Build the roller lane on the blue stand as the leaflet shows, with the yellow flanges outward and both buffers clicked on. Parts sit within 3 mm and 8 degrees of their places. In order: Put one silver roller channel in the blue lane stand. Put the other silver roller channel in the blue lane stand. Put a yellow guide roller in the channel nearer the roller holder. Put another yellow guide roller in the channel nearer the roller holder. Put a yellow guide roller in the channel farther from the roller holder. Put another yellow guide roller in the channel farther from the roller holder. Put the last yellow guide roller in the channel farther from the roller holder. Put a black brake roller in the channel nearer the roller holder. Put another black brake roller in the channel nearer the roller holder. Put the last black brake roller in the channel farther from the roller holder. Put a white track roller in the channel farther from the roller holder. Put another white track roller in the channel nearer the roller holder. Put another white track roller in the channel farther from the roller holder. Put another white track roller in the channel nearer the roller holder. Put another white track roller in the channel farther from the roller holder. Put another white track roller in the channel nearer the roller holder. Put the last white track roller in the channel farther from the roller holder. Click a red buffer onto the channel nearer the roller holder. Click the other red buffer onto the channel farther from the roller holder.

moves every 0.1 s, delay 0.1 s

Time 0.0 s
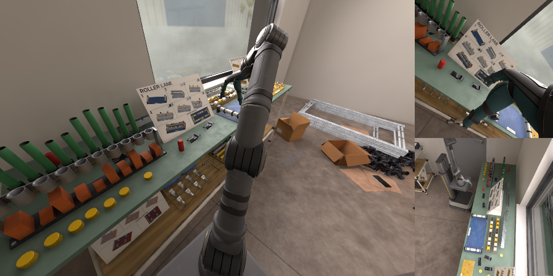C538 R520551379500600500436500577081t513490603i518589604m503590605e519558308 E460538

hold
R499498500e500498500
R499493500e500493500
R500485500e500485500
R500477501e502481504
R500471501e506485514
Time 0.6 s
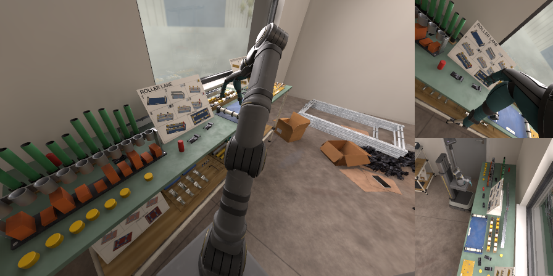C538 R520551379500600500436500577081t513490603i518589604m503590605e519558308 E460538

R500471501e508488517
R500473501e506486512
R500475501e501478503
R499474501e501477502
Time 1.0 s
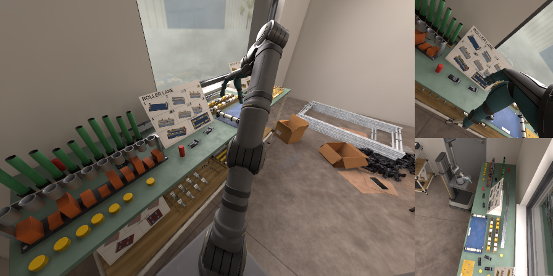C538 R520550379500600500436500577081t513490603i518589604m503590605e521561312 E460538

R499475501e498473497
R500475500e500475500
R500475500e500477501
R500475500e501477502
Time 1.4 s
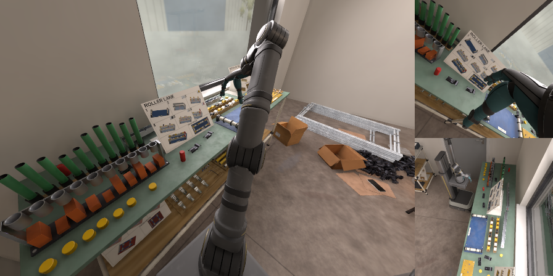C538 R520550379500600500436500577081t513490603i518589604m503590605e521561312 E460538

R500476501e499473497
R500479501e495466487
R499484501e492463481
R499491500e493476486
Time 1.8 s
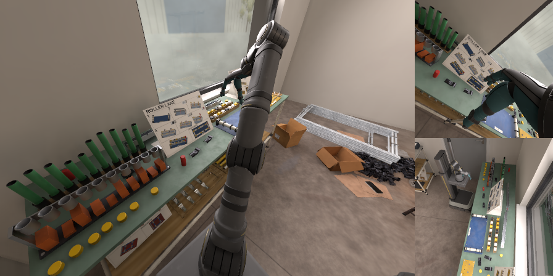C538 R520550379500600500436500577081t513490603i518589604m503590605e521560311 E460538

Re497490494
hold
hold
hold
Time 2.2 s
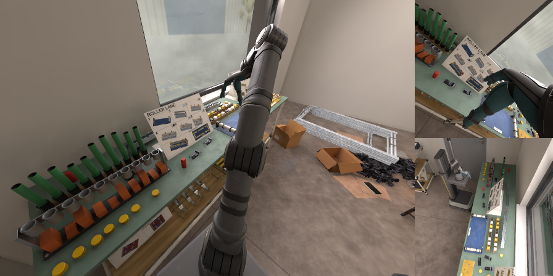C538 R520552379500600500436500577081t513490603i518589604m503590605e519558307 E460538

E507501
E529505
E562511
E595517
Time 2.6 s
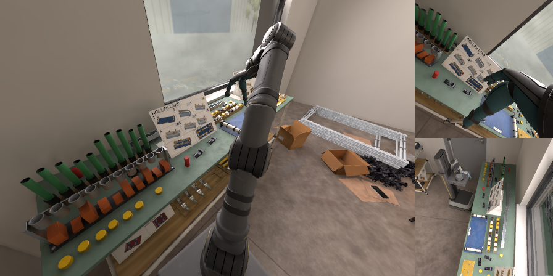C539 R529551378500600500441500581081t513490603i518589604m503590605e523557306 E463539

E616520
E619521
E602518
E568512
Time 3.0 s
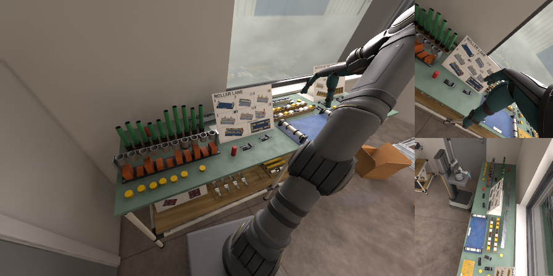C543 R592549349500600500483500598081t513490603i518589604m503590605e556556287 E490543

hold
hold
hold
hold
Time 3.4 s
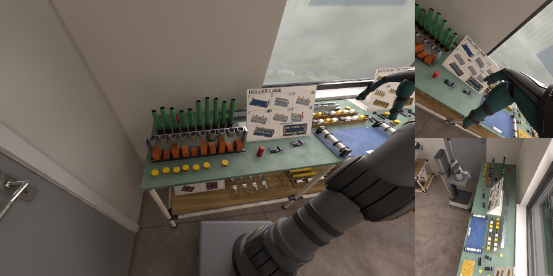C545 R612549331500600500500500600081t513490603i518589604m503590605e565555276 E500545

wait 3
B501498500
B502493501
B503486502
B504479502
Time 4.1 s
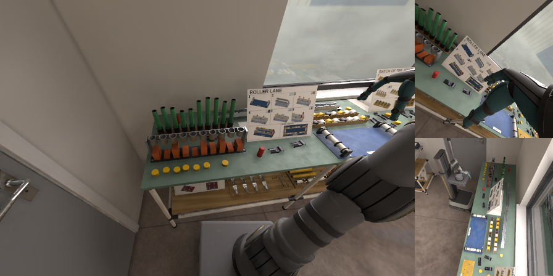C545 R612549330500600500500500600081t513490603i518589604m503590605e566555276 E500545

B506473503
B508468504
B509462504
B510456504
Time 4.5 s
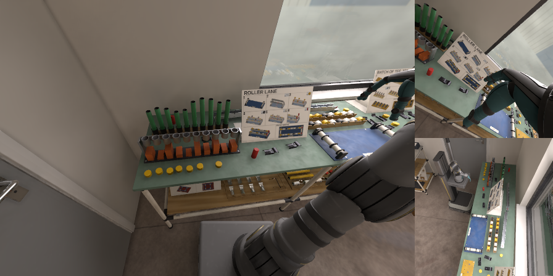C545 R612549330500600500500500600081t513490603i518589604m503590605e565555276 E500545

B511451505
B512446506
B513442507
B514438507
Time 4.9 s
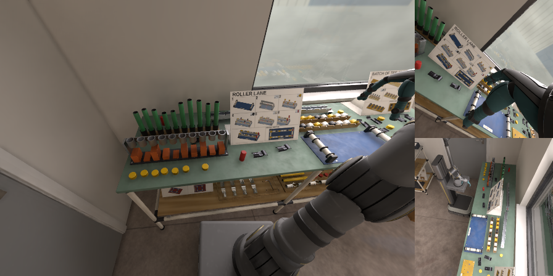C545 R612549330500600500500500600081t513490603i518589604m503590605e566555276 E500545

B515435507
B516432508
B517429508
B517427508
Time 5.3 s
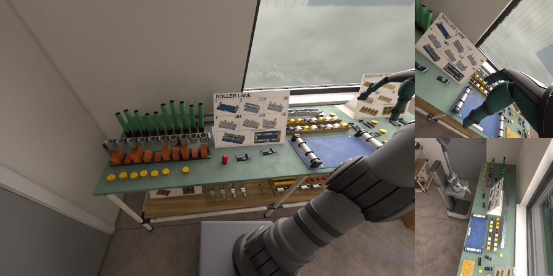C545 R612549330500600500500500600081t513490603i518589604m503590605e565555276 E500545

B517426508
B517426508
B517426508
B517426509
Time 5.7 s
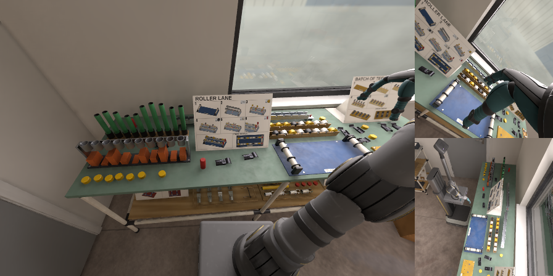C545 R612549330500600500500500600081t513490603i518589604m503590605e565555276 E500545

B517426509
B517428508
B517431507
B516433507
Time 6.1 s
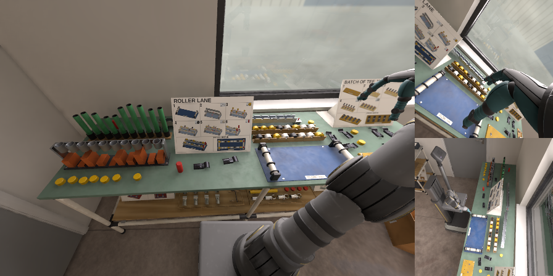C545 R612549330500600500500500600081t513490603i518589604m503590605e565555276 E500545

B515436507
B513440507
B513444507
B512449506
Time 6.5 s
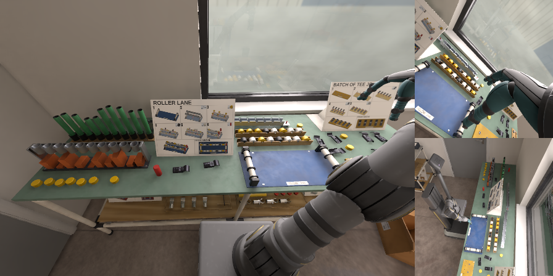C545 R612549330500600500500500600081t513490603i518589604m503590605e565555276 E500545

B511453505
B509459504
B508464504
B507470503
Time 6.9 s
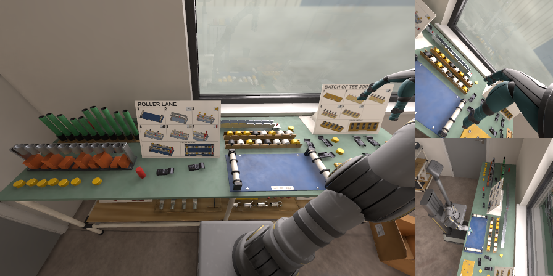C545 R612549330500600500500500600081t513490603i518589604m503590605e565555276 E500545

B505476503
B504483502
B502490501
hold
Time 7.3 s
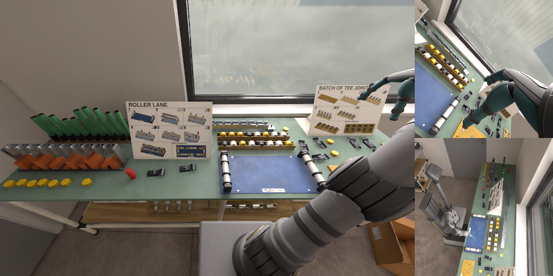C545 R612549330500600500500500600081t513490603i518589604m503590605e565555276 E500545

hold
hold
hold
hold
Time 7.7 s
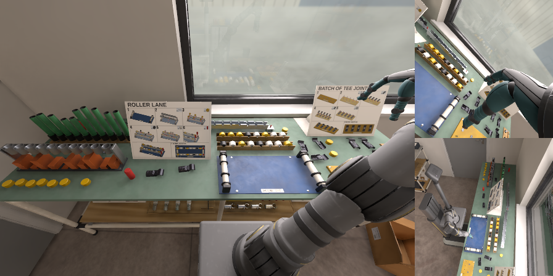C545 R612549330500600500500500600081t513490603i518589604m503590605e565555276 E500545

R495505508t500505501i500495501m500494500
R488511517t500511501i500489501m500489500
R478520528i500488501m500488500
R472526536t500505500i500495500m500495500
R467530542t500504500i500497500m500495500
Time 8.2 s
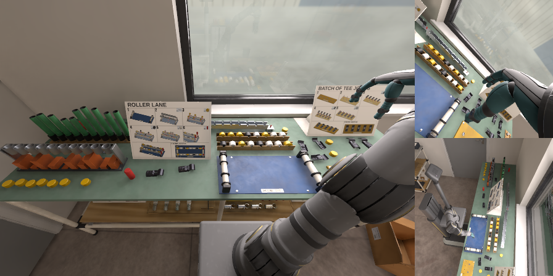C545 R608552335500600500500500600068t513499605i518579606m503580605e559552275 E500545

R466532545t500508501i500496500
R465533546500501500500t500503500i500499500m500498500
R465533546t500508500i500496500m500498500
R465532546t500498500i500501500m500499500
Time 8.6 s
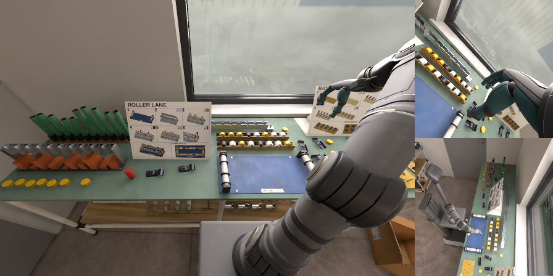C545 R596564351500600500500500600058t513505605i518575606m503576605e550549274 E500545

R466532546t500498500m500499500
R466533546m500501500
R466533546
R465533546
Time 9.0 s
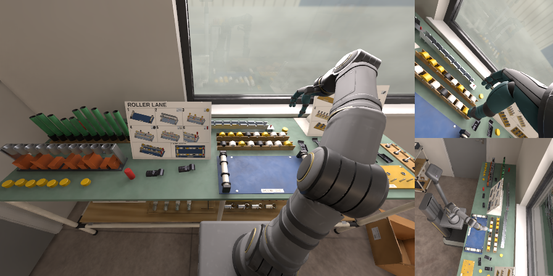C545 R584576368500600499501501600059t513504605i518576606m503575605e548549277 E500545

R465533546
R465533546501501500500
R466533546
R466533545
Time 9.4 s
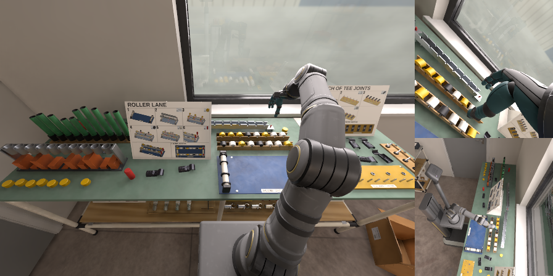C545 R571589385500600499501501600060t513503605i518576606m503576605e547553286 E500545

R466533545
R466533546
R466533546
R467534545
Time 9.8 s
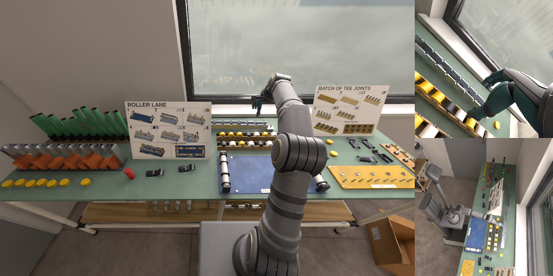C545 R558601401500600499502501600060t513503605i518576606m503576605e546560299 E500545

R469536543
R474542536
R480547528
R489544517
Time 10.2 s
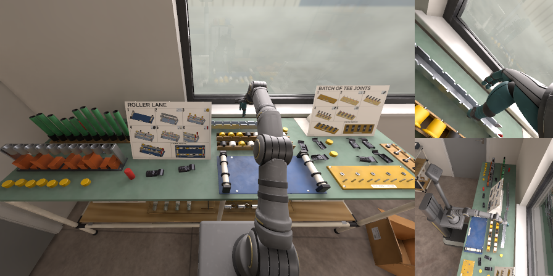C545 R546614417500600499502501600060t513503605i518576606m503576605e542575313 E500545

R495535509
R500520503
hold
hold
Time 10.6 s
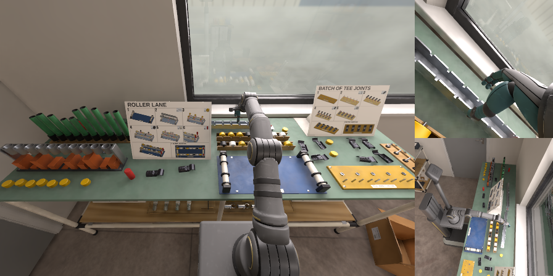C545 R543628421500600500502500600060t513503605i518576606m503576605e541582317 E500545

R501499499500501500500
hold
hold
R500506500t500501500i500498500m500497500
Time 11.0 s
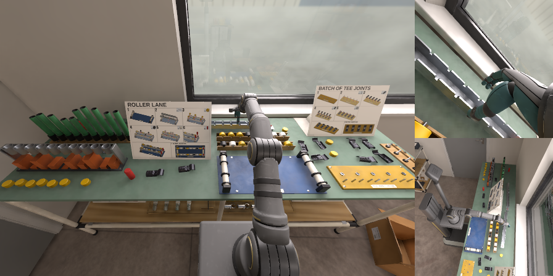C545 R543628421500600500503500600060t513503605i518576606m503576605e541582317 E500545

R500513500t500503500i500496500m500495500
R500520499m500495500
R500523499t500503500i500496500m500495500
R500522499t500503500i500496500m500495500
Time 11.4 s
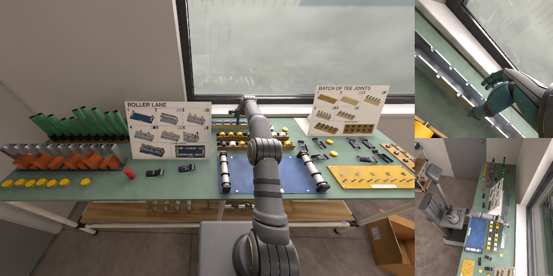C545 R543633421500600500503500600054t513505605i518573606m503572605e540582317 E500545

R500519499t500503500i500496500m500495500
R500512499t500503500i500496500m500495500
Rt500503500i500495500m500495500
Rt500503500i500495500m500495500
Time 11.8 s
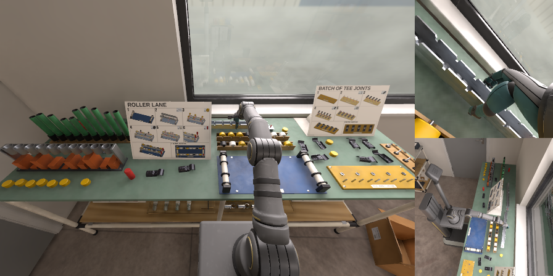C545 R543640421500600500503500600046t513508605i518568606m504566605e541582317 E500545

Rt500504500i500495500m500495500
Rt500504500i500494500m500495500
Rt500504500i500494500m500499500
Rt500505500i500494500
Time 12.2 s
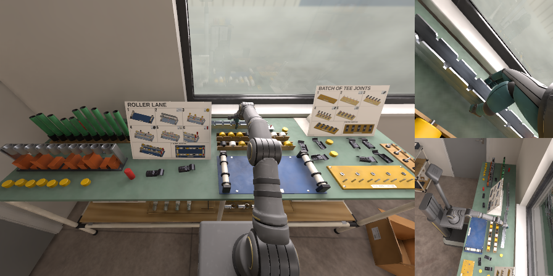C545 R543640421500600500503500600037t513512605i518562606m504562606e540582317 E500545

Rt500505500i500499500
Rt500502500m500501500
R501498500t501511498i500490498m500495499
R501494500t502523493i499482494m500491497
R501488500t503533488i499475491m500487496
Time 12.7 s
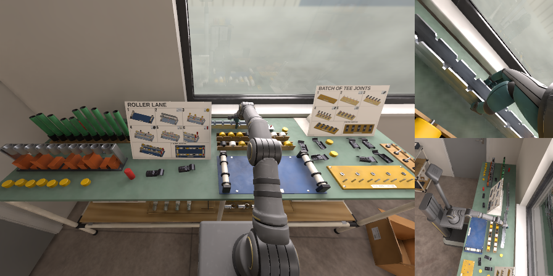C545 R543640421500600500503500600031t513516605i518559606m504560605e541582317 E500545

R500481500m500489496
R500474500t503534487i499476491m500488496
R500462500
R502453499
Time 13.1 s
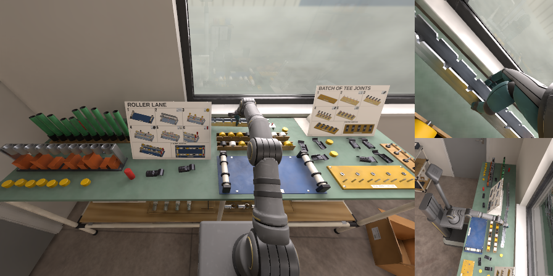C545 R543633421500600500503500600029t513517605i515558605m503559605e540582317 E500545

R505448498
R513453497
R527463495
R536474494t500533487i504475491m502490497
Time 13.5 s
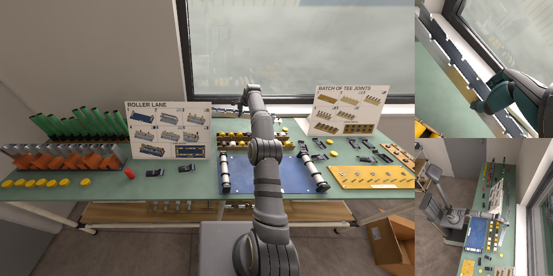C545 R546616421500600500503500600028t515517605i512558605m502557605e541582317 E500545

R536483494
R527489495
Rt499533487
R506497498
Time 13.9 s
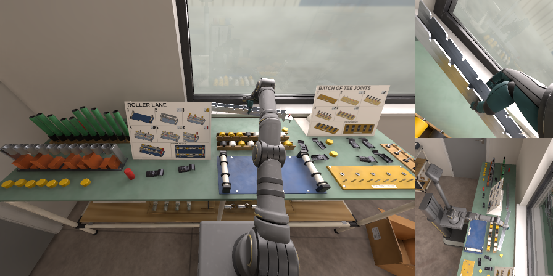C545 R557611419500600500503500600028t514517605i512558605m503558605e546588319 E500545

hold
hold
hold
R502493492499500500500t500534487e500470485
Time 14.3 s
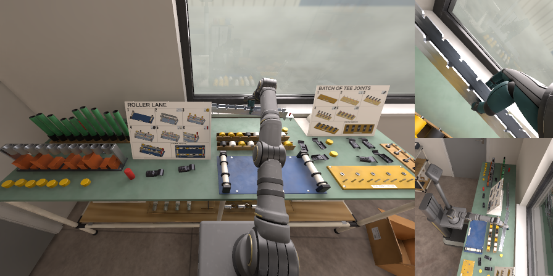C545 R558611418500600500503500600029t512517604i513558605m503558605e547589319 E500545

R505489482498500500500e501450475
R511487465494499500500e503443466
R515489453490499499500e505454466
R520491446486498499500e506464469
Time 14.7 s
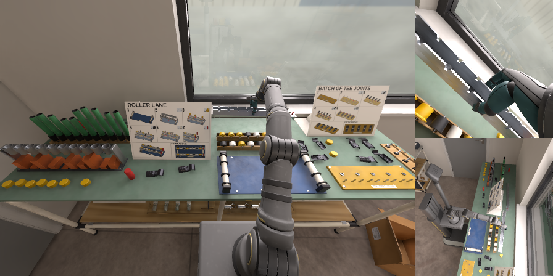C545 R560608411500600496502504600029t509517604i513558605m503558606e548575312 E500545

R523493444485498499500
R527495443486498500500
R528495443490499500500t506533488m500488496
R528494443494499500500
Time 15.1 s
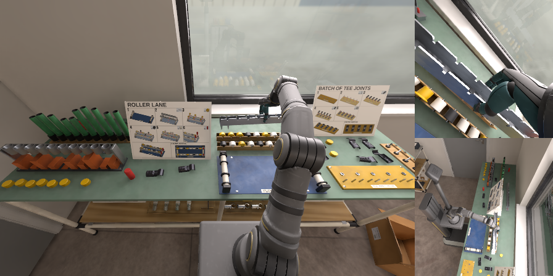C545 R569606390501598479500521598029t507517604i513558605m504559606e550563300 E500545

R525493443
R509496444498500500500
R490500445
R475509449
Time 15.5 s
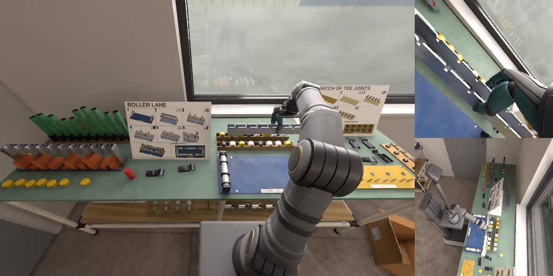C545 R575605369501597476500524597029t509517604i513558605m503559606e548552285 E500545

R472517456
R480527473496500500500
R489533489493500500500
R497533500491500500500
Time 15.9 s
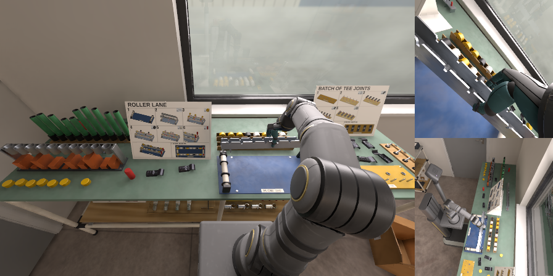C545 R567612355502597474500526597029t509517604i513558605m503558606e541547270 E500545

R499528503492500500500
R500516503495500500500t506534487i504475490m500489495
R500507502
hold
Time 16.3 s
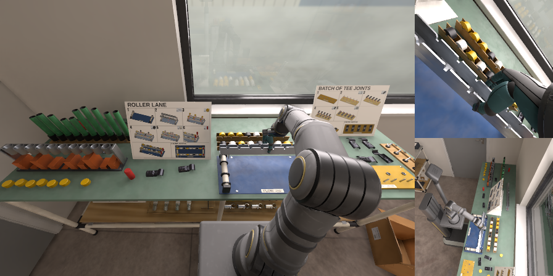C545 R566622355502594466500534594029t510517604i517558605m503559605e543548275 E500545

Ri499478492
Ri497480493
hold
R501499500500502500500
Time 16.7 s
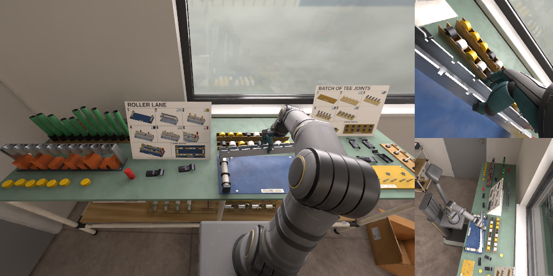C545 R566622355502594465500535594029t510517604i521557606m502560605e543548276 E500545

R501501501500504499500t507533487i497479492
R501502501500505498500
R501502501501506497500
R501502501501506497500t506533488i498477492
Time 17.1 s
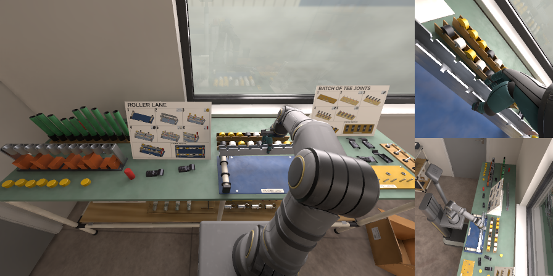C545 R566623355501594465505535594029t512517604i519558606m502559605e543548276 E500545

R501501501501505498500
R500501500500504499500
R501500500
R501500500500501499500
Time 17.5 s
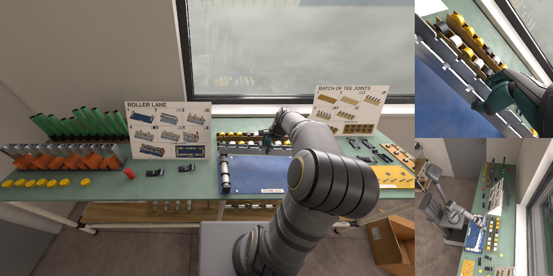C545 R566624355502594466511533594029t513517604i518558606m502559605e542548275 E500545

hold
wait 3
R500499500500499500500t503533488i499476491
R500499500500497501500
R500499500500496501500
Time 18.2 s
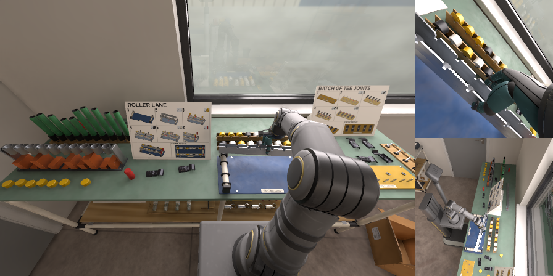C545 R567624355502594466512533594029t513517604i518558606m502559605e542548275 E500545

R500499500500496501500
R500499500500497501500
R500499499501497501500
R500499499501497501500
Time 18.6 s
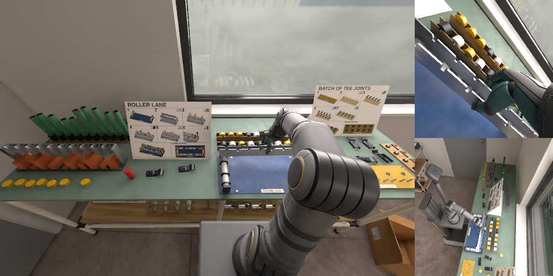C545 R567624355503594467507533594029t512517604i519558606m502559605e543548275 E500545

R501499499500497501500
hold
hold
R500499501
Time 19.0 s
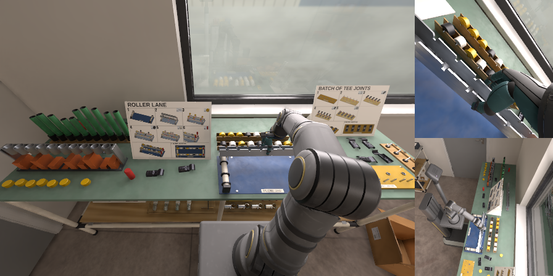C545 R567625355502594467503533594029t512517604i519558606m502559605e543548275 E500545

hold
hold
R500502501500500502500
R501505501
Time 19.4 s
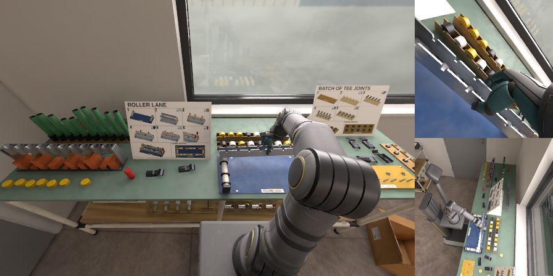C545 R567625355503594467503533594029t512517604i519558606m502559605e543548275 E500545

R501507501500500502500
R500507502
R500505503
R500504505
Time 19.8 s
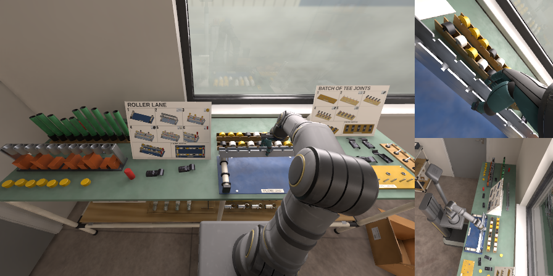C545 R567627355500594467502533594029t512517604i519558606m502559605e544548277 E500545

R500501505
R500501505501500500500
R500501501506500500500
R500502496512500501500
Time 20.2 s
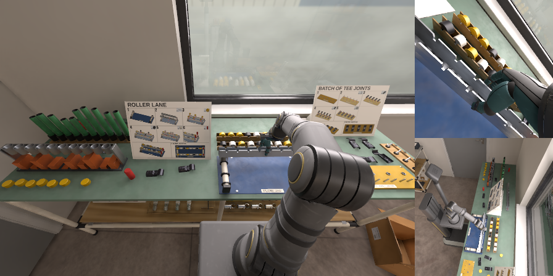C545 R567629357500594467502533594029t512517604i519558606m502559605e544549278 E500545

R500503493517500501500t505534487i498476490m502489496
R500505492518500500500
R499506492519500500500
R499506492518500500500
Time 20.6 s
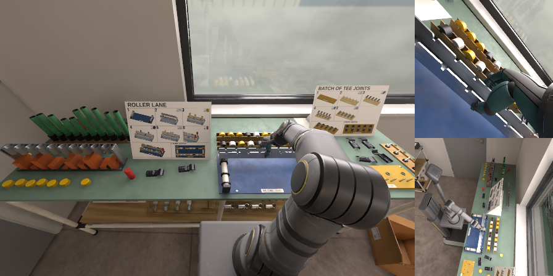C545 R567630356500599485502515599029t513516605i521557606m503558605e542547272 E500545

R500504494512500500500
hold
hold
hold
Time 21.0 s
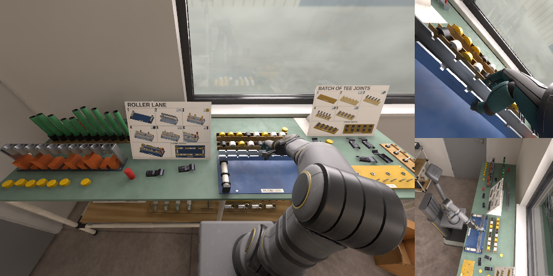C545 R567632354500600501503499600029t514516605i521557606m504558605e540546266 E500545

hold
R499500500t502518496i497488497m500495499
Rt500499500i500499500m500499500
Ri500501500m500501500
Rt500498500i501501500m500501500
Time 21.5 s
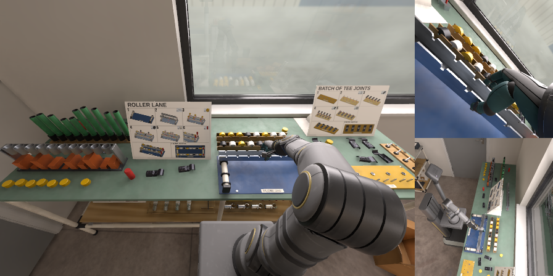C545 R567632354500600501503499600031t513514605i521558606m504559605e540546266 E500545

Rt500499500i501502500m500502500
Rt500498500i501502500m500503500
Rt500494499i499509499m500509499
R500500500t500495500i497510499m500509500
Rt500497500i497507499m500506500
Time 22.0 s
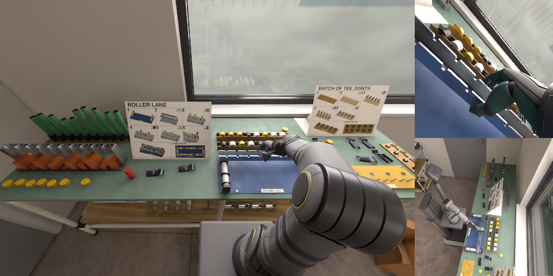C545 R567632354500600501502499600042t513510604i521564606m503565605e540546266 E500545

hold
Rt500501500i499500500
Ri499500500
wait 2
R501490500t500496500i500505500m500505500
R500478501
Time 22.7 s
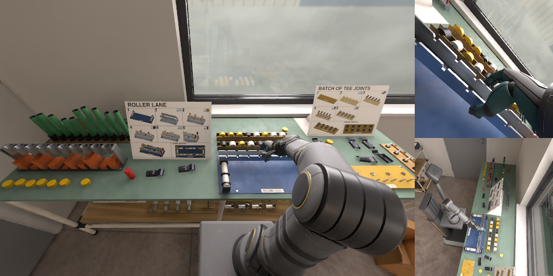C545 R567632354500600501502499600047t513509604i518569605m503569605e540546266 E500545

R495464504500500501500m500504500
R488459510500500503500
R476468523500500508500
R466484535501500514500
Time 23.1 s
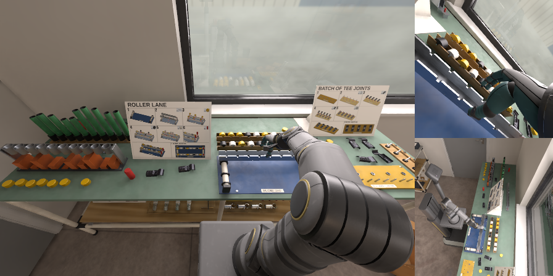C545 R565621355499600501502499600055t513506604i518574605m503574605e537546263 E500545

R459500543501500518500
R457506546501500520500
R457509547501500520500
R458511547501500521500
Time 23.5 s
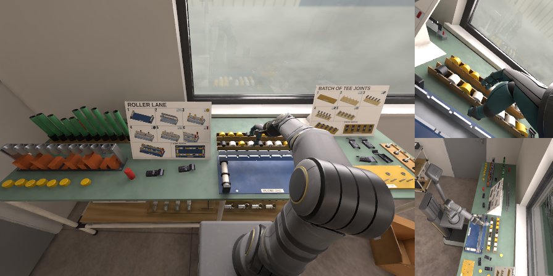C545 R551618369479598502503499600056t513505604i518574605m503574605e541547271 E500545

R458512547502500521500
R459512547502500521500
R458512547502500521500
R458512547501500520500
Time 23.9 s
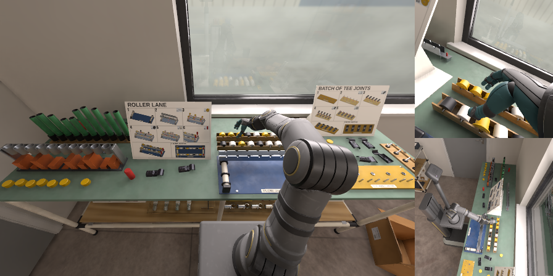C545 R534622386455589503503499600056t513505604i518574605m503574605e547553287 E500545

R458512547501501520500
R457512546501501520500
R456512545502501520500
R454512544502501520500
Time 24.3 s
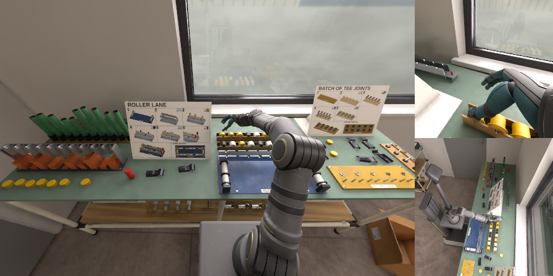C545 R518626403434575503503499600056t513505604i518574605m503574605e550564302 E500545

R452512542502501519500
R451512540501501517500
R449512535501501514500
R449511529501501510500
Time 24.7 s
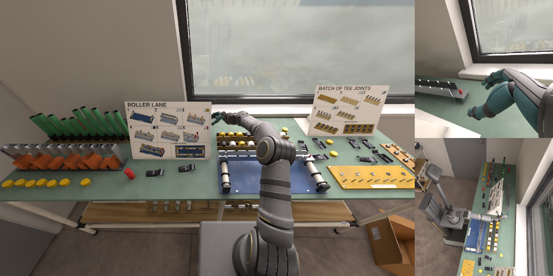C545 R500629419419558503503499600056t513505604i518574605m503574605e546582316 E500545

R456509518501501506500
R466507509
R481504503
R492502501
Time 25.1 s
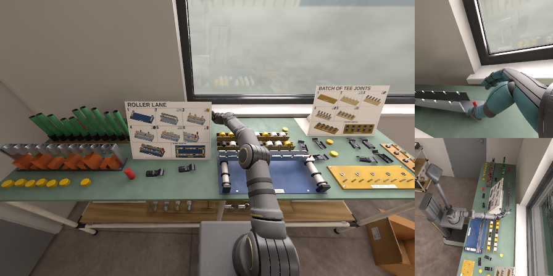C545 R484633426414550504504499600056t513505604i518574605m503574605e537596322 E500545

hold
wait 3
R501499500
R502499500
hold
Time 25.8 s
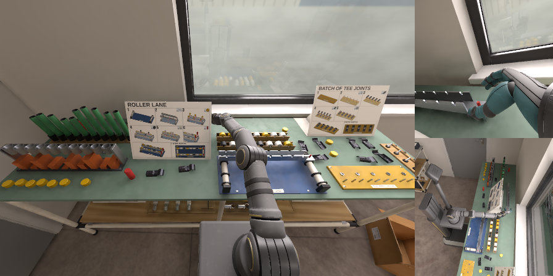C545 R481633427414550505504498600056t513505604i518574605m503574605e535597322 E500545

R501499500
hold
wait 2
R493504500t500502500i499498500
R485508500t500509500i499494500m500497500
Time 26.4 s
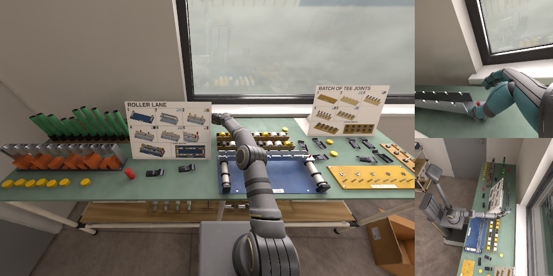C545 R482633427414550505504498600056t513505604i518574605m503574605e535597322 E500545

R476513499t500503500i500497500m500498500
R474513499t500504500i500497500m500498500
R474511499t500512499i500491500m500495500
R478507500t500504500i500495500
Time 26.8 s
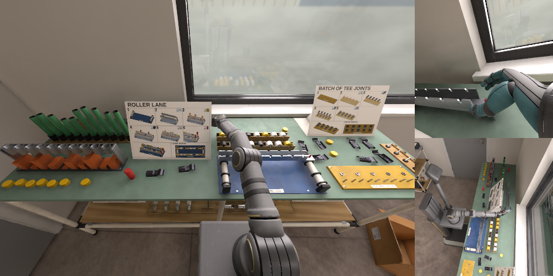C545 R474637427414550504504499600048t513510604i518570605m503572605e531601323 E500545

R487504500t500504500i500495500m500495500
R495501500t500498500i500495500m500495500
Rm500495500
Ri500496500m500495500
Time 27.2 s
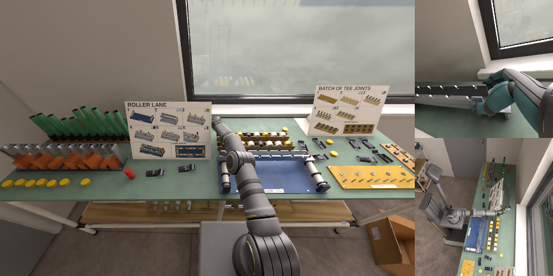C545 R469639427414550504504498600036t513516604i518563605m503566605e527605323 E500545

Rt500499500i500501500m500495500
R502499500m500495500
R509499500m500495500
R517498500t500509499i500493499m500498499
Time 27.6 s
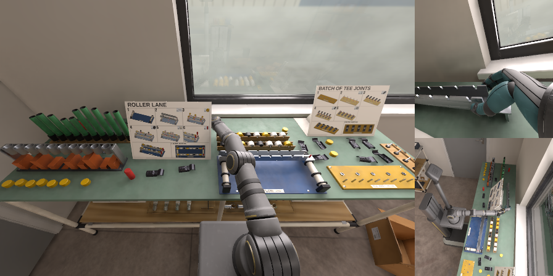C545 R468639427414550505504498600035t513514604i518562605m503561605e527605323 E500545

R527498500t501520496i500486497m500495498
R535499500t502528492i500482495m500492497
R544499499i499483495
R550499498t502526492i499480494m500492497
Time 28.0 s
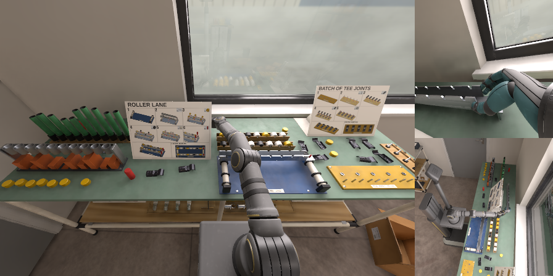C545 R477639427414550505504498600029t513518604i518560605m503558605e533601323 E500545

R553499497m500491497
R553499496500501500500
R553499496
R554499495500502500500
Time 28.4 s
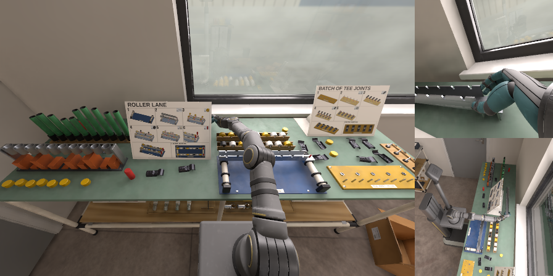C545 R495639426414550505505498600028t513518604i518559605m503558605e543597322 E500545

R554499494500502500500
R553499493500502500500
R552499493500502500500
R552499494500503500500
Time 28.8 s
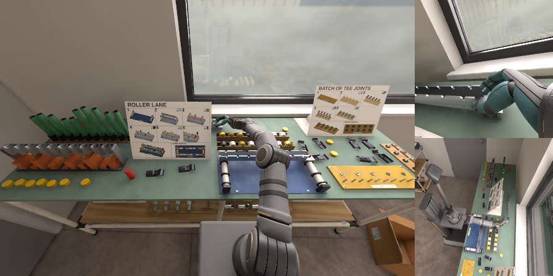C545 R514639424414550507508498600028t513518604i518559605m503558605e553594319 E500545

R553499494
R553499494500503500500
R552499493
R552499493500503500500
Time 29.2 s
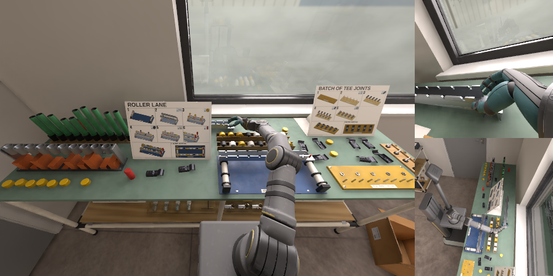C545 R533639422414550510511498599028t513518604i518559605m503558605e561595317 E500545

R551500493
R550500494501503500500t502520495i499486496m501494498
R543499495t501507499i500495499m500498499
R534499496500502500500t500499500i500501500m500501500
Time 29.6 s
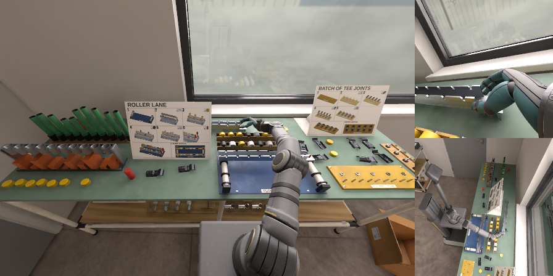C545 R552639419414550513514498599028t513517604i518559605m503558605e567598315 E500545

R520500497t500499500i500501500m500502500
Rt500498500i500502500m500503500
Rt500498500i500502500m500503500
Rt500495500i500505500m500506500
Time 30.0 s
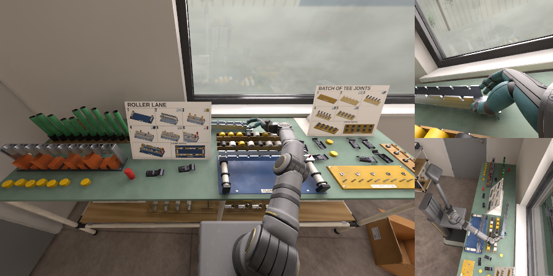C545 R561639418415550515516498599032t513516604i518562606m503559605e569602314 E500545

Rt500491500i500510500m500511501
Rt500491500i500510500m500512501
R500499500m500509500
hold
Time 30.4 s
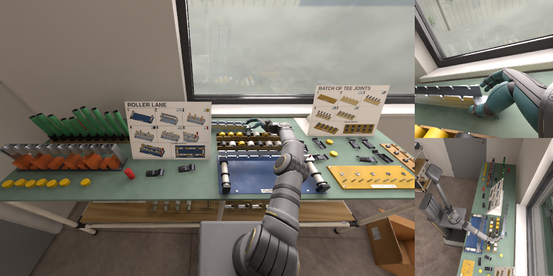C545 R561639418415550515516498599049t513508605i518570606m503569606e569602314 E500545

R499496500
R498487500
R492478501500500498500
R481474501499499493500
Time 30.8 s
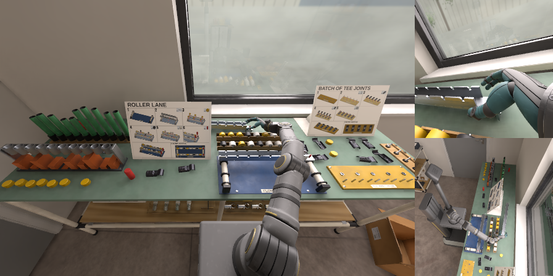C545 R561637418415550515516498599056t513505605i518573606m503574605e569601314 E500545

R468477501499498487500
R458484501498497482500
R453491501498496480500
R451495502497496479500
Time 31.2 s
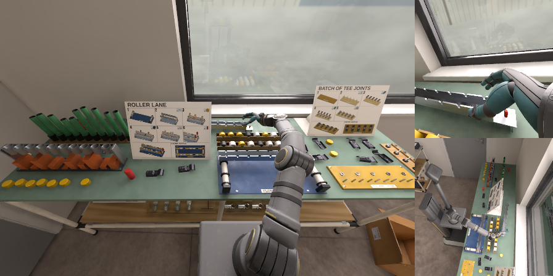C545 R551630419422561512514497599056t513505605i518573606m503574605e564588313 E500545

R451496502497496478500
R452496502497497478500
R452496502498497479500
R453496502498497480500
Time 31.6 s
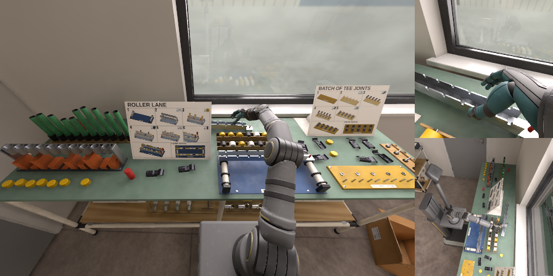C545 R534629419441580506508498600056t513505605i518573606m503574605e551579314 E500545

R457496502498497481500
R466497501498498485500
R477498500499498489500
R489499500
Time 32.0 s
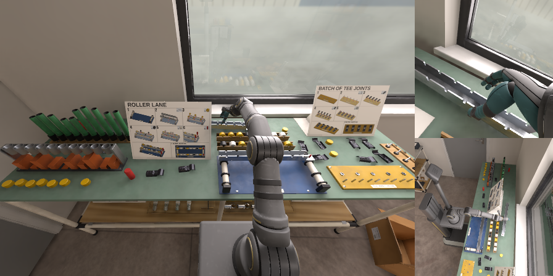C545 R519628420461592502504499600056t513505605i518573606m503574605e538577315 E500545

hold
hold
hold
R495506502500501503500t500501500m501499500
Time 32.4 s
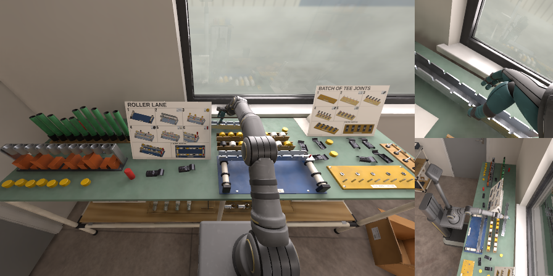C545 R516628420466594502503499600056t513505605i518573606m503574605e535577315 E500545

R490512503500502506500t500503500i500498500m501497500
R487520504500502508500t500504500i499499500m500499500
R488523504500502508500t500513500i499493500m500496500
R490524503t500504500i500496500m500496500
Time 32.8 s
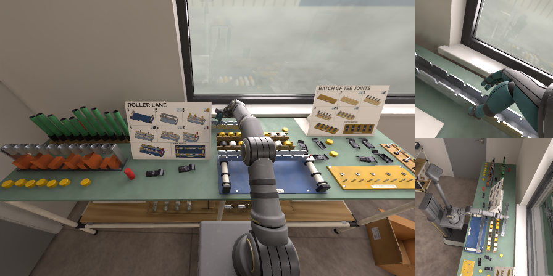C545 R512633421459591502505500600051t513508605i518572606m504572605e535579316 E500545

R493521502t500504500i500496500m500495500
R497513500t500503500i500495500m500495500
R499506500m500495500
Rt500504500i500495500m500495500
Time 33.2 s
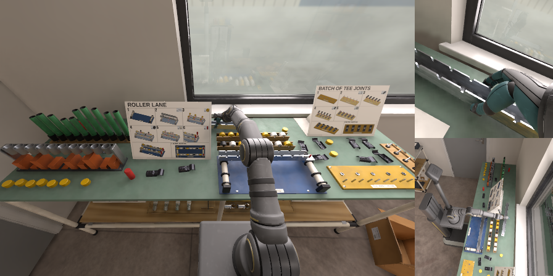C545 R509640422457590503506500600039t513514605i518566606m504566605e535583317 E500545

Rt500504500i500494500m500495500
Rt500499500i500494500m500495500
Ri500494500m500495500
R501499500t500507499i500495499m500498500
R501495499t502522494i500488496m500496498
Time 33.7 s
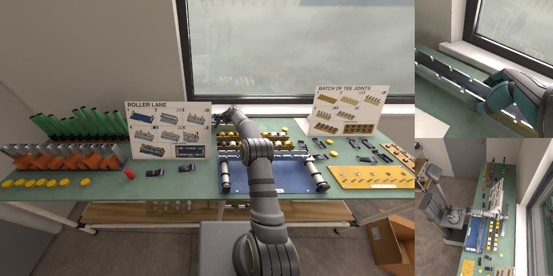C545 R509640422457590503506500600033t513515605i518560606m504561605e535583317 E500545

R501491500t503534488i499481493m500492497
R504486500t504535486i499479492m500490496
R508484500t504533487i499477492m500489496
R517479500
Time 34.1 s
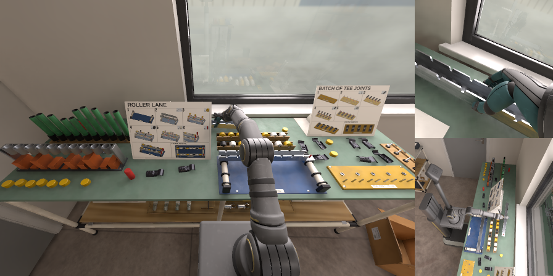C545 R510638422457590502506500600029t512518604i517560605m503560605e535582317 E500545

R525477500
R531475499
R533477497
R537477494
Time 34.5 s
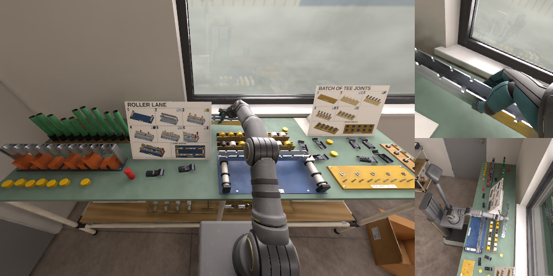C545 R517631422457590503506500600029t512519604i516560605m503560605e538580316 E500545

R541478492500499500500
R544479490500498500500
R545480489
R545480488500498501500
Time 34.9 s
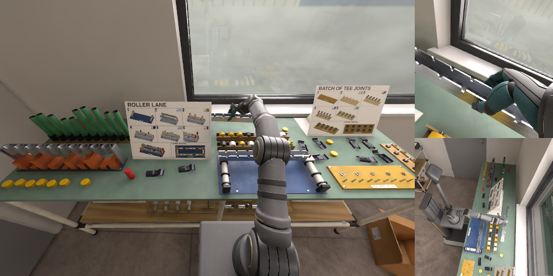C545 R531624419457590502505500600029t512519604i516560605m503560605e545577314 E500545

R545481488500498500500
R545481487500498500500
R545481487500498500500
R545481487
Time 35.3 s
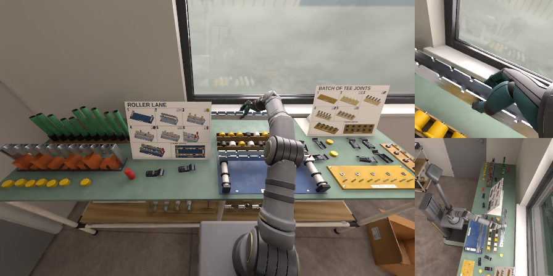C545 R548617415456590501503500600029t512519604i516560605m503560605e552576312 E500545

R543482488500498500500
R537485490
R528488492
R516492495
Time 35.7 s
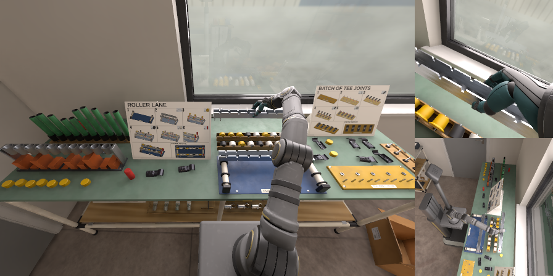C545 R563611411456590501500500600029t512519604i516560605m503560605e559580311 E500545

R507496497
hold
hold
hold
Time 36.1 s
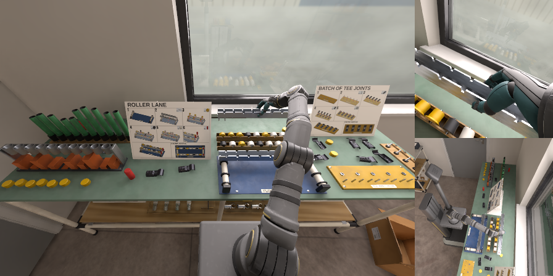C545 R568609409456590500500500600029t512519604i516560605m503560605e561582312 E500545

hold
hold
hold
R499498499
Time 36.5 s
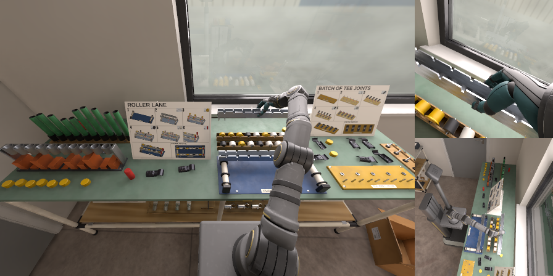C545 R567609409456590500500500600029t512519604i516560605m503560605e561582312 E500545

hold
R499498500500499500500
R500498500
hold
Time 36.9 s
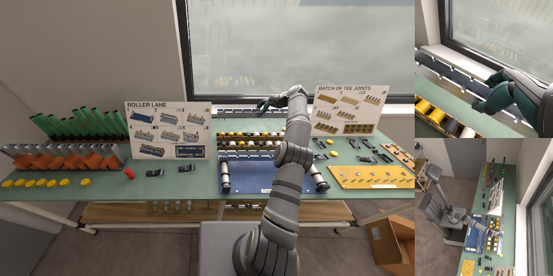C545 R567609409456590500500500600029t512519604i516560605m503560605e561582312 E500545

hold
R500498489499500500500
R500498477498500500500
R500498460497500500500
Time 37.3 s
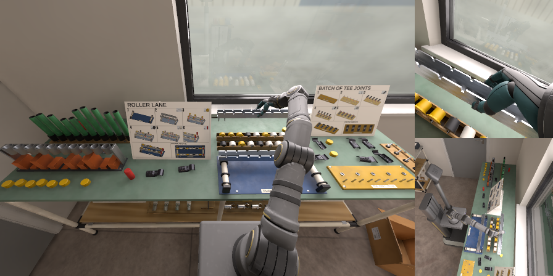C545 R567610407456590499499501600029t512519604i516560605m503560605e561582311 E500545

R501499449496500500500e489448458
R500499443495500500500
R500499441495500500500
R501499440494500500500
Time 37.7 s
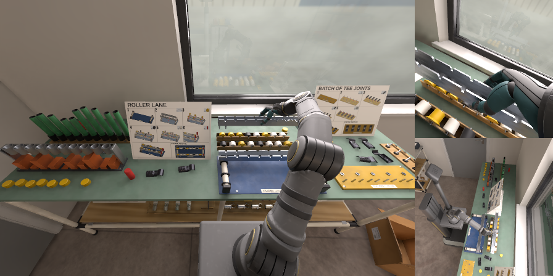C545 R567610390456590495500505600029t512519604i516560605m503560605e557563297 E500545

R501499440494500500500
R501499441494500500500
R501499441494500500500
R501499442494499500500
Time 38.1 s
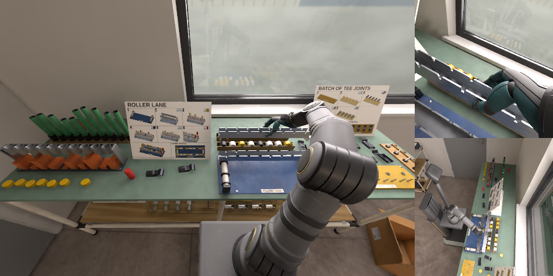C545 R567610368456589490500511599029t512519604i516560605m503560605e552552282 E500545

R500499441494499500500
R501500442494499500500
R501500442494500501500
R501503444494500501500
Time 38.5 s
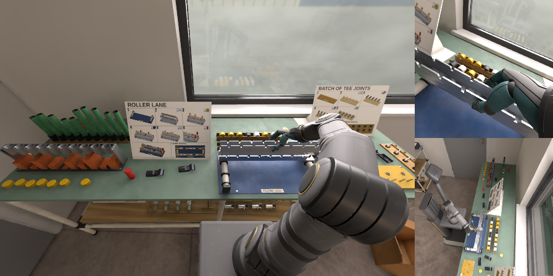C545 R567611346457589484500517598029t512519604i516560605m503560605e544547269 E500545

R501508449493500500500t503532488m501488496
R501516462491499500500
R501523478490499500500
R501526492491499500500
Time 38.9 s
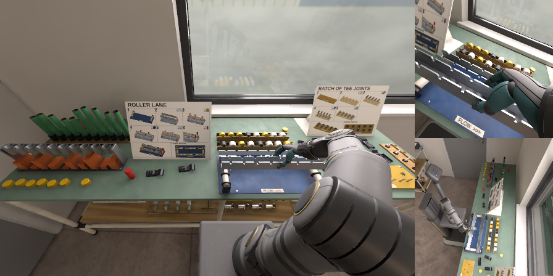C545 R567615329456587477500526597029t512518604i516560605m503560605e538546260 E500545

R501525499493500500500
R501516501495500500500
hold
hold
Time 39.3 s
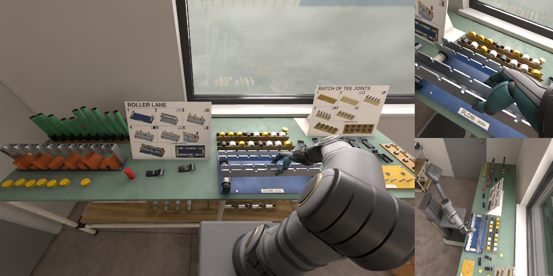C545 R567623327456585470500534594029t511519604i516560605m503560605e541546263 E500545

hold
hold
hold
R501499502
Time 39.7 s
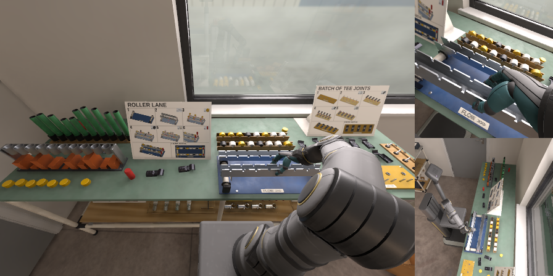C545 R567623327456585469500534594029t511519604i516560605m503560605e541546264 E500545

hold
hold
hold
R500503500
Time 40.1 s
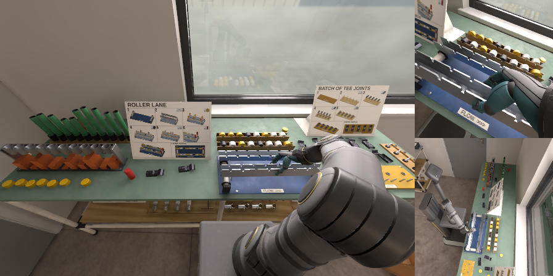C545 R567623327456585469500534594029t511519604i516560605m503560605e541546264 E500545

R500508501499500501500
R500512501
R501512502
R501509503
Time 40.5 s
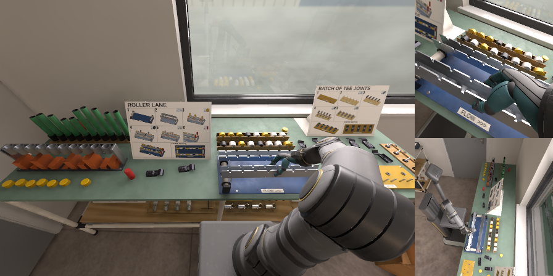C545 R567626327455584469500535594029t511519604i516560605m503560605e542546265 E500545

R500506505
R500502506
R500501505501500500500t505532488
R501501501506500500500
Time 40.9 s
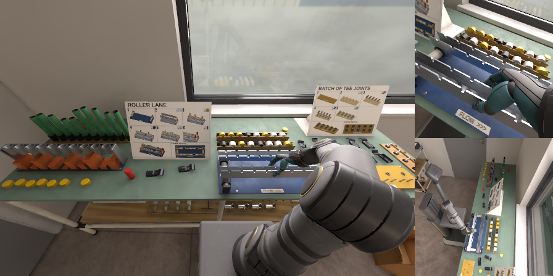C545 R567629329455584469500535594029t512519604i516560605m503560605e544546267 E500545

R500502496512500500500
R500503493516500500500
R500505492518500500500
R500506492519500500500
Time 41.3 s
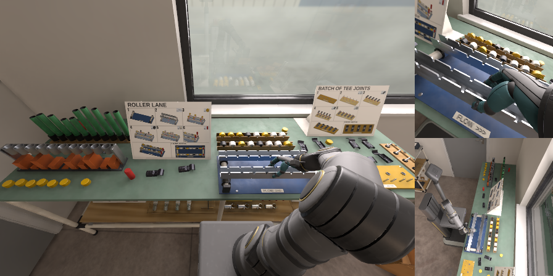C545 R567630328455588482499520598029t512518604i516559605m503560605e542546265 E500545

R500507492518500500500
R501504495512500500500
hold
hold
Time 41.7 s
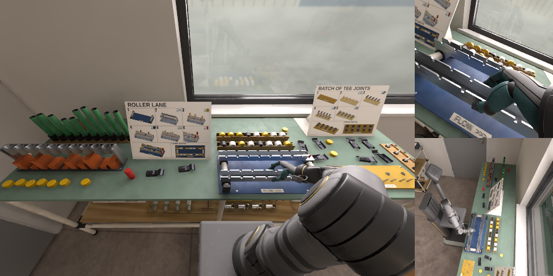C545 R567632326456590499499501600029t512518604i516559605m503560605e541546262 E500545

hold
R500500500t503526492i501483495m500492497
Rt501509498i500494499m500497499
Rt500499500i500501500m500501500
Rt500499500i499501500m500501500
Rt500498500i499502500m500502500
Rt500498500i499502500m500502500
Rt500494500i500505500m500505500
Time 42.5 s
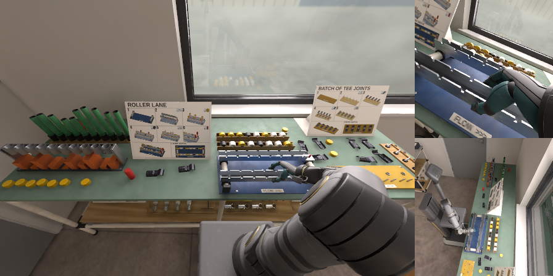C545 R567632326456590499499501600034t512516605i516562606m503562605e541546262 E500545

Rt500492500i501508500m500508500
Rt500495500i501506500m500506500
Ri501503500m500502500
R501498501t501499500i501502500m500502500
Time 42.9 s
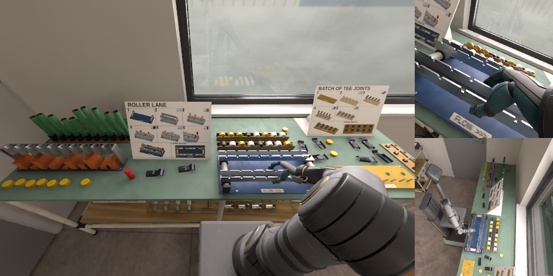C545 R567632326456590499499501600047t512509605i517569606m503569605e541546262 E500545

R502491501t501494500i501507500m500506500
R505481500
R508468500t500495500
R510460500
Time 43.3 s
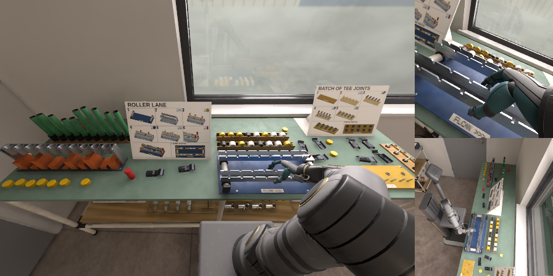C545 R568630326456590499499501600056t513505605i518574606m503574605e540546261 E500545

R509461501
R507469501
R504482501
hold
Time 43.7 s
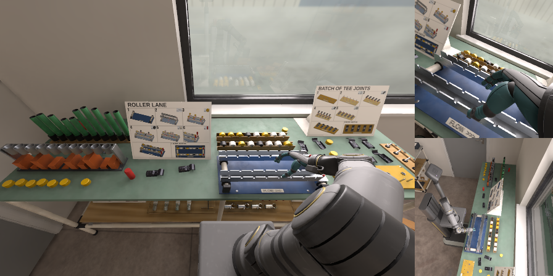C545 R571616326456590499499501600060t513503605i518576606m503575605e536545257 E500545

R501499501
hold
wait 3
R500496501
R500490501e499491501
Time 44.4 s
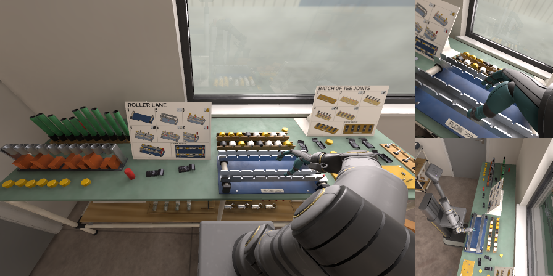C545 R571614326456590499499501600060t513503605i518576606m503575605e536546257 E500545

R500483501e499482501
R500476500e500475501
R500471500e499474499
R500468500e498475498
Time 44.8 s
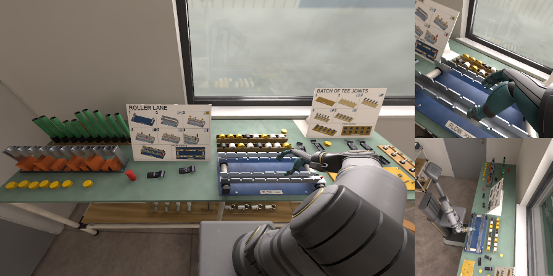C545 R571614326456590499499501600060t513503605i518576606m503575605e536545257 E500545

R501473501e499476499
R501476501e500477500
R501477501e500477500
R500477501e500476500
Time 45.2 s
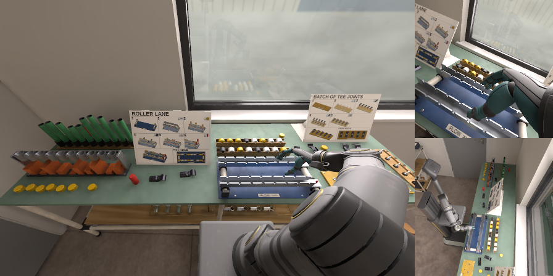C545 R571612326456590499499501600060t513503605i518576606m503575605e536546257 E500545

R500476501e500476500
R500477501e500476500
R500477500e500476500
R500477500e500476500
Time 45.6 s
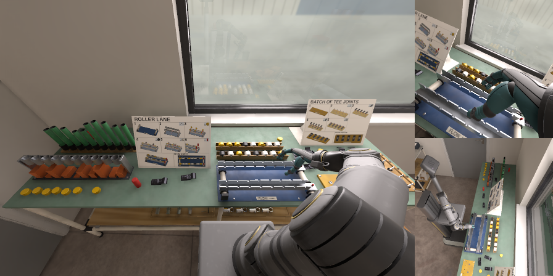C545 R571612326456590499499501600060t513503605i518576606m503575605e536545257 E500545

R500476501e500476500
R500477501e500476500
R501481501e501476502
R501488501e502481502
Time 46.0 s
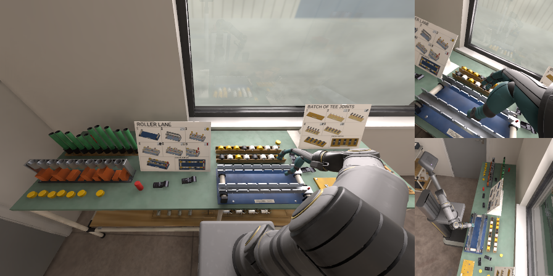C545 R571612326456590499499501600060t513503605i518576606m503575605e535545257 E500545

hold
hold
hold
R500499500
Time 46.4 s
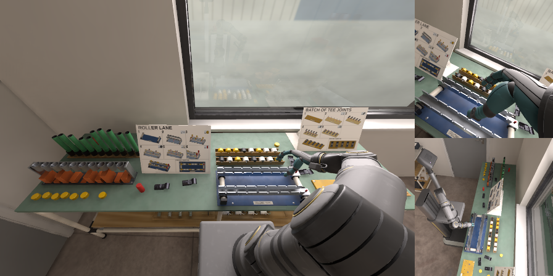C545 R571614326456590499499501600060t513503605i518576606m503575605e536545258 E500545

hold
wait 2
Rt500497500i499503500m500490497
Rt500493500i497508500m501475487
Rt500489499i496511499m502464468
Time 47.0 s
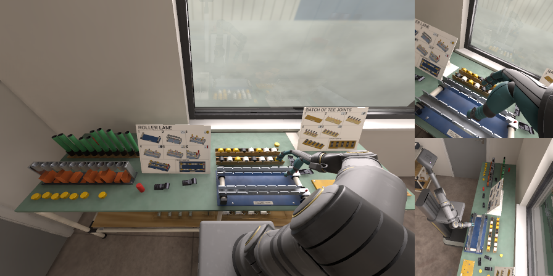C545 R571614326456590499499501600059t513502605i517578606m503570604e536545257 E500545

Rt500489499i496510498m502473463
Rm501486474
hold
Rm500499494
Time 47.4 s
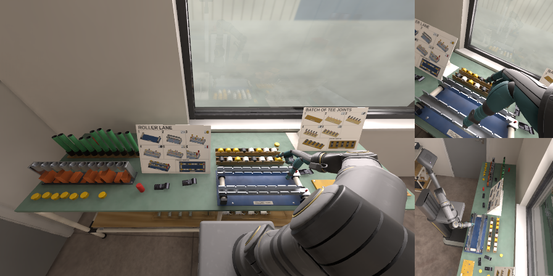C545 R571614326456590499499501600060t513490603i513589604m505537567e536545257 E500545

hold
B500497500
B500488500
B501474500
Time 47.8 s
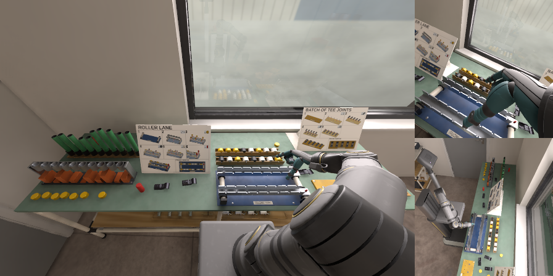C545 R572614326456590499499501600061t513489603i513589604m505537562e536545257 E500545

B501460500
B502449501
B502442501
B502438501
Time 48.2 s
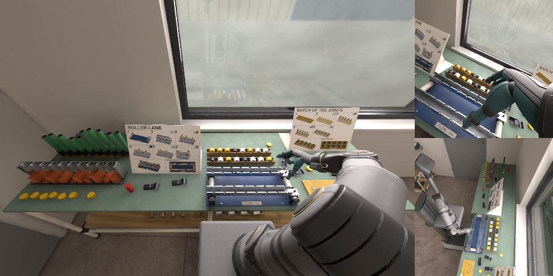C545 R572614326456590499499501600061t513489603i513589604m505537562e533545258 E500545

B502438500
B502441500
B501449501
B501459501
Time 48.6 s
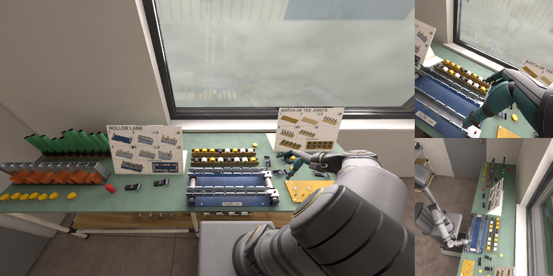C545 R571614326455590499499501600061t513489603i513589604m505537562e533546257 E500545

B501473500
B501487500
hold
hold
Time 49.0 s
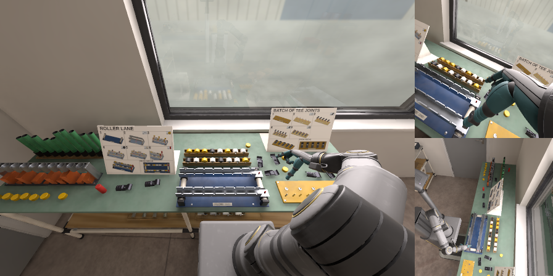C545 R571614326455589499499501600061t513489603i513589604m505537562e535546257 E500545

hold
hold
hold
hold
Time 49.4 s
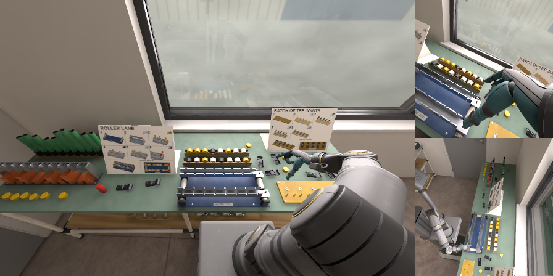C545 R571614326456590499499501600061t513489603i513589604m505537562e536545257 E500545

R493503506500500499500t500507502i500498501
R485507513500500498500t500513501i500493501
R473512522500500496500t500516501i500489501
R464516529500500495500t500512500i500488501
R457519534500500494500t500510500i500487500
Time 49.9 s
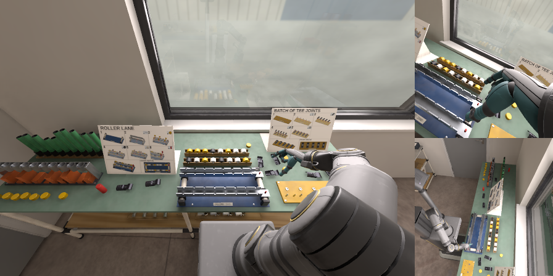C545 R567616330458591499499501600046t513501605i513582605m505537562e535546257 E500545

R454520536500500493500i500487500
R453521537501500493500t500507500i500489500
R454521537501501493500i500495500
R454521537501501494500i500497500
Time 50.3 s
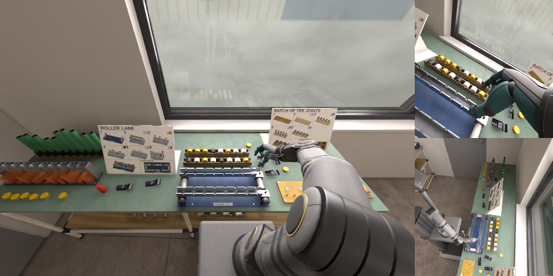C545 R551624342465594499499501600029t513510605i513567605m505537562e534546257 E500545

R453520537501501493500t500502500
R453521537500500493500t500504499i500493499
R454521537500500493500t500501500i499500500
R454521537501500494500
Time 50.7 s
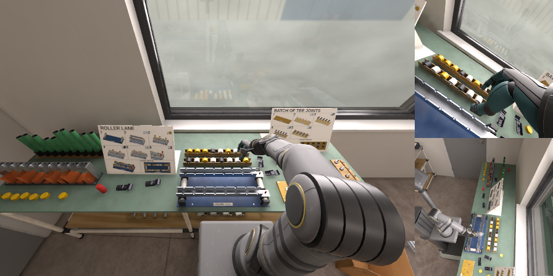C545 R534632356474596499500501600023t513514604i513563605m505537562e537546265 E500545

R453520538502500494500
R452520538502500494500i500501500
R451520538501500493500
R452521537501500493500
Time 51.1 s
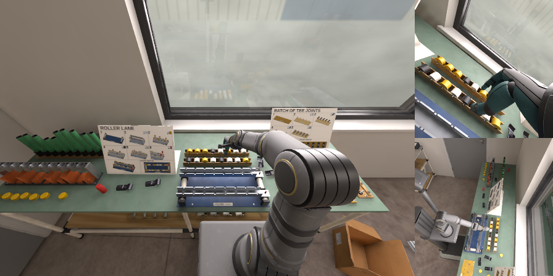C545 R517640369481598499500501600023t513514605i512564605m505537562e537549280 E500545

R453521537501501493500
R455521537501501493500
R455521537501501493500
R455523537501500493500
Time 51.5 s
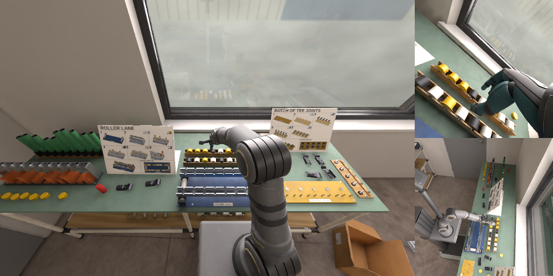C545 R500647382490599499500501600024t513514605i513564605m505537562e522557293 E500545

R457526535501500493500
R464534530501500494500
R474540522502500496500
R486539513
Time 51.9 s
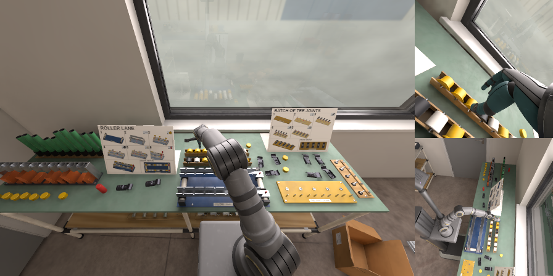C545 R484657395498600499500501600024t513514605i513564605m505537562e508572303 E500545

R494532506501500499500
R500519502
hold
hold
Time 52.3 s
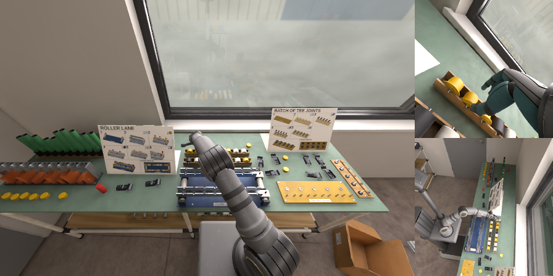C545 R480669398500600499500501600024t513514605i513564605m505537562e503583307 E500545

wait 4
R502499500
hold
hold
hold
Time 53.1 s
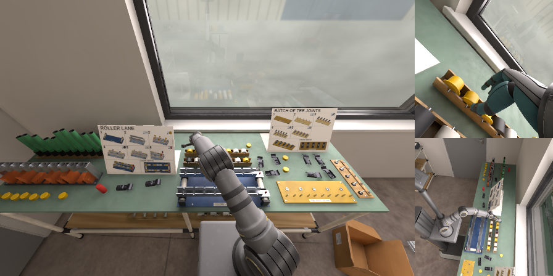C545 R481670398500600500500500600024t513514605i513564605m505537562e503583307 E500545

R501506500
R501513500t500503500i500497500
R501518499t500505500i500495500
R500517499t500505500
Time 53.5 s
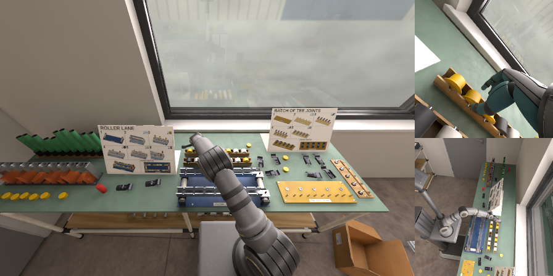C545 R481673398500600500500500600022t513515605i513563605m505537562e503584308 E500545

R500511500t500505500i500495500
R501505500t500505500i500495500
Ri500495500
Rt500505500i500495500
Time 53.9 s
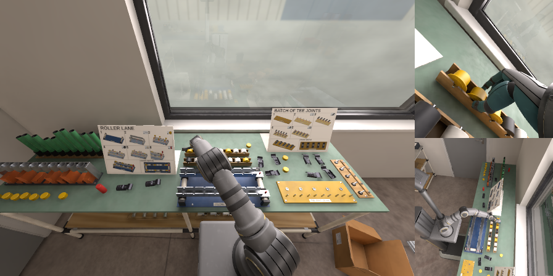C545 R480676398500600500500500600015t513520605i513558605m505537562e502587309 E500545

Rt500504499i500496499
R501498500t501510497i502490497m500500498
R501489500t501516495i502484495m500500497
R501477500t501517495i502484495
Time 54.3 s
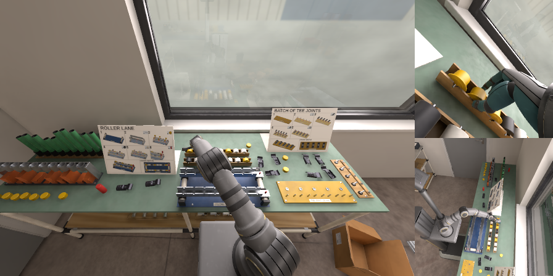C545 R481676398500600500500500600013t513521604i513557605m505537561e502587309 E500545

R501460500i502484495m500500497
R502447499500499500500
R510441495500492500500m500500497
R521445488500484500500
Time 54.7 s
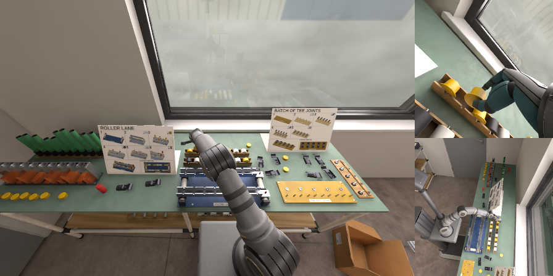C545 R481661398500600500499500600012t512522604i513556605m505537558e504579306 E500545

R536460480499473500500
R546477473499464500500m500500498e576465494
R552489470499458500500e583477495
R554495469500455501500e583490495
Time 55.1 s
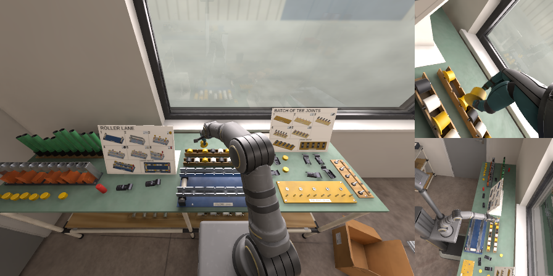C545 R494648390501600499465501594012t512522604i513556605m505537556e523564302 E500545

R555497469500454501500m500500498e579501494
R556498469500453502500
R556498468500453501500
R557499467499453501500
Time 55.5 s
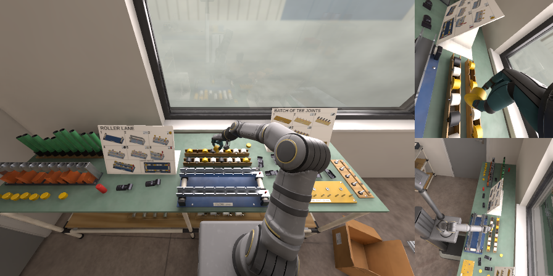C545 R513648378501600500419501559012t512522604i513556605m505537553e551562299 E500545

R555499468499453501500
R553500469499453501500
R545500474499453501500
R536501479498453500500
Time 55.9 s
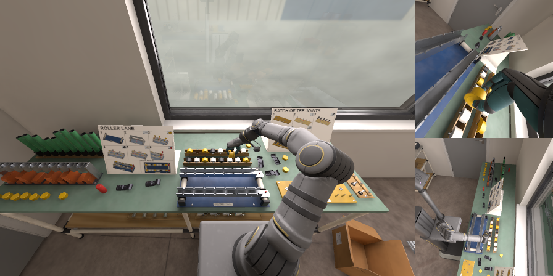C545 R533647367500600501400500504012t512522604i513556605m505537553e566568297 E500545

R529501484498453500500
R525501486499453500500
R524500486499453500500
R524500486499453499500
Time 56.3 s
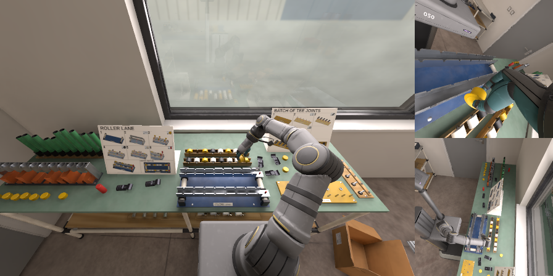C545 R543647360500600501415500447012t512522604i513556605m505537553e569575302 E500545

R524500486499453499500
R524501486499454499500e498507506
R524501486499454500500
R523503486499456500500
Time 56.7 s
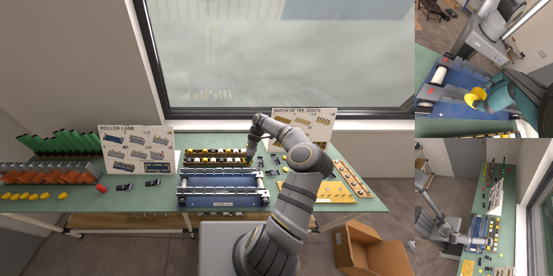C545 R552647355500600500459500409012t512522604i513556605m505537553e568578306 E500545

R518510489500465500500
R512518493500477499500
R506517497500489499500
hold
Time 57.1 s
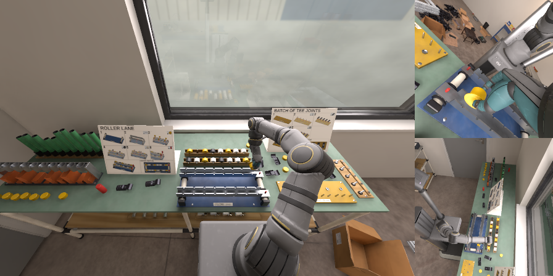C545 R558651352500600500498500400012t512522604i513556605m505537553e568578305 E500545

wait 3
R501500500
hold
R500501500
hold
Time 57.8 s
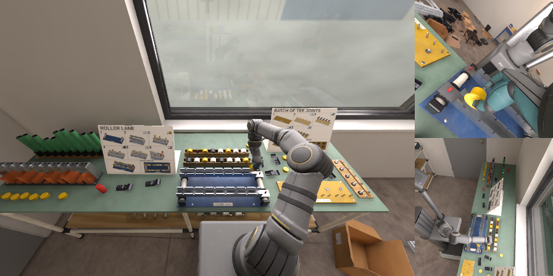C545 R558653351500600500500500400012t512522604i513556605m505537553e568579306 E500545

hold
hold
R501505500499500500500
R501510499498500500500
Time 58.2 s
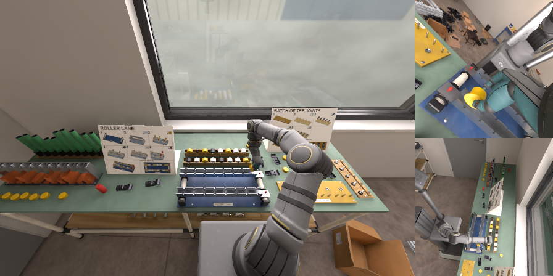C545 R558653351500600500500500400012t512522604i513556605m505537553e568579306 E500545

R500515499
R500517500
R500518500
R500517500t502512497i502488497m500501499
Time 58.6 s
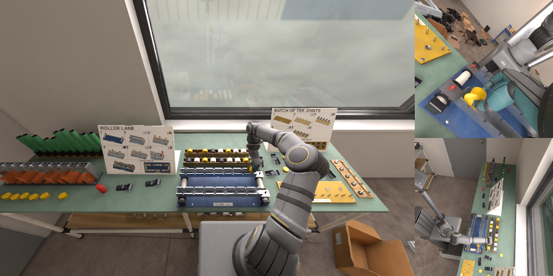C545 R558659351500600498500498400012t512522604i513556605m505537553e568582307 E500545

R500512500500500501500t501504499i501496499m500501500
R500506500t500499500i500501500m500499500
Rt500499500i500501500m500499501
Rt500498500i500502500
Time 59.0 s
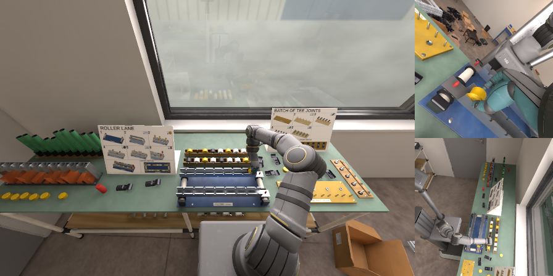C545 R558663351500600498500498400014t513521604i513558605m505537553e569584309 E500545

Rt500497500i500502500
Rt500494500i500506500m500500501
Rt500493500i500505500m500500505
Rt500495500
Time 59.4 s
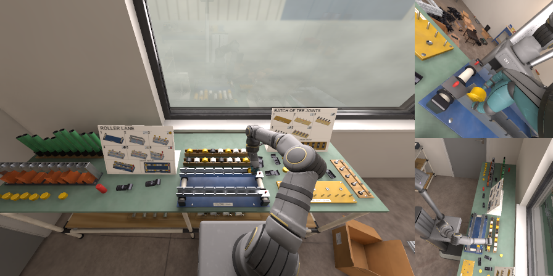C545 R558663351500600498500498400020t512517604i513562605m505537554e569584309 E500545

Rt500498500m500500505
Rm500500504
Rt500501500m500500504
hold
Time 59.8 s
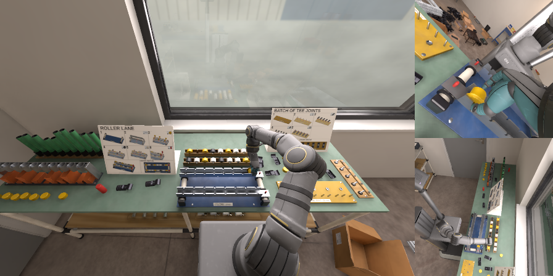C545 R558663351500600498500498400024t512514604i513564605m505536560e569584309 E500545

hold
R500490500
R498480501500502500500
R491472505500510500500
R481472510500520500500
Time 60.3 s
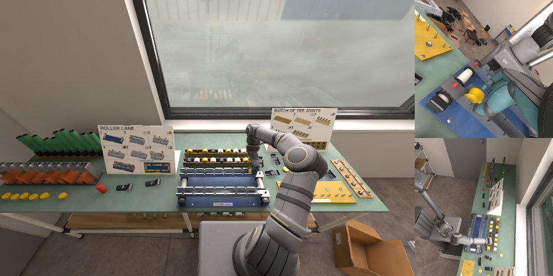C545 R558660351500600498499498400023t512515604i513564605m505536562e568583308 E500545

R471480515500531500500
R465490518500539499500
R462497519500543500500
R461500520500544500500
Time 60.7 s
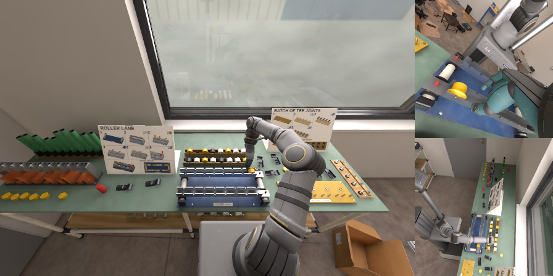C545 R549652356500600499466499406023t512515604i513564605m505536562e566582309 E500545

R460500520500544500500
R460500520500544500500
R460499520501544500500
R461499520501544500500
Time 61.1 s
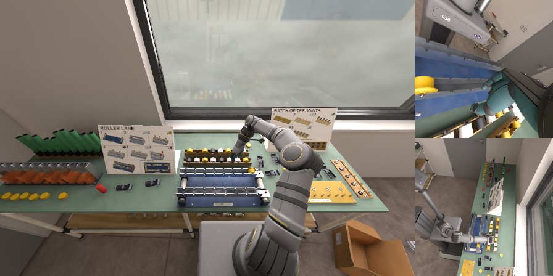C545 R534652363500600499421499438023t512515604i513564605m505536562e565581309 E500545

R460499520501544501500
R459500521501544501500
R457501522499544502500
R456503523498544503500
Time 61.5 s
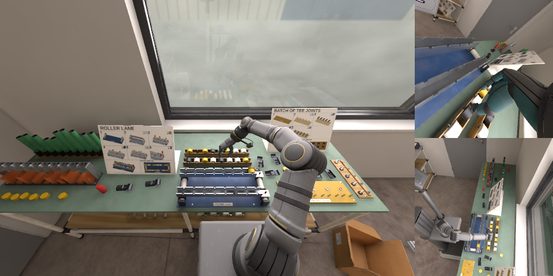C545 R519652371500600499401500489023t512515604i513564605m505536562e563576307 E500545

R454504524497544504500
R453504525496544505500
R453505524496544505500
R453505524496544505500
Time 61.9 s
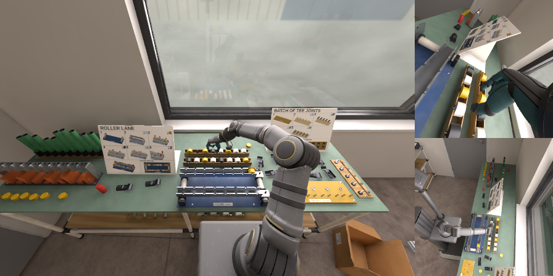C545 R502653380495600496410497544023t512515604i513564605m505536562e555572308 E500545

R453505524496544504500
R453505524496544504500
R453506524497544504500
R454508524497543504500
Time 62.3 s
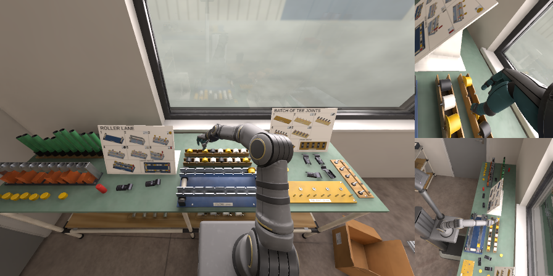C545 R485655388486599494447498585023t512515604i513564605m505536562e536570309 E500545

R459517522498537503500
R467527517499530502500
R480532510501519501500
R491529505
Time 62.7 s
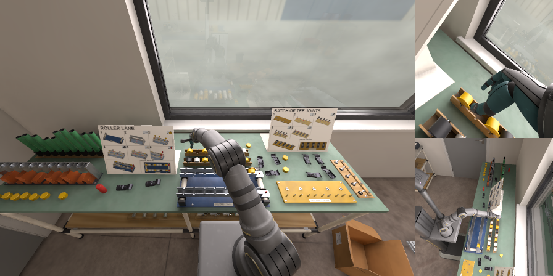C545 R470661396479598497492501600023t512515604i513564605m505536562e508578307 E500545

R499519502
R501509500
hold
hold
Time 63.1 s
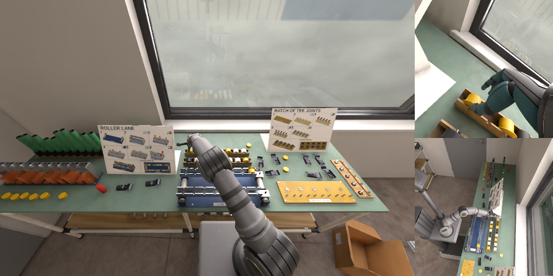C545 R467669398479598500500500600023t512515604i513564605m505536562e502584307 E500545

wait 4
R502499500
hold
hold
hold
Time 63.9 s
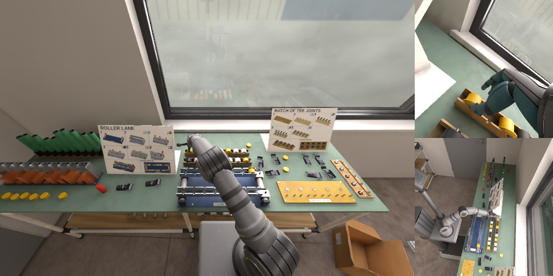C545 R468669398479598500500500600023t512515604i513564605m505536562e502584307 E500545

R501506501
R501514501t500503500i500497500
R501519501499500500500t500505500i500495500
R501518500i500495500
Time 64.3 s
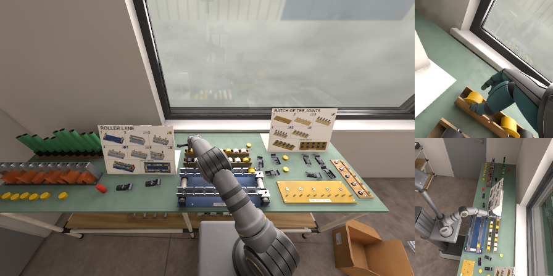C545 R468672398479598500500500600021t512516604i513563605m505536562e502586308 E500545

R501512500t500504500i500495500
Rt500504500i500495500
Rt500504500i500495500
Rt500504500i500494500
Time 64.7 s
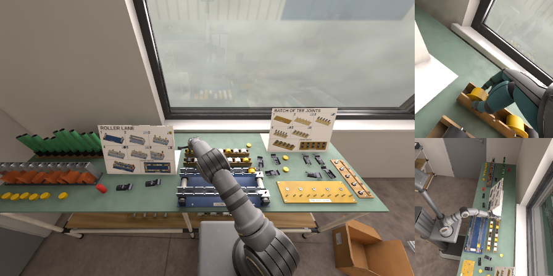C545 R468676398479598500500500600015t513520604i513558606m505536562e501589309 E500545

R501500500i500495499
R501498500t501509498i502490497m500500498
R501490500t502516496i503484495m500500497
R501477500t501514496i502487496
R501460500t501509498i501492498m500500497
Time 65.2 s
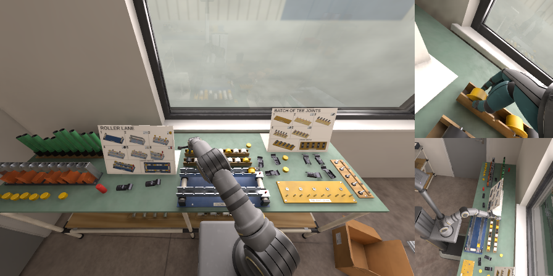C545 R468675398479598500500500600013t513521605i513556605m505537561e502588309 E500545

R501447499500499499500t500506498i500494498m500500497
R501440494501491499500
R500442487502482498500t501508498i501493498m500500497
R501459479503470497500
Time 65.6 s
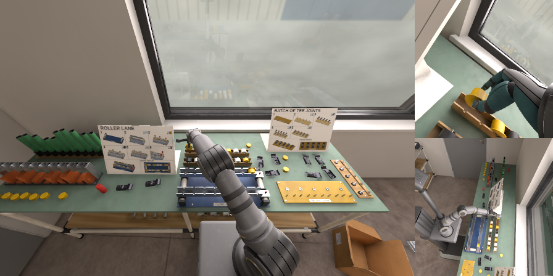C545 R468659397480598499497500600013t512521604i513556605m505537557e504578305 E500545

R501477472503461496500t501509498i501491498m500500497
R500491469504455495500t501511497i501489497
R500495468505454496500t501513497i501488497m500501498
R499497468505453496500t502514497i502486496
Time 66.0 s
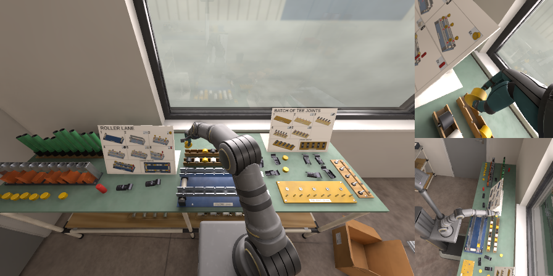C545 R468648388486599496455497589013t513521604i513556605m505537554e520568305 E500545

R500498467504454496500t501516496i502485495m500501499
R500499467504453496500
R500499467504454496500
R500500468503453497500
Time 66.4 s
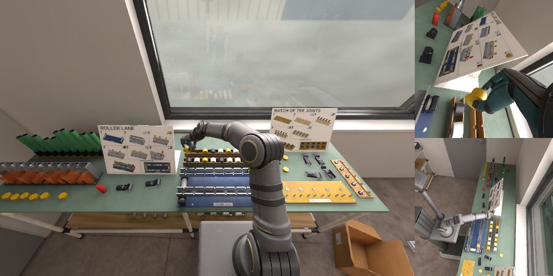C545 R467647376495600497413497549013t513521604i512555605m505538553e533568308 E500545

R500500470503454497500
R500500476502453498500
R500500481501453499500
R501500485499453500500
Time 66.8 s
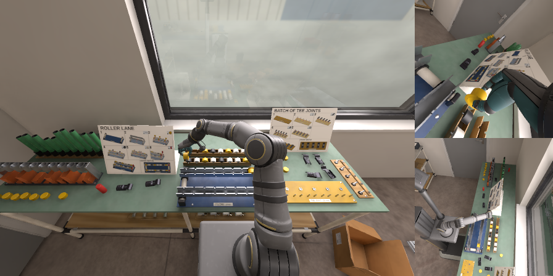C545 R467647365500600500400500493013t513521604i512555605m505538553e537572311 E500545

R501500486499454500500
R501500486499454500500
R500500485499454500500
R500501485499453500500
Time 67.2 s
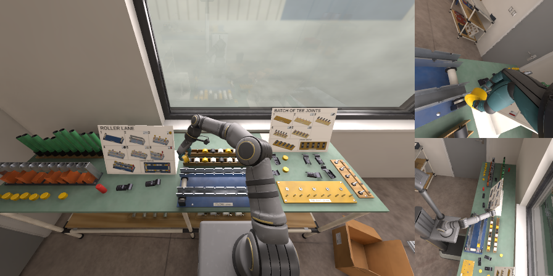C545 R467647360500600500421500438013t513521604i512555605m505538553e531582317 E500545

R501501486500454500500
R501502486500455500500
R501503487500458500500
R501511489499468499500
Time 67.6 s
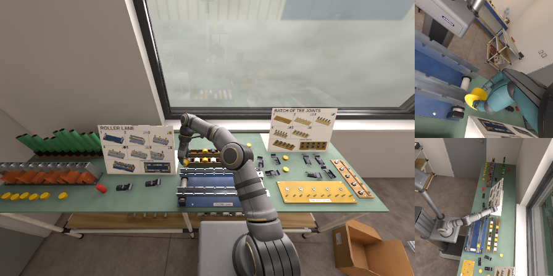C545 R467647355500600500468500405013t513521604i512555605m505538553e520591319 E500545

R501518493499480499500
R501516497500490499500t501513496i502488496
R501508499t501508498i502492498
Rt500506499i501494499
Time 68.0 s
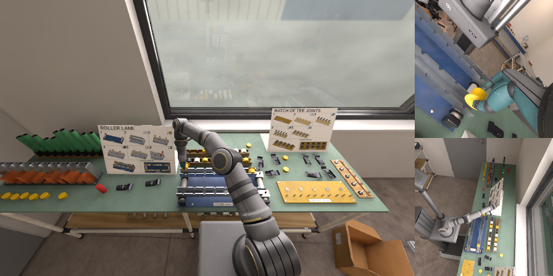C545 R467652352500600500499500400013t513521604i512555605m505538553e513596318 E500545

hold
hold
R502505500499501501500
R503510500498501501500
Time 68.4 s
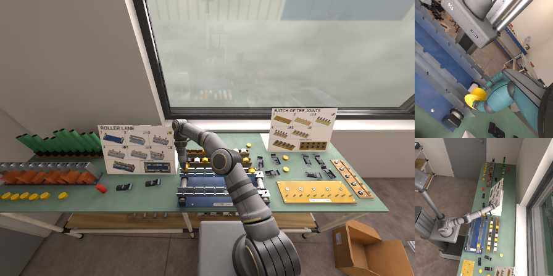C545 R467653352501600500500500400014t512521604i513556605m505538553e513596318 E500545

R503515500
R501517500
R501518500
R501517500t501505499i501495499
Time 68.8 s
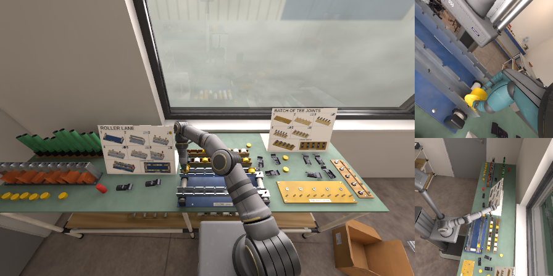C545 R468658352500600498499498400014t512521604i513556605m505538553e513599319 E500545

R501511500t500502500i500498500
R501506500t500499500i500501500
Rt500499500i500501500
Rt500498500i500502500
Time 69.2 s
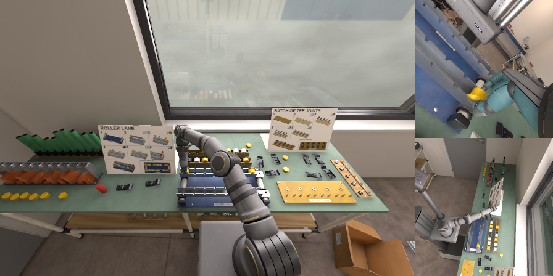C545 R468663351500600498499498400015t512520605i513557606m505538553e513601319 E500545

Rt500498500i500503500
Rt500494500i500507500m500500501
Ri500508500m500499505
Rt500497500i500505500m500498506
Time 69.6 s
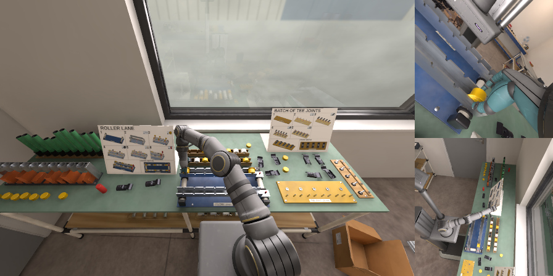C545 R468663352500600498499498400019t512517605i512560606m505538553e513601319 E500545

Rt501499500i500501500m500499506
R501491499m500500505
R501480500
R503472505500510500500
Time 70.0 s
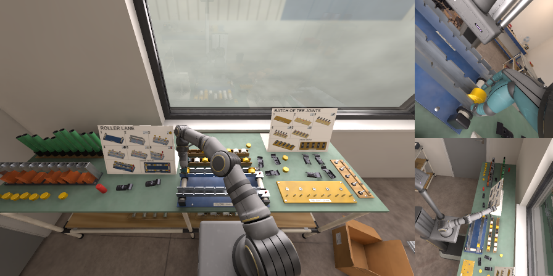C545 R468662351500600498499498400024t512514605i512565606m505536560e513601319 E500545

R507472511500523500500t500501500m500500501
R510480516500535500500
R512489519500542500500
R513496521500546500500
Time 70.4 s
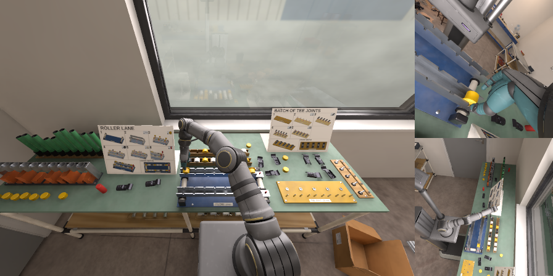C545 R470653355500600499476499403023t513514605i512565606m505536562e519594320 E500545

R513499522500547500500
R513499521500547500500
R513499521500546500500
R513499521501546500500
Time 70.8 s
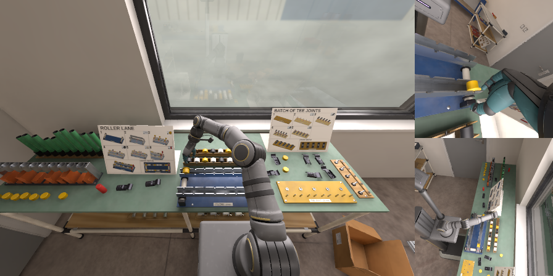C545 R474652362500600499426499433023t513515605i512565606m505536562e532587319 E500545

R513499522501547500500
R513499522501547500500
R514500523500547500500
R515502525500546500500
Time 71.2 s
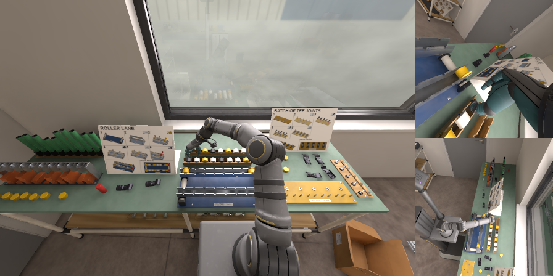C545 R478652370500600499401500486023t513515605i512565606m505536562e541577314 E500545

R515504526501546500500
R515504526501546500500
R514504526501546500500
R514504526500546500500
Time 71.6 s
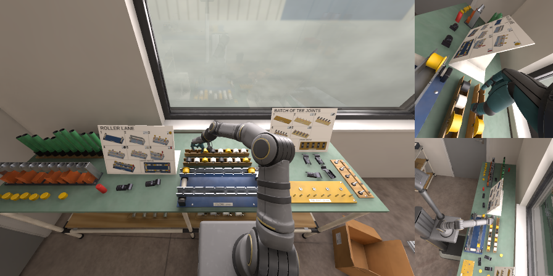C545 R484653380500600499410500544023t513515605i512565606m505536562e541570310 E500545

R514505526500547499500
R515505526500547499500
R514505526501546499500
R513514525501543499500
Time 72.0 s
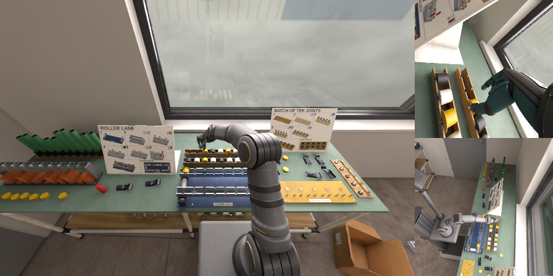C545 R489656389499600498451501587023t513515605i512565606m505536562e527567306 E500545

R511527522501538499500
R507534515501526499500
R503533507501513498500
R501522502
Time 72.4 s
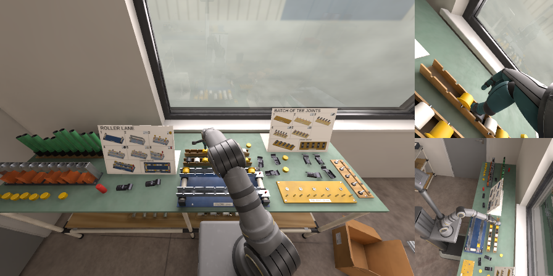C545 R494664397498600499497501600023t513515605i512565606m505536562e508575306 E500545

R500511500
hold
hold
hold
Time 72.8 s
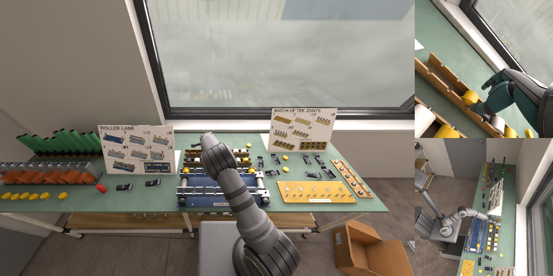C545 R494669398500600499501501600023t513515605i512565606m505536562e505579307 E500545

R501507500
R501514500t500503500i500496500
R501519500t500505500i500494500
R501517499t500505500i500494500
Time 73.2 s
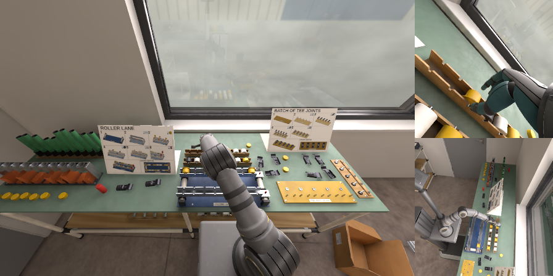C545 R494673398500600499500501600021t513516605i513563606m505536562e505581307 E500545

R501512499501500501500t500505500i500494500
Rt500505500i500493500
Ri500493500
Rt500503499i500495499
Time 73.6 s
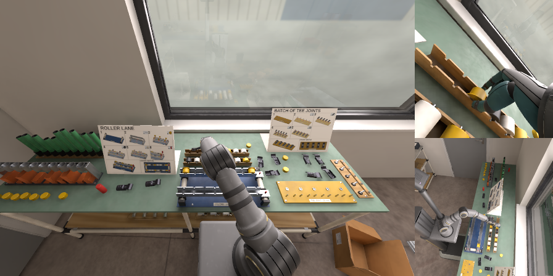C545 R493676398499600500500500600014t513520605i512557606m505536562e505583309 E500545

Rt501510498i502490497m500500498
R501499500t502516495i503485494m500500497
R501490500t502517495i503483494
R500477500t501518495i502482494m500500497
R500459500t501516495m500500497
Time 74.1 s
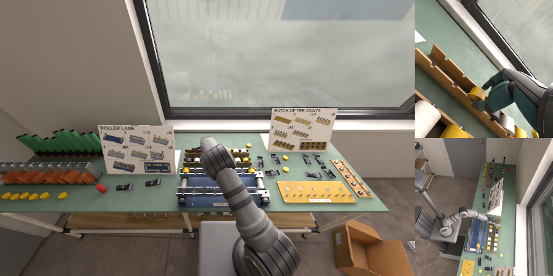C545 R494676398500600500500500600012t513522604i513556605m506536560e505583308 E500545

R501447499500498500500
R503441493500491500500t501517495m500500497
R506443487499482500500
R508459478499470500500e550463488
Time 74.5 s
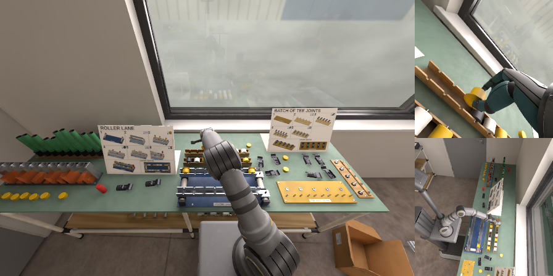C545 R494659397500600501497499600012t513521604i512555605m506537556e508573304 E500545

R510477472499461500500m500500498
R510491468500455500500
R510495468500453500500
R509497468500453501500
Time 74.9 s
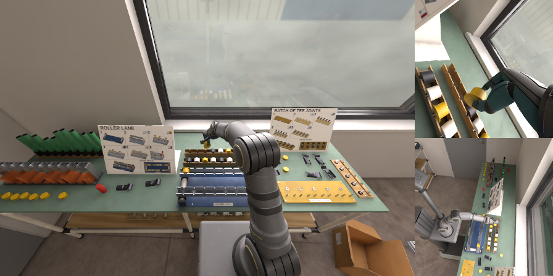C545 R496648388500600499455501589012t513521604i512555605m506537554e528561301 E500545

R509498468500453501500m500501499
R509499467500453501500
R510499467500453501500
R509499469499453501500
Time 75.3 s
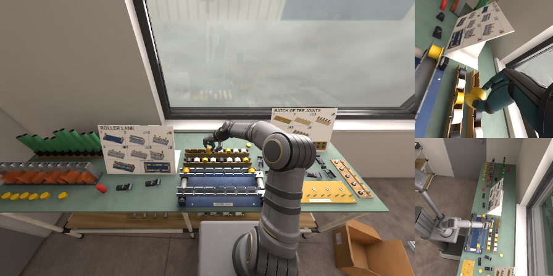C545 R500647376501600501413501549012t513521604i512555605m506537553e545562301 E500545

R509500471499454501500
R507500476499454501500
R506500481499453500500
R505500485499453500500
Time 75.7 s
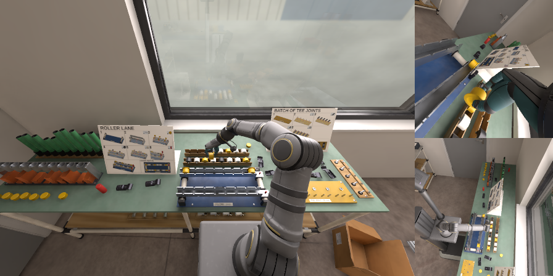C545 R502647365500600501400500492012t513521604i512555605m506538553e551565303 E500545

R505501486499453500500
R504501486499454500500
R504500486499454500500
R504500486500454500500
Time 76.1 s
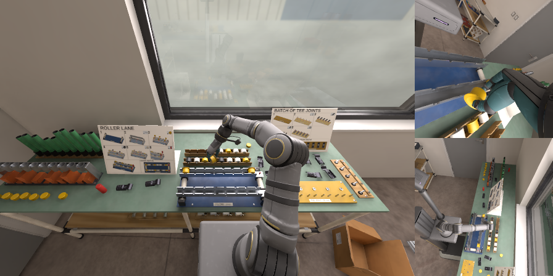C545 R504647359500600501422500438012t513521604i512555605m506538553e549572310 E500545

R505500486500454500500
R504501486500455499500
R503504487500457499500
R502512490500468499500
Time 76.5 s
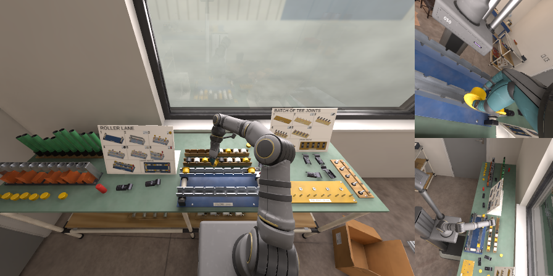C545 R506647354499600501468500405012t513521604i512555605m506538553e544576313 E500545

R502518494499480500500
R502515497499491500500
R501508499
hold
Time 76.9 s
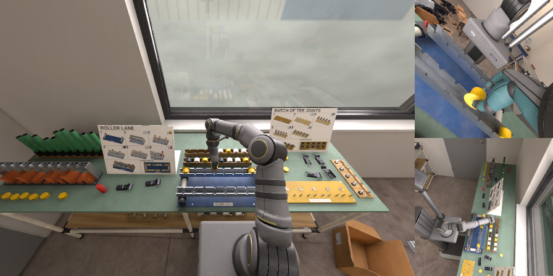C545 R506652351500600500499500400012t513521604i512555605m506538553e541578315 E500545

hold
hold
R501504500499500500500
R501510500499499500500
R501515500
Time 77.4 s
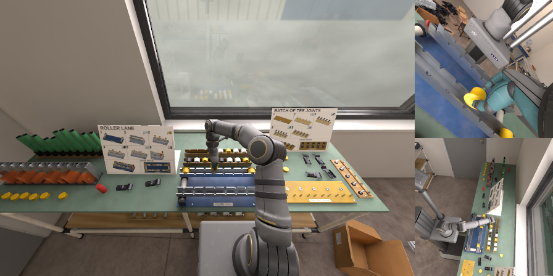C545 R506653351500600500500500400012t513521604i512555605m506538553e541579315 E500545

R500517500499499500500
R500517500
R500517500t501513497i502487497
R501512500t500504499i501495499
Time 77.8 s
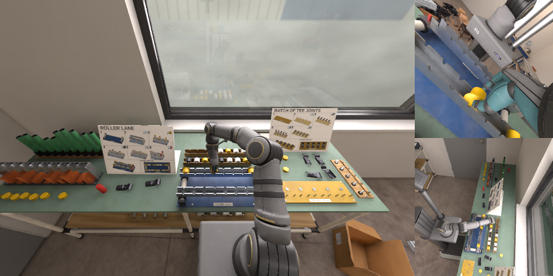C545 R506659351500600498501498400012t513521604i512555605m506538553e541582317 E500545

R501506500t500499500i500501500
Rt500499500i500501500
Rt500498500i500502500
Rt500498500i500502500
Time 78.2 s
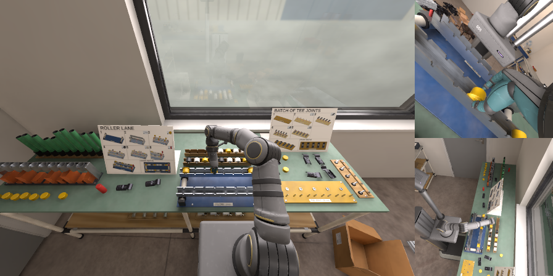C545 R506663351500600498501498400015t513520604i512558606m506538553e540584318 E500545

Rt500494500i500506500m500500501
Rm500499505
Rt500497500
Rt500499500m500500505
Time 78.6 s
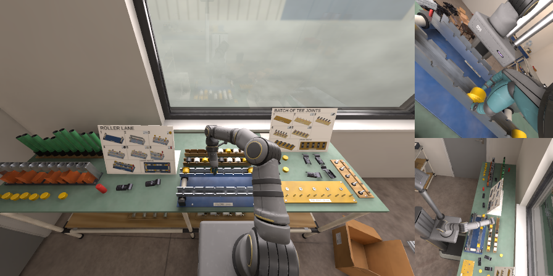C545 R506663351500600498501498400022t513515604i512563606m506537555e540584318 E500545

R501492500m500500505
R501482500500501500500
R505474502500508500500m500500503
R510472505500519500500
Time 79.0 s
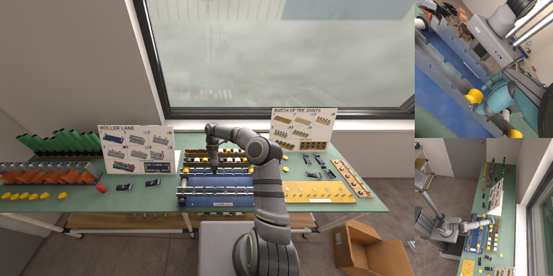C545 R506659351500600498500498400023t513514604i512564606m506536561e541583317 E500545

R517478508500530500500
R520488510500538500500
R522496512500542500500
R523499513501543499500
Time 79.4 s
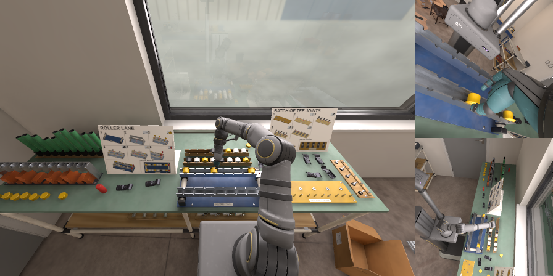C545 R512652354500600499462499407023t513514604i512564606m506537562e547578314 E500545

R523499512500543500500
R523499512501544500500
R524499512501544500500
R523499511501543500500
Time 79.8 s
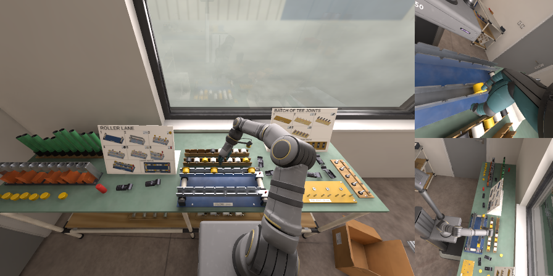C545 R520652359500600500419500442023t513514604i512564606m506537562e555574309 E500545

R523499511500543500500
R523500512500543500500
R524501513500543500500
R526502514501543500500
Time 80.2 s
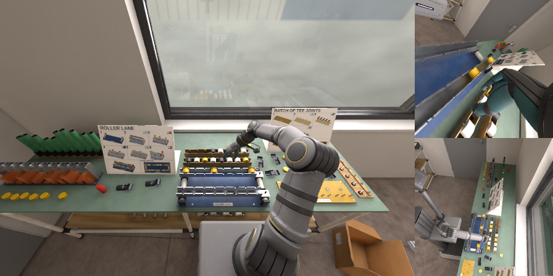C545 R529652363500600500400500493023t513514604i512564606m506537562e561568301 E500545

R527503514501543500500
R528503514501543500500
R528504514500543500500
R528504515500543500500
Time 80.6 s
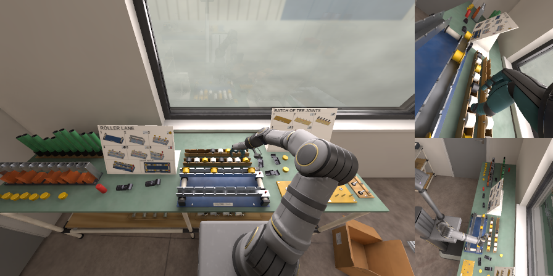C545 R538653369500600500412500547023t513514604i512564606m506537562e562563295 E500545

R528504515500543500500
R528504515501543500500
R527504515501543500500
R527506515500543500500
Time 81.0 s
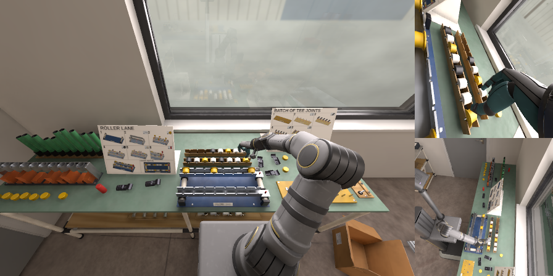C545 R549655374500600500450500586023t513514604i512564606m506537562e560560292 E500545

R524517513500539500500
R520529512500533499500
R513535508500522499500
R506532505
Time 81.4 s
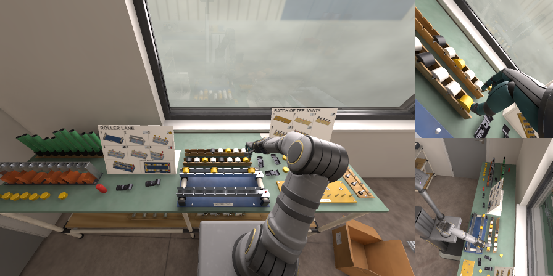C545 R558662378499600500495500600023t513514604i512564606m506537562e556560295 E500545

R501521501
R500510500
hold
hold
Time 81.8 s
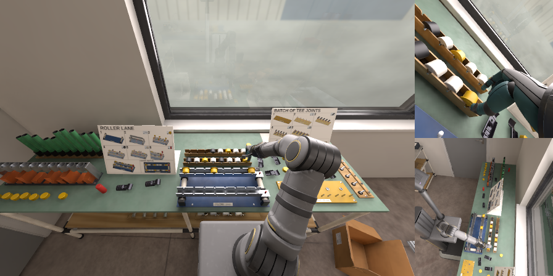C545 R558669379500600500500500600023t513514604i512564606m506537562e558565299 E500545

hold
hold
hold
R499501500
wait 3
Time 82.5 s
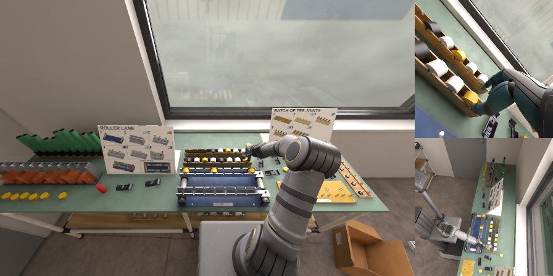C545 R558669379500600500500500600023t513514604i512564606m506537562e559565299 E500545

R500500501
R500500502 B498500500
R500500505 B496500500
R500499507 B493500500
R500499510 B491500500
R500499512 B489500500
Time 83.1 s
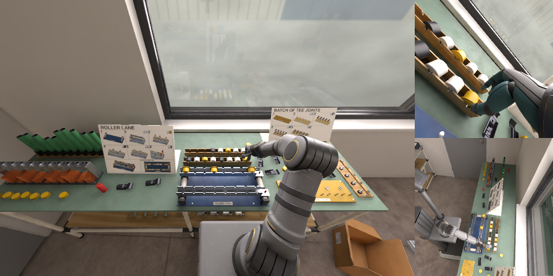C545 R558669381500600500500500600023t513514604i512564606m506537562e558566300 E500545

R500499514 B487500500
R501500516 B486500500
R501500517 B485500500
R501500518 B484500500
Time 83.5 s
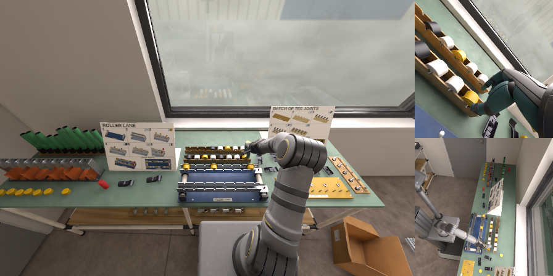C545 R558669386500600500500500600023t513514604i512564606m506537562e554567304 E500545

R500499518 B484500500
R500499517 B484501500
R500499517 B485501499
R500500516 B486500499
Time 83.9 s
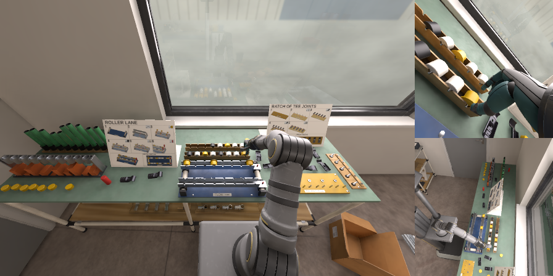C545 R558669392500600500500500600023t513514604i512564606m506537562e551571308 E500545

R500500515 B487500500
R501500513 B489500500
R501499510 B491500500
R500500508 B494500500
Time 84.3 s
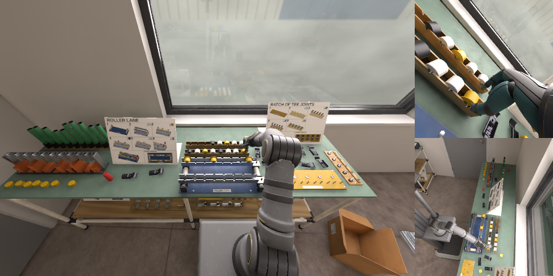C545 R558669398500600500500500600023t513514604i512564606m506537562e548574311 E500545

B496500500
hold
R500500501
hold
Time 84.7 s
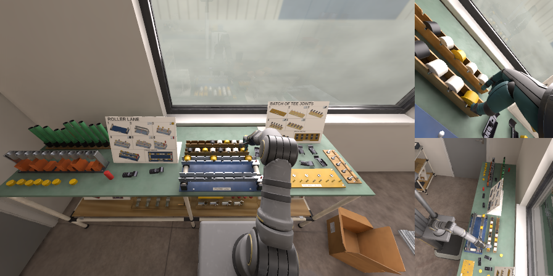C545 R558669400500600500500500600023t513514604i512564606m506537562e547575312 E500545

hold
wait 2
R500499500
Re498502498
Re497504497
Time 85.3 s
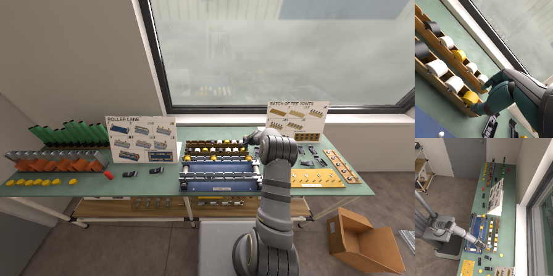C545 R558669400500600500500500600023t513514604i512564606m506537562e547575312 E500545

Re495507496
R501498500e494508495
Re494510494
Re494512493
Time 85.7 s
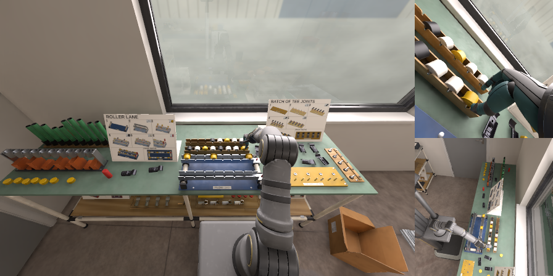C545 R558664400500600500500500600023t513514604i512564606m506537562e546572311 E500545

Re493513493
Re493514493
Re494514493
Re495515493
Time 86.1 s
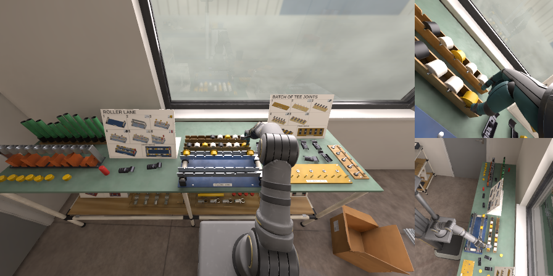C545 R558655400500600500500500600023t513514604i512564606m506537562e543568309 E500545

Re495516493
Re495516493
R500500500e495515494
Re496513495
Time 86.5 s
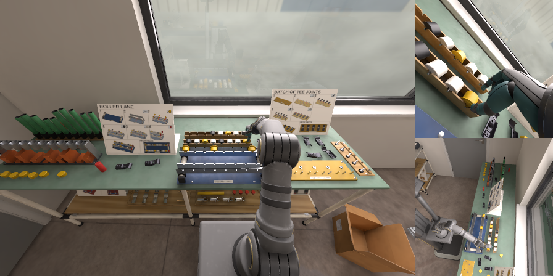C545 R558646400500600500500500600023t513514604i512564606m506537562e542565306 E500545

Re497511496
hold
R501501500e499506498
hold
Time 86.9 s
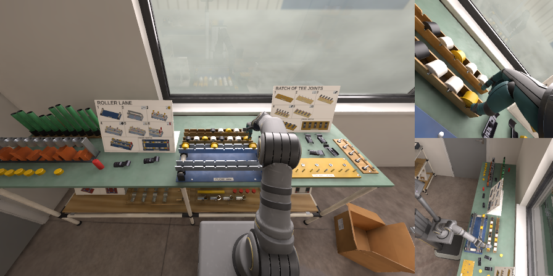C545 R558641400500600500500500600023t513514604i512564606m506537562e540564304 E500545

R500501500
hold
hold
hold
R500507500
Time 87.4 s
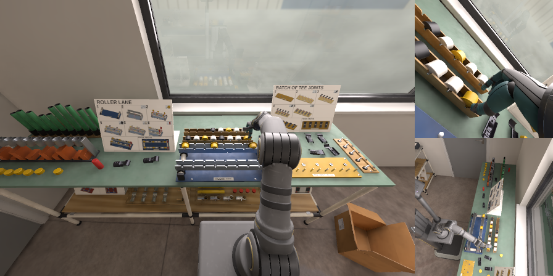C545 R558640400500600500500500600023t513514604i512564606m506537562e540564304 E500545

R500514500t500503500i500495500
R501519499t500505500i500493500
R501518499t500505500i500493500
R501513499t500505500i500493500
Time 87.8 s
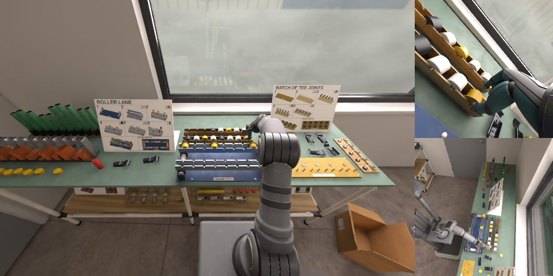C545 R558645400500600500500500600018t513517604i512559606m506537562e541565305 E500545

Rt500504500i501493500
Rt500504500i500498499
Rt500505499i501492498
R500501500t501511497i502486495m500500498
R500499500t501516496i503481494m500500497
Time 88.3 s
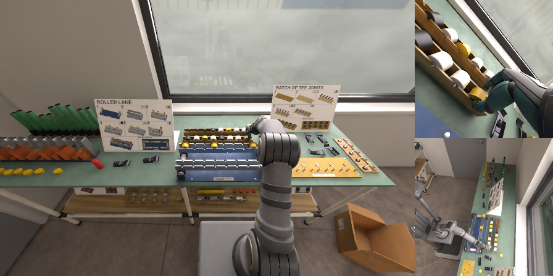C545 R558648400500600500500500600014t513520605i512556606m506537562e542566306 E500545

R500490500
R500478500m500500497
R501459500
R500447498t501510497i502487496m500500497
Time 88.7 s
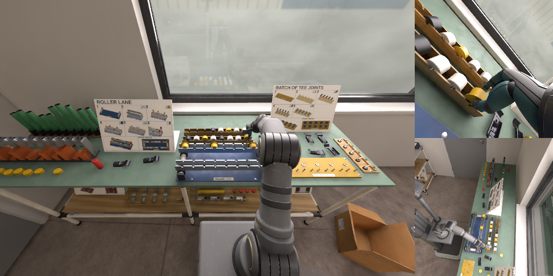C545 R558643400500600500500500600012t512521605i512555606m506537558e541565305 E500545

R501441489t501506499i501492498
R500444477m500500497
R501460460
R501476446t501509498i502491498m500500498
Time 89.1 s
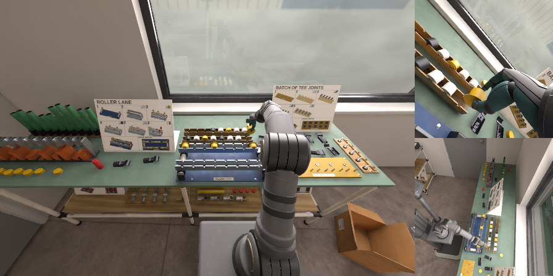C545 R558622394500600501500499600014t513519605i513555605m506537555e539558297 E500545

R501491437t501511497i502489497m500501498
R501497434t501513496i502488496
R501500433t501514496i502486495
R500500433t501515496i502484495
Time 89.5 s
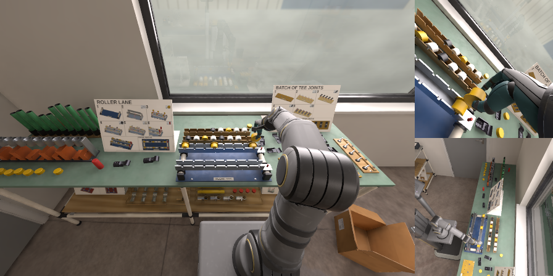C545 R558618372500600501500499600013t513520604i513554605m506538553e538548277 E500545

R500502435t501516496i502484495
R500505440
R501513456
R501518474
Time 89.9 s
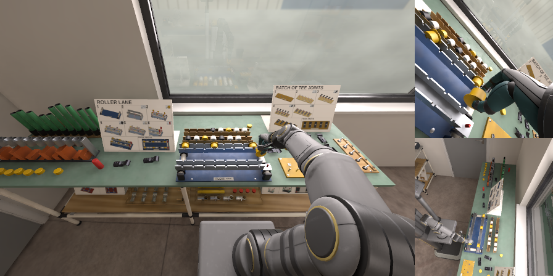C545 R558619349500600501500499600013t513520604i513554605m506538553e539546255 E500545

R501516489
R500508497t501511498i502489497
R500502500499500500500t501507499i501493498
hold
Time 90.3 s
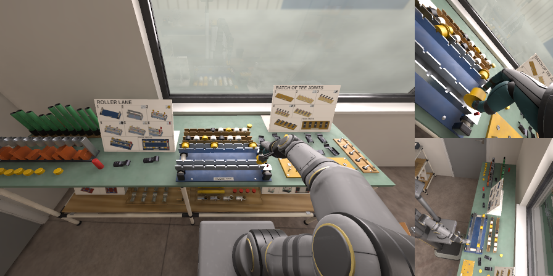C545 R558624344500600500500500600014t513520604i513554605m506538553e539546250 E500545

hold
R500505502
R500511503501500500500
R500516502
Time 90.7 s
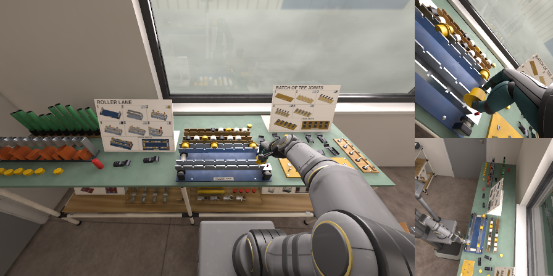C545 R558625345500600500500500600014t513519604i513554605m506538553e539546250 E500545

R500518501501500500500
R500518501501500500500
R501517501t501506499i501495499
R501512501t500502500i500498500
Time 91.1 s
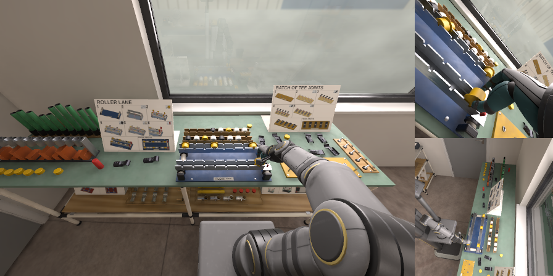C545 R558631345500600501500499600014t513519604i513554605m506538553e540546254 E500545

R500506500t500499500i500501500
R500503500t500499500i500501500
Rt500498500i500502500
Rt500497500i500502500
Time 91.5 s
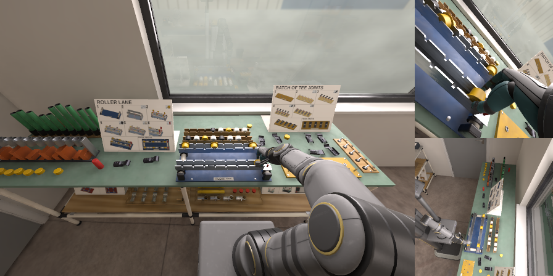C545 R558634345500600502500498600017t513518605i512556606m506538553e541546255 E500545

Rt500494500i500507500m500500501
Ri500507500m500499505
Rt500498500m500498506
R500499501t500501500m499499506
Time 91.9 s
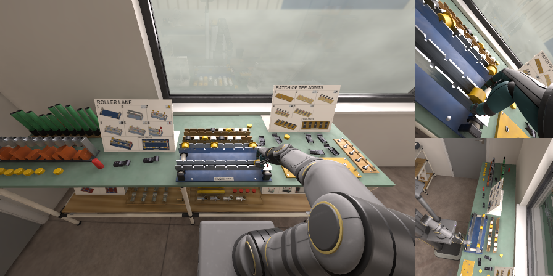C545 R558634345500600502500498600024t513513605i512563606m506537556e541546256 E500545

R500491501m499500505
R500481502
R496474513
R490475530m500500501
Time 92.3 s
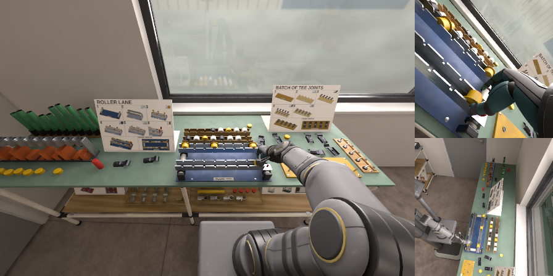C545 R558630346500600502500498600024t513514605i512564606m505537561e540546254 E500545

R484484547
R481494557
R479501561500500500500
R477504563500500500500
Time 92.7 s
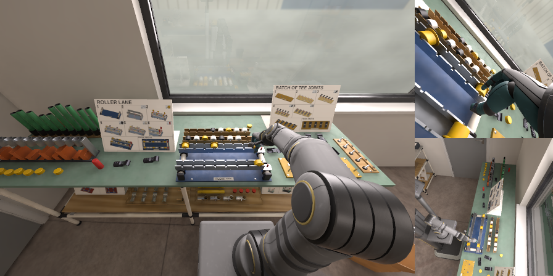C545 R552624362500600501500499600023t513514605i512564606m505536562e539546264 E500545

R477504563
R477504563
R478504563
R478504563500500500500
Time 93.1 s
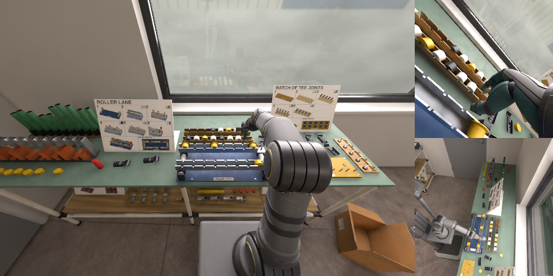C545 R544626385500600500500500600023t513514605i512564606m505536562e535551284 E500545

R478504564
R478505563
R481516556
R484528546
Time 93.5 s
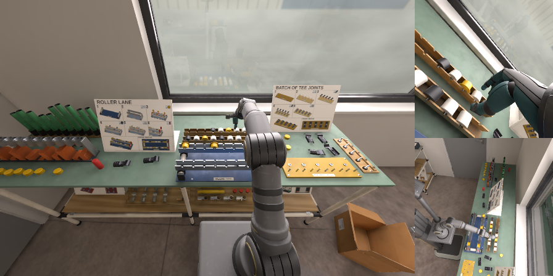C545 R536628408500600499500501600023t513514605i512564606m505536562e531564304 E500545

R490535531
R495533516
R499522505
hold
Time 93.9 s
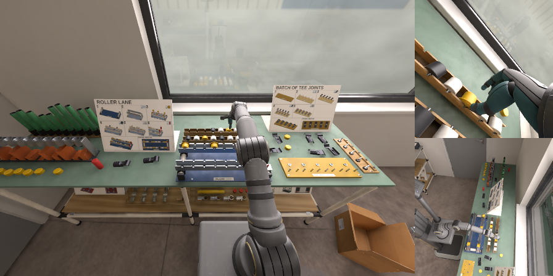C545 R532639418500600499500501600023t513514605i512564606m505536562e530579315 E500545

hold
R501500500
hold
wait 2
R500506500
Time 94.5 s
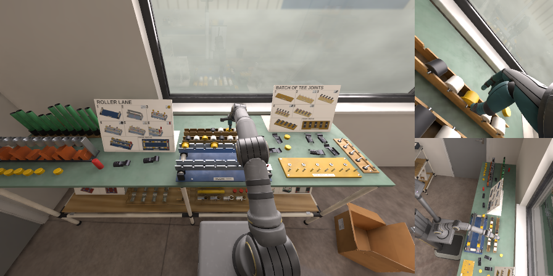C545 R532641418500600500500500600023t513514605i512564606m505536562e530579315 E500545

R500512500t500503500i500495500
R500517500t500505500i500493500
R501516499t500505500
R501511499t499505500i500493500
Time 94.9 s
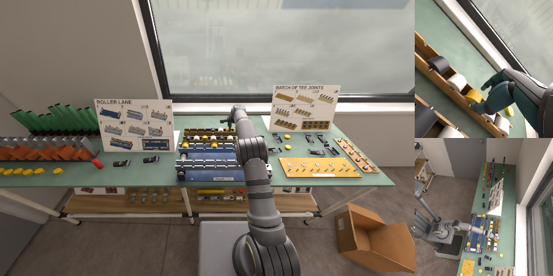C545 R532645419500600500500500600020t513516605i513561606m505536562e530580316 E500545

Rt499505500i500493500
Rt500505500i501493500
Rt501504499i501494498
Rt501510497i502488496m500500498
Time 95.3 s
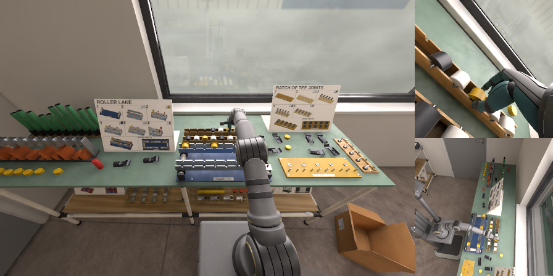C545 R532647418500600500500500600014t512520605i512556606m505536562e530581316 E500545

R500499500t502516495i503483494m500500497
R500490500t501517495
R500478500i502481494m500500497e497494497
R500460500t501514497i501484495m500500497e497490494
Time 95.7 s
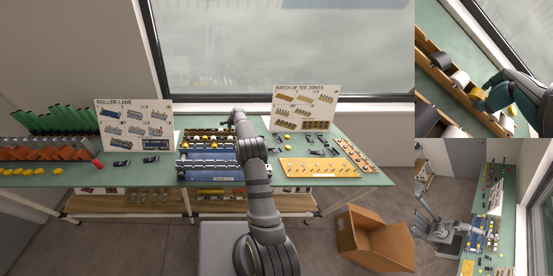C545 R532647418500600500500500600012t513521604i514555606m505537559e530581316 E500545

R500448498t501509498i501489497e498487492
R497441490t501507499i502491498m500500497
R494444479
R488458463t501508498m500500498
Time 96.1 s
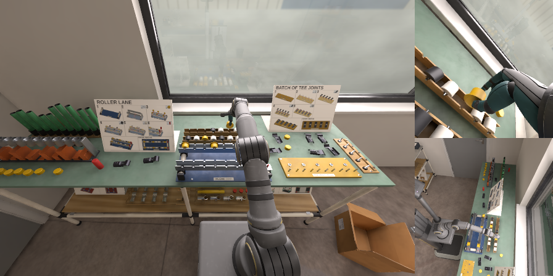C545 R532630417500600500500500600013t513520604i513555606m505537556e529576313 E500545

R483475450t501511498i501490497m500501498
R480490441t501512497i501488496
R479497438t501514497i501486496
R479500437t502516496i502485495m500500499
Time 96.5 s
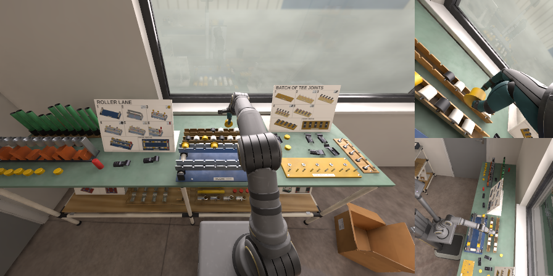C545 R526618402500600501500499600013t513520605i513555606m505537554e526559298 E500545

R479500437t502517495i503484494
R479500438t502518495i503483494
R479500438
R479501438t501517495
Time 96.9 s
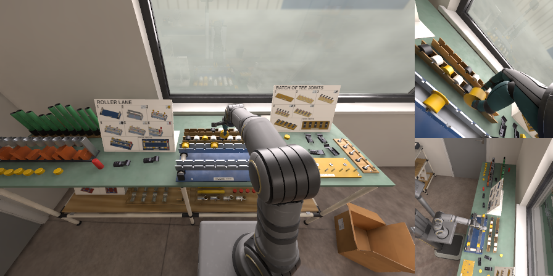C545 R518618379500600501500499600013t513521604i513554605m505537553e528549277 E500545

R479501438
R479502440
R481504444
R486512459
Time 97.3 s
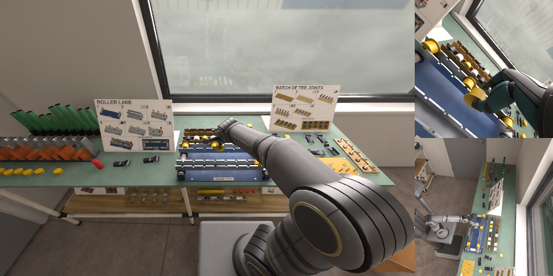C545 R510618356500600501500499600013t513521604i513554605m505537553e540546261 E500545

R492518476
R496515490
R499508497t501512497i502488496
Rt500508498i501492498
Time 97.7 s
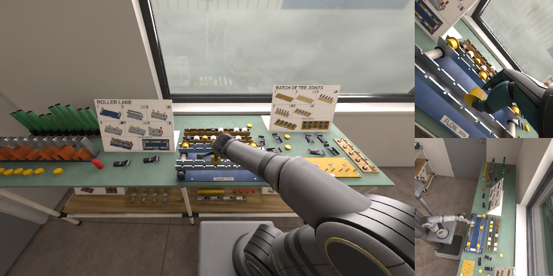C545 R506623345500600500500500600013t513521604i513554605m505537553e544546255 E500545

hold
hold
R500505501500499500500
R499510502
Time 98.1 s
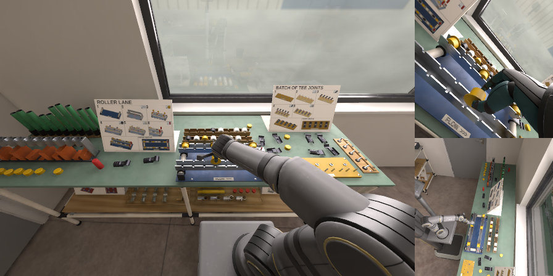C545 R506624345500600500500500600013t513520604i513555606m505537553e543546255 E500545

R499515502500499500500
R500517502
R501518501
R501517501t501507499i501494499
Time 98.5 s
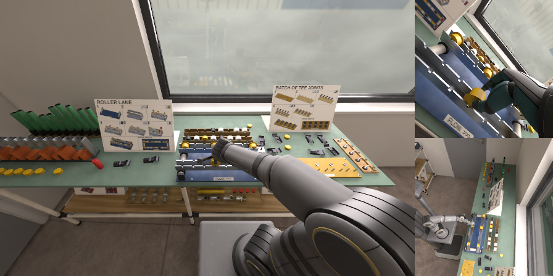C545 R506630345500600500499500600013t513520604i513555606m505537553e541546257 E500545

R500512500t500502500i500498500
R500507500t500499500i500501500
Rt500498500
Rt500498500i500502500
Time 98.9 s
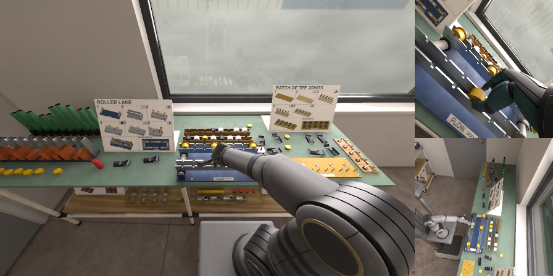C545 R506634345500600500499500600015t513519605i513556606m505537553e539546259 E500545

Rt500498500i500502500
Rt500495500i500507500m500500501
Ri500507500m500499505
Rt500498500m500498506
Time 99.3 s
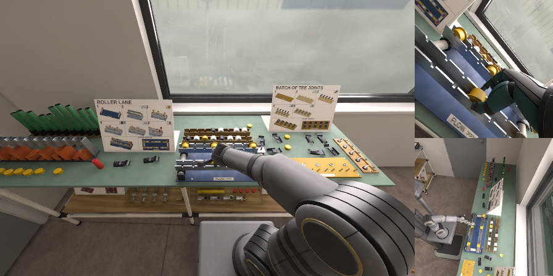C545 R506634345500600500499500600021t513516605i513561606m505537553e539546259 E500545

R501499501m500499506
R501493500m500500505
R501484501
R498476511
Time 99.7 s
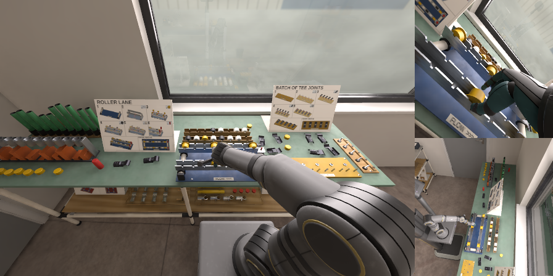C545 R506632345500600500499500600023t513514605i513564606m505536561e539546259 E500545

R495474524m500501501
R491482539
R489493550
R487501557
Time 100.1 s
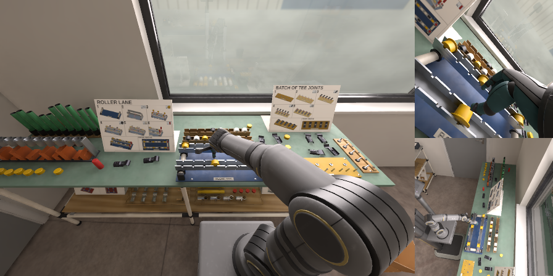C545 R504625355500600500499500600023t513514605i513565606m505537562e537546262 E500545

R487504559
R487505559
R487505559
R487506559501501501500
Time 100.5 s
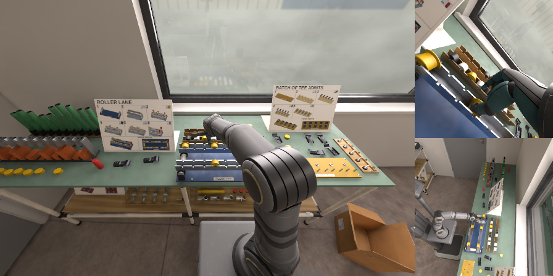C545 R499626376501600499499501600024t513515605i513565606m505537562e524549278 E500545

R487508558
R490519550
R492530539
R496535524
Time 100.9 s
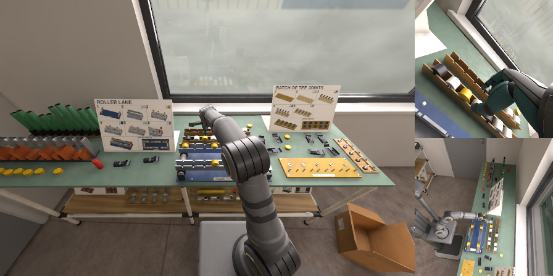C545 R494630395500600499500501600024t513515605i513565606m505537562e517560295 E500545

R498531512
R501520504
hold
R501502500
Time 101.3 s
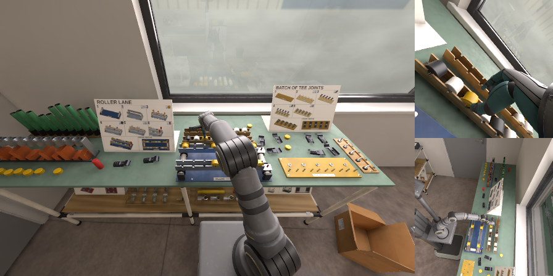C545 R493641400500600500500500600024t513515605i513565606m505537562e515567302 E500545

R501500500500500500500
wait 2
R501504500
R501511499t500502500i500496500
R501517499t500505500i500493499
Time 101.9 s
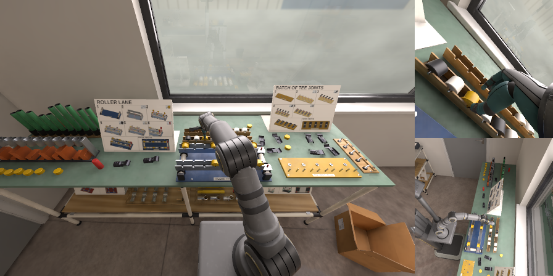C545 R493642400500600500500500600024t513515605i513565606m505537562e515567302 E500545

R501517499t500505500i500493499
R501513499t500505500i500493500
Rt500504500
Rt500504500i500495500
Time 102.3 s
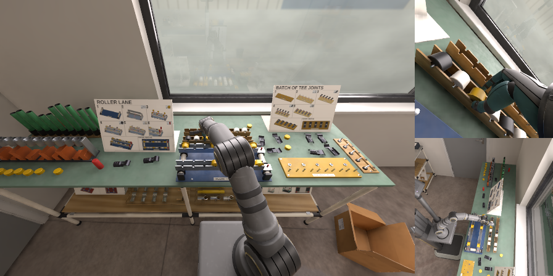C545 R493647400500600500500500600015t513519605i513557606m505537562e514569303 E500545

Rt500503499
Rt501509498i502490497m500500499
R501499500t501510498i502489497m500500497
R501492500t500507499i501492498
R500482500m500500497
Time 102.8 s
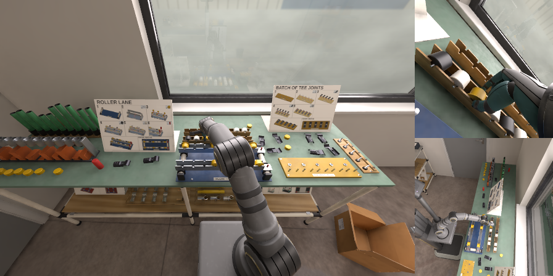C545 R493647400500600500500500600013t513521604i513556606m505537560e514569303 E500545

R500466500m500500497
R501454500
R499445495m500500497
R495443488
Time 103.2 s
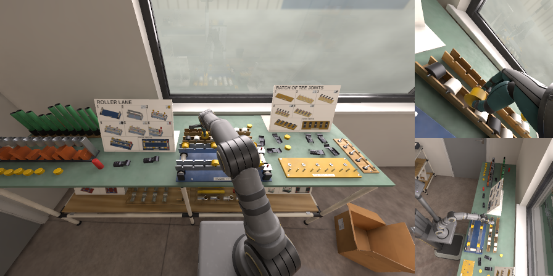C545 R493635400500600500500500600013t513521605i513556606m505537557e515566301 E500545

R488453473
R482468460t501508498i501491498m500500498
R477484449t501510497i502489497
R475493445t501512497i502488496m500501498
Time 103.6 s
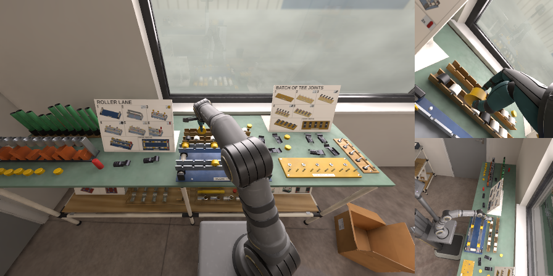C545 R488619389500600500500500600013t513521605i512556606m505537555e517558292 E500545

R474498444t501513497i502487496
R474500444t501515496i502485495
R474501443
R475501443t502516496
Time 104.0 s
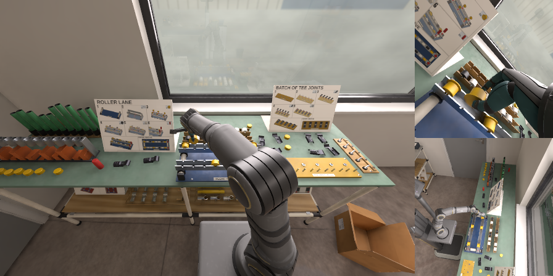C545 R478618369500600501500499600013t513521604i513555605m505538553e519551278 E500545

R475502445
R476504448
R482510461
R490517477t501514496i502486496
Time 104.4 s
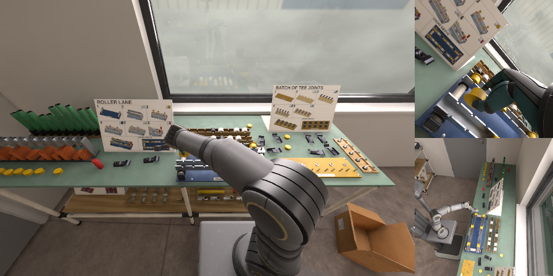C545 R469619349500600500500500600013t513521604i513555605m505538553e523548269 E500545

R496516491t501512497i502488497m500500499
R499509497t500507498i501493498
Rt500506498i501493498
Rt500506499m500500501
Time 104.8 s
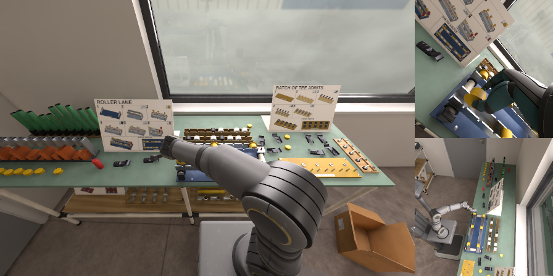C545 R467624345500600500500500600013t513521604i512556605m505538552e523548268 E500545

hold
hold
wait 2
R502499501
hold
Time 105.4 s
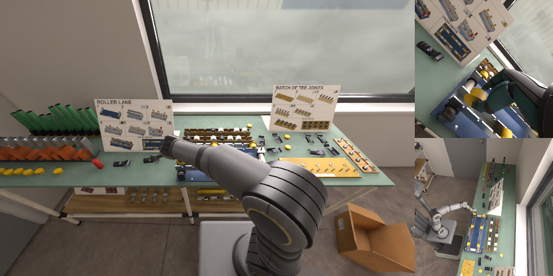C545 R467624345500600500500500600014t513520605i512555605m505538553e523548268 E500545

hold
hold
R500505501
R500510502499499500500
R500516502
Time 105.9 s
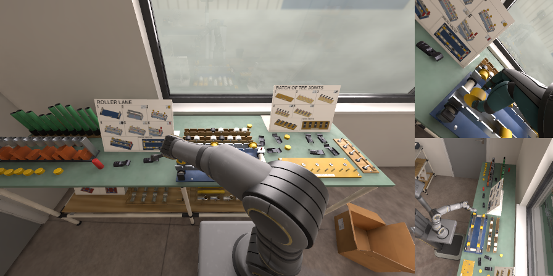C545 R467624345500600500500500600014t513520605i512555605m505538553e523548268 E500545

R500518501
R500519501
R500517501t500506499i501495499
R501512501t500502500i500498500
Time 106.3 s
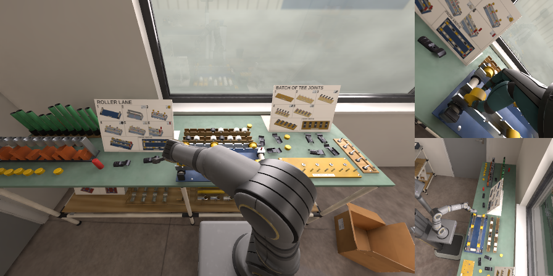C545 R467631345500600499499501600014t513520605i512555605m505538553e520548270 E500545

R501506500t500499500i500501500
Rt500499500i500501500
Rt500498500i500502500
Rt500497500i500502500
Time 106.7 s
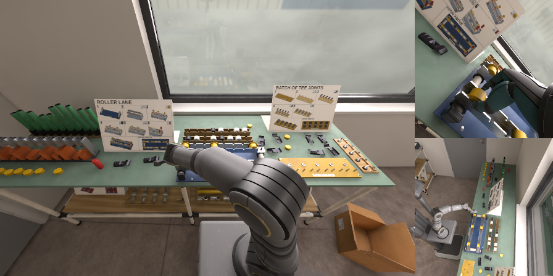C545 R467634345500600499499501600016t513519605i512557605m505538553e519549270 E500545

Rt500494500i500507500m500500501
Rt500496500m500499504
Rt500498500m500500505
Rm500500505
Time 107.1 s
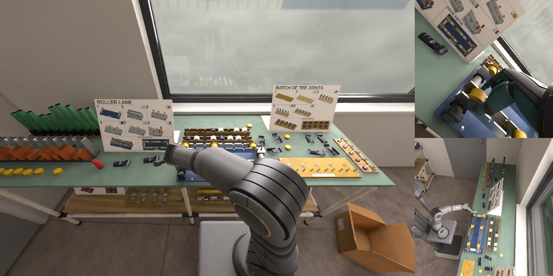C545 R467634345500600499499501600023t513514605i512562605m505538555e519549270 E500545

R501493501m500500505
R501485501m500499504
R501477509
R501473521
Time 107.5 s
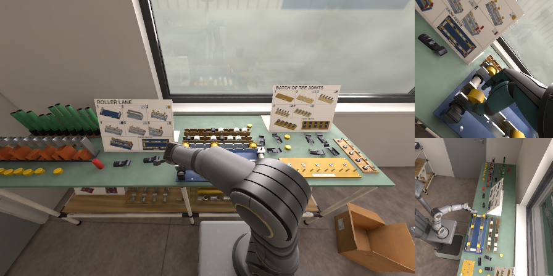C545 R467632345500600499499501600024t513514605i512564605m505537561e519549270 E500545

R501480537
R501491549e478511520
R501501557501500500500
R501503559
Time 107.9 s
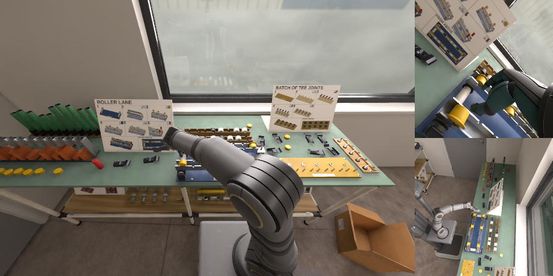C545 R467625356500600499499501600024t513514605i512564605m505537562e517550274 E500545

R501504560501501500500
R502504560
R501506560
R502509558
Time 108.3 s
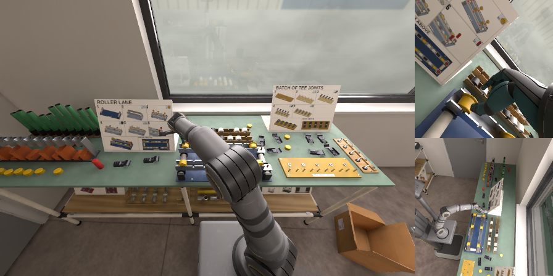C545 R467626378501600499500501600024t513514605i512564605m505537562e508559287 E500545

R501518550
R501529540
R501534525
R501531513
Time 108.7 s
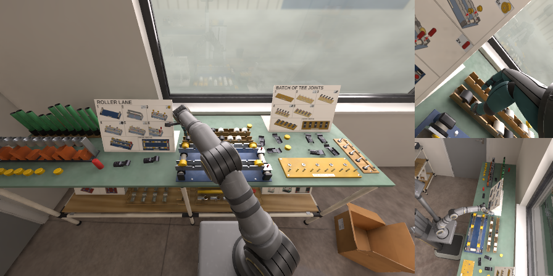C545 R467632396501600499500501600024t513514605i512564605m505537562e505573302 E500545

R500520504
R501510501
hold
hold
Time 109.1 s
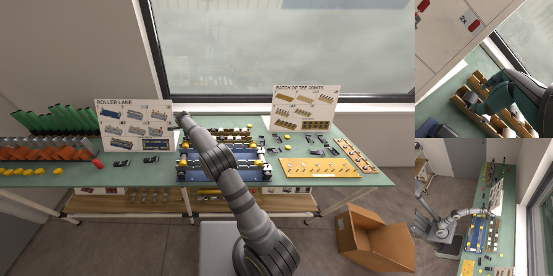C545 R467641400501600499500501600024t513514605i512564605m505537562e504578305 E500545

hold
hold
R501505500
R501512499t500503500i500497500
R500517499t500506500i500495500
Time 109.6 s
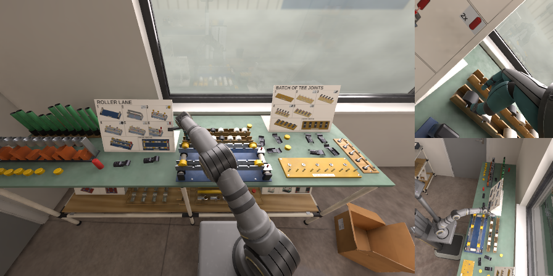C545 R467642400500600500500500600024t513514605i512564605m505537562e504578305 E500545

R500517499501500501500i500494500
R501511500t500505500i500494500
R501505500t500505500i500494500
Rt500505500i500494500
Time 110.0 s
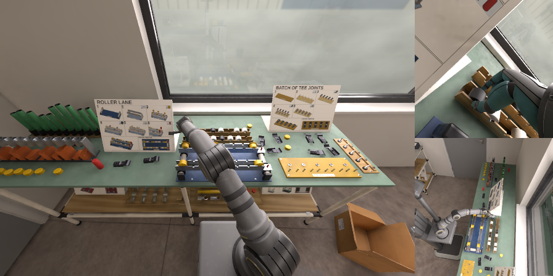C545 R467647400500600500500500600015t513520605i512558606m505537562e503579305 E500545

Rt500503499i500496499
Rt501509497i502491497m500500499
R501499500t502515495i503485495m500500497
R501490500t502517495i503484495
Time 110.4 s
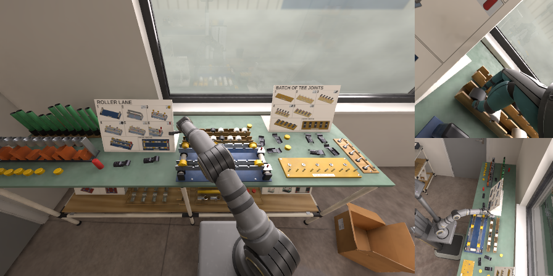C545 R467648400500600500500500600013t512521604i513556605m505537562e503579305 E500545

R501479500m500500497
R501464500t501513497i501486496m500500497
R502453499t501508499i500491498
R507446494t501507499i500493499m500500497
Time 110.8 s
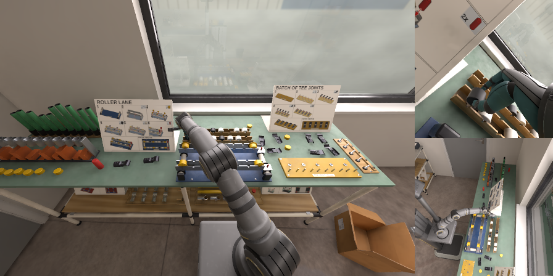C545 R467639400500600501500499600012t513521604i513556605m506537558e504577304 E500545

R514447486
R525459474i501493498m500500498
R534474465t501509498i502491497m500500498
R540488458t501511498i502489497
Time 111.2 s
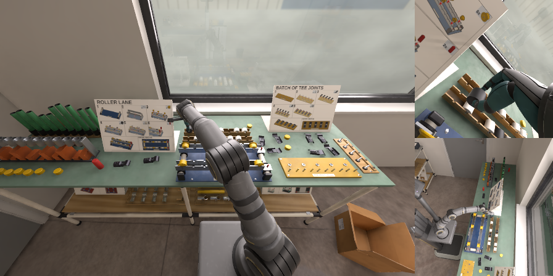C545 R473622393499600501500499600013t513521605i512556606m506537555e509567298 E500545

R542496456t501513497i502488497m500501498
R541501457t501514496i502487496
R538505461t501515495i502485495
R528512472t501516495i502484495
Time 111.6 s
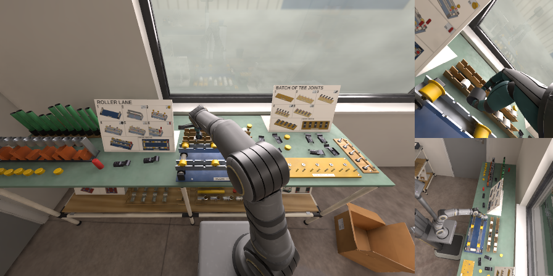C545 R488620378499600501500499600012t513522604i513556605m506538553e519553283 E500545

R516518484
R507515494
Rt501511497i502489497
Rt500507499i501493499
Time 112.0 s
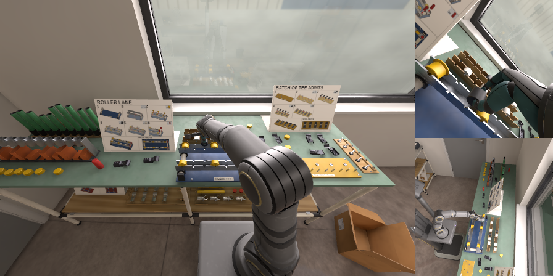C545 R493625372499600501500499600012t513522604i512556605m506538553e523550277 E500545

hold
Ri501493498
R500501500
R500504501
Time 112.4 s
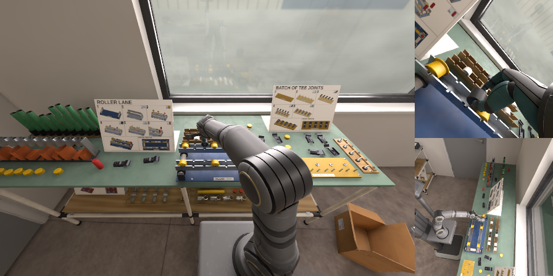C545 R493626372500600501500499600013t513521605i513556605m506538553e523550278 E500545

R500509501501500499500
R501513501502499499500
R501515501502499500500
R501516501
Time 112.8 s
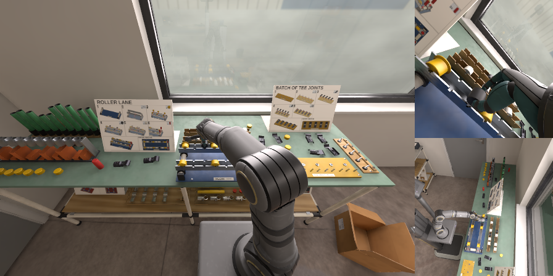C545 R493629372501600502499498600013t513521605i513556605m506538553e522550278 E500545

R501515501t501506499i501495499
R500511500t500502500i500498500
Rt500499500i500501500
R501502500t500499500i500501500
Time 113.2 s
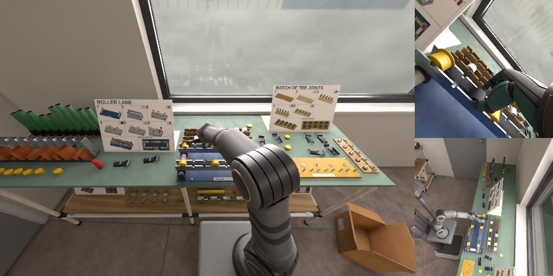C545 R493634372500600502499498600014t513520605i513557605m506538553e520551280 E500545

Rt500498500i500502500
Rt500497500i500502500
Rt500494500i500506500m500500501
Rt500493500m500499505
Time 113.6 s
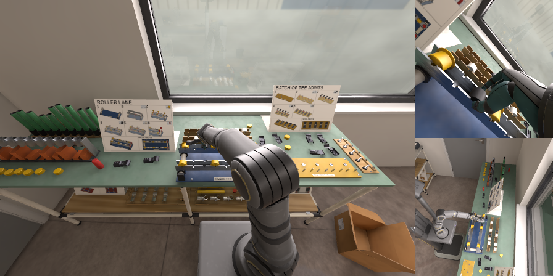C545 R493634372500600502499498600017t513518605i512559605m506538553e520551280 E500545

Rm500498506
R500498501t500499500m500499506
R500491501m500500505
R501481502
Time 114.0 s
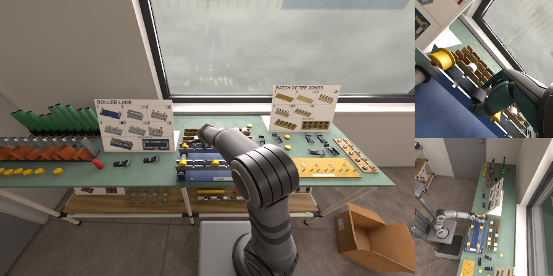C545 R493634372500600502499498600024t513513605i512564605m506536559e520551280 E500545

R504474512t500501500
R508473526m500500501
R513484542499501500500
R516495553
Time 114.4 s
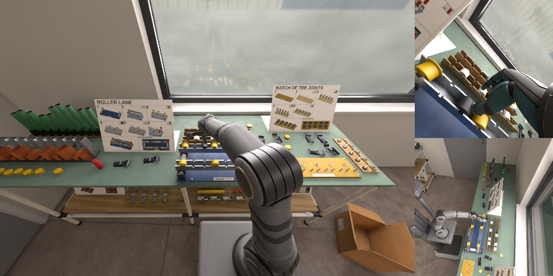C545 R495625378500600502499498600023t513514605i512564605m506536562e522551281 E500545

R518503559499500500500
R518505560
R518506560500500500500
R517509559
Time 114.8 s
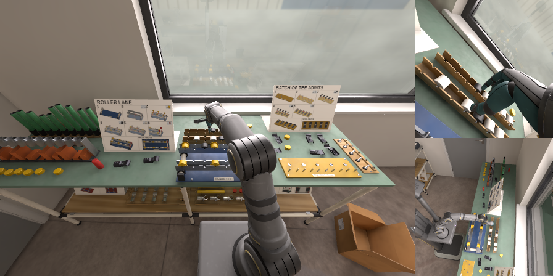C545 R501626399500600500499500600023t513514605i512564605m506536562e521560296 E500545

R515520551500501501500
R513532541
R508535525
R504531512501500500500
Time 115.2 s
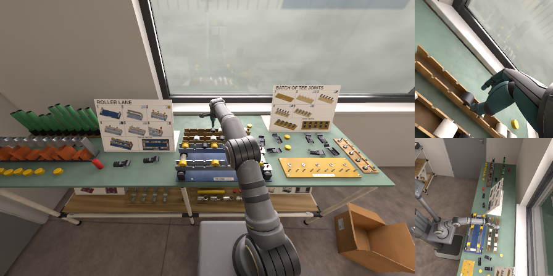C545 R506634416500600499500501600023t513514605i512564605m506536562e522577312 E500545

R501519503
hold
hold
R501500500
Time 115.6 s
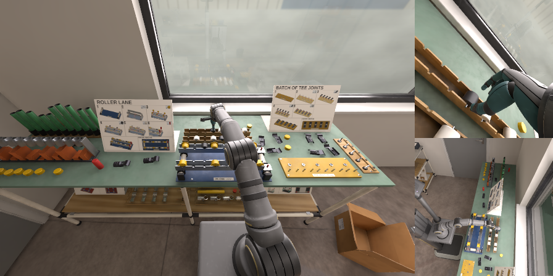C545 R506641418500600500500500600023t513514605i512564605m506536562e522582316 E500545

hold
R501501500
R500506500
R500512500t500503500i500497500
R500516500t500506500i500494500
R501517500
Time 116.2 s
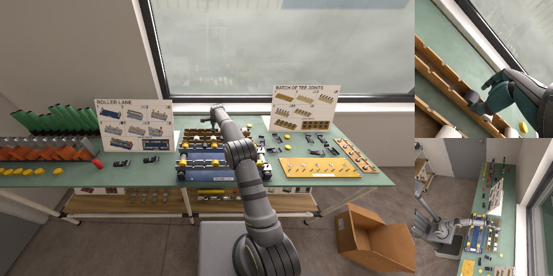C545 R506643418500600500500500600023t513515605i513564605m506536562e522583316 E500545

R501512500t500505500i500494500
Rt500505500i500494500
Rt500505500i500494500
Rt500504499i500496499
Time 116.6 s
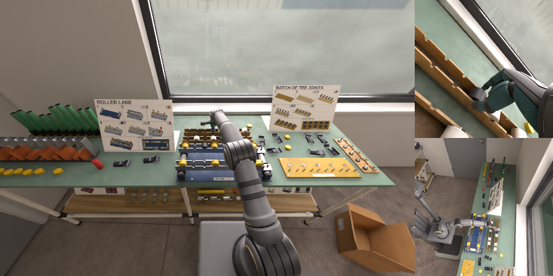C545 R506648418500600500500500600014t513520605i512557606m506536562e522584317 E500545

Rt501510497i502491497m500500499
R501499500t501515495i502486495m500500497
R501492500t501509498i502491498
R500481500i501491498m500500497
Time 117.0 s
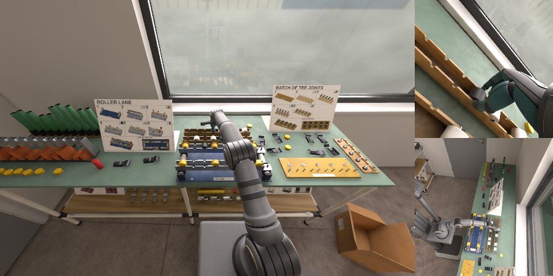C545 R506648418500600500500500600012t513521604i513556605m506536561e522584317 E500545

R500465500m500500497
R501453499
R506446494
R512446487m500500497
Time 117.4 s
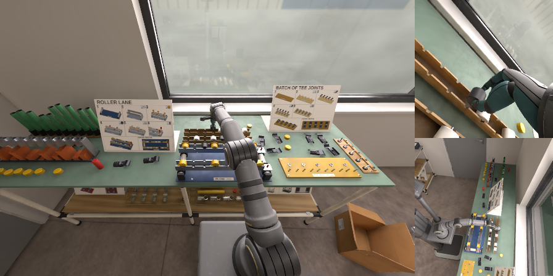C545 R506637418500600500500500600013t513521604i513556605m506536557e523581315 E500545

R522458475
R531473464t501510498
R537487456t501511497i502490497m500501498
R540494453t501512497i502488497
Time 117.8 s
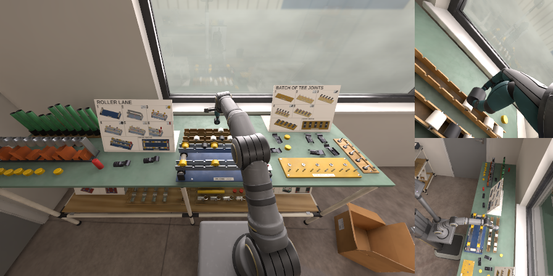C545 R513621411500600501500499600012t513521604i513556605m506536554e526568307 E500545

R540498453t501514496i502486496
R540500453t501515496i502485495
R540500453t501516496i502484495
R540500453
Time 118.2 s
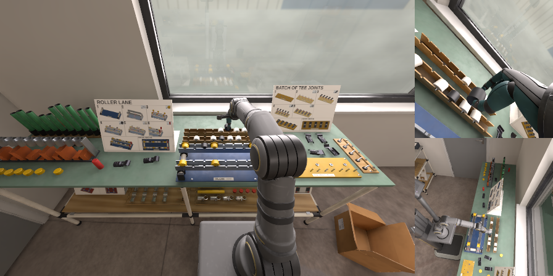C545 R527620394500600501500499600012t513522604i513556605m506537553e533554291 E500545

R539502455
R536505459
R527512470
R517517483
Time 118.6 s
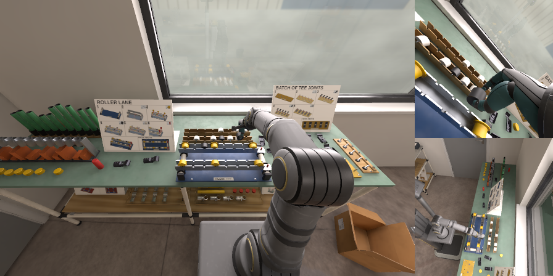C545 R541621377500600501500499600012t513522604i512556605m506537553e537548277 E500545

R507515493
R503508498
hold
hold
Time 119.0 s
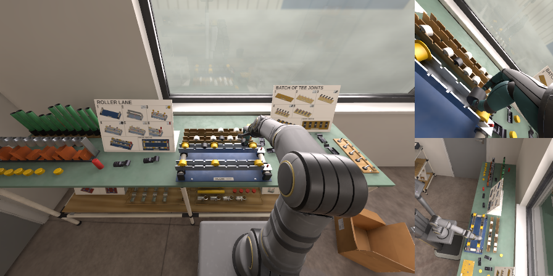C545 R545626372500600500500500600012t513522604i512556605m506537553e538547275 E500545

hold
R500504501
R500509501501499500500
R500514501
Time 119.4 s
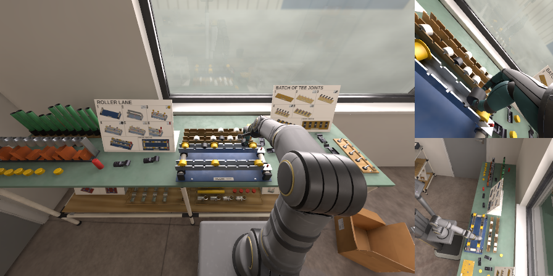C545 R545626372500600500500500600012t513522604i512556605m506537553e538548275 E500545

R501516501501499500500
R500516501
R500515501501500500500t501512497i502488497
R500511500t500504499i500496499
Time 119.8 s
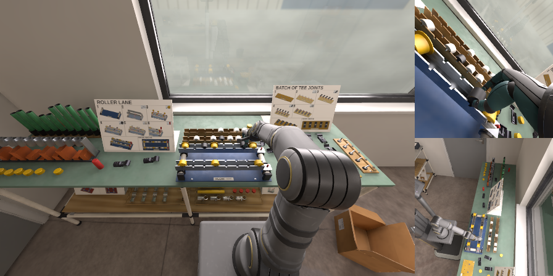C545 R545632373500600501499499600012t513521605i512556605m506537553e539548277 E500545

Rt500499500i500501500
R501502500t500499500i500501500
Rt500498500i500502500
Rt500497500i500502500
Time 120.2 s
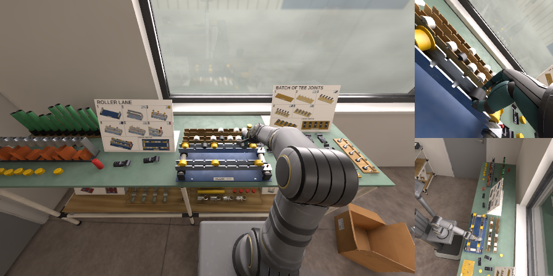C545 R545634372500600502499498600015t513520605i512558605m506537553e539549278 E500545

Rt499494500i500505500m500500501
Rt499493500i500506500m500499505
R500500501t499493500m500498506
Rt500498500i500502500m500499506
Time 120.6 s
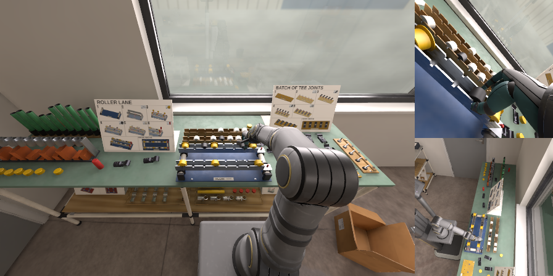C545 R545634372500600502499498600023t512515605i512563606m506537556e539549278 E500545

R500492501m499500505
R500482501t500502500
R492474509
R482474519t500501500
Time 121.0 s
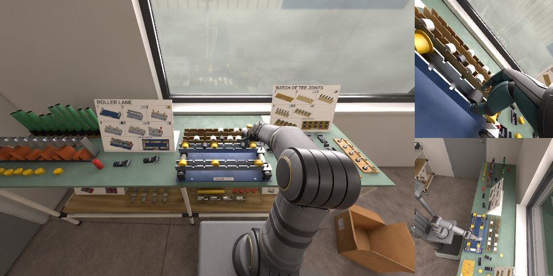C545 R545631373500600502499498600024t512514604i512564606m505536561e538548277 E500545

R470483532499500500500
R462495540
R458505545499500500500
R457510545499500500500
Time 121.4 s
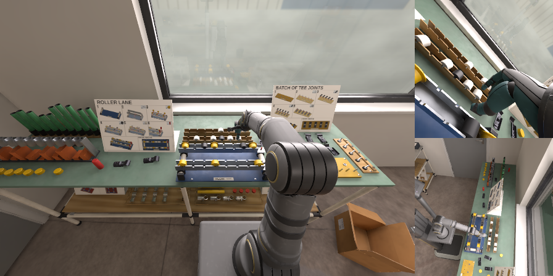C545 R534625384500600501499499600023t512514604i512564606m505536562e536550283 E500545

R462520540
R469531532
R480536521
R490533510
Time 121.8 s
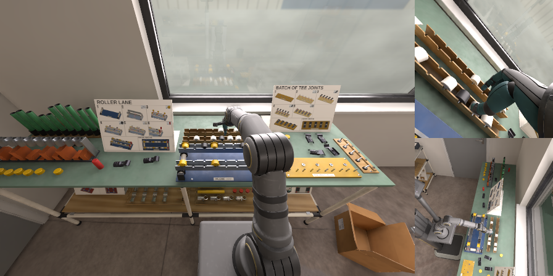C545 R521633398500600499499501600023t512514604i512564606m505536562e530559297 E500545

R498522503
hold
hold
hold
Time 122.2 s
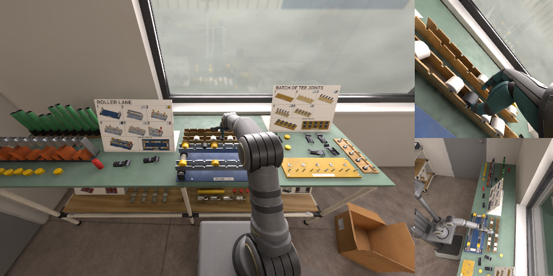C545 R519641400500600500499500600023t512514604i512564606m505536562e528563302 E500545

R501500500
hold
R501505500500501500500
R501512500t500502500i500497500
R501517499t500505500i500494500
R501518500
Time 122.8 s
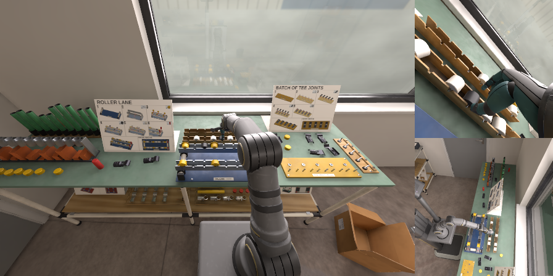C545 R519643400500600500500500600023t512515604i512564606m505536562e528563303 E500545

R501513500t500505500i500494500
Rt500504500i500494500
Rt500504500i500494500
Rt500501500i500497500
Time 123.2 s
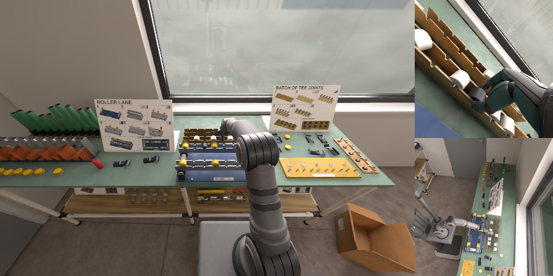C545 R519648400500600500500500600015t513519605i512558606m505536562e527565304 E500545

Rt500506499i501493498
Rt501512497i502487496m500500498
R500492499t502517495i503483494m500500497
R500480499
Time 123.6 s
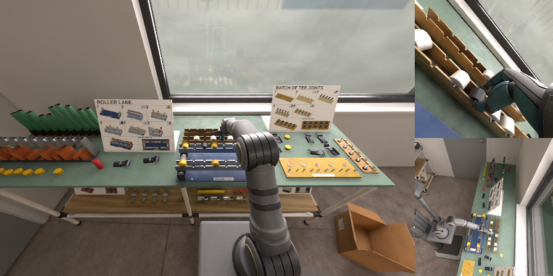C545 R519648400500600500500500600013t513520605i513556606m505536561e527565304 E500545

R500463499t501515496i502484495m500500497
R501449499t500510498i501489497
R503443490t500507499i501491498m500500497
R507445477
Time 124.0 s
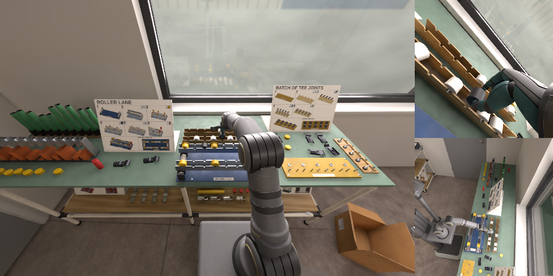C545 R519637399500600500500500600012t513521604i513555605m505536558e528561300 E500545

R510460460t501509498m500500497
R513477447t501511497i501490497
R515491439t501513497i501488497
R516497436t501515496i502486496m500501499
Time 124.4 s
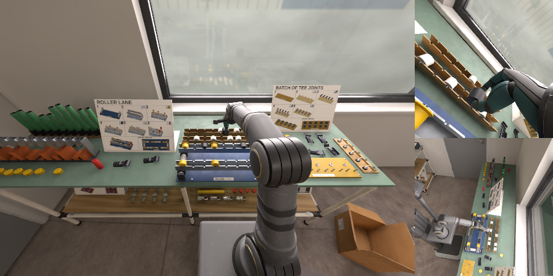C545 R522621387500600501500499600013t513521605i513555606m505536555e531552286 E500545

R516499435t501516496i502485495m500501499
R516500435t502517495i503483494
R516502436m500501499
R515504440
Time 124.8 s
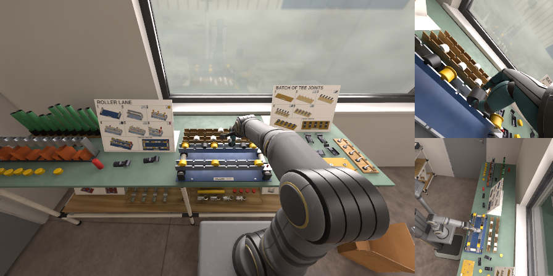C545 R528620364500600501500499600012t513521604i512555605m505537553e536546264 E500545

R511511454t501517495
R507518471
R503517487
Rt501513497i502487496
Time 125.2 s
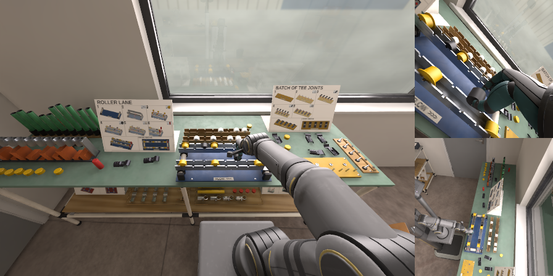C545 R532623346500600501500499600013t513521604i513555605m505538553e540547247 E500545

R501502500499500500500t501508498i501492498
hold
hold
R500505501501500500500i501492498
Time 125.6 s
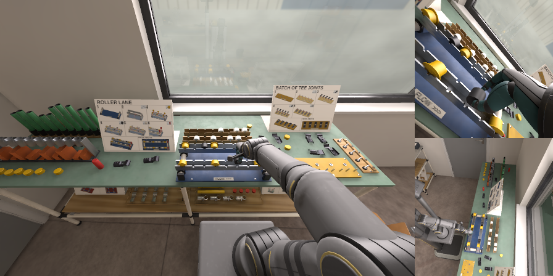C545 R532626345500600500500500600014t513520604i513555605m505538553e540547247 E500545

R501509501502500500500
R501514502503499500500
R501515501
R500516501
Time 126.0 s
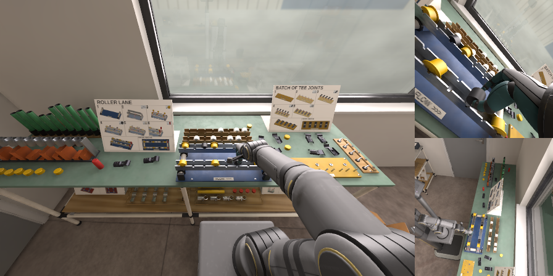C545 R532628345500600502500498600014t513520604i513555605m505538553e540546248 E500545

R500516501t500507499i501494499
R501512501t500502500i500498500
Rt500499500i500501500
R501502500t500498500
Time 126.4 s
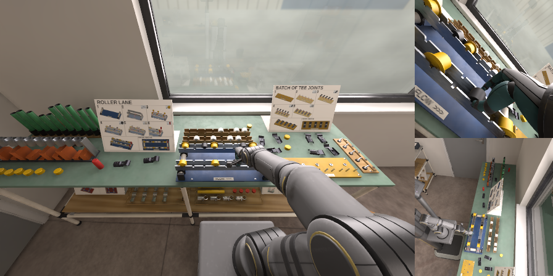C545 R532634345500600503499497600014t513520605i513556606m505538553e539546252 E500545

Rt500498500i500502500
Rt500497500i500502500
Rt500494500i500507500m500500501
Rt499493500m500499505
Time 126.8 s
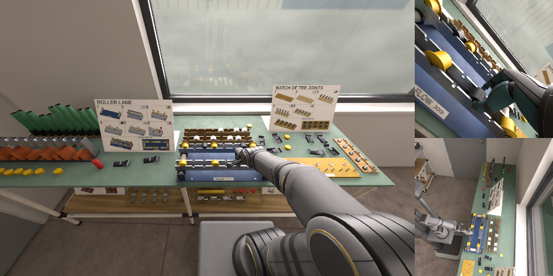C545 R532634345500600503499497600017t513518604i513558606m505538553e539546252 E500545

Rt499494500m500498506
Rt500499500m500499506
R500494501t500502500m500500505
R500484501
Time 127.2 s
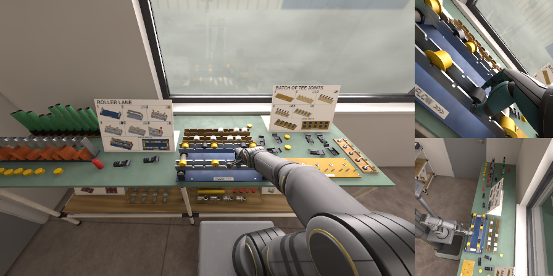C545 R532634345500600503499497600026t513512605i513564606m505536558e539546252 E500545

R503475509
R509473524m500500501
R515480542m500500501
R519491555
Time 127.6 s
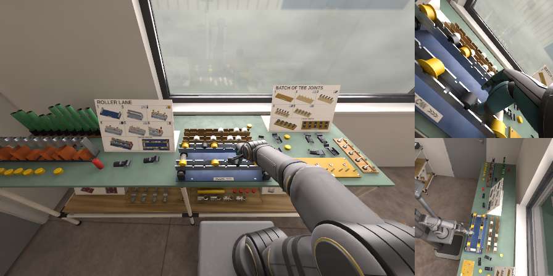C545 R533627348500600503499497600023t513514605i513564606m505537562e540546251 E500545

R522499561499501500500
R523503563
R523504564
R523504564500500500500
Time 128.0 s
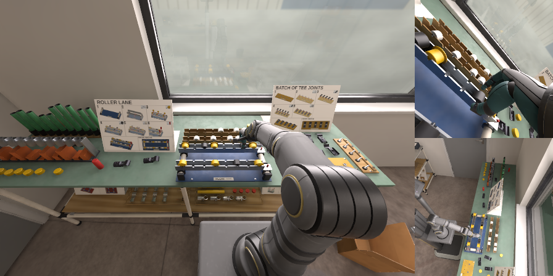C545 R541625369500600501500499600023t513514605i513565606m505537562e536547271 E500545

R523504564
R523504564
R523504564
R523505564
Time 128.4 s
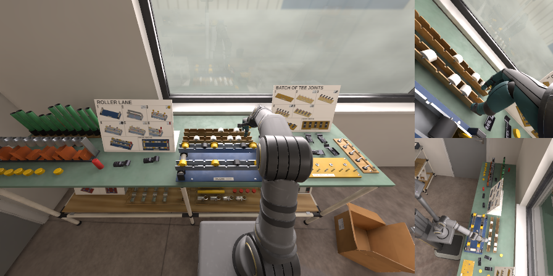C545 R549626392500600500500500600023t513515605i513565606m505537562e534556293 E500545

R521513558500500500500
R519525550
R514534536
R508535520
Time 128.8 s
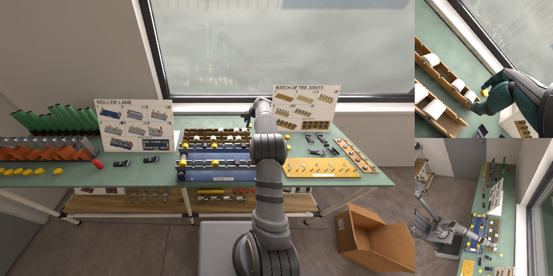C545 R556631413500600499499501600023t513515605i513565606m505537562e539574313 E500545

R504526508
R501514502
hold
hold
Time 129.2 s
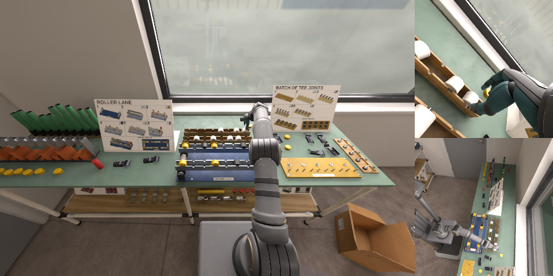C545 R558641419500600499500501600023t513514605i513565606m505537562e541583317 E500545

hold
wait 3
R500499499
hold
hold
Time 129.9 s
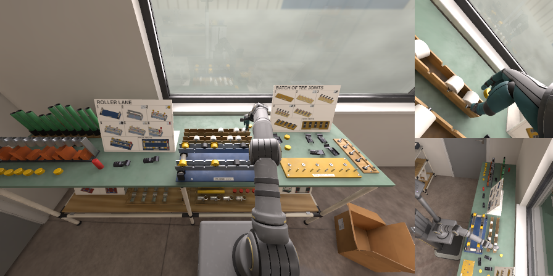C545 R558641419500600500500500600023t513515605i513565606m505537562e541583317 E500545

hold
R501506500
R501513500t500503500i500495500
R501518500t500505500i500493500
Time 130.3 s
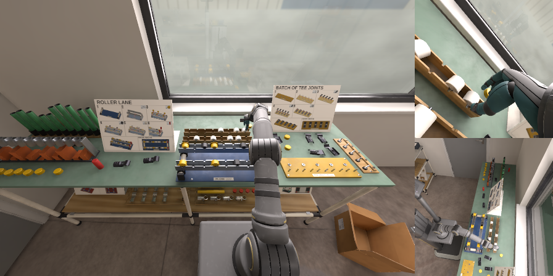C545 R558642418500600500500500600023t513515605i513564606m505537562e541583317 E500545

R501517500500501501500t500505500
R501511499t500505500i500493500
Rt500504500i500493500
Rt500504500i500492500
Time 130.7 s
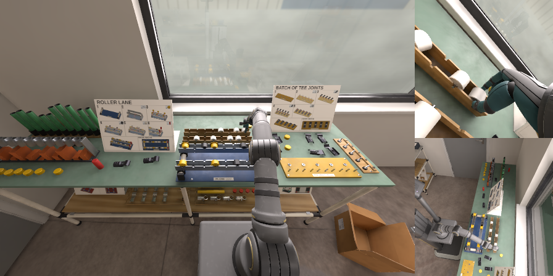C545 R558648418499600500501500600015t513520605i513557606m505537562e542585318 E500545

Rt500503499i501494498
R501501500t501510497i502488496m500500498
Rt501516495i503483493m500500497
Rt501517495
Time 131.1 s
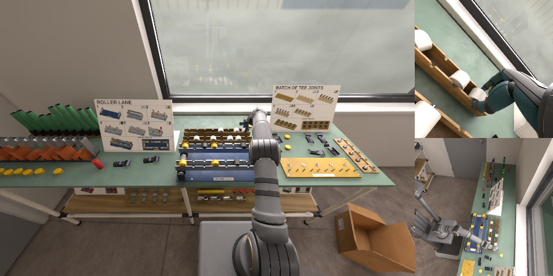C545 R558648418499600500500500600013t513520604i513556606m505537561e542584318 E500545

R500499499i502483494m500500497
R500491499t501515496m500500497
R500479499
R501462499i503482494m500500497
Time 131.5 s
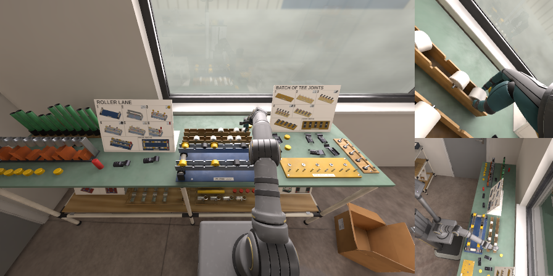C545 R558646418499600500500500600012t513521604i512556605m505537558e542584318 E500545

R500450498
R498444490
R497446479m500500498e490466480
R494460463
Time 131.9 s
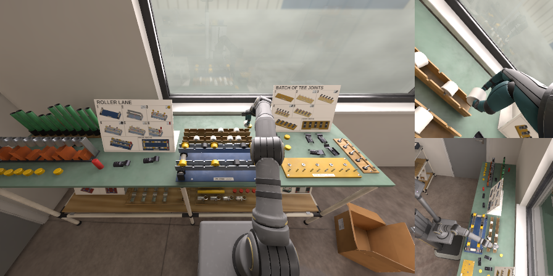C545 R558629416500600500501500600012t513521604i512555605m505537555e541579315 E500545

R491476450
R490489441m500501498
R489496437
R489500437
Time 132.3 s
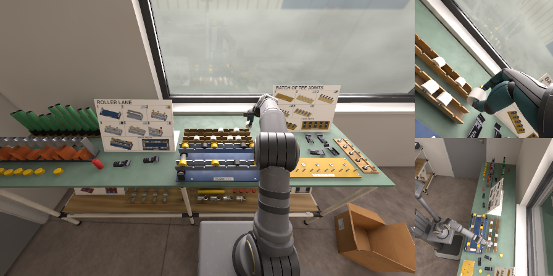C545 R555620398499600501501499600012t513521604i512555605m505537553e536561301 E500545

R488501437
R489500438
R489500438
R489500438
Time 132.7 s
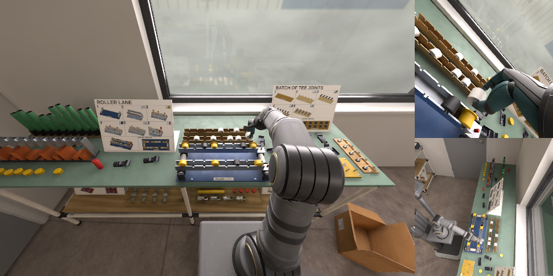C545 R551620375499600501501499600013t513521604i512555605m505538552e536549280 E500545

R489501438
R490502440
R491505445
R493512461
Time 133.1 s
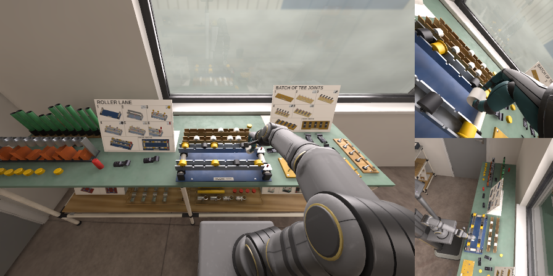C545 R547620353499600501501499600013t513521604i512555605m505538552e540546257 E500545

R496518478
R498515492
hold
hold
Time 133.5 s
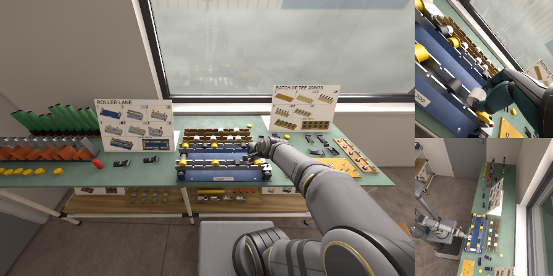C545 R545625345499600500501500600013t513521604i512555605m505538552e541547247 E500545

R501500500
hold
R501501500
R500505501501499499500
R500509501502499499500
R501513501
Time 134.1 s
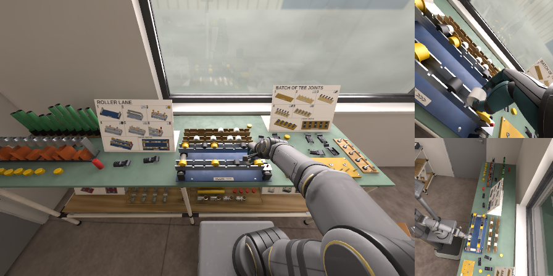C545 R545626345500600500500500600013t513521604i512555605m505538552e541547248 E500545

R501515501502500500500
R500516501
R500515501t501511497i502487496
R501511501t500504499i500495499
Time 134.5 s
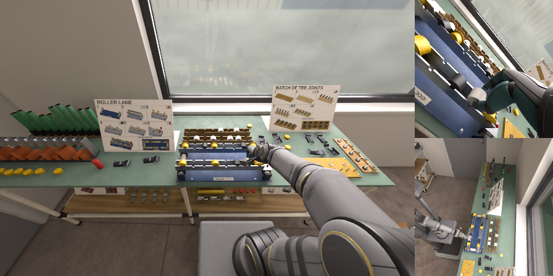C545 R545631345500600503500497600013t513521604i512555605m505538552e542546250 E500545

R501506501t500499500i500501500
Rt500499500i500502500
Rt500499500i500502500
Rt500498500i500502500
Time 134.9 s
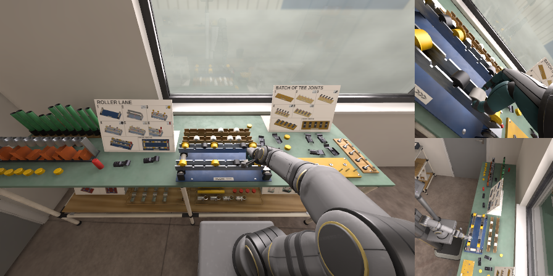C545 R545634345500600503500497600015t513519604i512557606m505538552e542546252 E500545

R500500500t500494500i500507500m500500502
Rt500493500m500499505
Rt500495501
Rt500499501m500500505
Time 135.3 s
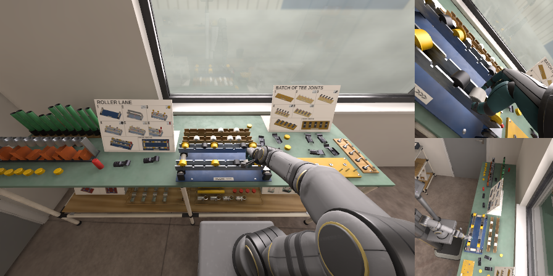C545 R545634345500600503500497600022t513515604i512563606m505537554e542546252 E500545

Rt500501500m500500505
R501494501m500500505
R501485501i500499500
R501476509
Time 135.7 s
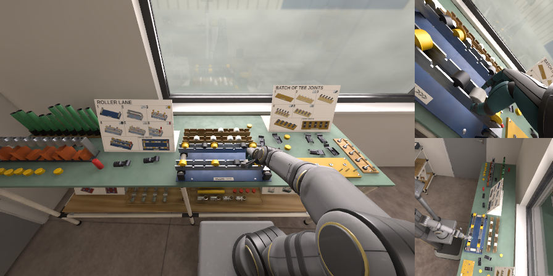C545 R545634345500600503500497600024t513514605i512565606m505537561e542546251 E500545

R500473521
R500480537499500500500
R500492550
R500501557
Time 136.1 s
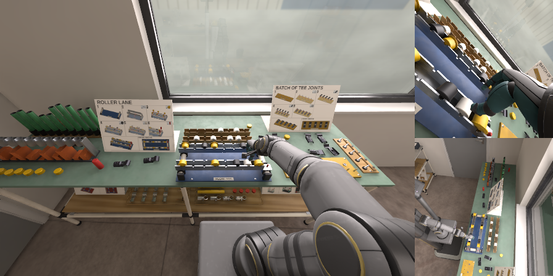C545 R545625351500600502500498600023t513514604i512564606m505537562e541546254 E500545

R500504560500500500500
R501504560500500500500
R500505560
R500506560500500500500
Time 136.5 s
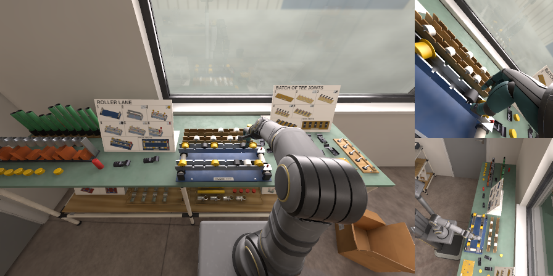C545 R545626372500600501500499600023t513514604i512564606m505537562e535548275 E500545

R500509559
R501518551
R501530540
R501534525
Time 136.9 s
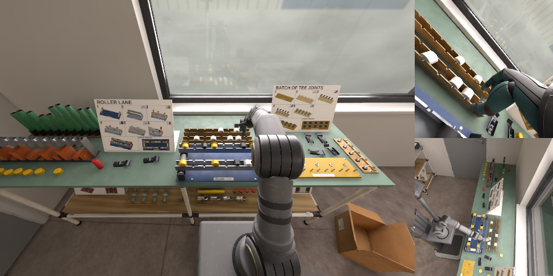C545 R545629393500600499500501600023t513514604i512564606m505537562e532557295 E500545

R501531512
R501520504500501500500
R501510500
hold
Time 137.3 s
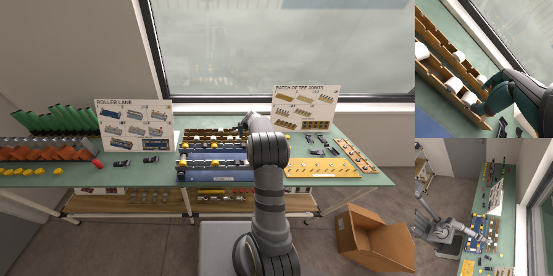C545 R545640400500600500500500600023t513514604i512564606m505537562e533563303 E500545

hold
hold
R501506500
R500513500t500502500i500496500
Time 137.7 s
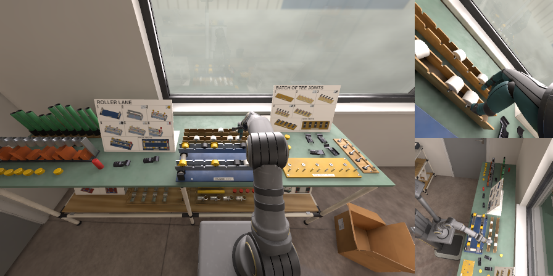C545 R545641400500600500500500600023t513514604i512564606m505537562e532563303 E500545

R500518500501500501500t500505500i500494500
R500517500i500494500
R501511500t500504500i500493500
Rt500504500i500493500
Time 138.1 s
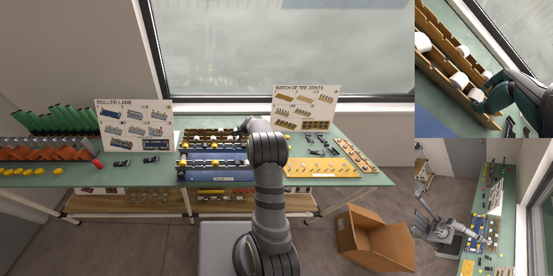C545 R545647400500600500500500600017t513518604i512559606m505537562e534565305 E500545

Ri501493500
Ri501495499
Rt501509498i502490497m500500498
R500499500t501515496i502485494m500500497
R500491499t501516496i502484494
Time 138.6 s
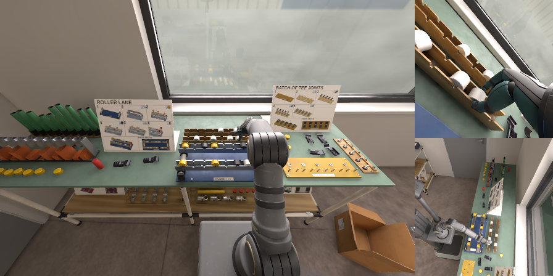C545 R545647400500600500500500600014t513519605i513555606m505537562e534565305 E500545

R500478499t501517496i502482494m500500497
R501461499i503482494
R500449498m500500497
R496444489
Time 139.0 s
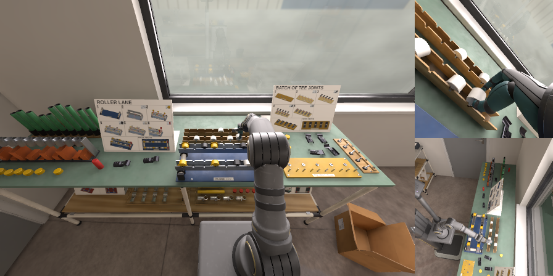C545 R545641400500600500500500600013t513520604i513554605m505537558e533563303 E500545

R490447478
R483462462t502517495m500500498
R478478451
R476493446
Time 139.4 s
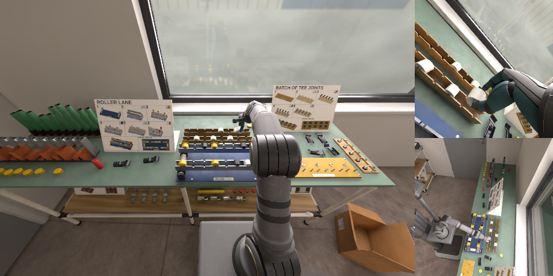C545 R542622393500600501500499600013t513520604i513554605m505537556e531555292 E500545

R477502448m500500498
R483512462
R489518477
R495516491
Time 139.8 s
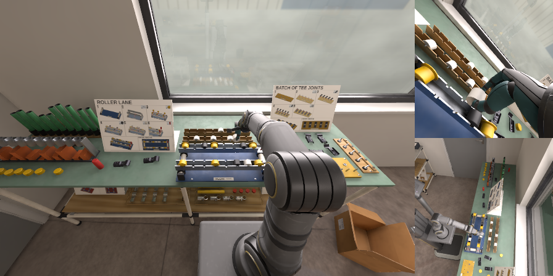C545 R534622375500600501500499600013t513520604i513554605m506537554e533548275 E500545

R498508497
R500502499499499500500
hold
hold
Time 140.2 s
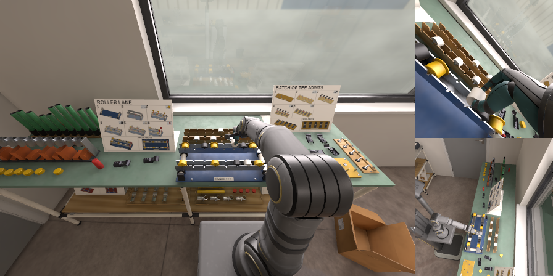C545 R532626372500600500500500600013t513520604i513554605m506537553e533547274 E500545

hold
R501504502
R501509503
R500513503
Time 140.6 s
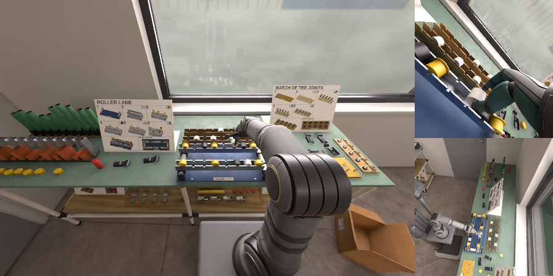C545 R532626372500600500499500600013t513520604i513554605m506537553e533547274 E500545

R500515502
R500515501
R501515500t501513497i502487496m500501499
R501511500t500504499i501496499m500501500
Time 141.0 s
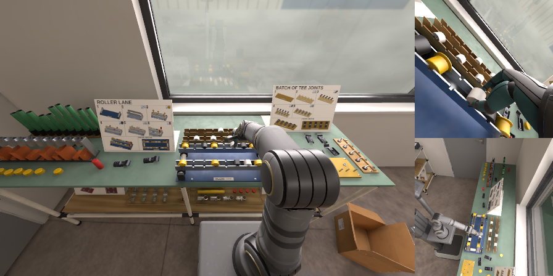C545 R532632373500600500499500600013t513520604i513554605m506537553e532548277 E500545

R500506500500499500500t500499500i500501500m500499500
Rt500499500i500501500m500499501
Rt500498500i500502500
Rt500498500i500502500
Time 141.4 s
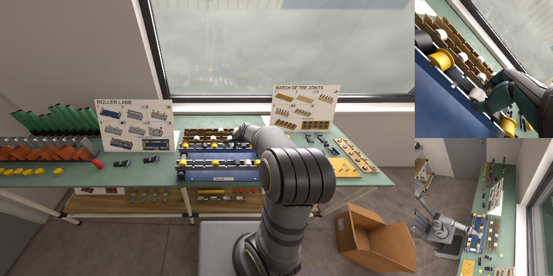C545 R532634373500600500499500600015t513518604i513556606m506537553e531549279 E500545

Rt500494500i500507500m500500501
Ri500507500m500500505
Rt500497500
R501499500t499500500m500500505
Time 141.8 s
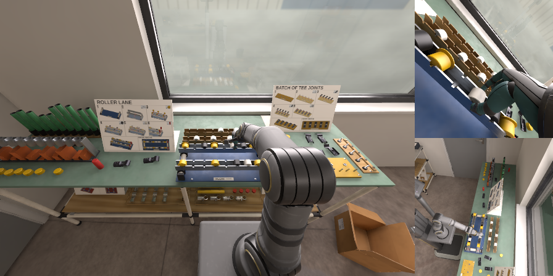C545 R532634373500600500499500600023t513514604i513563606m506537556e531549279 E500545

R501491500t500501500m500500504
R501482502m500500504
R504475513
R507475527e493506513
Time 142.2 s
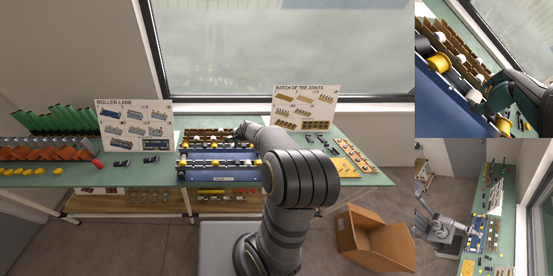C545 R532630373500600500499500600023t513514604i513564606m506536562e532548277 E500545

R512484543
R515495553
R517503558501501500500
R518506560501501500500
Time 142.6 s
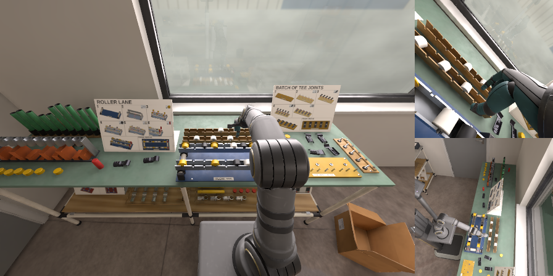C545 R537625389500600499499501600023t513514604i513564606m506537562e529552287 E500545

R517506560
R517509559
R515520551
R512532540501501500500
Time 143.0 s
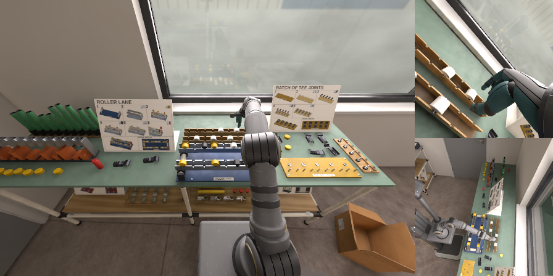C545 R543627410500600499499501600023t513514604i513564606m506537562e530566306 E500545

R508536524
R505531512
R502519504
R501509500
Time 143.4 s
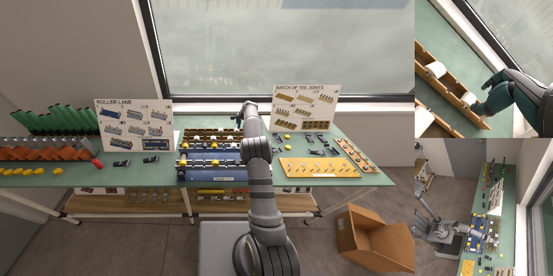C545 R545639419500600499500501600023t513514604i513564606m506537562e534580316 E500545

hold
hold
hold
R500506500
R500513500t500503500i500496500
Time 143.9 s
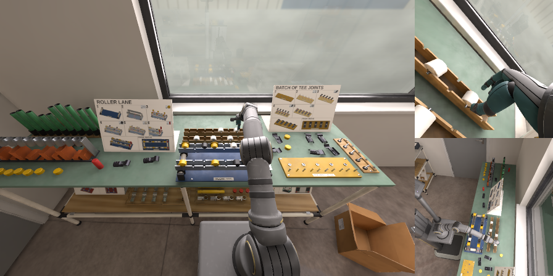C545 R545641419500600500500500600023t513514604i513564606m506537562e534580316 E500545

R500518500t500505500i500494500
R500517500t500505500i500494500
R500512500t500505500i500494500
Rt500504500i500494500
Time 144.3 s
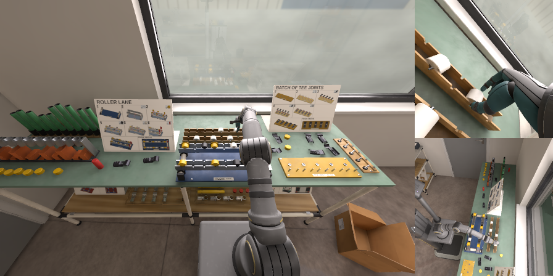C545 R545646419500600500500500600017t513518604i513559606m506537562e534582317 E500545

Rt500504500i500494500
Ri500495499
Rt501509498i502490497m500500498
R500498500t502515496i503485495m500500497
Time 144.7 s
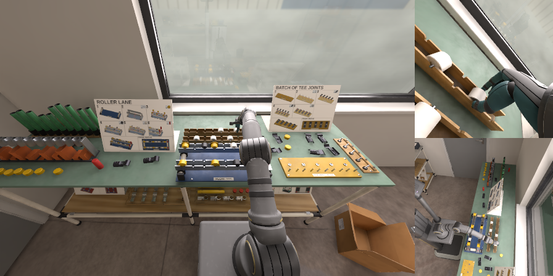C545 R545647419500600500500500600014t512520605i512556606m506537562e534582317 E500545

R500490500t501512497i502489496
R500478500t501507498i501493498m500500497
R500461499m500500497
R500449497
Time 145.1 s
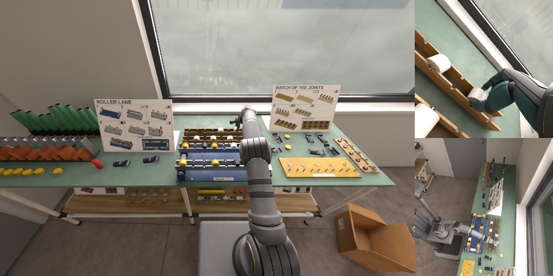C545 R545644419500600500500500600013t513520604i513555605m506537559e534581317 E500545

R497443488m500500497
R493447477
R487462461
R483478449t501509498i501492498m500500498
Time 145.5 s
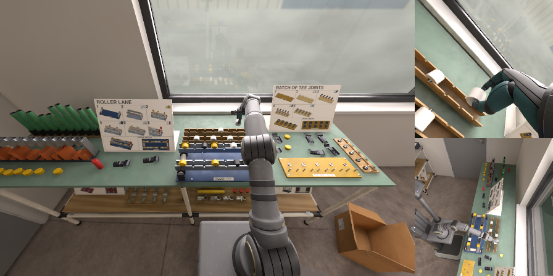C545 R544625415500600500500500600013t513520604i513555605m506537556e533573311 E500545

R480491440t501510498i501490497
R479497438t501512497i501488496m500501498
R479500438t501514497i502487496
R479501438t501515496i502486495
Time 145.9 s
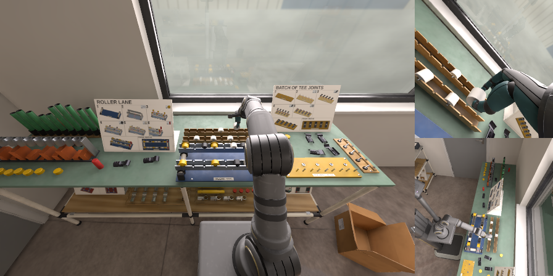C545 R537619395500600501500499600013t513520604i513555605m506537554e529556293 E500545

R479501438t501516496i502485495
R479501438i502485495
R479501439
R479501439
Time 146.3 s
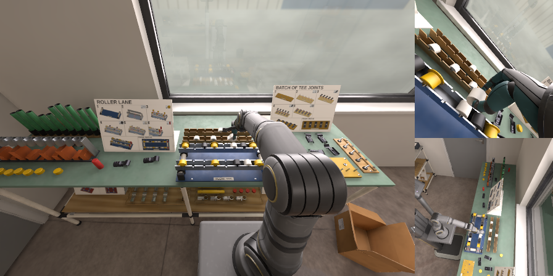C545 R529620373500600501500499600013t513520604i513554605m506538553e533547272 E500545

R480502441
R482505445
R487512460e518503473
R492518476
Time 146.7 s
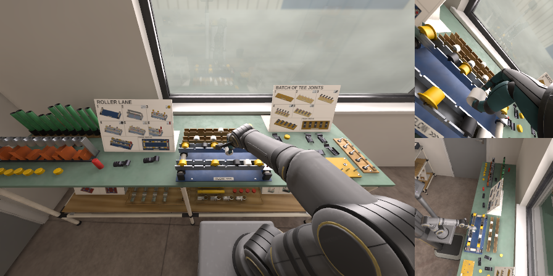C545 R521620351500600501500499600013t513520604i513554605m506538553e544546254 E500545

R496515491
Rt501511497i502490497m500500499
R500502500t501507499i501494499
hold
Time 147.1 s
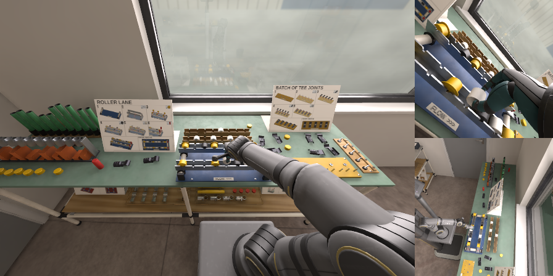C545 R519625345500600500500500600013t513520604i513555605m506538553e546547251 E500545

Rm500500501
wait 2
R501500501
R501500502
hold
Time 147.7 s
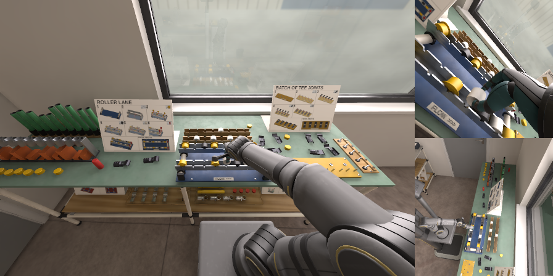C545 R519626345500600500500500600014t513520604i513556606m506538553e546547251 E500545

hold
hold
R501504500501499500500
R500508500502498500500
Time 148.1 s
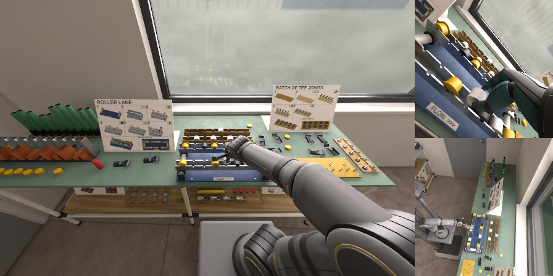C545 R519626345500600500500500600014t513520604i513556606m506538553e546547251 E500545

R500513500
R500514501501499500500
R501515501
R501514501t500505499i501494499
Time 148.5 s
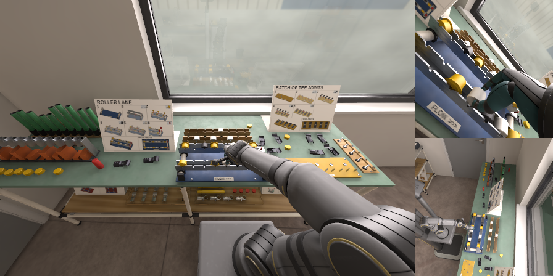C545 R519630345500600502498498600014t513520604i513556606m506538553e544546252 E500545

R501510500t500502500i500498500
R500506500t500499500i500501500
Rt500499500i500501500
Rt500498500i500502500
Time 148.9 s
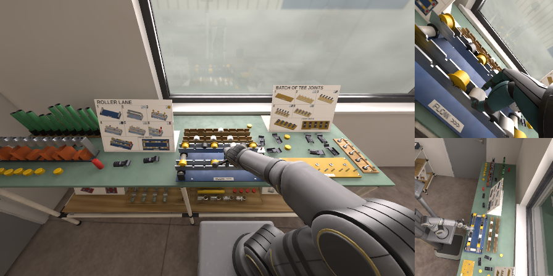C545 R519634345500600502498498600015t513519605i513557606m506538553e542546254 E500545

Rt500497500i500502500
Rt500494500i500507500m500500501
Rm500499504
Rt500498500m500500505
Rm499500505
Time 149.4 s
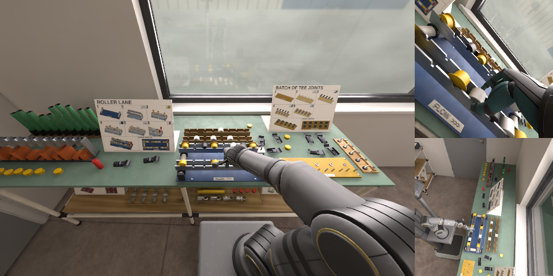C545 R519634345500600502498498600024t513514605i513563606m506537556e542546255 E500545

R501492501m499500505
R501483501
R503476510m500499503
R505474523
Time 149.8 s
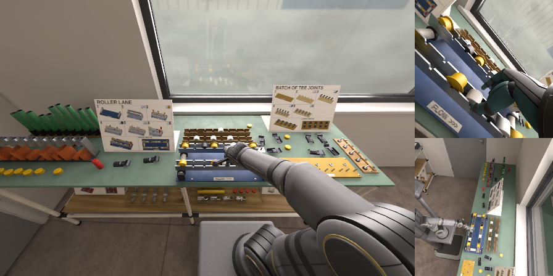C545 R519630345500600502498498600024t513514605i513565606m505537561e543546253 E500545

R509482539
R512492551
R514501557500501500500
R515503560500501500500
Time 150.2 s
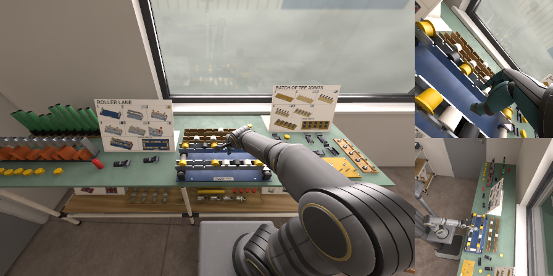C545 R522625359500600501498499600023t513514605i513565606m505536562e540546260 E500545

R515504560500501500500
R515504560
R515507559
R515509558
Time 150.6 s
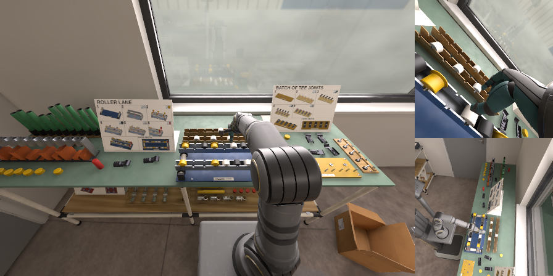C545 R528626381500600500499500600023t513514605i513565606m505536562e528549279 E500545

R513519550500501500500
R510530540
R506535524
R504532512
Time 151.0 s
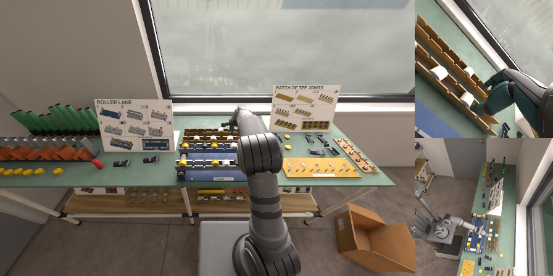C545 R532634398501600499500501600023t513514605i513565606m505536562e525559297 E500545

R502520503
R501510500
hold
hold
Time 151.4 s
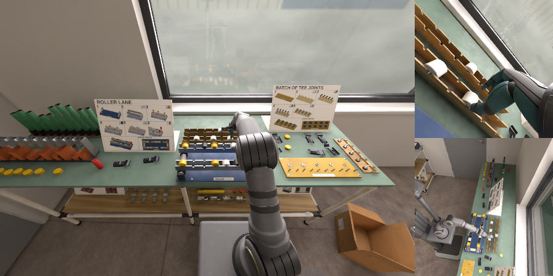C545 R532641400501600500500500600023t513514605i513565606m505536562e526563302 E500545

hold
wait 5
R501506499
R501513499t500503500i500495500
R501518499500500501500t500505500i500493500
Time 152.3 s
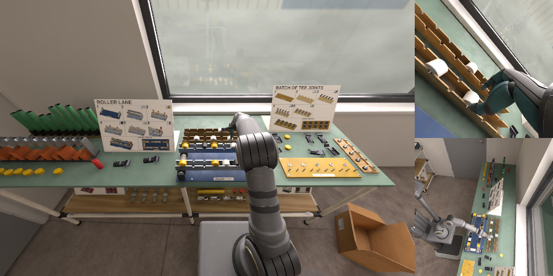C545 R532642400500600500500500600023t513514605i513565606m505536562e526563302 E500545

R501518500t500505500i500493500
R501512500t500505500i500492500
Rt500505500i500492500
hold
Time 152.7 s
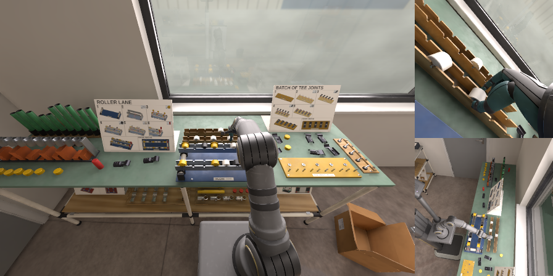C545 R532647400500600500500500600014t513519605i513557606m505536562e527565304 E500545

Rt500505499i501493498
Rt501510498i502488496m500500498
R501499500t501516495i503482493m500500497
R501490500t501516495
R501478499m500500497
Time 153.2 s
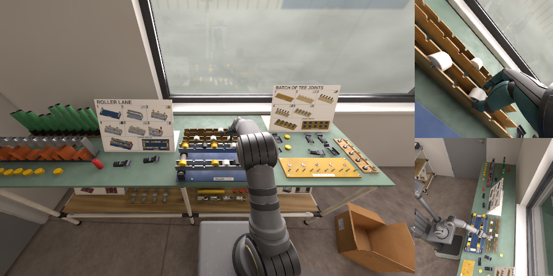C545 R532647400500600500500500600012t513521605i513556606m505536561e527565304 E500545

R501460499i503482494m500500497
R499449497t501511497i502488496
R495444489t500507499i501492498m500500497
R490447478
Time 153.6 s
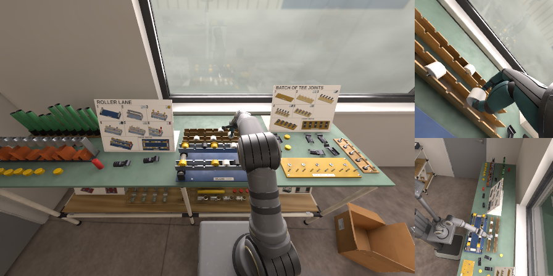C545 R532636399500600500500500600012t513520604i513555606m505536557e527561300 E500545

R483462463t501509498i502491497m500500497
R478479451t501512497i502489497
R475493445t501513497i502487497m500501498
R476502448t501515496i501486496
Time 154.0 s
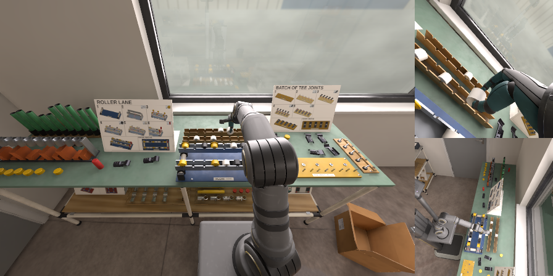C545 R527620388500600501500499600013t513520604i513555605m505536554e526552286 E500545

R482512462t501516496i502484495m500501499
R489518477i503483494
R496515491t501514496i502486495
R499508497t501509498i501491497
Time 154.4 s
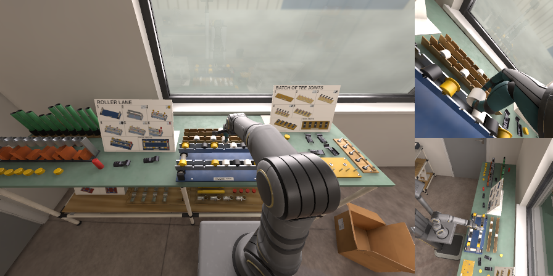C545 R520623373500600501500499600013t513520604i513554606m505538553e529548274 E500545

Rt501508498i501493498
hold
hold
R500504501t501508499
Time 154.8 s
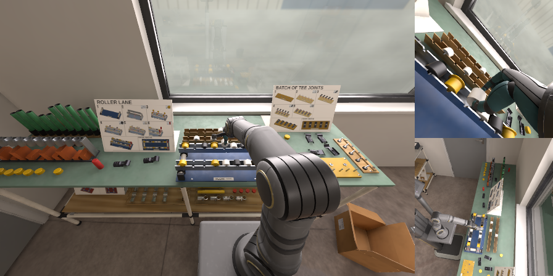C545 R519625372500600500500500600014t513520604i513555605m505538553e529548274 E500545

R500509502
R500513502
R500514502
R500515501
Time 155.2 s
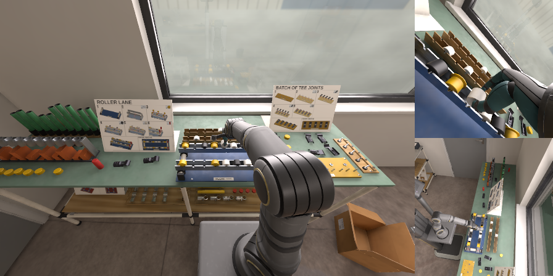C545 R519628372500600500500500600014t513520605i513555605m505538553e528548275 E500545

R500515501t500506499i500494499
R501511500t500502500i500498500
R501506500t500499500i500501500
Rt500499500
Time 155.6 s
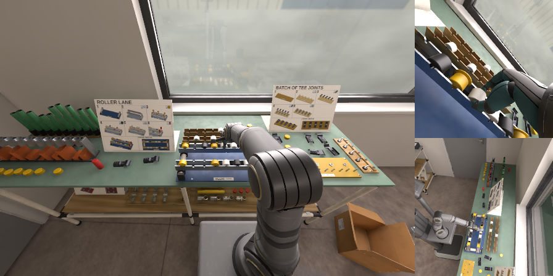C545 R519633373500600500500500600014t513520605i512555606m505538553e526549278 E500545

Rt500498500i500502500
Rt500497500i500502500
Rt500494500i500507500m500500501
Ri500507500m500499505
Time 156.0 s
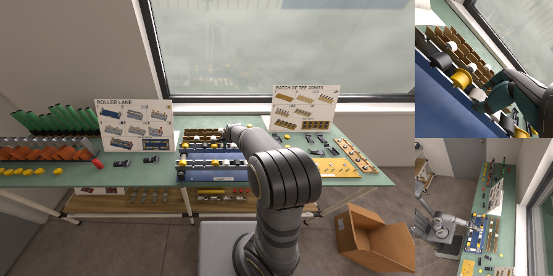C545 R519634372500600500500500600017t513517605i512557606m505538553e526549278 E500545

Rt500498500m500500505
R500499501m500500505
R501492501t500501500m500500505
R501483502
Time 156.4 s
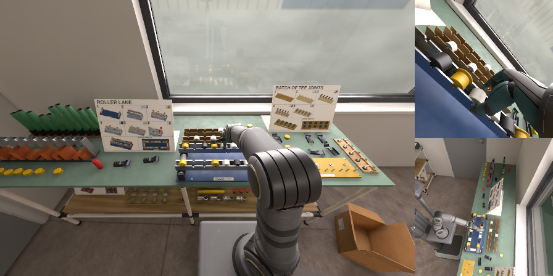C545 R519634373500600500500500600025t513513605i512564606m505537558e526549278 E500545

R501475512
R500474525m500500502e491505511
R500483542m500500501
R500495553
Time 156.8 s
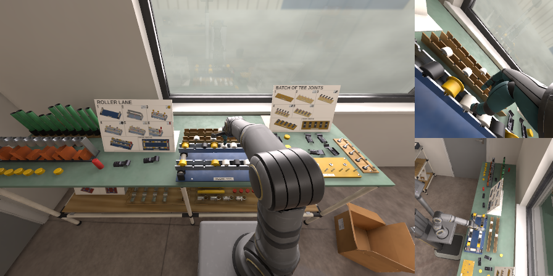C545 R519626377500600500500500600024t513514605i512564606m505537562e526549278 E500545

R501503560
R501506561500500500500
R501507561
R501510559
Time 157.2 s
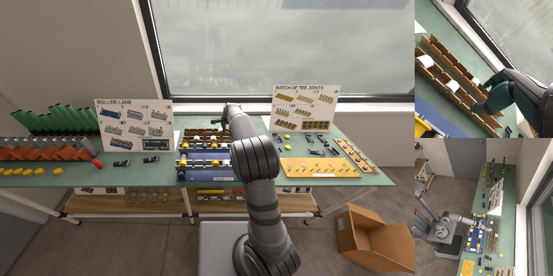C545 R519625397500600499500501600024t513514605i512565606m505537562e521559295 E500545

R501521551
R501532539
R501536524
R501531511
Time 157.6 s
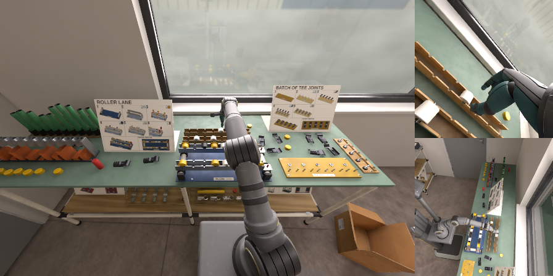C545 R519632415500600499500501600024t513514605i512565606m505537562e521576312 E500545

R501519503
hold
hold
hold
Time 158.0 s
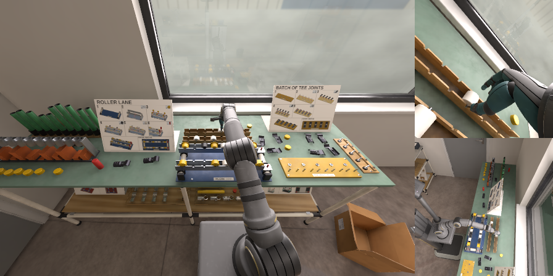C545 R519641418500600499500501600024t513514605i512565606m505537562e522581315 E500545

R500506500
R501513501t500503500i500495500
R501518501t500506500i500493500
R501517500
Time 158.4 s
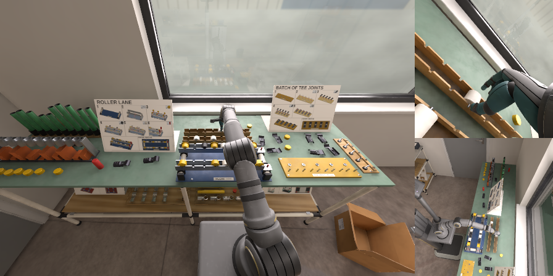C545 R519644419500600500500500600022t513515605i513562606m505537562e522582315 E500545

R500511500t500505500i500492500
R501505500t500505500i500493500
R501501500t500505500
Rt501507499i501493498
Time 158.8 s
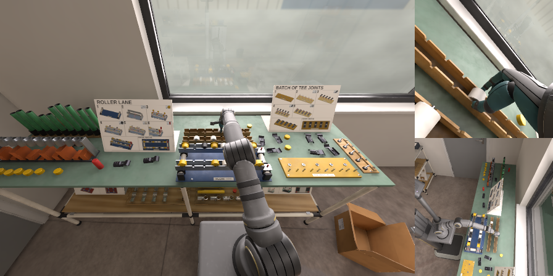C545 R519647419500600500500500600014t513519605i512556606m505537562e522583316 E500545

Rt501512497i502488496m500500497
R500499500t502517494i503482493
R500490500t502517495
R500478500i503484495m500500497
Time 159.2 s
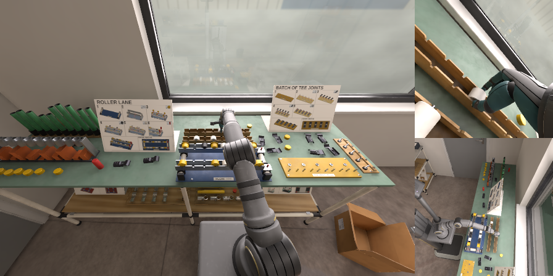C545 R519647419500600500500500600012t513521605i512555606m505537560e522583316 E500545

R501461499t501511498i502489497
R500449497t500509498i501491498m500500497
R497444489m500500497
R492447477
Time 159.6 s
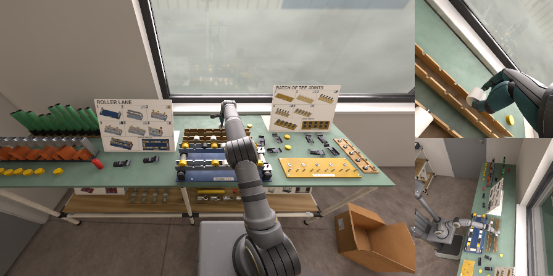C545 R519633418500600500500500600013t513520605i513555606m505537557e522580314 E500545

R487461461m500500498
R483477448t501511498i502488497m500500498
R481491440t501513497i502487496
R480498438t501515496i502485495m500501498
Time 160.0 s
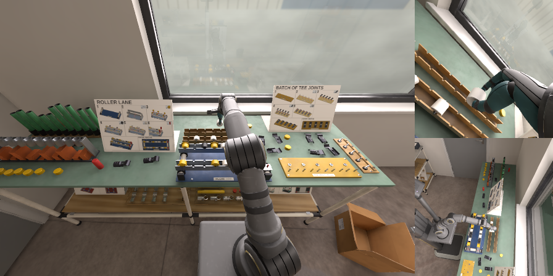C545 R514620404500600501500499600013t513520605i512555606m506537554e520565302 E500545

R479500438t501517496i502484495
R479501438t502518495i503483494
R479500438t502519495i503482494
R480500438
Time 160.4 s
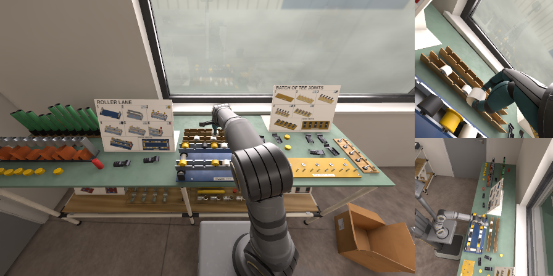C545 R506620381500600501500499600013t513521605i513554606m506538553e520552282 E500545

R480501438
R480502439
R480503441
R481504445e542499484
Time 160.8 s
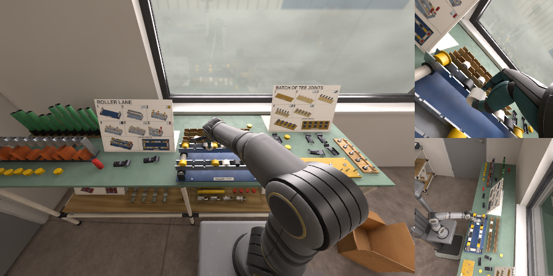C545 R498620359500600500500500600013t513521605i513555606m506538553e531546267 E500545

R487511460
R492517477
R497515491t501516496i503484495
R499508497t501511497i502489497
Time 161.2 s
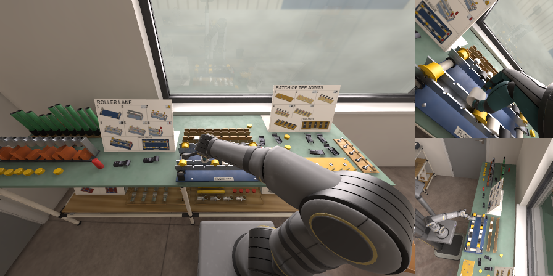C545 R494624345500600500500500600013t513521605i513555606m506538553e542546263 E500545

Rt500509498i501491498
hold
Rt501510498m500500501
hold
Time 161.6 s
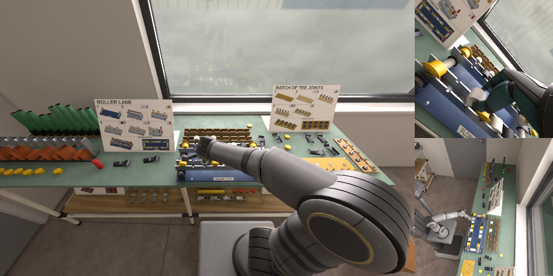C545 R493626345500600500500500600014t512520605i512555606m506538553e541546263 E500545

R500504501501500500500
R500508501
R500513501
R500514501501500500500
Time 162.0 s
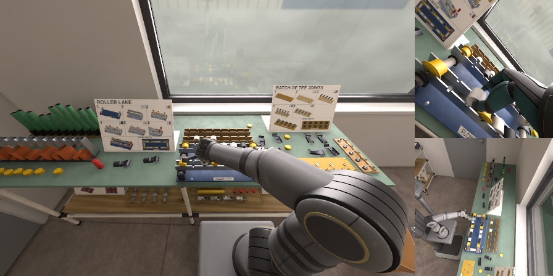C545 R493627345500600501500499600013t513520605i512555606m506538553e540546263 E500545

R500515501
R501514501t500507499i501492498
R501510501t500502500i500497500
R501505501t500499500i500501500
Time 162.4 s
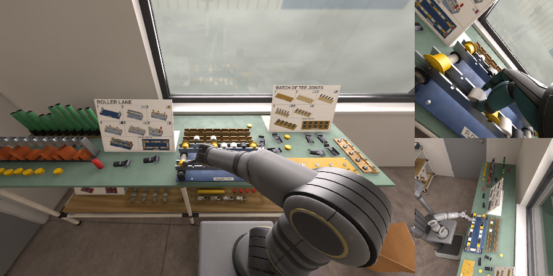C545 R493633345500600502500498600014t513520605i512555606m506538553e537546264 E500545

Rt500499500i500501500
Rt500498500i500502500
Rt500498500i500502500
Rt500495499i500507499m500500501
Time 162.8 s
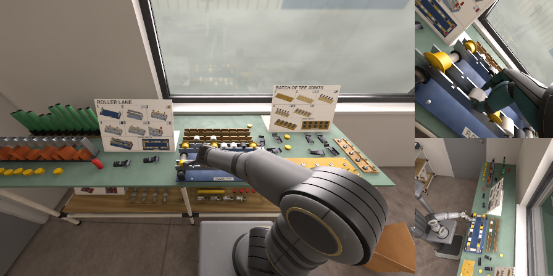C545 R493634345500600502500498600017t513518605i512558606m506538553e535546264 E500545

Rt500495499i500508499m500500502
Rt500497499i500506499m500499506
Rt500499500i500502500m500499506
R501494500m500499506
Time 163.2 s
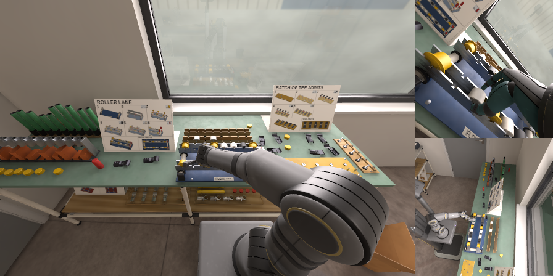C545 R493634345500600502500498600024t512514604i512565605m506537557e536546264 E500545

R501485501
R502477509
R505473522m500500501
R509481537t500501500
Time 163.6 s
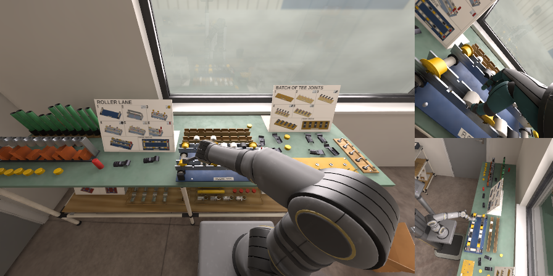C545 R493628347500600502500498600024t512514604i512564606m506537562e538546264 E500545

R512492549
R514500557
R514503560500500500500
R515504561
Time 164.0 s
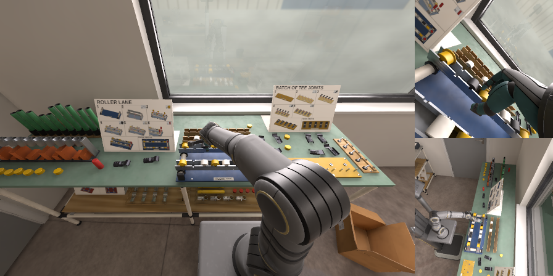C545 R498625364500600501500499600023t512515604i512564606m506537562e528547269 E500545

R515505560
R515506559500500500500
R515508558
R513518551
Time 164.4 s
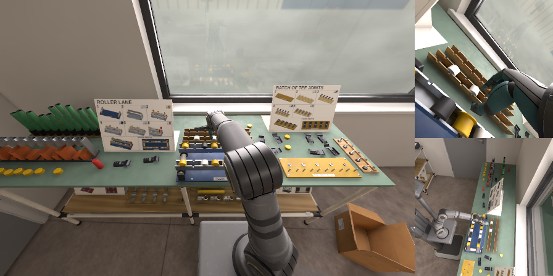C545 R503626386501600500500500600023t512515604i512564606m506537562e517554284 E500545

R511530541500500501500
R507535525
R504532512
R501521504
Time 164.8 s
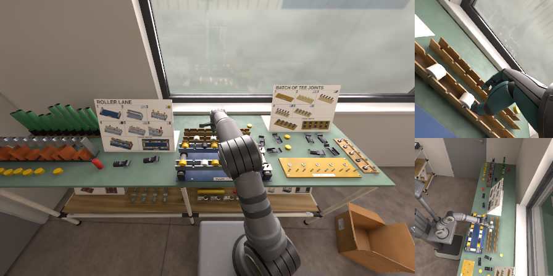C545 R506637399500600499500501600023t512515604i512564606m506537562e516564299 E500545

hold
hold
hold
R501506499
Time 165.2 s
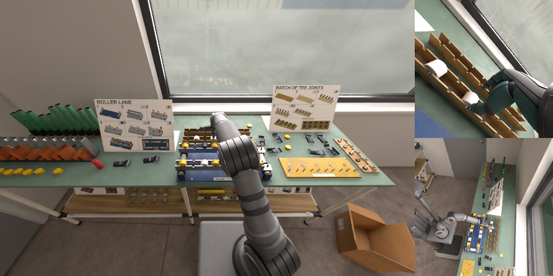C545 R506640400500600500500500600023t512515604i512564606m506537562e515566301 E500545

R501514499t500503500i500496500
R501519499t500505500i500494500
R501518499i500494500
R501512499t500504500i500494500
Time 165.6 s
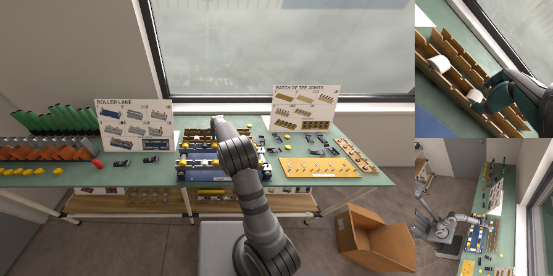C545 R506645400500600500500500600018t512518604i512560606m506537562e515567302 E500545

Rt500504500i500494500
Rt500504500i500494500
Rt501500500i501497499
R501500500t501506499i502491498m500500499
R501499500t501513497i502486496m500500497
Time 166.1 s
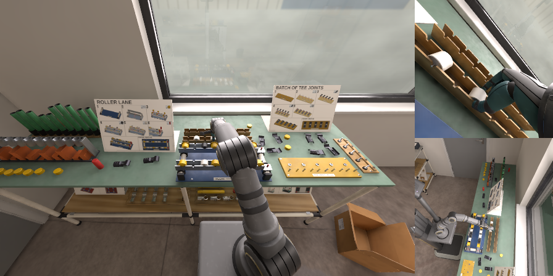C545 R506648400500600500500500600014t513520605i512557606m506537562e515567303 E500545

R501491500t501517495i502483494
R500480500m500500497
R501464499t501516496i503481494m500500497
R500453498
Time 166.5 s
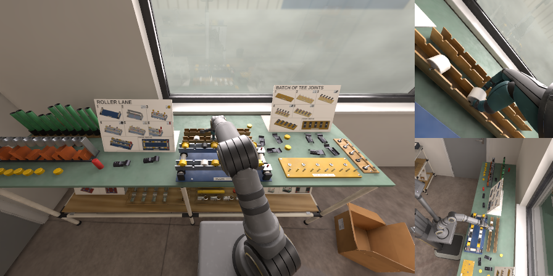C545 R506643400500600500500500600012t513521604i512555605m506537559e515566302 E500545

R495446493m500500497
R487447487t502517495i503483494e497483477
R477459475500500500500e493482471
R468474465m500500498e491483467
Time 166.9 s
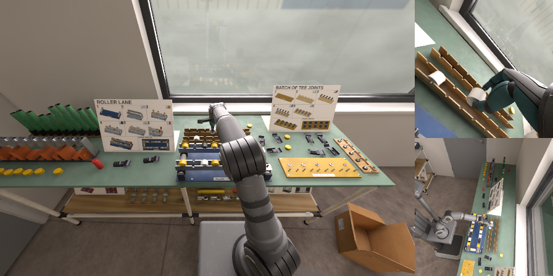C545 R503625396500600500500500600012t513521605i513555605m506537556e516561296 E500545

R462488458
R460496456
R461501457m500501498
R465505461
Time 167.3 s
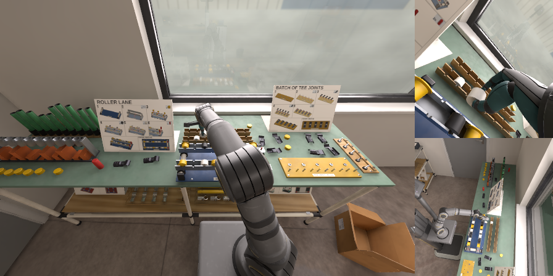C545 R489620381500600501500499600012t513521604i513555605m506537554e513555283 E500545

R475512473
R486517485
R495514494
hold
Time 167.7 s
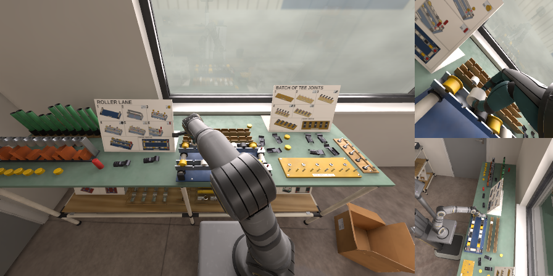C545 R480625372500600500500500600013t513521604i513555605m506538552e511553276 E500545

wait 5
R501500501
hold
hold
R501499501
hold
hold
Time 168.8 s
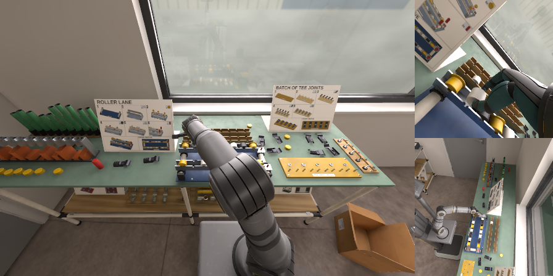C545 R480626372500600500500500600013t513521604i513555605m506538552e510553277 E500545

R501504501501499500500
R501508502502499500500
R501512502
R502514501
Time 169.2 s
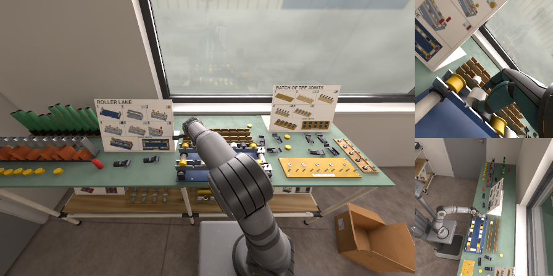C545 R480628372500600501499499600013t513521604i513555605m506538552e510554277 E500545

R502515501
R501514501t501513497i502488497
R501510500t500504499i500496499
R500506500t500499500i500501500
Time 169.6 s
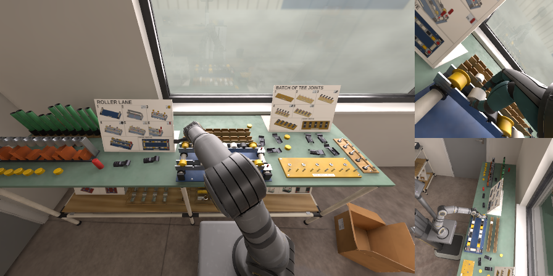C545 R481633373500600502499498600013t513521604i513555606m506538552e508555278 E500545

Rt500498500i500501500
Rt500498500i500501500
Rt500498500i500502500
Rt500495500i500507500m500500502
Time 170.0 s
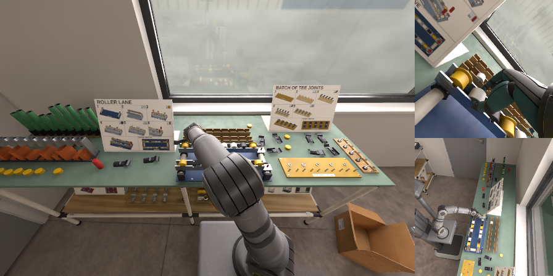C545 R480634373500600502499498600016t513518604i513557606m506538552e508555278 E500545

Rt500493500i500507500m500499505
Rt500495500m500498506
R501498500t500499500m500499506
R501490500m499500505
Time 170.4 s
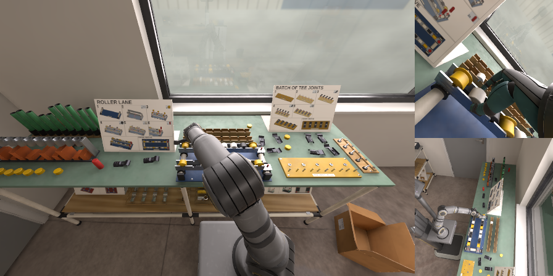C545 R480634373500600502499498600025t513513605i512564606m506536557e508555278 E500545

R501480502t500502500
R501475515m500500502
R501477532
R501489549499500500500m500500501
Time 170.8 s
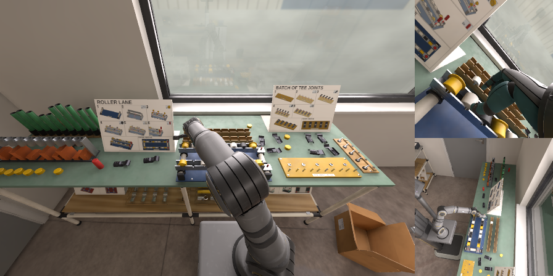C545 R480627376500600502499498600023t513514605i513564606m505536561e509555278 E500545

R501502558
R501520554499501501500
R501534545
R501538528
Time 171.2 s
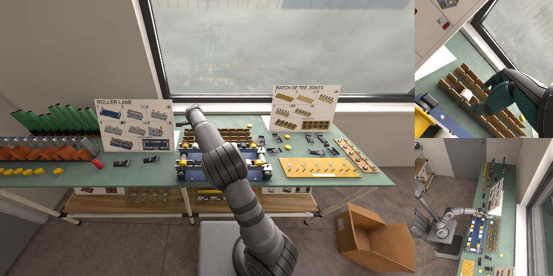C545 R480629394500600500500500600023t513515605i513564606m505536562e506564293 E500545

R501533514
R501520504
hold
R501502500500500500500
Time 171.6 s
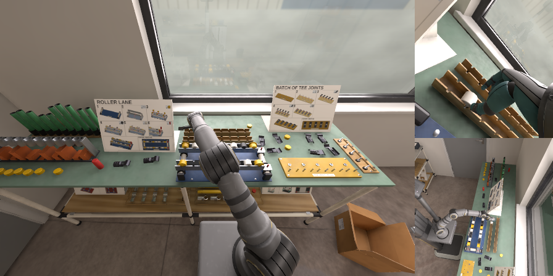C545 R481640400500600500500500600023t513515605i513564606m505536562e505572301 E500545

hold
hold
R500507500
R500514499t500503500i500495500
R500519499t500505500i500493500
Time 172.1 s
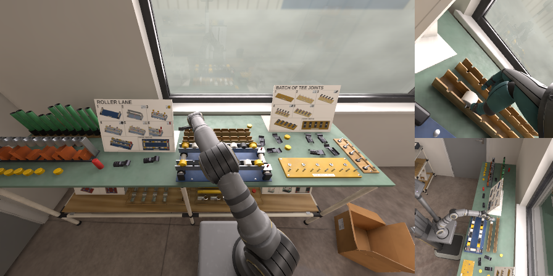C545 R481641400500600500500500600023t513515605i513564606m505536562e504573301 E500545

R501518499
R501512500t500504500i500493500
Rt499504500i500493500
Rt500504500i501493500
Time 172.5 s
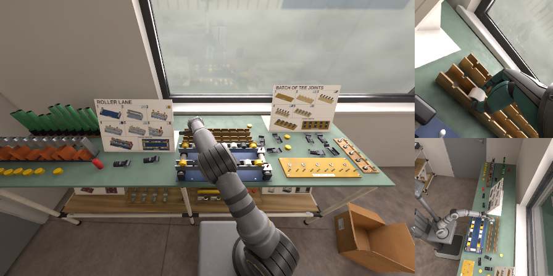C545 R480647400500600500500500600015t513519605i513558606m505536562e503575302 E500545

Rt500503499i500494498
Rt501509497i502489496m500500498
R500499500t502516496i503484494m500500497
R501490500i503484495
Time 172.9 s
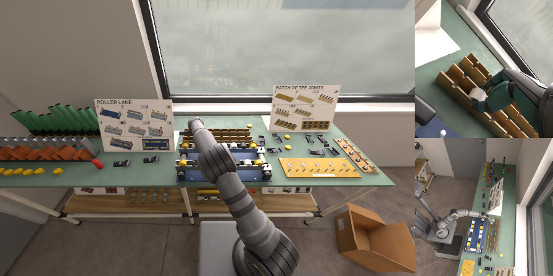C545 R480648400500600500500500600014t513519604i512555606m505536562e503575302 E500545

R500478499t501516496i502483494m500500497
R500460499i502483494m500500497
R501448497t501510498i501488497
R501443488t501506499i501492498m500500497
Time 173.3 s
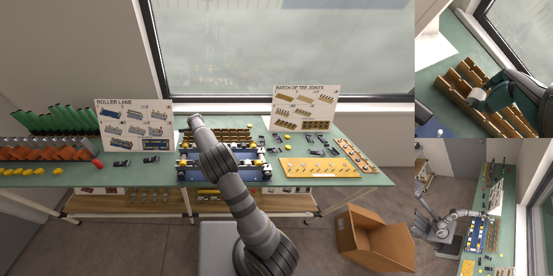C545 R480641400500600500500500600012t513521604i513555605m505537558e504573301 E500545

R501447475
R501462458t501508498m500500498
R502478445t501510498i502490497m500500498
R502491437t501512497i502488496
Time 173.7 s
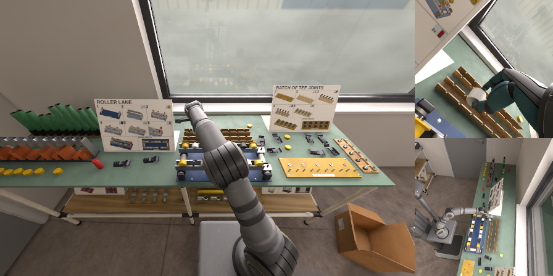C545 R480622392500600501500499600013t513520605i512555606m505537555e507562292 E500545

R501497434t501513497i502487496m500501498e519471449
R501500434t501515496i502485495
R501501434t501517496i503484495
R502503437
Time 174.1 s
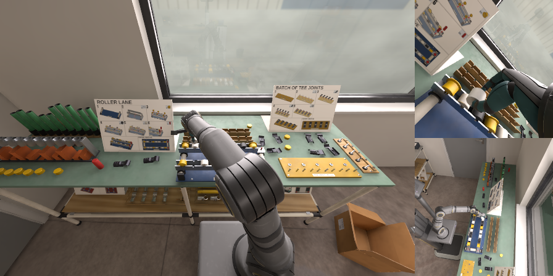C545 R480620368500600501500499600013t513520604i513554605m505537553e514551273 E500545

R502506441
R502513457
R501518474
R500515489
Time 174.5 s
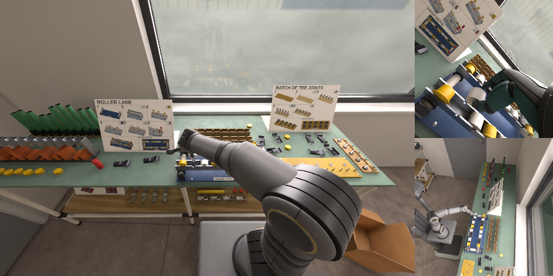C545 R480622348499600501500499600013t513521604i514555606m505538553e531546265 E500545

Rt501511497i500488496
Rt501506499i500492498
hold
R501500501i501493498
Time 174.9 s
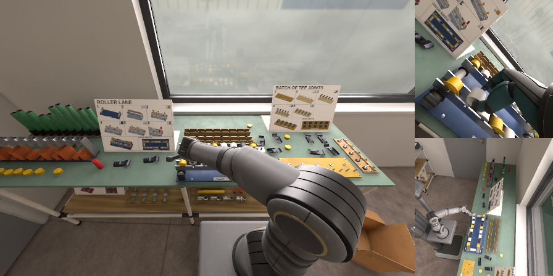C545 R480626344500600500500500600013t513520604i513555605m505538553e531546265 E500545

R501501501t501508498
R501504502500499500500
R501508502501499500500
R501512502
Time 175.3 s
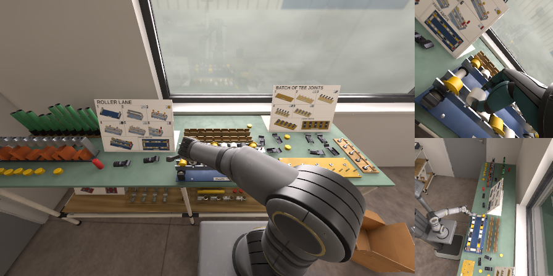C545 R480626345500600500500500600014t513520604i513555605m505538553e530546265 E500545

R501514501501499500500
R501515501
R501514501t500505499i501494499
R501510501t500502500i500498500
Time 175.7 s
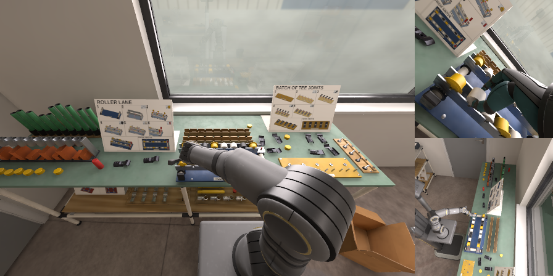C545 R480631345500600501498499600014t514520604i513555605m505538553e527546265 E500545

R500506501t500499500i500501500
Rt500499500i500501500
Rt500498500i500502500
Rt500498500i500502500
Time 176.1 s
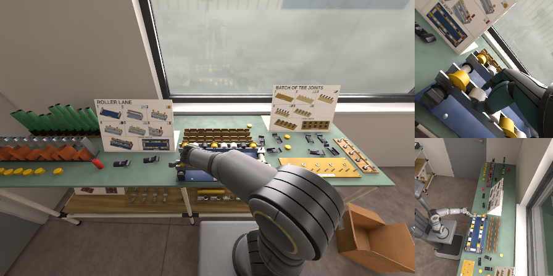C545 R480634345500600501498499600016t513519604i513557606m505538553e525547266 E500545

Rt500494500i500507500m500500501
Rt500493500m500499505
Rt500495500m500500505
R501499500t499500500m500500505
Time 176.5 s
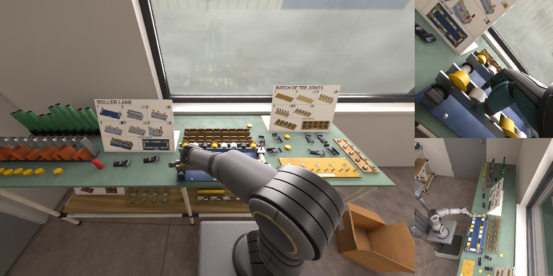C545 R480634345500600501498499600023t513514604i513562606m505537554e525547265 E500545

R501494500t500502500m500500505
R501486500
R501476501m500500503
R501468501
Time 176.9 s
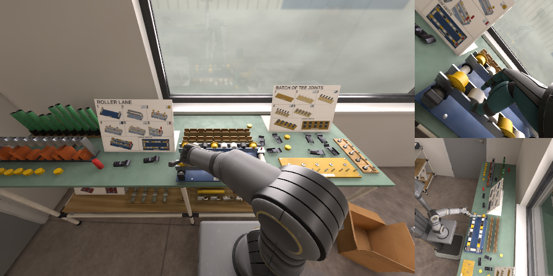C545 R480632345500600501498499600024t513514604i513564606m505537561e527547265 E500545

R501467500m500500501
R501472500
R501482500
R501491501
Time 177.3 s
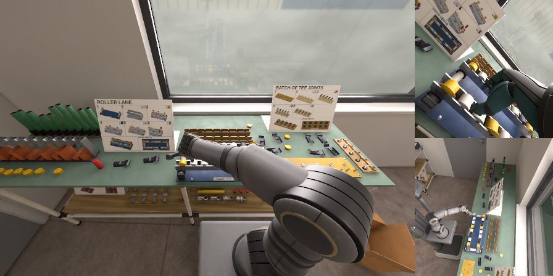C545 R480621345500600501498499600024t513514604i513564606m505537562e534546265 E500545

hold
hold
hold
R501497501e501497501
R501489501e501490501
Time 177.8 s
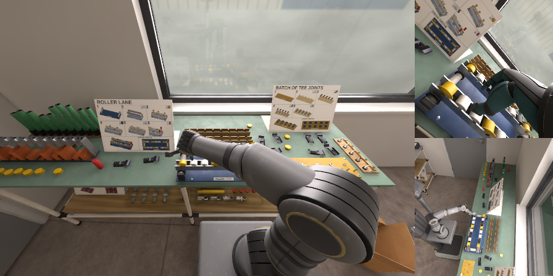C545 R480619345500600501498499600024t513514604i513564606m505537562e535546265 E500545

R500480500e501482500
R500473500e501477500
R501470500e502475500
R501472501e501475500
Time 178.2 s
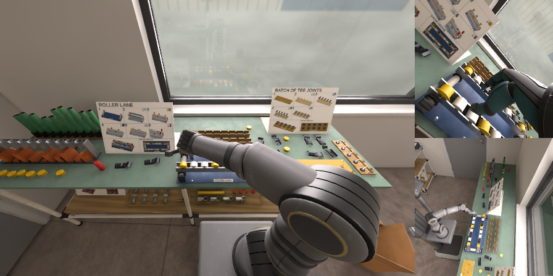C545 R480618345500600501498499600024t513514604i513564606m505537562e535546265 E500545

R501477501e499475500
R501487501e496480500
hold
hold
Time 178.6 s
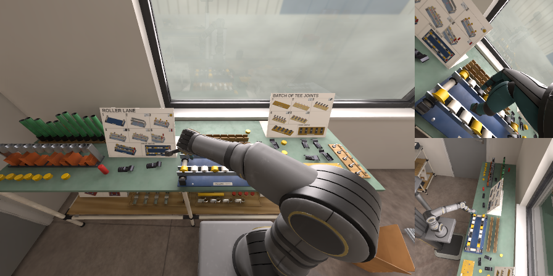C545 R480618345500600501498499600024t513514604i513564606m505537562e535546265 E500545

hold
hold
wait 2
Rt500497501i500505501m500500506
Rt500488501i502514501m499505522
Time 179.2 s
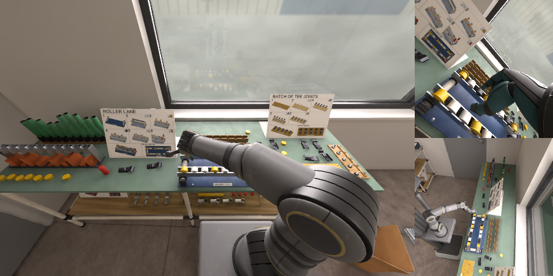C545 R480619345500600501498499600024t513514604i513564606m505537562e535546265 E500545

Rt500480500i504518500m498526538
Rt500479498i504519498m498546536
Ri502513497m500544521
Ri502507498m499532506
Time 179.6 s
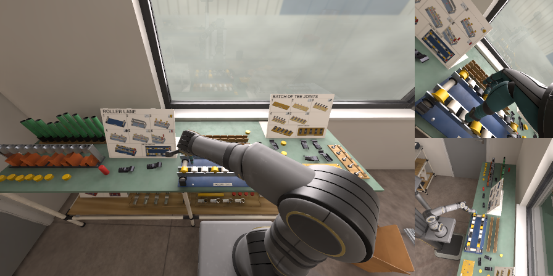C545 R480619345500600501498499600069t513494605i516585606m504567604e535546265 E500545

Rm500515500
Rm500507500
hold
hold
B500502500
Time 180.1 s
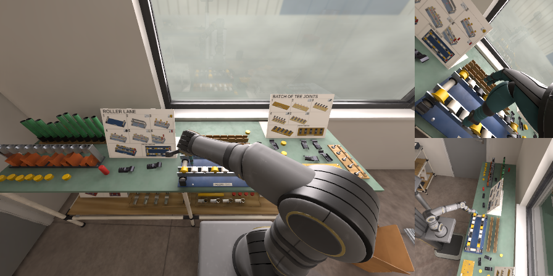C545 R480619345500600501498499600081t513490603i518589604m504589605e535546265 E500545

B500506500
B501511500
R499500500 B501515500
B501520500
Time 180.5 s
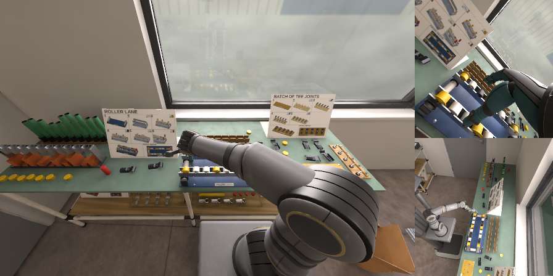C545 R480619345500600501498499600081t513490603i518589604m504589605e535546265 E500545

B502524500
B502529500
B502533500
B503537500
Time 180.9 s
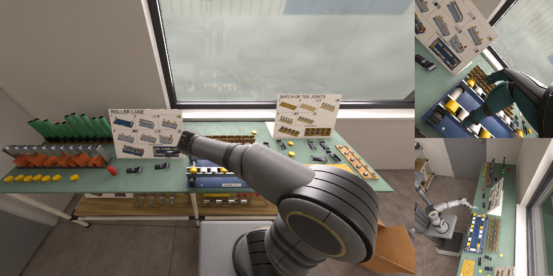C545 R480619345500600501498499600081t513490603i518589604m504589605e536546265 E500545

B503540500
B503544500
B503548500
B504552501
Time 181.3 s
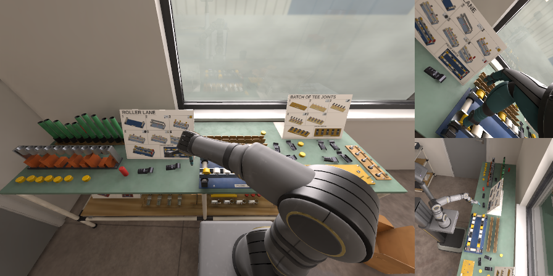C545 R480619345500600501498499600081t513490603i518589604m504589605e537546265 E500545

B504556501
B504559500
B504561500
B505564500
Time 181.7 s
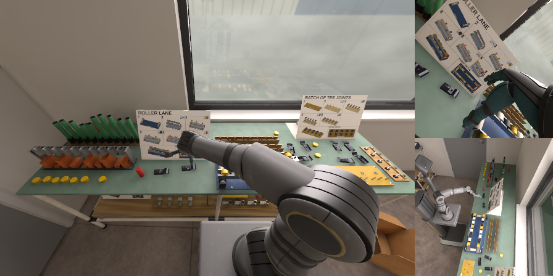C545 R480619345500600501498499600081t513490603i518589604m504589605e538546265 E500545

B505567500
B505569500
B505571500
B505573500
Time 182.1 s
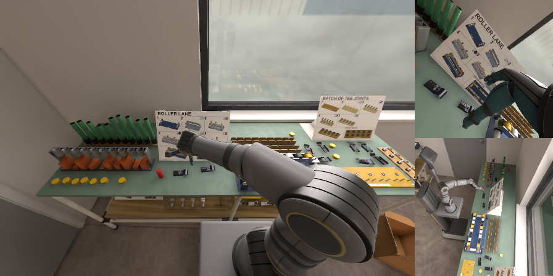C545 R480619345500600501498499600081t513490603i518589604m504589605e538546265 E500545

B505575500
B505576501
B505577501
B506578500
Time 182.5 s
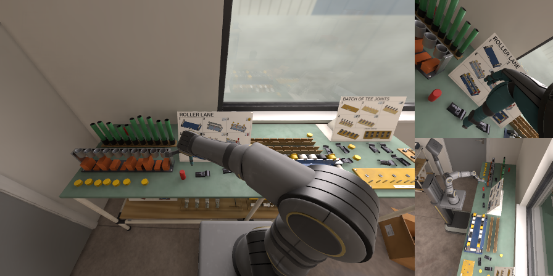C545 R480619345500600501498499600081t513490603i518589604m504589605e539546265 E500545

B506578500
B505578500
B505579500
B506579500
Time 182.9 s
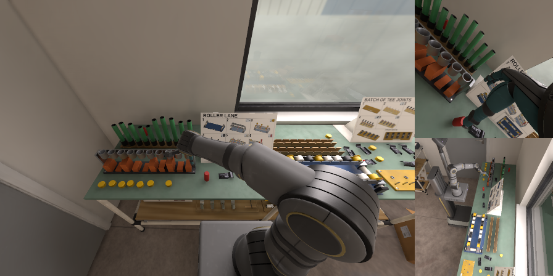C545 R480619345500600501498499600081t513490603i518589604m504589605e539546265 E500545

B506578500
B505577500
B505576500
B505575501
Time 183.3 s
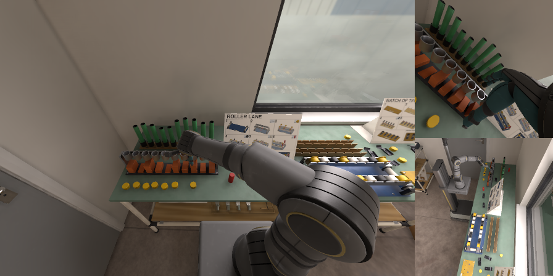C545 R480619345500600501498499600081t513490603i518589604m504589605e539546265 E500545

B505573501
B505571500
B505570500
B505568500
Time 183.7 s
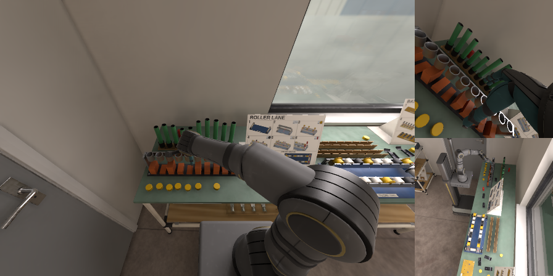C545 R480619345500600501498499600081t513490603i518589604m504589605e538546265 E500545

B505565500
B504562500
B504559500
B504556500
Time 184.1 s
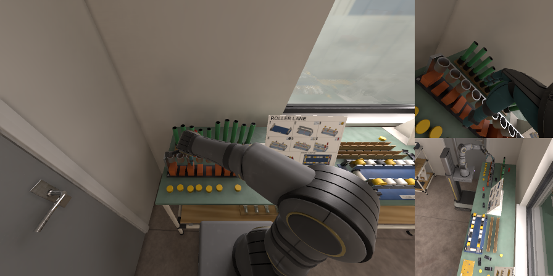C545 R480619345500600501498499600081t513490603i518589604m504589605e538546265 E500545

B504552500
B503549501
B503545501
B503542500
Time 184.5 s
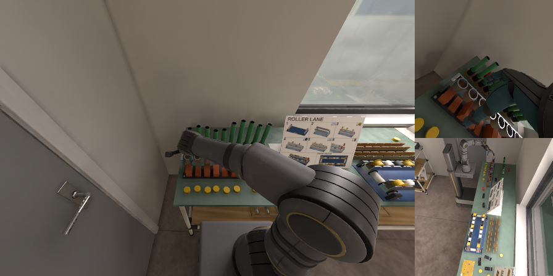C545 R480619345500600501498499600081t513490603i518589604m504589605e537546265 E500545

B503538500
B502534500
B502529500
B502525500
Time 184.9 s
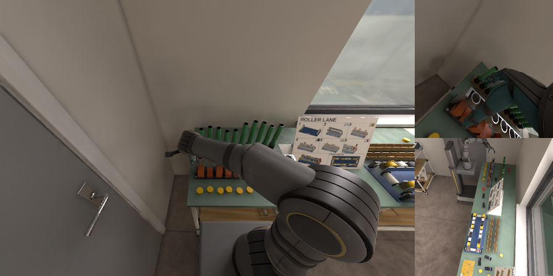C545 R481619345500600501498499600081t513490603i518589604m504589605e537546265 E500545

B502520500
B501516500
B501512500
B500507500
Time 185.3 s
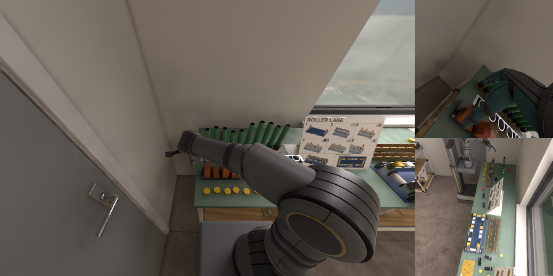C545 R480619345500600501498499600081t513490603i518589604m504589605e536546265 E500545

hold
hold
hold
hold
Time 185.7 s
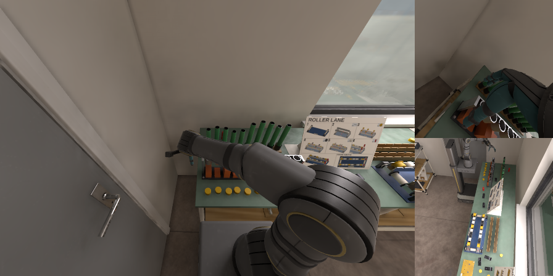C545 R480619345500600501498499600081t513490603i518589604m504589605e535546265 E500545

hold
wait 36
R503497510t500510501i500491501m500495500
R505495521t500515501i500486501m500489500
R509495537t500515501i500486501m500488500
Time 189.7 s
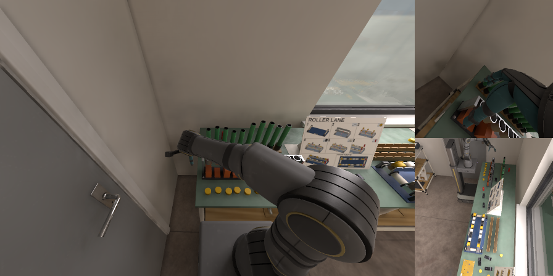C545 R480619346500600501498499600081t513491604i518587605m504589605e534546265 E500545

R511497548t500512500i500488500m500488500
R513498558t500505500i500495500m500488500
R514500562t500506500i500496500m500495500
R516501563500501501500i500497500m500495500
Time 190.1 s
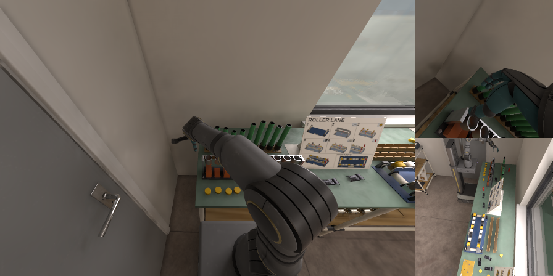C545 R484617361500600501498499600052t513508605i518571605m504574605e521548268 E500545

R517502563500501502500i500498500m500500499
R518501563499502503500t500508499i500495499m500498499
R519501562499504504500t500501500i500499500m500499500
R520501562498506506500t500506499i500495499m500497500
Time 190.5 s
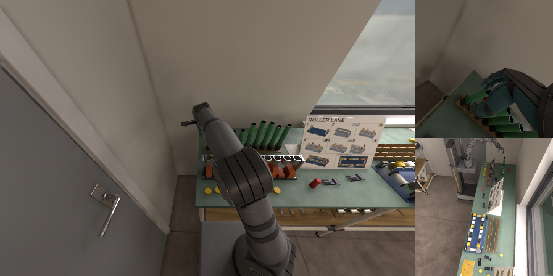C545 R490618384499600500500500600044t513512605i518568605m504570605e512556284 E500545

R523503560497507507500t500497500i500501500m500498500
R529507557496509510500m500499500
R536513551495511512500
R542523540495512512500
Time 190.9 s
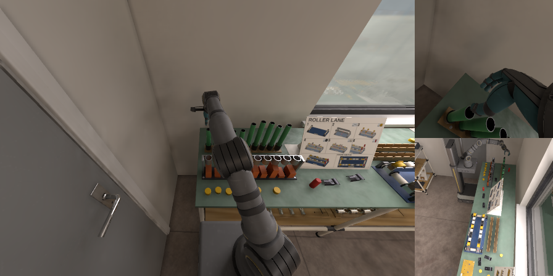C545 R497619406491600496508505600041t513513604i518566605m504568605e513570304 E500545

R545533530496510511500
R543541521498507508500
R540546517499504505500
R534548514
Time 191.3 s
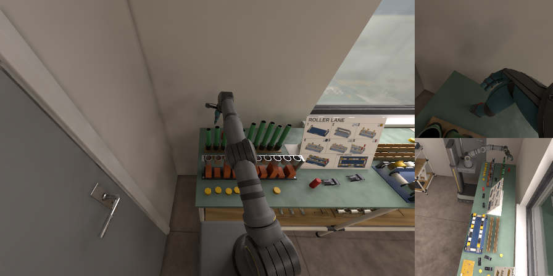C545 R512630418478597492520513597043t513512604i518567605m504568605e524586318 E500545

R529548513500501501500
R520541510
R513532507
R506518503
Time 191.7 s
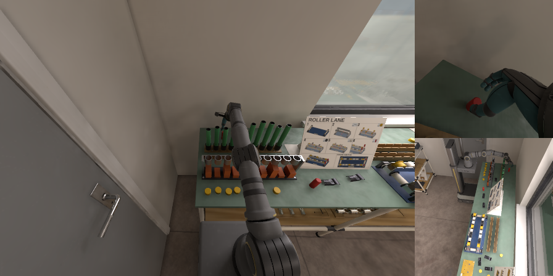C545 R523647423475597492521514597043t513512604i518567605m504568605e531597322 E500545

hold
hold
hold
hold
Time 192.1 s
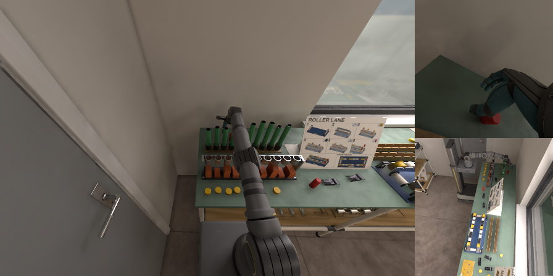C545 R524652424475597492521513597043t513512604i518567605m504568605e532601323 E500545

hold
hold
R500499500
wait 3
R508499497499501498500
R516499495497503496500
R525499493495504494500
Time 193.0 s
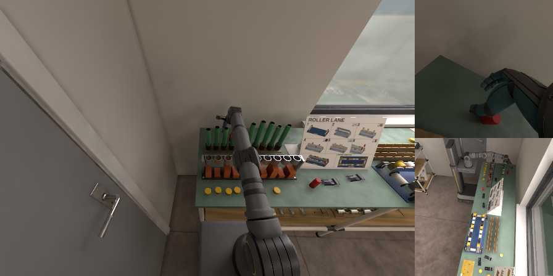C545 R525652424476597492521514597043t513512604i518567605m504568605e532600323 E500545

R529500491494505493500
R529499491495505493500
R524498492496504494500
R515499495497503496500
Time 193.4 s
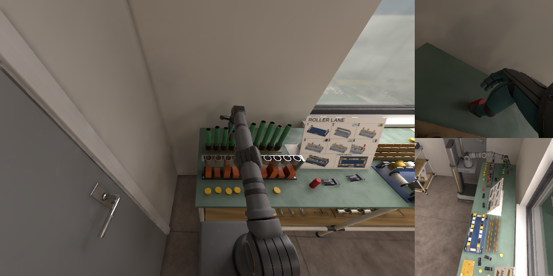C545 R534652421483598487528518594043t513512604i518567605m504568605e533599323 E500545

hold
hold
hold
R500505500m500499500
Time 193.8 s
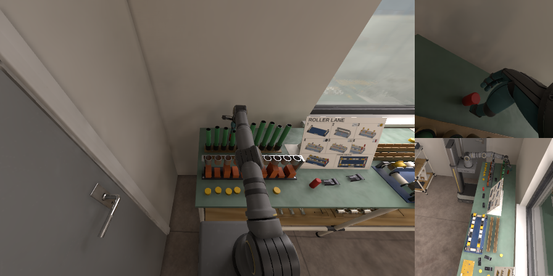C545 R538651419486598485531519593043t513512604i518567605m504568605e534599323 E500545

R501511500
R501516500500499499500
R501517500t500503500i500497500m500498500
R500517500t500505500i500495500m500496500
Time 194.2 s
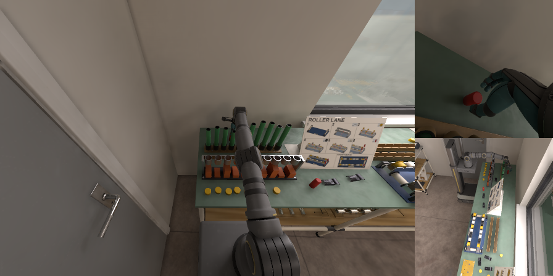C545 R538655419486598485531519593043t513512604i518567605m504567605e534600323 E500545

R501515500m500496500
R501510500t500504500i500495500m500496500
Rt500504500i500496500m500496500
Ri500496500m500496500
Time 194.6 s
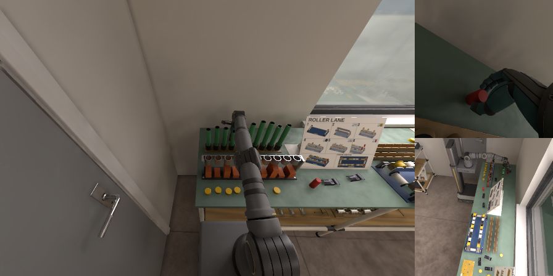C545 R538661419487598484531519593034t513516604i518562605m504563605e534602323 E500545

Rt500504500i500496500m500496500
Rt500504500i500496500m500496500
Ri500496500m500496500
R500498499t500499500i500501500m500496500
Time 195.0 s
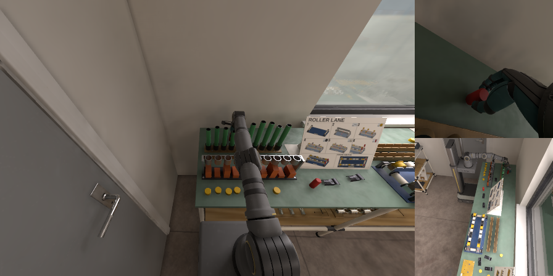C545 R538661420487598485531519593026t513520604i518558605m504558605e534603323 E500545

R500489499m500496500
R500478498t500506499i500497500m500499500
R501465496t501514497i500492498m500499499
R501455495t500512498i500494499
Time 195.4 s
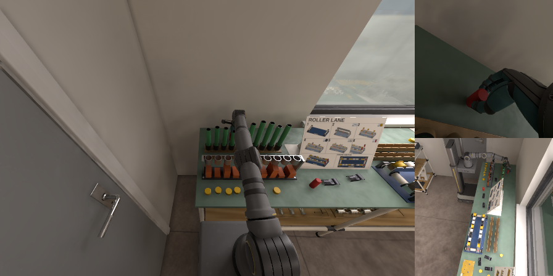C545 R538657419487598485531519593025t513519605i518558605m504555605e533600323 E500545

R501449493t500508499
R502446491t500508498i499494498m500497498
R503443487t501510497i499493498m500496498
R504440483
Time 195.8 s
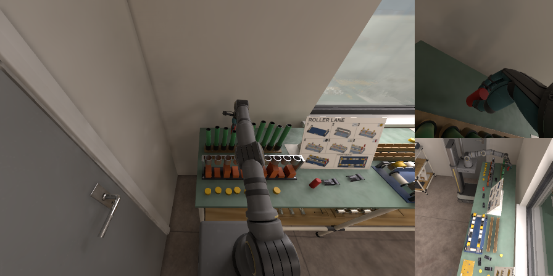C545 R539640417487598485531518593023t513522604i518557605m504557605e533590321 E500545

R506438478t501512497i500492498m500495499
R509440474t501513497i500491498e496464480
R514443469t501515497i500490498m500494499e496463476
R518448466t502516496i499489497e498463472
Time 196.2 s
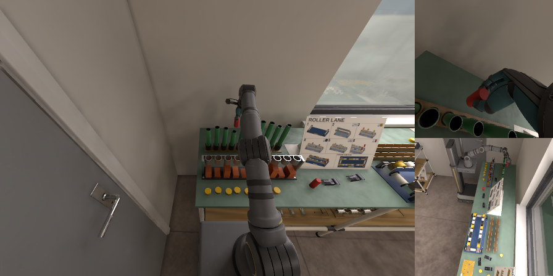C545 R541618410487598485531518593022t513522604i518556605m503556605e532577314 E500545

R525454462499501500500m500494498
R532461459
R540472458
R545481458
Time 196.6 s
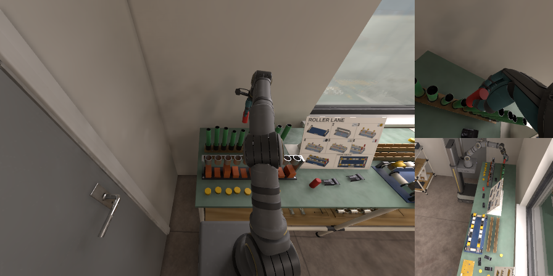C545 R549601397487598485531519593021t513522604i517556605m503556605e532563303 E500545

R550492460
R553499463
R556507467500501500500
R557511470
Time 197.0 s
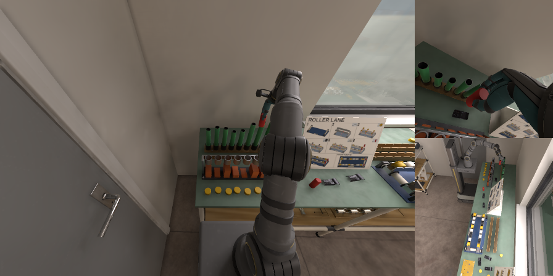C545 R566596382487598485531519593021t513522604i517556605m503556605e536555292 E500545

R557516473
R557519475
R557521477499501500500
R557522478
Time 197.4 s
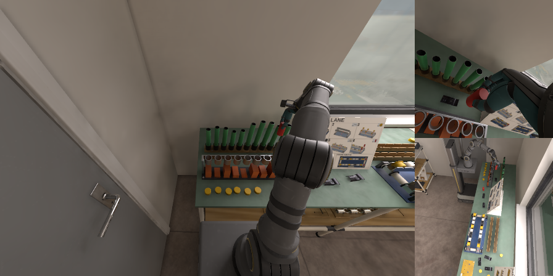C545 R587602371486598485532519593021t513522604i517556605m503556605e542553289 E500545

R557523479t500516495
R557524479
R557524478
R556523477
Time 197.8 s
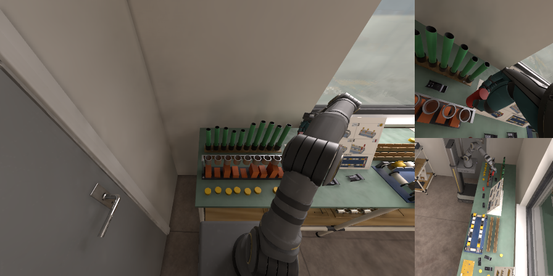C545 R608610363486598484533519592021t513522604i517556605m503556605e551557292 E500545

R554521475
R549520474e527517505
R537519476
R524517481
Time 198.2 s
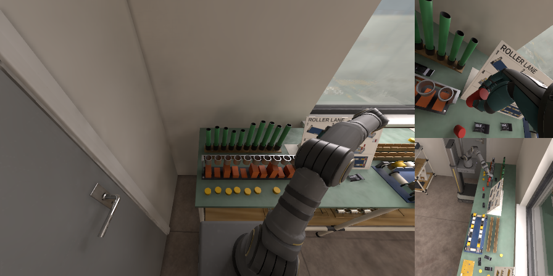C545 R628618354486598484533519592021t512522604i517556605m503556605e562563295 E500545

R512511489
hold
hold
hold
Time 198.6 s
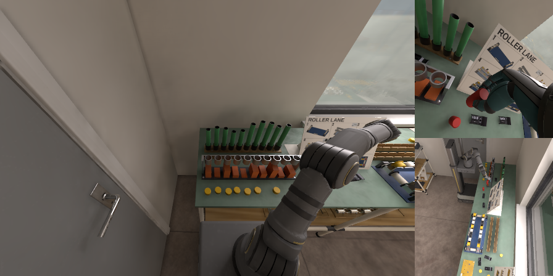C545 R634623349486598485533519592021t512522604i517556605m503556605e566565295 E500545

hold
hold
hold
R499500501
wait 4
B500497500
B500492500
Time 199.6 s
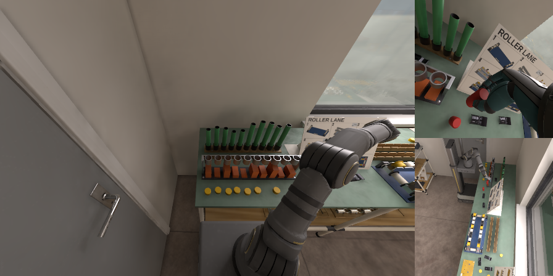C545 R634623349486598484533519592021t512522604i517556605m503556605e566565295 E500545

B499487500
B499481500
B499475500
R501500500 B499469500
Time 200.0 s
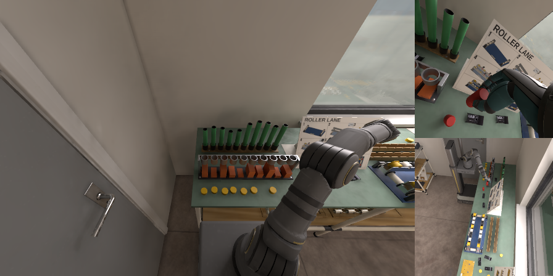C545 R634623349487598485533519592021t512522604i517556605m503556605e565565295 E500545

B499464499
B499459499
B498454500
B498449500
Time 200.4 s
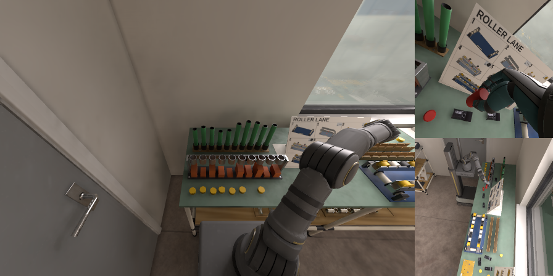C545 R634623349487598484533519592021t512522604i517556605m503556605e563565295 E500545

B498445500
B498441499
B498437499
B498434499
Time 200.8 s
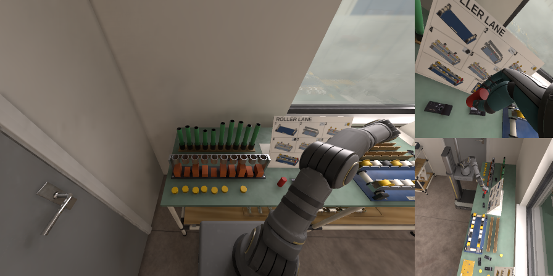C545 R634623349487598484533519592021t512522604i517556605m503556605e562565295 E500545

B498431500
B497429500
B497427500
B497425499
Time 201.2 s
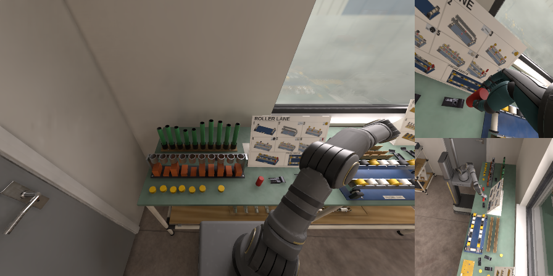C545 R634623349486598484533519592021t512522604i517556605m503556605e562565295 E500545

B497423499
B497423499
B498423500
B498423500
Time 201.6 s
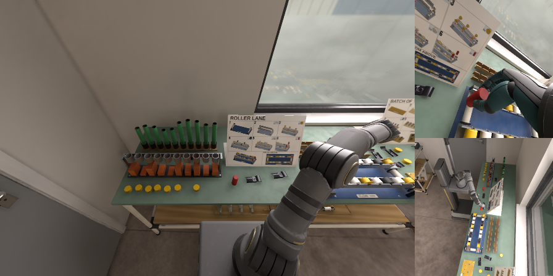C545 R634623349486598484533519592021t512522604i517556605m503556605e561565295 E500545

B497423499
B497424499
B497425499
B497427500
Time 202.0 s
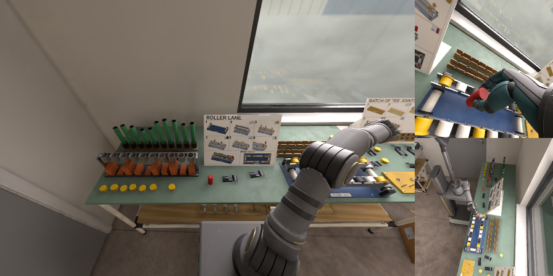C545 R634623349486598485533519592021t512522604i517556605m503556605e561565295 E500545

B498430500
B498433499
B498436499
B498439500
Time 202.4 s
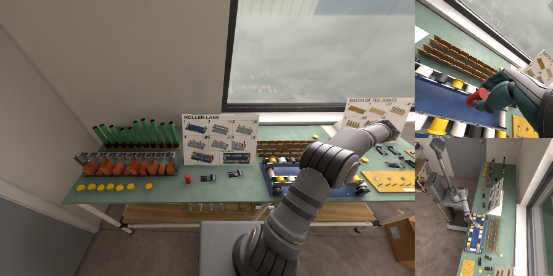C545 R634623349486598484533519592021t512522604i517556605m503556605e562565295 E500545

B498443500
B498447499
B498451499
B498456500
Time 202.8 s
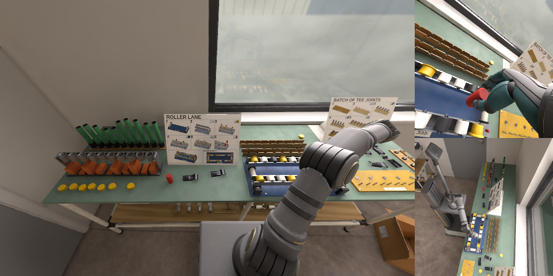C545 R634623349486598484533519592021t512522604i517556605m503556605e563565295 E500545

B498462500
B499467500
B499472500
B499477500
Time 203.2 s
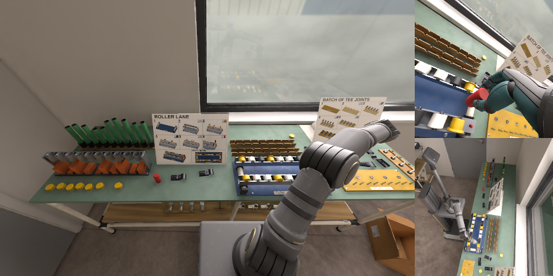C545 R634623349486598484533519592021t512522604i517556605m503556605e564565295 E500545

Rt502515496m501494497 B499483500
B500489500
hold
hold
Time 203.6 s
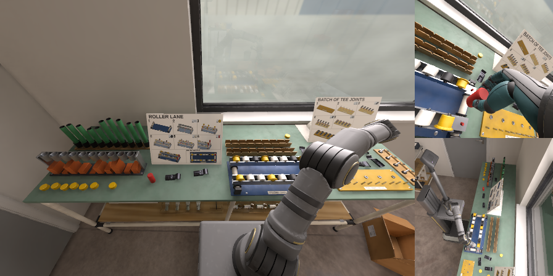C545 R634623349486598484533519592021t513522604i517556605m504556605e565565295 E500545

hold
hold
hold
R504503508502500501500
R508505517505500501500
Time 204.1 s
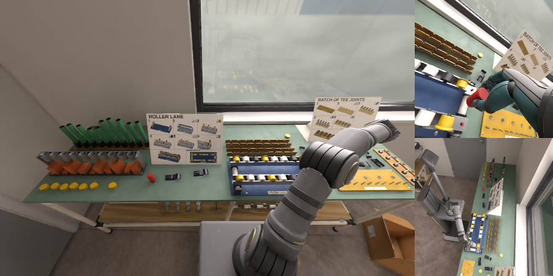C545 R634623349486598484533519592021t513522604i517556605m504556605e565565295 E500545

R515505527509500502500
R517504531511501502500
R514516524
R507530515
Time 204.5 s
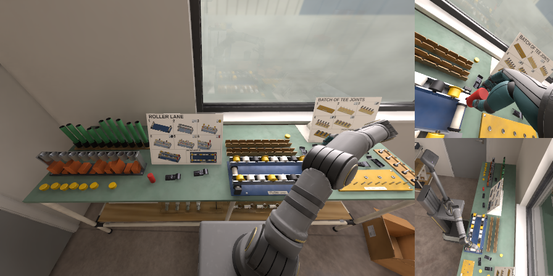C545 R638625357484598493533512594021t513522604i517556605m504556605e572572297 E500545

R501535506502500500500
R499531503
R500518501
R500508501
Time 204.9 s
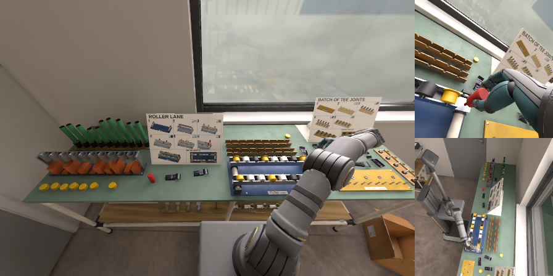C545 R640636361483599497533508594021t513522604i517556605m504556605e574576298 E500545

hold
hold
hold
R500504500500500501500t501522492i500485495m500492497
R501509500499500503500t501524491i500484494
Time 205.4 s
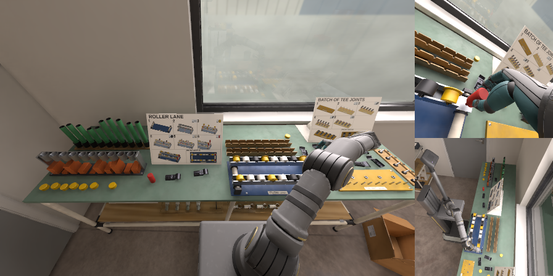C545 R640638361484599497533508594021t513522604i517556605m504556605e575577299 E500545

R501514500t501525491i500483494m500491497
R500515500
R500515500
R499514500t503524491m501490496
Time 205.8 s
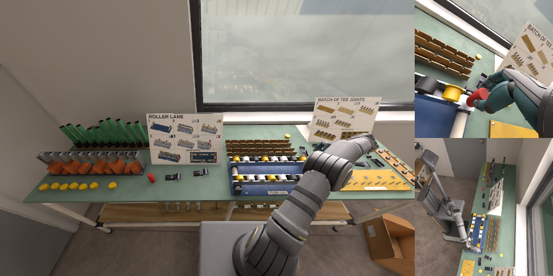C545 R640642361481598496533510594020t512523604i519555605m503556605e576579299 E500545

R500513500
R500511500t504524491
R500509500
R500511500
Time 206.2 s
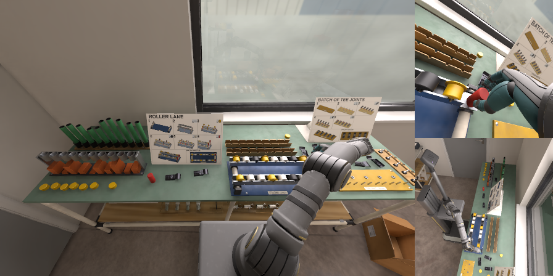C545 R640647361481598497533509594020t512522604i519555605m504556605e577581300 E500545

R500511500
hold
R500506500t503526491m500492498
R500502500
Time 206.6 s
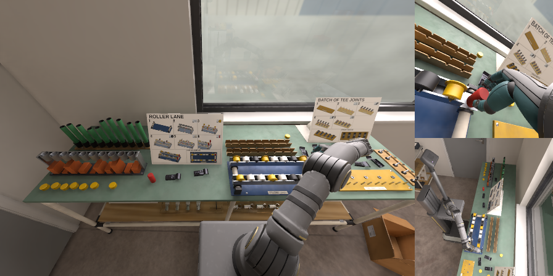C545 R641647362481598497533509594020t513522604i519554605m504555604e578581300 E500545

R500498500
R500495500
R500495500
hold
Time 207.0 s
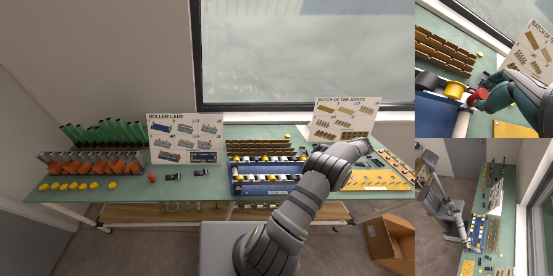C545 R640646361481598496533510594021t512522604i519555605m504556605e577581299 E500545

hold
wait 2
R500500500
R500501500t502519494i498488496m500493497
Rt501507499i499496499m500498499
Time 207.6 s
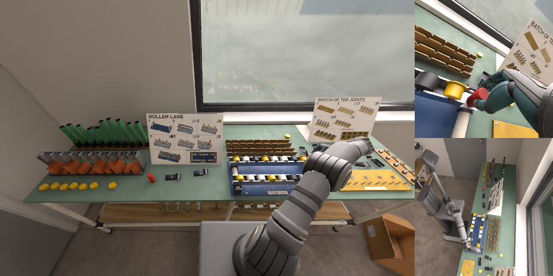C545 R640646361481598496533510594021t512522604i519555605m504556605e577580299 E500545

Rt500499500i500501500m500501500
R499499500t500499500i501501500
Rt500499500i501502500m500502500
Rt500498500i500502500m500502500
Rt500495500i500505500m500506500
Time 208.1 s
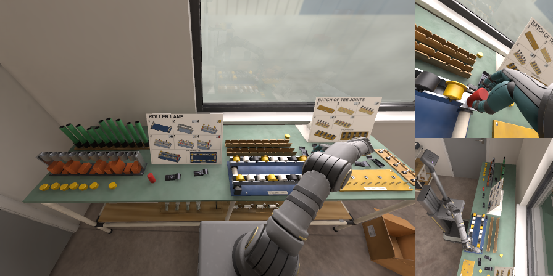C545 R640646361481598496533510594026t512520605i520558605m504558605e577580300 E500545

Rt501492500i499508500m500509500
R500500500i499507500m500507500
Ri499505500
Ri499502500
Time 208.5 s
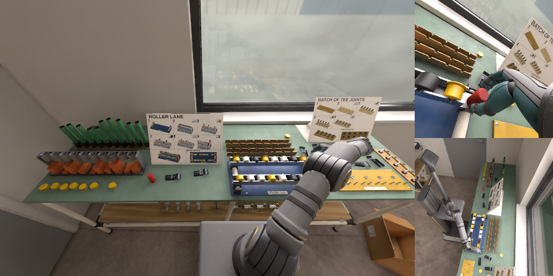C545 R640646361481598496533510594040t513513605i519565605m504566605e577580300 E500545

hold
R500499500t500498500i500502500m500502500
R500494500t500497500i500503500m500503500
R500487500i500503500
R500480500
R499476500
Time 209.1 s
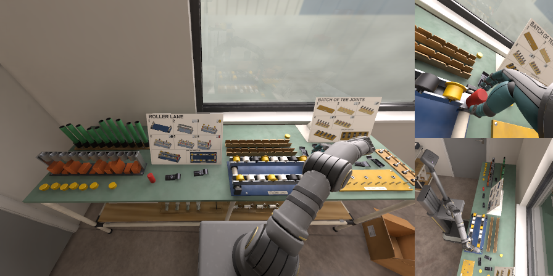C545 R640644361481598496533510594046t513510605i518569605m504569605e577580299 E500545

R499476501
R499480501
R500488500
hold
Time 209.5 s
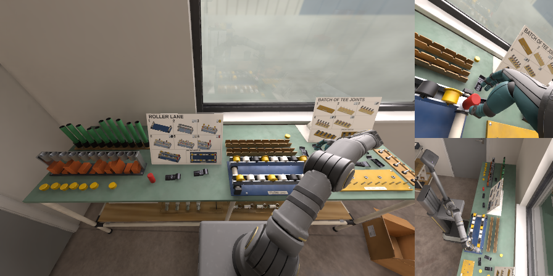C545 R640636361481598496533510594048t513509605i518569605m504569605e576578298 E500545

hold
hold
R491495502t500501500i500499500m500499500
R480491504
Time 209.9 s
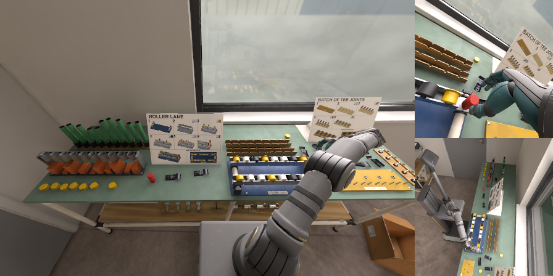C545 R640635361481598496533510594048t513509605i518569605m504569605e576577298 E500545

R463488506e470472500
R450489507500499500500e461467498
R440491508500498500500
R436494508500497500500
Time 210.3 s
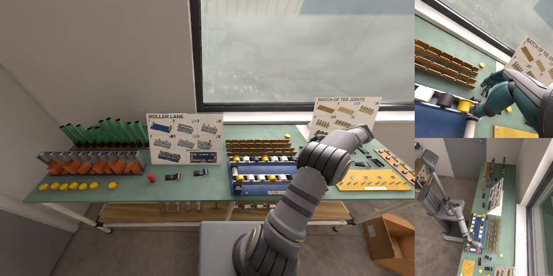C545 R626631363481598497533509594046t513510605i518568605m504569605e567569298 E500545

R435497508500497500500
R435498508500497499500
R435499508500497499500
R435499507499496499500
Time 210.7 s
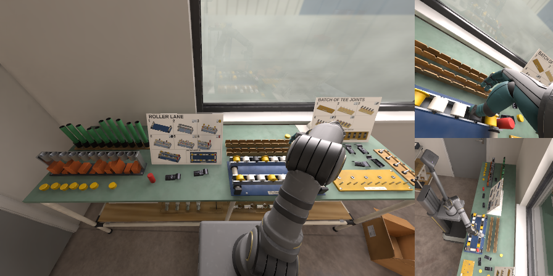C545 R602630366483598497529508595046t513510605i518568605m504569605e553558293 E500545

R435500506499496500500
R435501505500496500500
R435502505500496499500
R435503504500495499500
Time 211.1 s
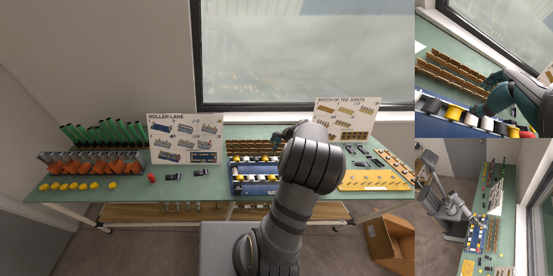C545 R578630368484599496525508597046t513510605i518568605m504569605e543552286 E500545

R435503504500495499500
R435504503500495499500
R435504502500495499500
R435505501500495499500
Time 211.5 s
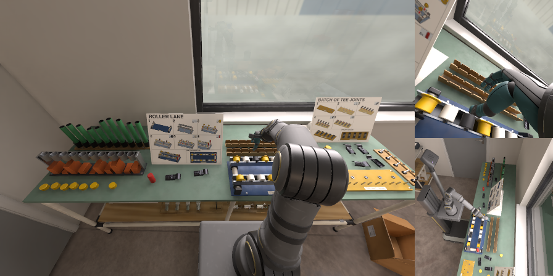C545 R554632370486599495519507598046t513510605i518568605m504569605e537549280 E500545

R435505500501494499500
R435505499501494499500
R435506498500493499500
R435506497500493499500
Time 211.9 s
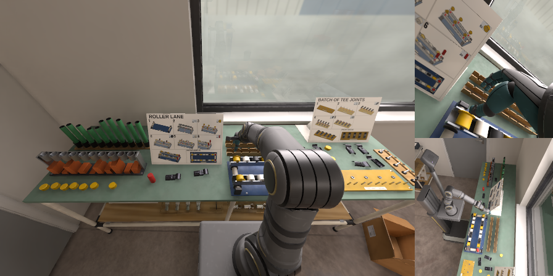C545 R530634370488599495512506599046t513510605i518568605m504569605e533548277 E500545

R435507495501493499500
R436507494501493499500
R436507492501493499500
R437507491501492498500e474506500
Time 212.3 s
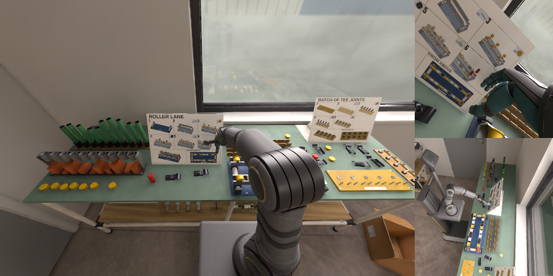C545 R506636368491599495503505600046t513510605i518568605m504569605e527549277 E500545

R437508489501492498500
R437508487501491498500
R438508485501491499500
R438508484502491499500
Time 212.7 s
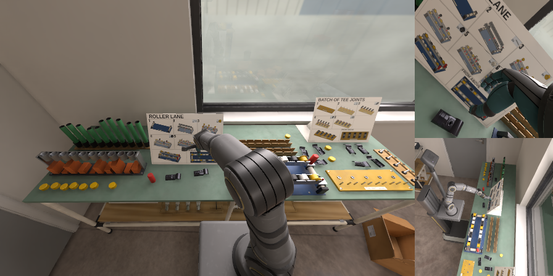C545 R483639364494600495493504600046t513510605i518568605m504569605e517551277 E500545

R438508482502491499500
R439508480502491498500
R440508478502491498500
R441508477502491498500
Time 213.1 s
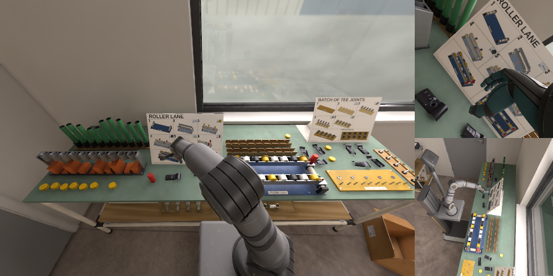C545 R460642357497600497481502598046t513510605i518568605m504569605e507555276 E500545

R441507476502491499500
R441507476501491499500
R442508476501492500500
R446510478501493500500
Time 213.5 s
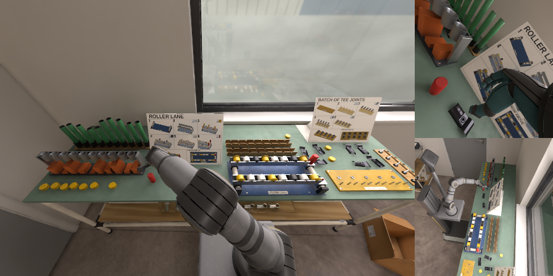C545 R438645348500600499470501596046t513510605i518568605m504569605e497561273 E500545

R457511482
R470512488501497500500
R484509494
hold
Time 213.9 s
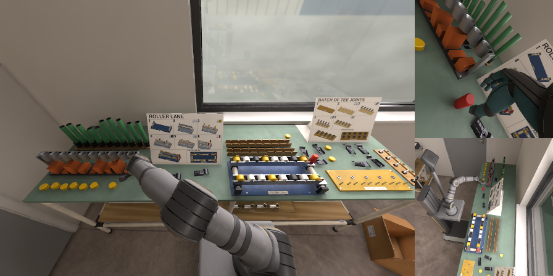C545 R423649342500600500465500594046t513510605i518568605m504569605e489568272 E500545

hold
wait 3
R502499501
R503499501
hold
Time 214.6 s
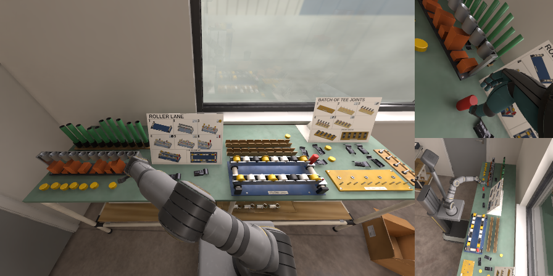C545 R422650342500600500465500594046t513510605i518568605m504569605e488569272 E500545

hold
hold
R501507501
R501515501t500505500i500497500m500498500
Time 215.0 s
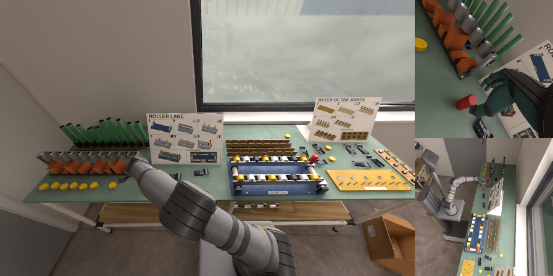C545 R422650342500600500465500594046t513510605i518568605m504569605e488569272 E500545

R501522500t500502500i500499500m500499500
R501524500t500505500i500497500m500498500
R502523500t500501500m500498500
R502521501t500504500i500495500m500495500
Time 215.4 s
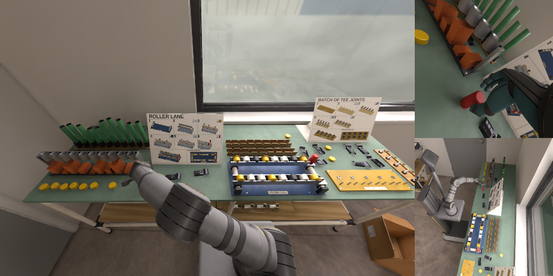C545 R422658342500600500465500594041t513513605i518566605m504567605e486572272 E500545

R501513500t500504500i500495500m500495500
R501506500t500504500i500495500m500495500
Rt500504500i500495500m500495500
Rt500504500i500495500m500495500
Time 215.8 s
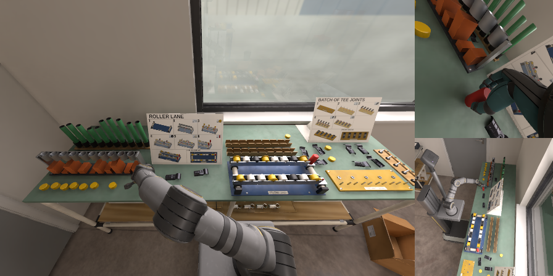C545 R422663342500600500465500594031t513517605i518561605m504561605e484575273 E500545

Rt500505500i500495500m500495500
Rt500505500i500495500m500495500
R501497501t499500500i500499500m500495500
R506490501t500502500i500498500m500499500
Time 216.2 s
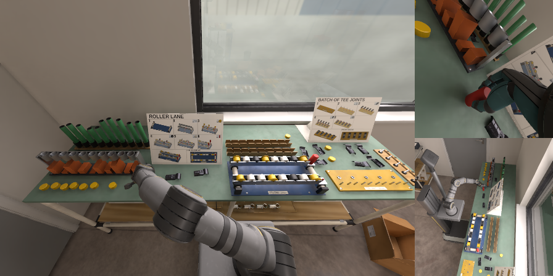C545 R423663342500600500465500594024t513520605i518556606m504556605e484575273 E500545

R512480501t500509498i500494498m500499499
R526470501t501516495i499491497m500497498
R539464502t501519495i499489497m500495498
R551464503t502517495i499489497
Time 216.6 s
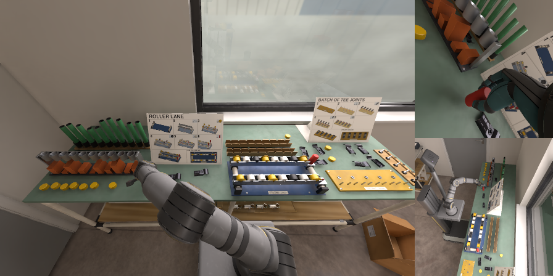C545 R428655342500600500465500594022t513522604i518556605m504556605e487570272 E500545

R558468504m500494498
R562474504i500488496
R565478504
R566481504
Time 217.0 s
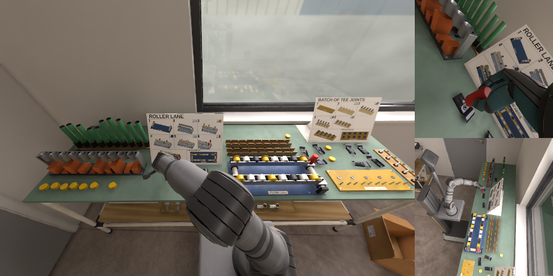C545 R449644343499600500465499594021t513522604i518555605m503556605e502556269 E500545

R566483504499501499500
R567485504
R567486504
R568488504
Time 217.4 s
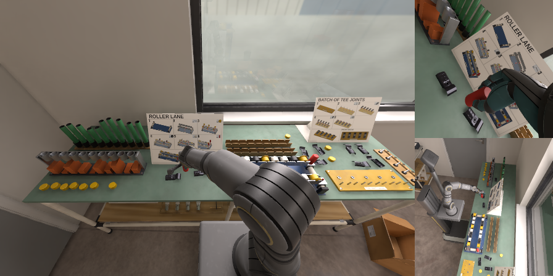C545 R473638344500600500465500594021t513522604i519555605m503555605e520548268 E500545

R568490504500501500500
R568492503500502500500
R567492503e550502488
R567493503500503499500e549505486
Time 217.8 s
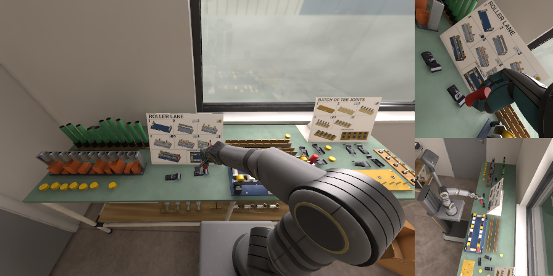C545 R497634345499600500467499594021t513522604i519555605m503555605e539546264 E500545

R567494503499504499500
R568494503499505499500
R567494502499506499500
R567495502500507500500
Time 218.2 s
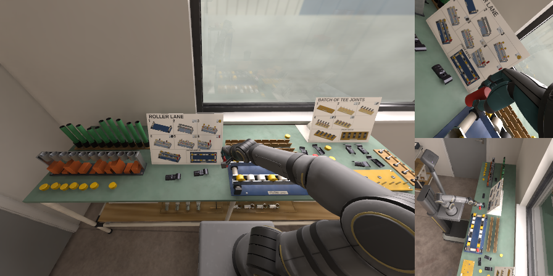C545 R522632346500600500471500596021t513522604i519555605m503555605e556549258 E500545

R567495502500507500500
R567495501500508499500
R567494500500509499500e522515482
R567494500500510499500
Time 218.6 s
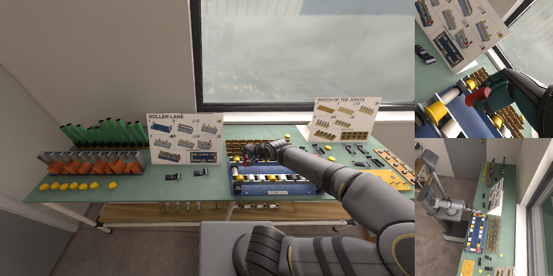C545 R546631346499600500480500598021t513522604i519555605m503555605e567554251 E500545

R567494499500510500500
R567493498499511499500
R566491497500511499500
R566490496500512499500
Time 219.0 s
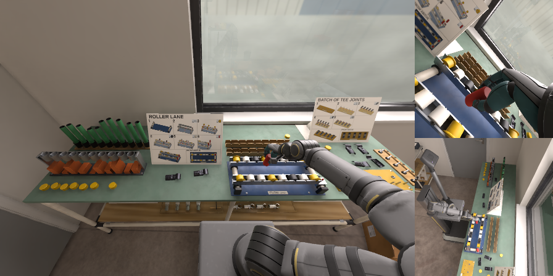C545 R571628345499600500493500600021t513522604i519555605m503555605e574559245 E500545

R566490495500512500500
R565489494500513500500e509509496
R565489493500513499500e509509498
R565488491500513499500e509508500
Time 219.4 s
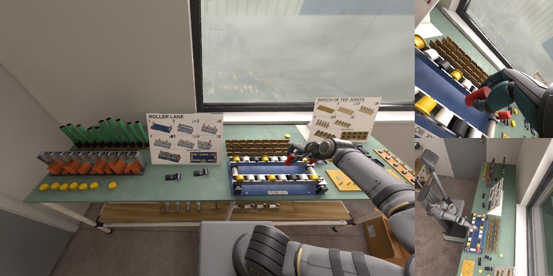C545 R595625343499600500509500600021t513522604i519555605m503555605e577563242 E500545

R564489490500513499500e509508502
R564492488500513499500
R564497487499512499500
R561508487499510499500
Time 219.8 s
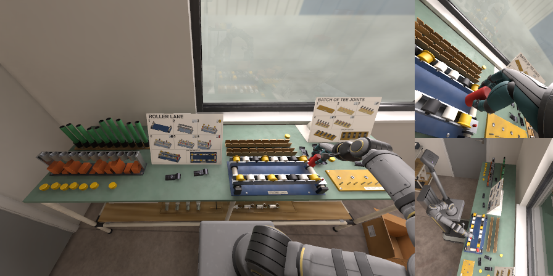C545 R619621339499600500525500597021t513522604i519555605m503555605e581566243 E500545

R554521488500508500500
R540534491
R526540494500503499500
R514538497500501499500
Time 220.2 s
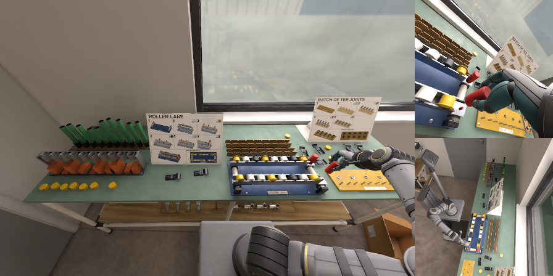C545 R637630334499600500533500594021t513522604i519555605m503555605e587573245 E500545

R507531499
R503519500
hold
hold
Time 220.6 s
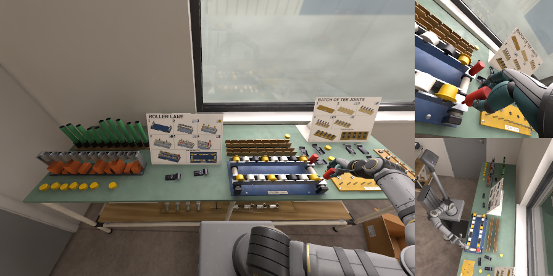C545 R640640334499600500534500594021t513522604i519555605m503555605e590577245 E500545

R499500500
Rt503517495i498489497
Rt503520494i498487496m501493498
R499503501500500499500t504525491i498483494m501492496
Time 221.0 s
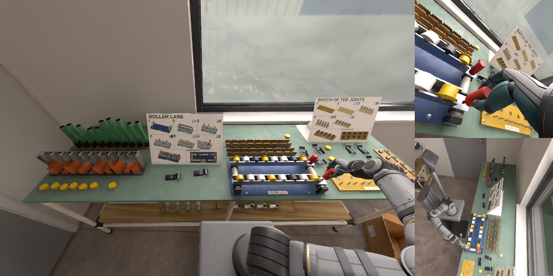C545 R640640334500600500534500594021t513522604i518555605m503555605e590578245 E500545

R499507501
R499511501t502526491m500492497
R499512501
R499513501
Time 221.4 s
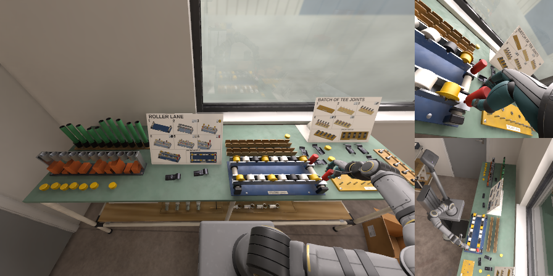C545 R640643334500600500534500594020t515522605i516555605m503555605e591578245 E500545

R499513501
R500512501
R500511501
R500510500
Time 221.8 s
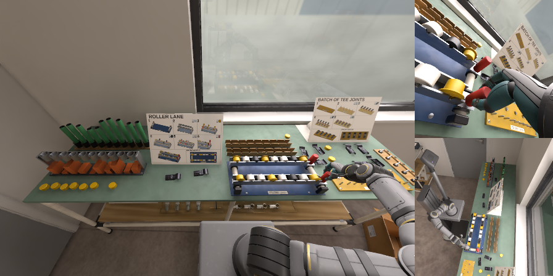C545 R640648334500600500534500594020t515522605i516556605m503555605e592579245 E500545

R500509500t500525491i501482494
R500510500
R500512500
hold
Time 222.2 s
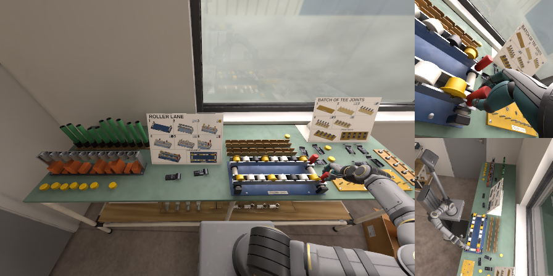C545 R641649334501600501534499594020t515522605i518555605m503554605e593580246 E500545

hold
R500506500
R500502500
R500498500
R500496500500500500500
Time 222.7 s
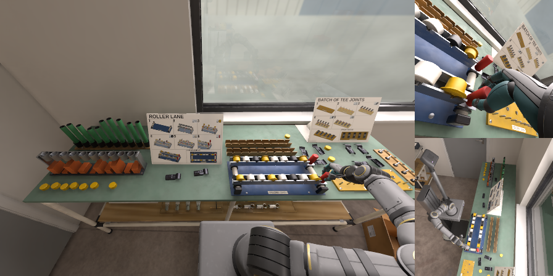C545 R640649334501600501534499594020t514522604i518555605m503555605e592580246 E500545

R500496500
R500496501
hold
hold
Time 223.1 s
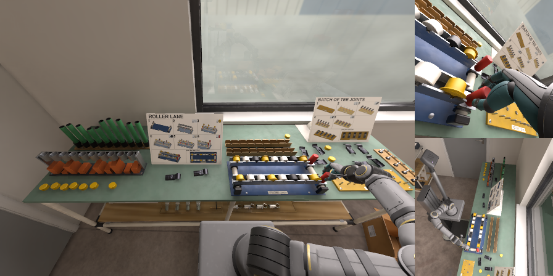C545 R640648334500600500534499594020t514522605i518555606m503555605e592580245 E500545

hold
R500501500
R500503500t501520494i499487496m501494498
Rt500507498i500495499m500498499
Rt500499500i500501500m500501500
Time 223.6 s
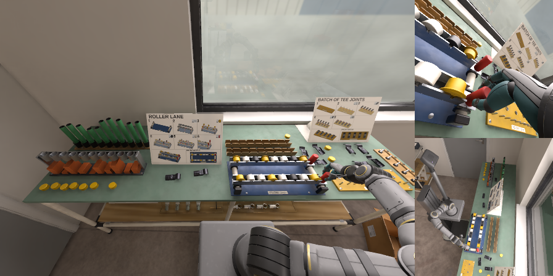C545 R640649334501600501534499594020t514522605i518555606m503555605e592580246 E500545

Rt500499500i500501500m500501500
Rt500498500i500502500m500502500
Rt500498500i500502500m500502500
Rt499495500i500505500m500506500
Rt499491500i500509500m500510500
Rt499493500m500508500
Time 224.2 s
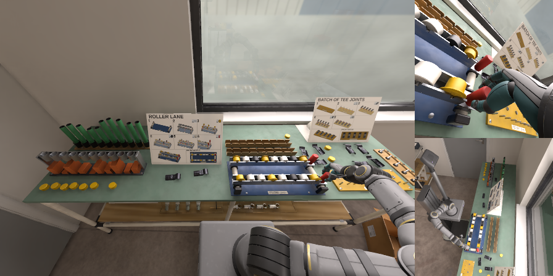C545 R640649334501600501534499594028t515519605i518559606m503559605e592580246 E500545

Rt499496500
Ri499501500
hold
R500499501t499498500i500501500m500502500
R500492501t499497500i500503500m500503500
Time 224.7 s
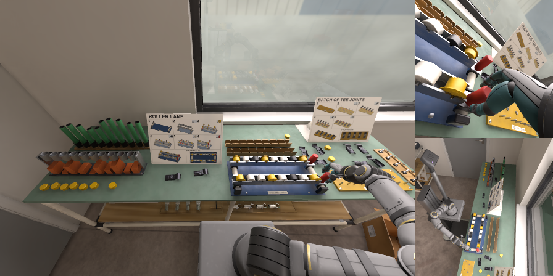C545 R640649334501600501534499594042t513512605i518567606m503567605e592580246 E500545

R499482501
R500469500
R500459498t500498500i500502500m501502500
R504453491t500492500i500507500m501508500
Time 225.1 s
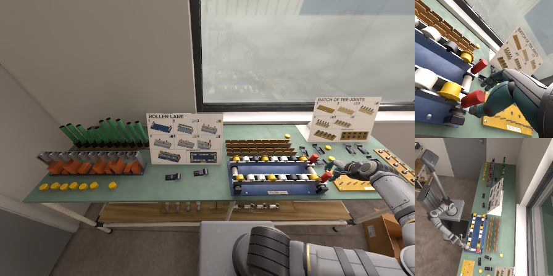C545 R640641334501600501534499594047t513509605i518569606m503569605e591578245 E500545

R507451484t500487500i500513500m500513500
R510454479t500488500i500512499m500512500
R511458478i500507499
R510467481
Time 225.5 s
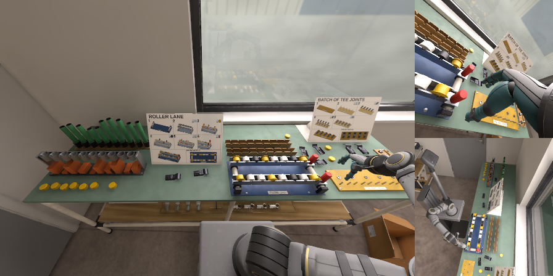C545 R643624328501600501534499594072t513497605i518582606m503582605e587574242 E500545

R507476486
R503487492
hold
R500499500
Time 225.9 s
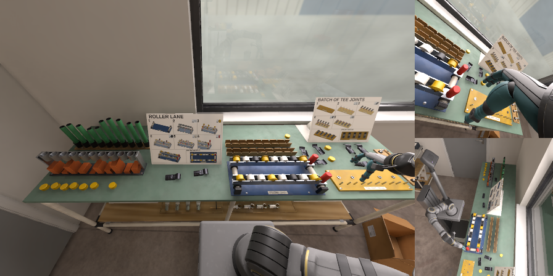C545 R645616323501600501534499594075t513495605i518583605m504583605e585573240 E500545

hold
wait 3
R499501501
hold
hold
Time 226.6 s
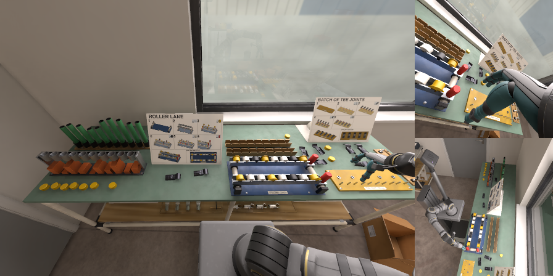C545 R645616323501600501534499594075t513495605i518583605m504583605e585573240 E500545

hold
hold
hold
hold
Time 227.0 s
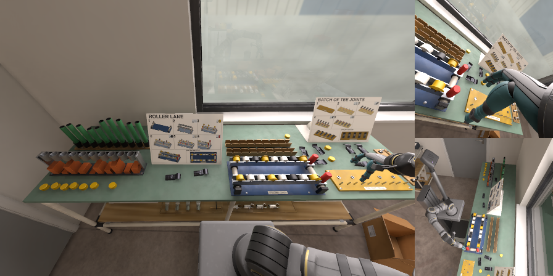C545 R645616323501600501534499594075t513495605i518583605m504583605e585573240 E500545

hold
hold
hold
hold
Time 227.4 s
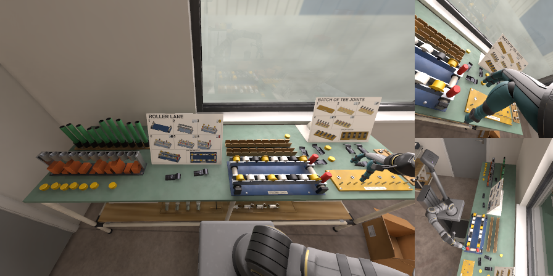C545 R645616323501600501534499594075t513495605i518583605m504583605e585573240 E500545

done
